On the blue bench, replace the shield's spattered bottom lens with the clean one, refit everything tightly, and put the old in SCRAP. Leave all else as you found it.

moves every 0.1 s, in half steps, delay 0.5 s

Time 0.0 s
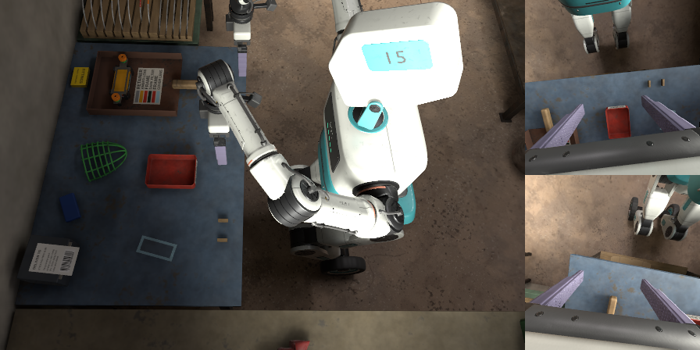C567 R495761465500600500504500400128e558693506 L484740379500600500504500400128e524687317

hold
R500494500 L500494500
R500482500e500482500 L500482500e500482500
R500466500e500464500 L500466500e500464500
R500454500e500456500 L500454500e500456500
R500448500e501454497 L500448500e502456504
R500454500e502458499 L500454500e501458502
R500460500e500460500 L500458500e500460500
R500462500e498462501 L500462500e499460498
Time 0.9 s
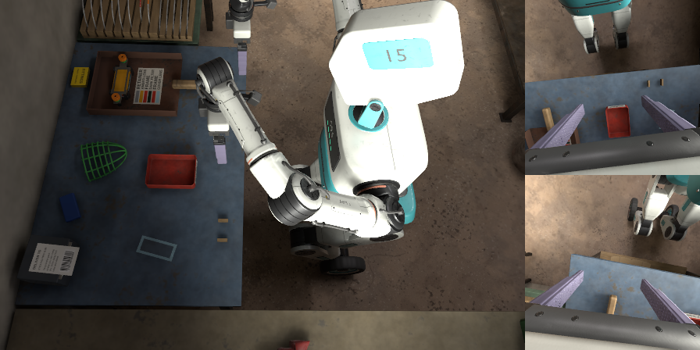C567 R495758465500600500504500400128e558691506 L484737379500600500504500400128e524686317

R500464500e498460501 L500466500e499460498
R500474500e499464503 L500476500e498464496
L500488500
L500498500
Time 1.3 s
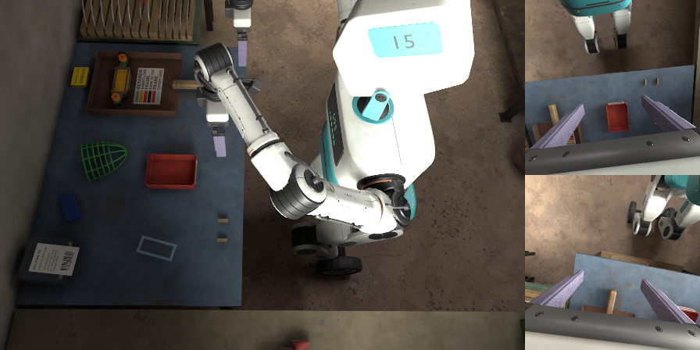C567 R495748465500600500504500400128e559682505 L484727379500600500504500400128e525676318

hold
hold
hold
B502500500
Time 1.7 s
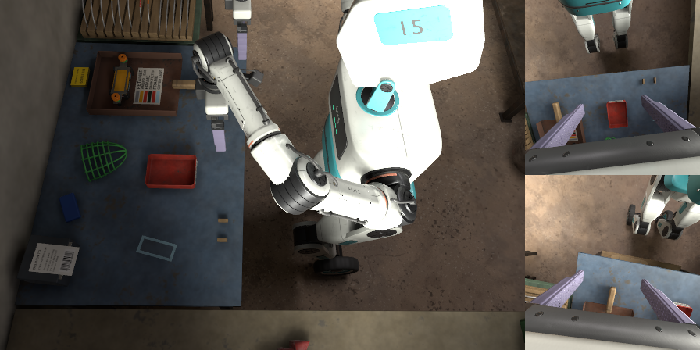C567 R495741465500600500504500400128e558673506 L484720379500600500504500400128e524667317

B511500500
B526500500
B539500500
B542500500
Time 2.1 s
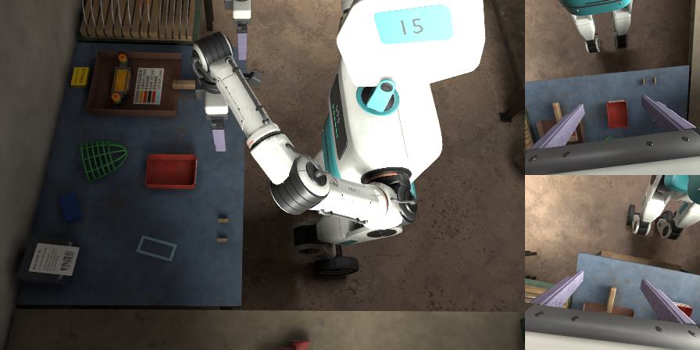C567 R495741465500600500504500400128e558673506 L484720379500600500504500400128e524667317

B534500500
B518500500
B504500504
B498500513
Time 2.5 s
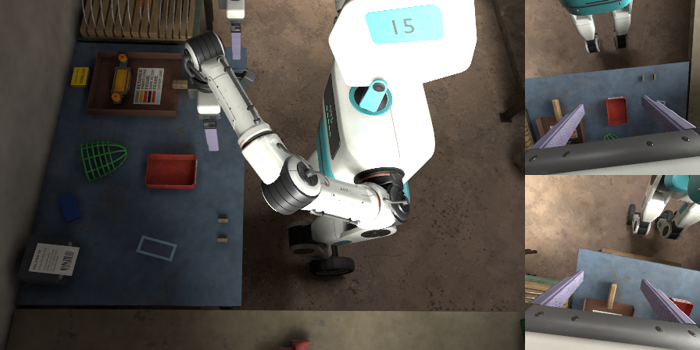C567 R485741465500600500504500400128e549673505 L474720379500600500504500400128e515667317

B498500526
B499500538
L499500496 B500500548
R499500498 B500500557
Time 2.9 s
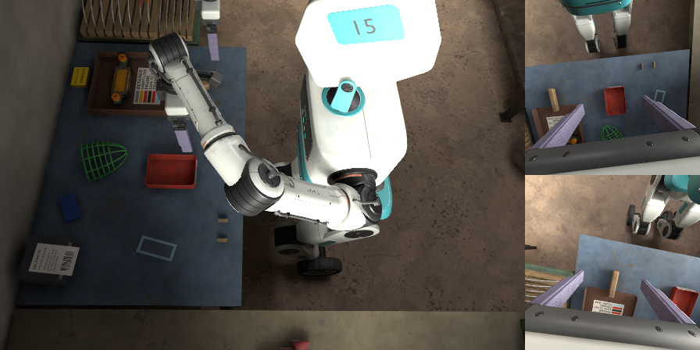C567 R475742464501600500505500400128e539673505 L464721378500600500505500400128e505667316

B501500565
B501500571
B500500575
R500498498 L500500498 B500500577
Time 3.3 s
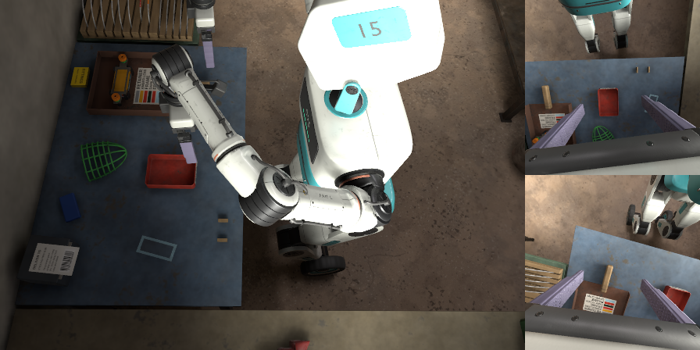C567 R468741453500600500515500401128e526673500 L466720366500600500515500401128e513667309

B500500576
R500500500 B500500574
B500500571
L502500502 B500500565
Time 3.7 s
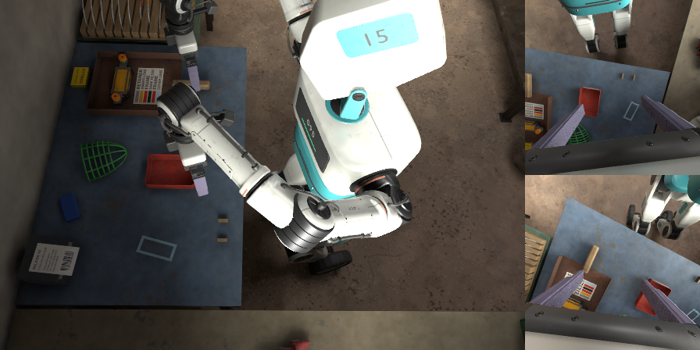C567 R455741428500600500536500407128e503673487 L472720343500600500536500407128e531667298

B500500557
B500500547
R500500502 B500500537
L499500502 B500500526
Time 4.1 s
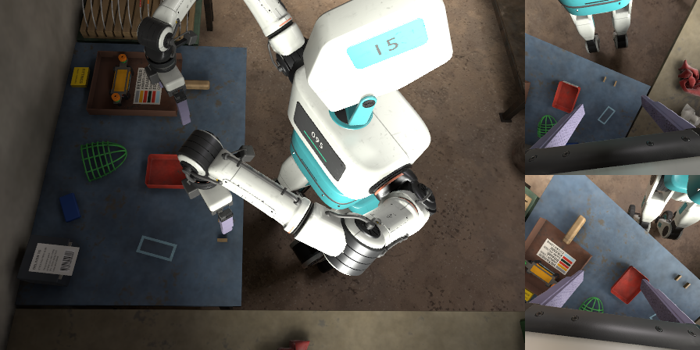C567 R449741400500600500556500417128e481672468 L484720321500600500556500417128e551667290

R499500502 L497500501 B500500514
R499500502 L497500503
hold
hold
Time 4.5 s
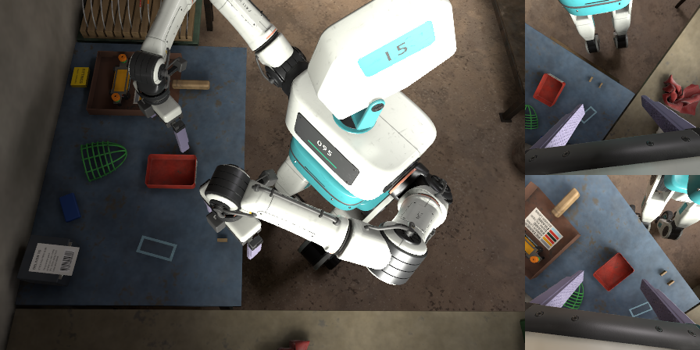C567 R448741383500600501567500426128e472672456 L494720309500600500567500426128e563667288

hold
R500500500
hold
hold
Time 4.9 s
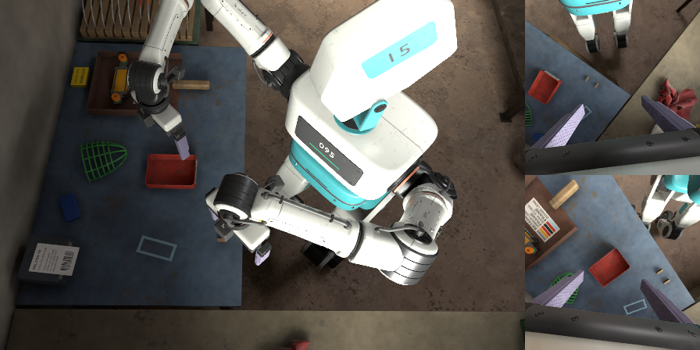C567 R448741379500600500570500428128e468673451 L496721307500600500570500428128e568667288

E491503
E468512
E436525
E408536
E398540
E408535
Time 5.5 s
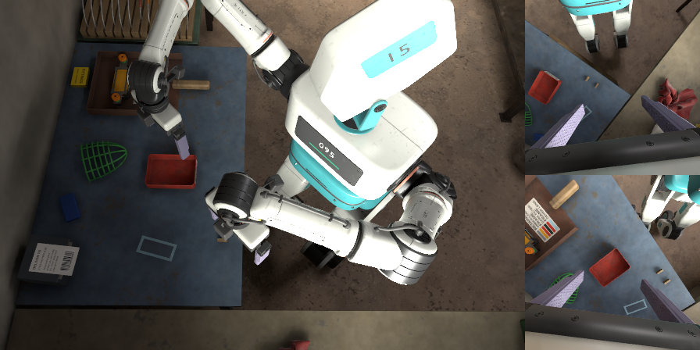C567 R448741379500600500570500428128e468673451 L496720307500600500570500428128e568667288

E437524
hold
hold
hold
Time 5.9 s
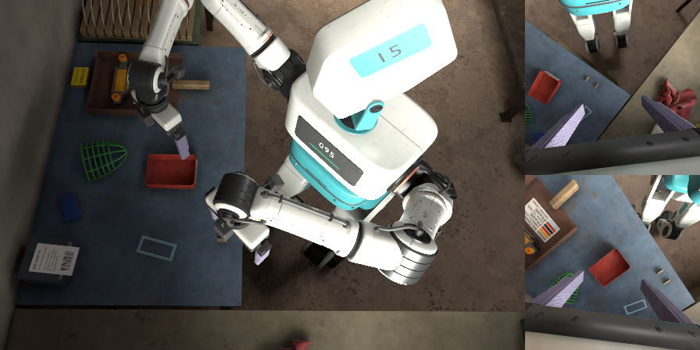C567 R448741379500600500570500428128e468673451 L496720307500600500570500428128e568667288

hold
hold
hold
R492506516500524500500 L526500490
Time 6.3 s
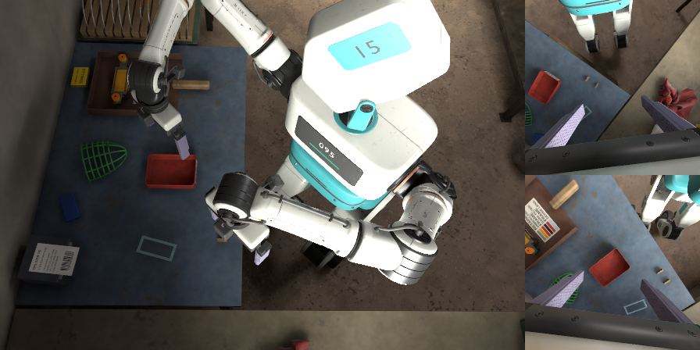C567 R448741379500600500570500428128e468673451 L496720307500600500570500428128e568667288

R483512533500552500500 L554500477
R477518549500576500500 L578498465
R471522560500592500500 L591500460e587496453
R468524565500598500500 L597500457e595500457
R466522566500600500500 L599500458e596508461
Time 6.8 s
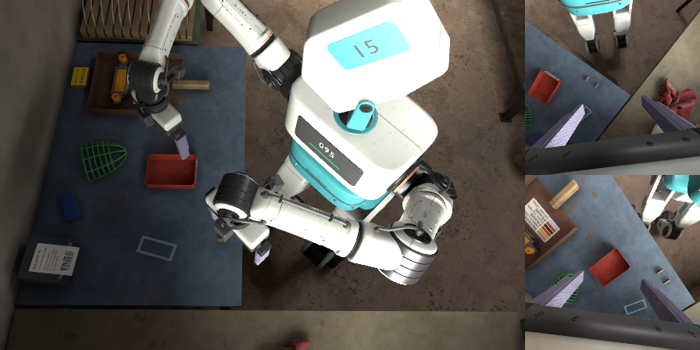C567 R448741379500600500568500427128e468673451 L497721307500600500570500428128e568667288

R466522566502600500500 L601500458e595516465
R466524566502600500500 L601500456e594520472
R468524565502600500500e524504525 L599500456e593526476
R468524565502600500500e527492518 L599498456e592532482
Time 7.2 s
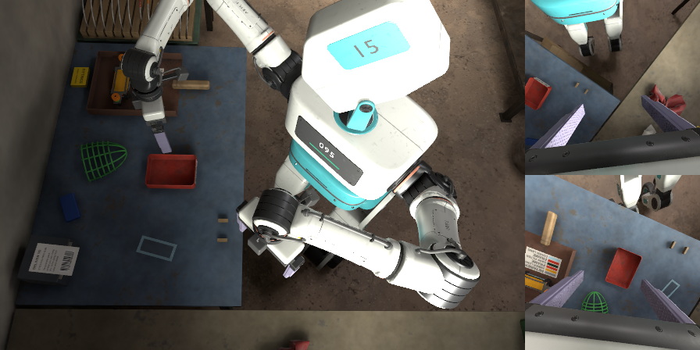C567 R441746392500600499505499400128e471679462 L517720298499600500570500428128e588666276

R466522566502600501500e526486514 L599498456e589536487
R466522566502600501500e523484509 L595500459e584540490
R466524566502600500500e520482506 L578500465e567534495
R468524563502600500500e516482500 L556500475
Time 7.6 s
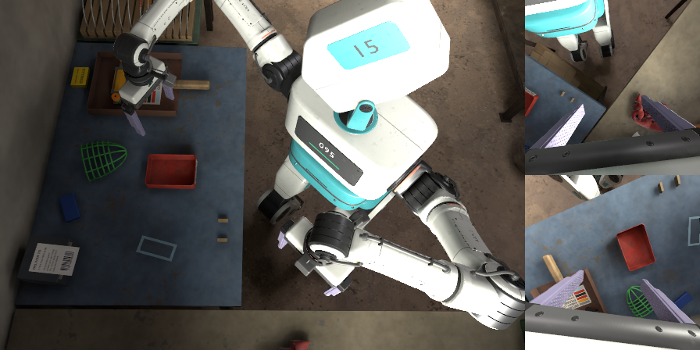C567 R433752406501600499435500424128e475683469 L539721289499600500570501428128e610671269

R466524564502600500500e514482497 L528500487
R466524566500600502500 L509500496
R466524566500600502500
R468522563500600500500
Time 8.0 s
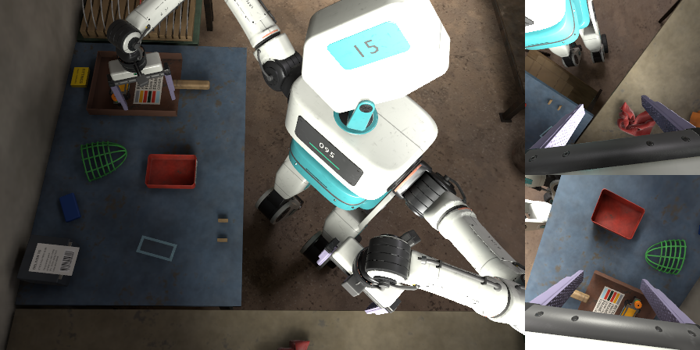C567 R426757421501600500400500491128e480680472 L559721280499600500570501428128e628680267

R466522566502598500500
R466524566502598500500
R468524563502598500500
R469524561502594501500
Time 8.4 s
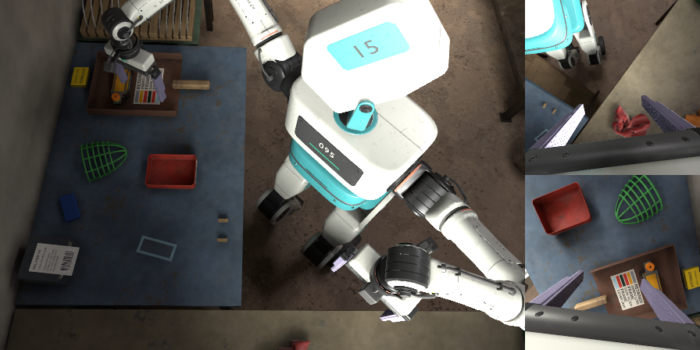C567 R419762435500600499422501562128e482677471 L562721279500600500570500428128e631681267

R475518549502576501500
R482512535500554502500
R490506519500528500500
hold
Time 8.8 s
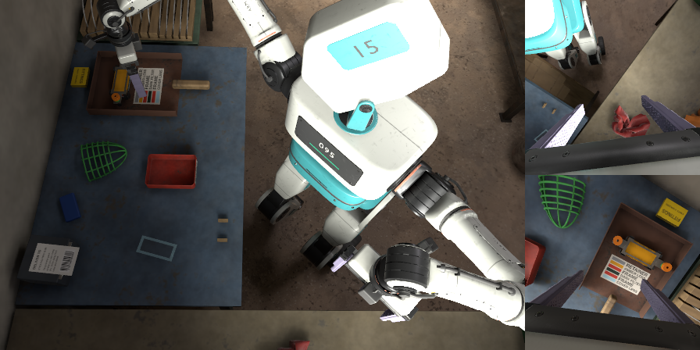C567 R411767449501600499485501599128e480677469 L562721279500600500570500428128e631681267

hold
hold
R496502507500524500460
R489504515500554500460
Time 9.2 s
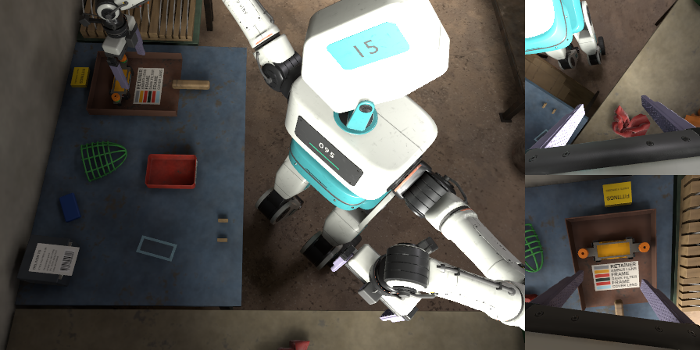C567 R407770457500600500528500596128e477678468 L562721279500600500570500428128e631681267

R485506522502580500460
R482506527502596500460
R480508529500602500460
R480508529500604500460
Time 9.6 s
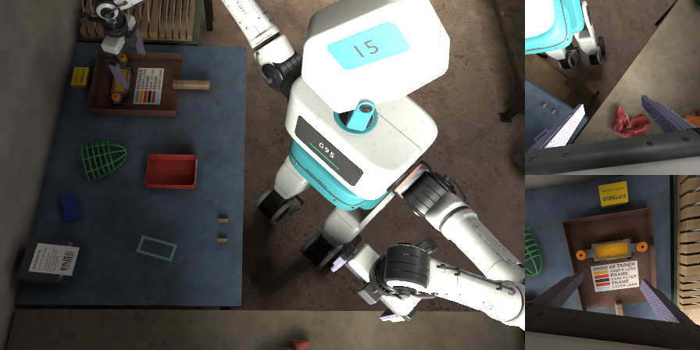C567 R407770457500600500530500595128e477678467 L562721278500600500570500428128e631681267

R480508529500604500460
R480506529502604500460
R480508529502604500500
R480508527502604500500
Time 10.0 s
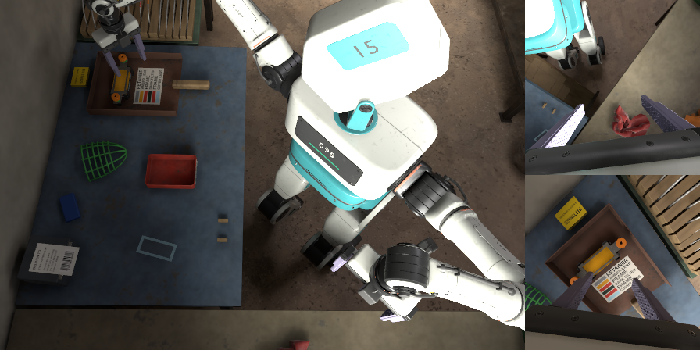C567 R404771462501600500580500559088e474677464 L562721278500600500570500428128e631681267

R480508529500604500500
R480508529500604502468
R482508529502604500500
R482510527502598500500
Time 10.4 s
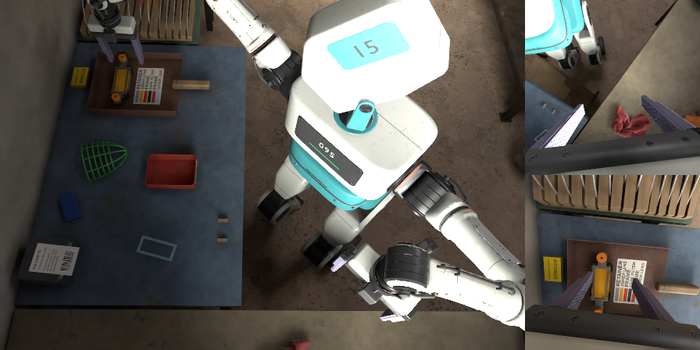C567 R399773470501600500597499475088e468680458 L562721278500600500570500428128e631681267

R486528518500570500500
R494544510500538500500
R497542505500516502500
R499530502
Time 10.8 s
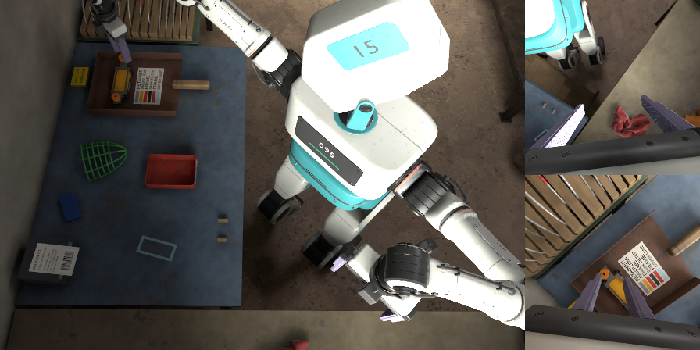C567 R395775476500600500551500414040e463685455 L562721279500600500570500428128e631681267

R500516500
hold
hold
hold
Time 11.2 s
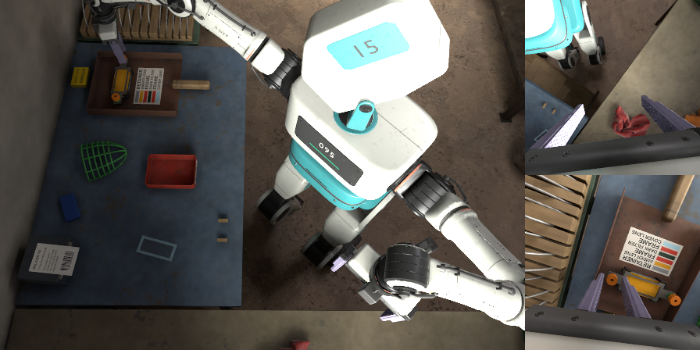C567 R392782478500600500517500401039e459691454 L562721279500600500570500428128e631681267

R498500500500500500461
R496502499
hold
R498502500
R500504502
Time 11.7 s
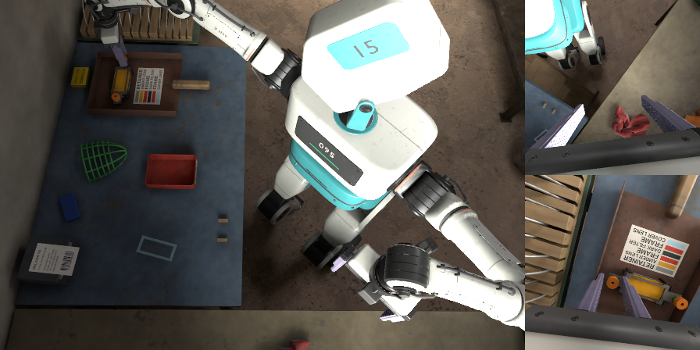C567 R392784479500600500517500401039e459692454 L562721278500600500570500428128e631681267

R500508502500496500500
R500510500500472500500
R500512500500446500500
R500512502500434500500
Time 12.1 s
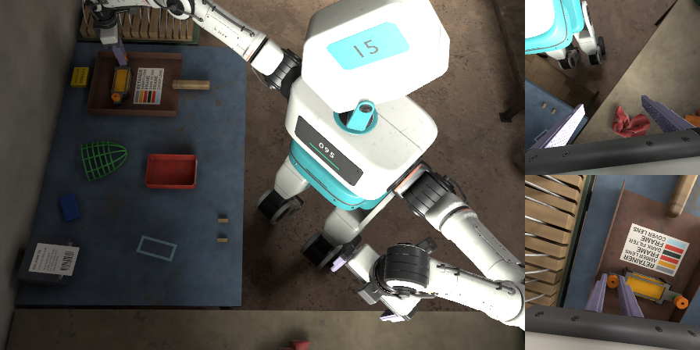C567 R392784478500600500517500401025e459692454 L562721278500600500570500428128e631681267

R500512502500430500500
R500510502500418500500
R500510502500404500500
R500508500500396500500
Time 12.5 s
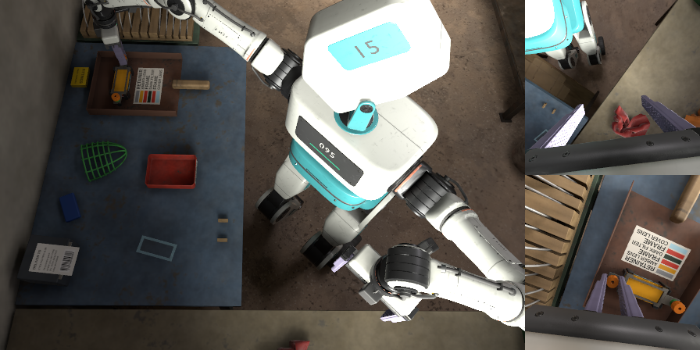C567 R392784478500600500536500407025e459693455 L563721278500600500570500428128e631681267

R500506500500396500500
R500504500500396500500
R499502502500396500500
R498502500500396500500
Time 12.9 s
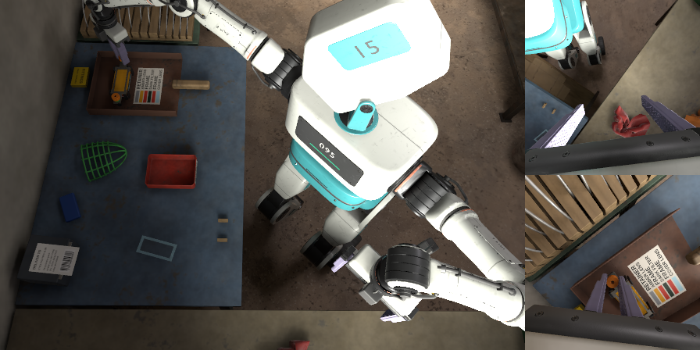C567 R392784478500600500583500444025e460694458 L563721278500600500570500428128e631681267

R500502500500396500500
R500502500500396500500
R500502500500398500500
R500502500500398500500
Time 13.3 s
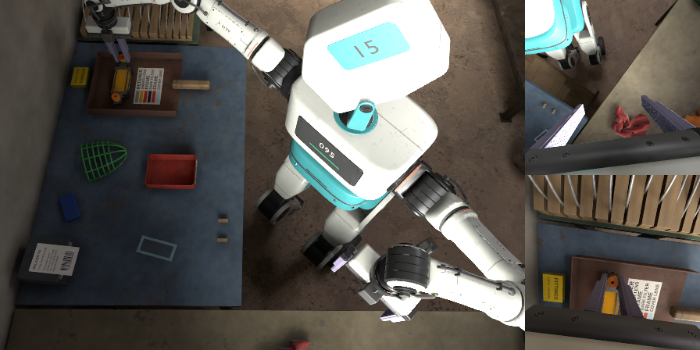C567 R392784478500600500598500518025e462696461 L562721278500600500570500428128e631681267

R500502500500398500500
R500502500500398500500
R500502500500398500500
R500502498498396500500
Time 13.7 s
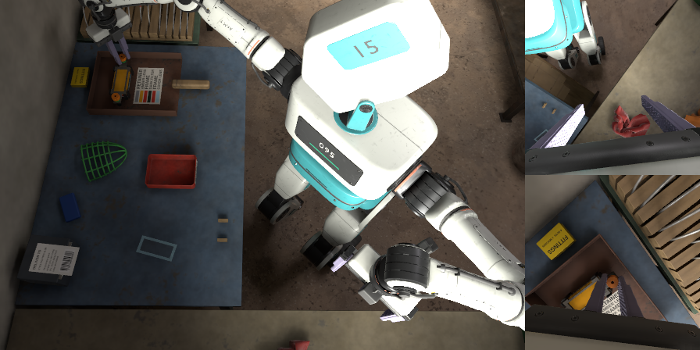C567 R392784478500600500558500582025e463698464 L562721278500600500570500428128e631681267

R500502498498396500500
R500502498498398500500
R500502498498398500500
R500502498498398500500
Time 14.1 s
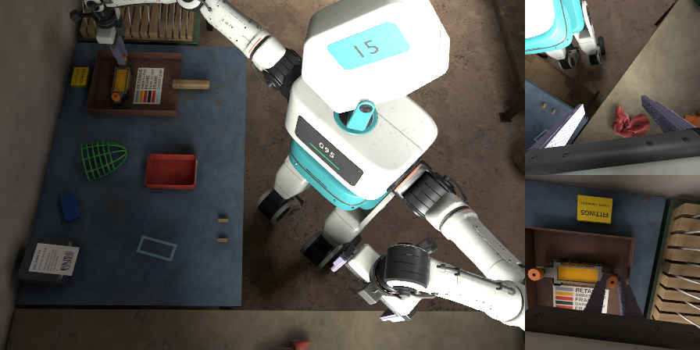C567 R392784479500600501494499600025e464699465 L562721278500600500570500428128e631681267

R500502498498398500500e501506504
R500502498500398500500
R500502498500398500500
R500502498500398498500
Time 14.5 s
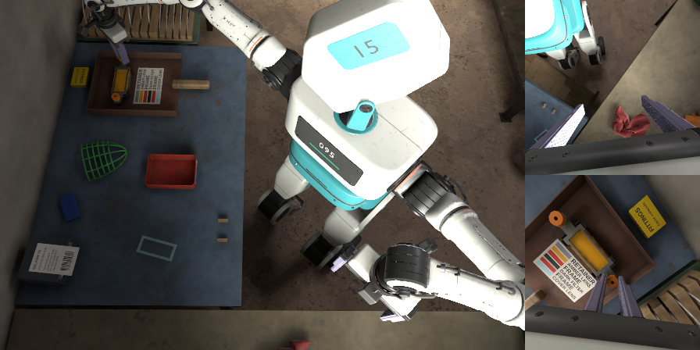C567 R392784479500600501420499560025e465702468 L562721279500600500570500428128e631681267

R500502498500396498500
R502502500500396500500
R502502500500404500500
R502502500500440498500
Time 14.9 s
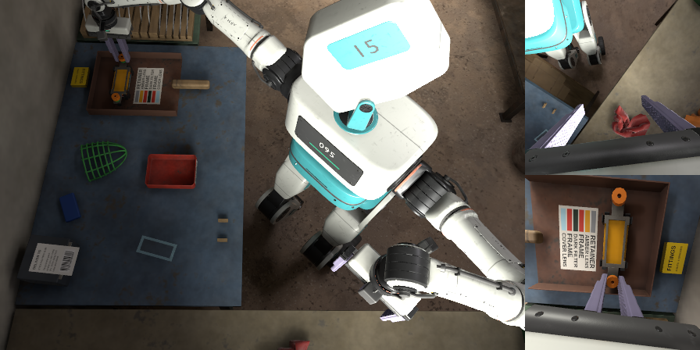C567 R392784479499600500400500497025e465703468 L562721279500600500570500428128e631681267

hold
hold
R502502500500500500500
hold
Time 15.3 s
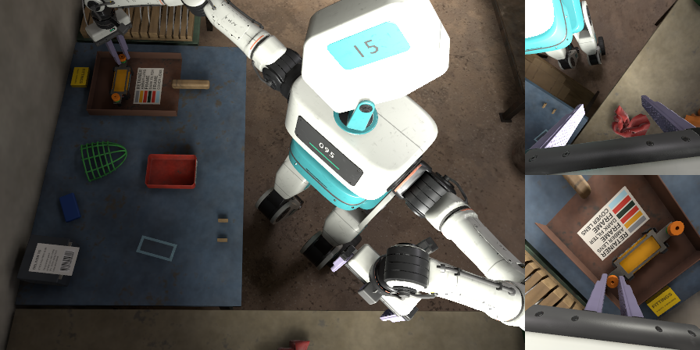C567 R392784478500600500437500423025e466706470 L562721279500600500570500428128e631681267

hold
R500502500500500500510
R500500500500500500509
hold
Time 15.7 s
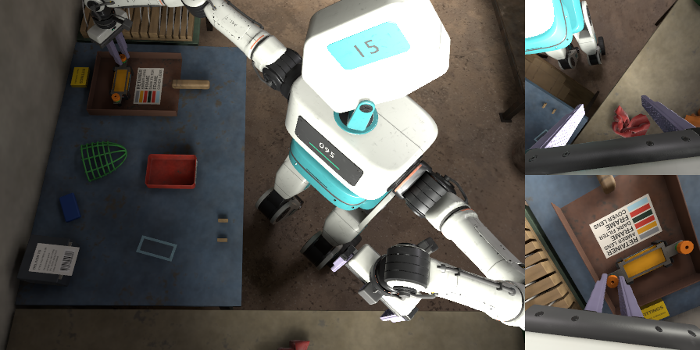C567 R392784478500600500444500417025e466706470 L562721278500600500570500428128e631681267

hold
R498500500500508500500
R498500500500544500500
R500502500500582500500
R500502500500600500500
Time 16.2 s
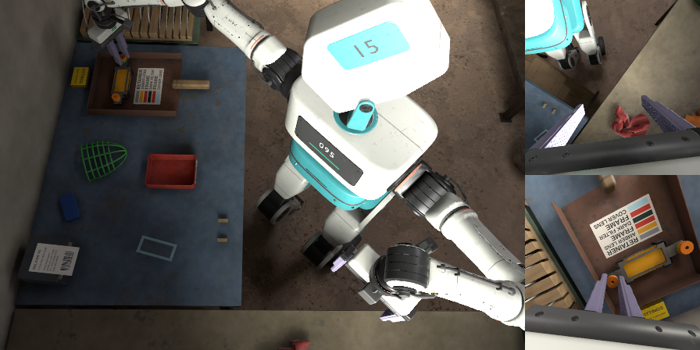C567 R392784478500600500444500417025e466706470 L562721278500600500570500428128e631681267

R500500500500604500500
R500500500500604500500
R500500500500604500500
R500500502500604500500
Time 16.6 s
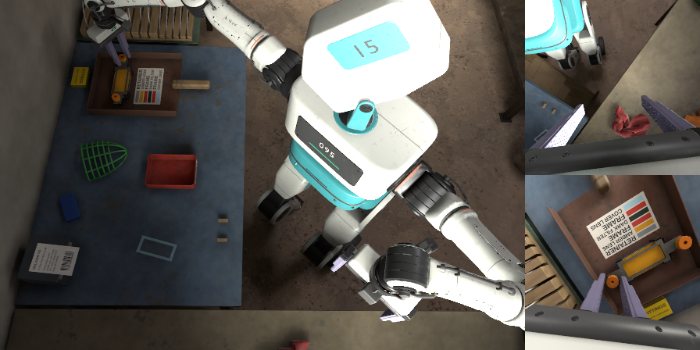C567 R392784478500600500427500432034e466706469 L562721279500600500570500428128e631681267

R498500500500604500500e495484489
R500500498500604500500
R500500500502604500500
R500500500500604500500
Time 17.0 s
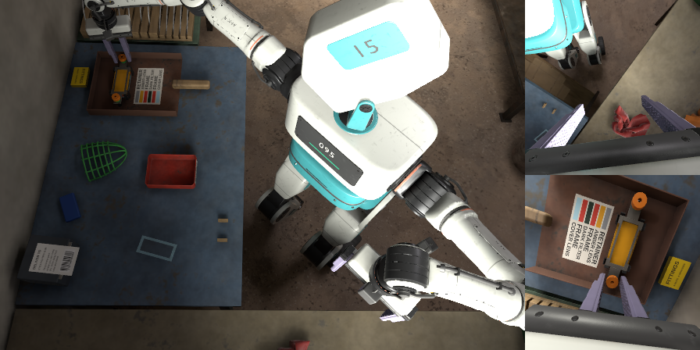C567 R392785478500600500400500503034e465704468 L562721278500600500570500428128e631681267

R500500500500604500500
R498498500500604500500
R498498500500604500500
R500502502500604500500
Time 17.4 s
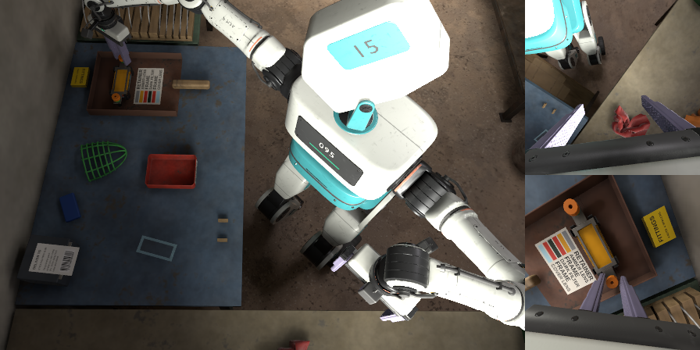C567 R392785478500600500431500573034e464701466 L562721278500600500570500428128e631681267

R500500502500604500500
R500500500502604500500
R500500498502602500500
R502500500500602500500
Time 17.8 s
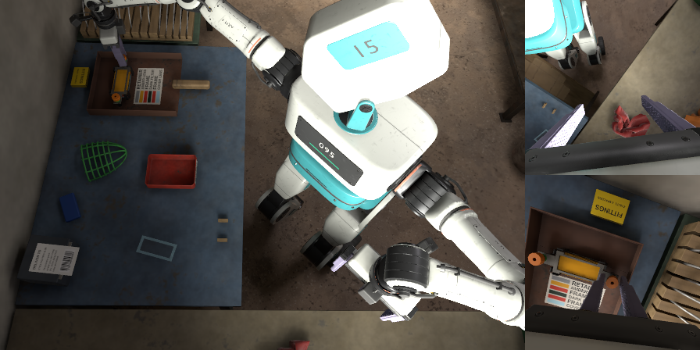C567 R392784478500600500502500600034e463699465 L562721278500600500570500428128e631681267

R500500500500604500500
R500500500500604500500
R500500500500604500500
R500500500500604500500
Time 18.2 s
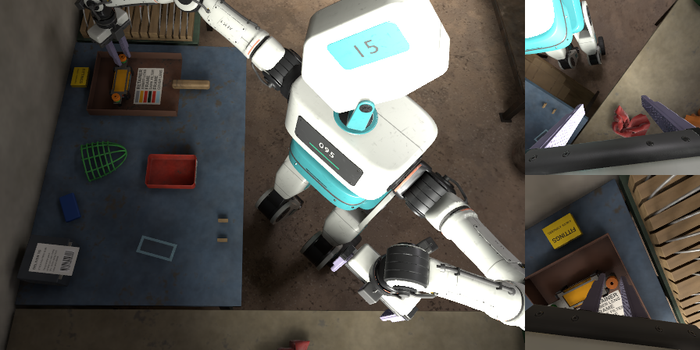C567 R392785478500600500572500569034e462697462 L562721279500600500570500428128e631681267

R500500500500604500500
R500498500500604500500
R502500500500604498500
R500500500500604498500
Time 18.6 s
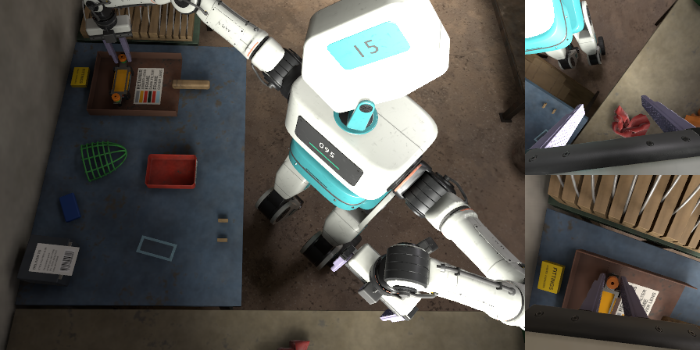C567 R392785478500600500600500498034e461695460 L562721278500600500570500428128e631681267

R500500502500596500500
R500500500500560500500
hold
R500500500500502500500
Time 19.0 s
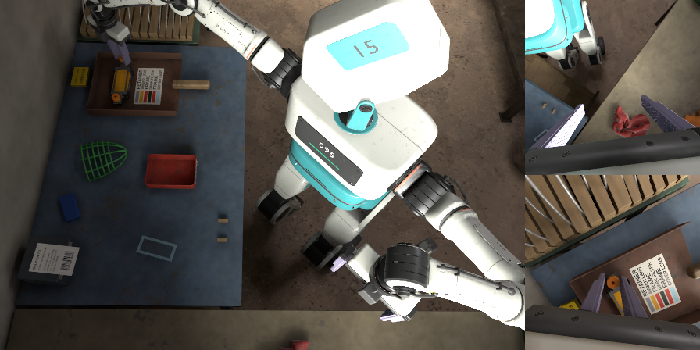C567 R392785478500600500570500428034e460693457 L562721278500600500570500428128e631681267

hold
hold
R500500500500500500467
hold
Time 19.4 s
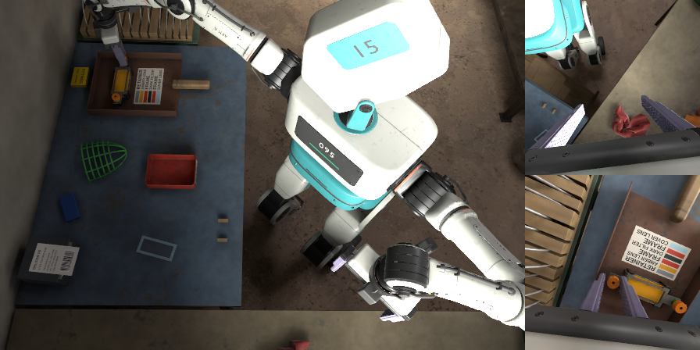C567 R392785478500600500521500402034e459693455 L562721278500600500570500428128e631681267

hold
hold
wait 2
R500500500500492500500
R500500500500456500500
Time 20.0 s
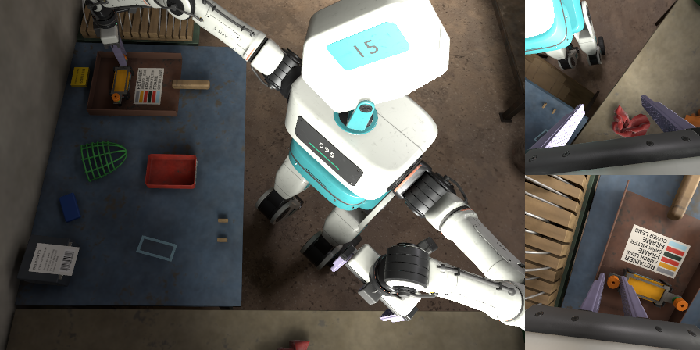C567 R392785478500600500520500402034e459693455 L562721279500600500570500428128e631681267

R500500500500418500500
R500500500500400500500
R500500500500396500500
R500500500500396500500
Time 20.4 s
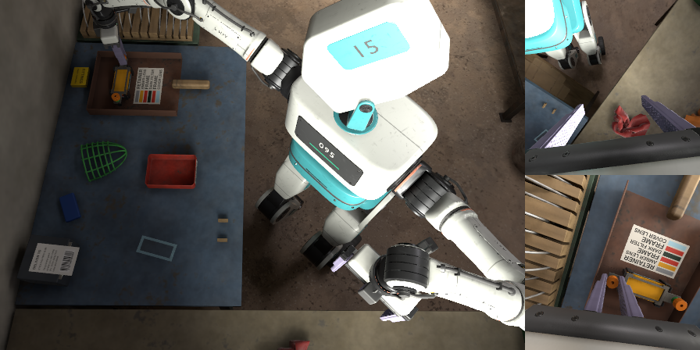C567 R392785478500600500520500402025e459693455 L562721278500600500570500428128e631681267

R500500500500396500500
R500500500500396500500
R500500500500396500500
R500500500498396500500
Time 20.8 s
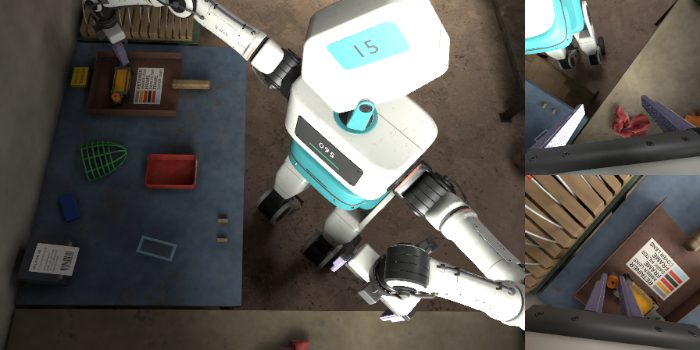C567 R392784478500600500573500432025e460694458 L562721279500600500570500428128e631681267

R500500500498396500500
R500500500498396500500
R500500498498396500500
R500500498498396500500
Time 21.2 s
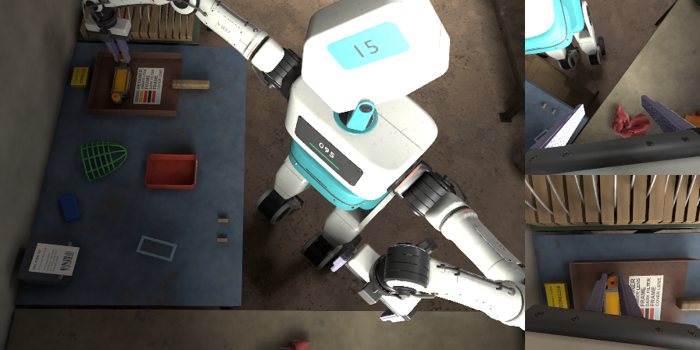C567 R392784478500600500600500503025e462696461 L562721279500600500570500428128e631681267

R500500498498396500500
R500500500498396500500
R500500500498396500500
R500500500498396500500
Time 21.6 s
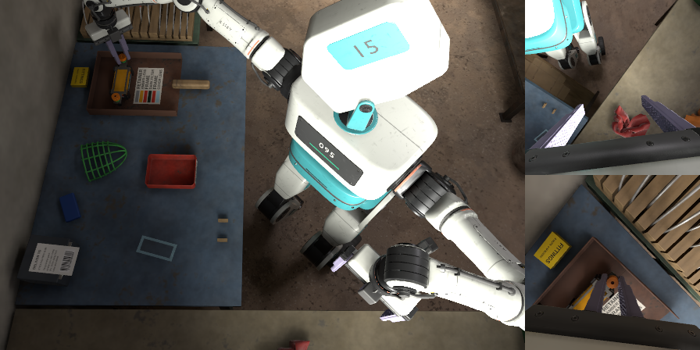C567 R392784479500600500575500566025e463697463 L562721278500600500570500428128e631681267

R500500498498396500500
R500502498498396500500
R500502498498396500500
R500502500498396499500
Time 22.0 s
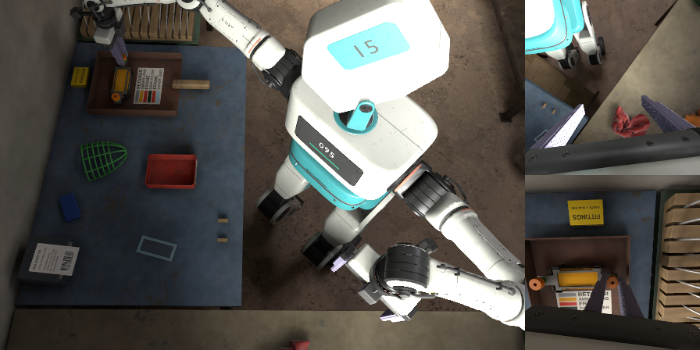C567 R392784479500600501497499600025e464700466 L562721278500600500570500428128e631681267

R500502500500396498500
R502502500500396500500
R504502499500396500500
R502502500500396500500
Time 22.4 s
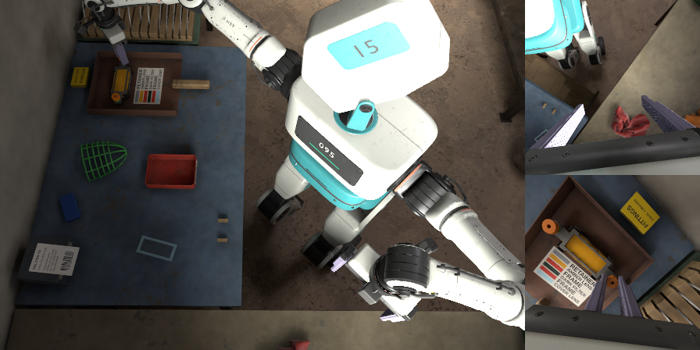C567 R392784479500600501427499569025e465702468 L562721279500600500570500428128e631681267

R500502500500396500500
R500502500500396500500
R500502500500404500500
R500502500500440500500
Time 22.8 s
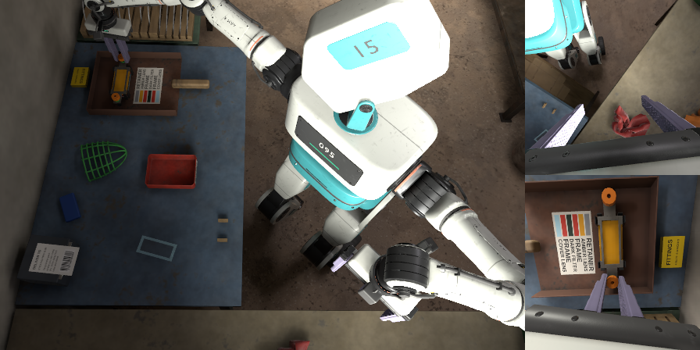C567 R392784478500600500400500498025e466704469 L562721279500600500570500428128e631681267

R500502500500478500500
hold
hold
R500502500500500500510
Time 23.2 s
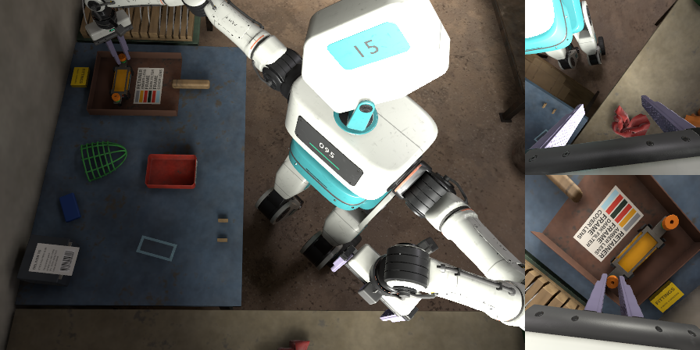C567 R392784478500600500424500435025e466706470 L562721278500600500570500428128e631681267

R500500500500500500508
hold
hold
R498498500500508500500
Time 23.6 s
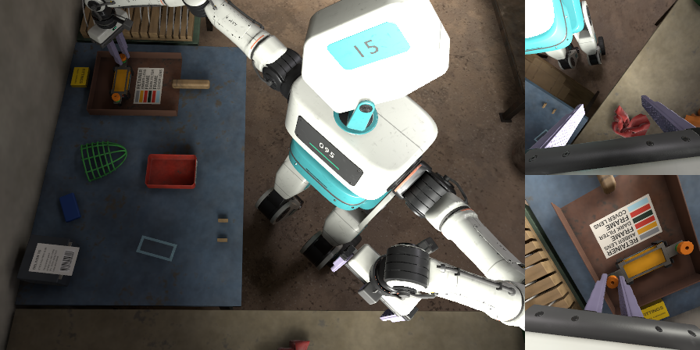C567 R392784478500600500444500417025e466706470 L562721278500600500570500428128e631681267

R498500500500544500500e497494495
R500504500500582500500
R500502500500600500500
R500500500500604500500
R500500500500604500500
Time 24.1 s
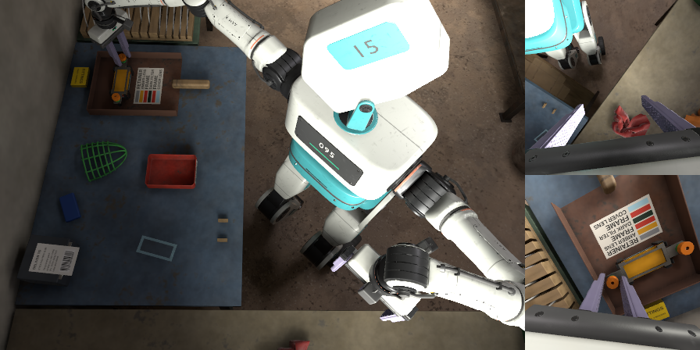C567 R392784478500600500444500417033e466706470 L562721279500600500570500428128e631681267

R500500500500604500500
R500500500500604500500
R500500500500604500500
R500500500500604500500
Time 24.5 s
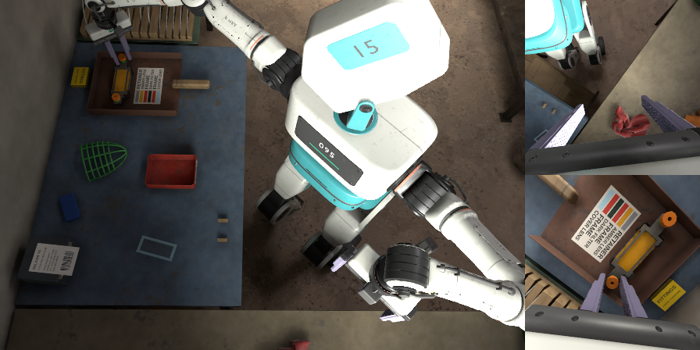C567 R392785478500600500407500464033e465704469 L562721278500600500570500428128e631681267

R500500500500604500500
R498498500500604500500
R498498500500604500500
R500500500500604500500
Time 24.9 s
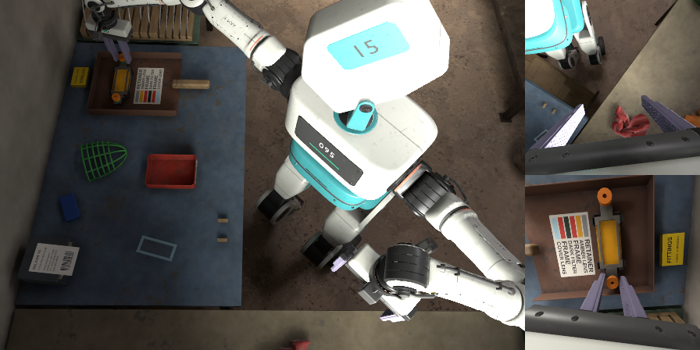C567 R392785478500600500408500540033e465703468 L562721278500600500570500428128e631681267

R502502501500602500500
R500500500500602500500
R500500500500604500500
R500500500500604500500e490484484
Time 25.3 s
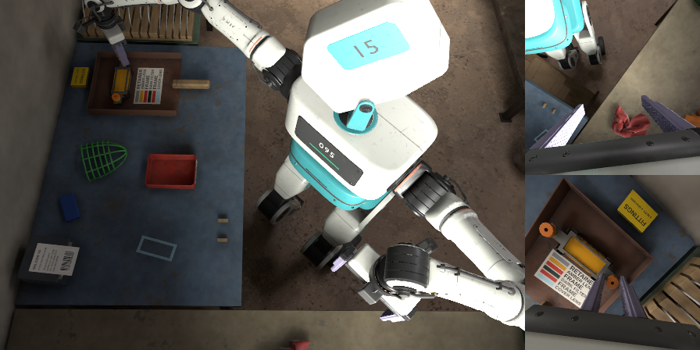C567 R392784478500600500464500593033e464701466 L562721279500600500570500428128e631681267

R500500500500604500500
R500498500502604500500
R500500498500604500500
R500500500500604500500
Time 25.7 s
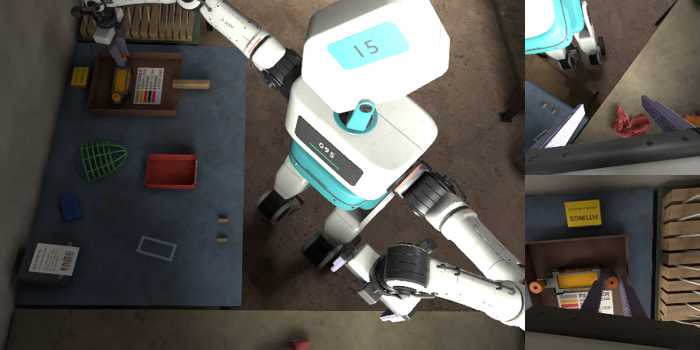C567 R392785478500600500539500592033e463699465 L562721279500600500570500428128e631681267

R500500502500604498500
R500500500500604500500
R500500500500604500500
R500498500500602500500
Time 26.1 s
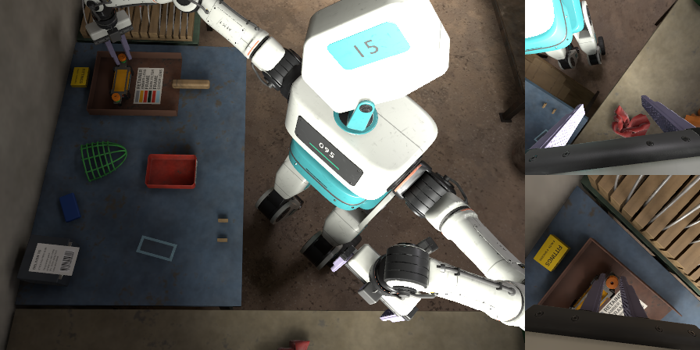C567 R392785478500600500593500537033e462696461 L562721279500600500570500428128e631681267

R500500500500602498500
R500500498500604500500
R500500500500598500500
R502500500500560500500
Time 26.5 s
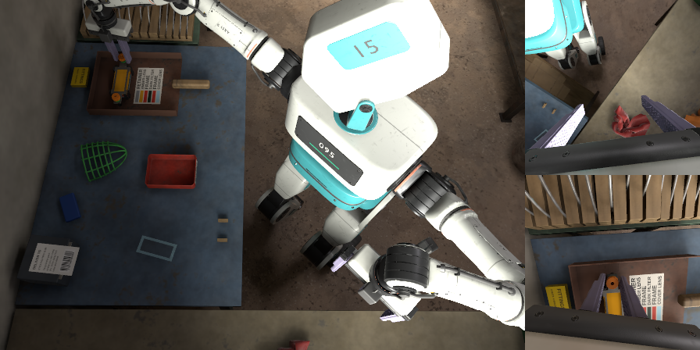C567 R392785478500600500592500461033e461694458 L562721279500600500570500428128e631681267

R500500502500520500500
hold
hold
R500500500500500500467
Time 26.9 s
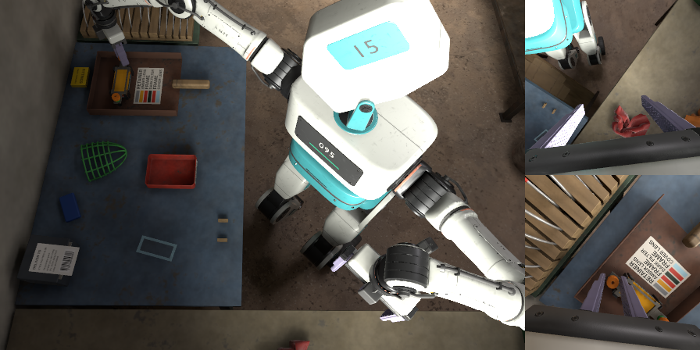C567 R392785478500600500538500408033e459693455 L562721279500600500570500428128e631681267

hold
hold
hold
hold
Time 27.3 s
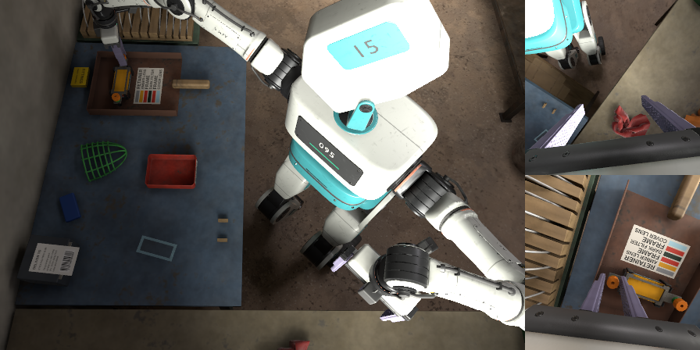C567 R392785478500600500521500402033e459693455 L562721279500600500570500428128e631681267

R500500500
R500500500500492500500
R500500500500456500500
R500500500500418500500
R500500500500400500500
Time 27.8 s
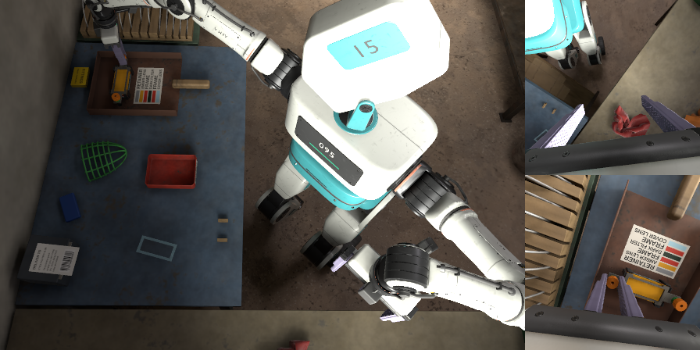C567 R392785478500600500521500402025e459693455 L562721278500600500570500428128e631681267

R500500500500396500500
R500500500500396500500
R500500500500396500500
R500500498500398500500
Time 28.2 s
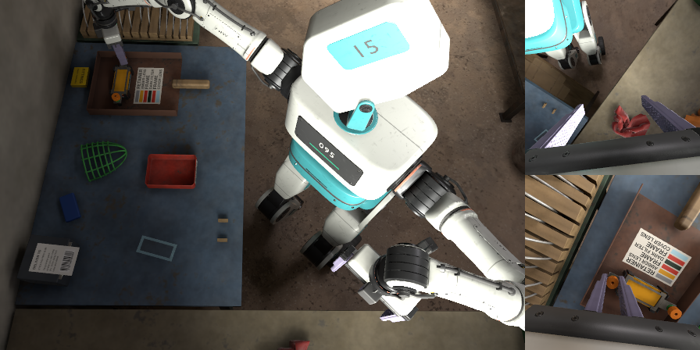C567 R392785478500600500551500414025e460693456 L562721279500600500570500428128e631681267

R500500498500398502500
R500500498500396502500
R500500500498396500500
R500500500498396500500
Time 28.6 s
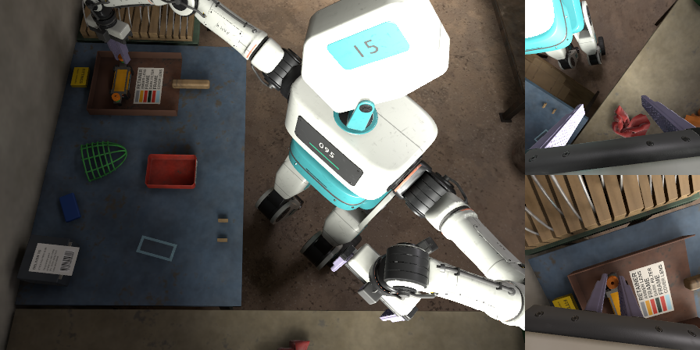C567 R392784479500600500597500475025e461695459 L562721279500600500570500428128e631681267

R500500500498396500500
R500500500498396500500
R500500500498396500500
R500500500498396500500
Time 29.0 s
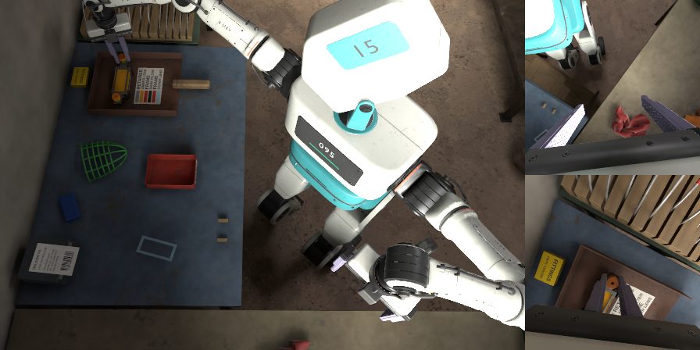C567 R392784478500600500587500550025e462697462 L562721279500600500570500428128e631681267

R500500500498396500500
R500500500498396500500
R500500500498396500500
R500500498498398500500
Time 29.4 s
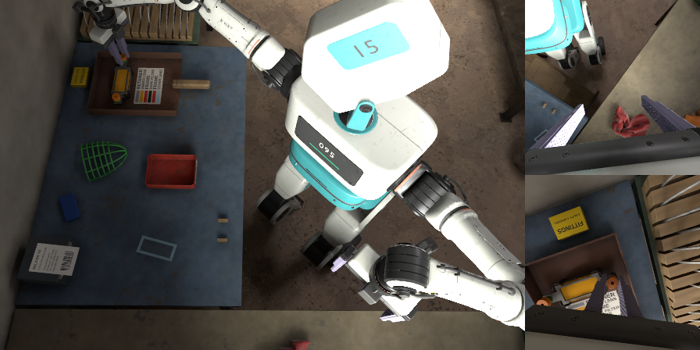C567 R392784478500600500526499596025e463699465 L562721278500600500570500428128e631681267

R500500498498398500500
R500500500498396500500
R500500500498396499500
R500500500498396499500
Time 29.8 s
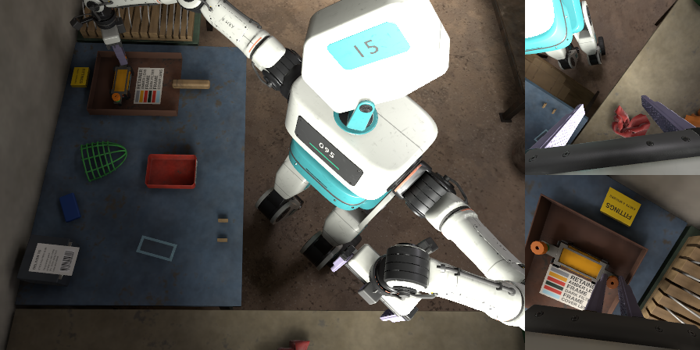C567 R392784478500600501459499591025e464700466 L562721278500600500570500428128e631681267

R502500500498396499500
R502500500500396500500
R502500500500396500500
R502500500500396500500
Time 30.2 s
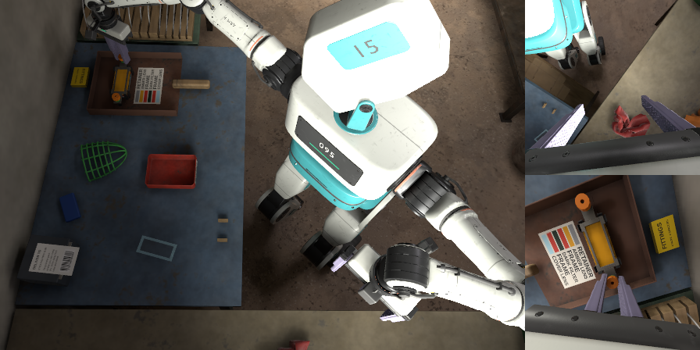C567 R392784479500600501404499527025e465703468 L562721279500600500570500428128e631681267

R501500498500404500500
R501500498500440500500
R500500498500478500500
hold
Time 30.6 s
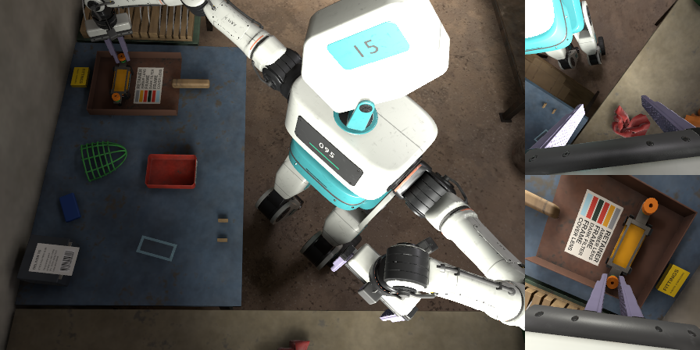C567 R392784479500600500412500452025e466705469 L562721279500600500570500428128e631681267

hold
R500500500500500500510
R500500500500500500509
hold
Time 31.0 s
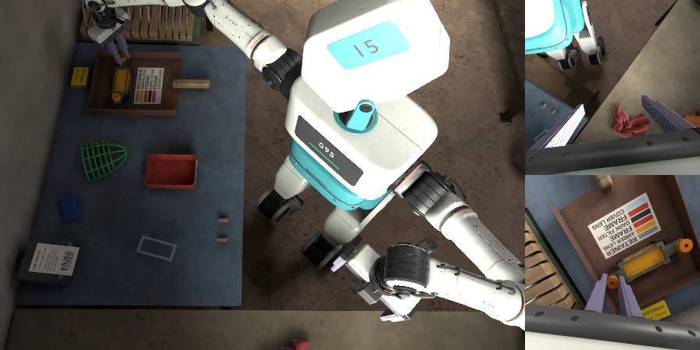C567 R392784478500600500443500418025e466706470 L562721279500600500570500428128e631681267

hold
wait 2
R500500500500508500500
R500502500500544500500
R500504502500582500500
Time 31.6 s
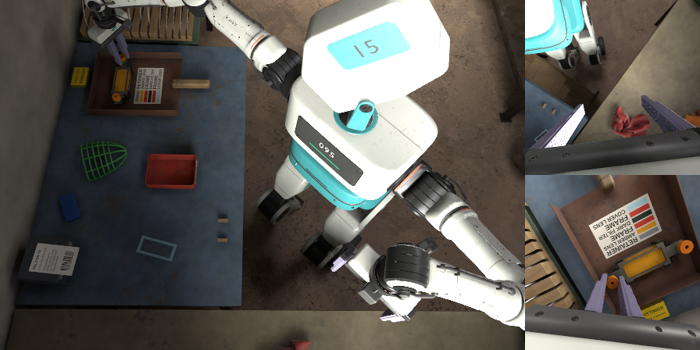C567 R392784478500600500444500417034e466706470 L562721279500600500570500428128e631681267

R500502502500600500500
R500500500500602500500
R500500500500604500500
R500500500500604500500
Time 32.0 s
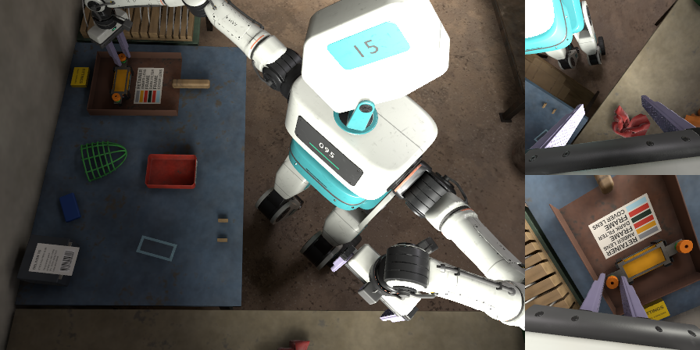C567 R392784478500600500438500421034e466706470 L562721279500600500570500428128e631681267

R498500500500604500500e496488491
R498500500500604500500
R500500500500604500500
R500500498500602500500
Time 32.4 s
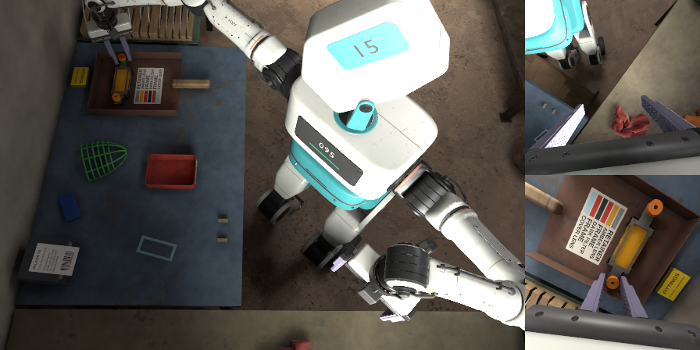C567 R392785478500600500401500483034e466705469 L562721279500600500570500428128e631681267

R500500500500602500500
R500500500500604500500
R500500500500604500500
R500500500500604500500
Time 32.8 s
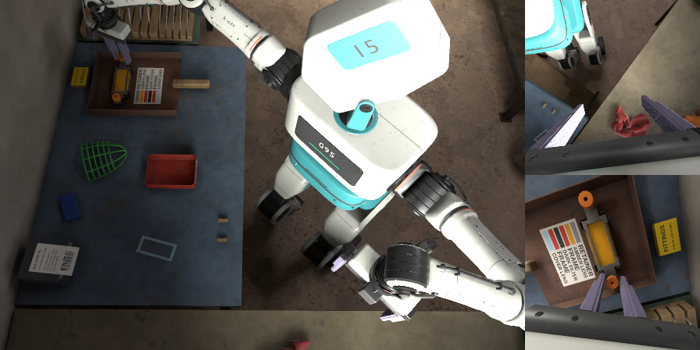C567 R392785478500600500418500558034e465702467 L562721278500600500570500428128e631681267

R500500500500604500500
R500500500500604500500
R500500500502604500500
R500500500502602500500
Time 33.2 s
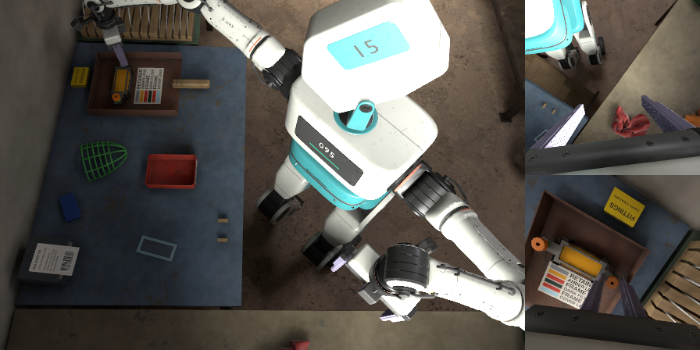C567 R392785478500600500482500598034e464701466 L562721279500600500570500428128e631681267

R500500500500602500500
R500500500500604500500
R500498500500604500500
R500498500500604500500
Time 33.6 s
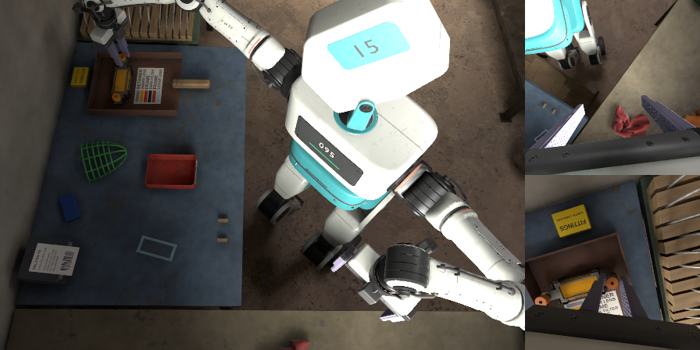C567 R392785478500600500557500582034e463698464 L562721279500600500570500428128e631681267

R500500500500604500500e492488481
R500500500500604500500
R500500500500602500500
R500500500500602500500
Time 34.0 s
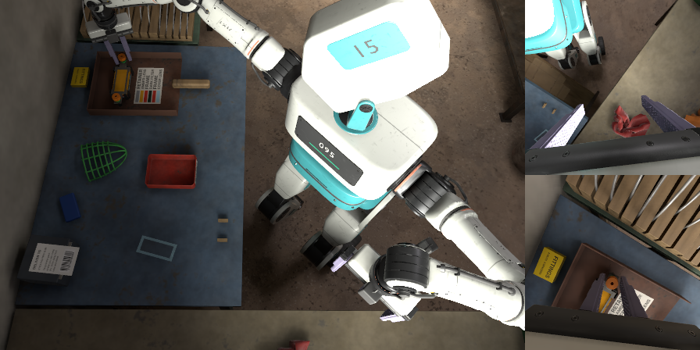C567 R392785478500600500598500518034e462696461 L562721279500600500570500428128e631681267

R500500502500604498500
R500500500500596498500
R500500500500560500500
R500500500500522500500
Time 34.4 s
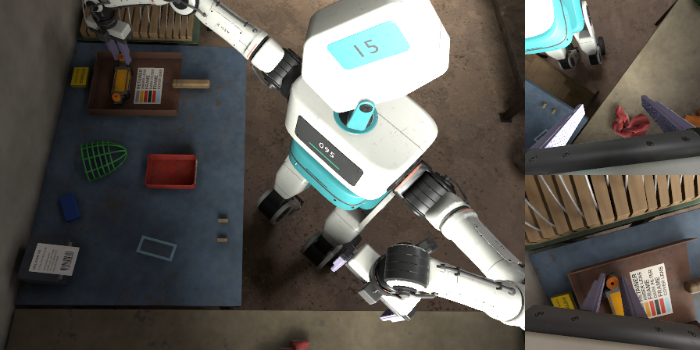C567 R392785478500600500583500444034e460694458 L562721278500600500570500428128e631681267

hold
hold
R500500500500498500467
hold
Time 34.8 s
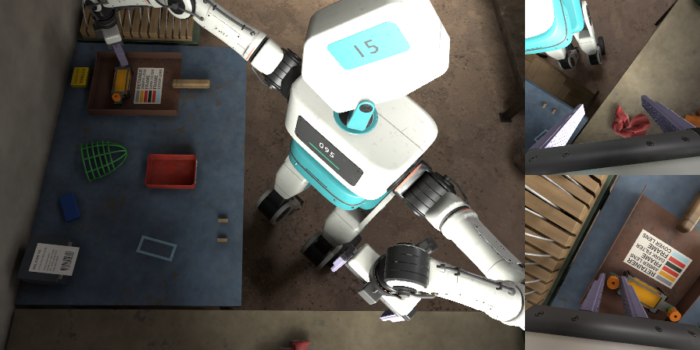C567 R392785478500600500525500403034e459693455 L562721278500600500570500428128e631681267

hold
hold
hold
hold
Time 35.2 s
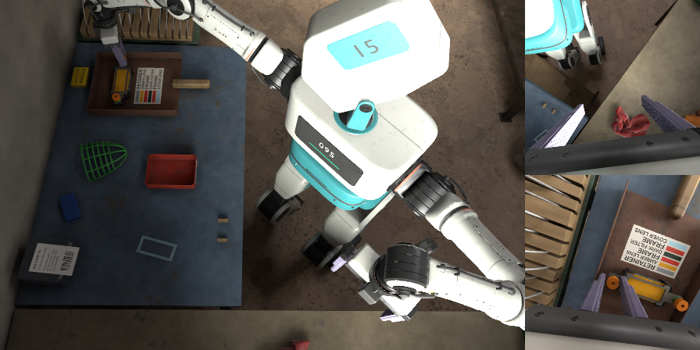C567 R392785478500600500522500402034e459693455 L562721279500600500570500428128e631681267

R500500500500494500500
R500500500500458500500
R500500500500418500500
R500500500500398500500
R500500500500396500500
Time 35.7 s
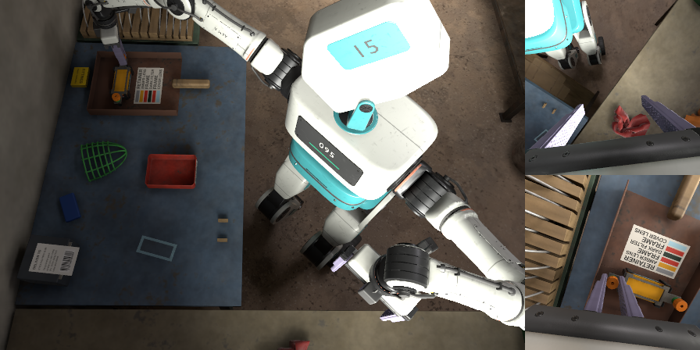C567 R392785478500600500522500402025e459693455 L562721278500600500570500428128e631681267

R500500500500396500500
R500500500500396500500
R500500500498396500500
R500500500498396500500
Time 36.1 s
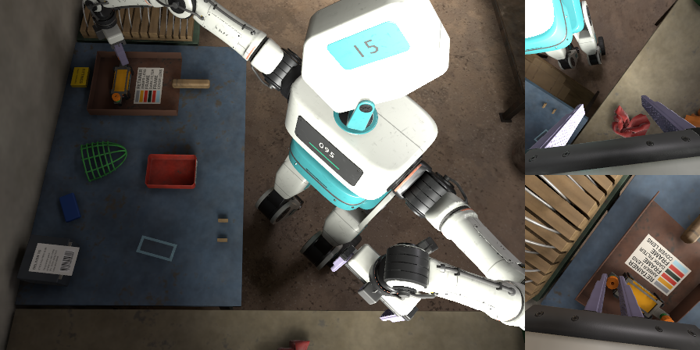C567 R392785478500600500567500426025e460694457 L562721279500600500570500428128e631681267

R500500500500396500500
R502500500500396500500
R502500500498396500500
R500500498498396500500
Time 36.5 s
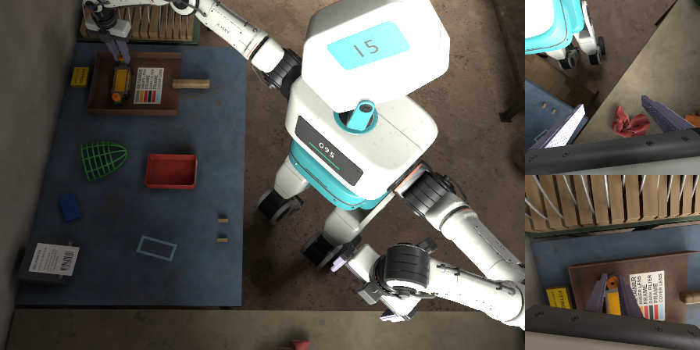C567 R392785478500600500600500494025e461696460 L562721278500600500570500428128e631681267

R500500498498396500500
R500500498498396500500
R500500498498396500500
R500500498498396500500
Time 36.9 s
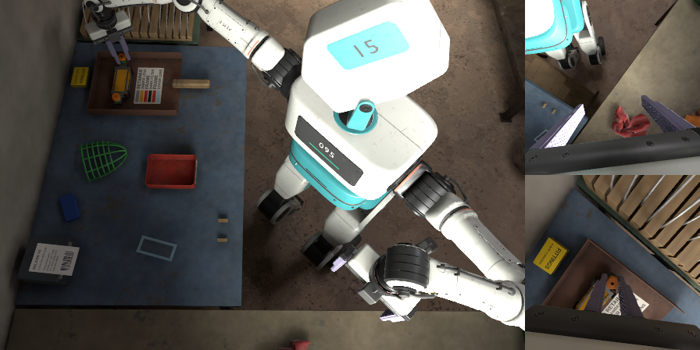C567 R392785479500600500581500559025e462697462 L562721279500600500570500428128e631681267

R500500500498396500500
R500500500498396500500
R500500500498396500500
R500500498498396499500
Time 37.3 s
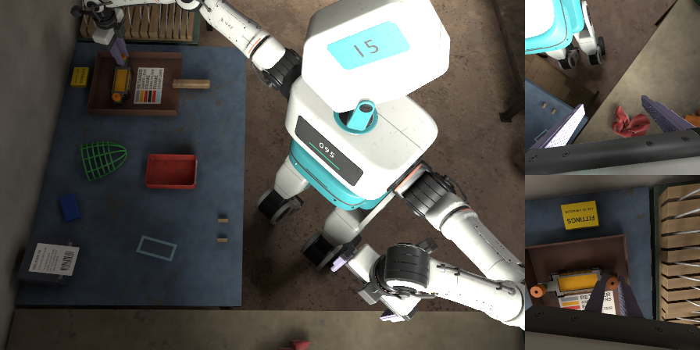C567 R392785479500600501506499600025e464700465 L562721279500600500570500428128e631681267

R500500500500396498500
R502500500500396500500
R504500499500396500500
R504500499500396498500
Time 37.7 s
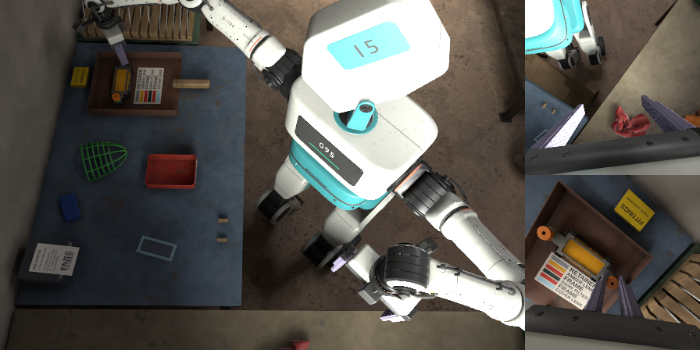C567 R392785479500600500434499575025e465702467 L562721278500600500570500428128e631681267

R502500500500396498500
R500500500500396500500
R502500500500396500500
R502500500500404500500
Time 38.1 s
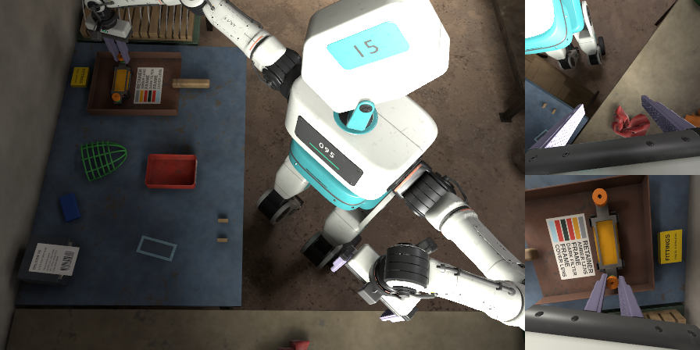C567 R392785478499600500400499507025e466704469 L562721279500600500570500428128e631681267

R502500500500440500500
R500500500500478500500
hold
hold
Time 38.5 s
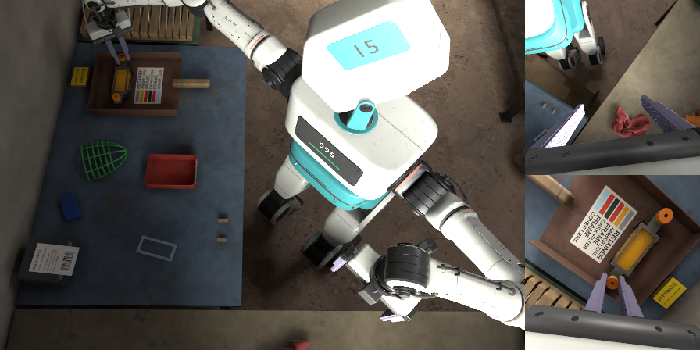C567 R392785478499600500419500442025e466706469 L562721279500600500570500428128e631681267

R500500500500500500510
R500500500500500500508
hold
hold
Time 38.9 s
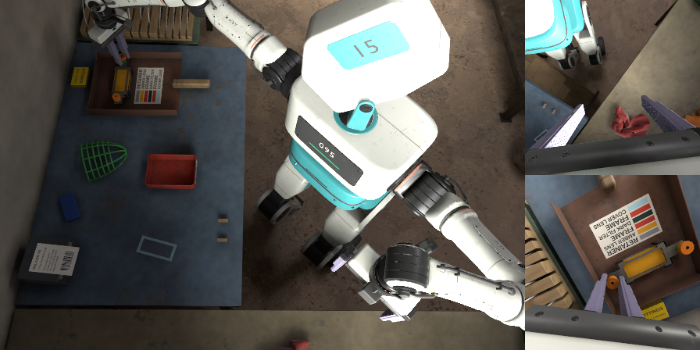C567 R392785478500600500445500417025e466707470 L562721279500600500570500428128e631681267

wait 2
R500500500500508500500
R500500500500544500500
R500500500500582500500
R500500500500600500500
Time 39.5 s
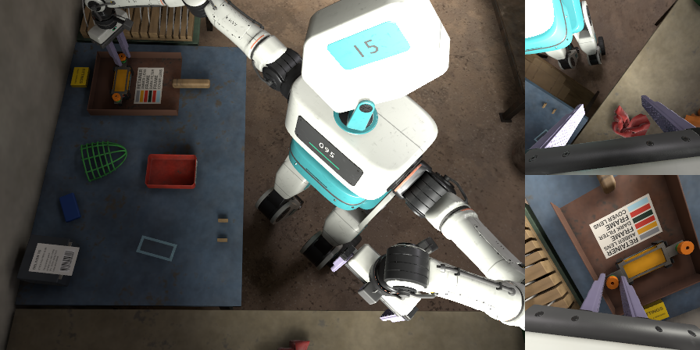C567 R392785478500600500445500417033e466707470 L562721279500600500570500428128e631681267

R500500500500604498500
R500500500500604500500
R500500500500604500500e496484493
R500498498500604500500
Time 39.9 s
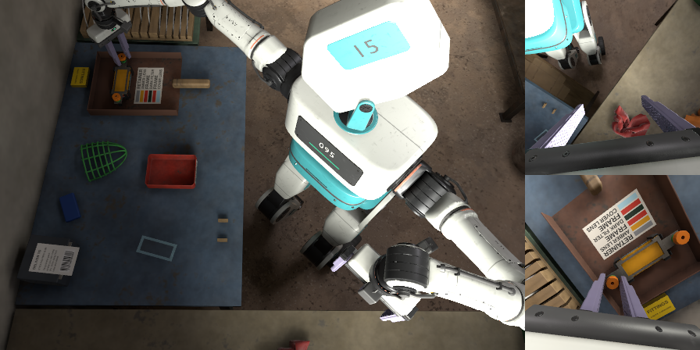C567 R392785478500600500428500431033e466706470 L562721279500600500570500428128e631681267

R500500500500604500500
R500500500500604500500
R500500500500604500500
R498500500500604500500
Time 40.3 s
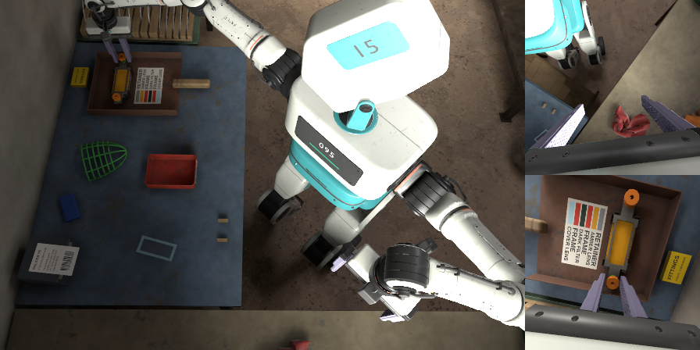C567 R392785478500600500400500502033e466705469 L562721279500600500570500428128e631681267

R500500500500604500500
R500500500500604500500
R500500500500604500500
R499500502502604500500
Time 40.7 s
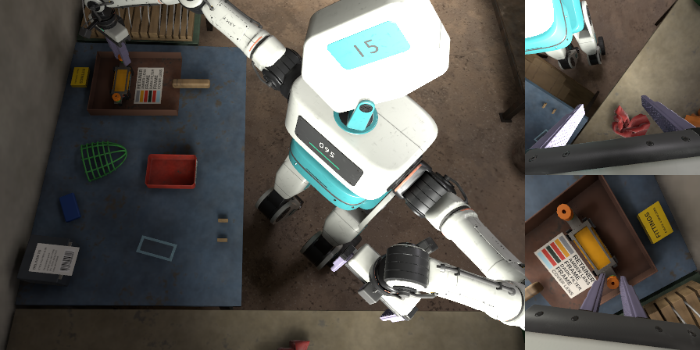C567 R392785478500600500430500572033e465702467 L562721279500600500570500428128e631681267

R500500502502604500500
R500500500500604500500
R500500500500604500500
R500500500500604500500
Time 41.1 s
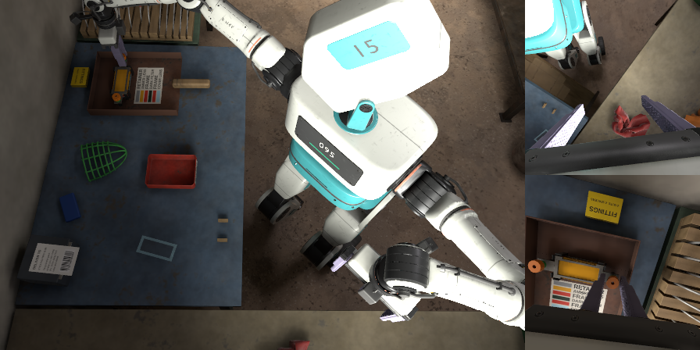C567 R392785478500600500511500599033e464700465 L562721279500600500570500428128e631681267

R500500500500604500500
R500498500500604500500
R500500500500604500500
R500500500500604500500
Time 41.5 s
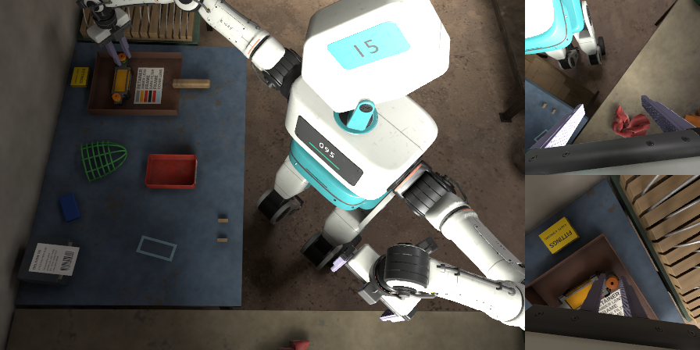C567 R392785479500600500578500562033e463698463 L562721279500600500570500428128e631681267

R500500500500604500500
R500500500500604500500
R500500500500604498500
R502500500500602498500
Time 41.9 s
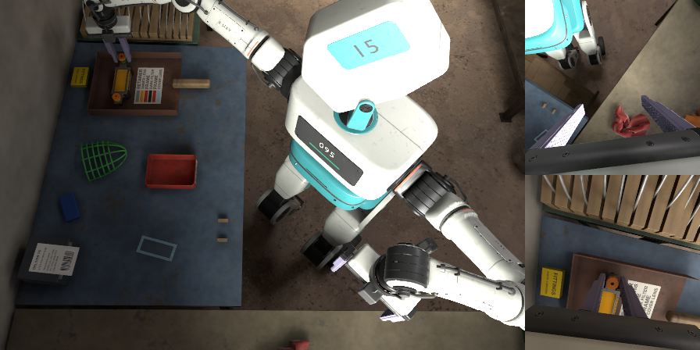C567 R392785478500600500599500489033e462696461 L562721278500600500570500428128e631681267

R502500500500596500500
R500498500500560500500
R500500500500522500500
hold
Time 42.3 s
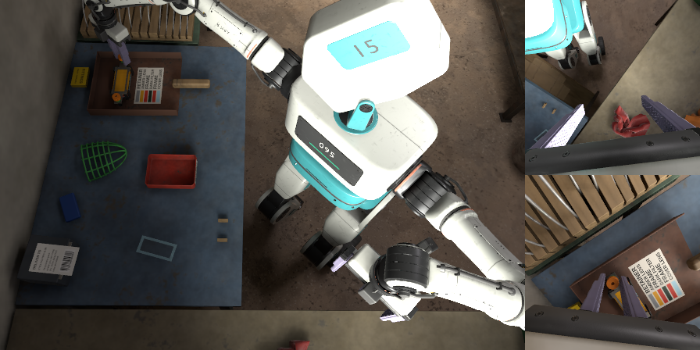C567 R392785478500600500562500422033e460694458 L562721278500600500570500428128e631681267

R500500500
R500498500500498500467
hold
hold
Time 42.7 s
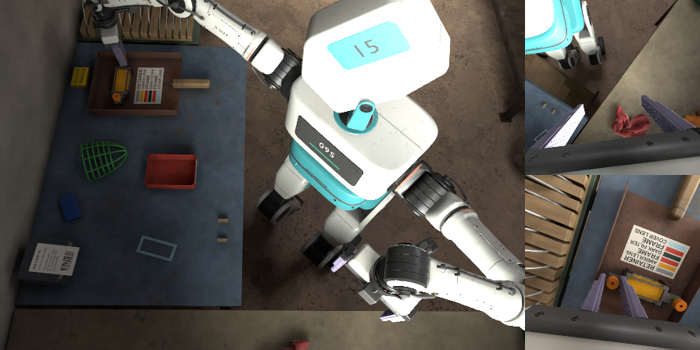C567 R392785478500600500521500402033e459693456 L562721278500600500570500428128e631681267

hold
R500500500500494500500
R500500500500456500500
R500500500500416500500
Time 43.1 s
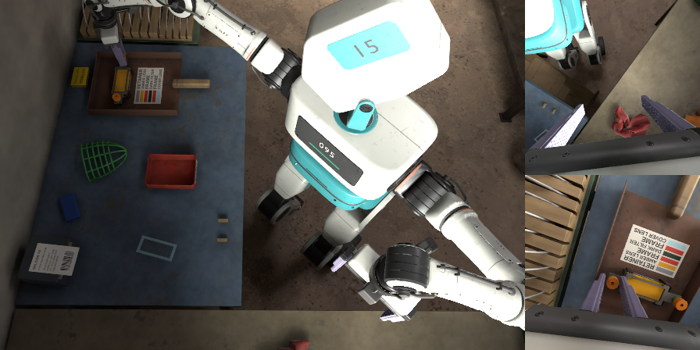C567 R392784478500600500521500402033e460693456 L562721278500600500570500428128e631681267

R500500500500400500500
R500502500500398500500
R500502500500396500500
R500500500500396500500
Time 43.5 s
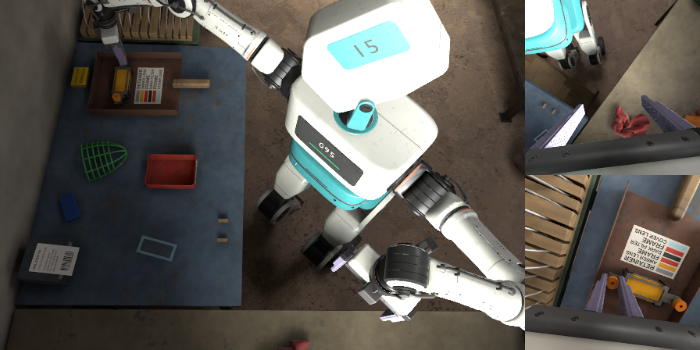C567 R392784478500600500534500406024e460693456 L562721278500600500570500428128e631681267

R500500500500396500500
R500500500500396500500
R500500500500396500500
R500500500500396500500
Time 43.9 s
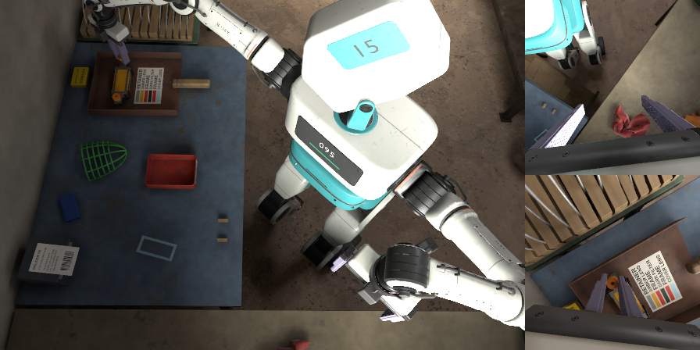C567 R392784478500600500585500448024e461694459 L562721278500600500570500428128e631681267

R500500500498396500500
R500500500498396500500
R500502500500396500500
R500500500500394500500
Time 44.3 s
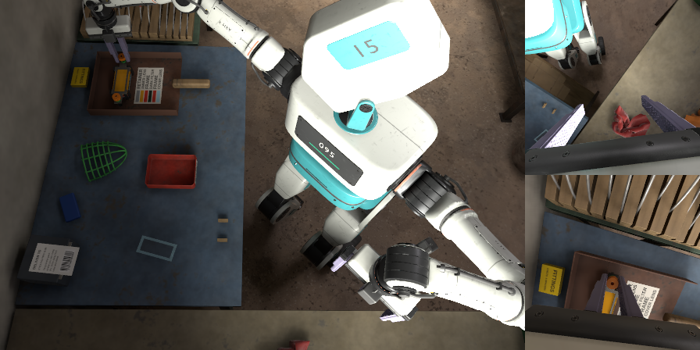C567 R392784479500600500595500533024e462697462 L562721279500600500570500428128e631681267

R500500500500394500500
R500500500500396500500
R502500500500396500500
R502500500498396500500
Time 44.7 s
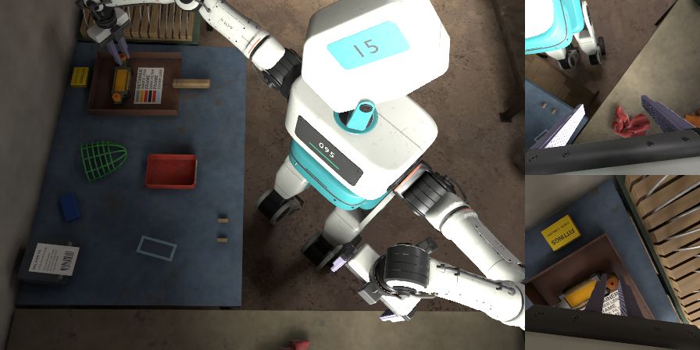C567 R392784478500600500544500590024e463699465 L562721279500600500570500428128e631681267

R500502500498396500500
R500500500500396500500
R500500500500396500500
R500500500500396500500
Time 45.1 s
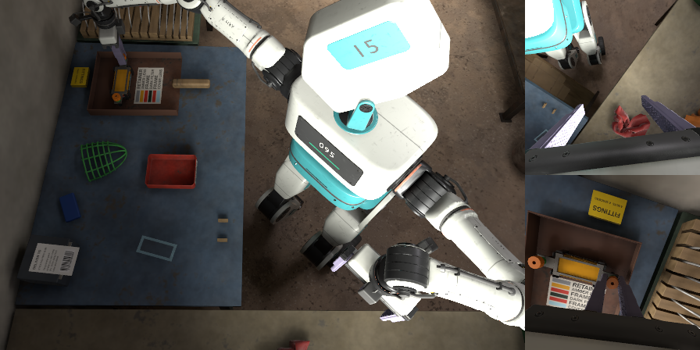C567 R392784478500600500467500594024e464701467 L562721278500600500570500428128e631681267

R500500500500396500500
R500500500500396500500
R500500500500396500500
R500500500500396500500
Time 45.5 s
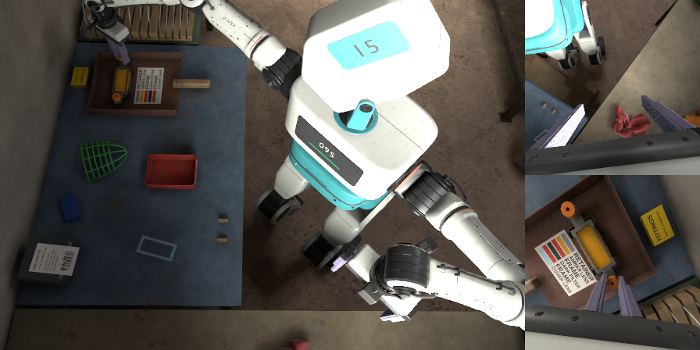C567 R392784478500600500415500552024e465703468 L562721278500600500570500428128e631681267

R500500500500396500500
R500500500500402500500
R500498500500438500500
R500494500
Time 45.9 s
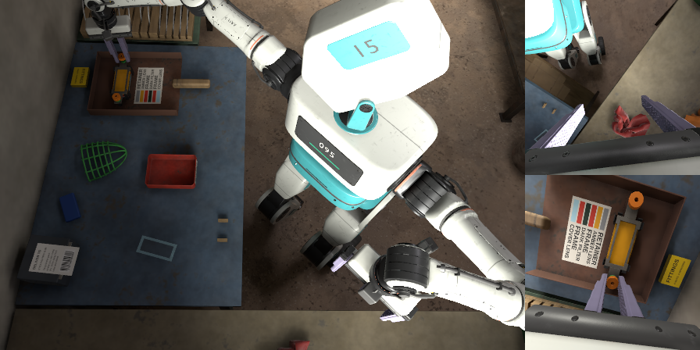C567 R392784478500600500406500467024e466705469 L562721278500600500570500428128e631681267

R500490500
R500490500
R500494500
hold
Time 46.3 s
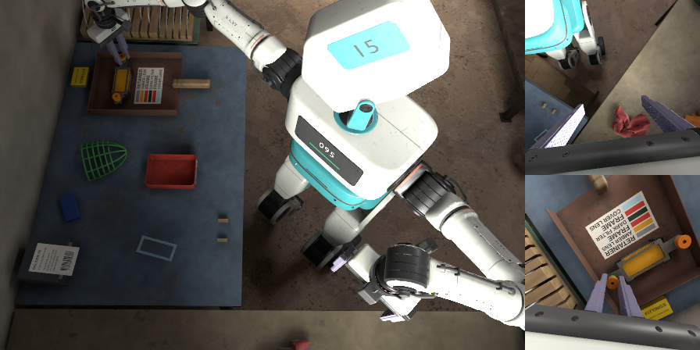C567 R392784478500600500445500416024e466707470 L562721279500600500570500428128e631681267

hold
R504478499
R508458498500502500500
R522464499500508500500
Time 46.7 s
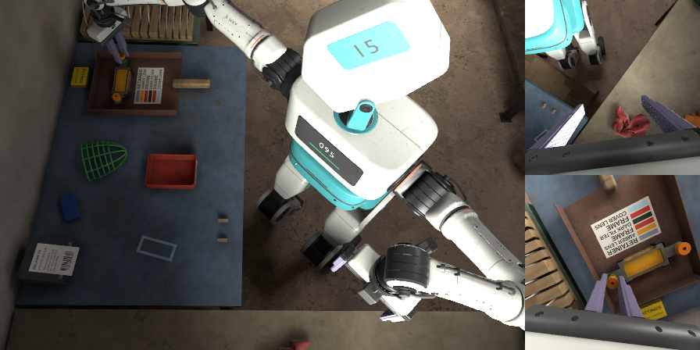C567 R392782478500600500446500416024e466706470 L562721278500600500570500428128e631681267

R537486500500514500500
R543498500498516500500
R546500502500516498500
R546518502500516498500
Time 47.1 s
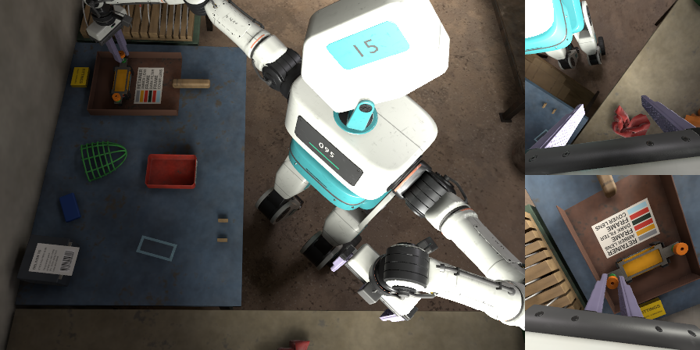C567 R393778478500600500445500416024e467703470 L562721279500600500570500428128e631681267

R543538500500516498500
R529552499500510500500
R510554500500504500500
R502550500
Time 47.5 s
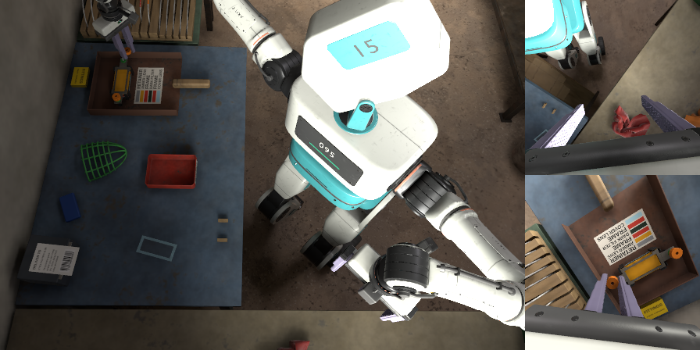C567 R400776478499600500438500422024e473695474 L562721279500600500570500428128e631681267

R500542502
R500530500
R500520500
R500512500
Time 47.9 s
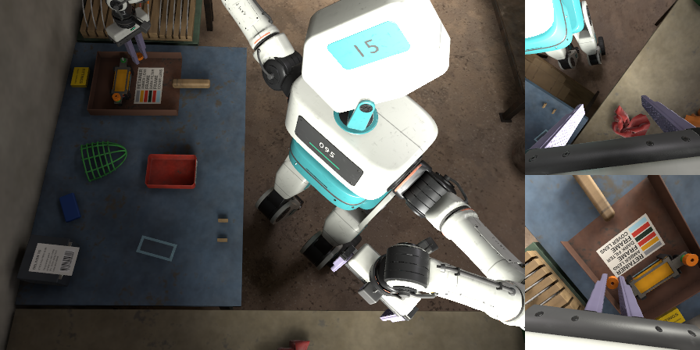C567 R407784478500600500430500428024e478690476 L562721279500600500570500428128e631681267

hold
hold
R500500500500500500513
R500498500
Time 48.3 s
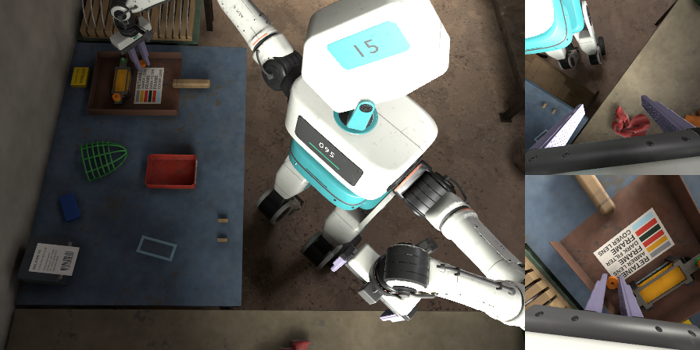C567 R407793478500600500430500428024e476694476 L562721279500600500570500428128e631681267

hold
R500492500
R500470500
R498444500500502500500
R497426495500520500500
R495424487500544500500
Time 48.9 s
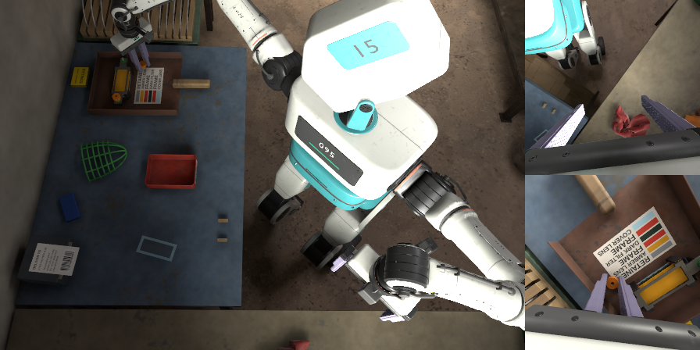C567 R408793478500600500430500428035e476695476 L562721279500600500570500428128e631681267

R493452479500572500500
R490484474500594500500
R489500470500606498500
R489500470498608500500e481482474
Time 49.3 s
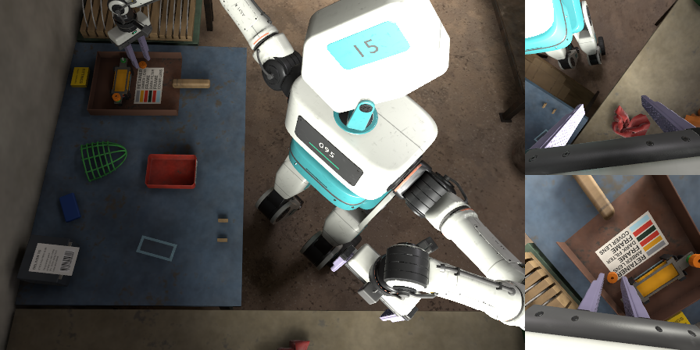C567 R407782478500600500426500433037e478690476 L562721279500600500570500428128e631681267

R489500470500608500500
R489500470500608500500
R487500470500608500500
R489500470500608500500
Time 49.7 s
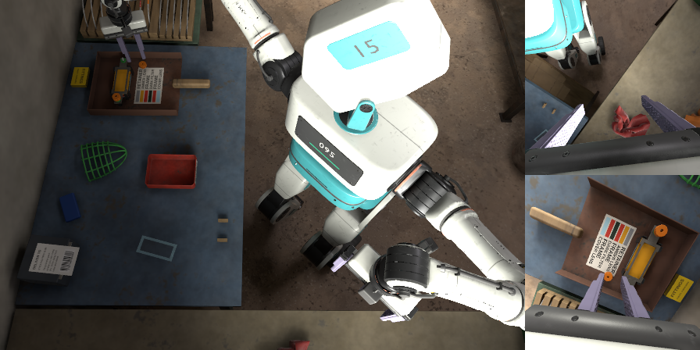C567 R405776473500600500400500491037e476685472 L562721279500600500570500428128e631681267

R489500470500608502500
R489500470500608502500e484476457
R489500470500608500500e481480453
R489500470500608500500e481484453
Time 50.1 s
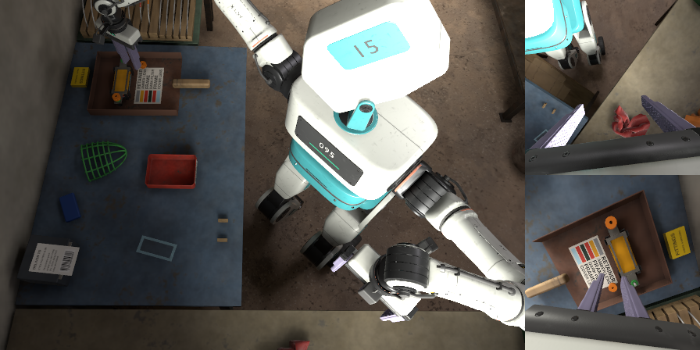C567 R403776467500600500419500558037e473682467 L562721278500600500570500428128e631681267

R489500470500608500500e483484453
R489498470500608500500e482486451
R487498470500608502500e484488448
R489500470500608500500e486492448
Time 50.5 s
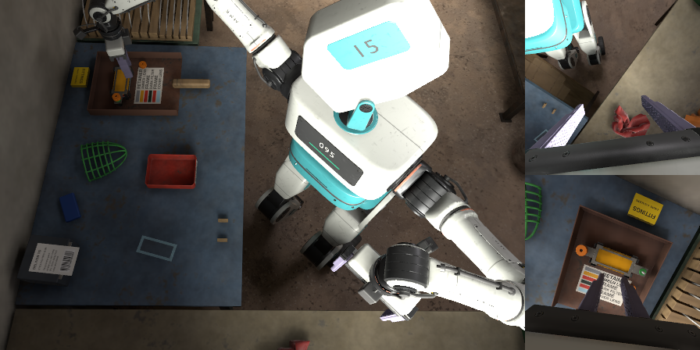C567 R400776459500600501497499600037e468677456 L562721278500600500570500428128e631681267

R491500469500608500500e483496446
R489498470500608500500e485496446
R487498470500606500500e489500462
R487500470500606500500e492504483
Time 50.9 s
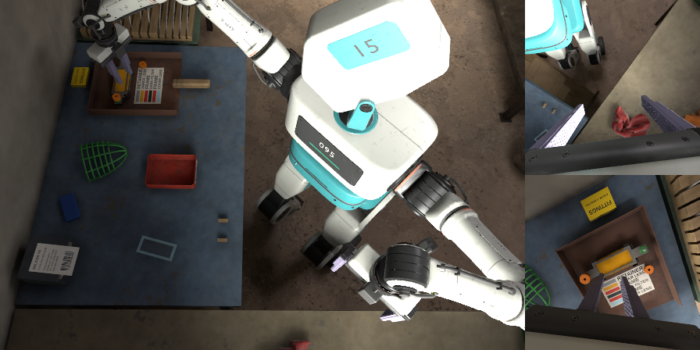C567 R398776453500600500563499578037e465675448 L562721279500600500570500428128e631681267

R489502472500608500500e497506495
R491504471500604500500e496506501
R493514477500582500500e494510501
R494528485500554500500e488516495
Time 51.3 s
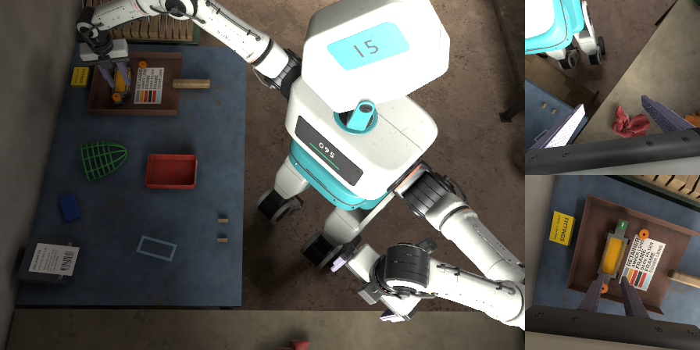C567 R396776447500600500600500507037e461674436 L562720278500600500570500428128e631681267

R497536495500528500500
R498534499
R500520500
R500506500
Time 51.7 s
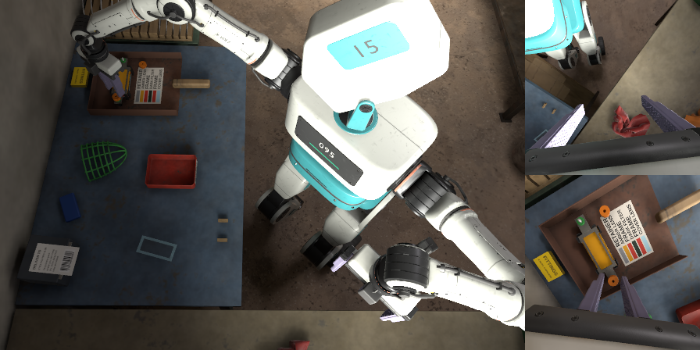C567 R393778440500600500573500432037e459675434 L562720278500600500570500428128e631681267

hold
hold
R500500498500500500463
R501500496
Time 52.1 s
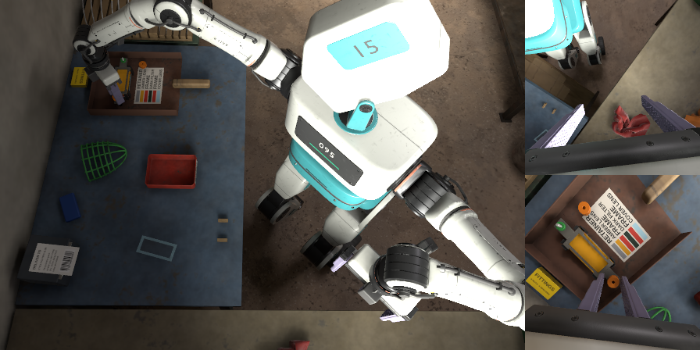C567 R393784439500600500564500423037e457679433 L562721279500600500570500428128e631681267

hold
R500500500
R500504500
R498508500500496500500
R498510500500472500500
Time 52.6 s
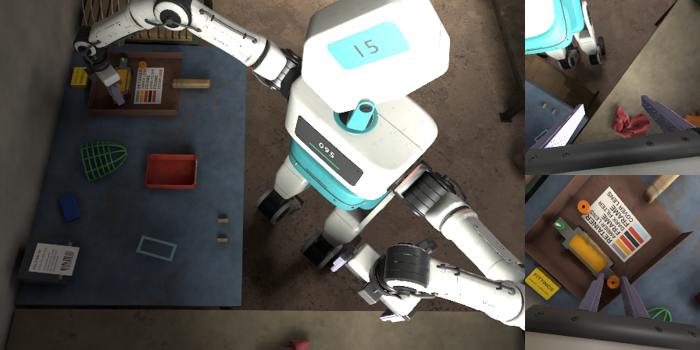C567 R393784438500600500564500423037e457679433 L562721279500600500570500428128e631681267

R500510500500446500500
R500512500500434500500
R500510500498430500500
R500510500498416500500
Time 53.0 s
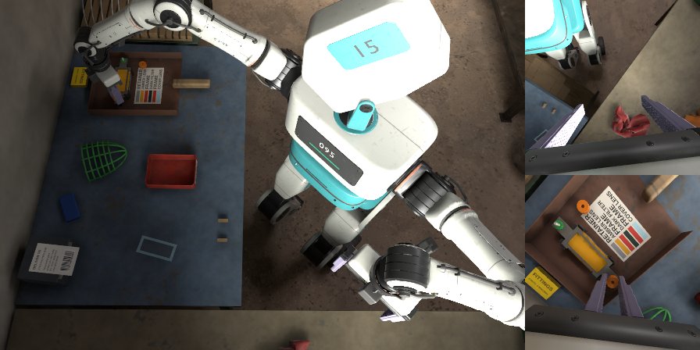C567 R393784438500600500565500424025e457679433 L562721278500600500570500428128e631681267

R500508500500402500500
R500506500500396500500
R500506500500394500500
R500504500500394500500
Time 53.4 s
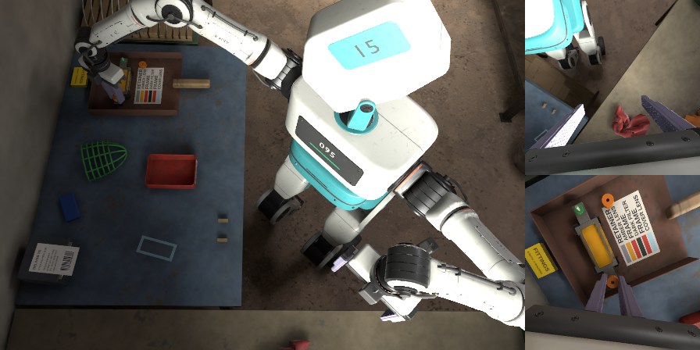C567 R393784438500600500591500459025e458679437 L563721278500600500570500428128e631681267

R500502500500394498500
R500502500500394498500
R500500500500394500500
R500500500500394500500
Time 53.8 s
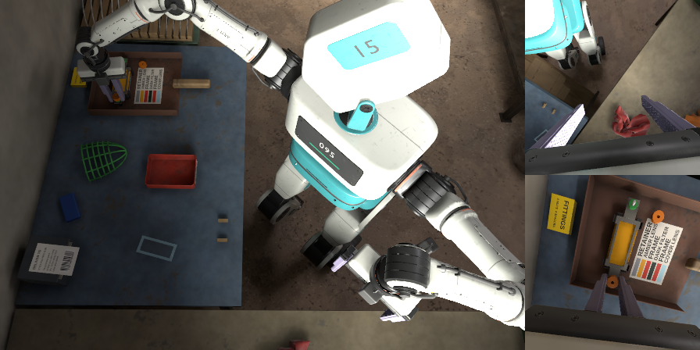C567 R393784438500600501595500533025e459681444 L562721278500600500570500428128e631681267

R500500500500394498500
R500500500500396498500
R500500500500396500500
R500500500498394500500
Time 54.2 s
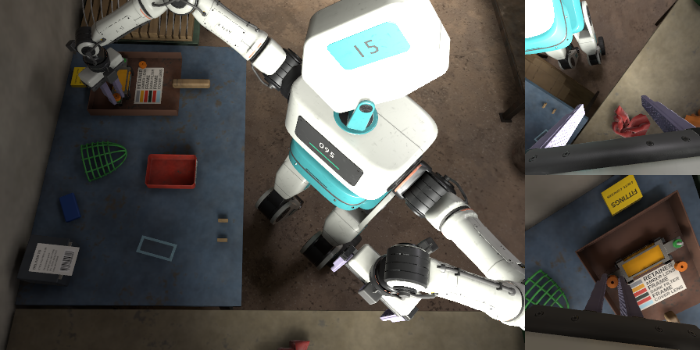C567 R393784438500600501543500590025e460685450 L562721278500600500570500428128e631681267

R500500500498394500500
R500500500498396500500
R500500500500396500500
R500500500500396500500
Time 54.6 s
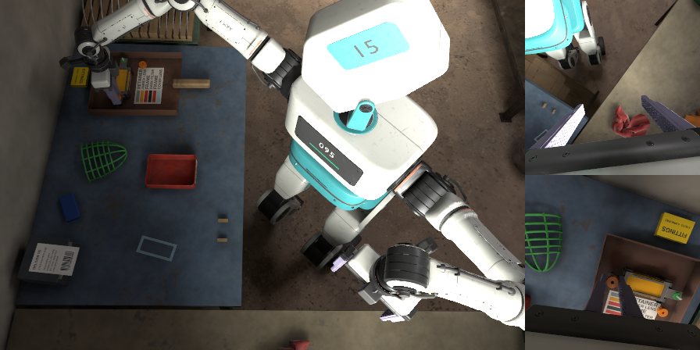C567 R393784438500600500466500594025e461689455 L562721278500600500570500428128e631681267

R500500500500396500500
R500500500500394500500
R500500500500394500500
R500500500500396500500
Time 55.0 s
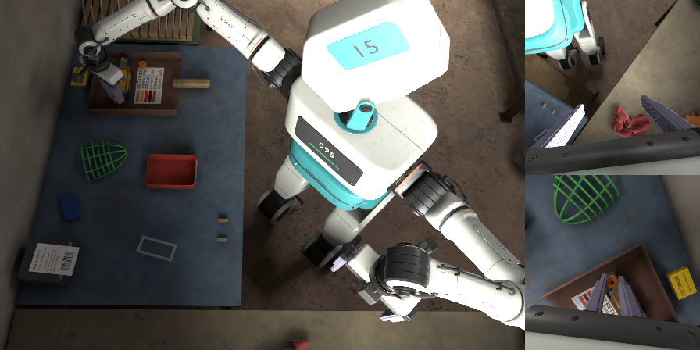C567 R393784438500600500414500551025e461692458 L562721278500600500570500428128e631681267

R500500500500396500500
R500500500500396500500
R500500500500402500500
R500500500500438500500
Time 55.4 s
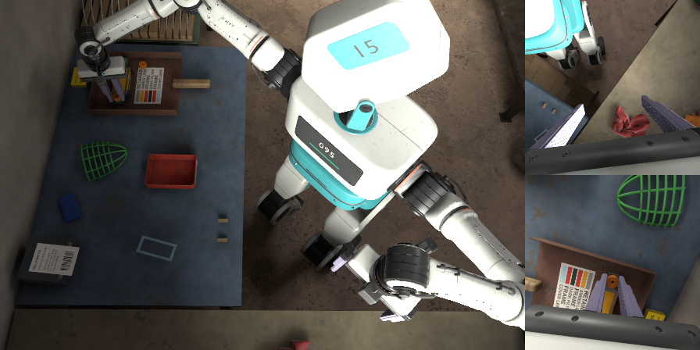C567 R393784438500600500403500474025e462696461 L562721279500600500570500428128e631681267

R500500498500478500500
hold
hold
R500500500500500500510
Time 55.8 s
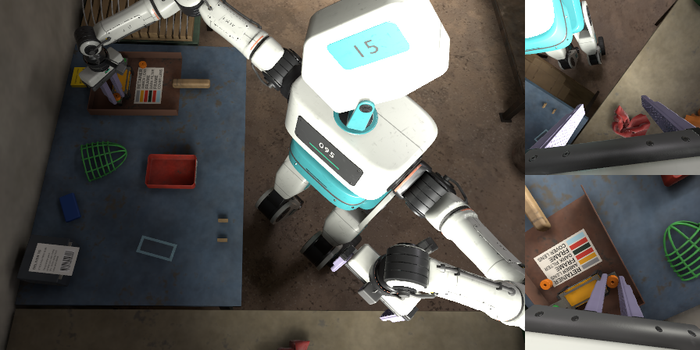C567 R393784438500600500457500410025e462700463 L562721279500600500570500428128e631681267

R500500500500500500509
hold
hold
hold
R500500500
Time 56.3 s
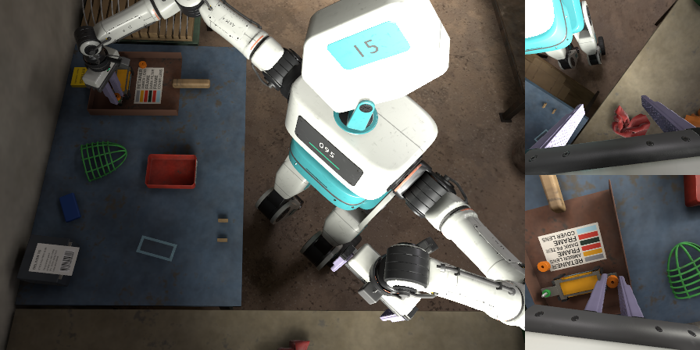C567 R393784438500600500466500406025e462700463 L562721279500600500570500428128e631681267

R500500500500524498500
R500500500500568498500
R500500500500598500500
R500502500500606500500
R500500500500606500500
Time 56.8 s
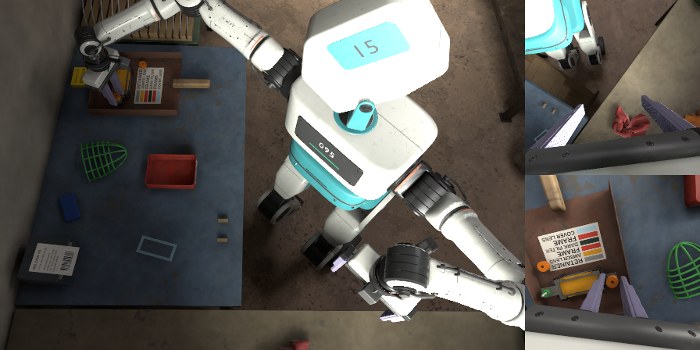C567 R393784438500600500466500406034e462700463 L562721278500600500570500428128e631681267

R500500500500606500500
R500500500500608500500
R500500500500608500500
R500500500500608500500
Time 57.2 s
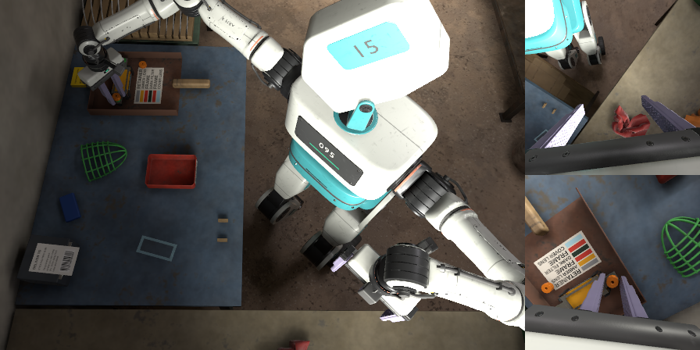C567 R393784438500600500423500437034e462698462 L562721278500600500570500428128e631681267

R500500500500606500500
R500500500500606500500
R500500500500608500500
R500500500500608500500
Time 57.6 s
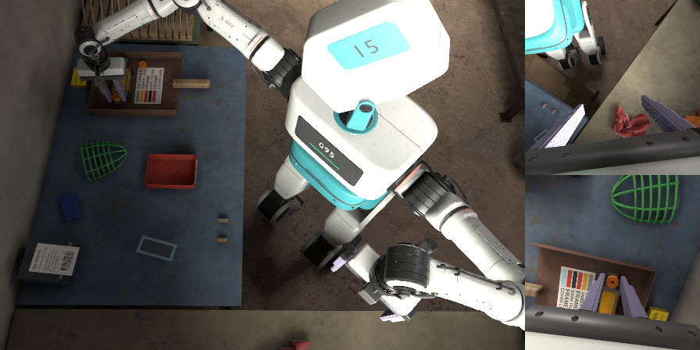C567 R393784438500600500401500512034e461694460 L562721279500600500570500428128e631681267

R500500500500606500500
R500500500500606500500
R500500500500608500500
R500500500500608498500
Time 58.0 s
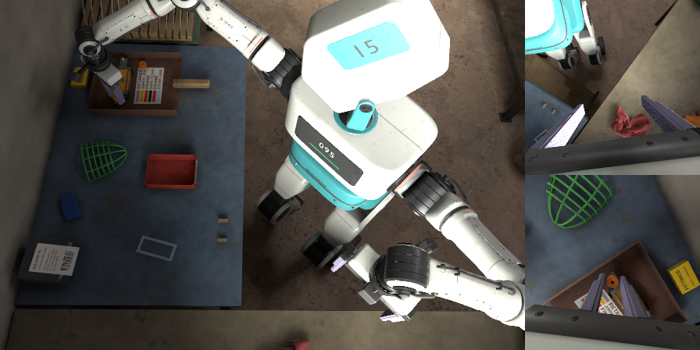C567 R393784438500600500432500573034e461691458 L562721279500600500570500428128e631681267

R500500500500608498500
R500498500502606500500
R500498500502606500500
R500500500500608500500e496482464
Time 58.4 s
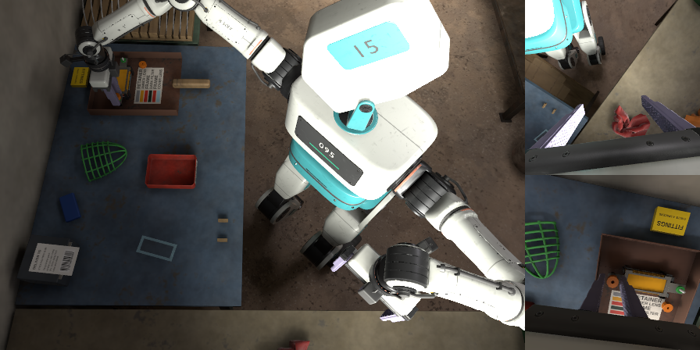C567 R393784438500600500516500599034e460686452 L562721279500600500570500428128e631681267

R500502500500608500500
R500500500500606500500
R500498500500606500500
R500500500500606500500
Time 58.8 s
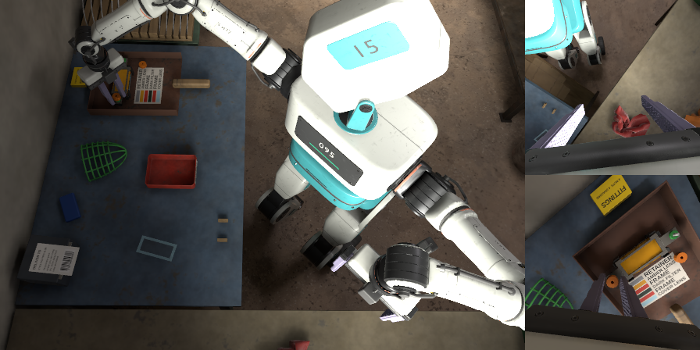C567 R393784438500600500577500564034e460684448 L562721279500600500570500428128e631681267

R500500500500606500500
R500500500500584500500
R500500500500540498500
hold
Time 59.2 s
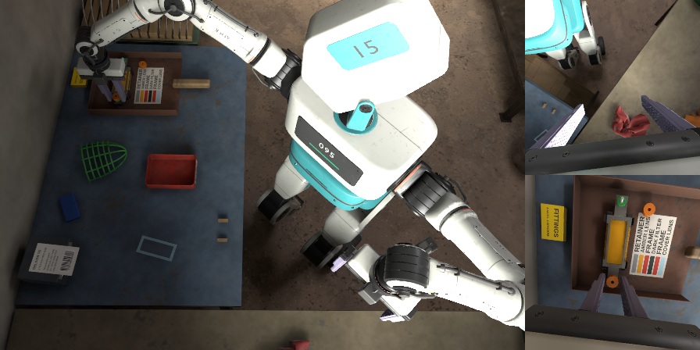C567 R393784438500600500599500489034e459680441 L562721278500600500570500428128e631681267

R500500500500500500500
hold
hold
R500500500500500500467
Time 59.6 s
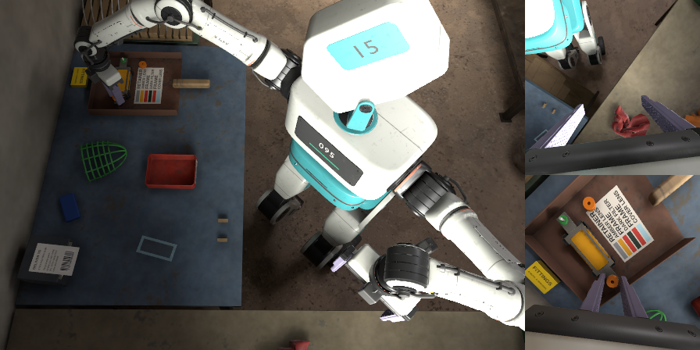C567 R393784438500600500563500423034e457679433 L562721278500600500570500428128e631681267

hold
hold
hold
hold
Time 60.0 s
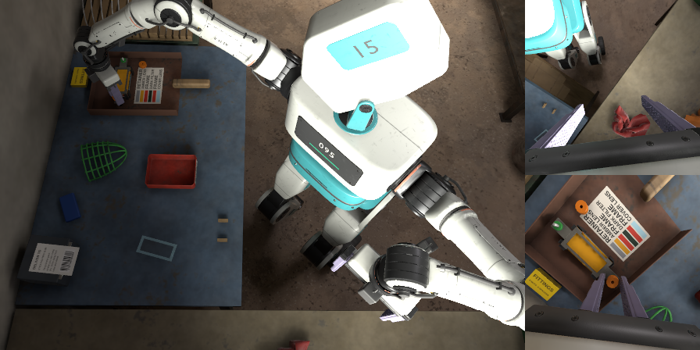C567 R393784438500600500562500422034e458679433 L562721278500600500570500428128e631681267

hold
R500500500500474500500
R500500500500432500500
R500500500500404500500
R500500500500394500500
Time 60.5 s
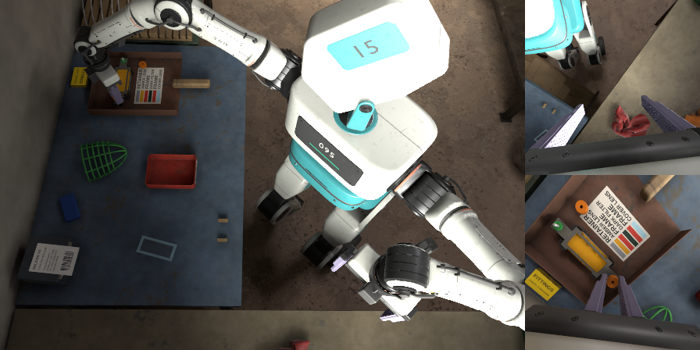C567 R393784438500600500562500422025e458679433 L562721279500600500570500428128e631681267

R500500500500392500500
R500500500500392500500
R500500500500392500500
R500500500498394500500
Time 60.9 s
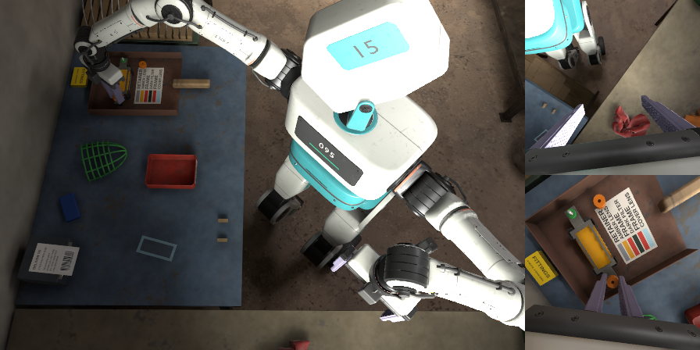C567 R393784438500600500589500455025e458679437 L562721279500600500570500428128e631681267

R500500500498394500500
R500500500500392500500
R500500498500392500500
R500500498498392500500
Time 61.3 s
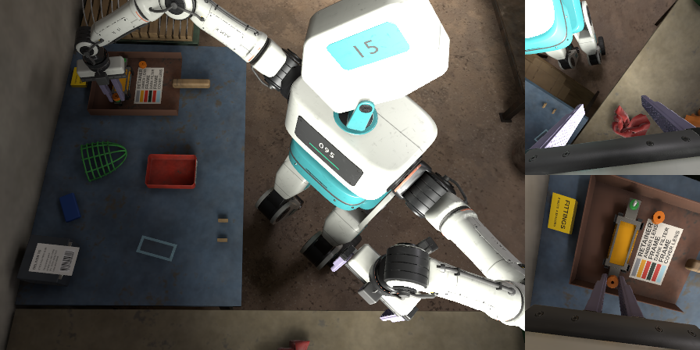C567 R393784438500600501594500534025e459682445 L562721279500600500570500428128e631681267

R500500500498392500500
R500500500500394500500
R500500500500394500500
R500500498500392500500
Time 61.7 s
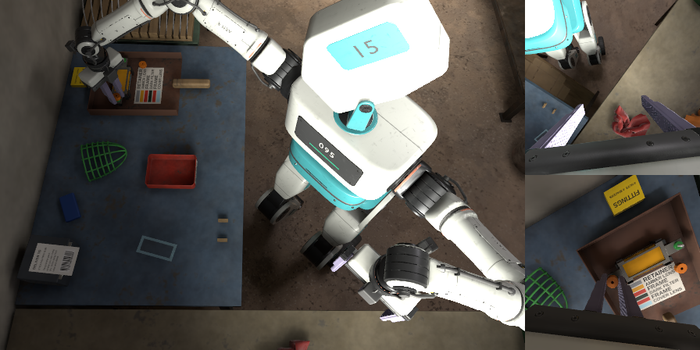C567 R393784438500600501540500592025e460686451 L562721279500600500570500428128e631681267

R500500500500392500500
R500500500500392500500
R500500500500392500500
R500500500500392500500
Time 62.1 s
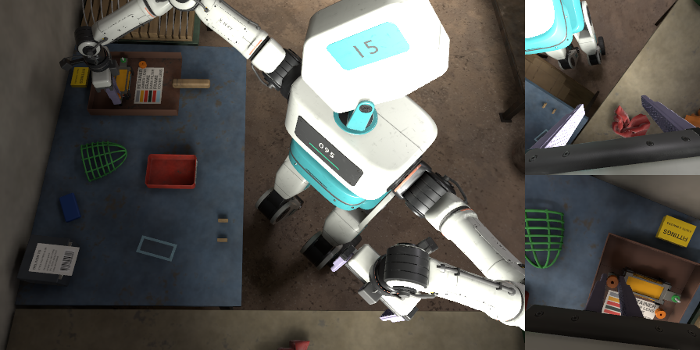C567 R393784438500600500462499592025e461690456 L562721279500600500570500428128e631681267

R500500500500392500500
R500500500500392500500
R500500500500392500500
R500500498500394500500
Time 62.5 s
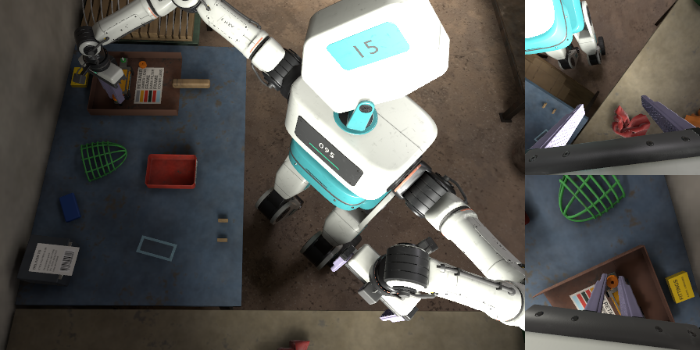C567 R393784438500600500407500535025e462694460 L562721279500600500570500428128e631681267

R500500500500394500500
R500500500500392500500
R500500500500416500500
R500500500500460500500
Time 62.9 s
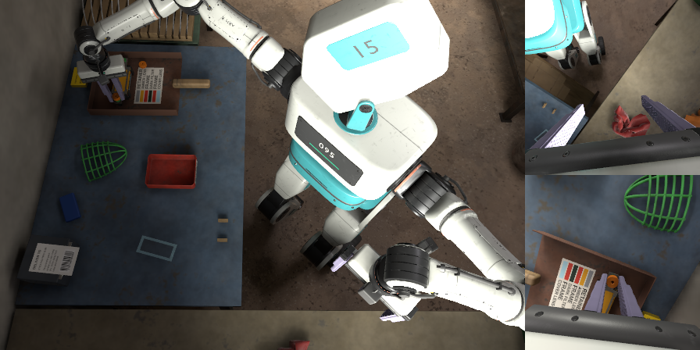C567 R393784438500600500410500456025e462698462 L562721279500600500570500428128e631681267

hold
hold
R500500500500500500510
R500500500500500500509
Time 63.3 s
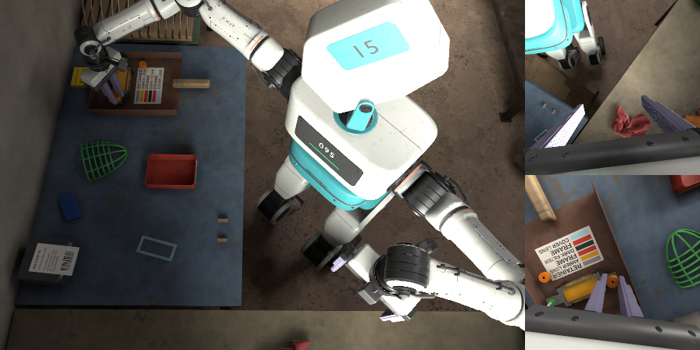C567 R393784438500600500458500409025e462700463 L562721279500600500570500428128e631681267

hold
hold
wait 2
R500500500500508500500
R500500500500544500500
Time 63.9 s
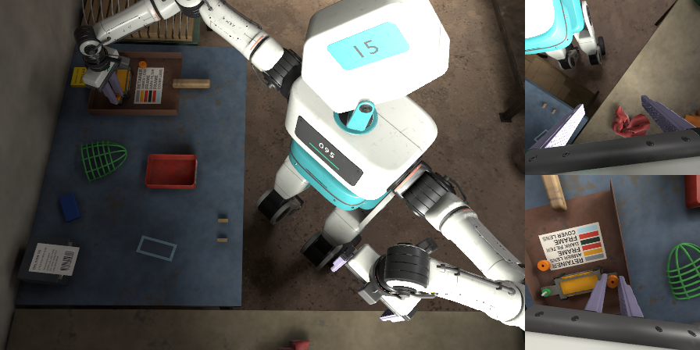C567 R393784438500600500467500406025e462700463 L562721279500600500570500428128e631681267

R500500498500584500500
R500500498500604500500
R500500500500608498500
R500500500500608500500
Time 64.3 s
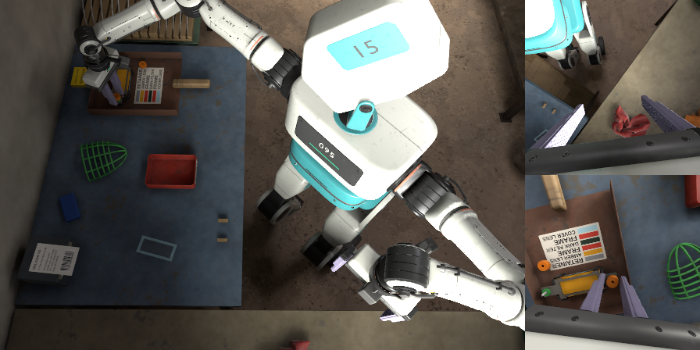C567 R393784438500600500465500407034e462700463 L562721279500600500570500428128e631681267

R500500500500608500500
R500500500500608500500
R500498502500608500500
R500500500500606500500
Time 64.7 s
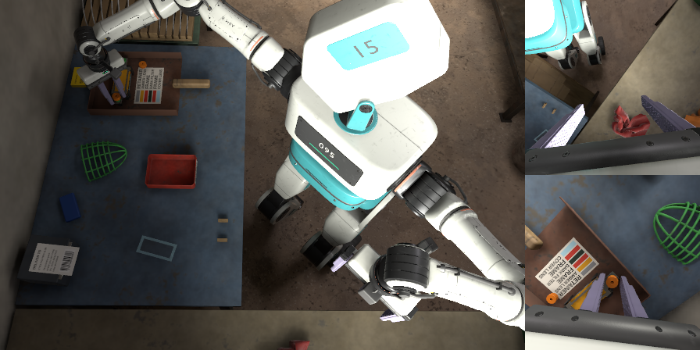C567 R393784438500600500412500452034e462698462 L562721278500600500570500428128e631681267

R500500498500606500500
R500500500500608500500
R500500500500608500500
R500500500500608500500
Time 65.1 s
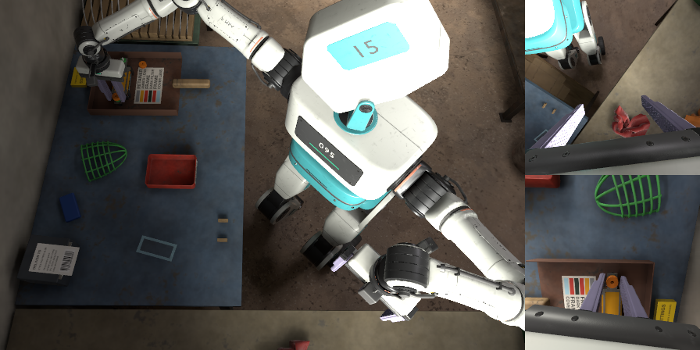C567 R393784438500600500405500531034e461694459 L562721278500600500570500428128e631681267

R500500500500608500500
R500500500500608500500
R500500500500606500500
R500500500500606500500
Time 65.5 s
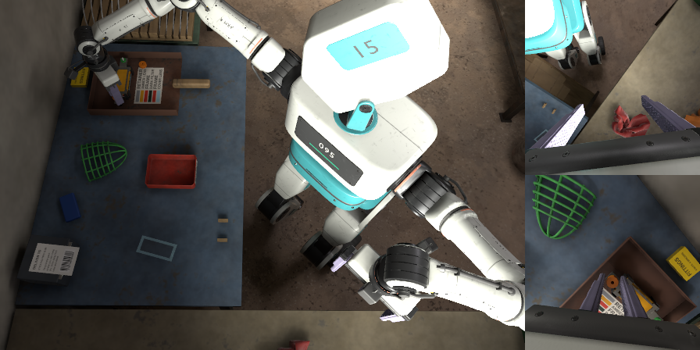C567 R393784438500600500457500590034e461690456 L562721279500600500570500428128e631681267

R500500500500608500500
R500500500502608500500
R500500500500608500500
R500498500500608500500
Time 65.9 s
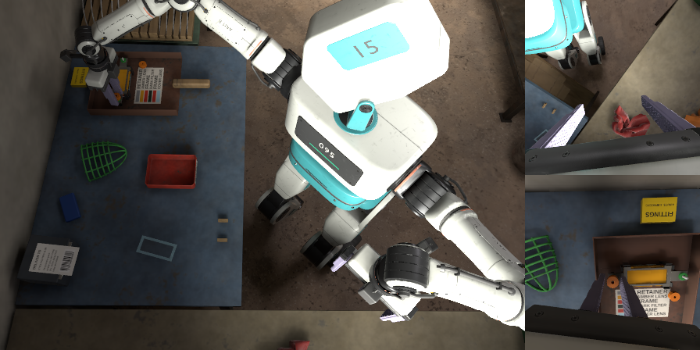C567 R393784438500600500526500597034e461687453 L562721279500600500570500428128e631681267

R500500502500606498500
R500500500500606498500
R500500500500608500500
R500498500500608500500
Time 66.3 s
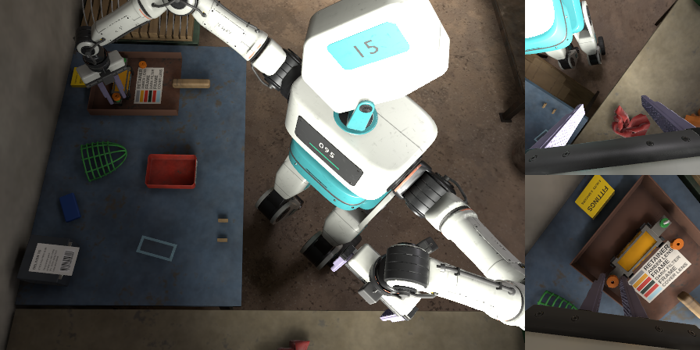C567 R393784438500600500592500538034e460682446 L562721278500600500570500428128e631681267

R502500500500600500500
R500500500500562500500
hold
hold
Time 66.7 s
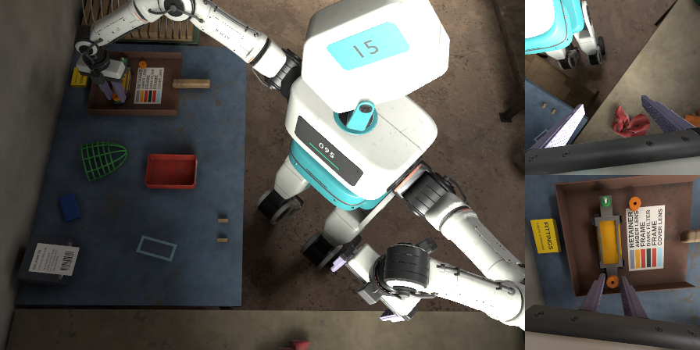C567 R393784438500600500591500460034e458680439 L562721279500600500570500428128e631681267

hold
R500500500500500500466
hold
hold
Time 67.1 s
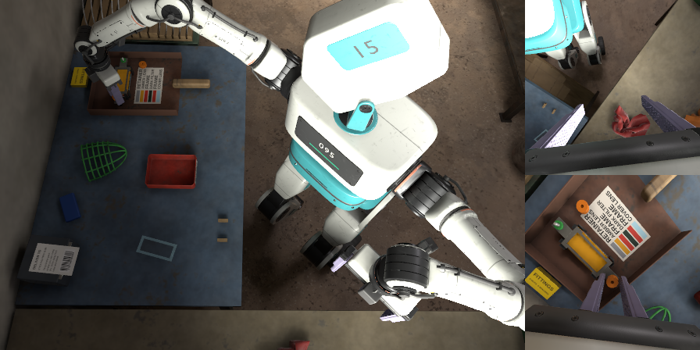C567 R393784438500600500562500422034e458679435 L562721278500600500570500428128e631681267

hold
hold
hold
R500500500500476500500
R500500500500432500500
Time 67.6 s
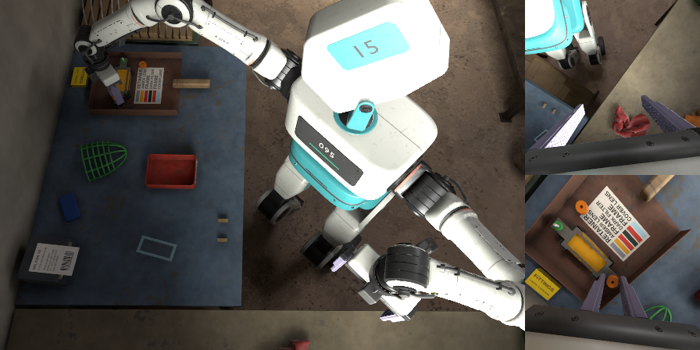C567 R393784438500600500562500422026e458679435 L562721279500600500570500428128e631681267

R500500500500402500500
R500500500500392500500
R500500500500392500500
R500500500500392500500e504508524
R500500500500392500500
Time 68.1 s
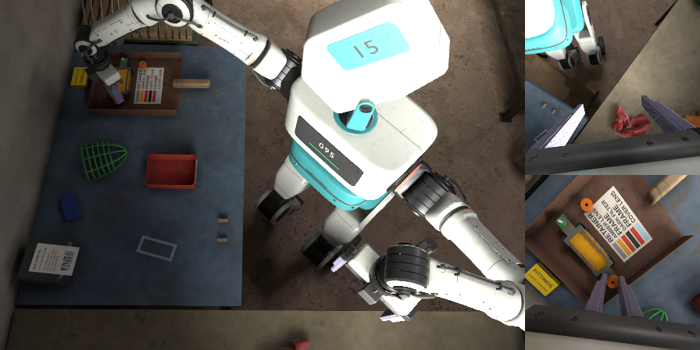C567 R393784438500600500579500438025e458679437 L562721278500600500570500428128e631681267

R500500498500392500500
R500500498500392500500
R500500500498392500500
R500500500498392500500
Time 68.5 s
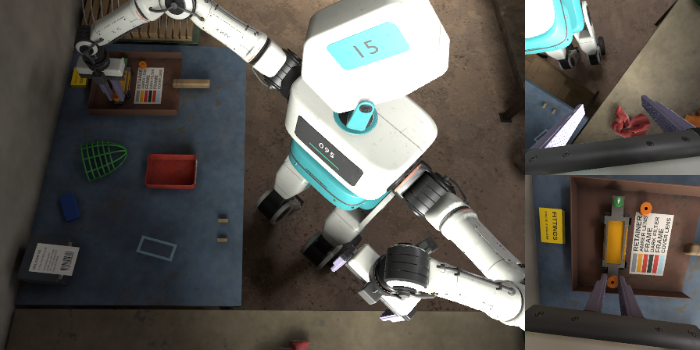C567 R393784438500600500599500515025e459681444 L562720279500600500570500428128e631681267

R500500500498392500500
R501500498498392500500
R501500498498392500500
R500500500498392500500
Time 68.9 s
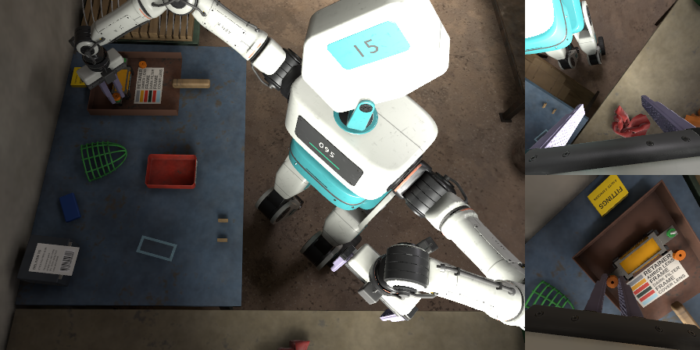C567 R393784438500600500565500576025e460684448 L562721279500600500570500428128e631681267

R500500500498392500500
R500500500498392500500
R500500500498392500500
R500500500500392500500
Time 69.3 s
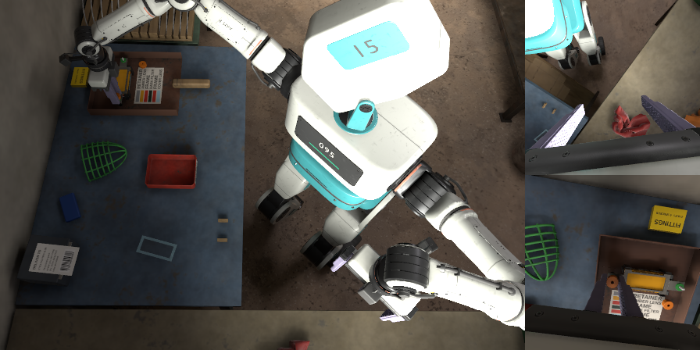C567 R393784438500600501479499598025e461689455 L562721279500600500570500428128e631681267

R500500500500392500500
R500500500500392498500
R500500500500392498500
R500500500500392500500
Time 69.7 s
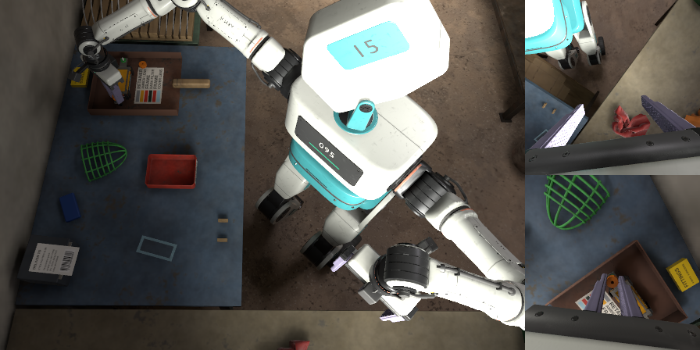C567 R393784438500600500420499560025e461692458 L562721278500600500570500428128e631681267

R500500500500392500500
R500500500500392500500
R500500500500392500500
R500500500500416500500
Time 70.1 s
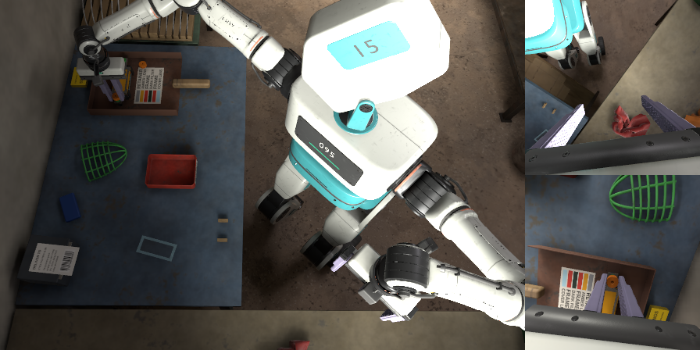C567 R393783438500600500404500474025e462697462 L562721278500600500570500428128e631681267

R500500498500458500500
hold
hold
R500500500500500500510
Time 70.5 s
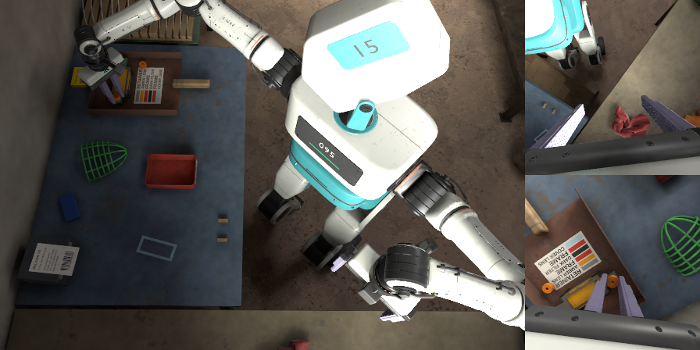C567 R393783438500600500444500417025e462699463 L562721279500600500570500428128e631681267

R500500500500500500508
hold
hold
R500500500500508500500
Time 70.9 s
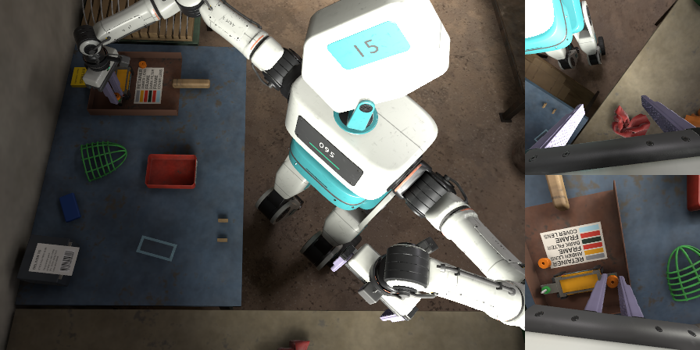C567 R393783438500600500470500405025e462700463 L562721279500600500570500428128e631681267

R500500500500546500500
R500502500500586500500
R500502500500604498500
R500500500500608498500
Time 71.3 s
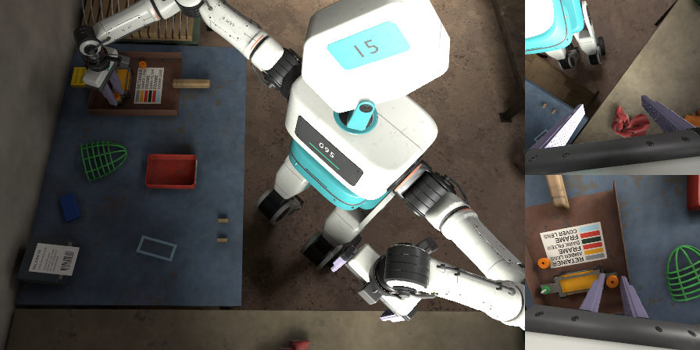C567 R393783438500600500470500405035e462700463 L562721278500600500570500428128e631681267

R500500500500608500500
R502500500500608500500
R502500500500608500500
R498500500500608500500
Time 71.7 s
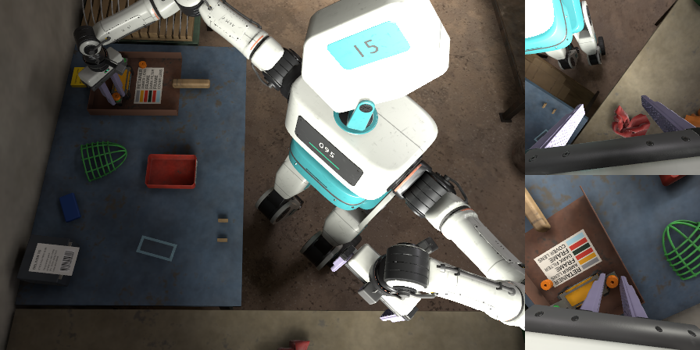C567 R393784438500600500433500426033e462699463 L562721279500600500570500428128e631681267

R500500500500608500500
R500500500500610500500
R500500500500608500500
R500500500500608500500
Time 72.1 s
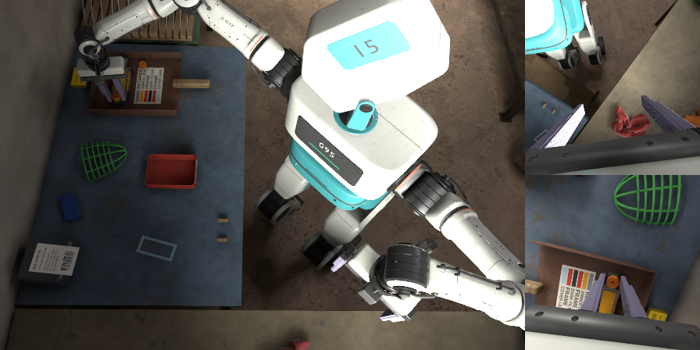C567 R393784438500600500400500498033e462696461 L562721279500600500570500428128e631681267

R500500500500608500500
R500500500500608500500
R500500500502608500500
R500500500500608500500
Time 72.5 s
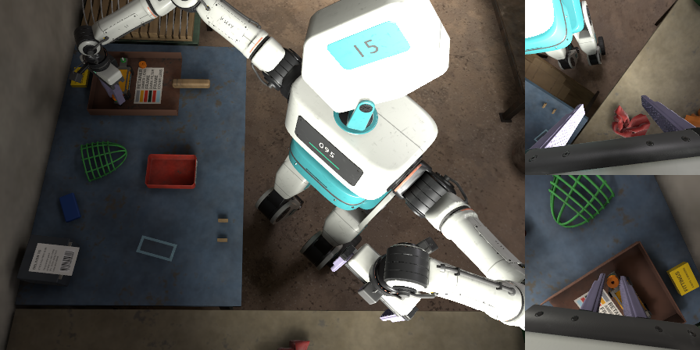C567 R393784438500600500431500572033e461692458 L562721279500600500570500428128e631681267

R500498500500608500500
R500498500500608500500
R500500500500608500500
R500502500500608500500
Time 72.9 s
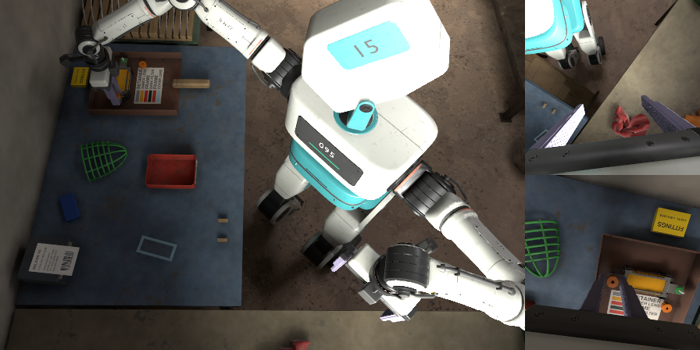C567 R393784438500600500515500599033e461687453 L562721279500600500570500428128e631681267

R500500500500608498500
R500498500500608498500
R500500500500608500500
R500500500502608500500
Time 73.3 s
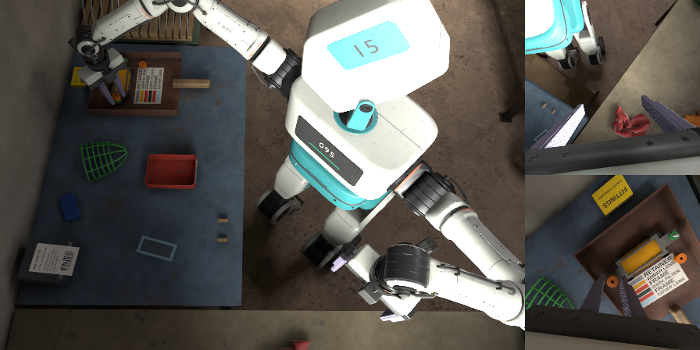C567 R393784438500600500582500557033e460683448 L562721278500600500570500428128e631681267

R500500500502608500500
R500500500500600500500
R500500500500562500500
R500500500500522500500
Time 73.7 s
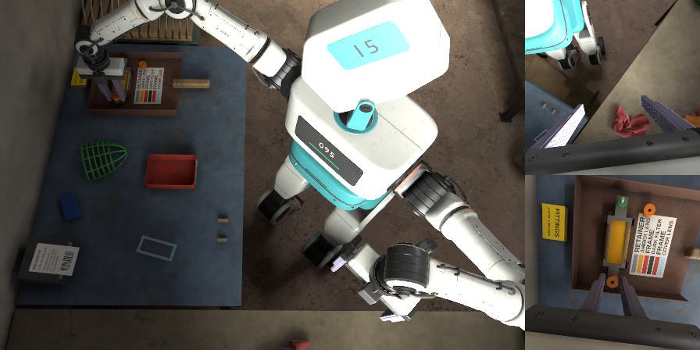C567 R393784438500600500598500479033e459680442 L562721279500600500570500428128e631681267

hold
hold
R500500500500498500467
hold
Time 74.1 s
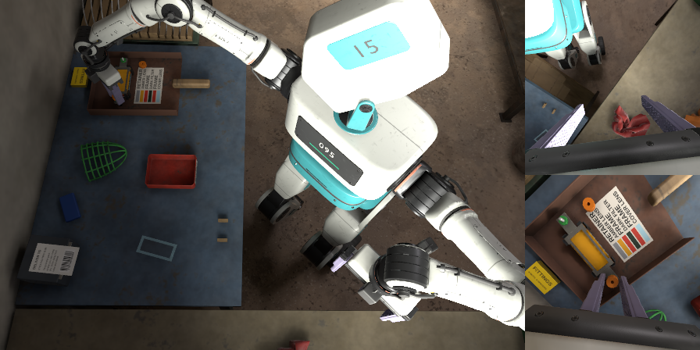C567 R393784438500600500563500423033e458679435 L562721278500600500570500428128e631681267

hold
hold
hold
hold
R500500500500494500500
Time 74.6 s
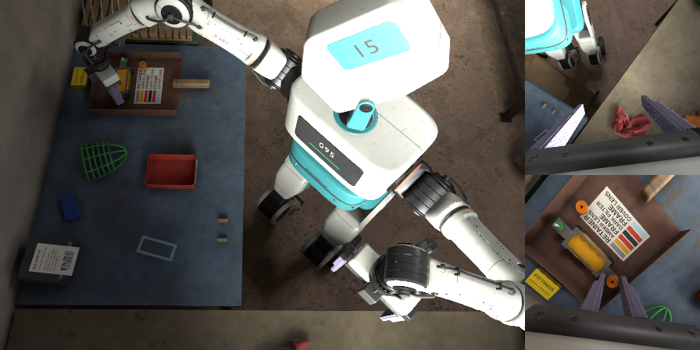C567 R393784438500600500563500422033e458679435 L562721279500600500570500428128e631681267

R500500500500456500500
R500500500500414500500
R500500500500394500500
R500500500500392500500
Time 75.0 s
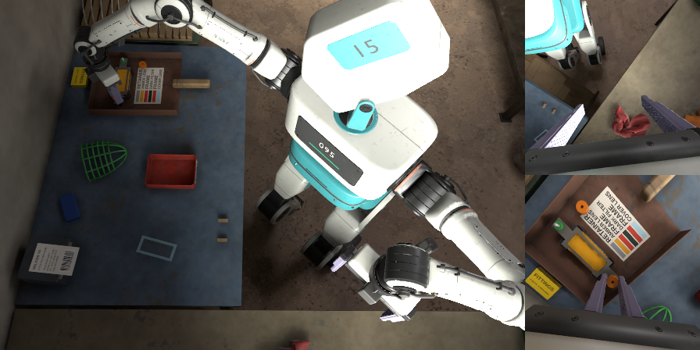C567 R393784438500600500563500422025e458679435 L562721279500600500570500428128e631681267

R500500500500392500500
R500500500500392500500
R500500500500392500500
R500500500500392500500
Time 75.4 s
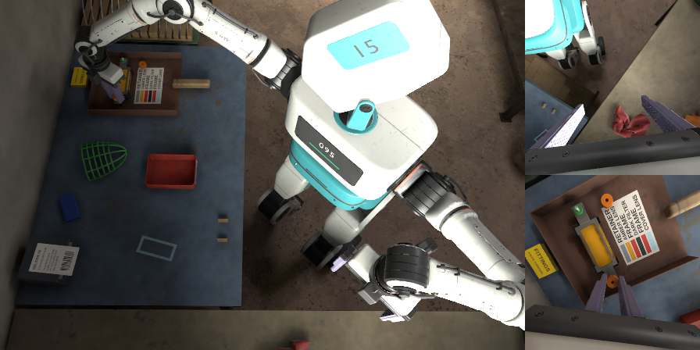C567 R393784438500600500594500465025e459680440 L562721279500600500570500428128e631681267

R500500500500392500500
R500500500500392500500
R500500500500392500500
R500500500500392500500
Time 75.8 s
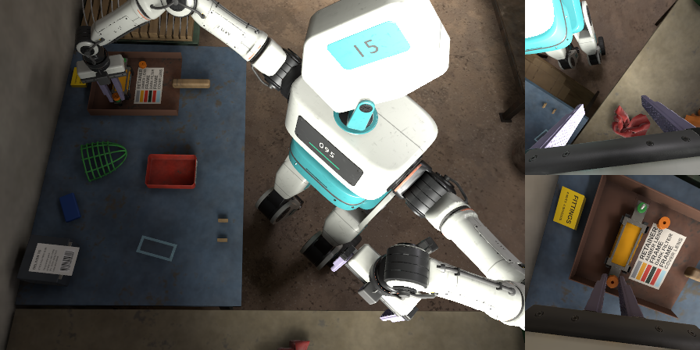C567 R393784438500600500594500535025e459682445 L562721279500600500570500428128e631681267

R500500500500392500500
R500500500500392500500
R500500500500392500500
R500500500500392500500
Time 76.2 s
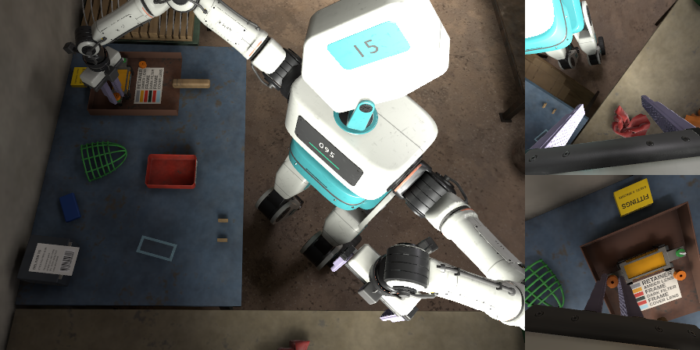C567 R393784438500600500530500596025e461687453 L562721279500600500570500428128e631681267

R500500500500392500500
R500500498500390500500
R500500498500390500500
R500500500500392500500
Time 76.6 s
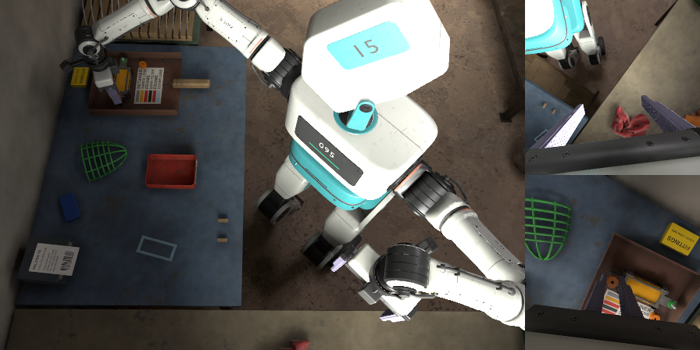C567 R393784438500600500451500587025e461691458 L562721279500600500570500428128e631681267

R500500500500392500500
R500500500500392500500
R500500500500392500500
R500500500500392500500
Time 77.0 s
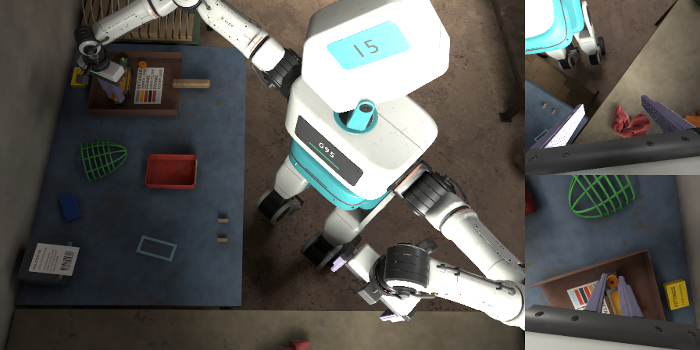C567 R393783438500600500406500533025e462694460 L562721279500600500570500428128e631681267

R500500500500392500500
R500500500500398500500
R500500500500436500500
R500500500500478500500
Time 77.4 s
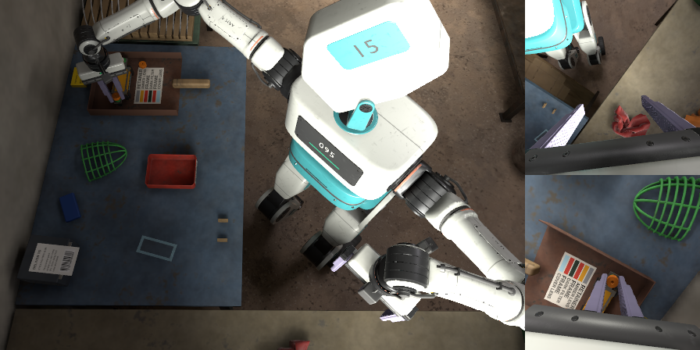C567 R393783438500600500416500445025e462698462 L562721279500600500570500428128e631681267

hold
hold
R500500500500500500510
R500500500500500500508
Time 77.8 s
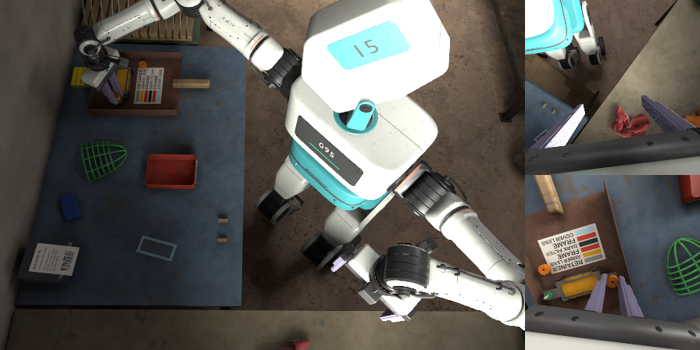C567 R393783438500600500467500406025e462700463 L562721279500600500570500428128e631681267

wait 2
R500500500500524500500
R500500500500568500500
R500500498500598500500
R500500498500606500500
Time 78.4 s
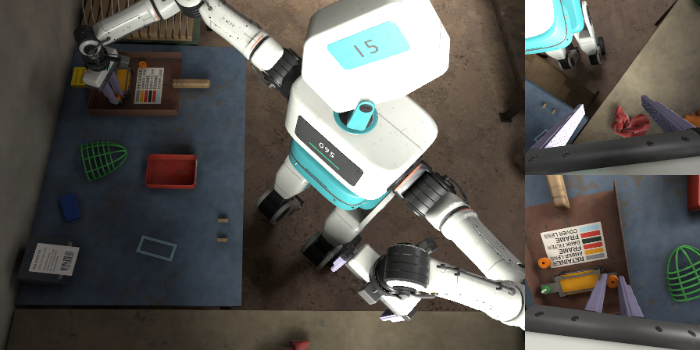C567 R393783438500600500470500405035e462700463 L562721279500600500570500428128e631681267

R500500500500608500500
R500500502500608500500
R500498500500608500500
R500500500500608500500
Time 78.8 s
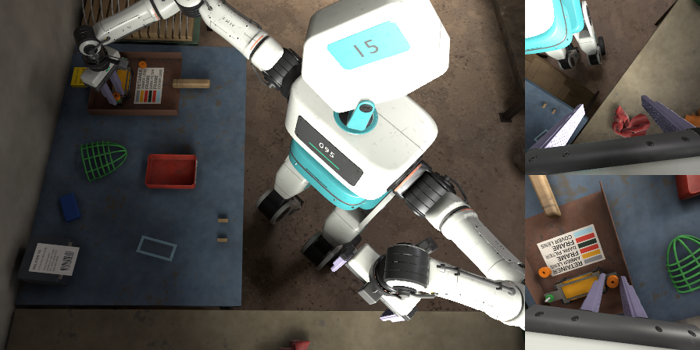C567 R393783438500600500441500419033e462699462 L562721279500600500570500428128e631681267

R500500500500608500500
R500500500500608500500
R500500500500610500500
R502500500500610500500
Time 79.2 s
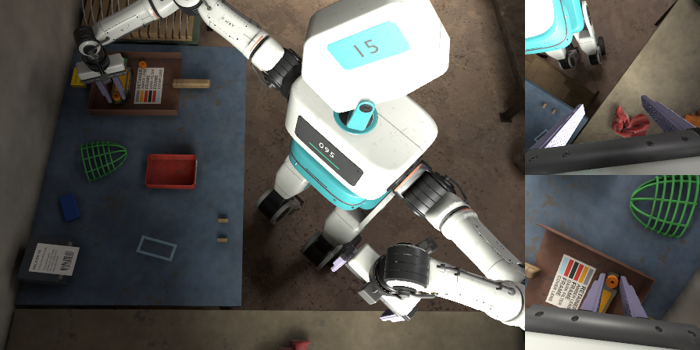C567 R393784438500600500401500487033e462696461 L562721279500600500570500428128e631681267

R500500500500608500500
R500500500500608500500
R500500500500608500500
R500500500500608500500
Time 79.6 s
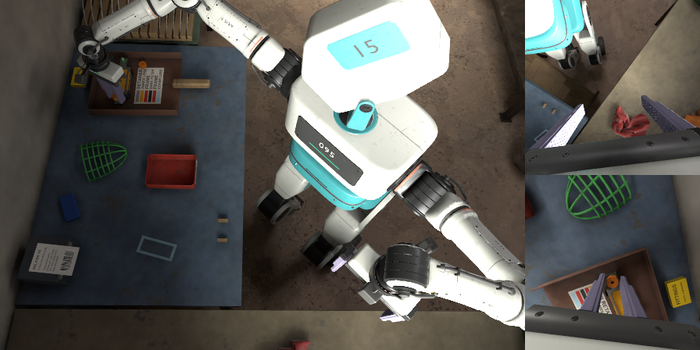C567 R393783438500600500423500564033e461692458 L562721279500600500570500428128e631681267

R500500500500608500500
R500500500502608500500
R500500500500608500500
R500498500500608500500
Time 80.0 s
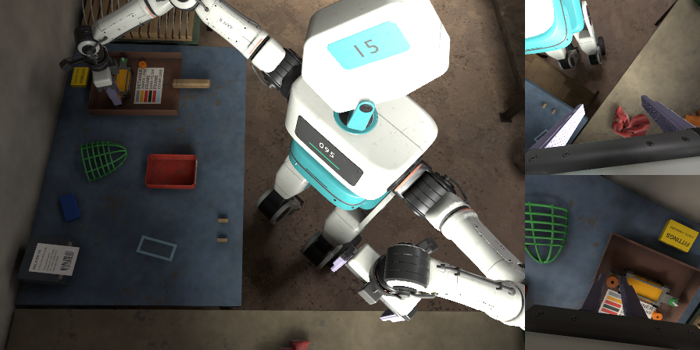C567 R393783438500600500494500600033e461688454 L562721279500600500570500428128e631681267

R500500500500608500500
R500500500500608500500
R500500500500608500500
R500500500500608498500
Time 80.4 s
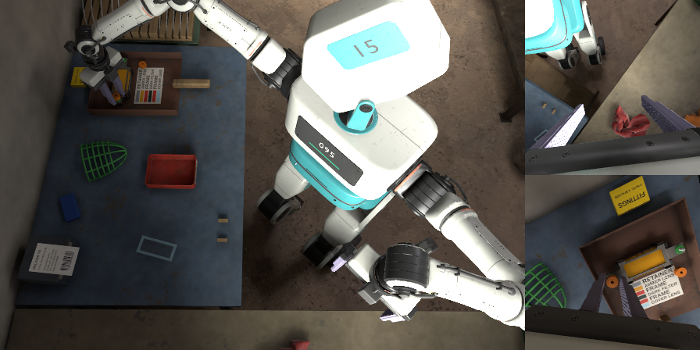C567 R393784438500600500569500573033e460684449 L562721279500600500570500428128e631681267

R500500500500608498500
R500500500502608500500
R500500500502582500500
R500500500500540500500
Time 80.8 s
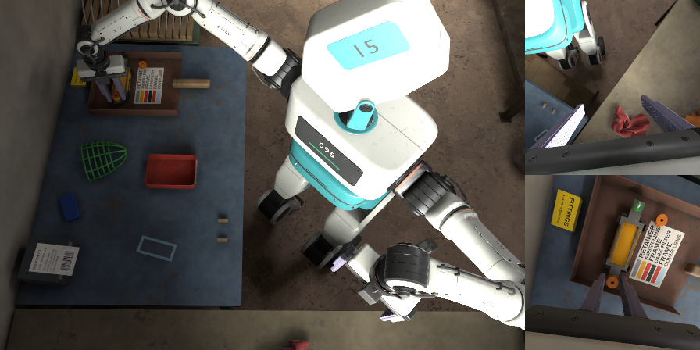C567 R393783438500600500600500500033e459681443 L562721278500600500570500428128e631681267

hold
hold
hold
R500498500500498500467
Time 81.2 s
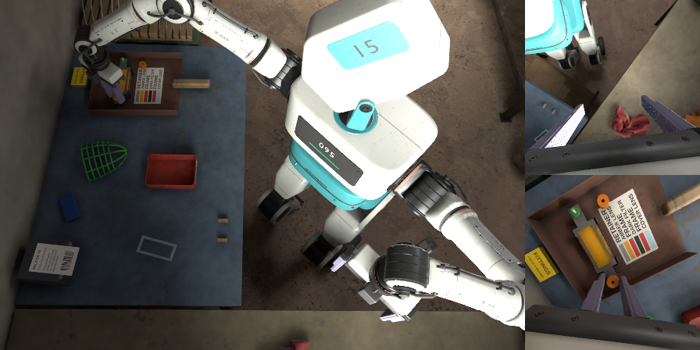C567 R393783438500600500575500434033e458679437 L562721279500600500570500428128e631681267

hold
R500500500500500500500
hold
hold
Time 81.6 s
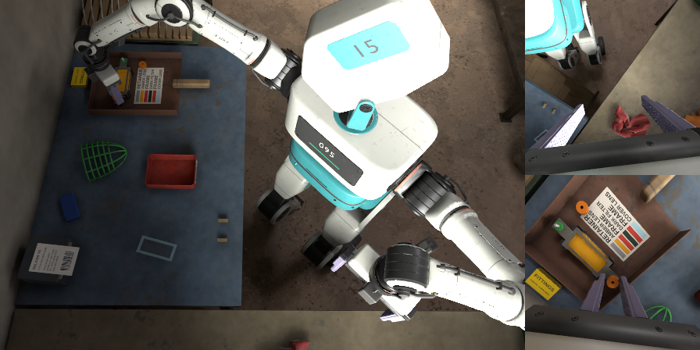C567 R393784438500600500562500422033e458679436 L562721279500600500570500428128e631681267

hold
R500500500500476500500
R500500500500432500500
R500500500500402500500
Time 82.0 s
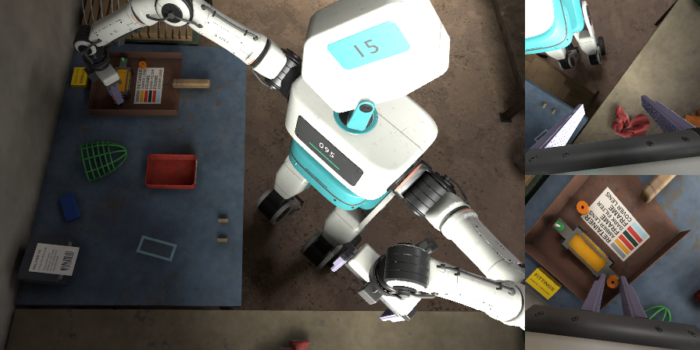C567 R393783438500600500563500422025e458679436 L562721278500600500570500428128e631681267

R500500500500392500500
R500500500500392500500
R500500500500392500500
R500500500500392500500
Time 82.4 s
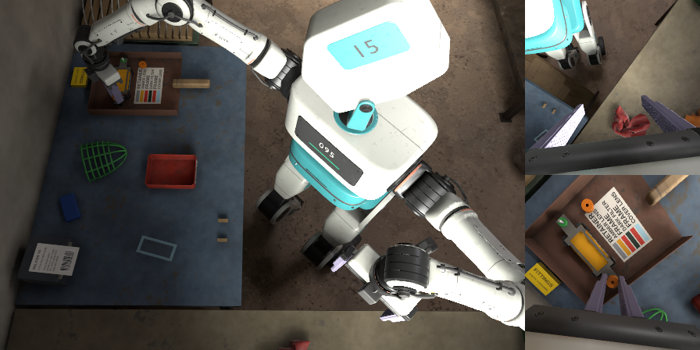C567 R393783438500600500579500439025e458679438 L562721278500600500570500428128e631681267

R500500500498392500500
R502502500498392500500
R500502500500392500500
R500500500500392500500
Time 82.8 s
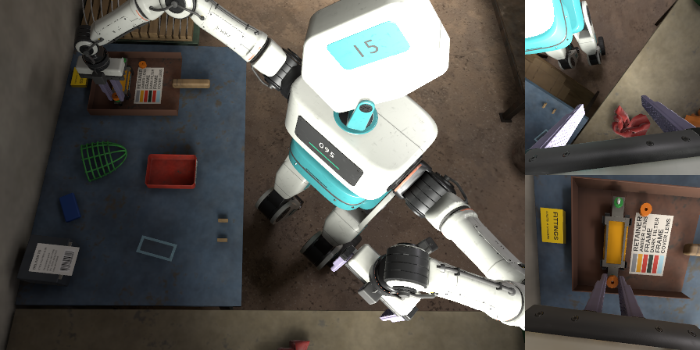C567 R393783438500600500599500515025e459682445 L562721279500600500570500428128e631681267

R500500500500392500500
R500500498500392500500
R500500498500392500500
R502500500500392500500
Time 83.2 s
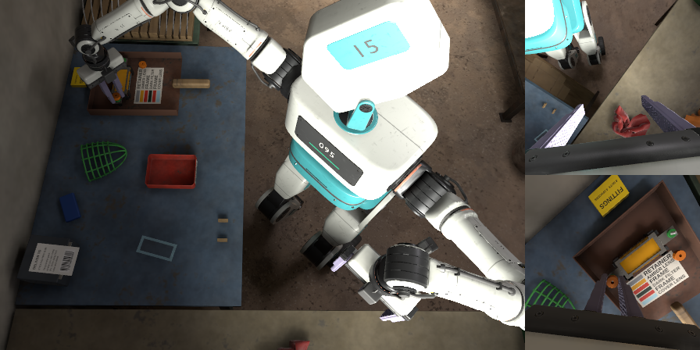C567 R393783438500600500564500576025e460685450 L562721279500600500570500428128e631681267

R500500500498392500500
R500500500500392500500
R500500500500392500500
R500500500500390500500
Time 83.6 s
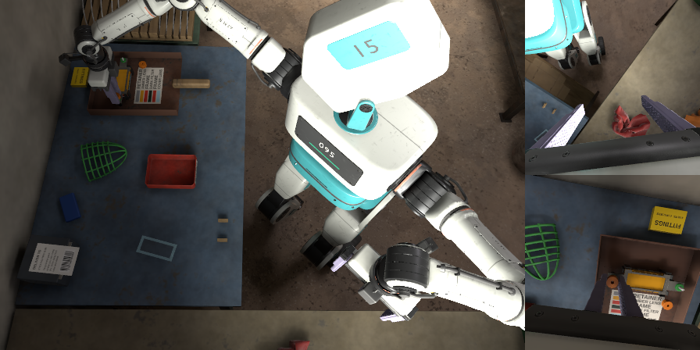C567 R393783438500600500478500598025e461690456 L562721278500600500570500428128e631681267

R500500500500392500500
R500500500500392500500
R500500500500392500500
R500500500500392500500
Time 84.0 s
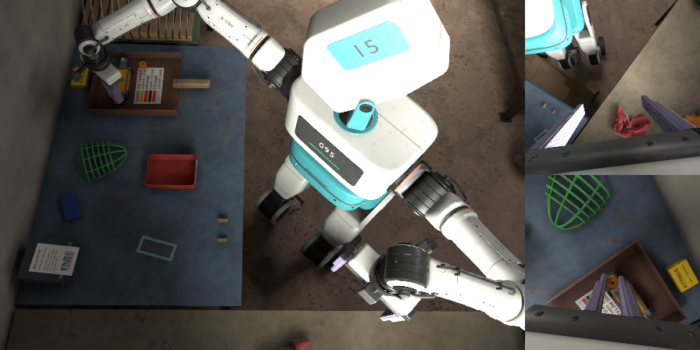C567 R393783438500600500420500560025e462693459 L562721279500600500570500428128e631681267

R502502500500392500500
R500500500500390500500
R500500500500390500500
R500498500500416500500
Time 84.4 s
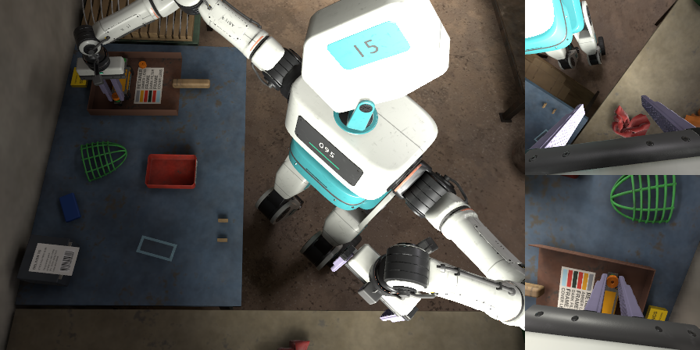C567 R393783438499600500404499472025e462697462 L562721278500600500570500428128e631681267

R500496500500460500500
R500492500
R500490500
R500492500
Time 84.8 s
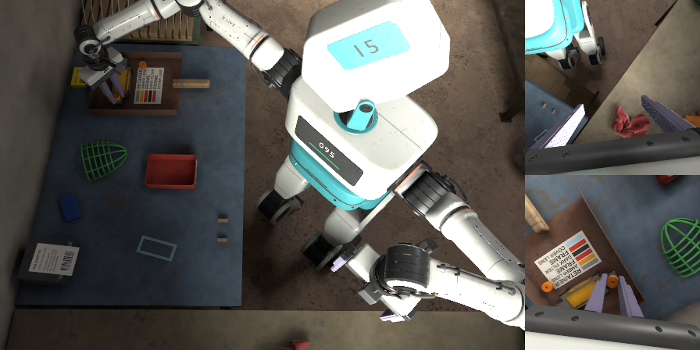C567 R393783438500600500455500411025e462700463 L562721279500600500570500428128e631681267

R500496500
hold
hold
R506480501500502500500
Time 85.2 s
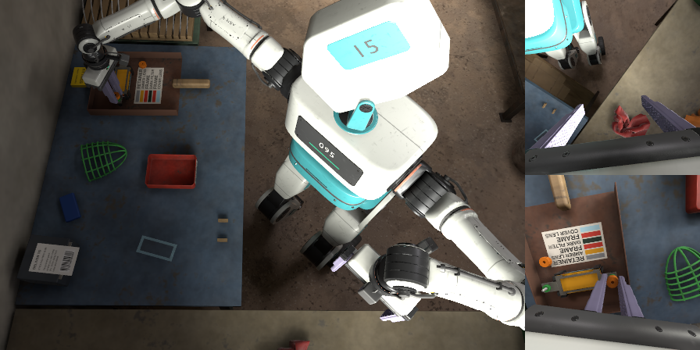C567 R393782438500600499471499404025e462700464 L562721278500600500570500428128e631681267

R515464501500504500500
R531470501500510500500e522492526
R546490502502516500500e527482527
R552498502502520500500e532466523
R550514503500518498500e531466519
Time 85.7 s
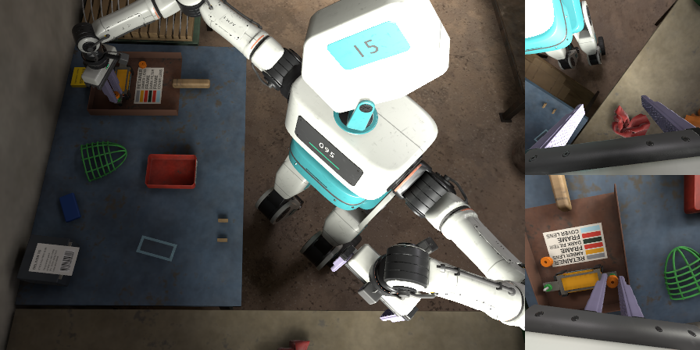C567 R393781438500600500471500404025e462700464 L562721279500600500570500428128e631681267

R544534504500516498500
R531550503500512498500
R513554501
R502550500
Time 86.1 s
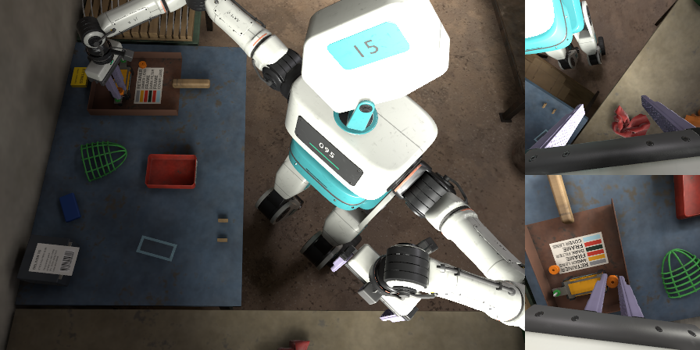C567 R399776439499600500464500407025e467698469 L562721279500600500570500428128e631681267

R500542500
R500530500
R500520500
R500512500
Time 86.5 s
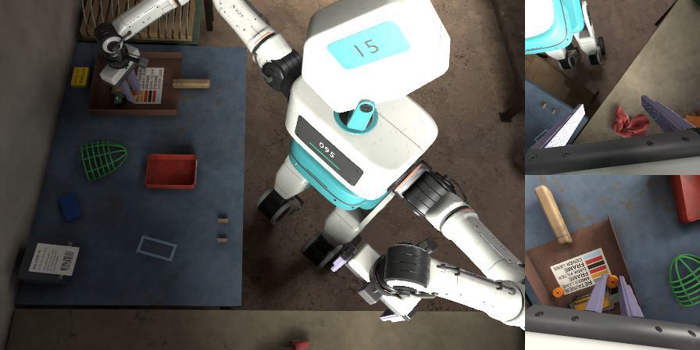C567 R408784439500600500453500412025e472694472 L562721279500600500570500428128e631681267

R500506500
hold
hold
R500500500500500500512
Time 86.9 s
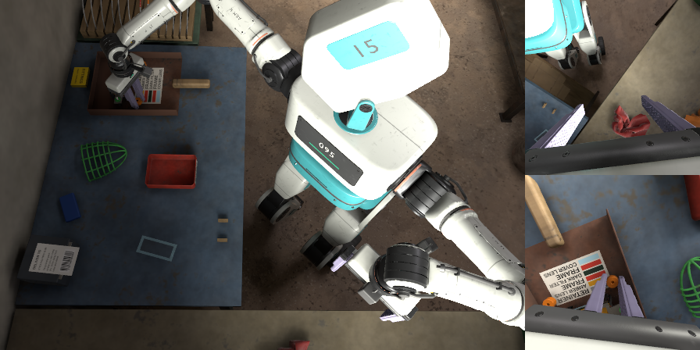C567 R408792439500600500453500412025e470698472 L562721279500600500570500428128e631681267

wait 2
R500494500
R500474500
R499452502500502500500
R489438513500520500500
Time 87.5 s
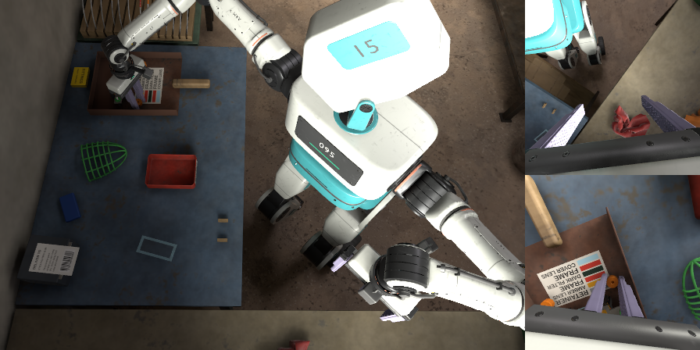C567 R408793439500600500453500412025e470698472 L562721279500600500570500428128e631681267

R477436526500540500500
R465460541500566500500
R455488554500586500500
R452502559500592498500
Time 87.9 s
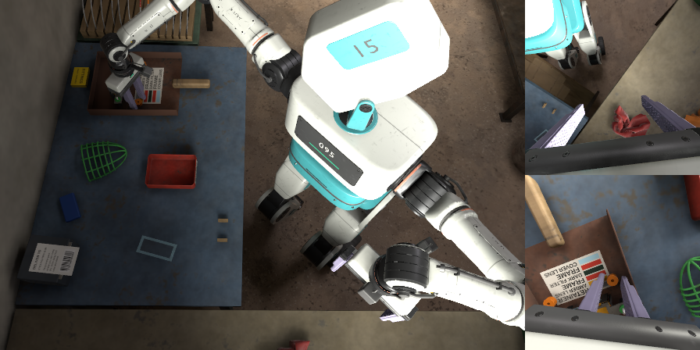C567 R408787439500600500452500412037e471695472 L562721279500600500570500428128e631681267

R452500559500588500500
R462500546500572500500
R474500531500550502500
R488502517502526501500
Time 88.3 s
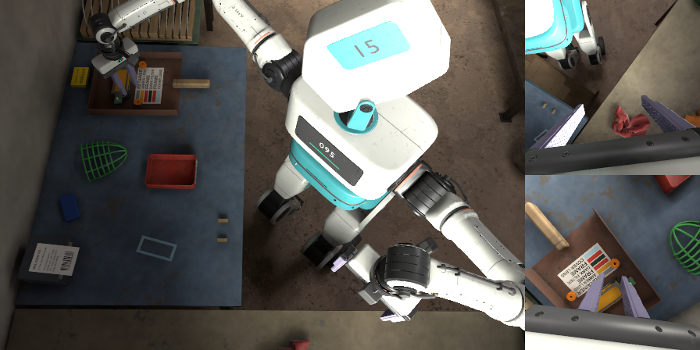C567 R401778448500600500418500443037e471694471 L562721278500600500570500428128e631681267

R495500505
hold
hold
R500500500500500500523
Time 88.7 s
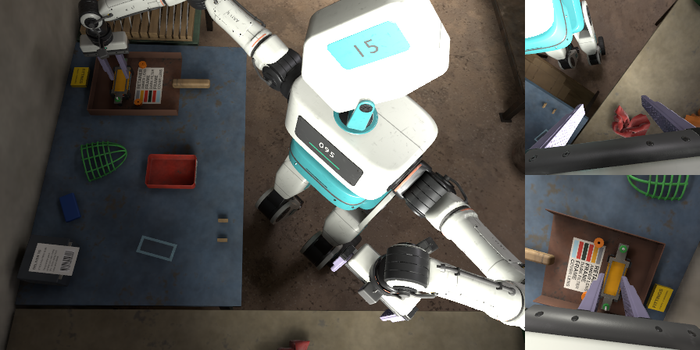C567 R393778458500600499400500493037e466699468 L562721279500600500570500428128e631681267

hold
hold
R500500500
hold
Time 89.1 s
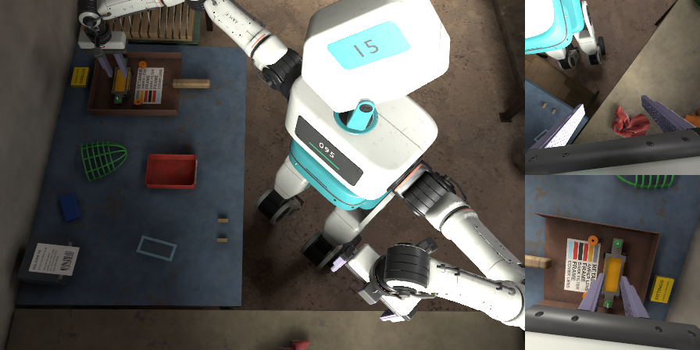C567 R392778458500600500400500497037e466699468 L562721279500600500570500428128e631681267

hold
R500502500
R500518500
R500534500
R500542500
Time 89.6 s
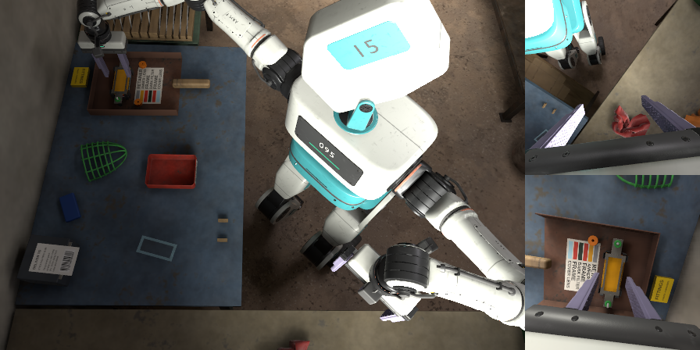C567 R392778458500600500400500497060e466699468 L562721279500600500570500428128e631681267

R498538500
R498530500
R500522500
R500510500
hold
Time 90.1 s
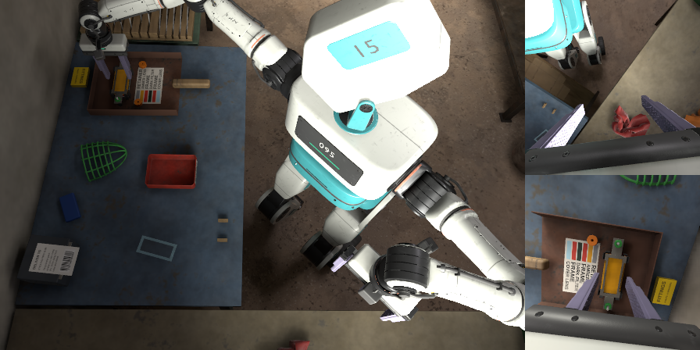C567 R392783458500600500400500497060e465702468 L562721279500600500570500428128e631681267

hold
hold
R500502500500500500495
hold
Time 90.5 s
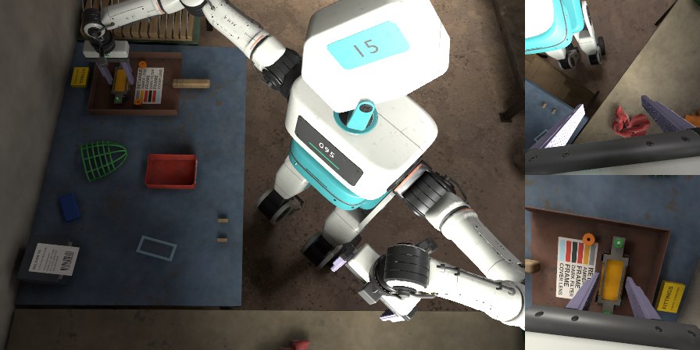C567 R392789458500600500400500497060e465704468 L562721279500600500570500428128e631681267

hold
hold
hold
R500500500500500500495
hold
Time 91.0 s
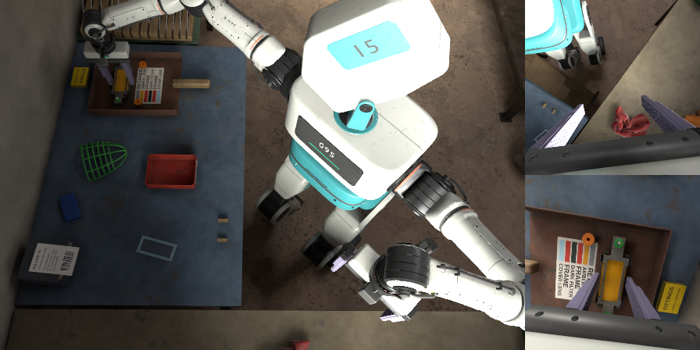C567 R392789458500600500400500497060e465704468 L562721279500600500570500428128e631681267

R500500500500500500495
hold
hold
R500488500
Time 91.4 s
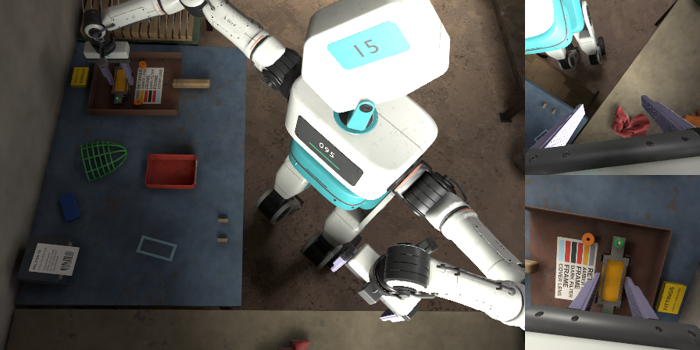C567 R392789459500600500400500497051e465704468 L562721279500600500570500428128e631681267

R500476500
R500468498
R502468500
R514466499
R531466499
R551476500
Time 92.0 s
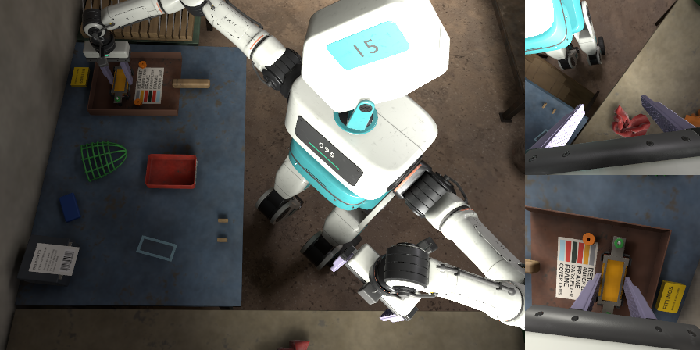C567 R392787459500600500400500497051e465703468 L562721279500600500570500428128e631681267

R570492502
R579500504
R581502503
R573514503
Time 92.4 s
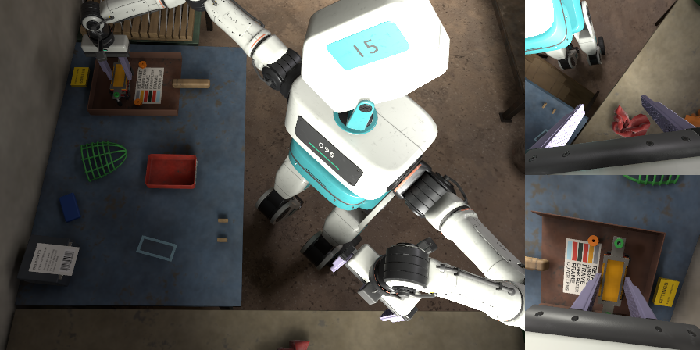C567 R395780458500600500400500497051e468697470 L562721279500600500570500428128e631681267

R558530503
R533544500
R514550499
R504542499
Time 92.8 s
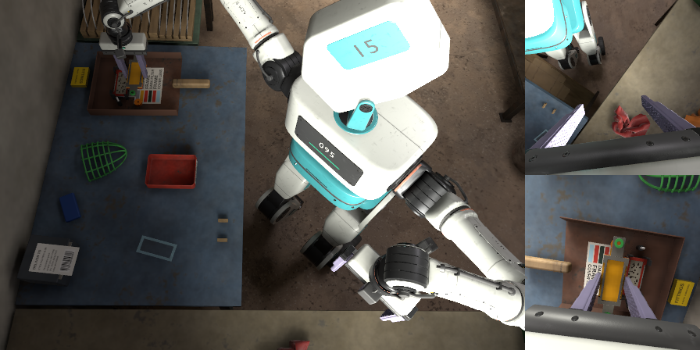C567 R411780459499600500400499498051e480684474 L562721279500600500570500428128e631681267

R500528500
R500516500
R500512500
R500506500
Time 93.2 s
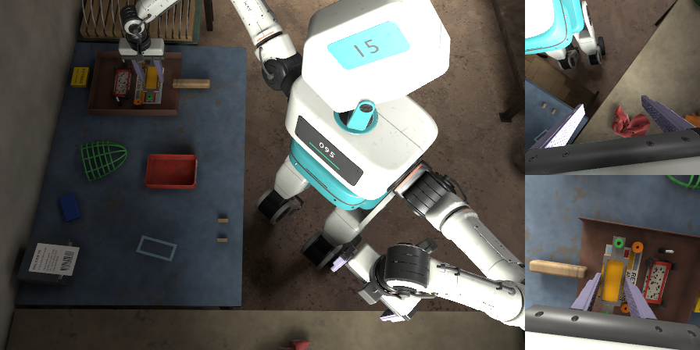C567 R420788459500600500400500498051e482683475 L562721279500600500570500428128e631681267

hold
hold
R500500500500500500510
hold
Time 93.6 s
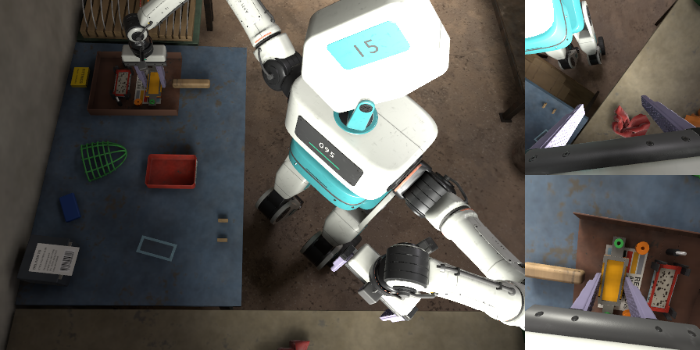C567 R420793459500600500400500497051e481685475 L562721279500600500570500428128e631681267

hold
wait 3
R500486500
R500462500
R485446499
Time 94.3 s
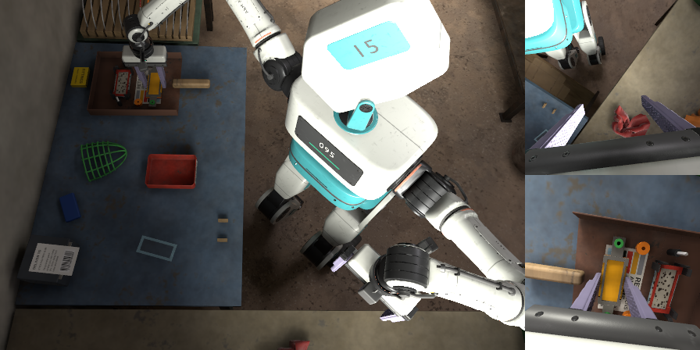C567 R420793459500600500400500498061e481685475 L562721279500600500570500428128e631681267

R459444499
R430460500
R409482499
R413502498
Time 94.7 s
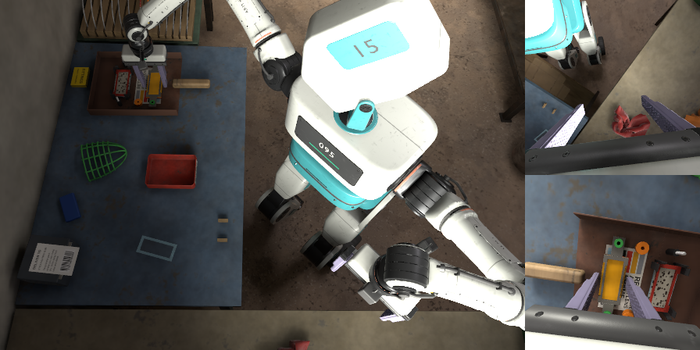C567 R420789459500600500400500498061e482683475 L562721279500600500570500428128e631681267

R434512499
R449512500e465550482
R455514500e468538477
R472530503e477526483
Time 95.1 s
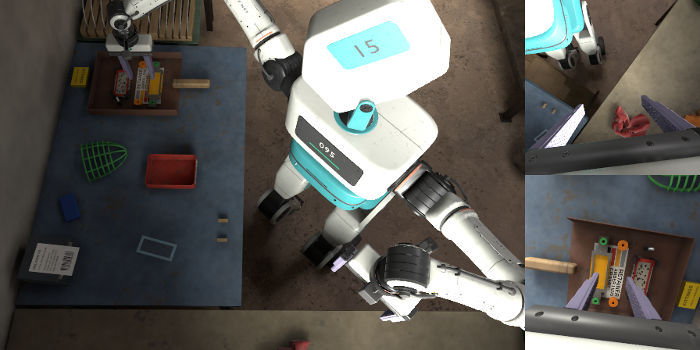C567 R409781459500600500400500497061e479685474 L562721278500600500570500428128e631681267

R488542501
R496536499
R498526499
R498514499
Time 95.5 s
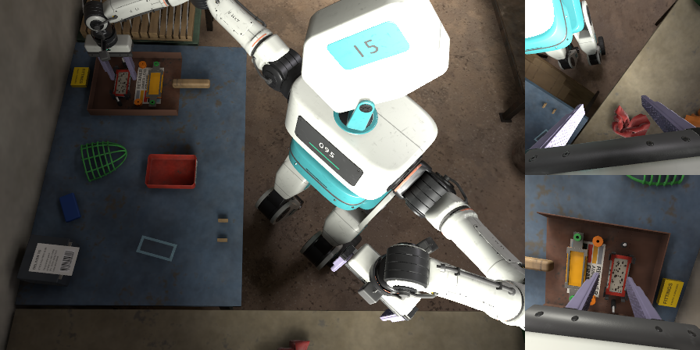C567 R394783459501600500400501497061e466702469 L562721278500600500570500428128e631681267

hold
hold
hold
R500498500500500500495
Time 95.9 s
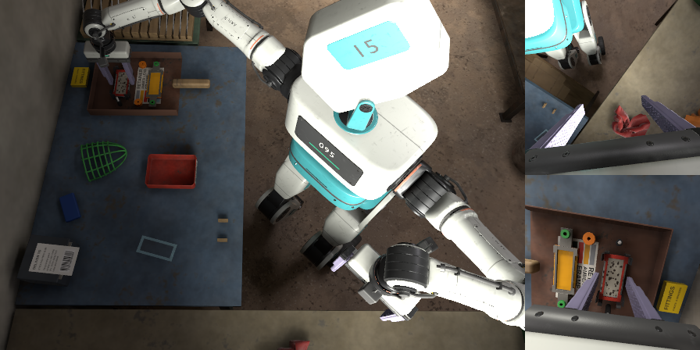C567 R393791459500600500400500497061e465706468 L562721279500600500570500428128e631681267

R500498498
hold
R501500498500500500495
hold
R500500500500500500495
hold
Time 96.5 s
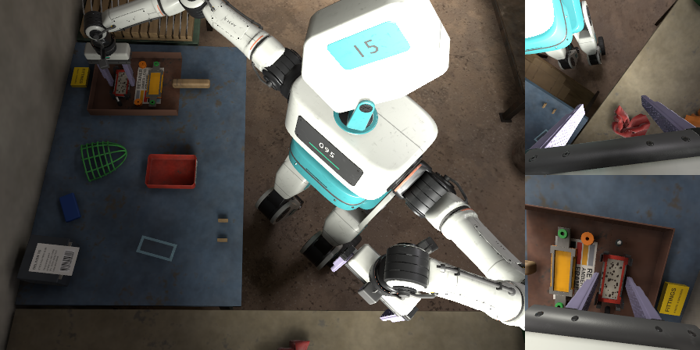C567 R392791459500600500400500497061e465706468 L562721279500600500570500428128e631681267

hold
hold
R500500500500500500505
hold
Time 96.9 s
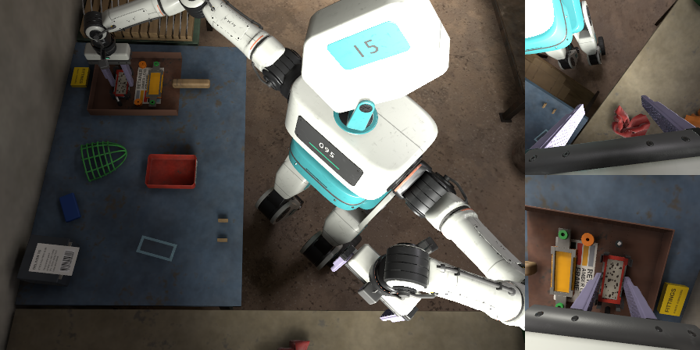C567 R392791458500600500400500497051e465706468 L562721279500600500570500428128e631681267

hold
R500488500
R500474500
R500466500
R501462498500498500500
R507452484500488500500
R517444467500476500500
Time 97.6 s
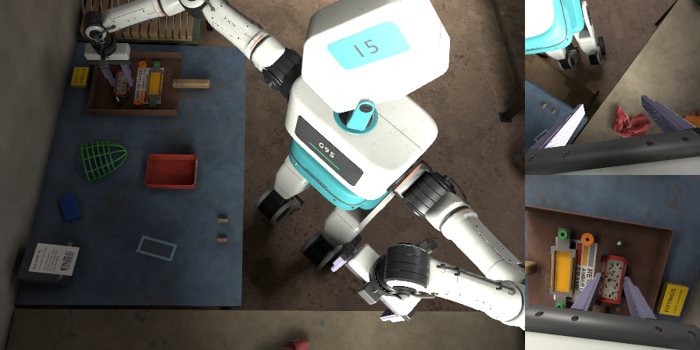C567 R392791458500600500400500497050e465706468 L562721279500600500570500428128e631681267

R528462444500458500500
R538486425500442498500
R542500416500436498500
R541500414500436500500
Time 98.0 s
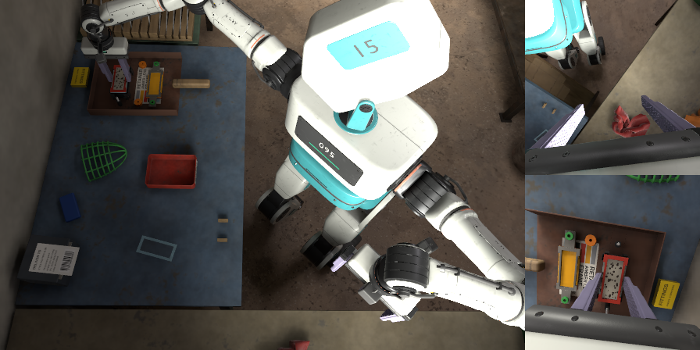C567 R393782457500600500400500494050e466701469 L562721279500600500570500428128e631681267

R539500415498436500500
R539500415498436499500
R541500414500436498500
R541502414500438498500
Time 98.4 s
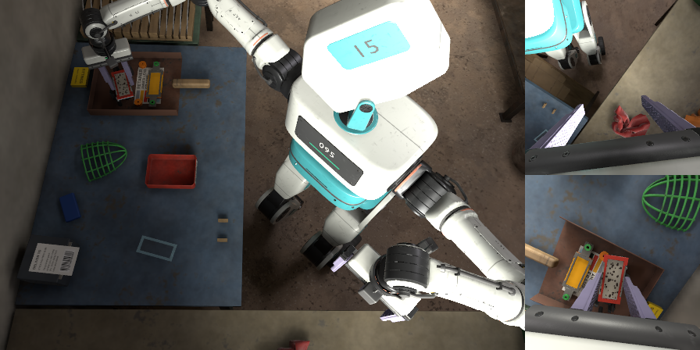C567 R400777442500600500410500456050e469695470 L562721279500600500570500428128e631681267

R535518424498444500500e485498481
R530536437498452500500
R519552460498470499500
R508558480498486499500
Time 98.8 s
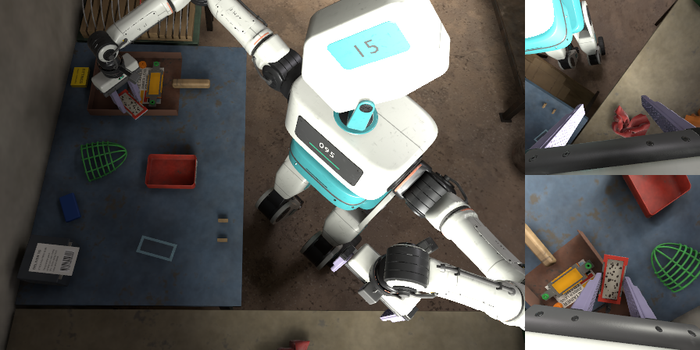C567 R408777426500600501437500422050e468695469 L562721279500600500570500428128e631681267

R501552494
R500538500
R500526500
R500516500
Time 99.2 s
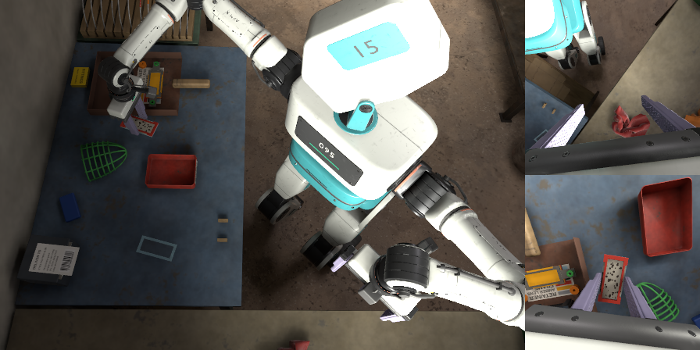C567 R416784410500600501473501404050e464695463 L562721278500600500570500428128e631681267

R500508500
hold
hold
R500500500500500500510
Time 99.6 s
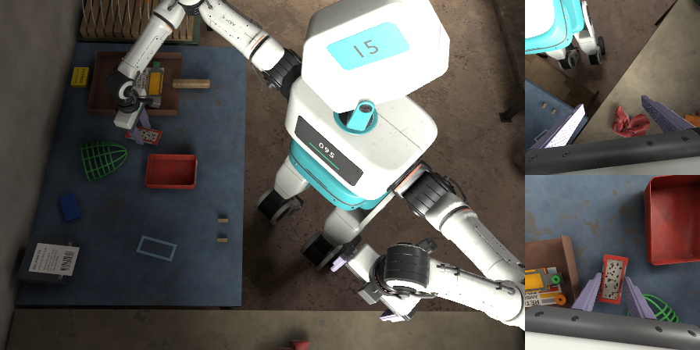C567 R416793409500600500475500403050e462697462 L562721279500600500570500428128e631681267

R500500500500500500506
hold
hold
hold
hold
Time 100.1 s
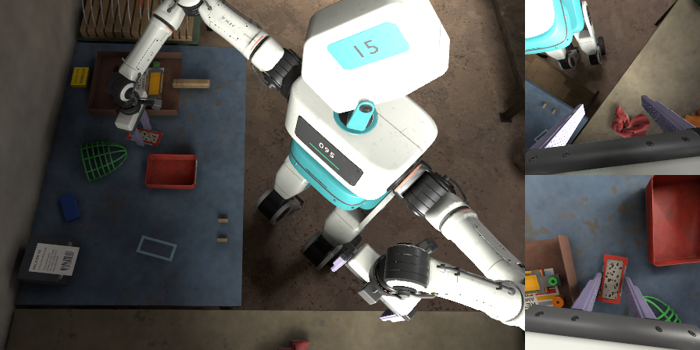C567 R416794409500600500475500403050e462698462 L562721279500600500570500428128e631681267

hold
R500496500
R500494500
hold
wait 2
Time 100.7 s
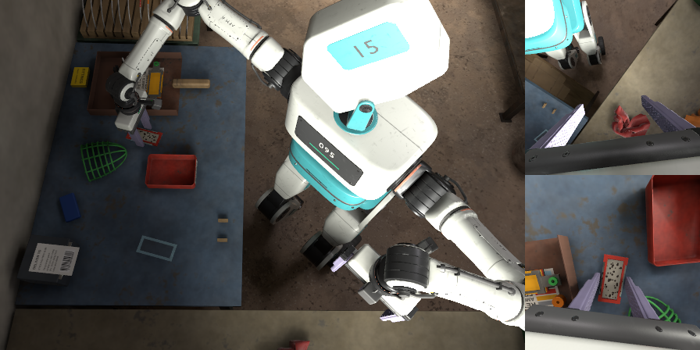C567 R416794409500600500475500403056e462698462 L562721279500600500570500428128e631681267

R500500500500500500495
hold
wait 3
R500500500500500500495
hold
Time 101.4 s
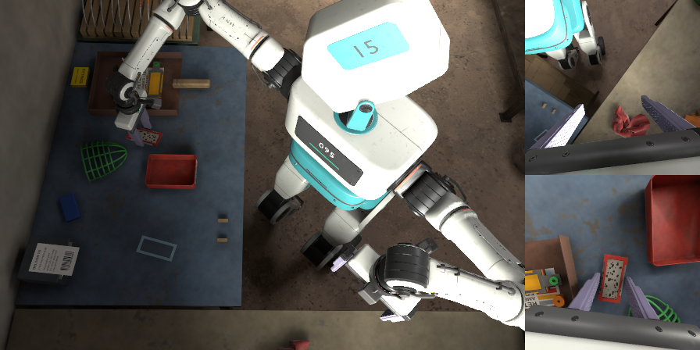C567 R416793409500600500475500403056e462698462 L562721279500600500570500428128e631681267

R500500500500500500495
hold
R500500500500500500495
hold
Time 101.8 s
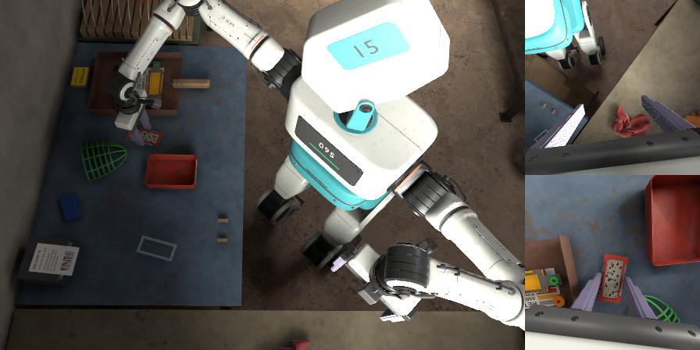C567 R416793409500600500475500403046e462698462 L562721279500600500570500428128e631681267

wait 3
R500472500
R499442496
R504424481
R509426461
R516452430
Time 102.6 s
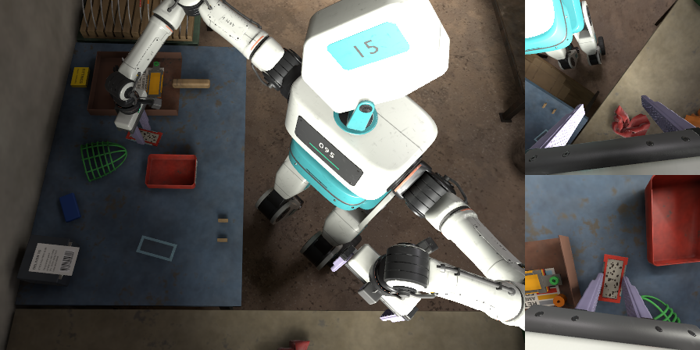C567 R416793409500600500475500403042e462698462 L562721279500600500570500428128e631681267

R521484407
R525500396500500500500
R524500392
R524500392
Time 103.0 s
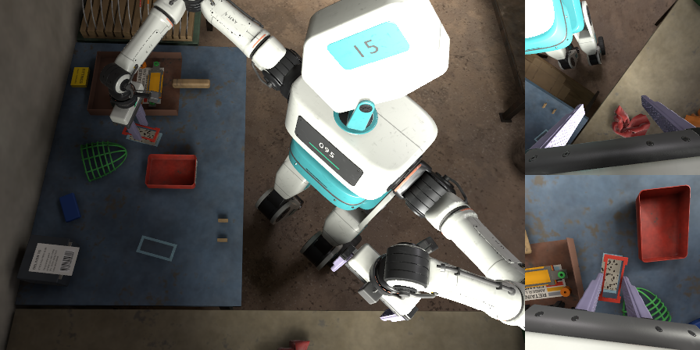C567 R417779405500600500475500403042e463692461 L562721279500600500570500428128e631681267

R522500392
R522500392
R524500392
R524500394e489510418
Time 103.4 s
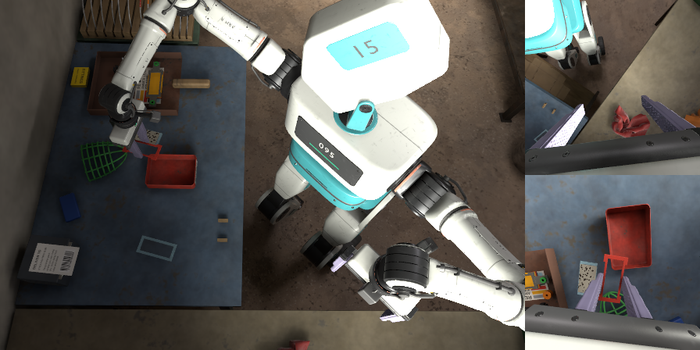C567 R422777386500600501475501403042e459684448 L562721278500600500570500428128e631681267

R522500394e488524425
R521500398e491530428
R522500402e484556440
R518498422e479568462
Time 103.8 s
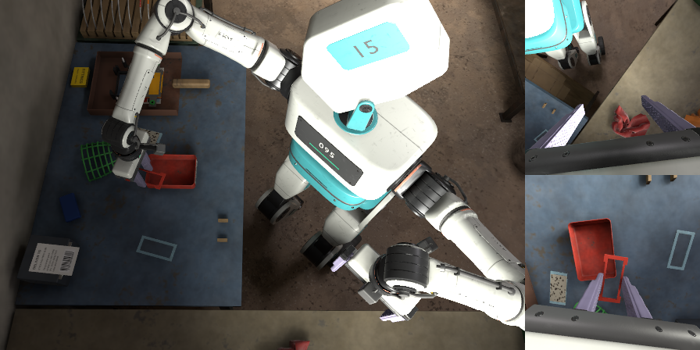C567 R427777363500600501475501403042e456679427 L562721279500600500570500428128e631681267

R507500461496500501500e487542487
R502498489e496510501
Re499500504
hold
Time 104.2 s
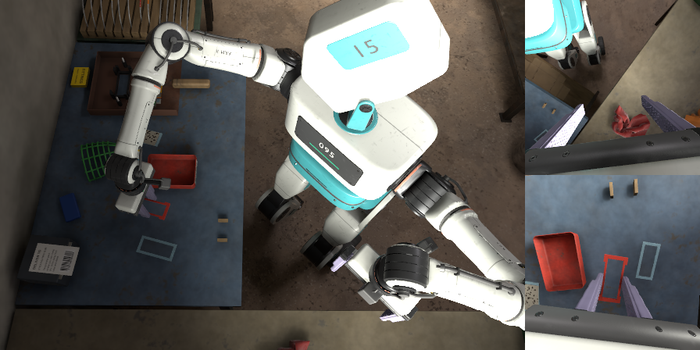C567 R433777337500600501475501403042e453687406 L562721278500600500570500428128e631681267

hold
hold
R499500502 B500500501
R497500505 L502500500 B500500503
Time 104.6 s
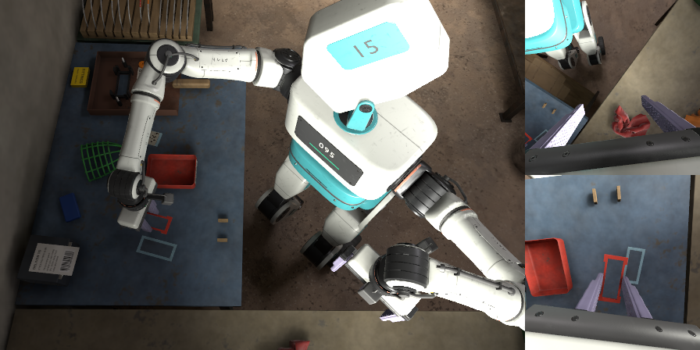C567 R434777332500600499475499403042e452692404 L562721279500600500570500428128e631681267

R497500505500502500500 L504500499 B500500505
R497500507 L506500501500498500500 B500500508
R496500511500502500500 L508500500 B500500511
R495500515500504500500 L510500498500498500500 B500500513
R494500520 L508500498500496500500 B500500515
R491500524502504500500 L508500500 B500500517
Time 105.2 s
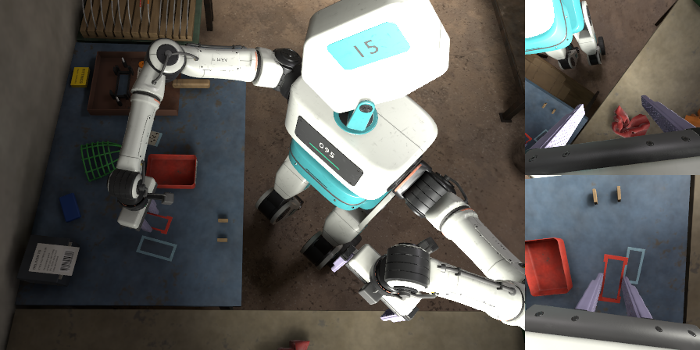C567 R434777332500600499476499403042e451692404 L563721278500600500570500429128e632681268

R489500527500506500500 L508500500 B500500519
R489500530500508500500 L506500499 B500500520
R487500534500508500500 L504500499500498500500 B500500521
R485500538500508500500 L504500499 B500500522
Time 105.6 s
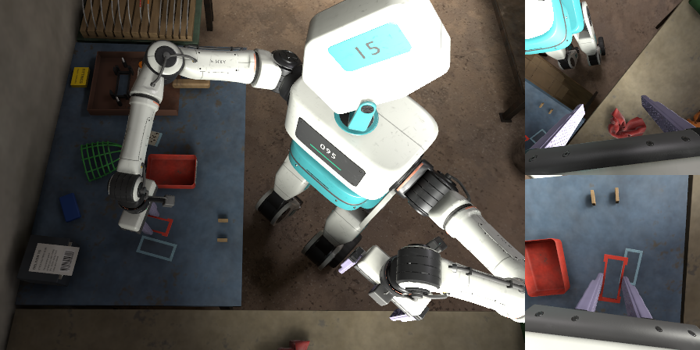C567 R435777330500600499477499403042e450692402 L568721278500600500574500432128e638682270

R485500540502508500500 L504500501 B500500523
R484500542502508500500 L504500502 B500500523
R484500542500508500500e492508543 B500500523
R485500543500508500500 B500500523
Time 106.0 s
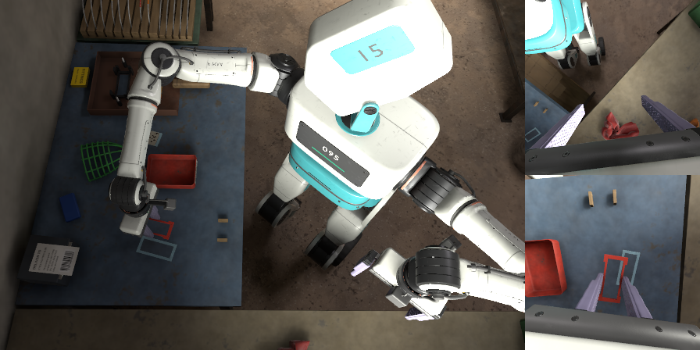C567 R436777328500600499478499402042e448691401 L576721278500600500578500438128e646683274

R484500545500510500500 B500500523
R484500545502510500500 B500500522
R483500542502508500500 L498500500 B500500521
R482500542500508500500 L496500498 B500500519
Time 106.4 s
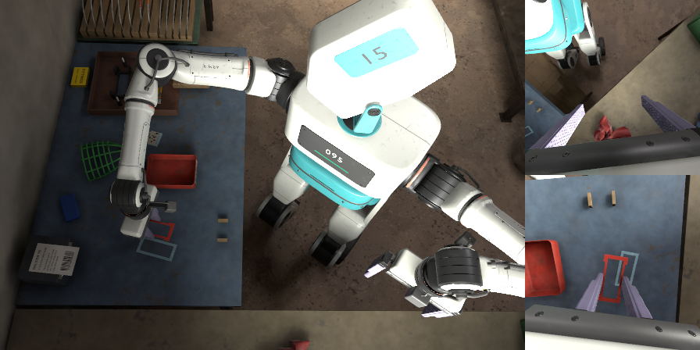C567 R436777327500600499479499402042e445692400 L584721278500600500583500444128e654683280

R485500540500508500500 L496500498 B500500518
R487500538500508500500 L496500500 B500500516
R487500533500506500500 L496500500500502500500 B500500514
R486500529500506500500 L494500500 B500500512
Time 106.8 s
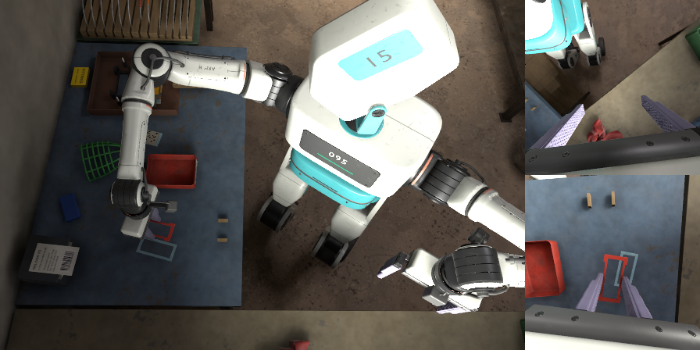C567 R436777327500600500479500402042e443693400 L592721279500600500586500450128e661683285

R490502527502506500500 L492500499500502500500 B500500510
R492502524502506500500 L492500497500502500500 B500500507
R492500519500504500500 L492500497500502500500 B500500505
R495498516 L492500499500502500500
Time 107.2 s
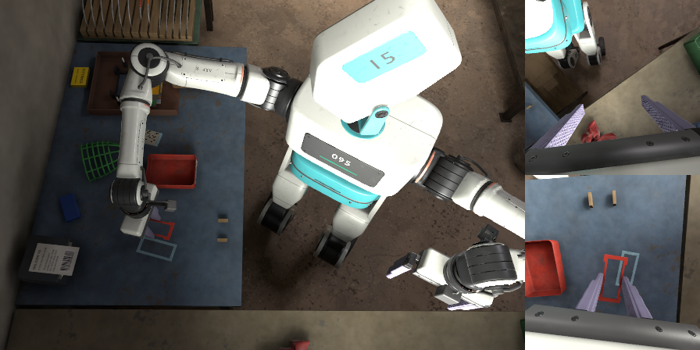C567 R436777328500600499478499402042e442694402 L596721280500600500589500454128e664683289

R495500512500502500500 L492500499500502500500
R495500508 L494500497500502500500
R497500508500502500500 L494500497
R500500504
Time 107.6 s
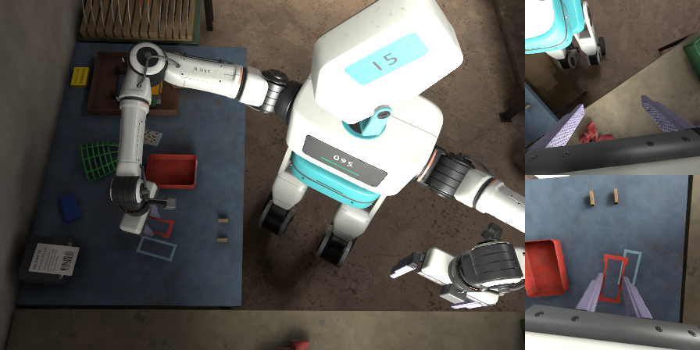C567 R435777330500600500477500403042e441695404 L598721280500600500589500455128e666682291

hold
hold
R504500482e504484482
R507500464e506474456
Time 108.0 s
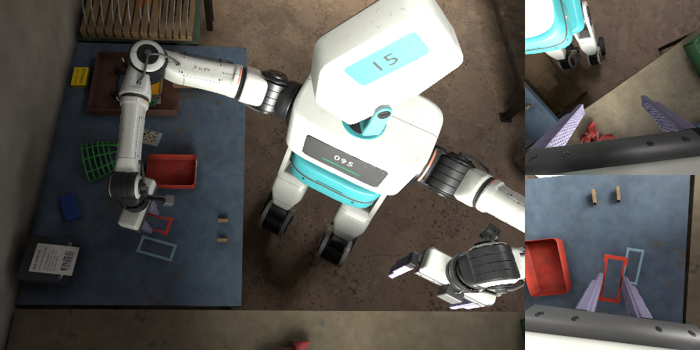C567 R434777332500600499476499403042e441696406 L596721280500600500589500454128e665682291

R511504447e507474440
R513512443e510478433
R508518459500500500500e511482449
R504522480e506492472
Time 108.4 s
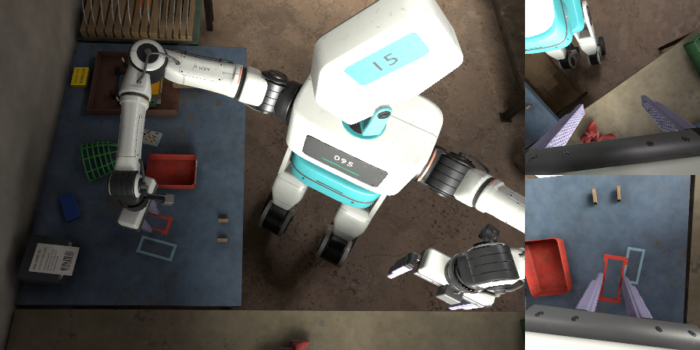C567 R434777332500600499475499403042e441695405 L596721280500600500589500454128e665681290

R501516494
R500506500
hold
hold
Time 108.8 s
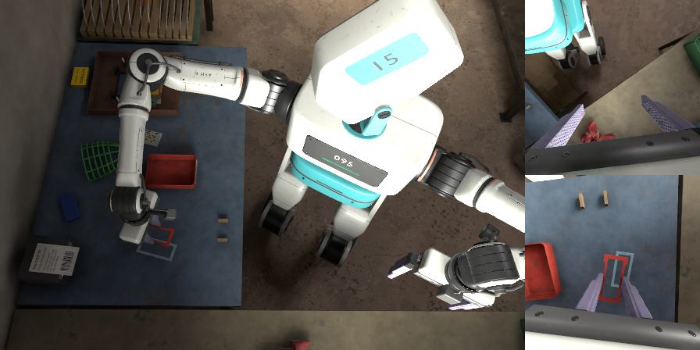C567 R437778321500600500475500403042e443690392 L596721280500600500589500454128e665681291

R497520490
R496540480500498500500
R497546484
R499542494
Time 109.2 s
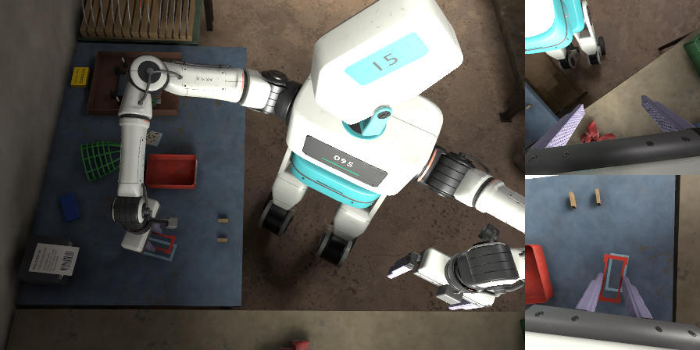C567 R437781319500600500475500403042e443690391 L596721280500600500589500454128e665681291

R498532498e503500484
R500522500e505494484
R500510500
hold
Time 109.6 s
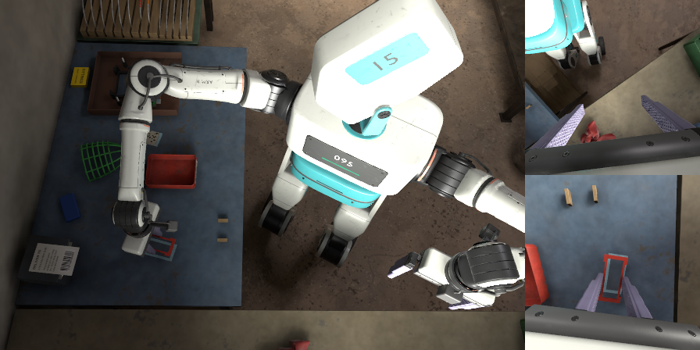C567 R436785317500600500476500403042e443691387 L596721280500600500589500454128e665681291

R500500500
hold
R500500500500500500516
R500500500
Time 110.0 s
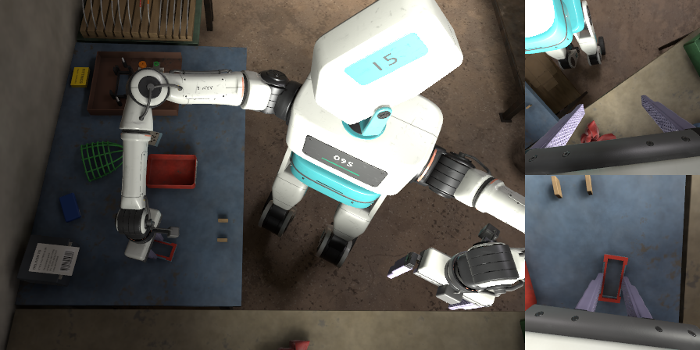C567 R436793317500600500476500403042e444692384 L596721280500600500589500454128e665682291

hold
hold
hold
R500504500
R500506500
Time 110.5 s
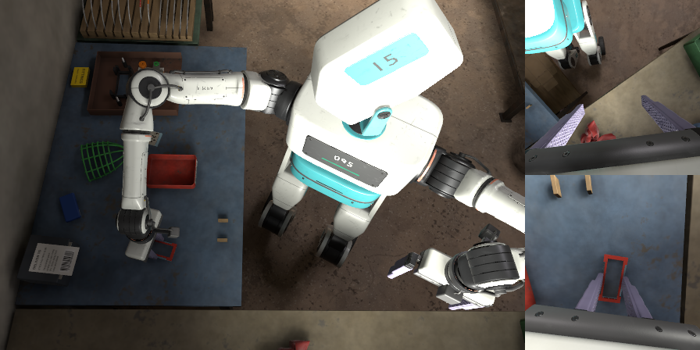C567 R436793317500600500476500403049e444692384 L596721280500600500589500454128e665682291

hold
R500502500
hold
hold
R500500500500500500495
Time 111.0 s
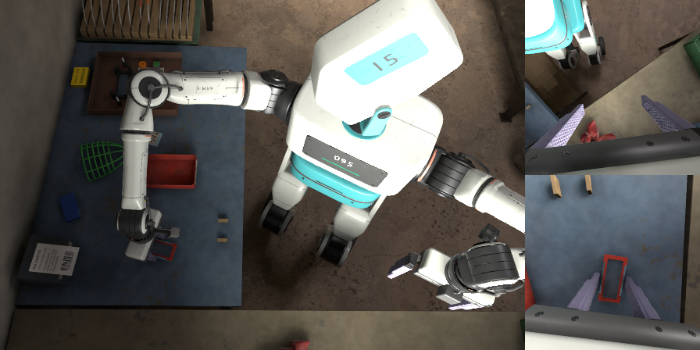C567 R436794317500600500476500403058e444692384 L596721280500600500589500454128e665682291

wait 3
R500500500500500500495
hold
R500500500500500500495
hold
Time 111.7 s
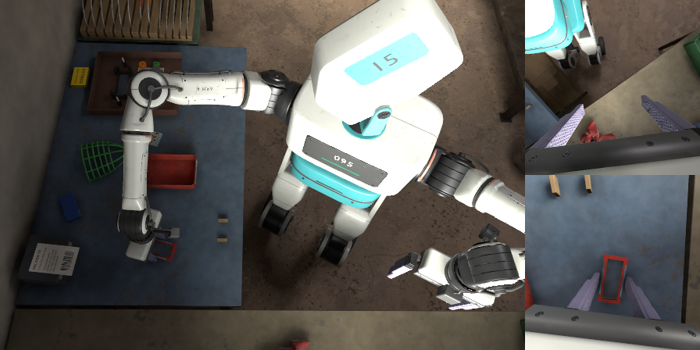C567 R436794317500600500476500403058e444692384 L596721280500600500589500454128e665682291

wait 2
R500482500
R500462500
R500438500
R497424508502502500500
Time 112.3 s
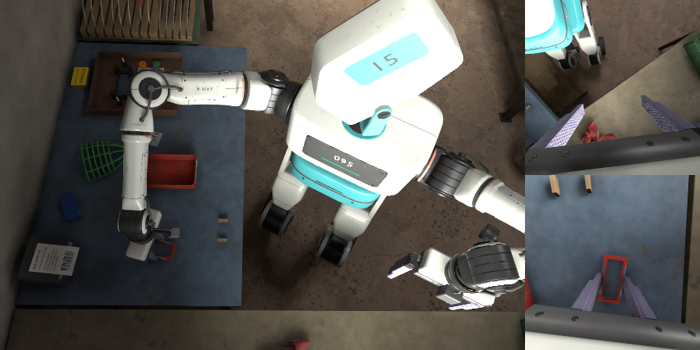C567 R436794317500600500476500403050e444692384 L596721280500600500589500454128e665682291

R489436539502510498500
R477462574500520498500
R472484594500524500500
R471496600502526500500
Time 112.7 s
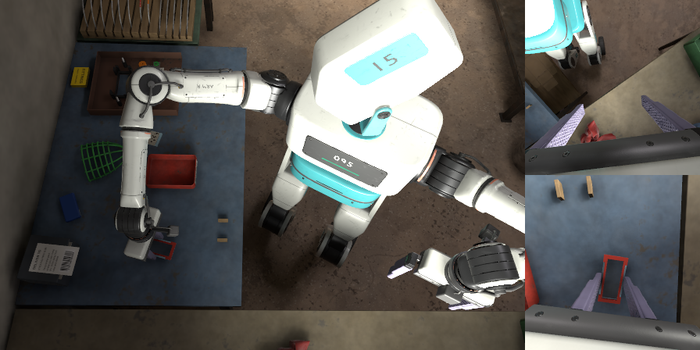C567 R436786317500600499476499403050e444689386 L596721280500600500589500454128e665682291

R471500600502526500500e495542604
R469500602502526500500
R469502602502526500500
R471502598502526500500
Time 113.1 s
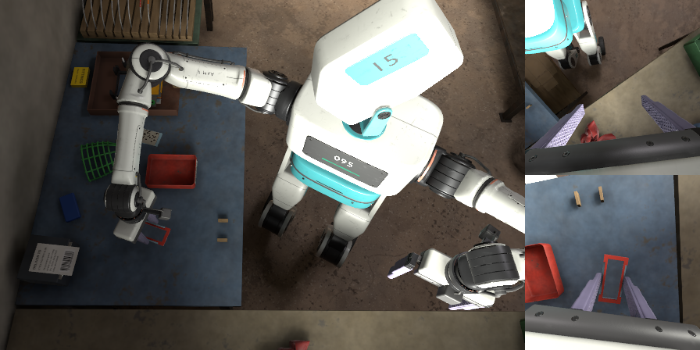C567 R432777330500600499464499407050e443687402 L596721280500600500589500454128e665682291

R474502590502524500500e514654569
R475502584504522500500e523652540
R472504594504524500500e531614531
R469502598504526500500e537572537
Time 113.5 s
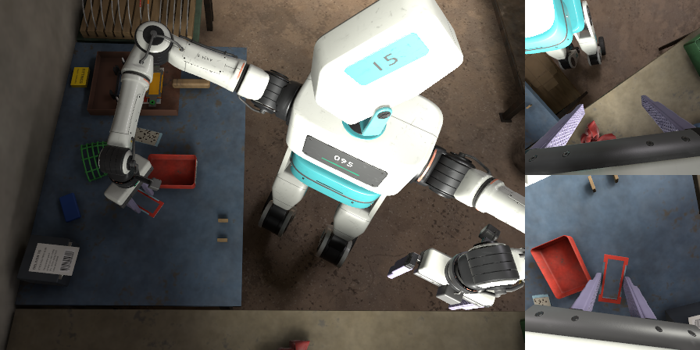C567 R426776349500600499449499414050e443696420 L596721280500600500589500454128e665682291

R468500608504528500500e538540544
R466500607504528500500e538520548
R466500607504528500500e536506547
R467498605504528500500e534492547
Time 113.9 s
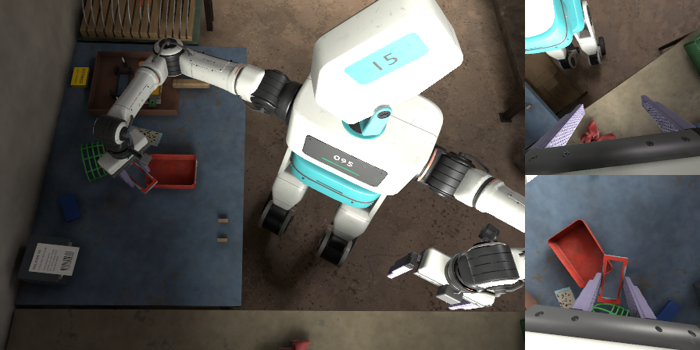C567 R420777370500600498433499426050e448733437 L596721280500600500589500454128e665682291

R467498603502526500500e531490541
R467498603502526502500e527500531
R467498603504526502500
R467500603504526500500
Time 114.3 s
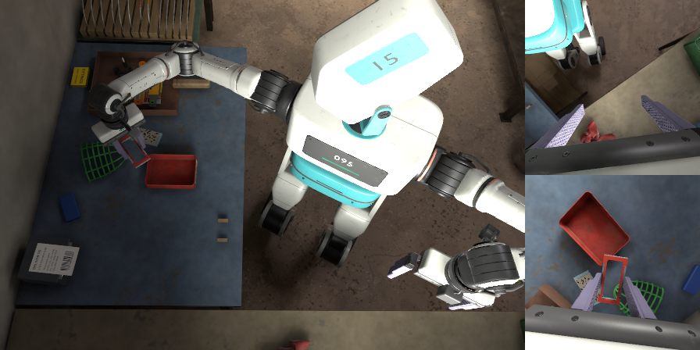C567 R413777393501600499419500441050e457739447 L596721280500600500589500454128e665682291

R469500604502528500500
R469500604502528500500
R467498603502526502500
R467498603502526502500
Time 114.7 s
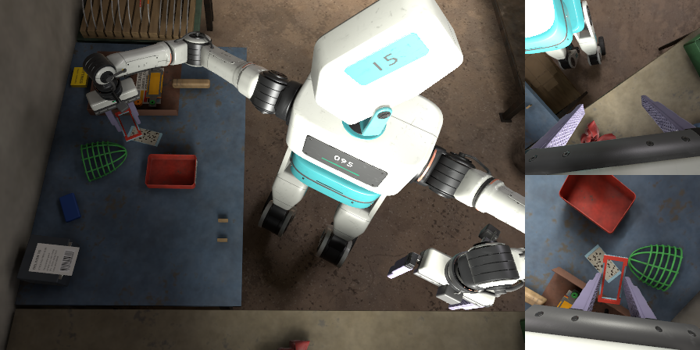C567 R406777415500600499409500458050e463739454 L596721280500600500589500454128e665682291

R467502602504526500500
R468506596504526500500
R475516574504520502500e492492495
R486528543502510502500e500504498
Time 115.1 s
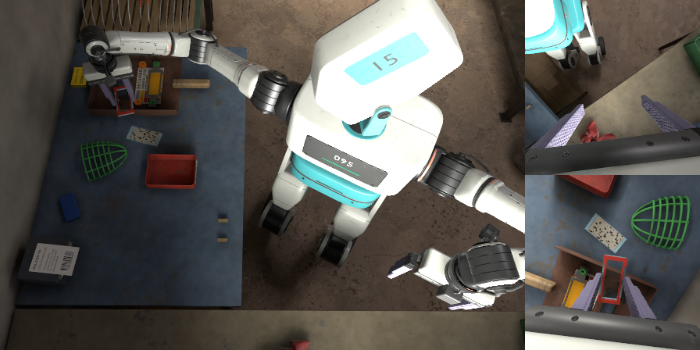C567 R399777437501600499403500478050e466739456 L596721280500600500589500454128e665682291

R492526517502504502500e502508500
R495512506
hold
hold
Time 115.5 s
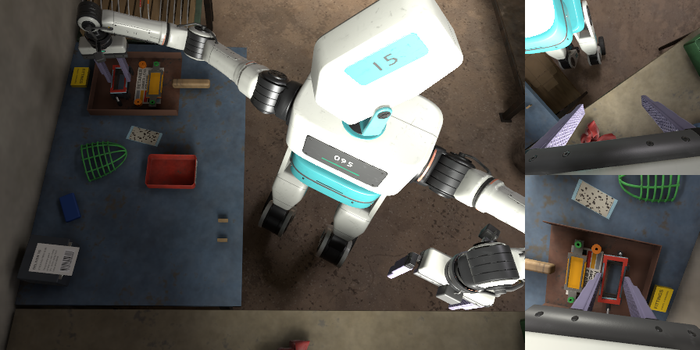C567 R394778455501600499400501494050e464736456 L596721280500600500589500454128e665682291

R500508498
R500518496
R500522496
R500520498
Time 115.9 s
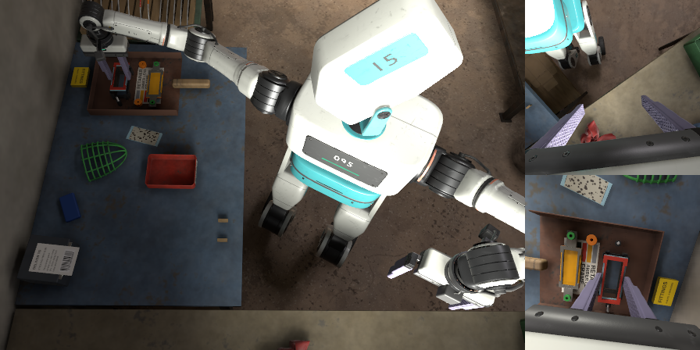C567 R392782458500600500400500497050e464737456 L596721280500600500589500454128e665682291

R500518500
R500520500
R500520500
R500516500
R500510500
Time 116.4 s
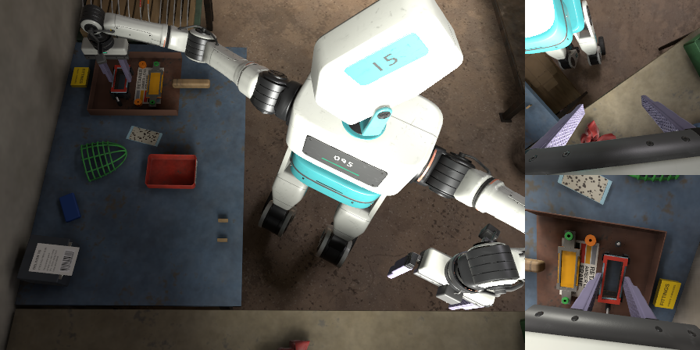C567 R392786458500600500400500497050e465739456 L596721280500600500589500454128e665682291

hold
hold
R500500500500500500510
hold
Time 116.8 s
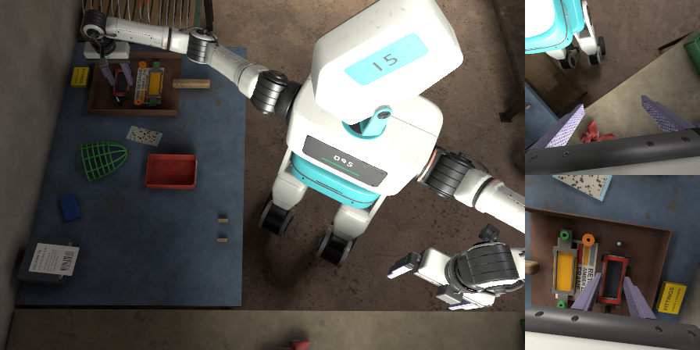C567 R392790458500600500400500497050e466740456 L596721280500600500589500454128e665682291

hold
R500494500
R500472500
R508450499
R542452500
R578468503
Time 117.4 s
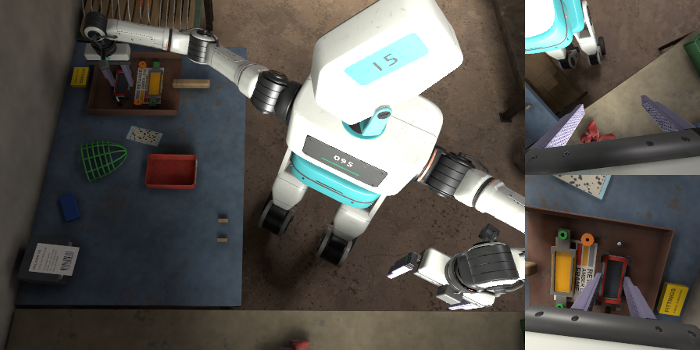C567 R392791458500600500400500497050e466740456 L596721280500600500589500454128e665682291

R598486505e577532541
R600498505e586516546
R584502501e575504539
R560502501e552500525
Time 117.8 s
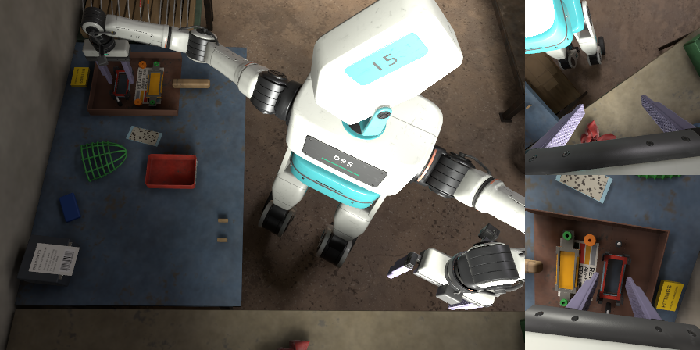C567 R394784458500600500400500497060e468739458 L596721280500600500589500454128e665682291

R532502501e527498512
Re508500503
R502500498
hold
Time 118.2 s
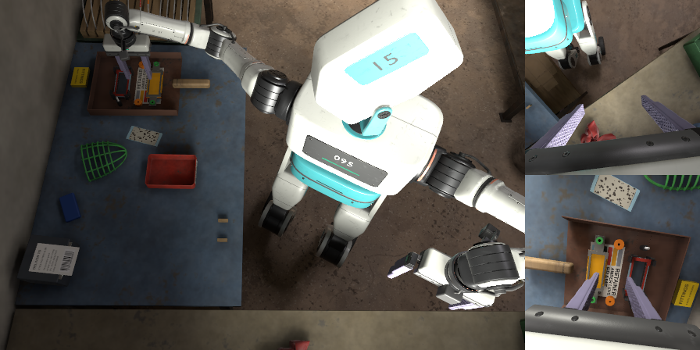C567 R412781459499600501400499497060e481744465 L596721280500600500589500454128e665681291

R500504500
R500520500
R500536498
R500544498
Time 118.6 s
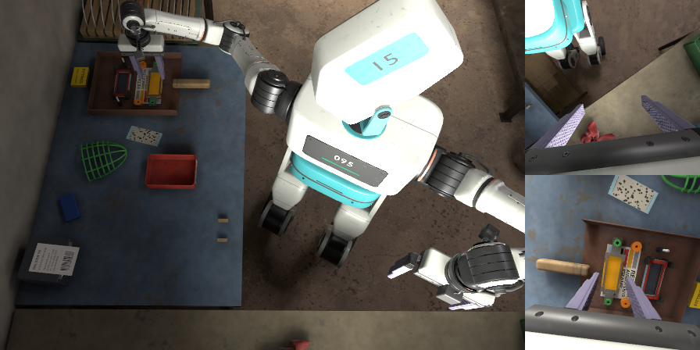C567 R420781459499600500400499497060e488744469 L596721280500600500589500454128e665681291

R500544498
R500536498
R500524500
R500510500
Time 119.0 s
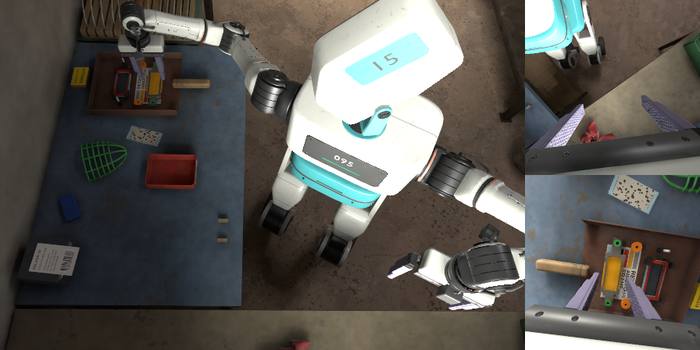C567 R420783459500600500400500497060e489744468 L596721280500600500589500454128e665681291

hold
hold
R498500500500500500495
hold
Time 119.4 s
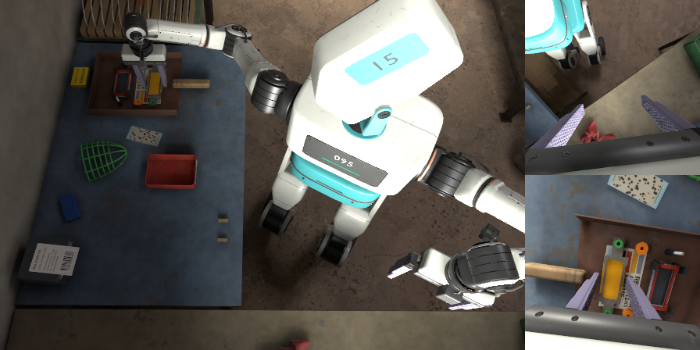C567 R420792458500600500400500497060e491748468 L596721280500600500589500454128e665681291

R498500500500498500500
hold
hold
R500500500500500500495
hold
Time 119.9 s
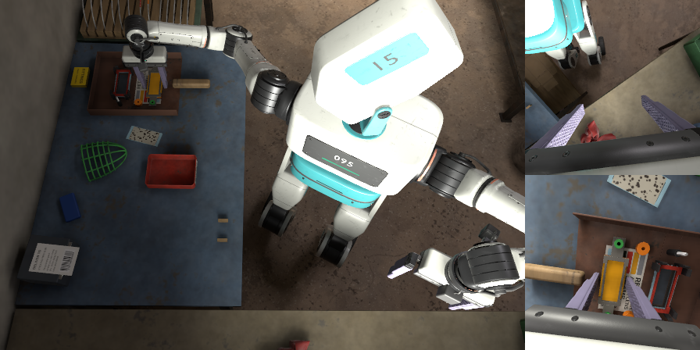C567 R420793458500600500400500497060e491748468 L596721280500600500589500454128e665681291

R500500500500500500495
hold
hold
R500484500
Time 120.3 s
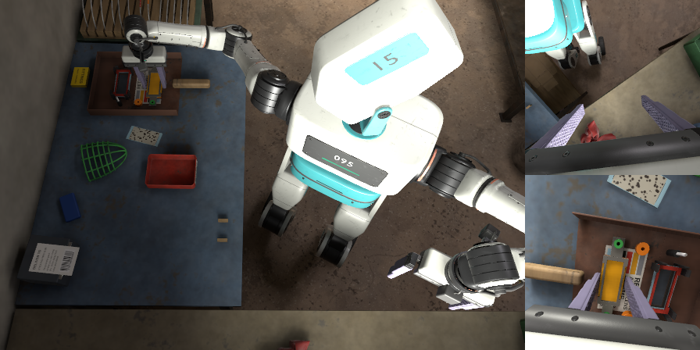C567 R420793458500600500400500497051e491748468 L596721280500600500589500454128e665681291

R500468500
R496448500
R488440499
R464452499
R442474501
R428490500e436476476
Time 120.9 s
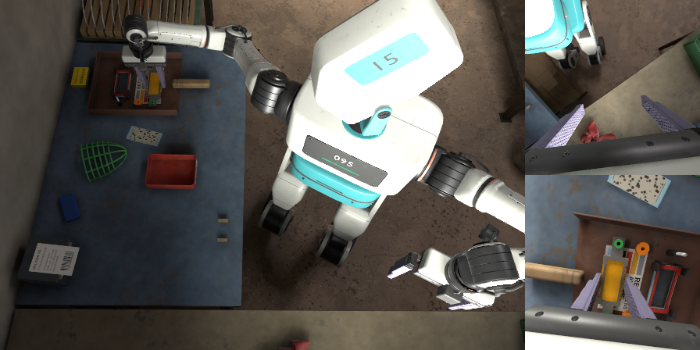C567 R420792458500600500400500497051e491747468 L596721280500600500589500454128e665681291

R424498499
R424500499
R430502500e441486461
R450508500e459500466
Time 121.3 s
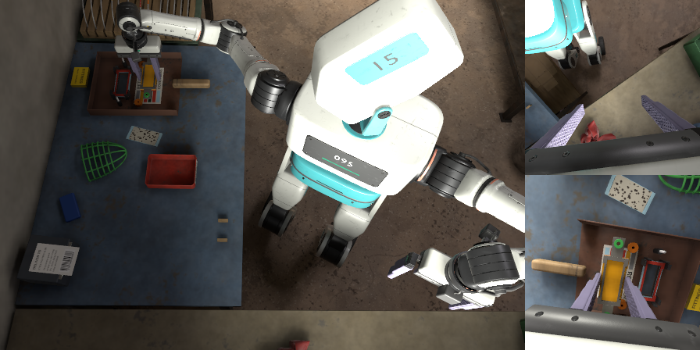C567 R416781458500600500400500497051e485742468 L596721280500600500589500454128e665681291

R470514499e479500482
R488512501e494498495
hold
hold
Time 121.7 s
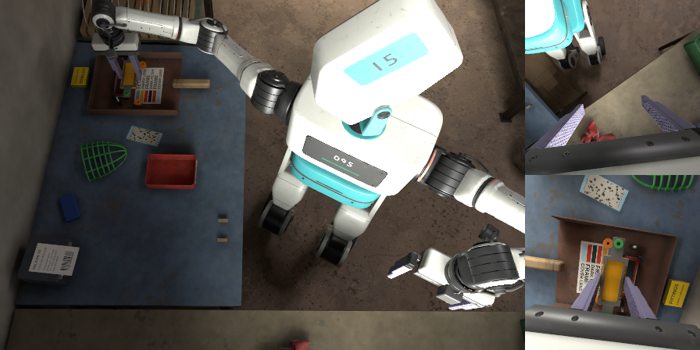C567 R398780458501600500400501497051e468735460 L596721280500600500589500454128e665682291

R500498500
R500500500
R500508500
R500516500
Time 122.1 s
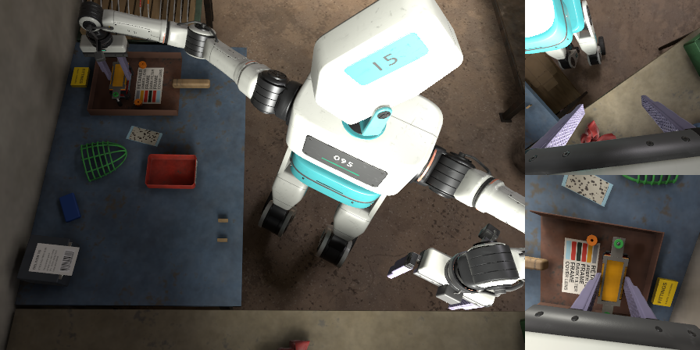C567 R392782458500600500400500497051e465735457 L596721280500600500589500454128e665681291

R498516502
R500516502
R500514500
R500514500
R500514500
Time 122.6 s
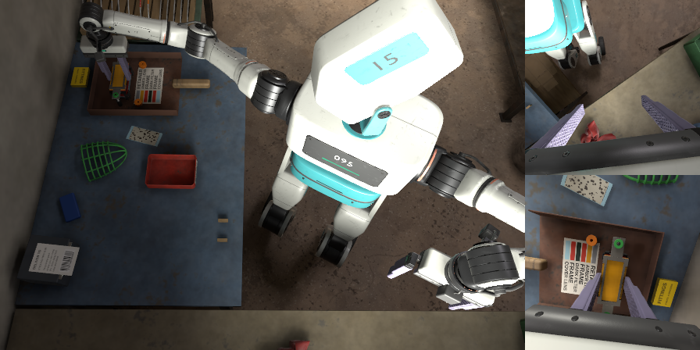C567 R392784458500600500400500496051e465735457 L596721280500600500589500454128e665681291

R500512500
R500506500
hold
hold
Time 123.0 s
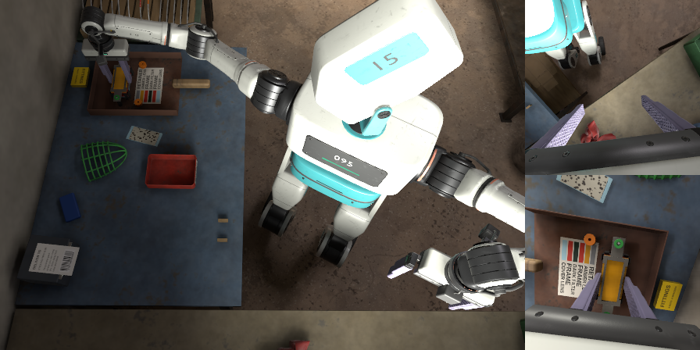C567 R392787458500600500400500497051e466736457 L596721280500600500589500454128e665681291

R500500500500502500510
hold
hold
hold
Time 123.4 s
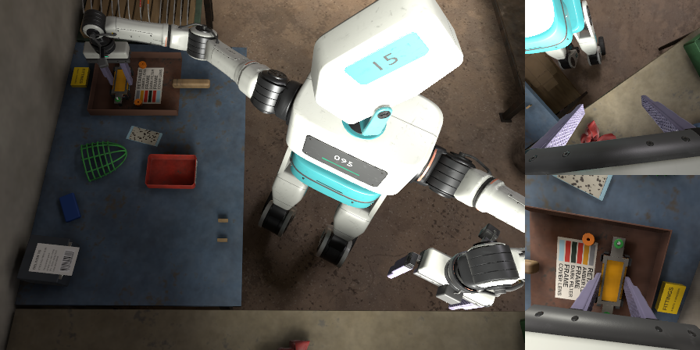C567 R392789458500600500400500497051e466737457 L596721280500600500589500454128e665681291

hold
hold
hold
hold
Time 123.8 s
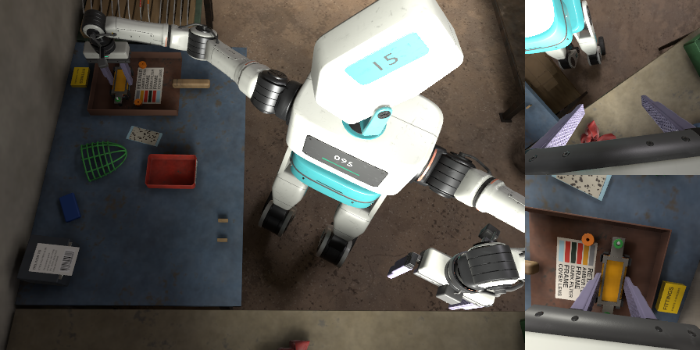C567 R392789458500600500400500497061e466737457 L596721280500600500589500454128e665681291

R500486500
R500460500
R507448493500482500500
R518454479500450500500
R527470468500422500500
R534488461500408500500
R536498459500402498500
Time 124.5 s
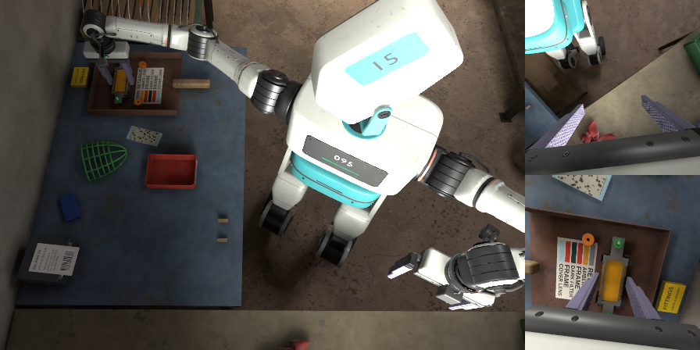C567 R392787458500600500400500497061e465736457 L596721280500600500589500454128e665681291

R536500459500400498500
R536500457498400498500e519508512
R536500457498402498500
R529506464498416498500
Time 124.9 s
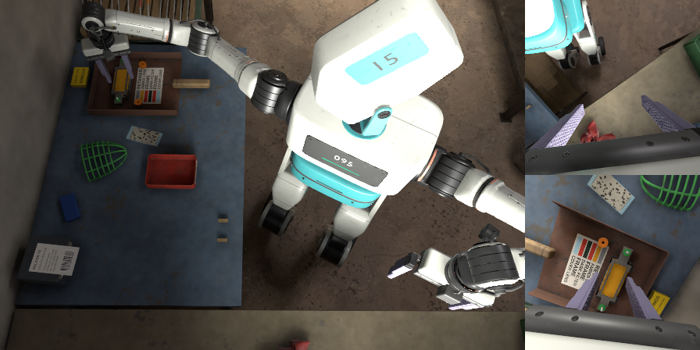C567 R395779454499600500407499464061e467735459 L596721280500600500589500454128e665681290

R520512476500440500500
R511514487500466500500
R505508494
hold
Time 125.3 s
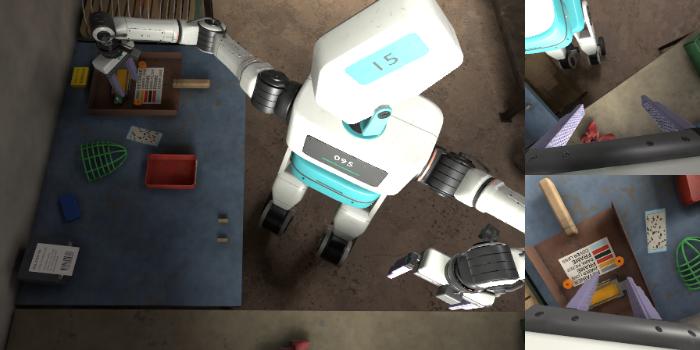C567 R404778444500600500464500407061e473736464 L596721280500600500589500454128e665682291

hold
hold
R500500500500500500477
hold
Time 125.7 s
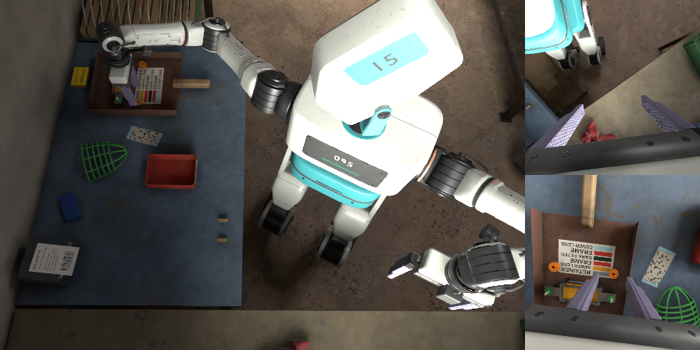C567 R408781439500600501503501400061e475736465 L596721280500600500589500454128e665682291

hold
hold
hold
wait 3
R500508500
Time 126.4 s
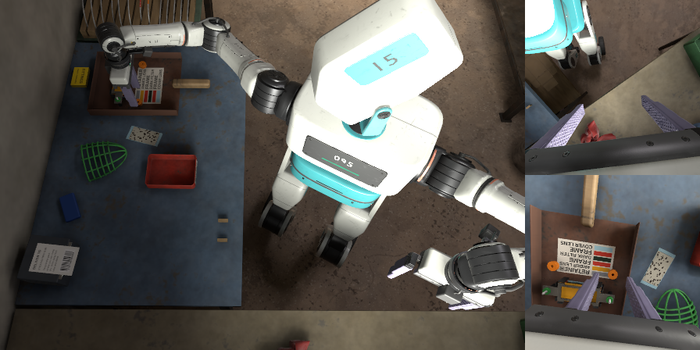C567 R408781439500600500503500400055e475736465 L596721280500600500589500454128e665682291

R500526500
R500540500
R500542500
R500536500
R500526500e504518496
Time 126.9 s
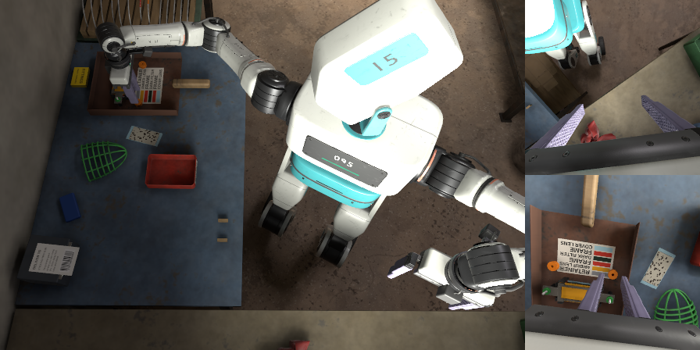C567 R408781439500600500503500400038e475736465 L596721280500600500589500454128e665682291

R500516498e503518494
hold
R500502500
hold
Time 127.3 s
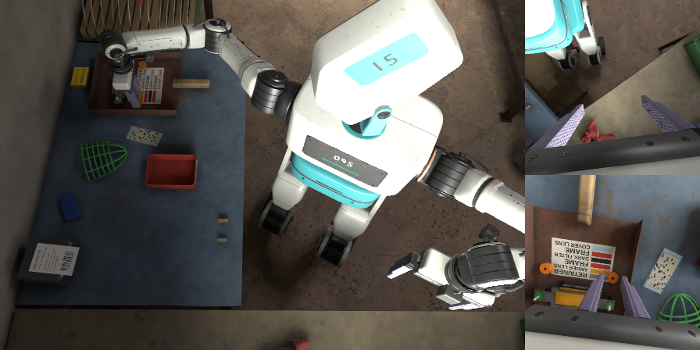C567 R408788439500600501503501400038e477738465 L596721280500600500589500454128e665682291

hold
R500500500498500500463
hold
R500500500500500500500
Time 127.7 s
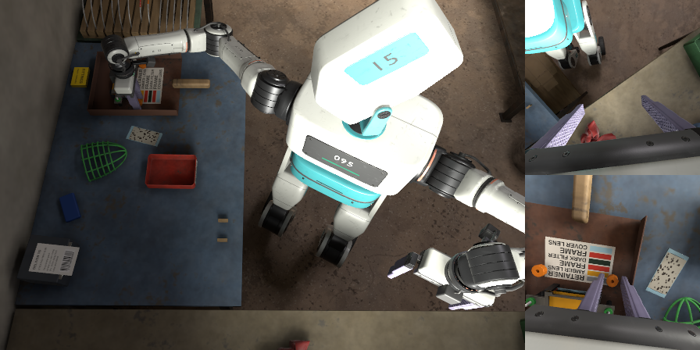C567 R408792439500600500503500400038e477741464 L596721280500600500589500454128e665681291

hold
hold
hold
hold
hold
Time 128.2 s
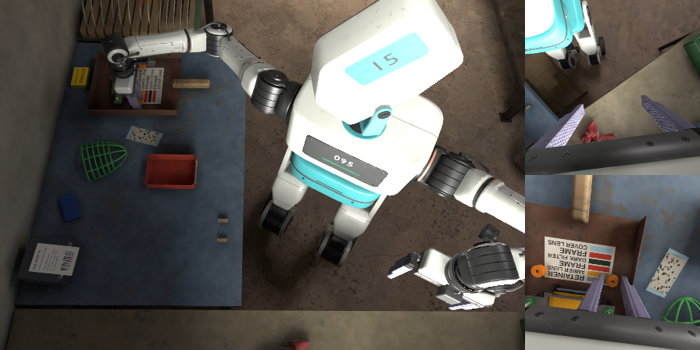C567 R408792439500600500503500400029e477741464 L596721280500600500589500454128e665681291

R500472500
R498444500
R488424501
R472420500
R444446497500496500500
R422482497e437474458
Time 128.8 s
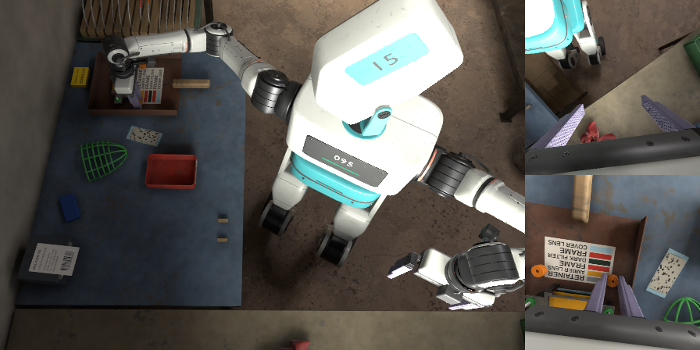C567 R408791439500600500503500400025e477741464 L596721280500600500589500454128e665681291

R438512499502498500500e455492464
R466528499e483504482
R488530501e498510496
R498526502500498502500
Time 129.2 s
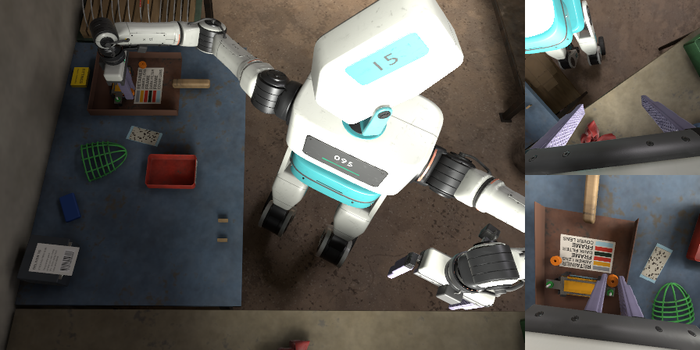C567 R402775438500600499504499400025e469734461 L596721280500600500589500454128e665681291

R500522500
R500518498
R500512500
hold
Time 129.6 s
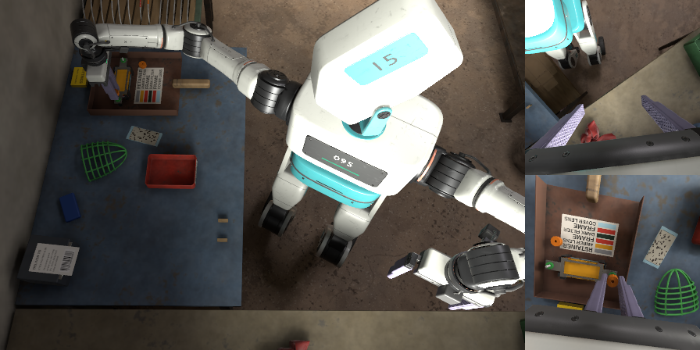C567 R393779438500600500505500400025e463733456 L596721280500600500589500454128e665681291

hold
R500502500500546500500
R500502500500592500500
R500502500500608500500
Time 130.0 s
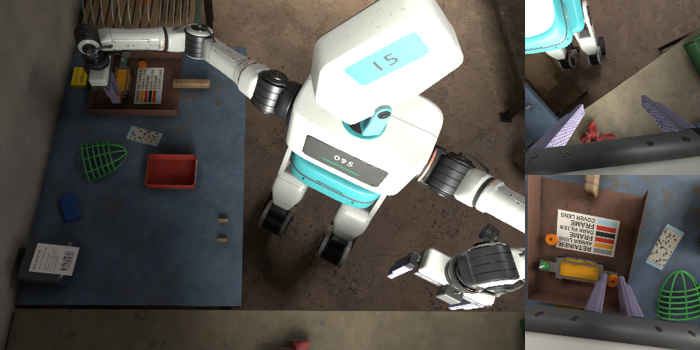C567 R393783438500600500506500400025e464734456 L596721280500600500589500454128e665681291

R500502500500610500500
R500502500500610500500
R500502500500610500500
R500502500500610500500
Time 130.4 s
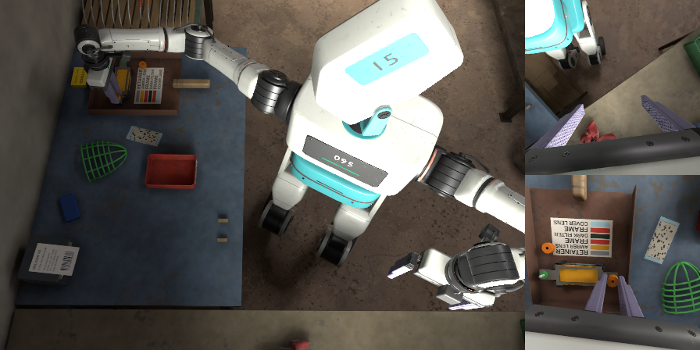C567 R393783438500600500472500404025e463735456 L596721280500600500589500454128e665681291

R500502500500608500500
R500502500500608500500
R500502500500610500500e498504498
R500502500500610500500
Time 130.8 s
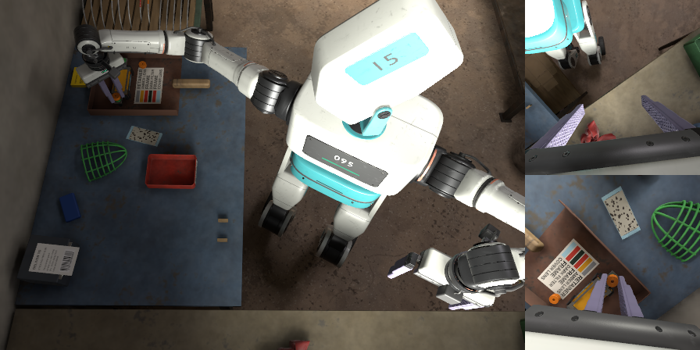C567 R393783438500600500411500455025e463738454 L596721280500600500589500454128e665681291

R500502500500610500500e500504498
R500502500500610500500e500496502
R500502500500608500500
R500502500500608500500e500500500
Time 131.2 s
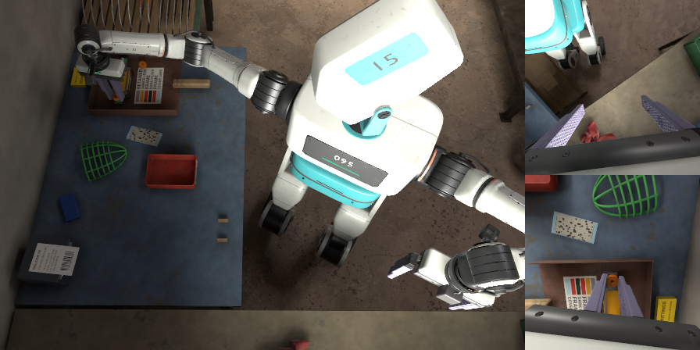C567 R393783438500600500406500535025e463740453 L596721280500600500589500454128e665682291

R500502500500610500500e500496502
R500502500500610500500
R500502500500610500500e500502500
R500502500500610500500
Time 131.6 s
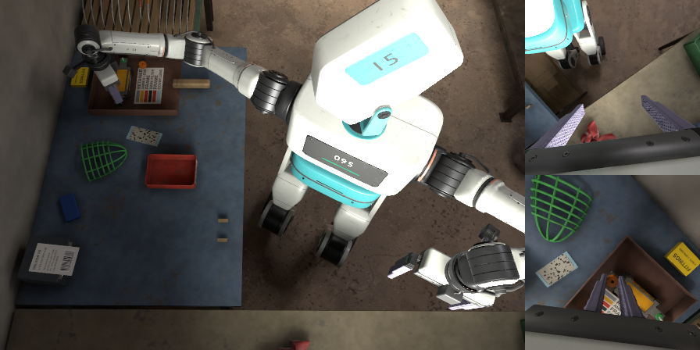C567 R393783438500600500461500592025e463740453 L596721280500600500589500454128e665681291

R500502500500610500500e498504498
R500502500500608500500e500496502
R500502500500608500500
R500502500500610500500e498502498
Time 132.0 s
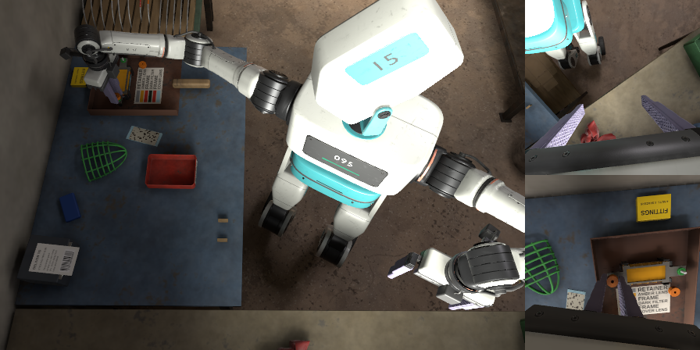C567 R393783438500600500542500591025e463740453 L596721280500600500589500454128e665682291

R500502500500610500500e500496502
R500502500500610500500
R500502500500610500500e500498502
R500502500500610500500
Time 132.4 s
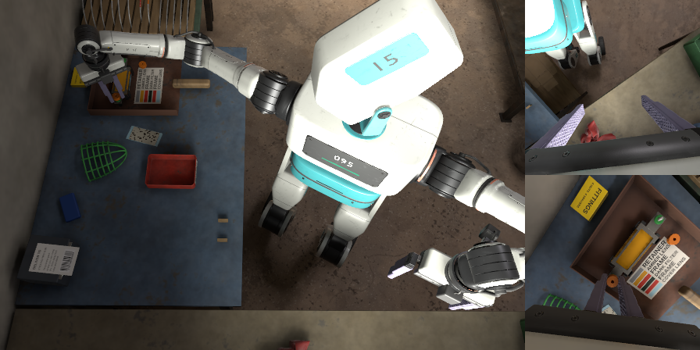C567 R393783438500600500595500532025e463740453 L596721280500600500589500454128e665681291

R500502500500602500500e500504498
R500502500500564500500
hold
hold
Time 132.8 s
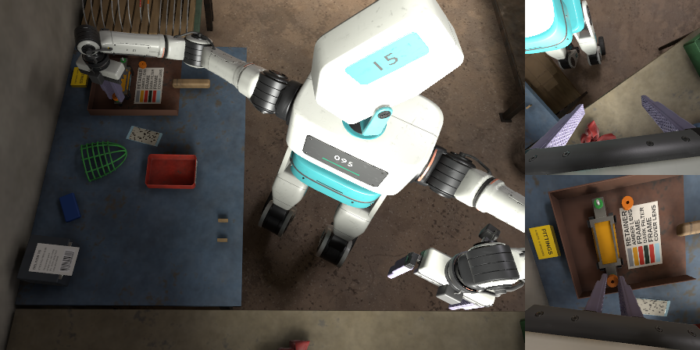C567 R393783438500600500592500461025e463740453 L596721280500600500589500454128e665681291

hold
R500502500500500500510
R500500500500492500508
R500500500500454500500
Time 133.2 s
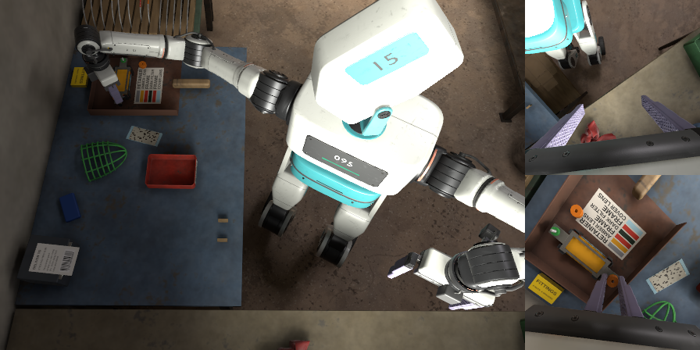C567 R393783438500600500554500416025e462741452 L596721280500600500589500454128e665681291

R500500500500412500500
R500500500500394500500
R500500500500390500500
R500500500500390500500
R500500500500390500500
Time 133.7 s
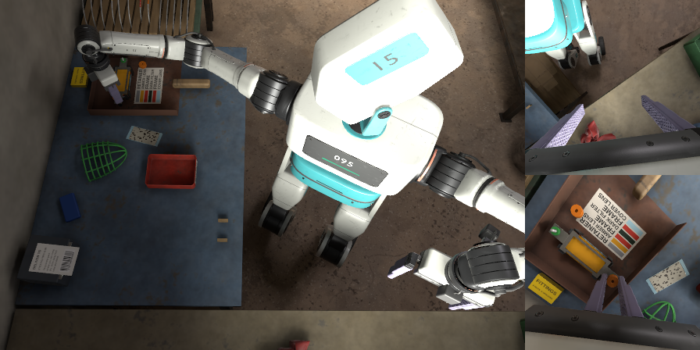C567 R393783438500600500559500420025e462741452 L596721280500600500589500454128e665681291

R500498500500390500500
R500500502500392500500
R500500500500392500500
R498500500500390500500e500500500
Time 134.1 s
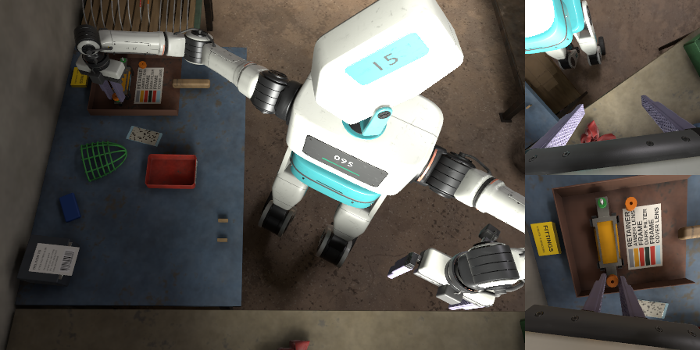C567 R393783438500600500600500496033e463737455 L596721280500600500589500454128e665681291

R498500500498390500500
R500500500498392500500
R500498500500392502500
R500500500500390502500e498506498
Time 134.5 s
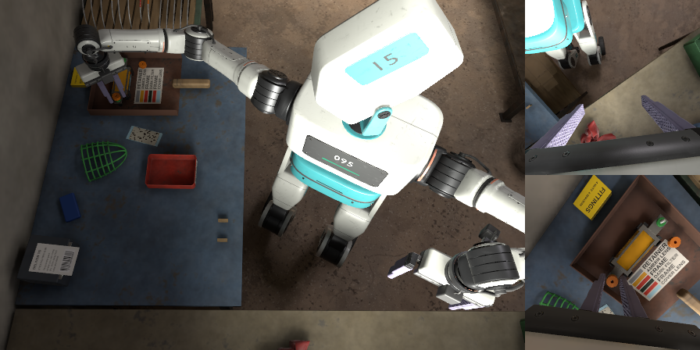C567 R393783438500600500571500570033e463735456 L596721280500600500589500454128e665681291

R500500500500390500500
R500502500500390500500
R500500500500390500500e500500500
R502500500500392500500
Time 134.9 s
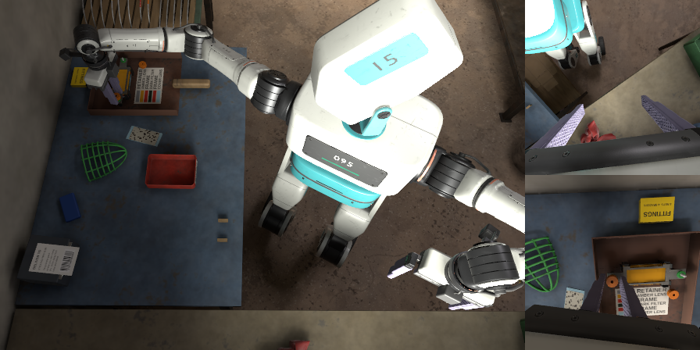C567 R393782438500600500497500600033e464734456 L596721280500600500589500454128e665682291

R500500500500392500500e500500500
R500500500500390500500
R500500500500390500500e498506496
R500500500500390500500
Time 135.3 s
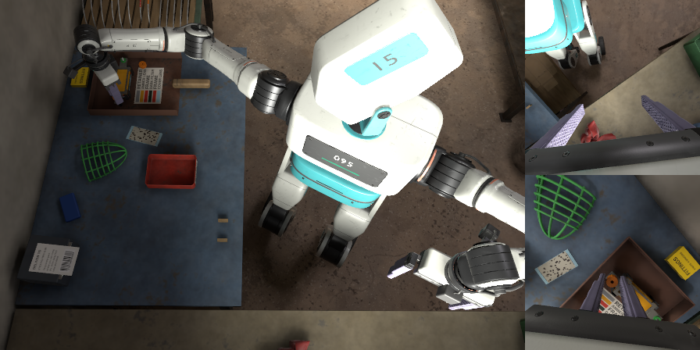C567 R393783438500600500425500566033e463735456 L596721280500600500589500454128e665682291

R500500500500392500500
R500500502500392500500e500500500
R500500500500390500500e498506496
R500500500500390500500
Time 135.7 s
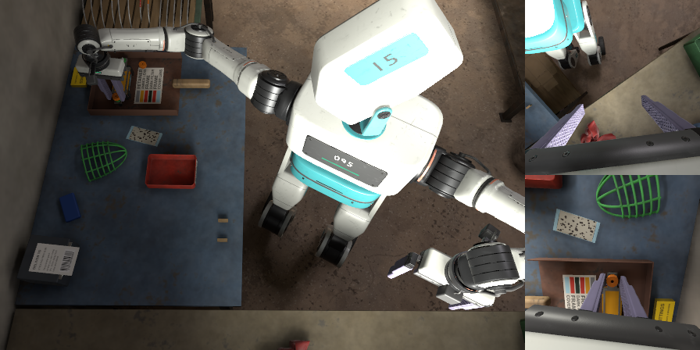C567 R393783438500600500401500489033e463735456 L596721280500600500589500454128e665681291

R500500500500390500500
R500500500500398500500
R500500500500436500500
hold
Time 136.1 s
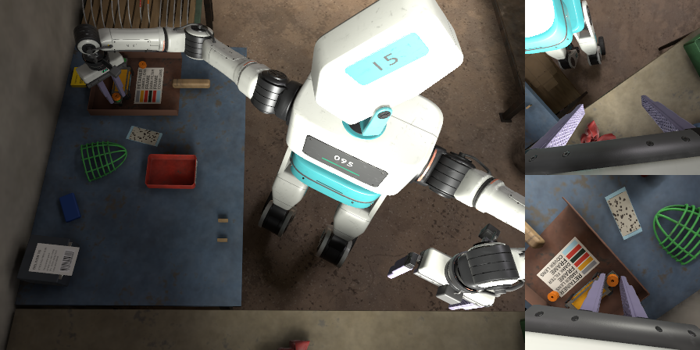C567 R393783438500600500432500427033e463734456 L596721280500600500589500454128e665681291

hold
hold
R500500500502500500467
hold
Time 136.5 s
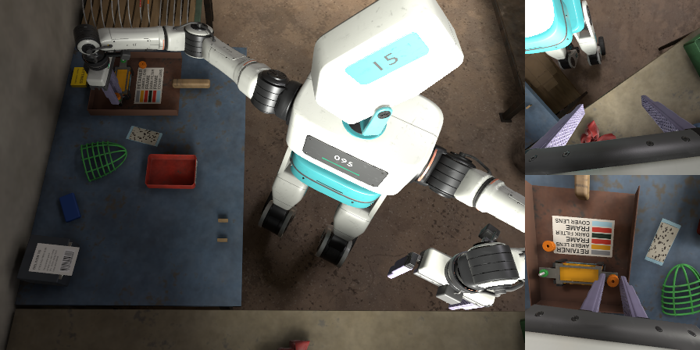C567 R393783438500600500504500400033e464733457 L596721280500600500589500454128e665681290

R500500500500500500500
hold
hold
hold
R500500500500524500500
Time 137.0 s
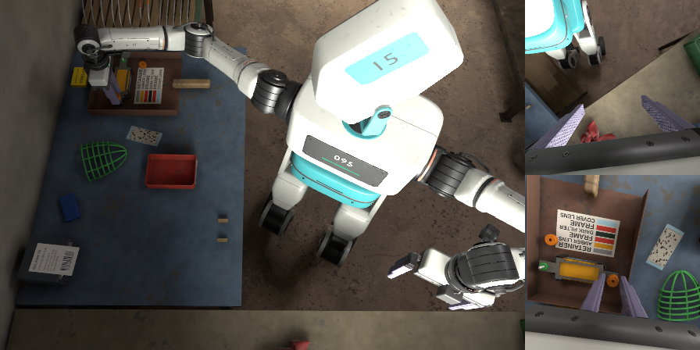C567 R393783438500600500505500400033e464733457 L596721280500600500589500454128e665681291

R500500500500568500500
R500500500500600500500
R500500500500608500500
R500500500500608500500
R500500500500610500500
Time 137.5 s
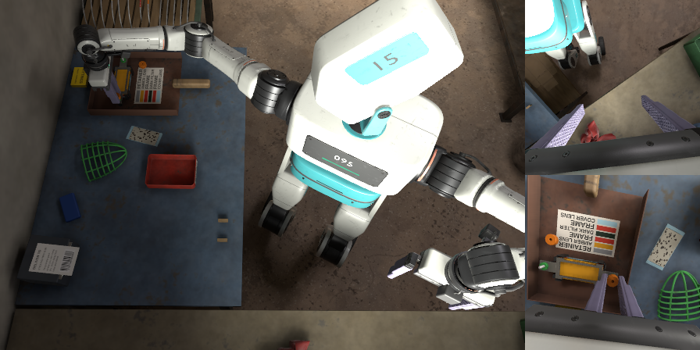C567 R393783438500600500503500400024e464733456 L596721280500600500589500454128e665681291

R500500500500610500500
R500500500500610500500
R500500500500610500500
R500500500500610500500
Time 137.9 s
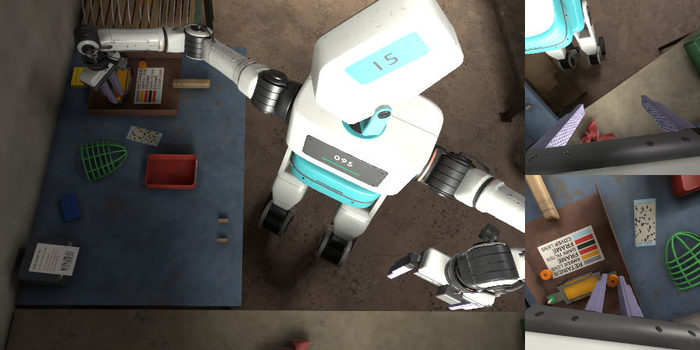C567 R393783438500600500436500423024e463735455 L596721280500600500589500454128e665681291

R500500500500608500500
R500500500500608500500
R500500500500610500500e498504498
R500500500500610500500
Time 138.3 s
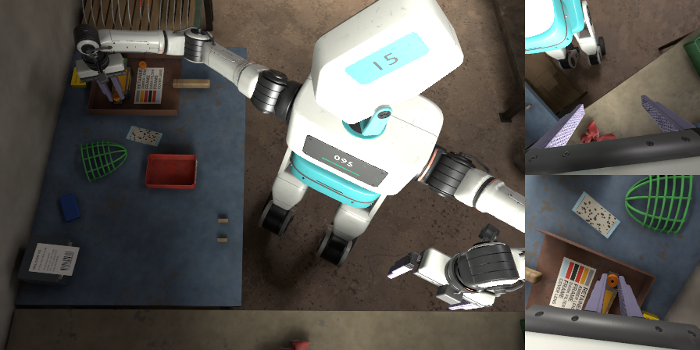C567 R393783438500600500400500494024e463738454 L596721280500600500589500454128e665681291

R500500500500610500500e498496502
R500500500500610500500
R500500500500608498500e500494502
R500500500500608498500
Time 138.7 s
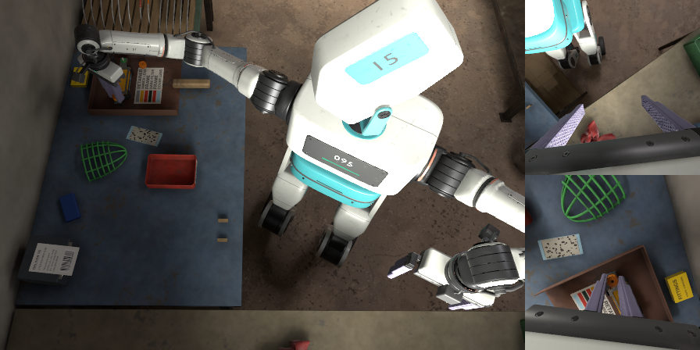C567 R393783438500600500421500561024e463740453 L596721280500600500589500454128e665681291

R500500500500610500500
R500500500500610500500e500496502
R500500500500610500500
R500500500500610500500e498498500
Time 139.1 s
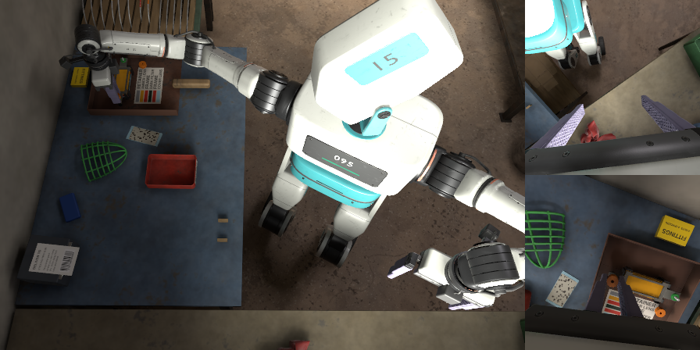C567 R393783438500600500492500600024e463740453 L596721280500600500589500454128e665681291

R500500500500610498500e500494502
R500500500500608498500
R500500500500608498500e498496500
R500500500500610498500
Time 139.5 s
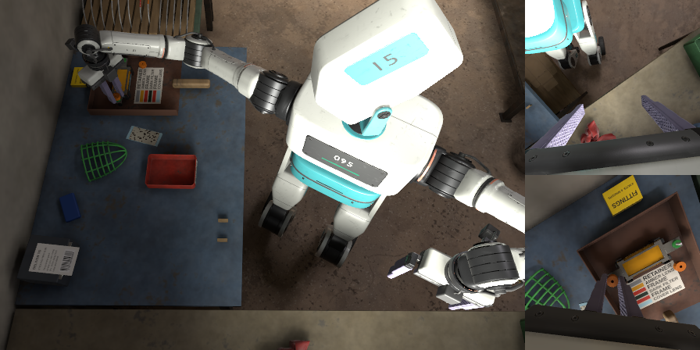C567 R393783438500600500574500567024e463740453 L596721280500600500589500454128e665681291

R500500500500610498500
R500500498500610498500
R502500498500586498500
R502500498500542500500
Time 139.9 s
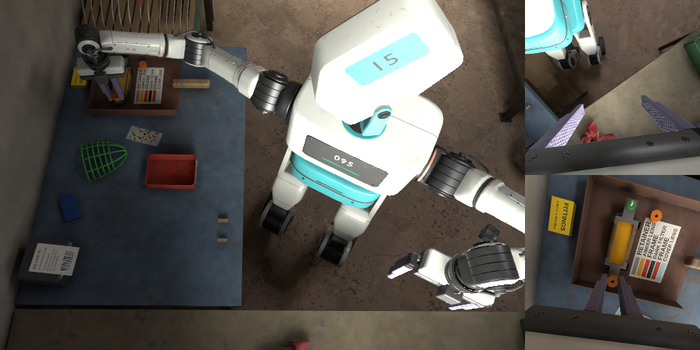C567 R393783438500600500600500491024e463740453 L596721280500600500589500454128e665682291

hold
R500500500
hold
R500500500500500500510
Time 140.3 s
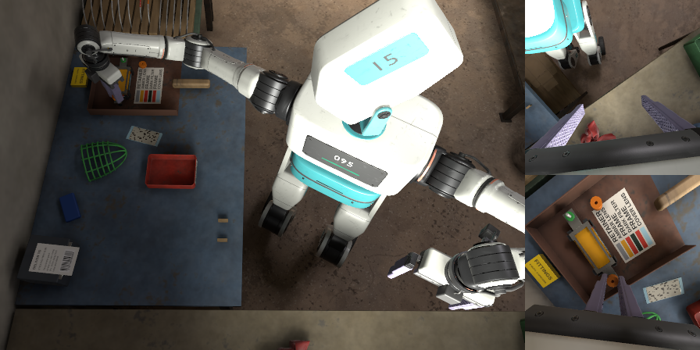C567 R393783438500600500563501422024e462742451 L596721280500600500589500454128e665682291

R500500500500500500509
hold
hold
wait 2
R500500500500474500500
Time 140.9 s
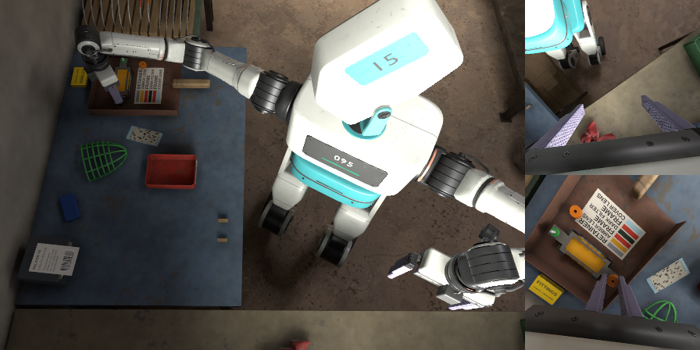C567 R393783438500600500554501416024e462742451 L596721280500600500589500454128e665682291

R500500500500430500500
R500500500500402500500
R500500500500392500500
R500500500500390500500
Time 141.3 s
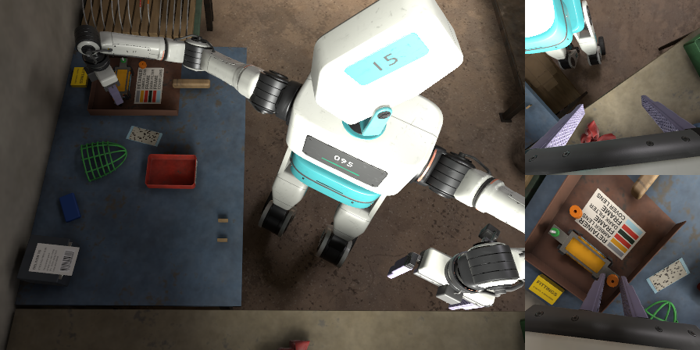C567 R393783438500600500554501416033e462742451 L596721280500600500589500454128e665682291

R500498500500392500500
R500498500500392500500
R500500500500390500500
R500500502500390500500
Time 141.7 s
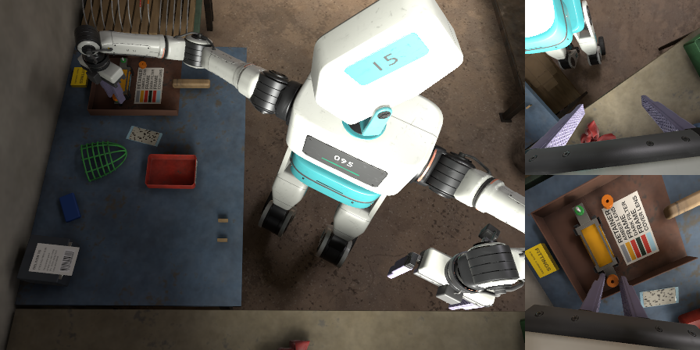C567 R393783438500600500594500465033e463740453 L596721280500600500589500454128e665682291

R500500502500390500500
R500500500500392500500
R500500500498392500500e498498500
R498500500498390500500
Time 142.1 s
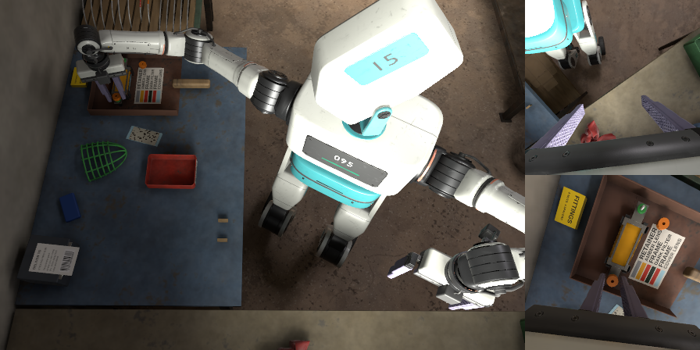C567 R393783438500600500589500545033e463737455 L596721280500600500589500454128e665682291

R500502500500390500500
R500500500500392500500e504498502
R500500500500392500500e500506498
R500500500500390500500
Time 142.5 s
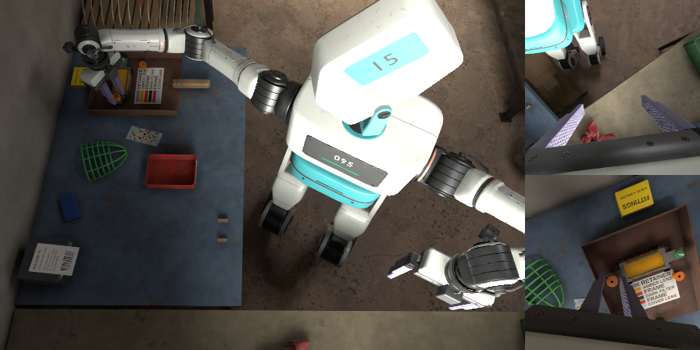C567 R393783438500600500528500596033e463735456 L596721280500600500589500454128e665681291

R500500500500390500500
R500498500500390500500e500502498
R500500500500390500500
R500502500498392500500
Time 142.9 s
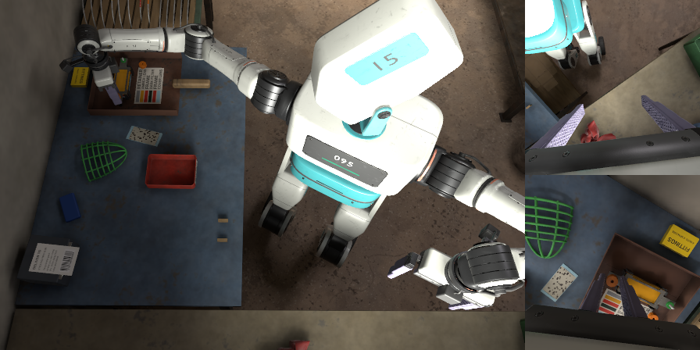C567 R393783438500600500458500591033e463735456 L596721280500600500589500454128e665681291

R500500500500392500500e500502500
R500500500500390500500e498508496
R500500500500390500500
R500500500500390500500
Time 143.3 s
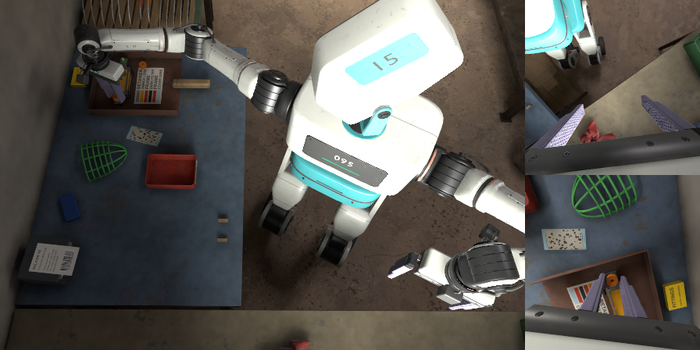C567 R393783438500600500402500520033e463735456 L596721280500600500589500454128e665681291

R500500500500390500500e498502498
R500500500500392500500
R500500500500392500500
R500500500500414500500
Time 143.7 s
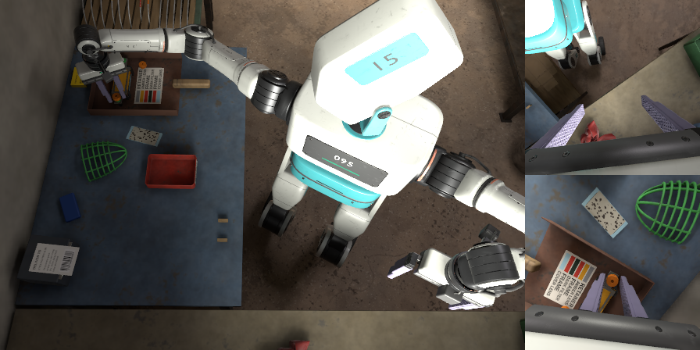C567 R393783438500600500419500442033e464735456 L596721280500600500589500454128e665681291

R500500500500458500500
R500500500
hold
hold
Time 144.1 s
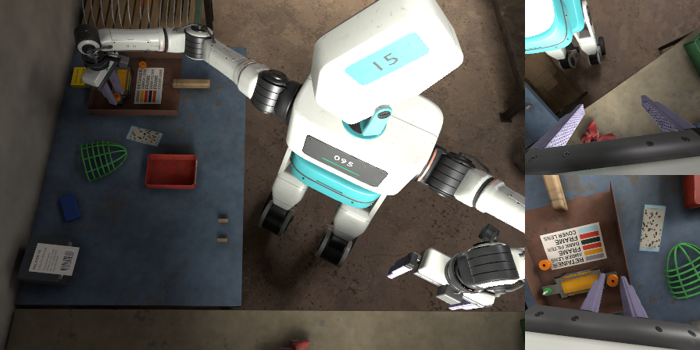C567 R393783438500600500487500401033e464734456 L596721280500600500589500454128e665681290

R500500500500500500467
hold
hold
hold
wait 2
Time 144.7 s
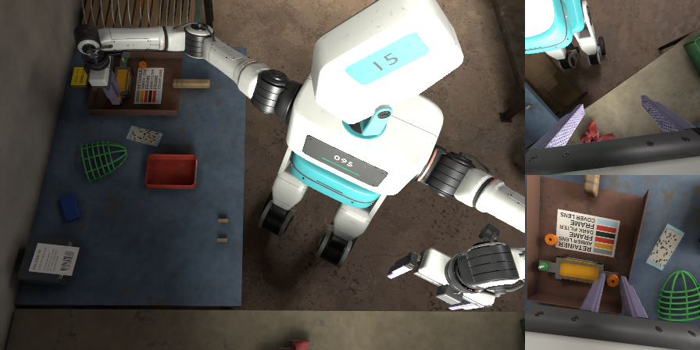C567 R393783438500600500506500400033e464733456 L596721280500600500589500454128e665681291

R500500500502526500500
R500500500500568500500
R500500500500598500500e497518492
R500500500500608500500
R500500500500610500500
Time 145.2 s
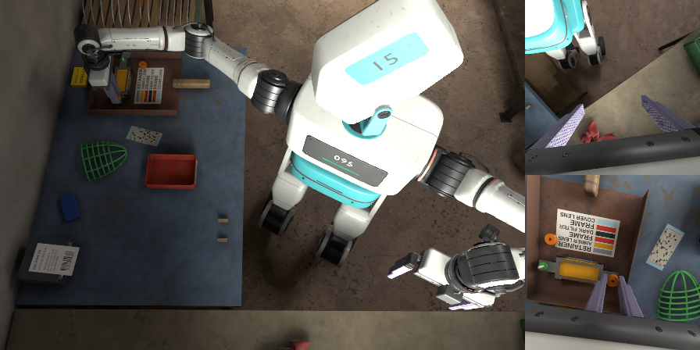C567 R393783438500600500506500400025e464733456 L596721280500600500589500454128e665681291

R500500500500610500500
R500500500500610500500
R500500500500610498500
R500502500500608498500
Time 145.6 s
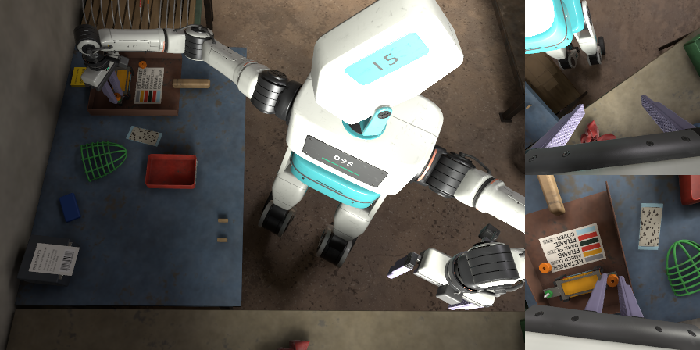C567 R393783438500600500445500417025e463736455 L596721280500600500589500454128e665682291

R500500498500608500500
R500500498500610500500e500500500
R500502500500610498500
R500502500500610498500e498496500
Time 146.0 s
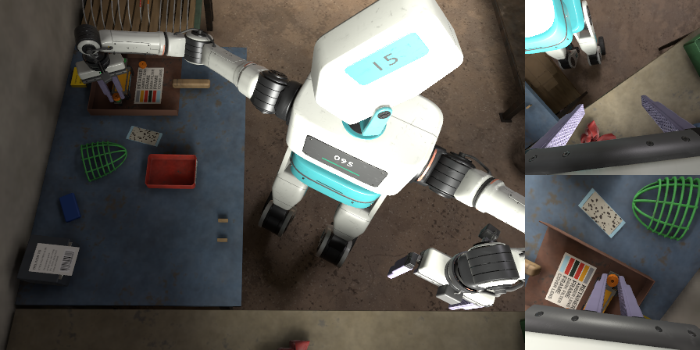C567 R393783438500600500401500484025e463739454 L596721280500600500589500454128e665681291

R500502500500610500500
R500502500500608500500e498502498
R500500500500608500500e500496502
R500500500500610500500
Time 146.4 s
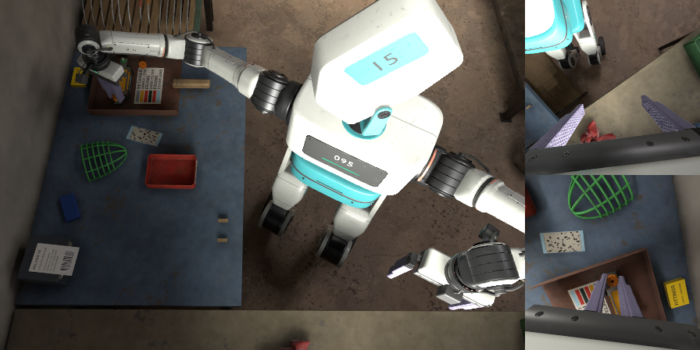C567 R393783438500600500415500553025e463740453 L596721280500600500589500454128e665681291

R500502500500610500500e500500500
R500502500500610500500e500496502
R500502500500610500500
R500502500500610500500e498500500
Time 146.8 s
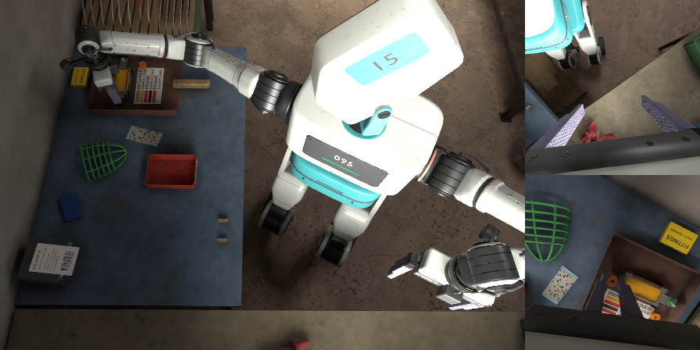C567 R393783438500600500481500598025e463740453 L596721280500600500589500454128e665681291

R500500500500610500500
R500502500500610500500e500502500
R500500500500608500500e502494504
R500502500500608500500
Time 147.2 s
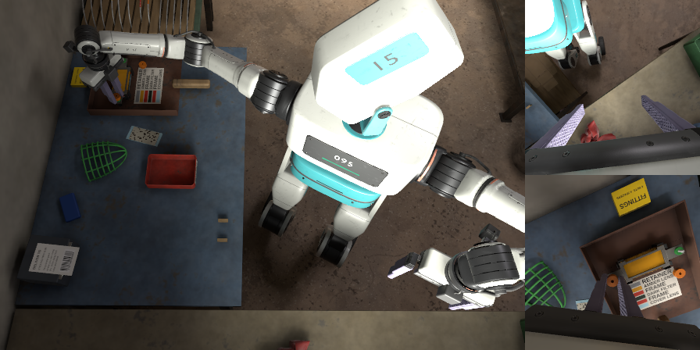C567 R393783438500600500559500581025e463740453 L596721280500600500589500454128e665681291

R500502500500610500500
R500502500500610500500e502498502
R500502500500610500500
R502502500500584500500
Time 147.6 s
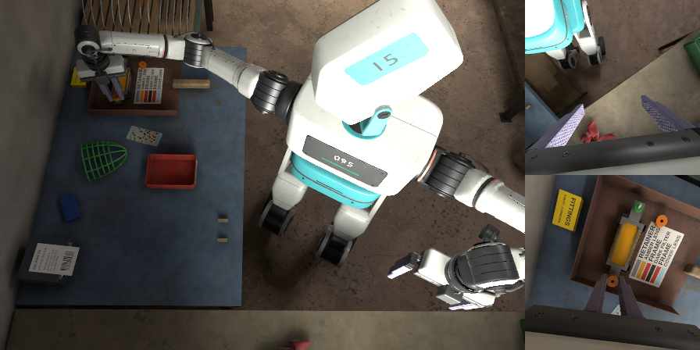C567 R393783438500600500600500501025e463740453 L596721280500600500589500454128e665682291

R502500500500542500500
hold
hold
R500500500500498500510
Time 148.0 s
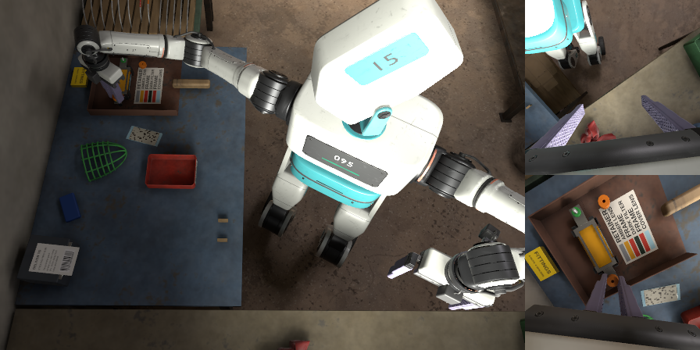C567 R393783438500600500569500427025e462740453 L596721280500600500589500454128e665681291

R500500500500500500509
R500500500500500500500
hold
R500500500500492500500
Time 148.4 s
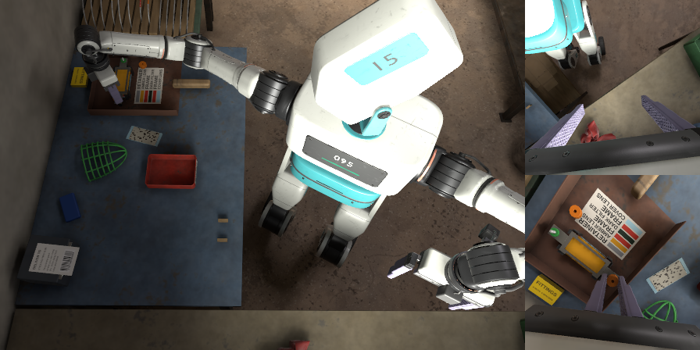C567 R393783438500600500554500416025e462741452 L596721280500600500589500454128e665681291

R500500500500454500500
R498498500500414500500
R498498500500394500500
R500500500500390500500
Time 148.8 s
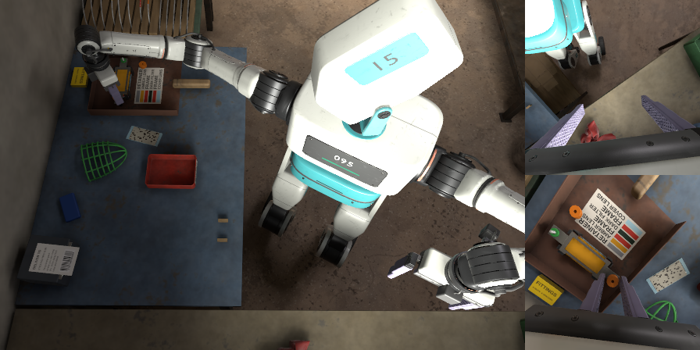C567 R393783438500600500554500416034e462741452 L596721280500600500589500454128e665681291

R500502502500392500500
R500500500500392500500
R500500500498390500500
R500500500498390500500
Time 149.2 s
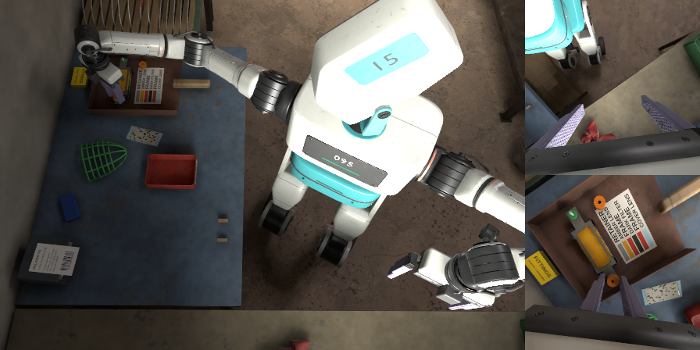C567 R393783438500600500590500456034e462739453 L596721280500600500589500454128e665681291

R500500500500390502500
R500500500500390502500
R500500500500392500500e500500500
R500500500500392500500
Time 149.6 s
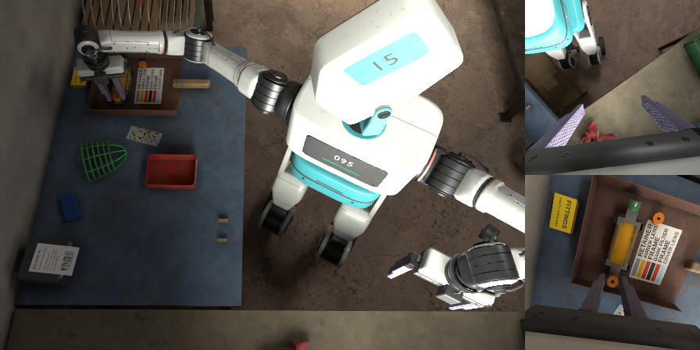C567 R393783438500600500597500526034e463737455 L596721280500600500589500454128e665681291

R500500500500390500500
R500500500500390500500e500504498
R500500500500392500500
R500500500500392500500
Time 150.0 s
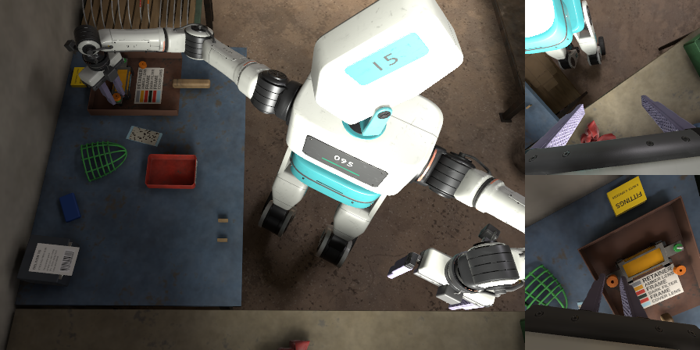C567 R393783438500600500537500593034e463735456 L596721280500600500589500454128e665681291

R500500500500390500500e500500500
R500500500500390500500e498508496
R500500500500390500500
R500500500500390500500
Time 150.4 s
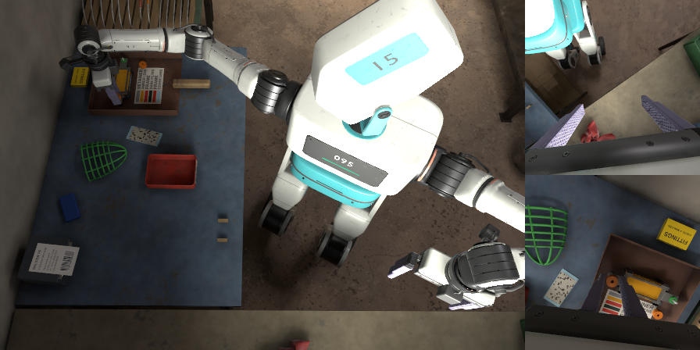C567 R393783438500600500458500591034e463735456 L596721280500600500589500454128e665681291

R500500500500392500500e498504498
R500500500500392498500
R500502500500390498500
R500500500500390500500e500500500
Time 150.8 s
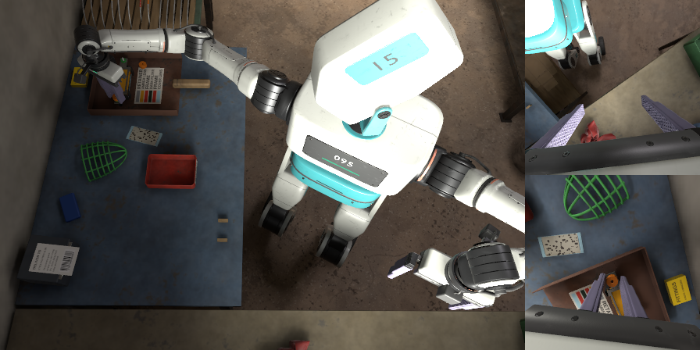C567 R393783438500600500405500530034e464735456 L596721280500600500589500454128e665681291

R500500500500392500500
R500500500500392500500e500500500
R500500500500390500500
R502500500500398500500
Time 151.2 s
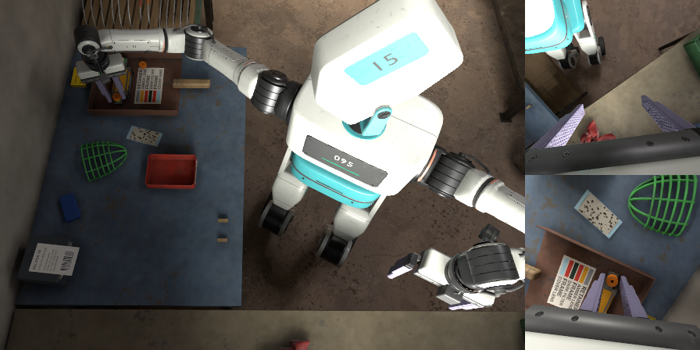C567 R393783438500600500408500460034e463735456 L596721280500600500589500454128e665682291

R500500500500436500500
hold
R500500500500496500500
hold
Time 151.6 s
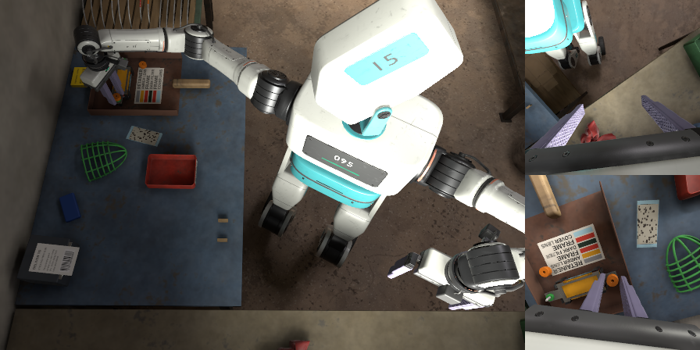C567 R393783438500600500477500403034e464734456 L596721280500600500589500454128e665681291

hold
R500500500500502500467
hold
R500500500500500500500
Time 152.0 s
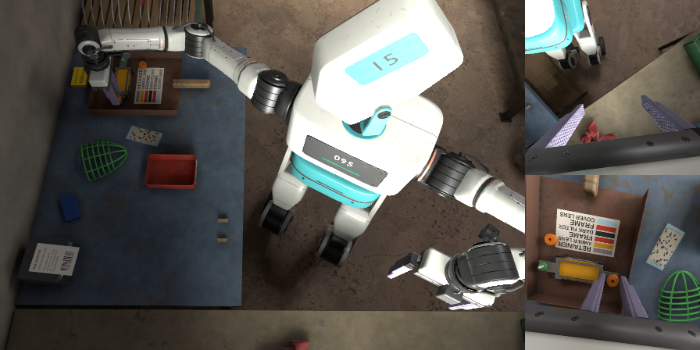C567 R393783438500600500506500400034e464733457 L596721280500600500589500454128e665681291

hold
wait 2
R500500500500508500500
R500502500500544500500
R500504500500582500500
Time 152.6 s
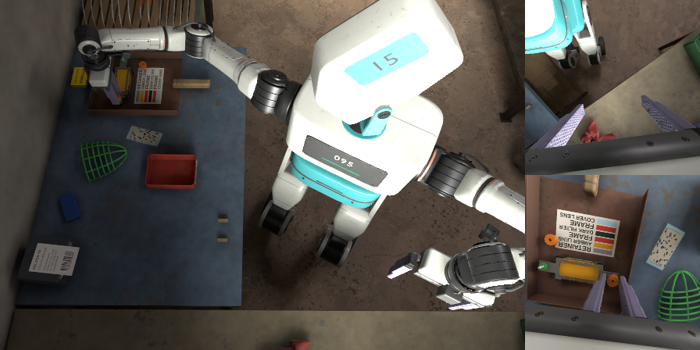C567 R393783438500600500505500400025e464733457 L596721280500600500589500454128e665681291

R500506500500600500500
R500506500500604500500
R500508500500604500500
R500510500500604500500
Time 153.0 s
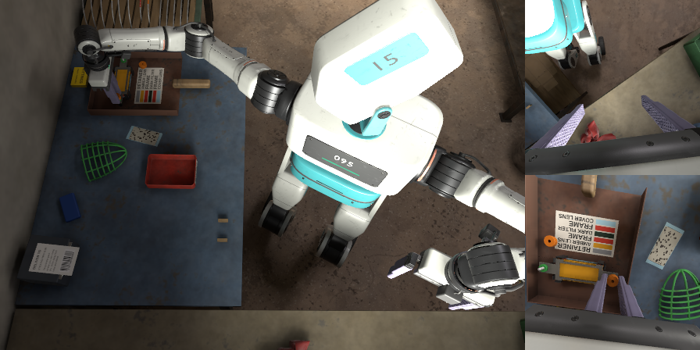C567 R393783438500600500491500400024e464734456 L596721280500600500589500454128e665681291

R500512500500606500500
R500512500500606500500
R500514500500606500500
R500514500500604500500
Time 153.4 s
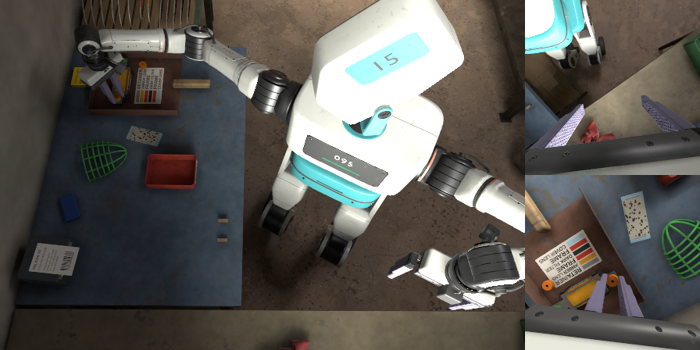C567 R393783438500600500432500427024e463735456 L596721280500600500589500454128e665681291

R500516500500604500500
R500516500500606500500e502510498
R500516500498606500500e502508500
R498514500498604500500e502510498
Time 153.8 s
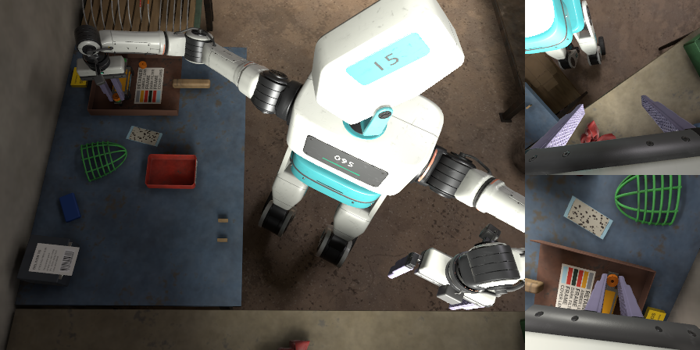C567 R393783438500600500400500497024e463738454 L596721280500600500589500454128e665681291

R498514500500604500500e504504502
R498516500500606500500e502504500
R498516500500606500500e504502502
R498516500500606500500e504502502
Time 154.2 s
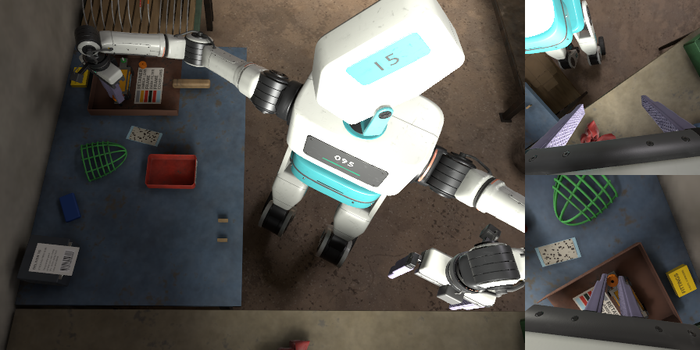C567 R393783438500600500427500569024e463740453 L596721280500600500589500454128e665681291

R498516500500604500500e500508498
R498514500500604500500e504504502
R498514500500606500500e504502502
R498516500500604500500
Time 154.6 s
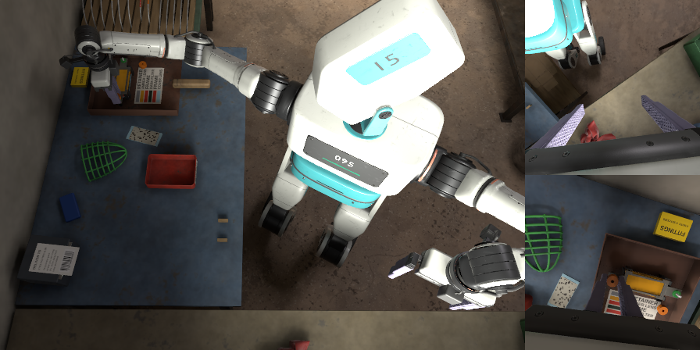C567 R393783438500600500507500600024e463740453 L596721280500600500589500454128e665681291

R498514500500590500500e504506500
R500514500500574500500e505500507
R500514500500568500500e504502504
R500514500500566500500
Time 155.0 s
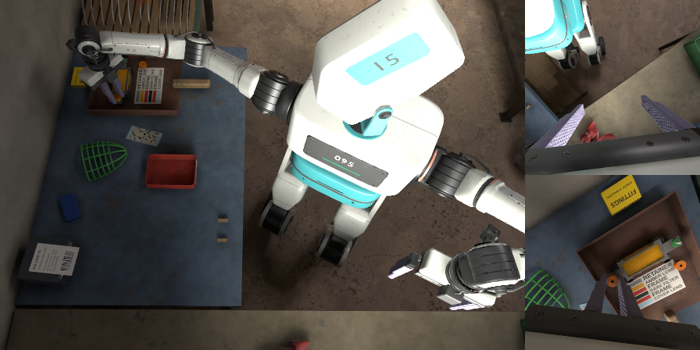C567 R393783438500600500575500566024e463740453 L596721280500600500589500454128e665681291

R500514500500566500500e504504502
R500514500500568500500e504498504
R500514500500568500500e504504502
R500514500500562500500
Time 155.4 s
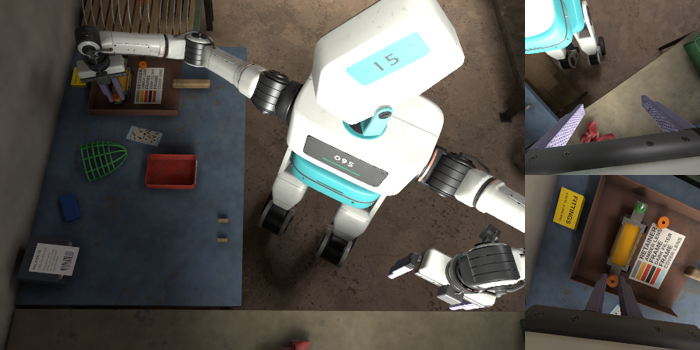C567 R393783438500600500599500512024e463740453 L596721280500600500589500454128e665682291

R500514500500538500500
R500514500498514500500
hold
hold
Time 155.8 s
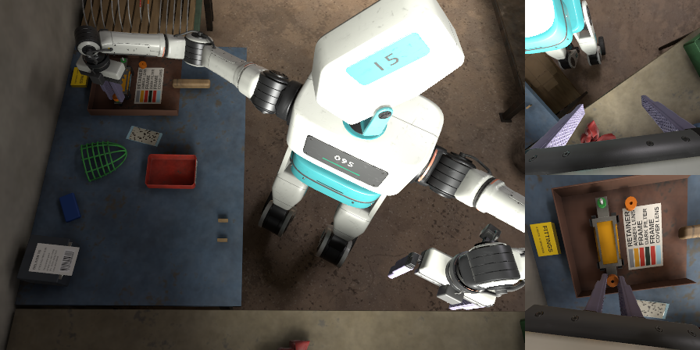C567 R393783438500600500593500463024e463740453 L596721280500600500589500454128e665681291

R500514500500514498500
R500514500500528498500
R500514500498534500500
R500514500498532500500
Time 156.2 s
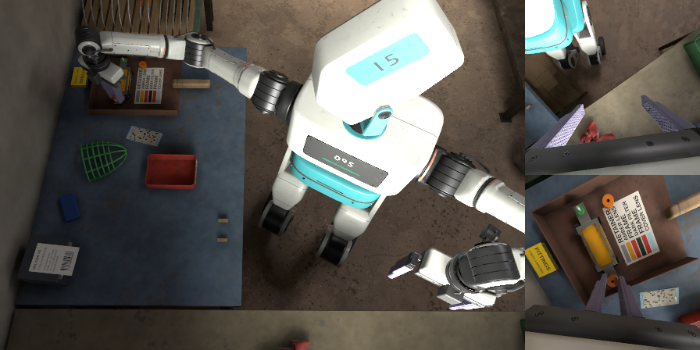C567 R393783438499600500585501448024e463741453 L596721280500600500589500454128e665682291

R500514500500522498500
hold
hold
R500514500498518500500
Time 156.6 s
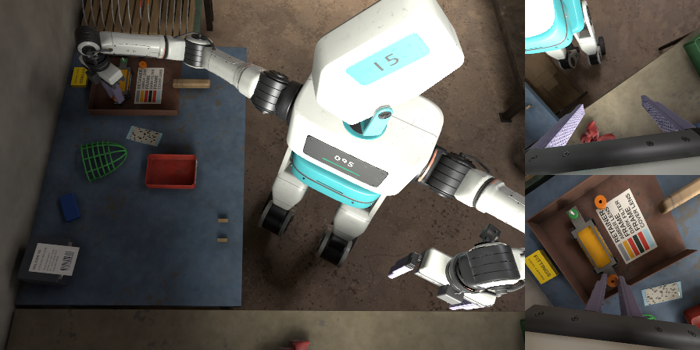C567 R393783438499600500576501435025e462741452 L596721280500600500589500454128e665682291

R500514500498532500500
R500514500498538500500
R500514500498538498500
R500514500498526498500
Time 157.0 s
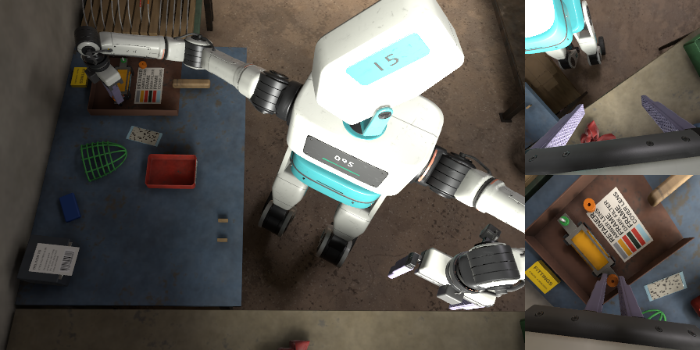C567 R393783438500600501570501428024e462741452 L596721280500600500589500454128e665682291

hold
hold
R500508500500504500510
R500502500500504500509
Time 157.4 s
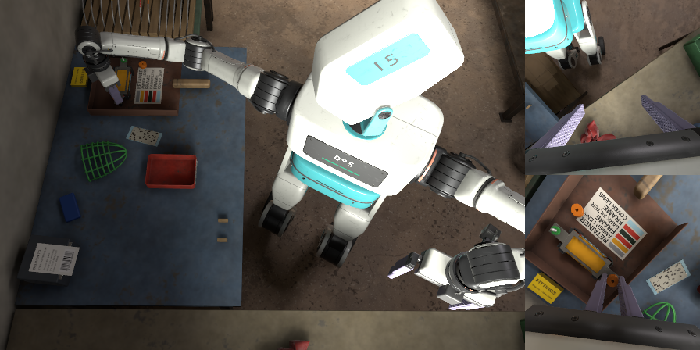C567 R393783438499600500554501416025e462742452 L596721280500600500589500454128e665682291

R500500500
R502500500498496500500
R502500500498462500500
R500500500500426500500
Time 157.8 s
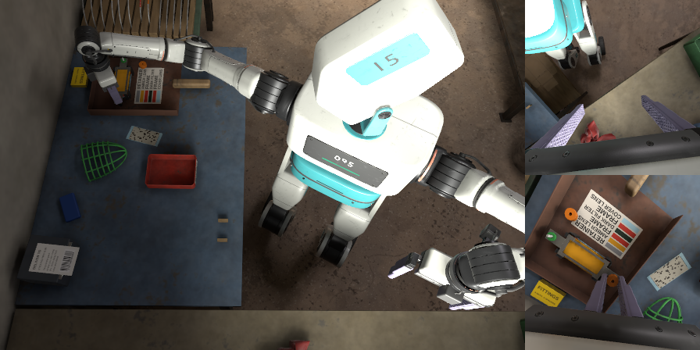C567 R393783438500600501548501412025e462743451 L596721280500600500589500454128e665682291

R498500500500410500500
R498500500500408500500
R500500500500408500500
R500500500500414500500
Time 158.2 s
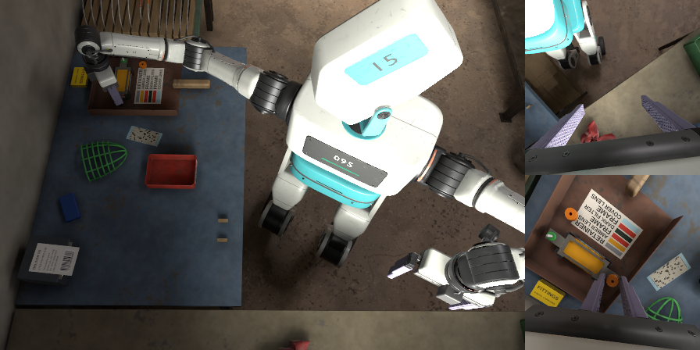C567 R393783438500600500551500414034e462743451 L596721280500600500589500454128e665682291

R500500500500446500500
hold
hold
hold
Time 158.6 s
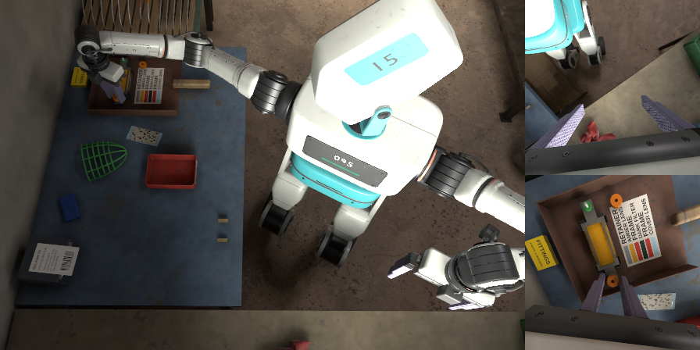C567 R393783438500600500596500472034e463740453 L596721280500600500589500454128e665682291

R500500502500500500467
hold
R500500500
hold
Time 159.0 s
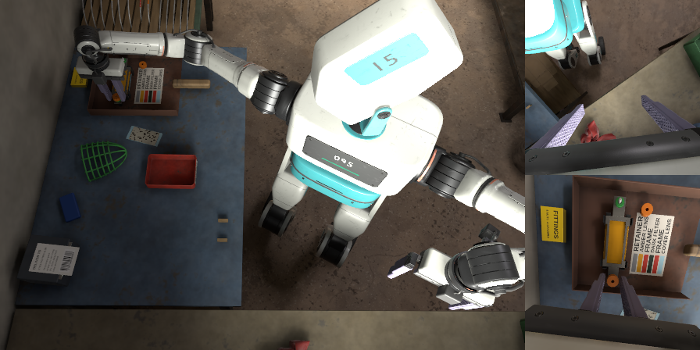C567 R393783438500600500600500496034e463739454 L596721280500600500589500454128e665682291

hold
hold
R500502500
R500508500
R500510500500516500500
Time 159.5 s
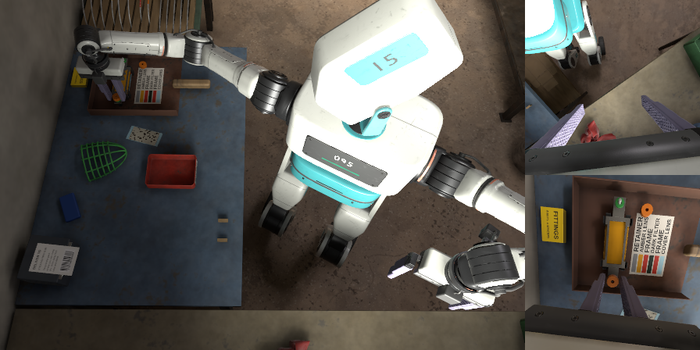C567 R393783438500600500600500496028e463739454 L596721280500600500589500454128e665682291

R500514500500544500500
R500514502500566500500
R502514504500572500500
R502514504500558498500
R502514502500532498500
hold
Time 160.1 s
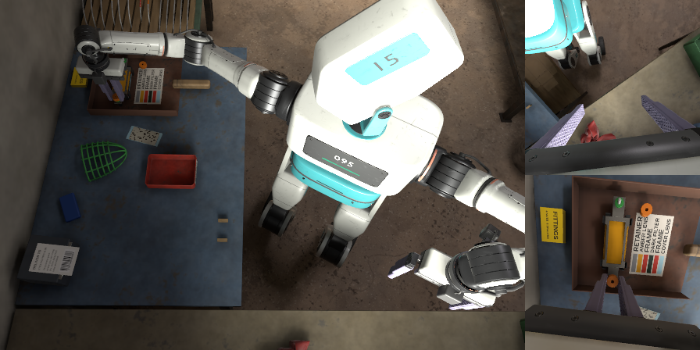C567 R393783438500600500600500493025e463739454 L596721280500600500589500454128e665682291

hold
R502506504500504498512
R502502504
R502500502
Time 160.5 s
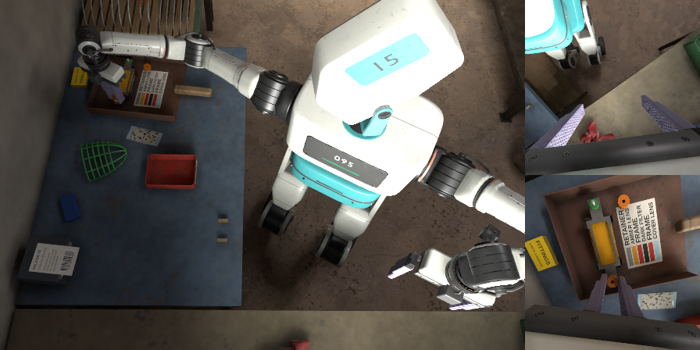C567 R393783438500600500586500450025e462741453 L596721280500600500589500454128e665682291

R502496502500500500500
R502476504500492500500
R501460506500478500500
R507468515500446500500
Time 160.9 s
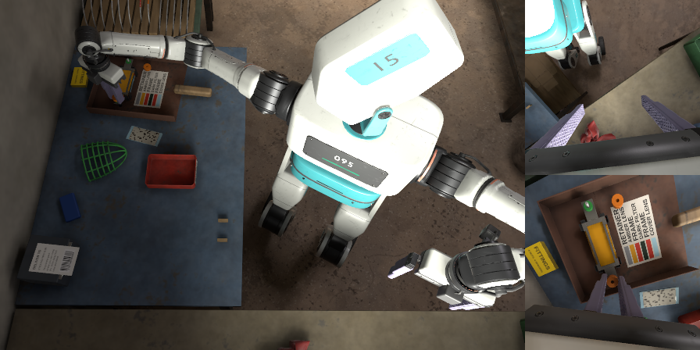C567 R393783438500600500585500448025e463741452 L596721280500600500589500454128e665682291

R512488523500416500500
R514500527500402500500
R514502527500398500500
R514500527502398500500
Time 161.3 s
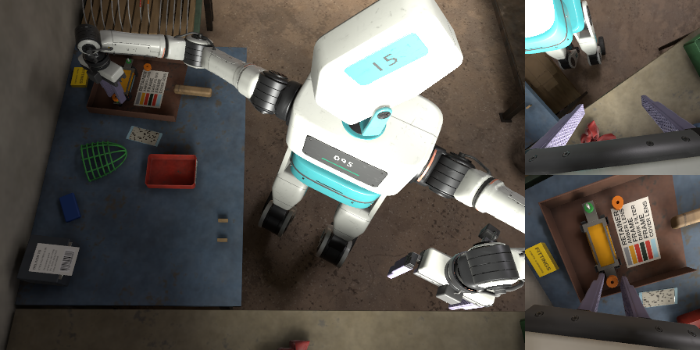C567 R393780439500600500587500451037e462739453 L596721280500600500589500454128e665682291

R516500527500398500500
R516500527500398500500
R514500527500398500500
R514500527500398500500
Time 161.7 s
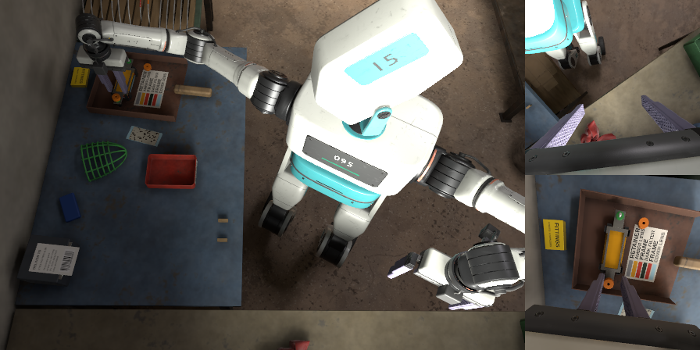C567 R395777444500600499599500512037e465738456 L596721280500600500589500454128e665682291

R514500527500398500500e517502512
R514500527500398500500e515504509
R514502527500398500500e517500512
R514500527500398500500e515506507
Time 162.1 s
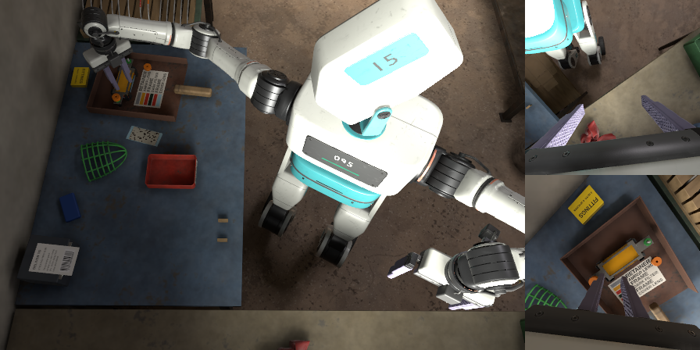C567 R398777449500600500570500571037e468737459 L596721280500600500589500454128e665682291

R514500527500398500500e515502509
R514500527500398500500e513500509
R514500527500398500500e513504507
R514500527500398500500e515498509
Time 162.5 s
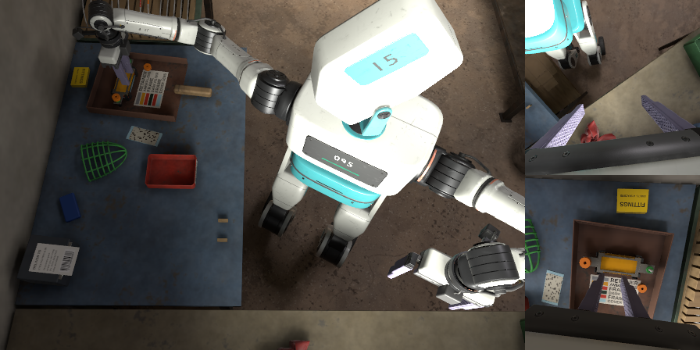C567 R401777455500600500501500600037e472736462 L596721280500600500589500454128e665682291

R514502527500398500500e513502507
R516500527500398500500e513502507
R516500527500398500500e513498509
R514500527500398500500e511500507
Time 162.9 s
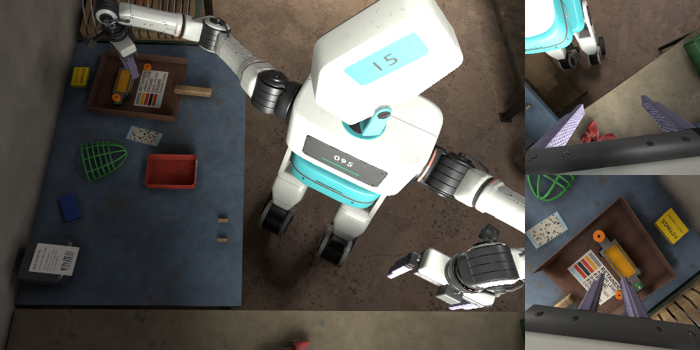C567 R404777461500600500432500573037e475736464 L596721280500600500589500454128e665682291

R514500527500398500500e511498507
R514500525500398500500e510502505
R514502525502404500500e510502505
R510514519502430500500
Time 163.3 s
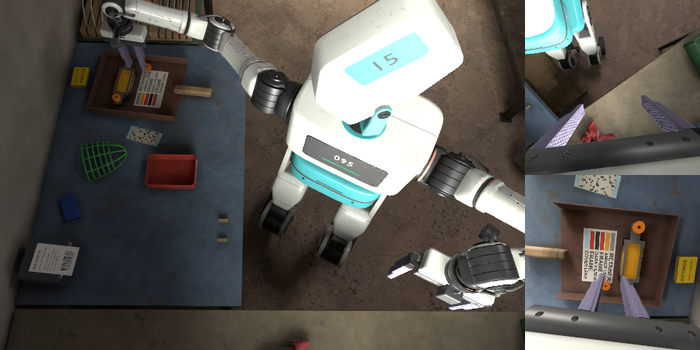C567 R408777468500600500400500495037e479736467 L596721280500600500589500454128e665681291

R505524512500456500500
R501518506500478498500
hold
hold
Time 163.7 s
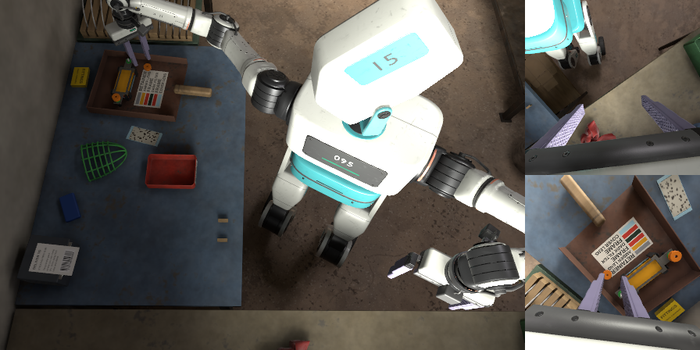C567 R411777473500600499431499428037e482737468 L596721280500600500589500454128e665682291

hold
R500518498
R500536498
R500542500
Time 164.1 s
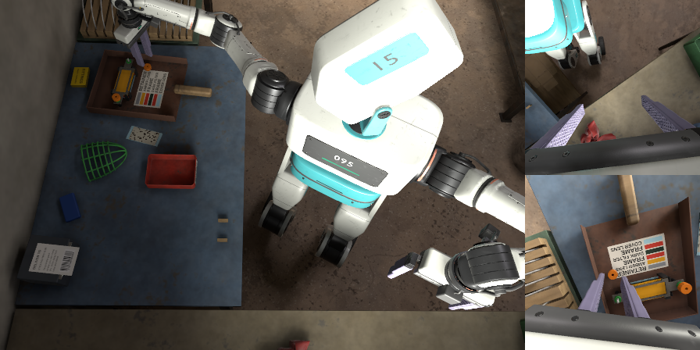C567 R412781476500600500454500411037e483737469 L596721280500600500589500454128e665681291

R498540500
R500532500
R500522500
R500510500
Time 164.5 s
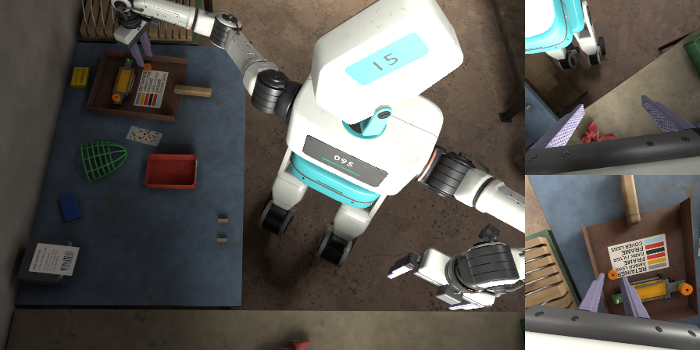C567 R412783476501600500454500411037e484738469 L596721280500600500589500454128e665681291

hold
hold
R500500500500500502463
hold
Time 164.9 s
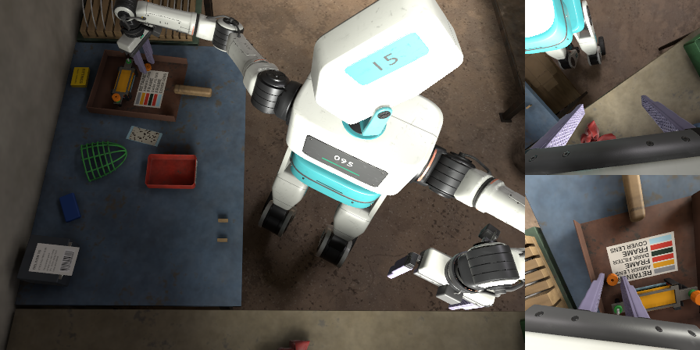C567 R412791476501600500454500411037e485740468 L596721280500600500589500454128e665681291

R500500500500500500500
hold
hold
hold
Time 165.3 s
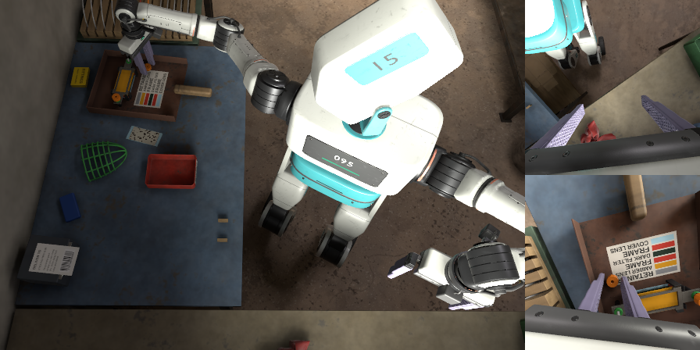C567 R412792476500600500454500411037e485741468 L596721280500600500589500454128e665681291

hold
hold
R500474500
R498444500e488482501
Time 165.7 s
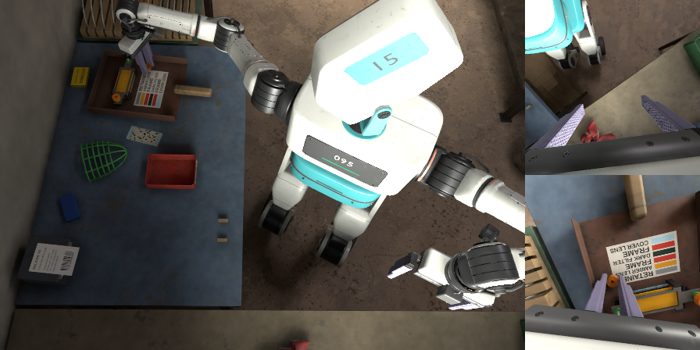C567 R412792476500600500454500411025e485741468 L596721280500600500589500454128e665681291

R488422501e474470498
R474420504500498500500e457458492
R443446507500496500500e436460474
R423482511500494500500e417466457
R439512509e437486460
R467528505504498500500e472504477
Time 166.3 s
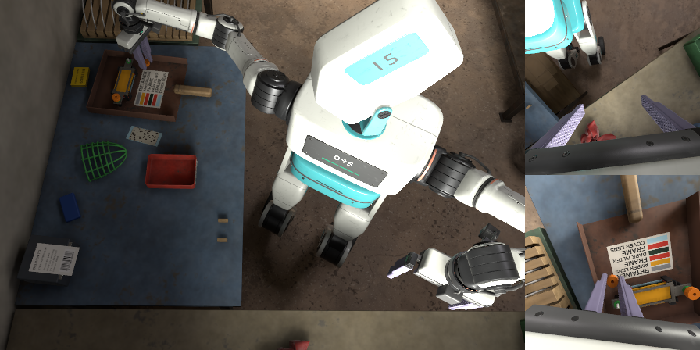C567 R411782476500600500454500411025e482737468 L596721280500600500589500454128e665682291

R490530503e495516492
R496526502
R500522500
R500520500
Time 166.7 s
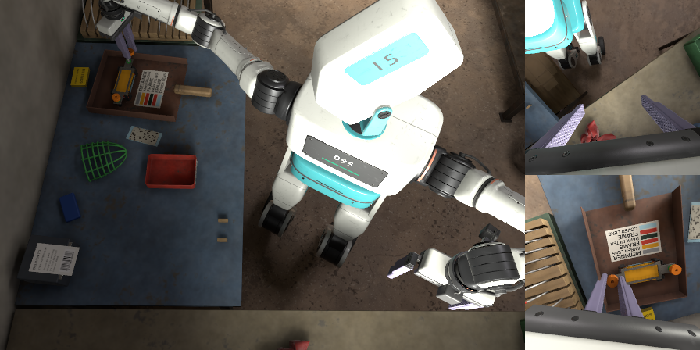C567 R398776477501600499457499410025e468730461 L596721280500600500589500454128e665681291

hold
R500504500
hold
hold
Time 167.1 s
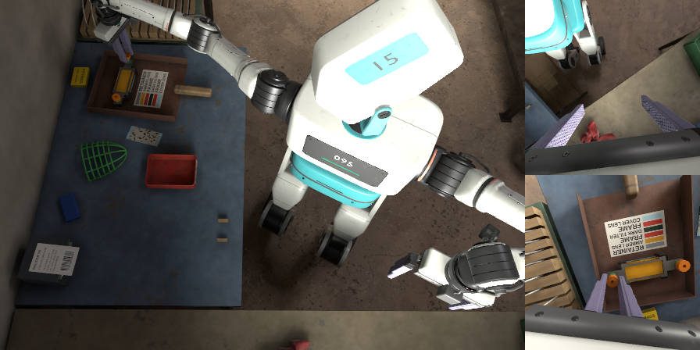C567 R397781477501600500458501409025e467733460 L596721280500600500589500454128e665681291

R500502500500546500500
R500502500500590500500
R500502500500608500500
R500502500500610500500e493516489
R500502500500612500500
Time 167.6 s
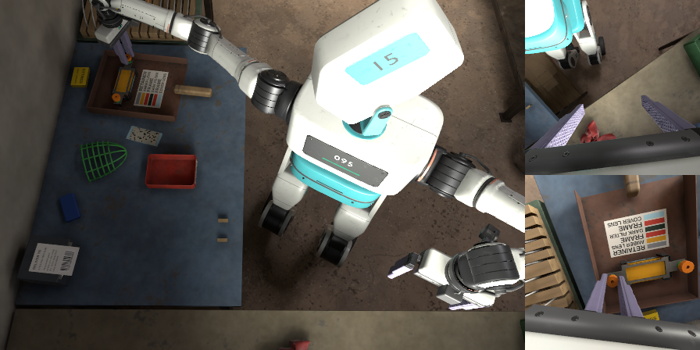C567 R397783478500600500458500409025e467733460 L596721280500600500589500454128e665681290

R500502500500612500500
R500504500500610500500e493514489
R500504500500610500500
R502504500500610500500
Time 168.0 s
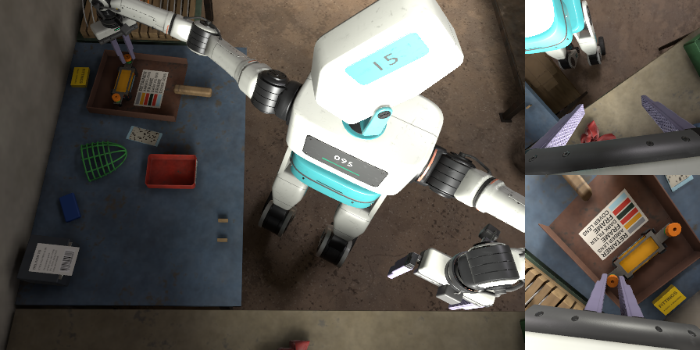C567 R396783477500600500408500461025e466735458 L596721280500600500589500454128e665681291

R502504500500610500500
R502504500500610500500e502500504
R502504500500610500500
R502504500500610498500e504496504
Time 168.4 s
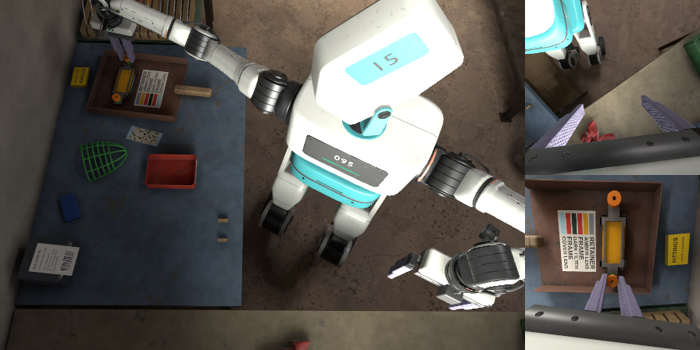C567 R396783478500600500409500542025e465738456 L596721280500600500589500454128e665681291

R502504500500610498500
R500504500500610500500e504504500
R500504500500610500500
R500504500500610498500e500500498
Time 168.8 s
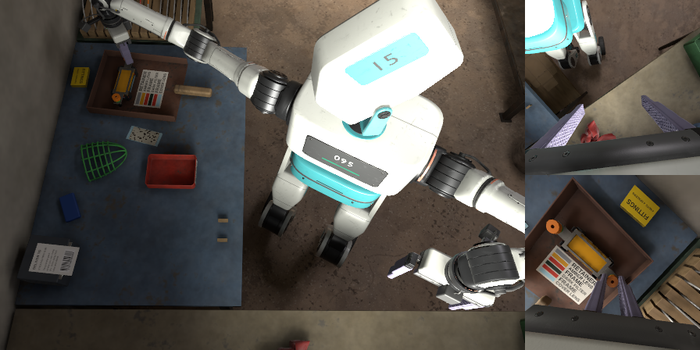C567 R396783478499600500468500595025e465739456 L596721280500600500589500454128e665681291

R500504500500610498500
R500504500500610500500e504504500
R500504498500610500500
R500504500500610498500e502498500
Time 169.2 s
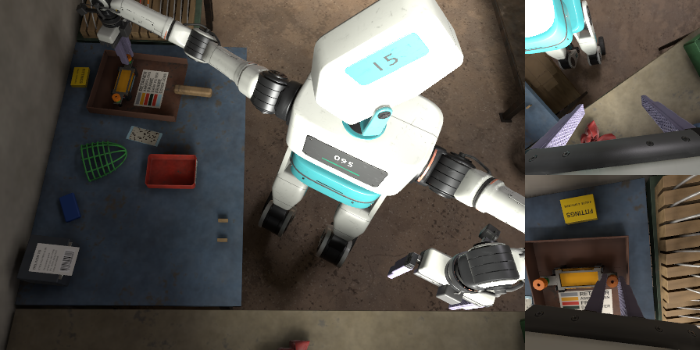C567 R396783478499600500548500588025e465739456 L596721280500600500589500454128e665682291

R500504500500610498500
R500504500500610500500e502500502
R500504500500610500500
R500504500500610498500e500496500
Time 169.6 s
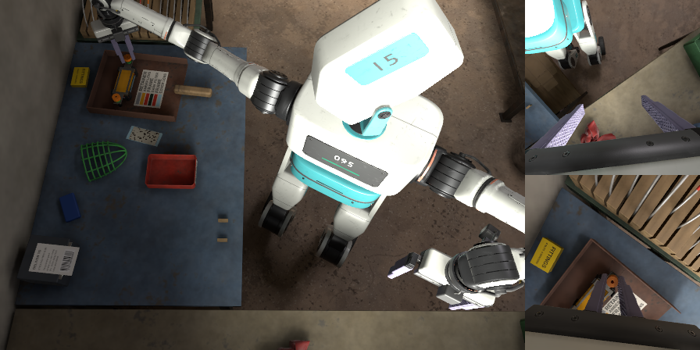C567 R396783478499600500597501524025e465739456 L596721280500600500589500454128e665681291

R500504500500610498500
R500504500500610500500
R500504500500602500500
R500504500500564500500
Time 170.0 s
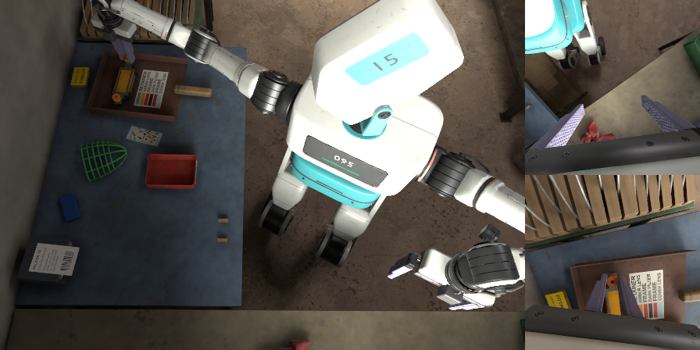C567 R396783478499600500584501445025e465739456 L596721280500600500589500454128e665681291

R500504500500524500500
hold
hold
R500502500500498500510
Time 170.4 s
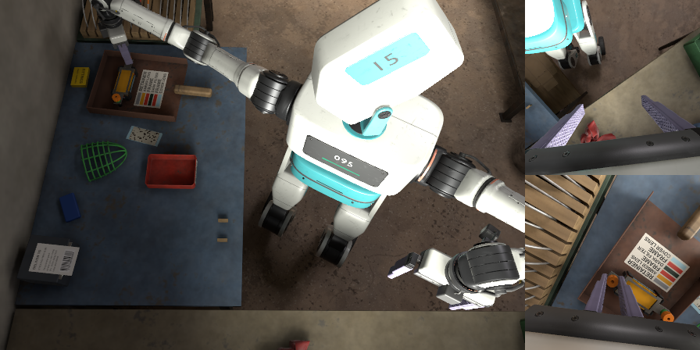C567 R397783478500600500519500402025e464740454 L596721280500600500589500454128e665681291

R500500500500492500509
R500500500498454500500
R500500500500412500500
R500498500500394500500
R500498500500392500500
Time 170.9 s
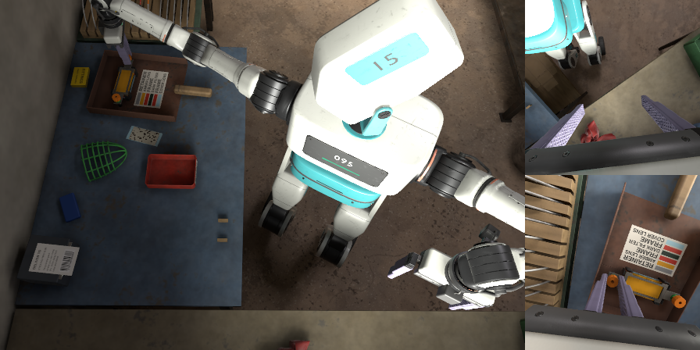C567 R397783478500600500508500400025e464740454 L596721280500600500589500454128e665681291

R500500500500392500500
R500500500500392500500
R500500500498392500500
R500500500498390500500
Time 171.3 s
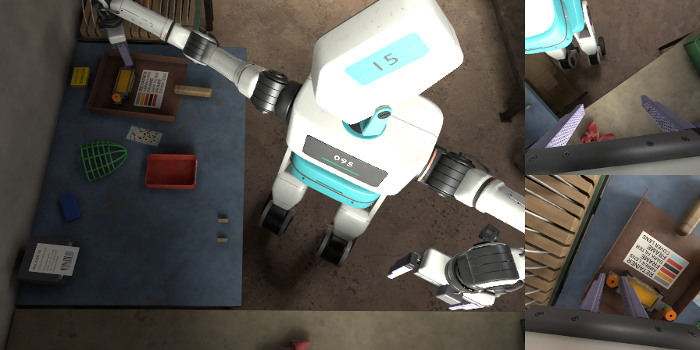C567 R397783477500600500550500413034e465738456 L596721280500600500589500454128e665681291

R500500500500390500500e503492506
R500500500500392502500e500506500
R498500500500392502500
R498500500500392500500e498502498
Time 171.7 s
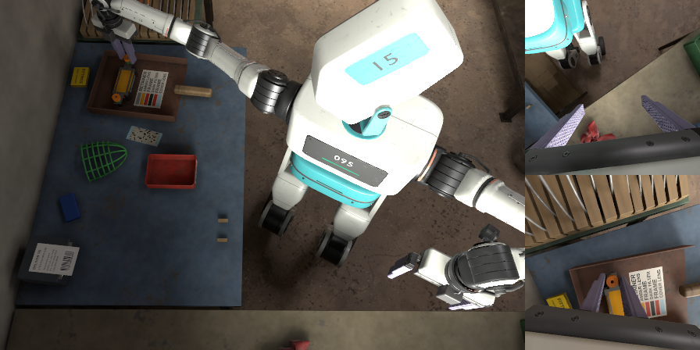C567 R397783477500600500597500477034e467735459 L596721280500600500589500454128e665681291

R500500502500390500500
R500500500498390500500e502498500
R502500500500392500500e502502500
R500500500500392500500
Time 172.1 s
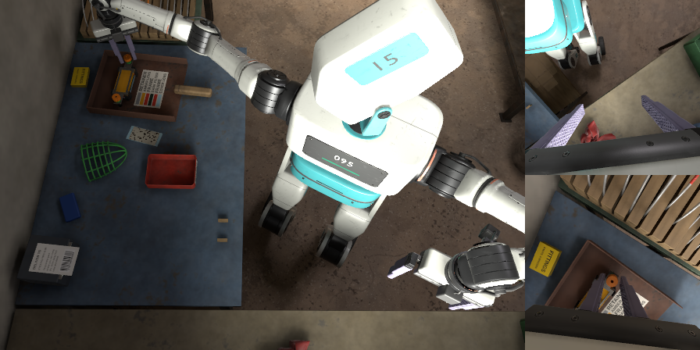C567 R397783477500600500583500555034e467734459 L596721280500600500589500454128e665681291

R500500500500392500500e498502498
R500500500500392500500
R498500498500390500500e498504498
R500500500500390500500e498504498
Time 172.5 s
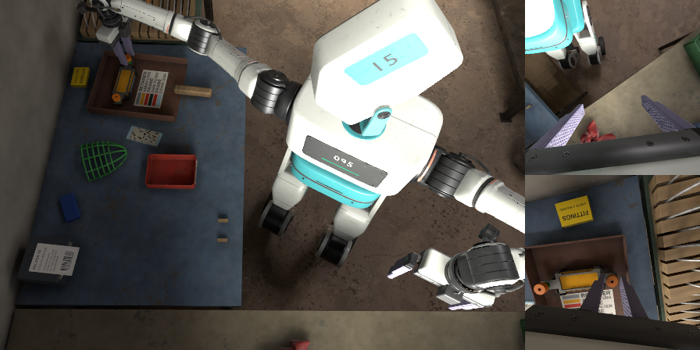C567 R397783478500600500526500597034e467734459 L596721280500600500589500454128e665681291

R500500500498392500500
R500500500500392500500e498496502
R500500502500390500500e498502498
R500500500500390500500e498504498
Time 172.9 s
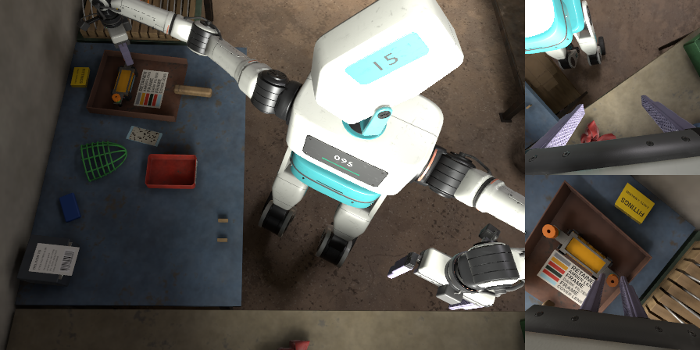C567 R397783478500600500439500579034e467734459 L596721280500600500589500454128e665682290

R500500500500392500500e498502498
R500500500500392500500
R500500500500392500500
R502500500500398500500
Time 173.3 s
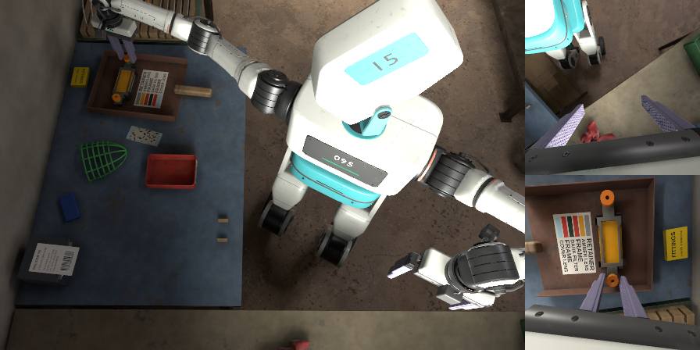C567 R396783477500600500400500509034e467734459 L596721280500600500589500454128e665682291

R502500500500436500500
R500500500500478500500
hold
hold
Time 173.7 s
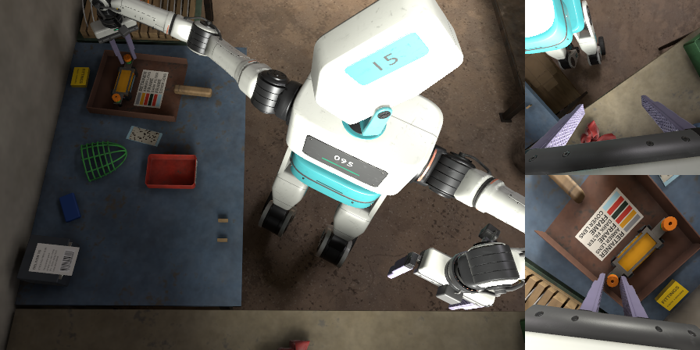C567 R396783478500600500425500434034e468733460 L596721280500600500589500454128e665681291

R500500500500500500467
hold
hold
hold
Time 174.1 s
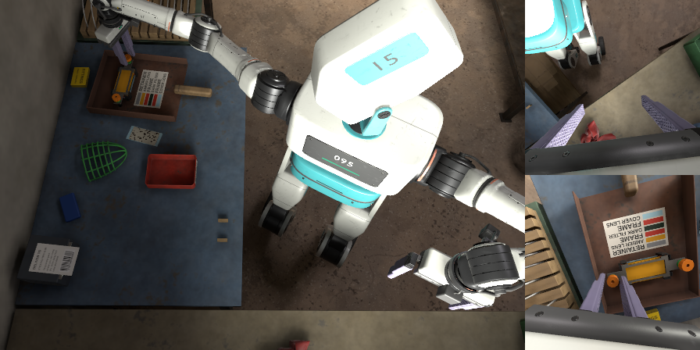C567 R397783477500600500456500410034e468732461 L596721280500600500589500454128e665681291

hold
hold
R500500500500526500500e496508496
R500500500500568500500
R500500500500598500500
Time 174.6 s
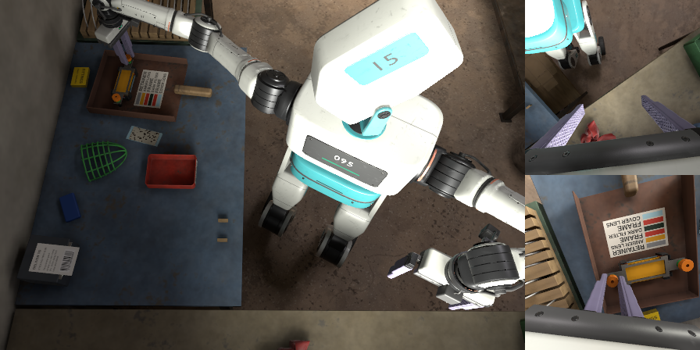C567 R397783477500600500456500410025e468732461 L596721280500600500589500454128e665681291

R500500500500608500500
R500500500500610500500e491516489
R500500500500610500500
R500500500500610500500
R500500500500608500500
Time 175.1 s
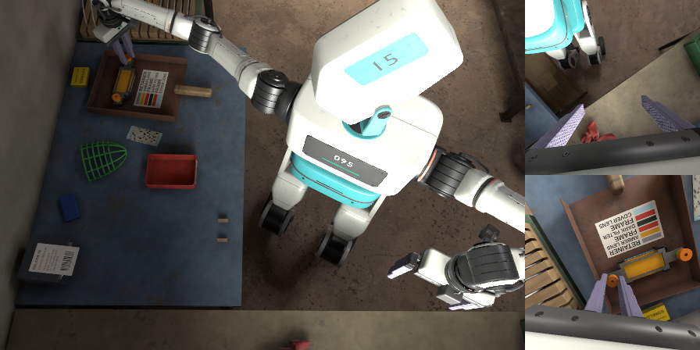C567 R397783477500600500429500430025e468734460 L596721280500600500589500454128e665682291

R500500500500608498500e487510485
R500500500500610498500
R500500500500610500500e496504496
R500500500500610500500
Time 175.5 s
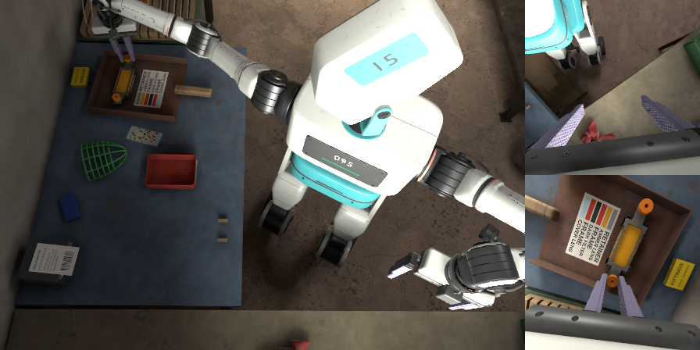C567 R397783477500600500400500494025e467736458 L596721280500600500589500454128e665682291

R500500500500610500500e502500500
R500500498500608500500
R500500498500608500500e500498502
R500500498500610500500
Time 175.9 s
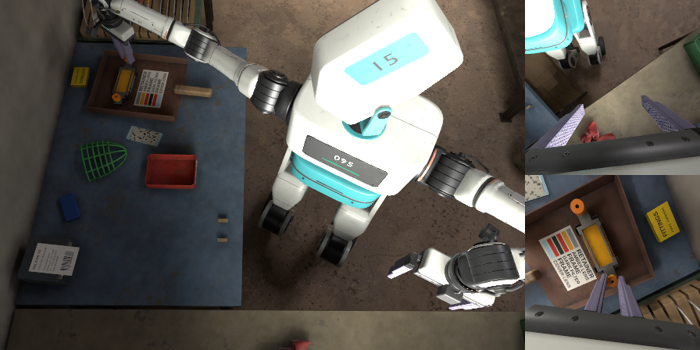C567 R396783478500600500435500576025e465739456 L596721280500600500589500454128e665681291

R502500500500610500500e504500502
R502500500500610500500
R500500500500610500500e500498502
R500500500500610500500
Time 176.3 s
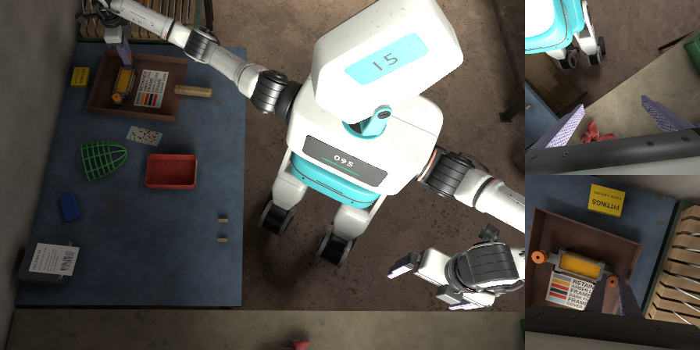C567 R396783478500600500512500599025e465739456 L596721280500600500589500454128e665681291

R500500500500608500500e498496502
R500500500500608500500
R500500500500610500500e498496502
R500500500500610500500
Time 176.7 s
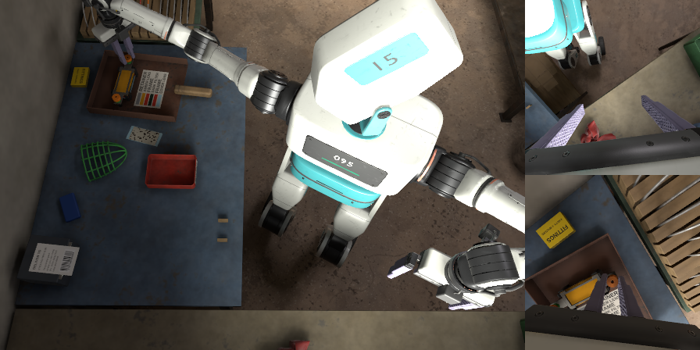C567 R397783478500600500581500559025e465739456 L596721280500600500589500454128e665682291

R500500500500610500500e500498502
R500500500500610500500
R500500500500610500500e500500500
R500500500500610500500
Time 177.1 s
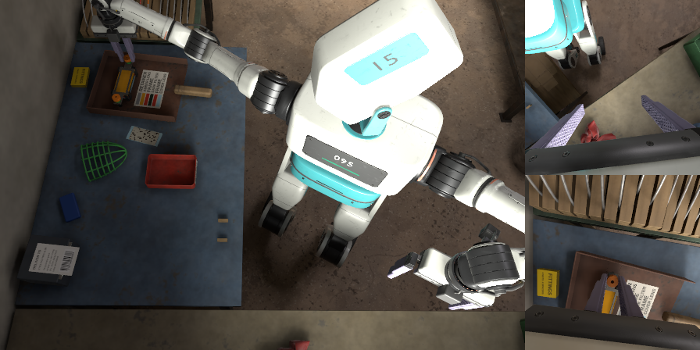C567 R397783478500600500598500481025e465739456 L596721280500600500589500454128e665681291

R500500500500584500500
R500500500500540500500
hold
hold
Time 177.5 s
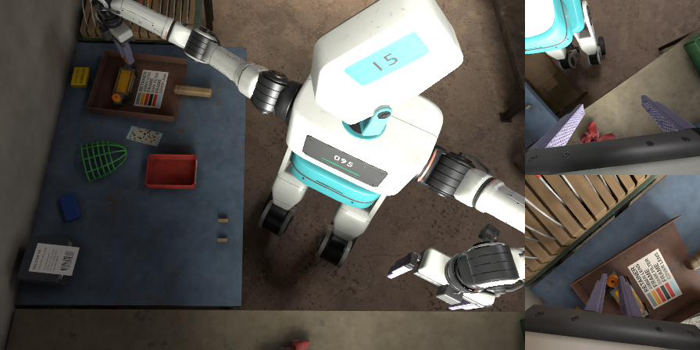C567 R397783477500600500552500415025e465739456 L596721280500600500589500454128e665681291

R500500500500500500510
R500500500500500500508
hold
hold
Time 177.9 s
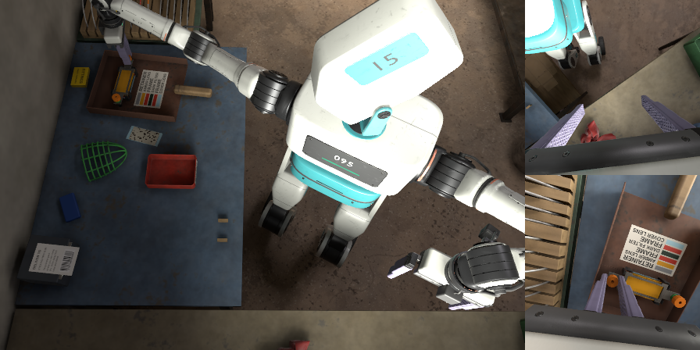C567 R397783477500600500506500400025e465740455 L596721280500600500589500454128e665681291

R500500500500492500500
R500500500500454500500
R500500500500414500500
R500500502500396500500
R500500502500392500500
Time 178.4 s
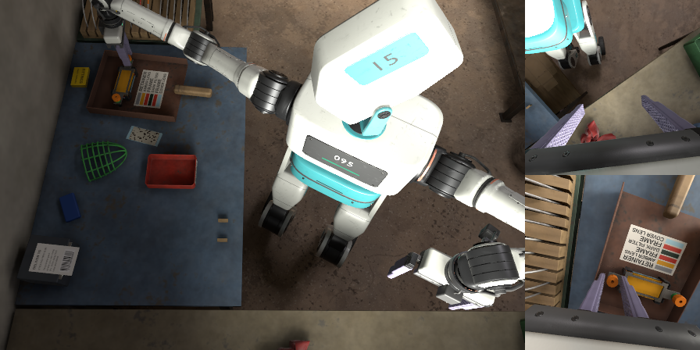C567 R397783477500600500506500400033e465740455 L596721280500600500589500454128e665681291

R500500500500390500500
R500498500500390500500
R500498500500390500500
R500500500500392500500e504494504
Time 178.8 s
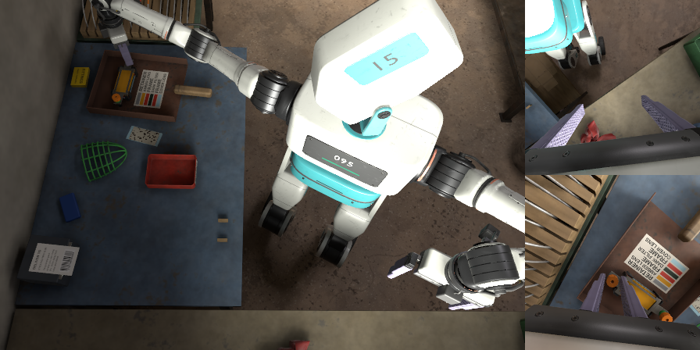C567 R397783477500600500548500412033e465738456 L596721280500600500589500454128e665681291

R498500500500392500500e500502498
R498500500498390500500
R500500500498390500500e500502498
R500500500500390502500
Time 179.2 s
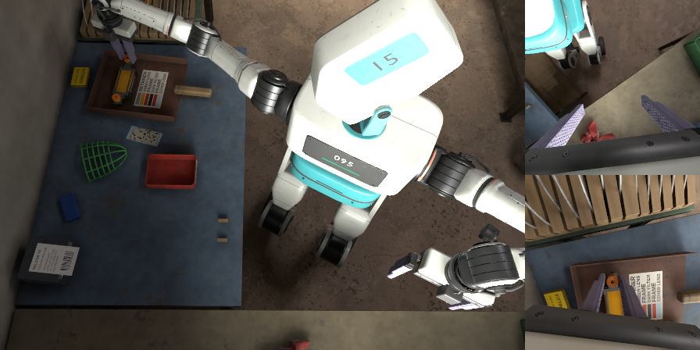C567 R397783478500600500599500486033e467734459 L596721280500600500589500454128e665681291

R500500500500392502500e502506500
R500500500500392500500
R500500498500390500500e500498502
R500500500500390500500e498504498
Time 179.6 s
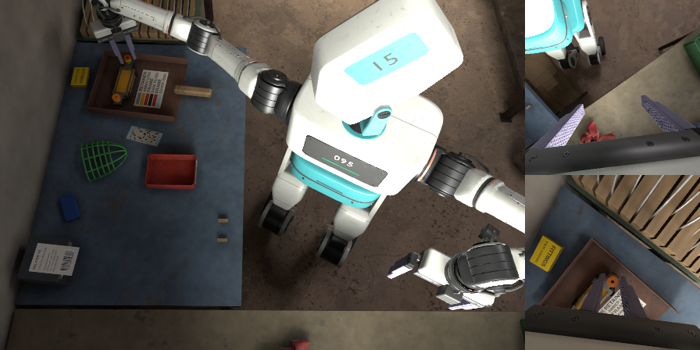C567 R397783478500600500578500563033e467734459 L596721280500600500589500454128e665681291

R500500500500390500500
R500500500500390500500e498500500
R500500502500392500500e498502498
R500500500498392500500
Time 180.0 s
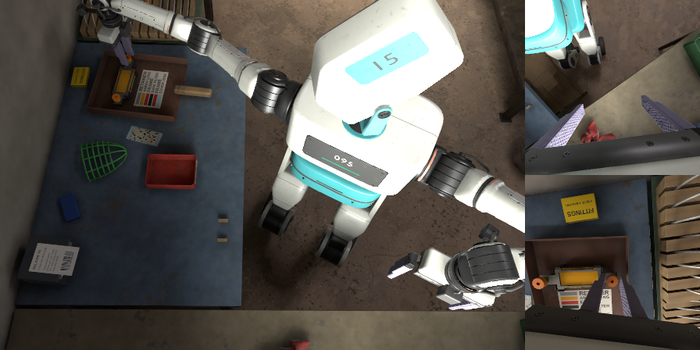C567 R396783477500600500518500598033e467734459 L596721280500600500589500454128e665681291

R500500500500390500500e498502498
R500500500500390500500
R500500498500390500500e498500500
R500500500500392500500e498500500
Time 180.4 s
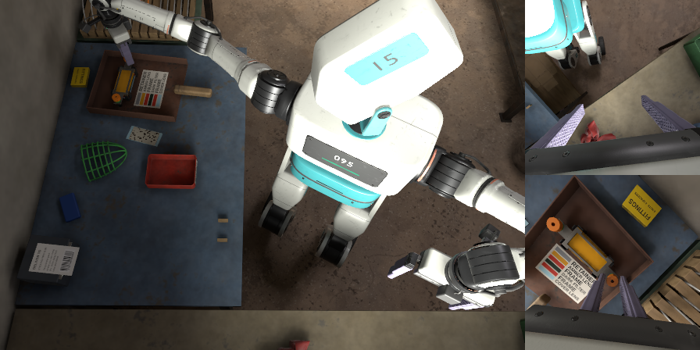C567 R397783478500600500432500573033e467734459 L596721280500600500589500454128e665682291

R500500500500392500500e500498502
R500500500500390500500e498500500
R500500500500390500500
R500500500500398500500e504494504
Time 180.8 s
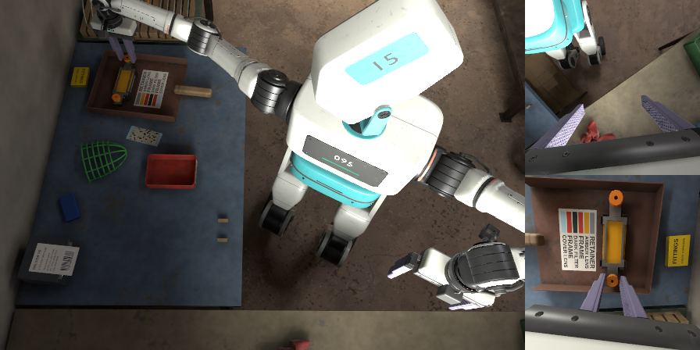C567 R396783478500600500400500510033e467734459 L596721280500600500589500454128e665681291

R502500502500436500500
hold
R500500500
hold
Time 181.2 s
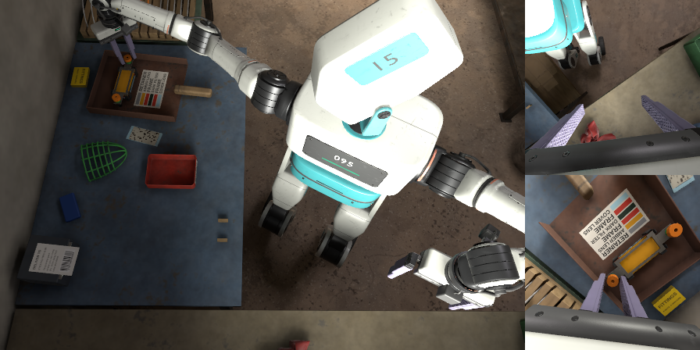C567 R396783477500600500432500426033e467734460 L596721280500600500589500454128e665681291

R500500500500500500467
R500500500
hold
hold
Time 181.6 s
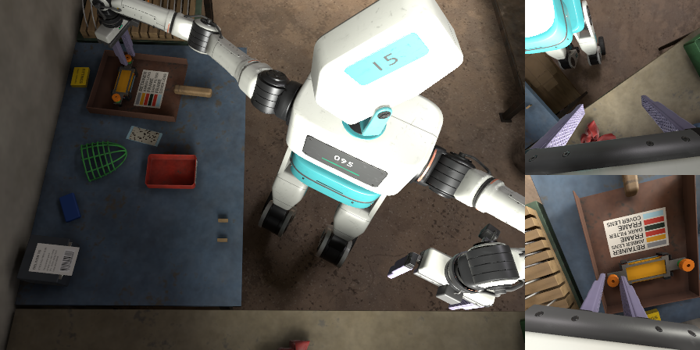C567 R397783478500600500455500410033e468733460 L596721280500600500589500454128e665682291

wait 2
R500500500500508500500
R500500500500546500500
R500500500500586500500
R500500500500604498500e493514487
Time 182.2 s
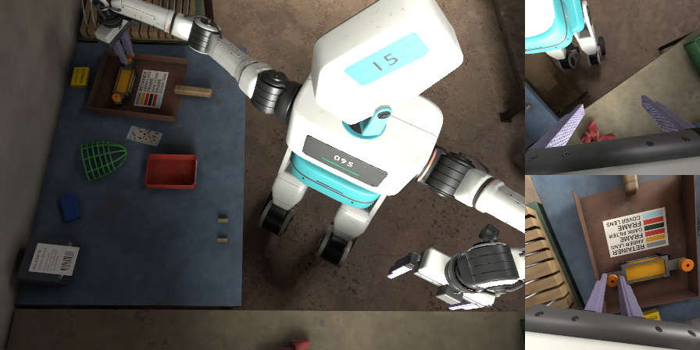C567 R397783478500600500456500410025e468733460 L596721280500600500589500454128e665681291

R500500500500608498500
R500500500500610500500
R500500500500610500500
R500500500500610498500e489514483
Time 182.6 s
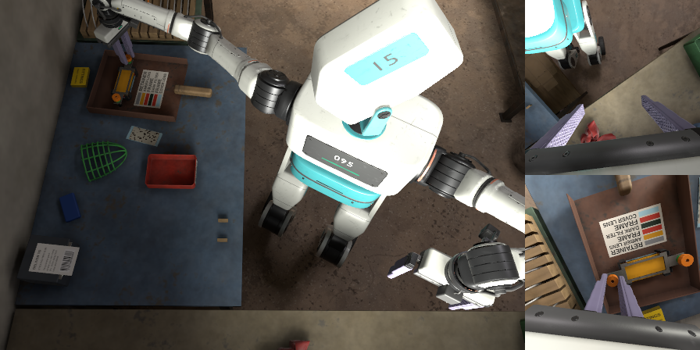C567 R397783478500600500443500418025e468734460 L596721280500600500589500454128e665681291

R500500498500610498500
R500500498500610498500e499504494
R500500498500608498500
R500500500500608498500e500498498
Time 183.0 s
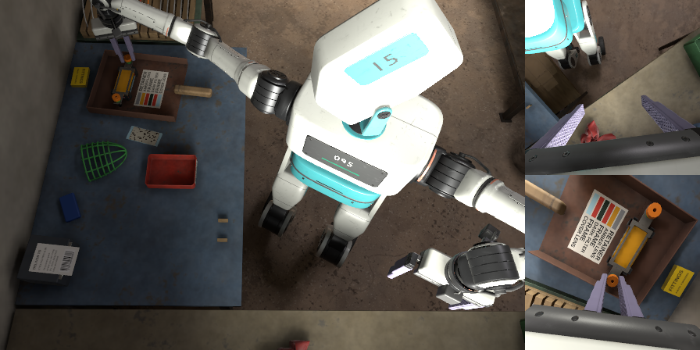C567 R397783478500600500400500494025e466737458 L596721280500600500589500454128e665682291

R500500500500610500500
R500500500500610500500e502498502
R500500500500610500500
R500500500500610500500e502498502
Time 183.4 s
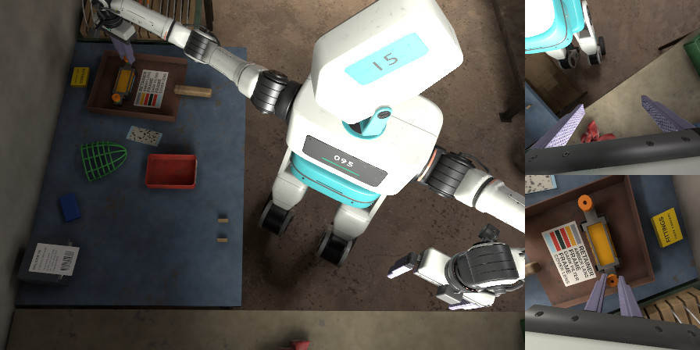C567 R396783478500600500421500562025e465739456 L596721280500600500589500454128e665681291

R500500500500610500500
R500500500500608500500e502498502
R500500500500608500500
R502500500500610500500e500498502
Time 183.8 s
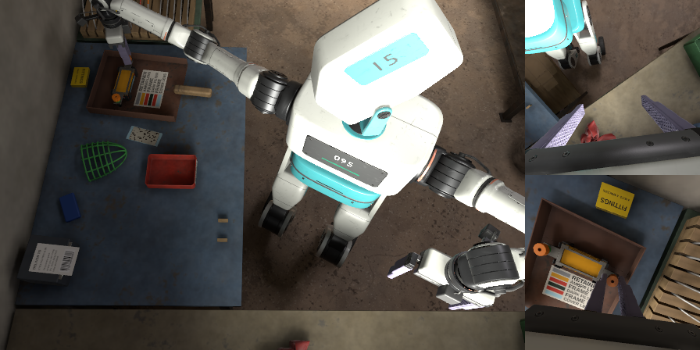C567 R396783477500600500502500600025e465739456 L596721280500600500589500454128e665682291

R500500500500610500500
R500500500500610500500e500498502
R500500500500610500500
R500500500500610500500e500498502
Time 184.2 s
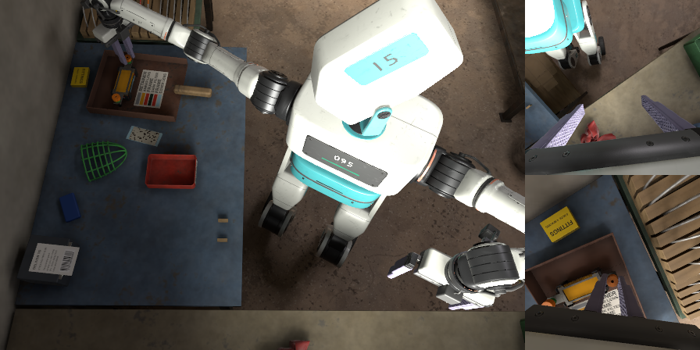C567 R396783477500600500567500574025e465739456 L596721280500600500589500454128e665682291

R500500500500608500500
R500500500500608500500e500496502
R500500500500610500500
R500502500500610500500
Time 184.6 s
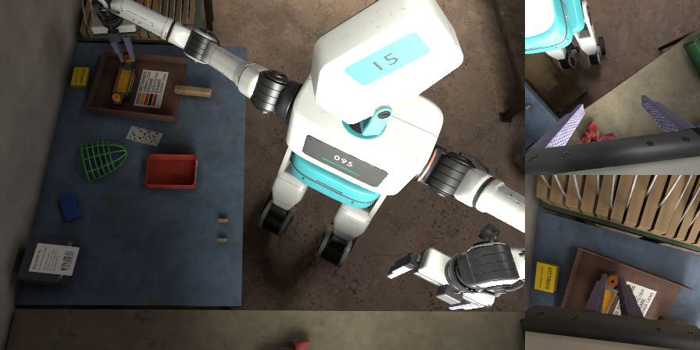C567 R396783478500600500600500491025e465739456 L596721280500600500589500454128e665682291

R500502500500602500500
R500500500500564500500
hold
R500500500500504500500
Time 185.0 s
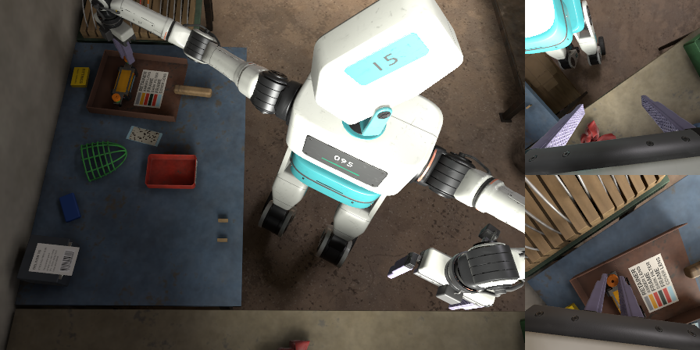C567 R396783478500600500569500428025e465739456 L596721280500600500589500454128e665681291

hold
hold
R500500500500500500510
R500500500500500500508
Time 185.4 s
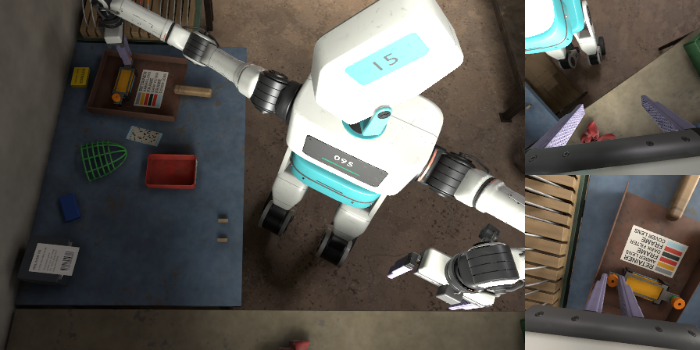C567 R396783478500600500507500400025e464740454 L596721280500600500589500454128e665681291

hold
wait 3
R500500500500492500500
R500500500500454500500
R500500500500414500500
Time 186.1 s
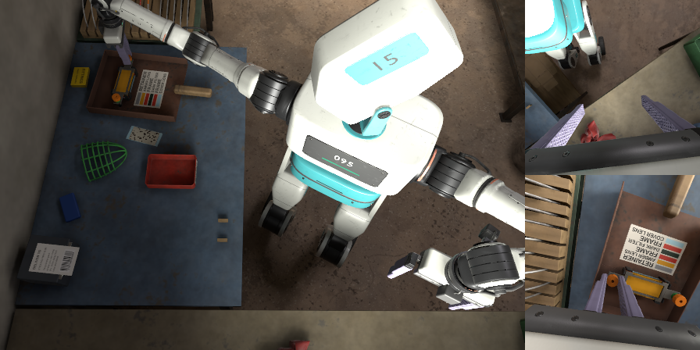C567 R396783478500600500506500400029e464740454 L596721280500600500589500454128e665681291

R502500500500394500500
R500500500500390500500
R500500500500390500500
R500500500500392500500
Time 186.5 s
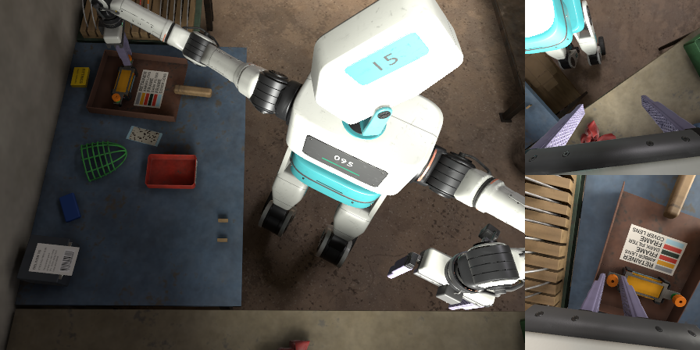C567 R396783478500600500513500401033e464740455 L596721280500600500589500454128e665681291

R500500500500392500500
R500498500500390500500e503492506
R500500500498390500500
R498500500498392500500e502500498
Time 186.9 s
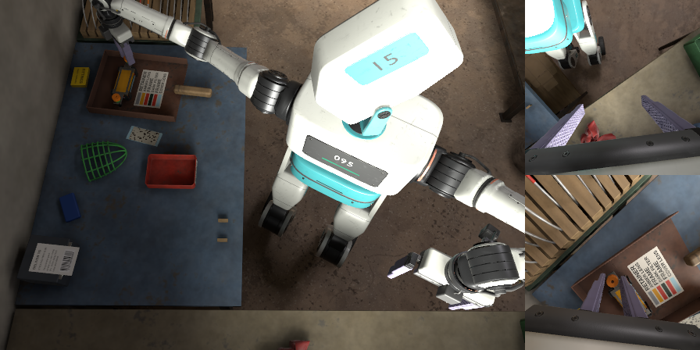C567 R397783478500600500579500439033e466736458 L596721280500600500589500454128e665681291

R500500500500392502500
R500500500500390502500e502506500
R500500502500390500500
R498500500500390500500e498498500
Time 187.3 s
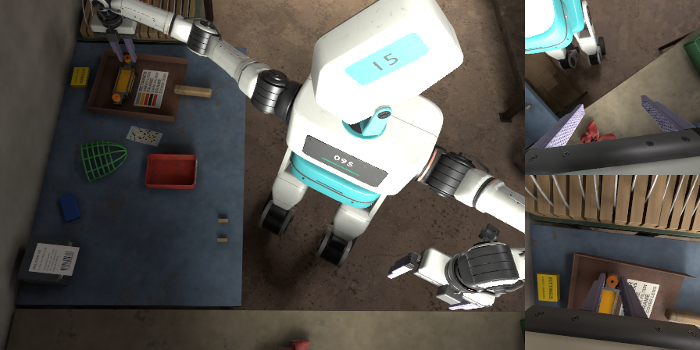C567 R397783478500600501600500506033e467735459 L596721280500600500589500454128e665681291

R500500500500390500500e498502498
R500500498500392500500
R500500500500392500500e500500500
R502500502500390500500e498504498
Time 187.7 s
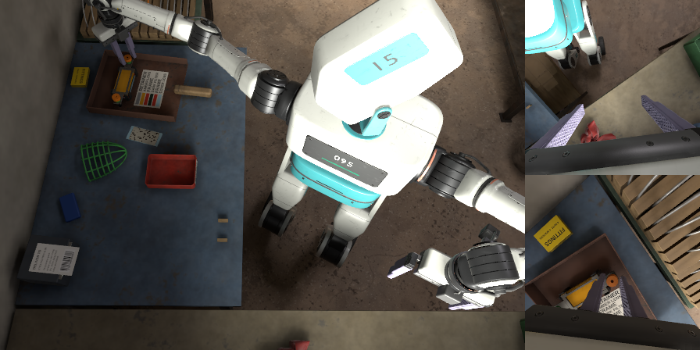C567 R397783478500600500555500583033e467734459 L596721280500600500589500454128e665681291

R500500500500390500500
R500500500500390500500e496502498
R500500500500392500500
R498500498498392500500e500500498
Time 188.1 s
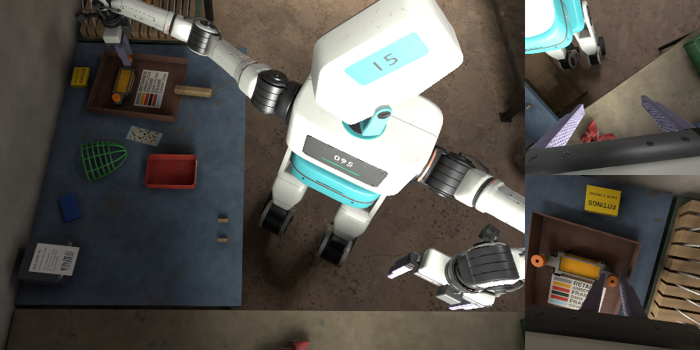C567 R396783477500600500487500599033e467734460 L596721280500600500589500454128e665681291

R500500500500390500500
R500500500500390500500e500498500
R502500500500390500500e498504498
R500500500500392500500
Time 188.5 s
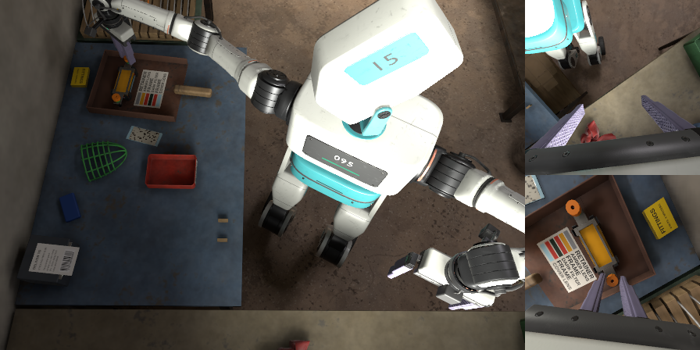C567 R397783478500600500413500549033e467734459 L596721280500600500589500454128e665681291

R500500500500392500500
R500500500500398500500e502492504
R500500500500436500500
R500500500500478500500
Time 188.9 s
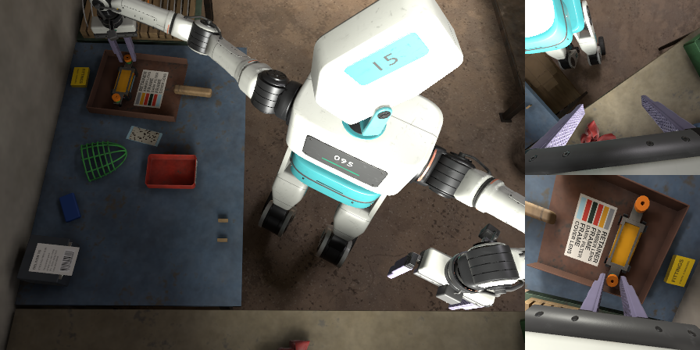C567 R397783478500600500405500469033e467734459 L596721280500600500589500454128e665681291

hold
R500500500500500500500
hold
R500500500500500500467
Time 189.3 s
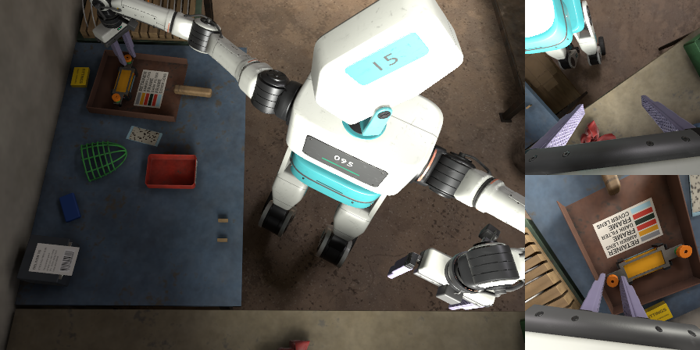C567 R397783477500600500452500412033e468733460 L596721280500600500589500454128e665682291

hold
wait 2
R500500500500508500500
R500502500500546500500
R500504500500588500500
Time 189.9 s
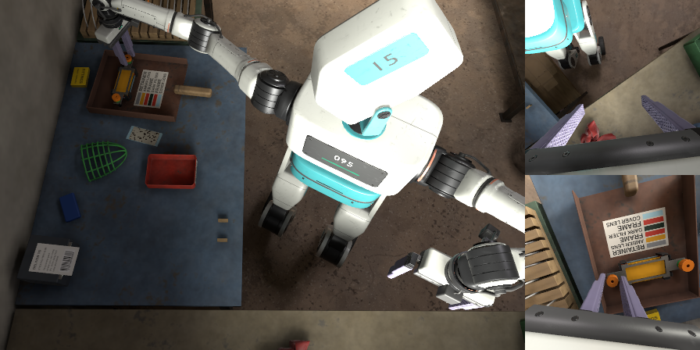C567 R397783477500600500456500410033e468733460 L596721280500600500589500454128e665682291

R500506500500606500500
R500506500500610500500e493518489
R500508500500610500500
R500510500500610498500
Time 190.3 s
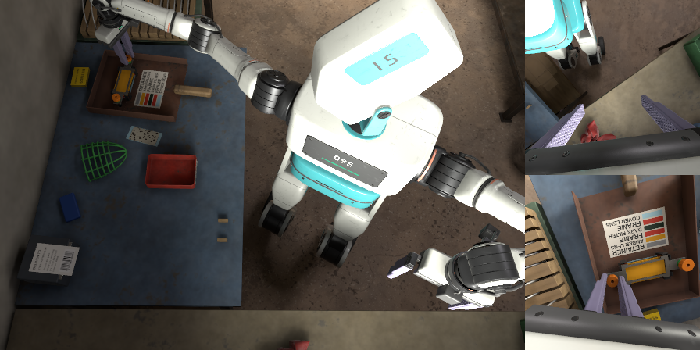C567 R397783477500600500450500413025e468733460 L596721280500600500589500454128e665682291

R500512500500610498500
R500514500500610498500e495520488
R502514500500610500500
R502516500500612500500e498512498
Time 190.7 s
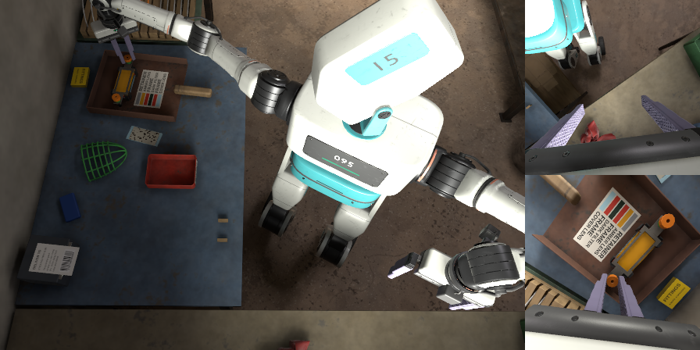C567 R396783477500600500407500464025e467735459 L596721280500600500589500454128e665681291

R502516500498612498500
R502516500498610500500e502508500
R502516500498610500500e502508500
R502516500498612500500e504504504
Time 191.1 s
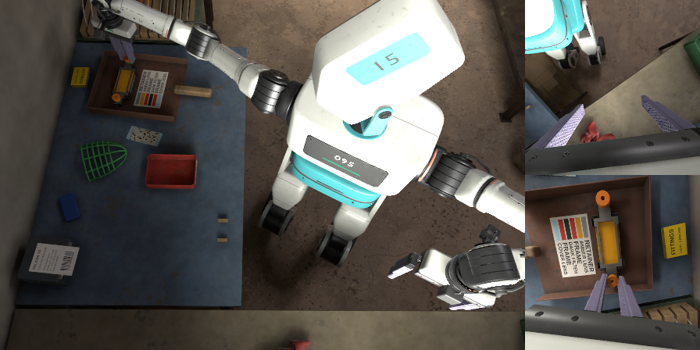C567 R396783477500600500415500553025e465739456 L596721280500600500589500454128e665682291

R502516500498612500500
R502516500498610500500e502506502
R502516500498610498500e502506498
R502516500498610500500e504506502
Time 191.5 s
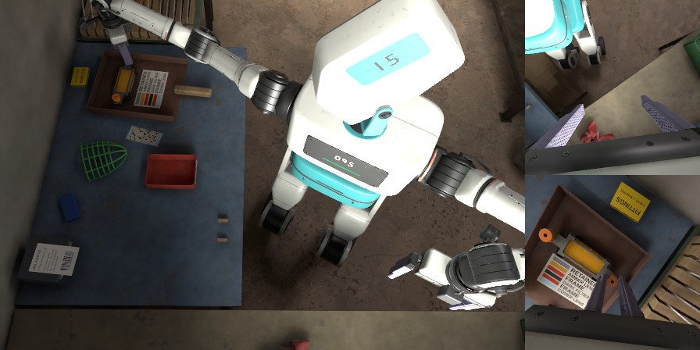C567 R396783478499600501481499598025e465739456 L596721280500600500589500454128e665681291

R500516498498612500500e502506500
R500516500498612500500e504504502
R500516500498610500500e502506500
R500516500498608500500e504506500
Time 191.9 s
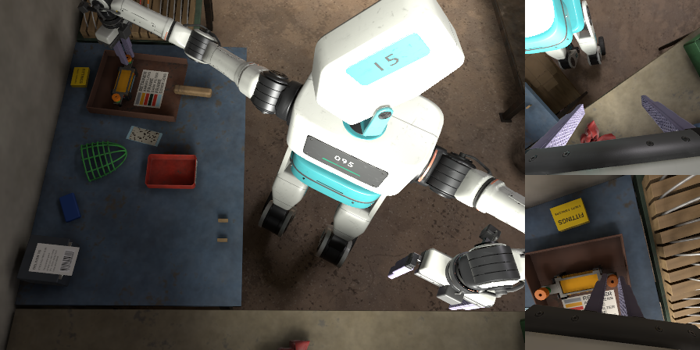C567 R396783478499600501551500586025e465739456 L596721280500600500589500454128e665681290

R500516498498592500500e504506500
R500516500498576500500e504506500
R500516500498570500500e506504503
R500516500498568500500e506506503
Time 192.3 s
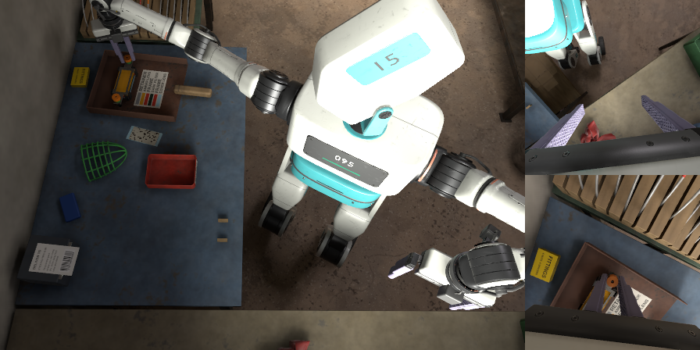C567 R396783478500600501598500520025e465739456 L596721280500600500589500454128e665681291

R500516500498568500500
R500514500498570500500
R502514500498570500500e504502504
R502514500498564500500
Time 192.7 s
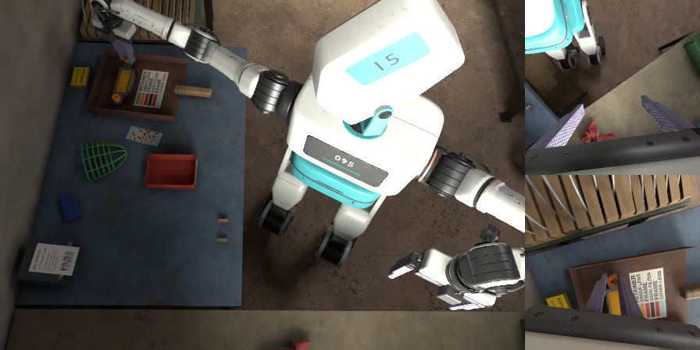C567 R397783478500600501585500448025e465738456 L596721280500600500589500454128e665681291

R502514500498542498500
hold
hold
R504506500498504500513
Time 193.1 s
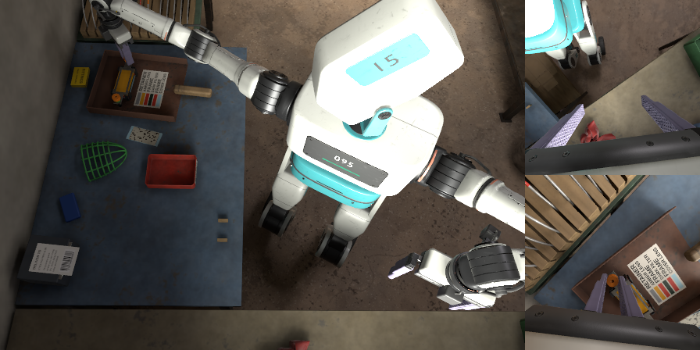C567 R396783477500600500555501417025e465739456 L596721280500600500589500454128e665682291

R504502500
R502500500
R500494500
R500474496500498500500
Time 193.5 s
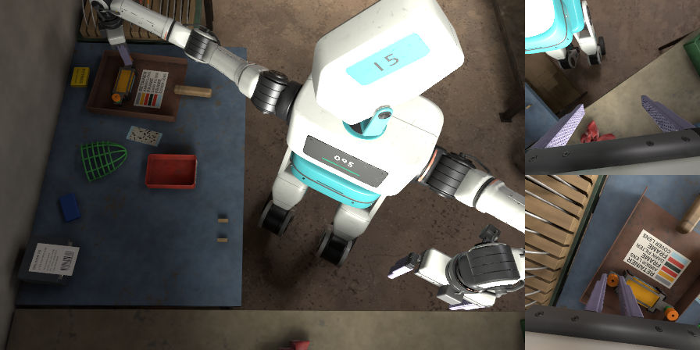C567 R396783477500600501529501404025e465739456 L596721280500600500589500454128e665681291

R503458488500488500500
R512462459500456500500
R520476431500424500500e528504523
R523490416500406498500e536496529
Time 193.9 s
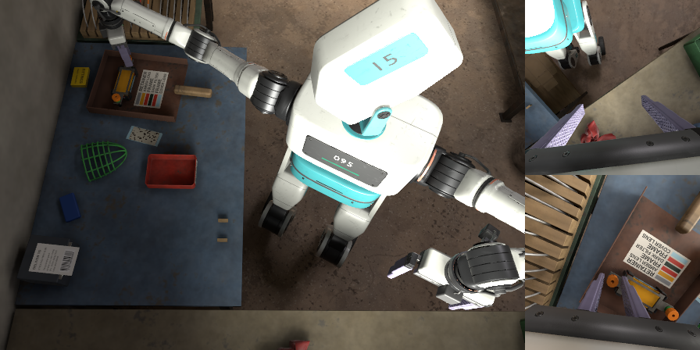C567 R397784478500600500528500404038e465739456 L596721280500600500589500454128e665682291

R526498412500402498500e528498523
R526502410498402498500e521504514
R526502410498402498500
R526502410498402500500
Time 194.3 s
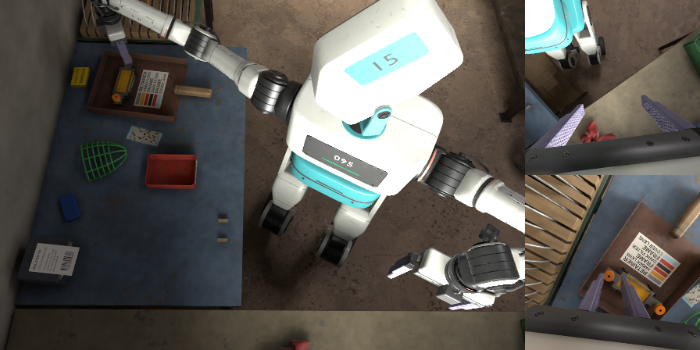C567 R398776471499600500549500413038e468738459 L596721280500600500589500454128e665681291

R526502410496400500500
R526500410498400498500
R524500410498402498500
R524500410498402498500
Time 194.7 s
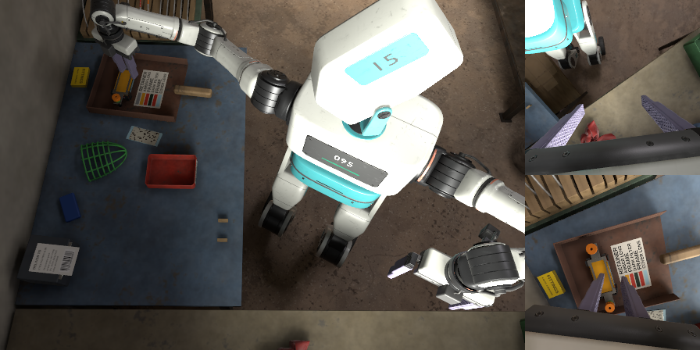C567 R404775452500600501594501467038e472738462 L596721280500600500589500454128e665682291

R524502410498404500500
R524510414498406500500
R523520422498414500500
R515532449498444500500
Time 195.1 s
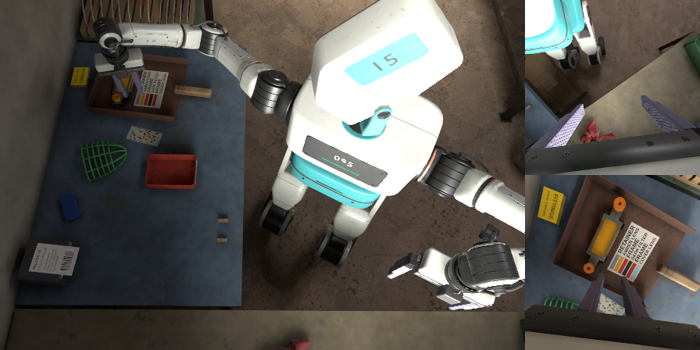C567 R409775433500600501592500540038e472738462 L596721280500600500589500454128e665682291

R506538476498476500500e501516494
R503526494498494498500e504518496
hold
R500500500500500500500
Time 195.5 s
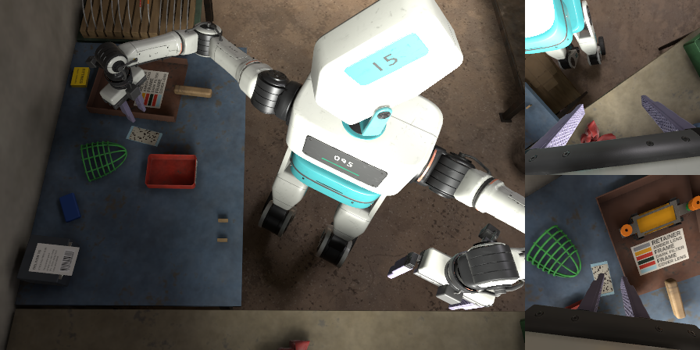C567 R415777414500600501542499591038e468736460 L596721280500600500589500454128e665682291

hold
R498500500500500500523
hold
hold
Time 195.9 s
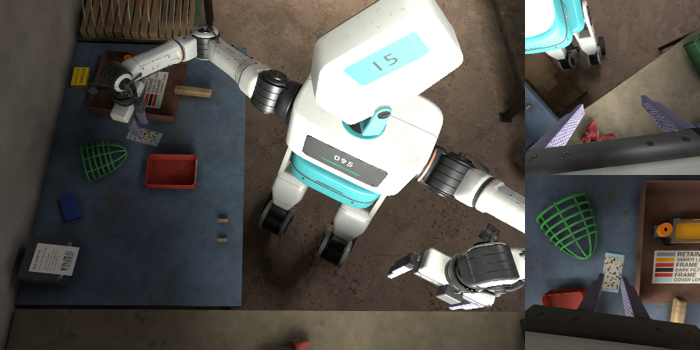C567 R416783409500600500525500597038e468738459 L596721280500600500589500454128e665681291

hold
hold
hold
R500502500
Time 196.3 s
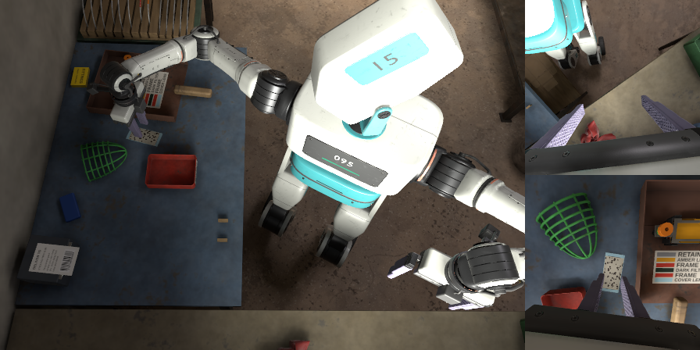C567 R416783409500600500525500597038e468738459 L596721280500600500589500454128e665681291

R500518500
R500534500
R500542500
R500540500
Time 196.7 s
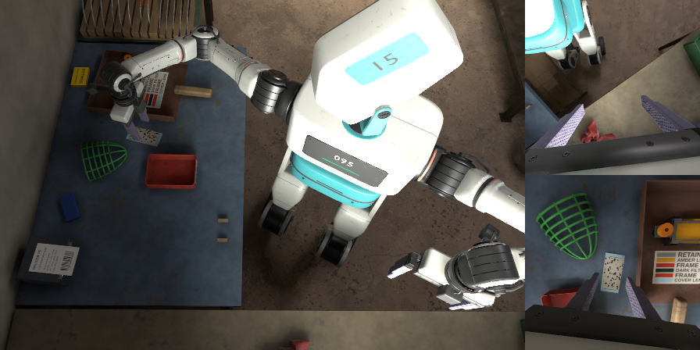C567 R416783409500600500525500597061e468738459 L596721280500600500589500454128e665681291

R500532500
R500522500
R500512500
hold
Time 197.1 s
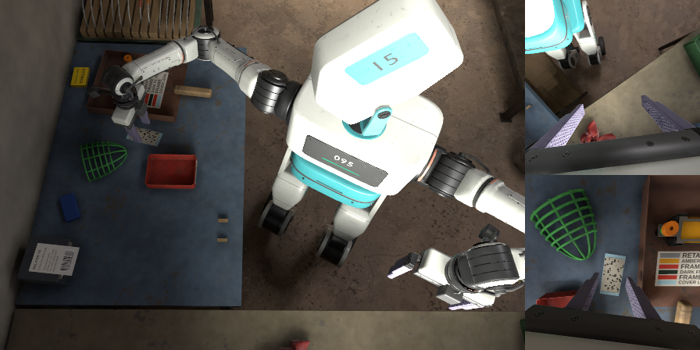C567 R416788409500600500525500597061e469739459 L596721280500600500589500454128e665681291

hold
hold
R500498498500500502495
hold
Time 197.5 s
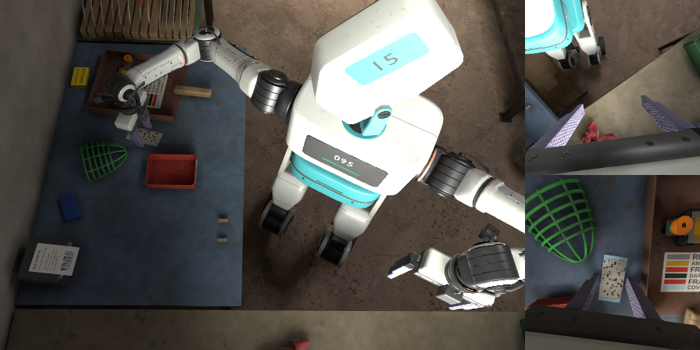C567 R416794409500600500525500597061e470740460 L596721280500600500589500454128e665681291

R500498500500498500500
R500500500
hold
R500500500500502500495
hold
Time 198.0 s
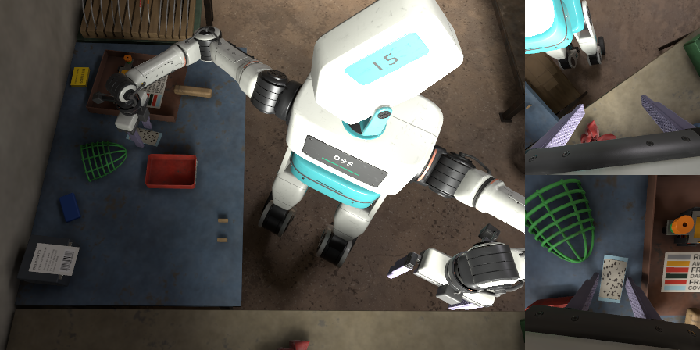C567 R416794409500600500525500597061e470740460 L596721280500600500589500454128e665681291

R500500500500500500495
hold
hold
R500474500
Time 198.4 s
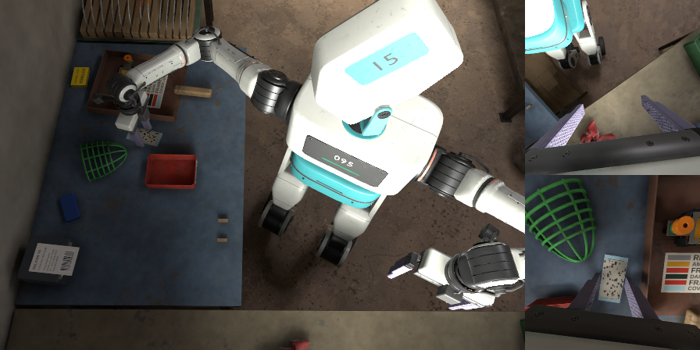C567 R416794409500600500524500597051e470740460 L596721280500600500589500454128e665681291

R502444498500500500505
R509424491500498500500
R518420477500494500500
R536446453500490498500
R554480430500484498500
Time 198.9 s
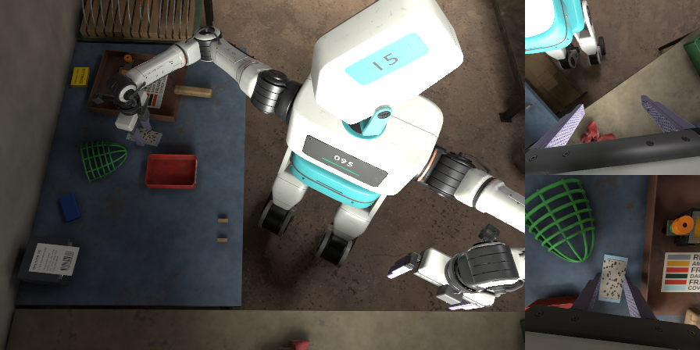C567 R416792409500600500524500597050e470740460 L596721280500600500589500454128e665681291

R563498419500482498500e477482486
R565500417500482500500
R565500417500482500500
R563502421498484498500
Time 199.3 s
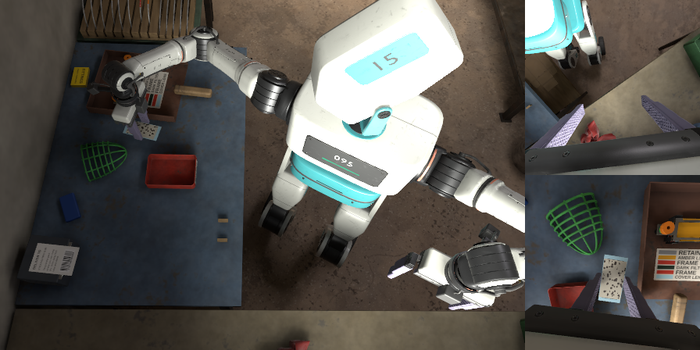C567 R420777403499600500520500598050e466738457 L596721280500600500589500454128e665681291

R552502436498486498500
R536500455498490498500
R518500476
hold
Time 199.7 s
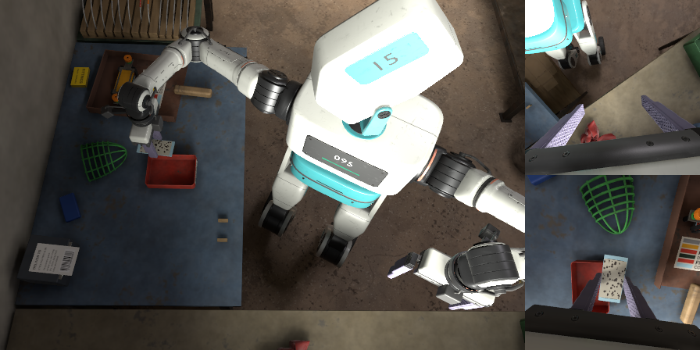C567 R434776386499600501507499600050e460733452 L596721280500600500589500454128e665681291

hold
hold
R496518504500498500500
R492538505e509518507
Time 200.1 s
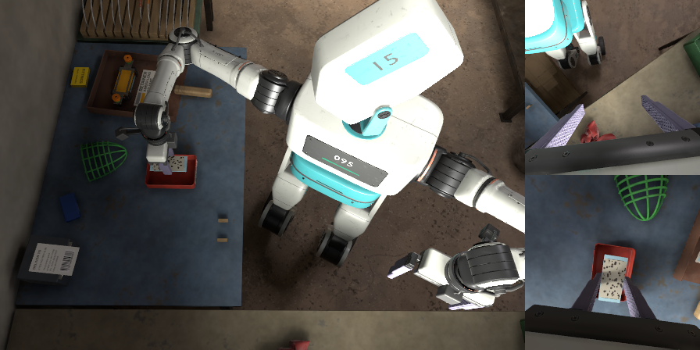C567 R443776376500600501499499600050e455729448 L596721280500600500589500454128e665681290

R492550505
R494552501
R498546502
R500536500
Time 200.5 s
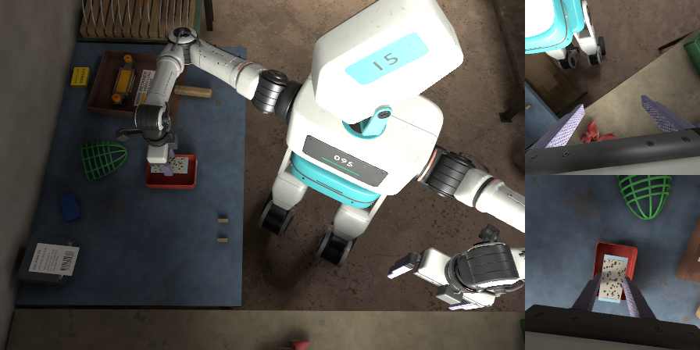C567 R443778376500600500499500600050e455729448 L596721280500600500589500454128e665681291

R500526500e506514503
R500518500e506518503
hold
hold
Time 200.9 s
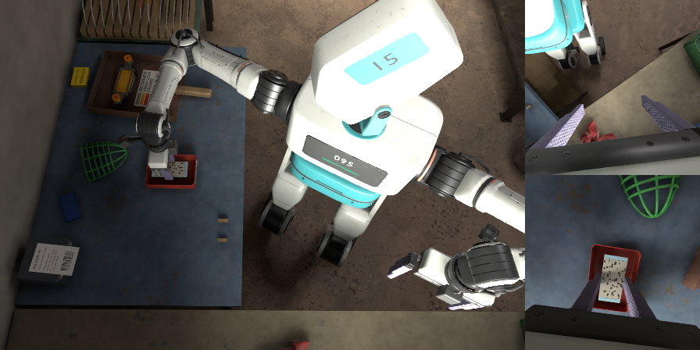C567 R441788377500600501499499600050e456732449 L596721280500600500589500454128e665681291

hold
R500500500500500500510
R500500500500500500507
hold
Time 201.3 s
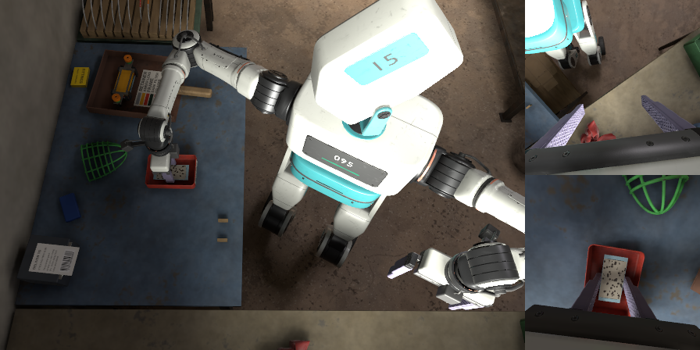C567 R441793377500600500499500600050e457734450 L596721280500600500589500454128e665682291

hold
R500486500
R500460500
R500432500
R500412500
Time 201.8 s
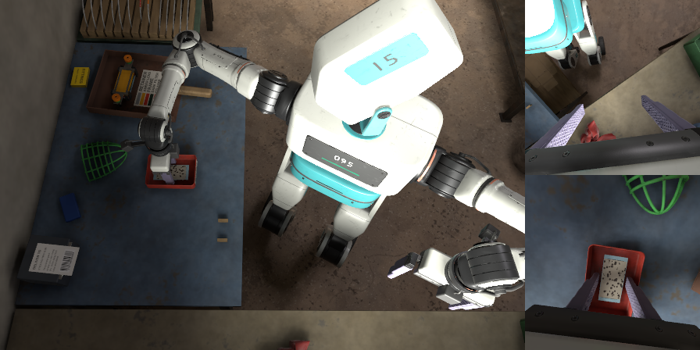C567 R441793377500600500499500600060e457735450 L596721280500600500589500454128e665682291

R500402500
R500398500
R500410500e477456482
R500432502e486450495
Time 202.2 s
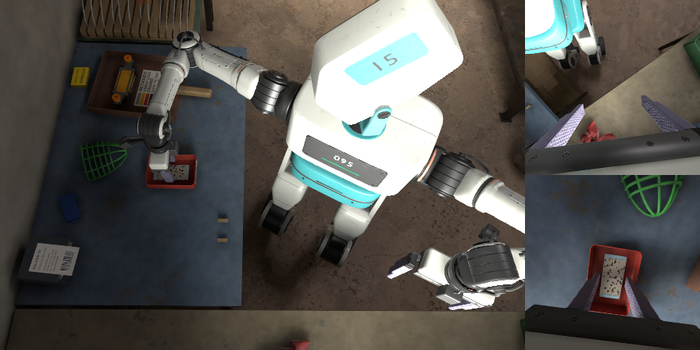C567 R441785377500600500499500600057e457734449 L596721280500600500589500454128e665682291

R502460502e494464501
R500484500
hold
hold
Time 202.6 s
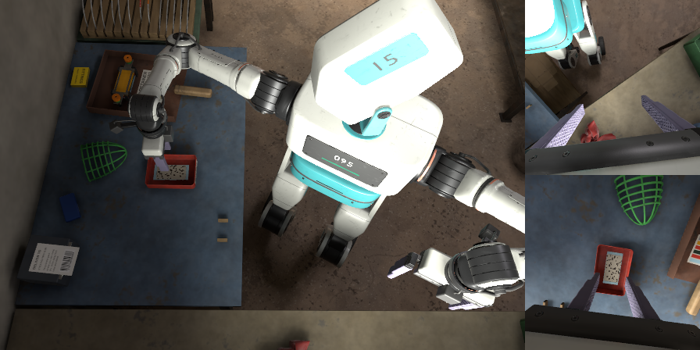C567 R441766377500600500499500600057e453731445 L596721280500600500589500454128e665682291

hold
hold
hold
hold
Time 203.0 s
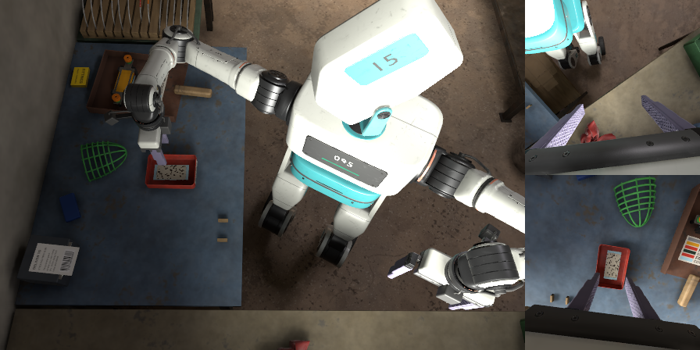C567 R441758377500600500499500600057e451724444 L596721280500600500589500454128e665682291

hold
hold
hold
hold
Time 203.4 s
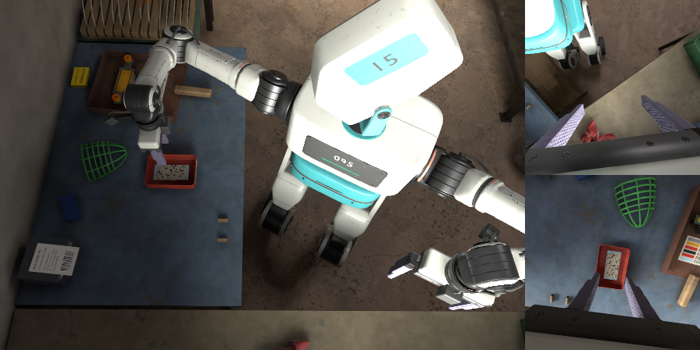C567 R441758377500600500499500600057e451724444 L596721280500600500589500454128e665682291

hold
hold
hold
hold
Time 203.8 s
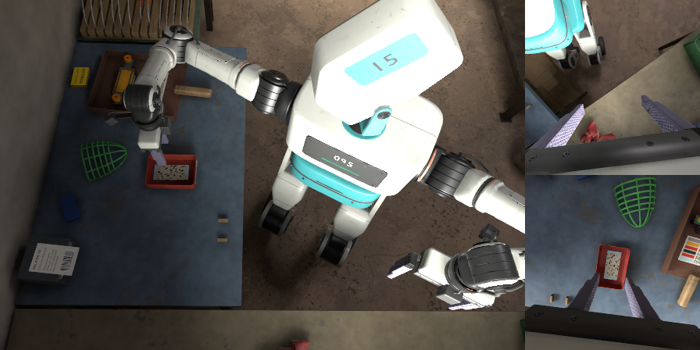C567 R441758377500600500499500600057e451724444 L596721280500600500589500454128e665682291

done
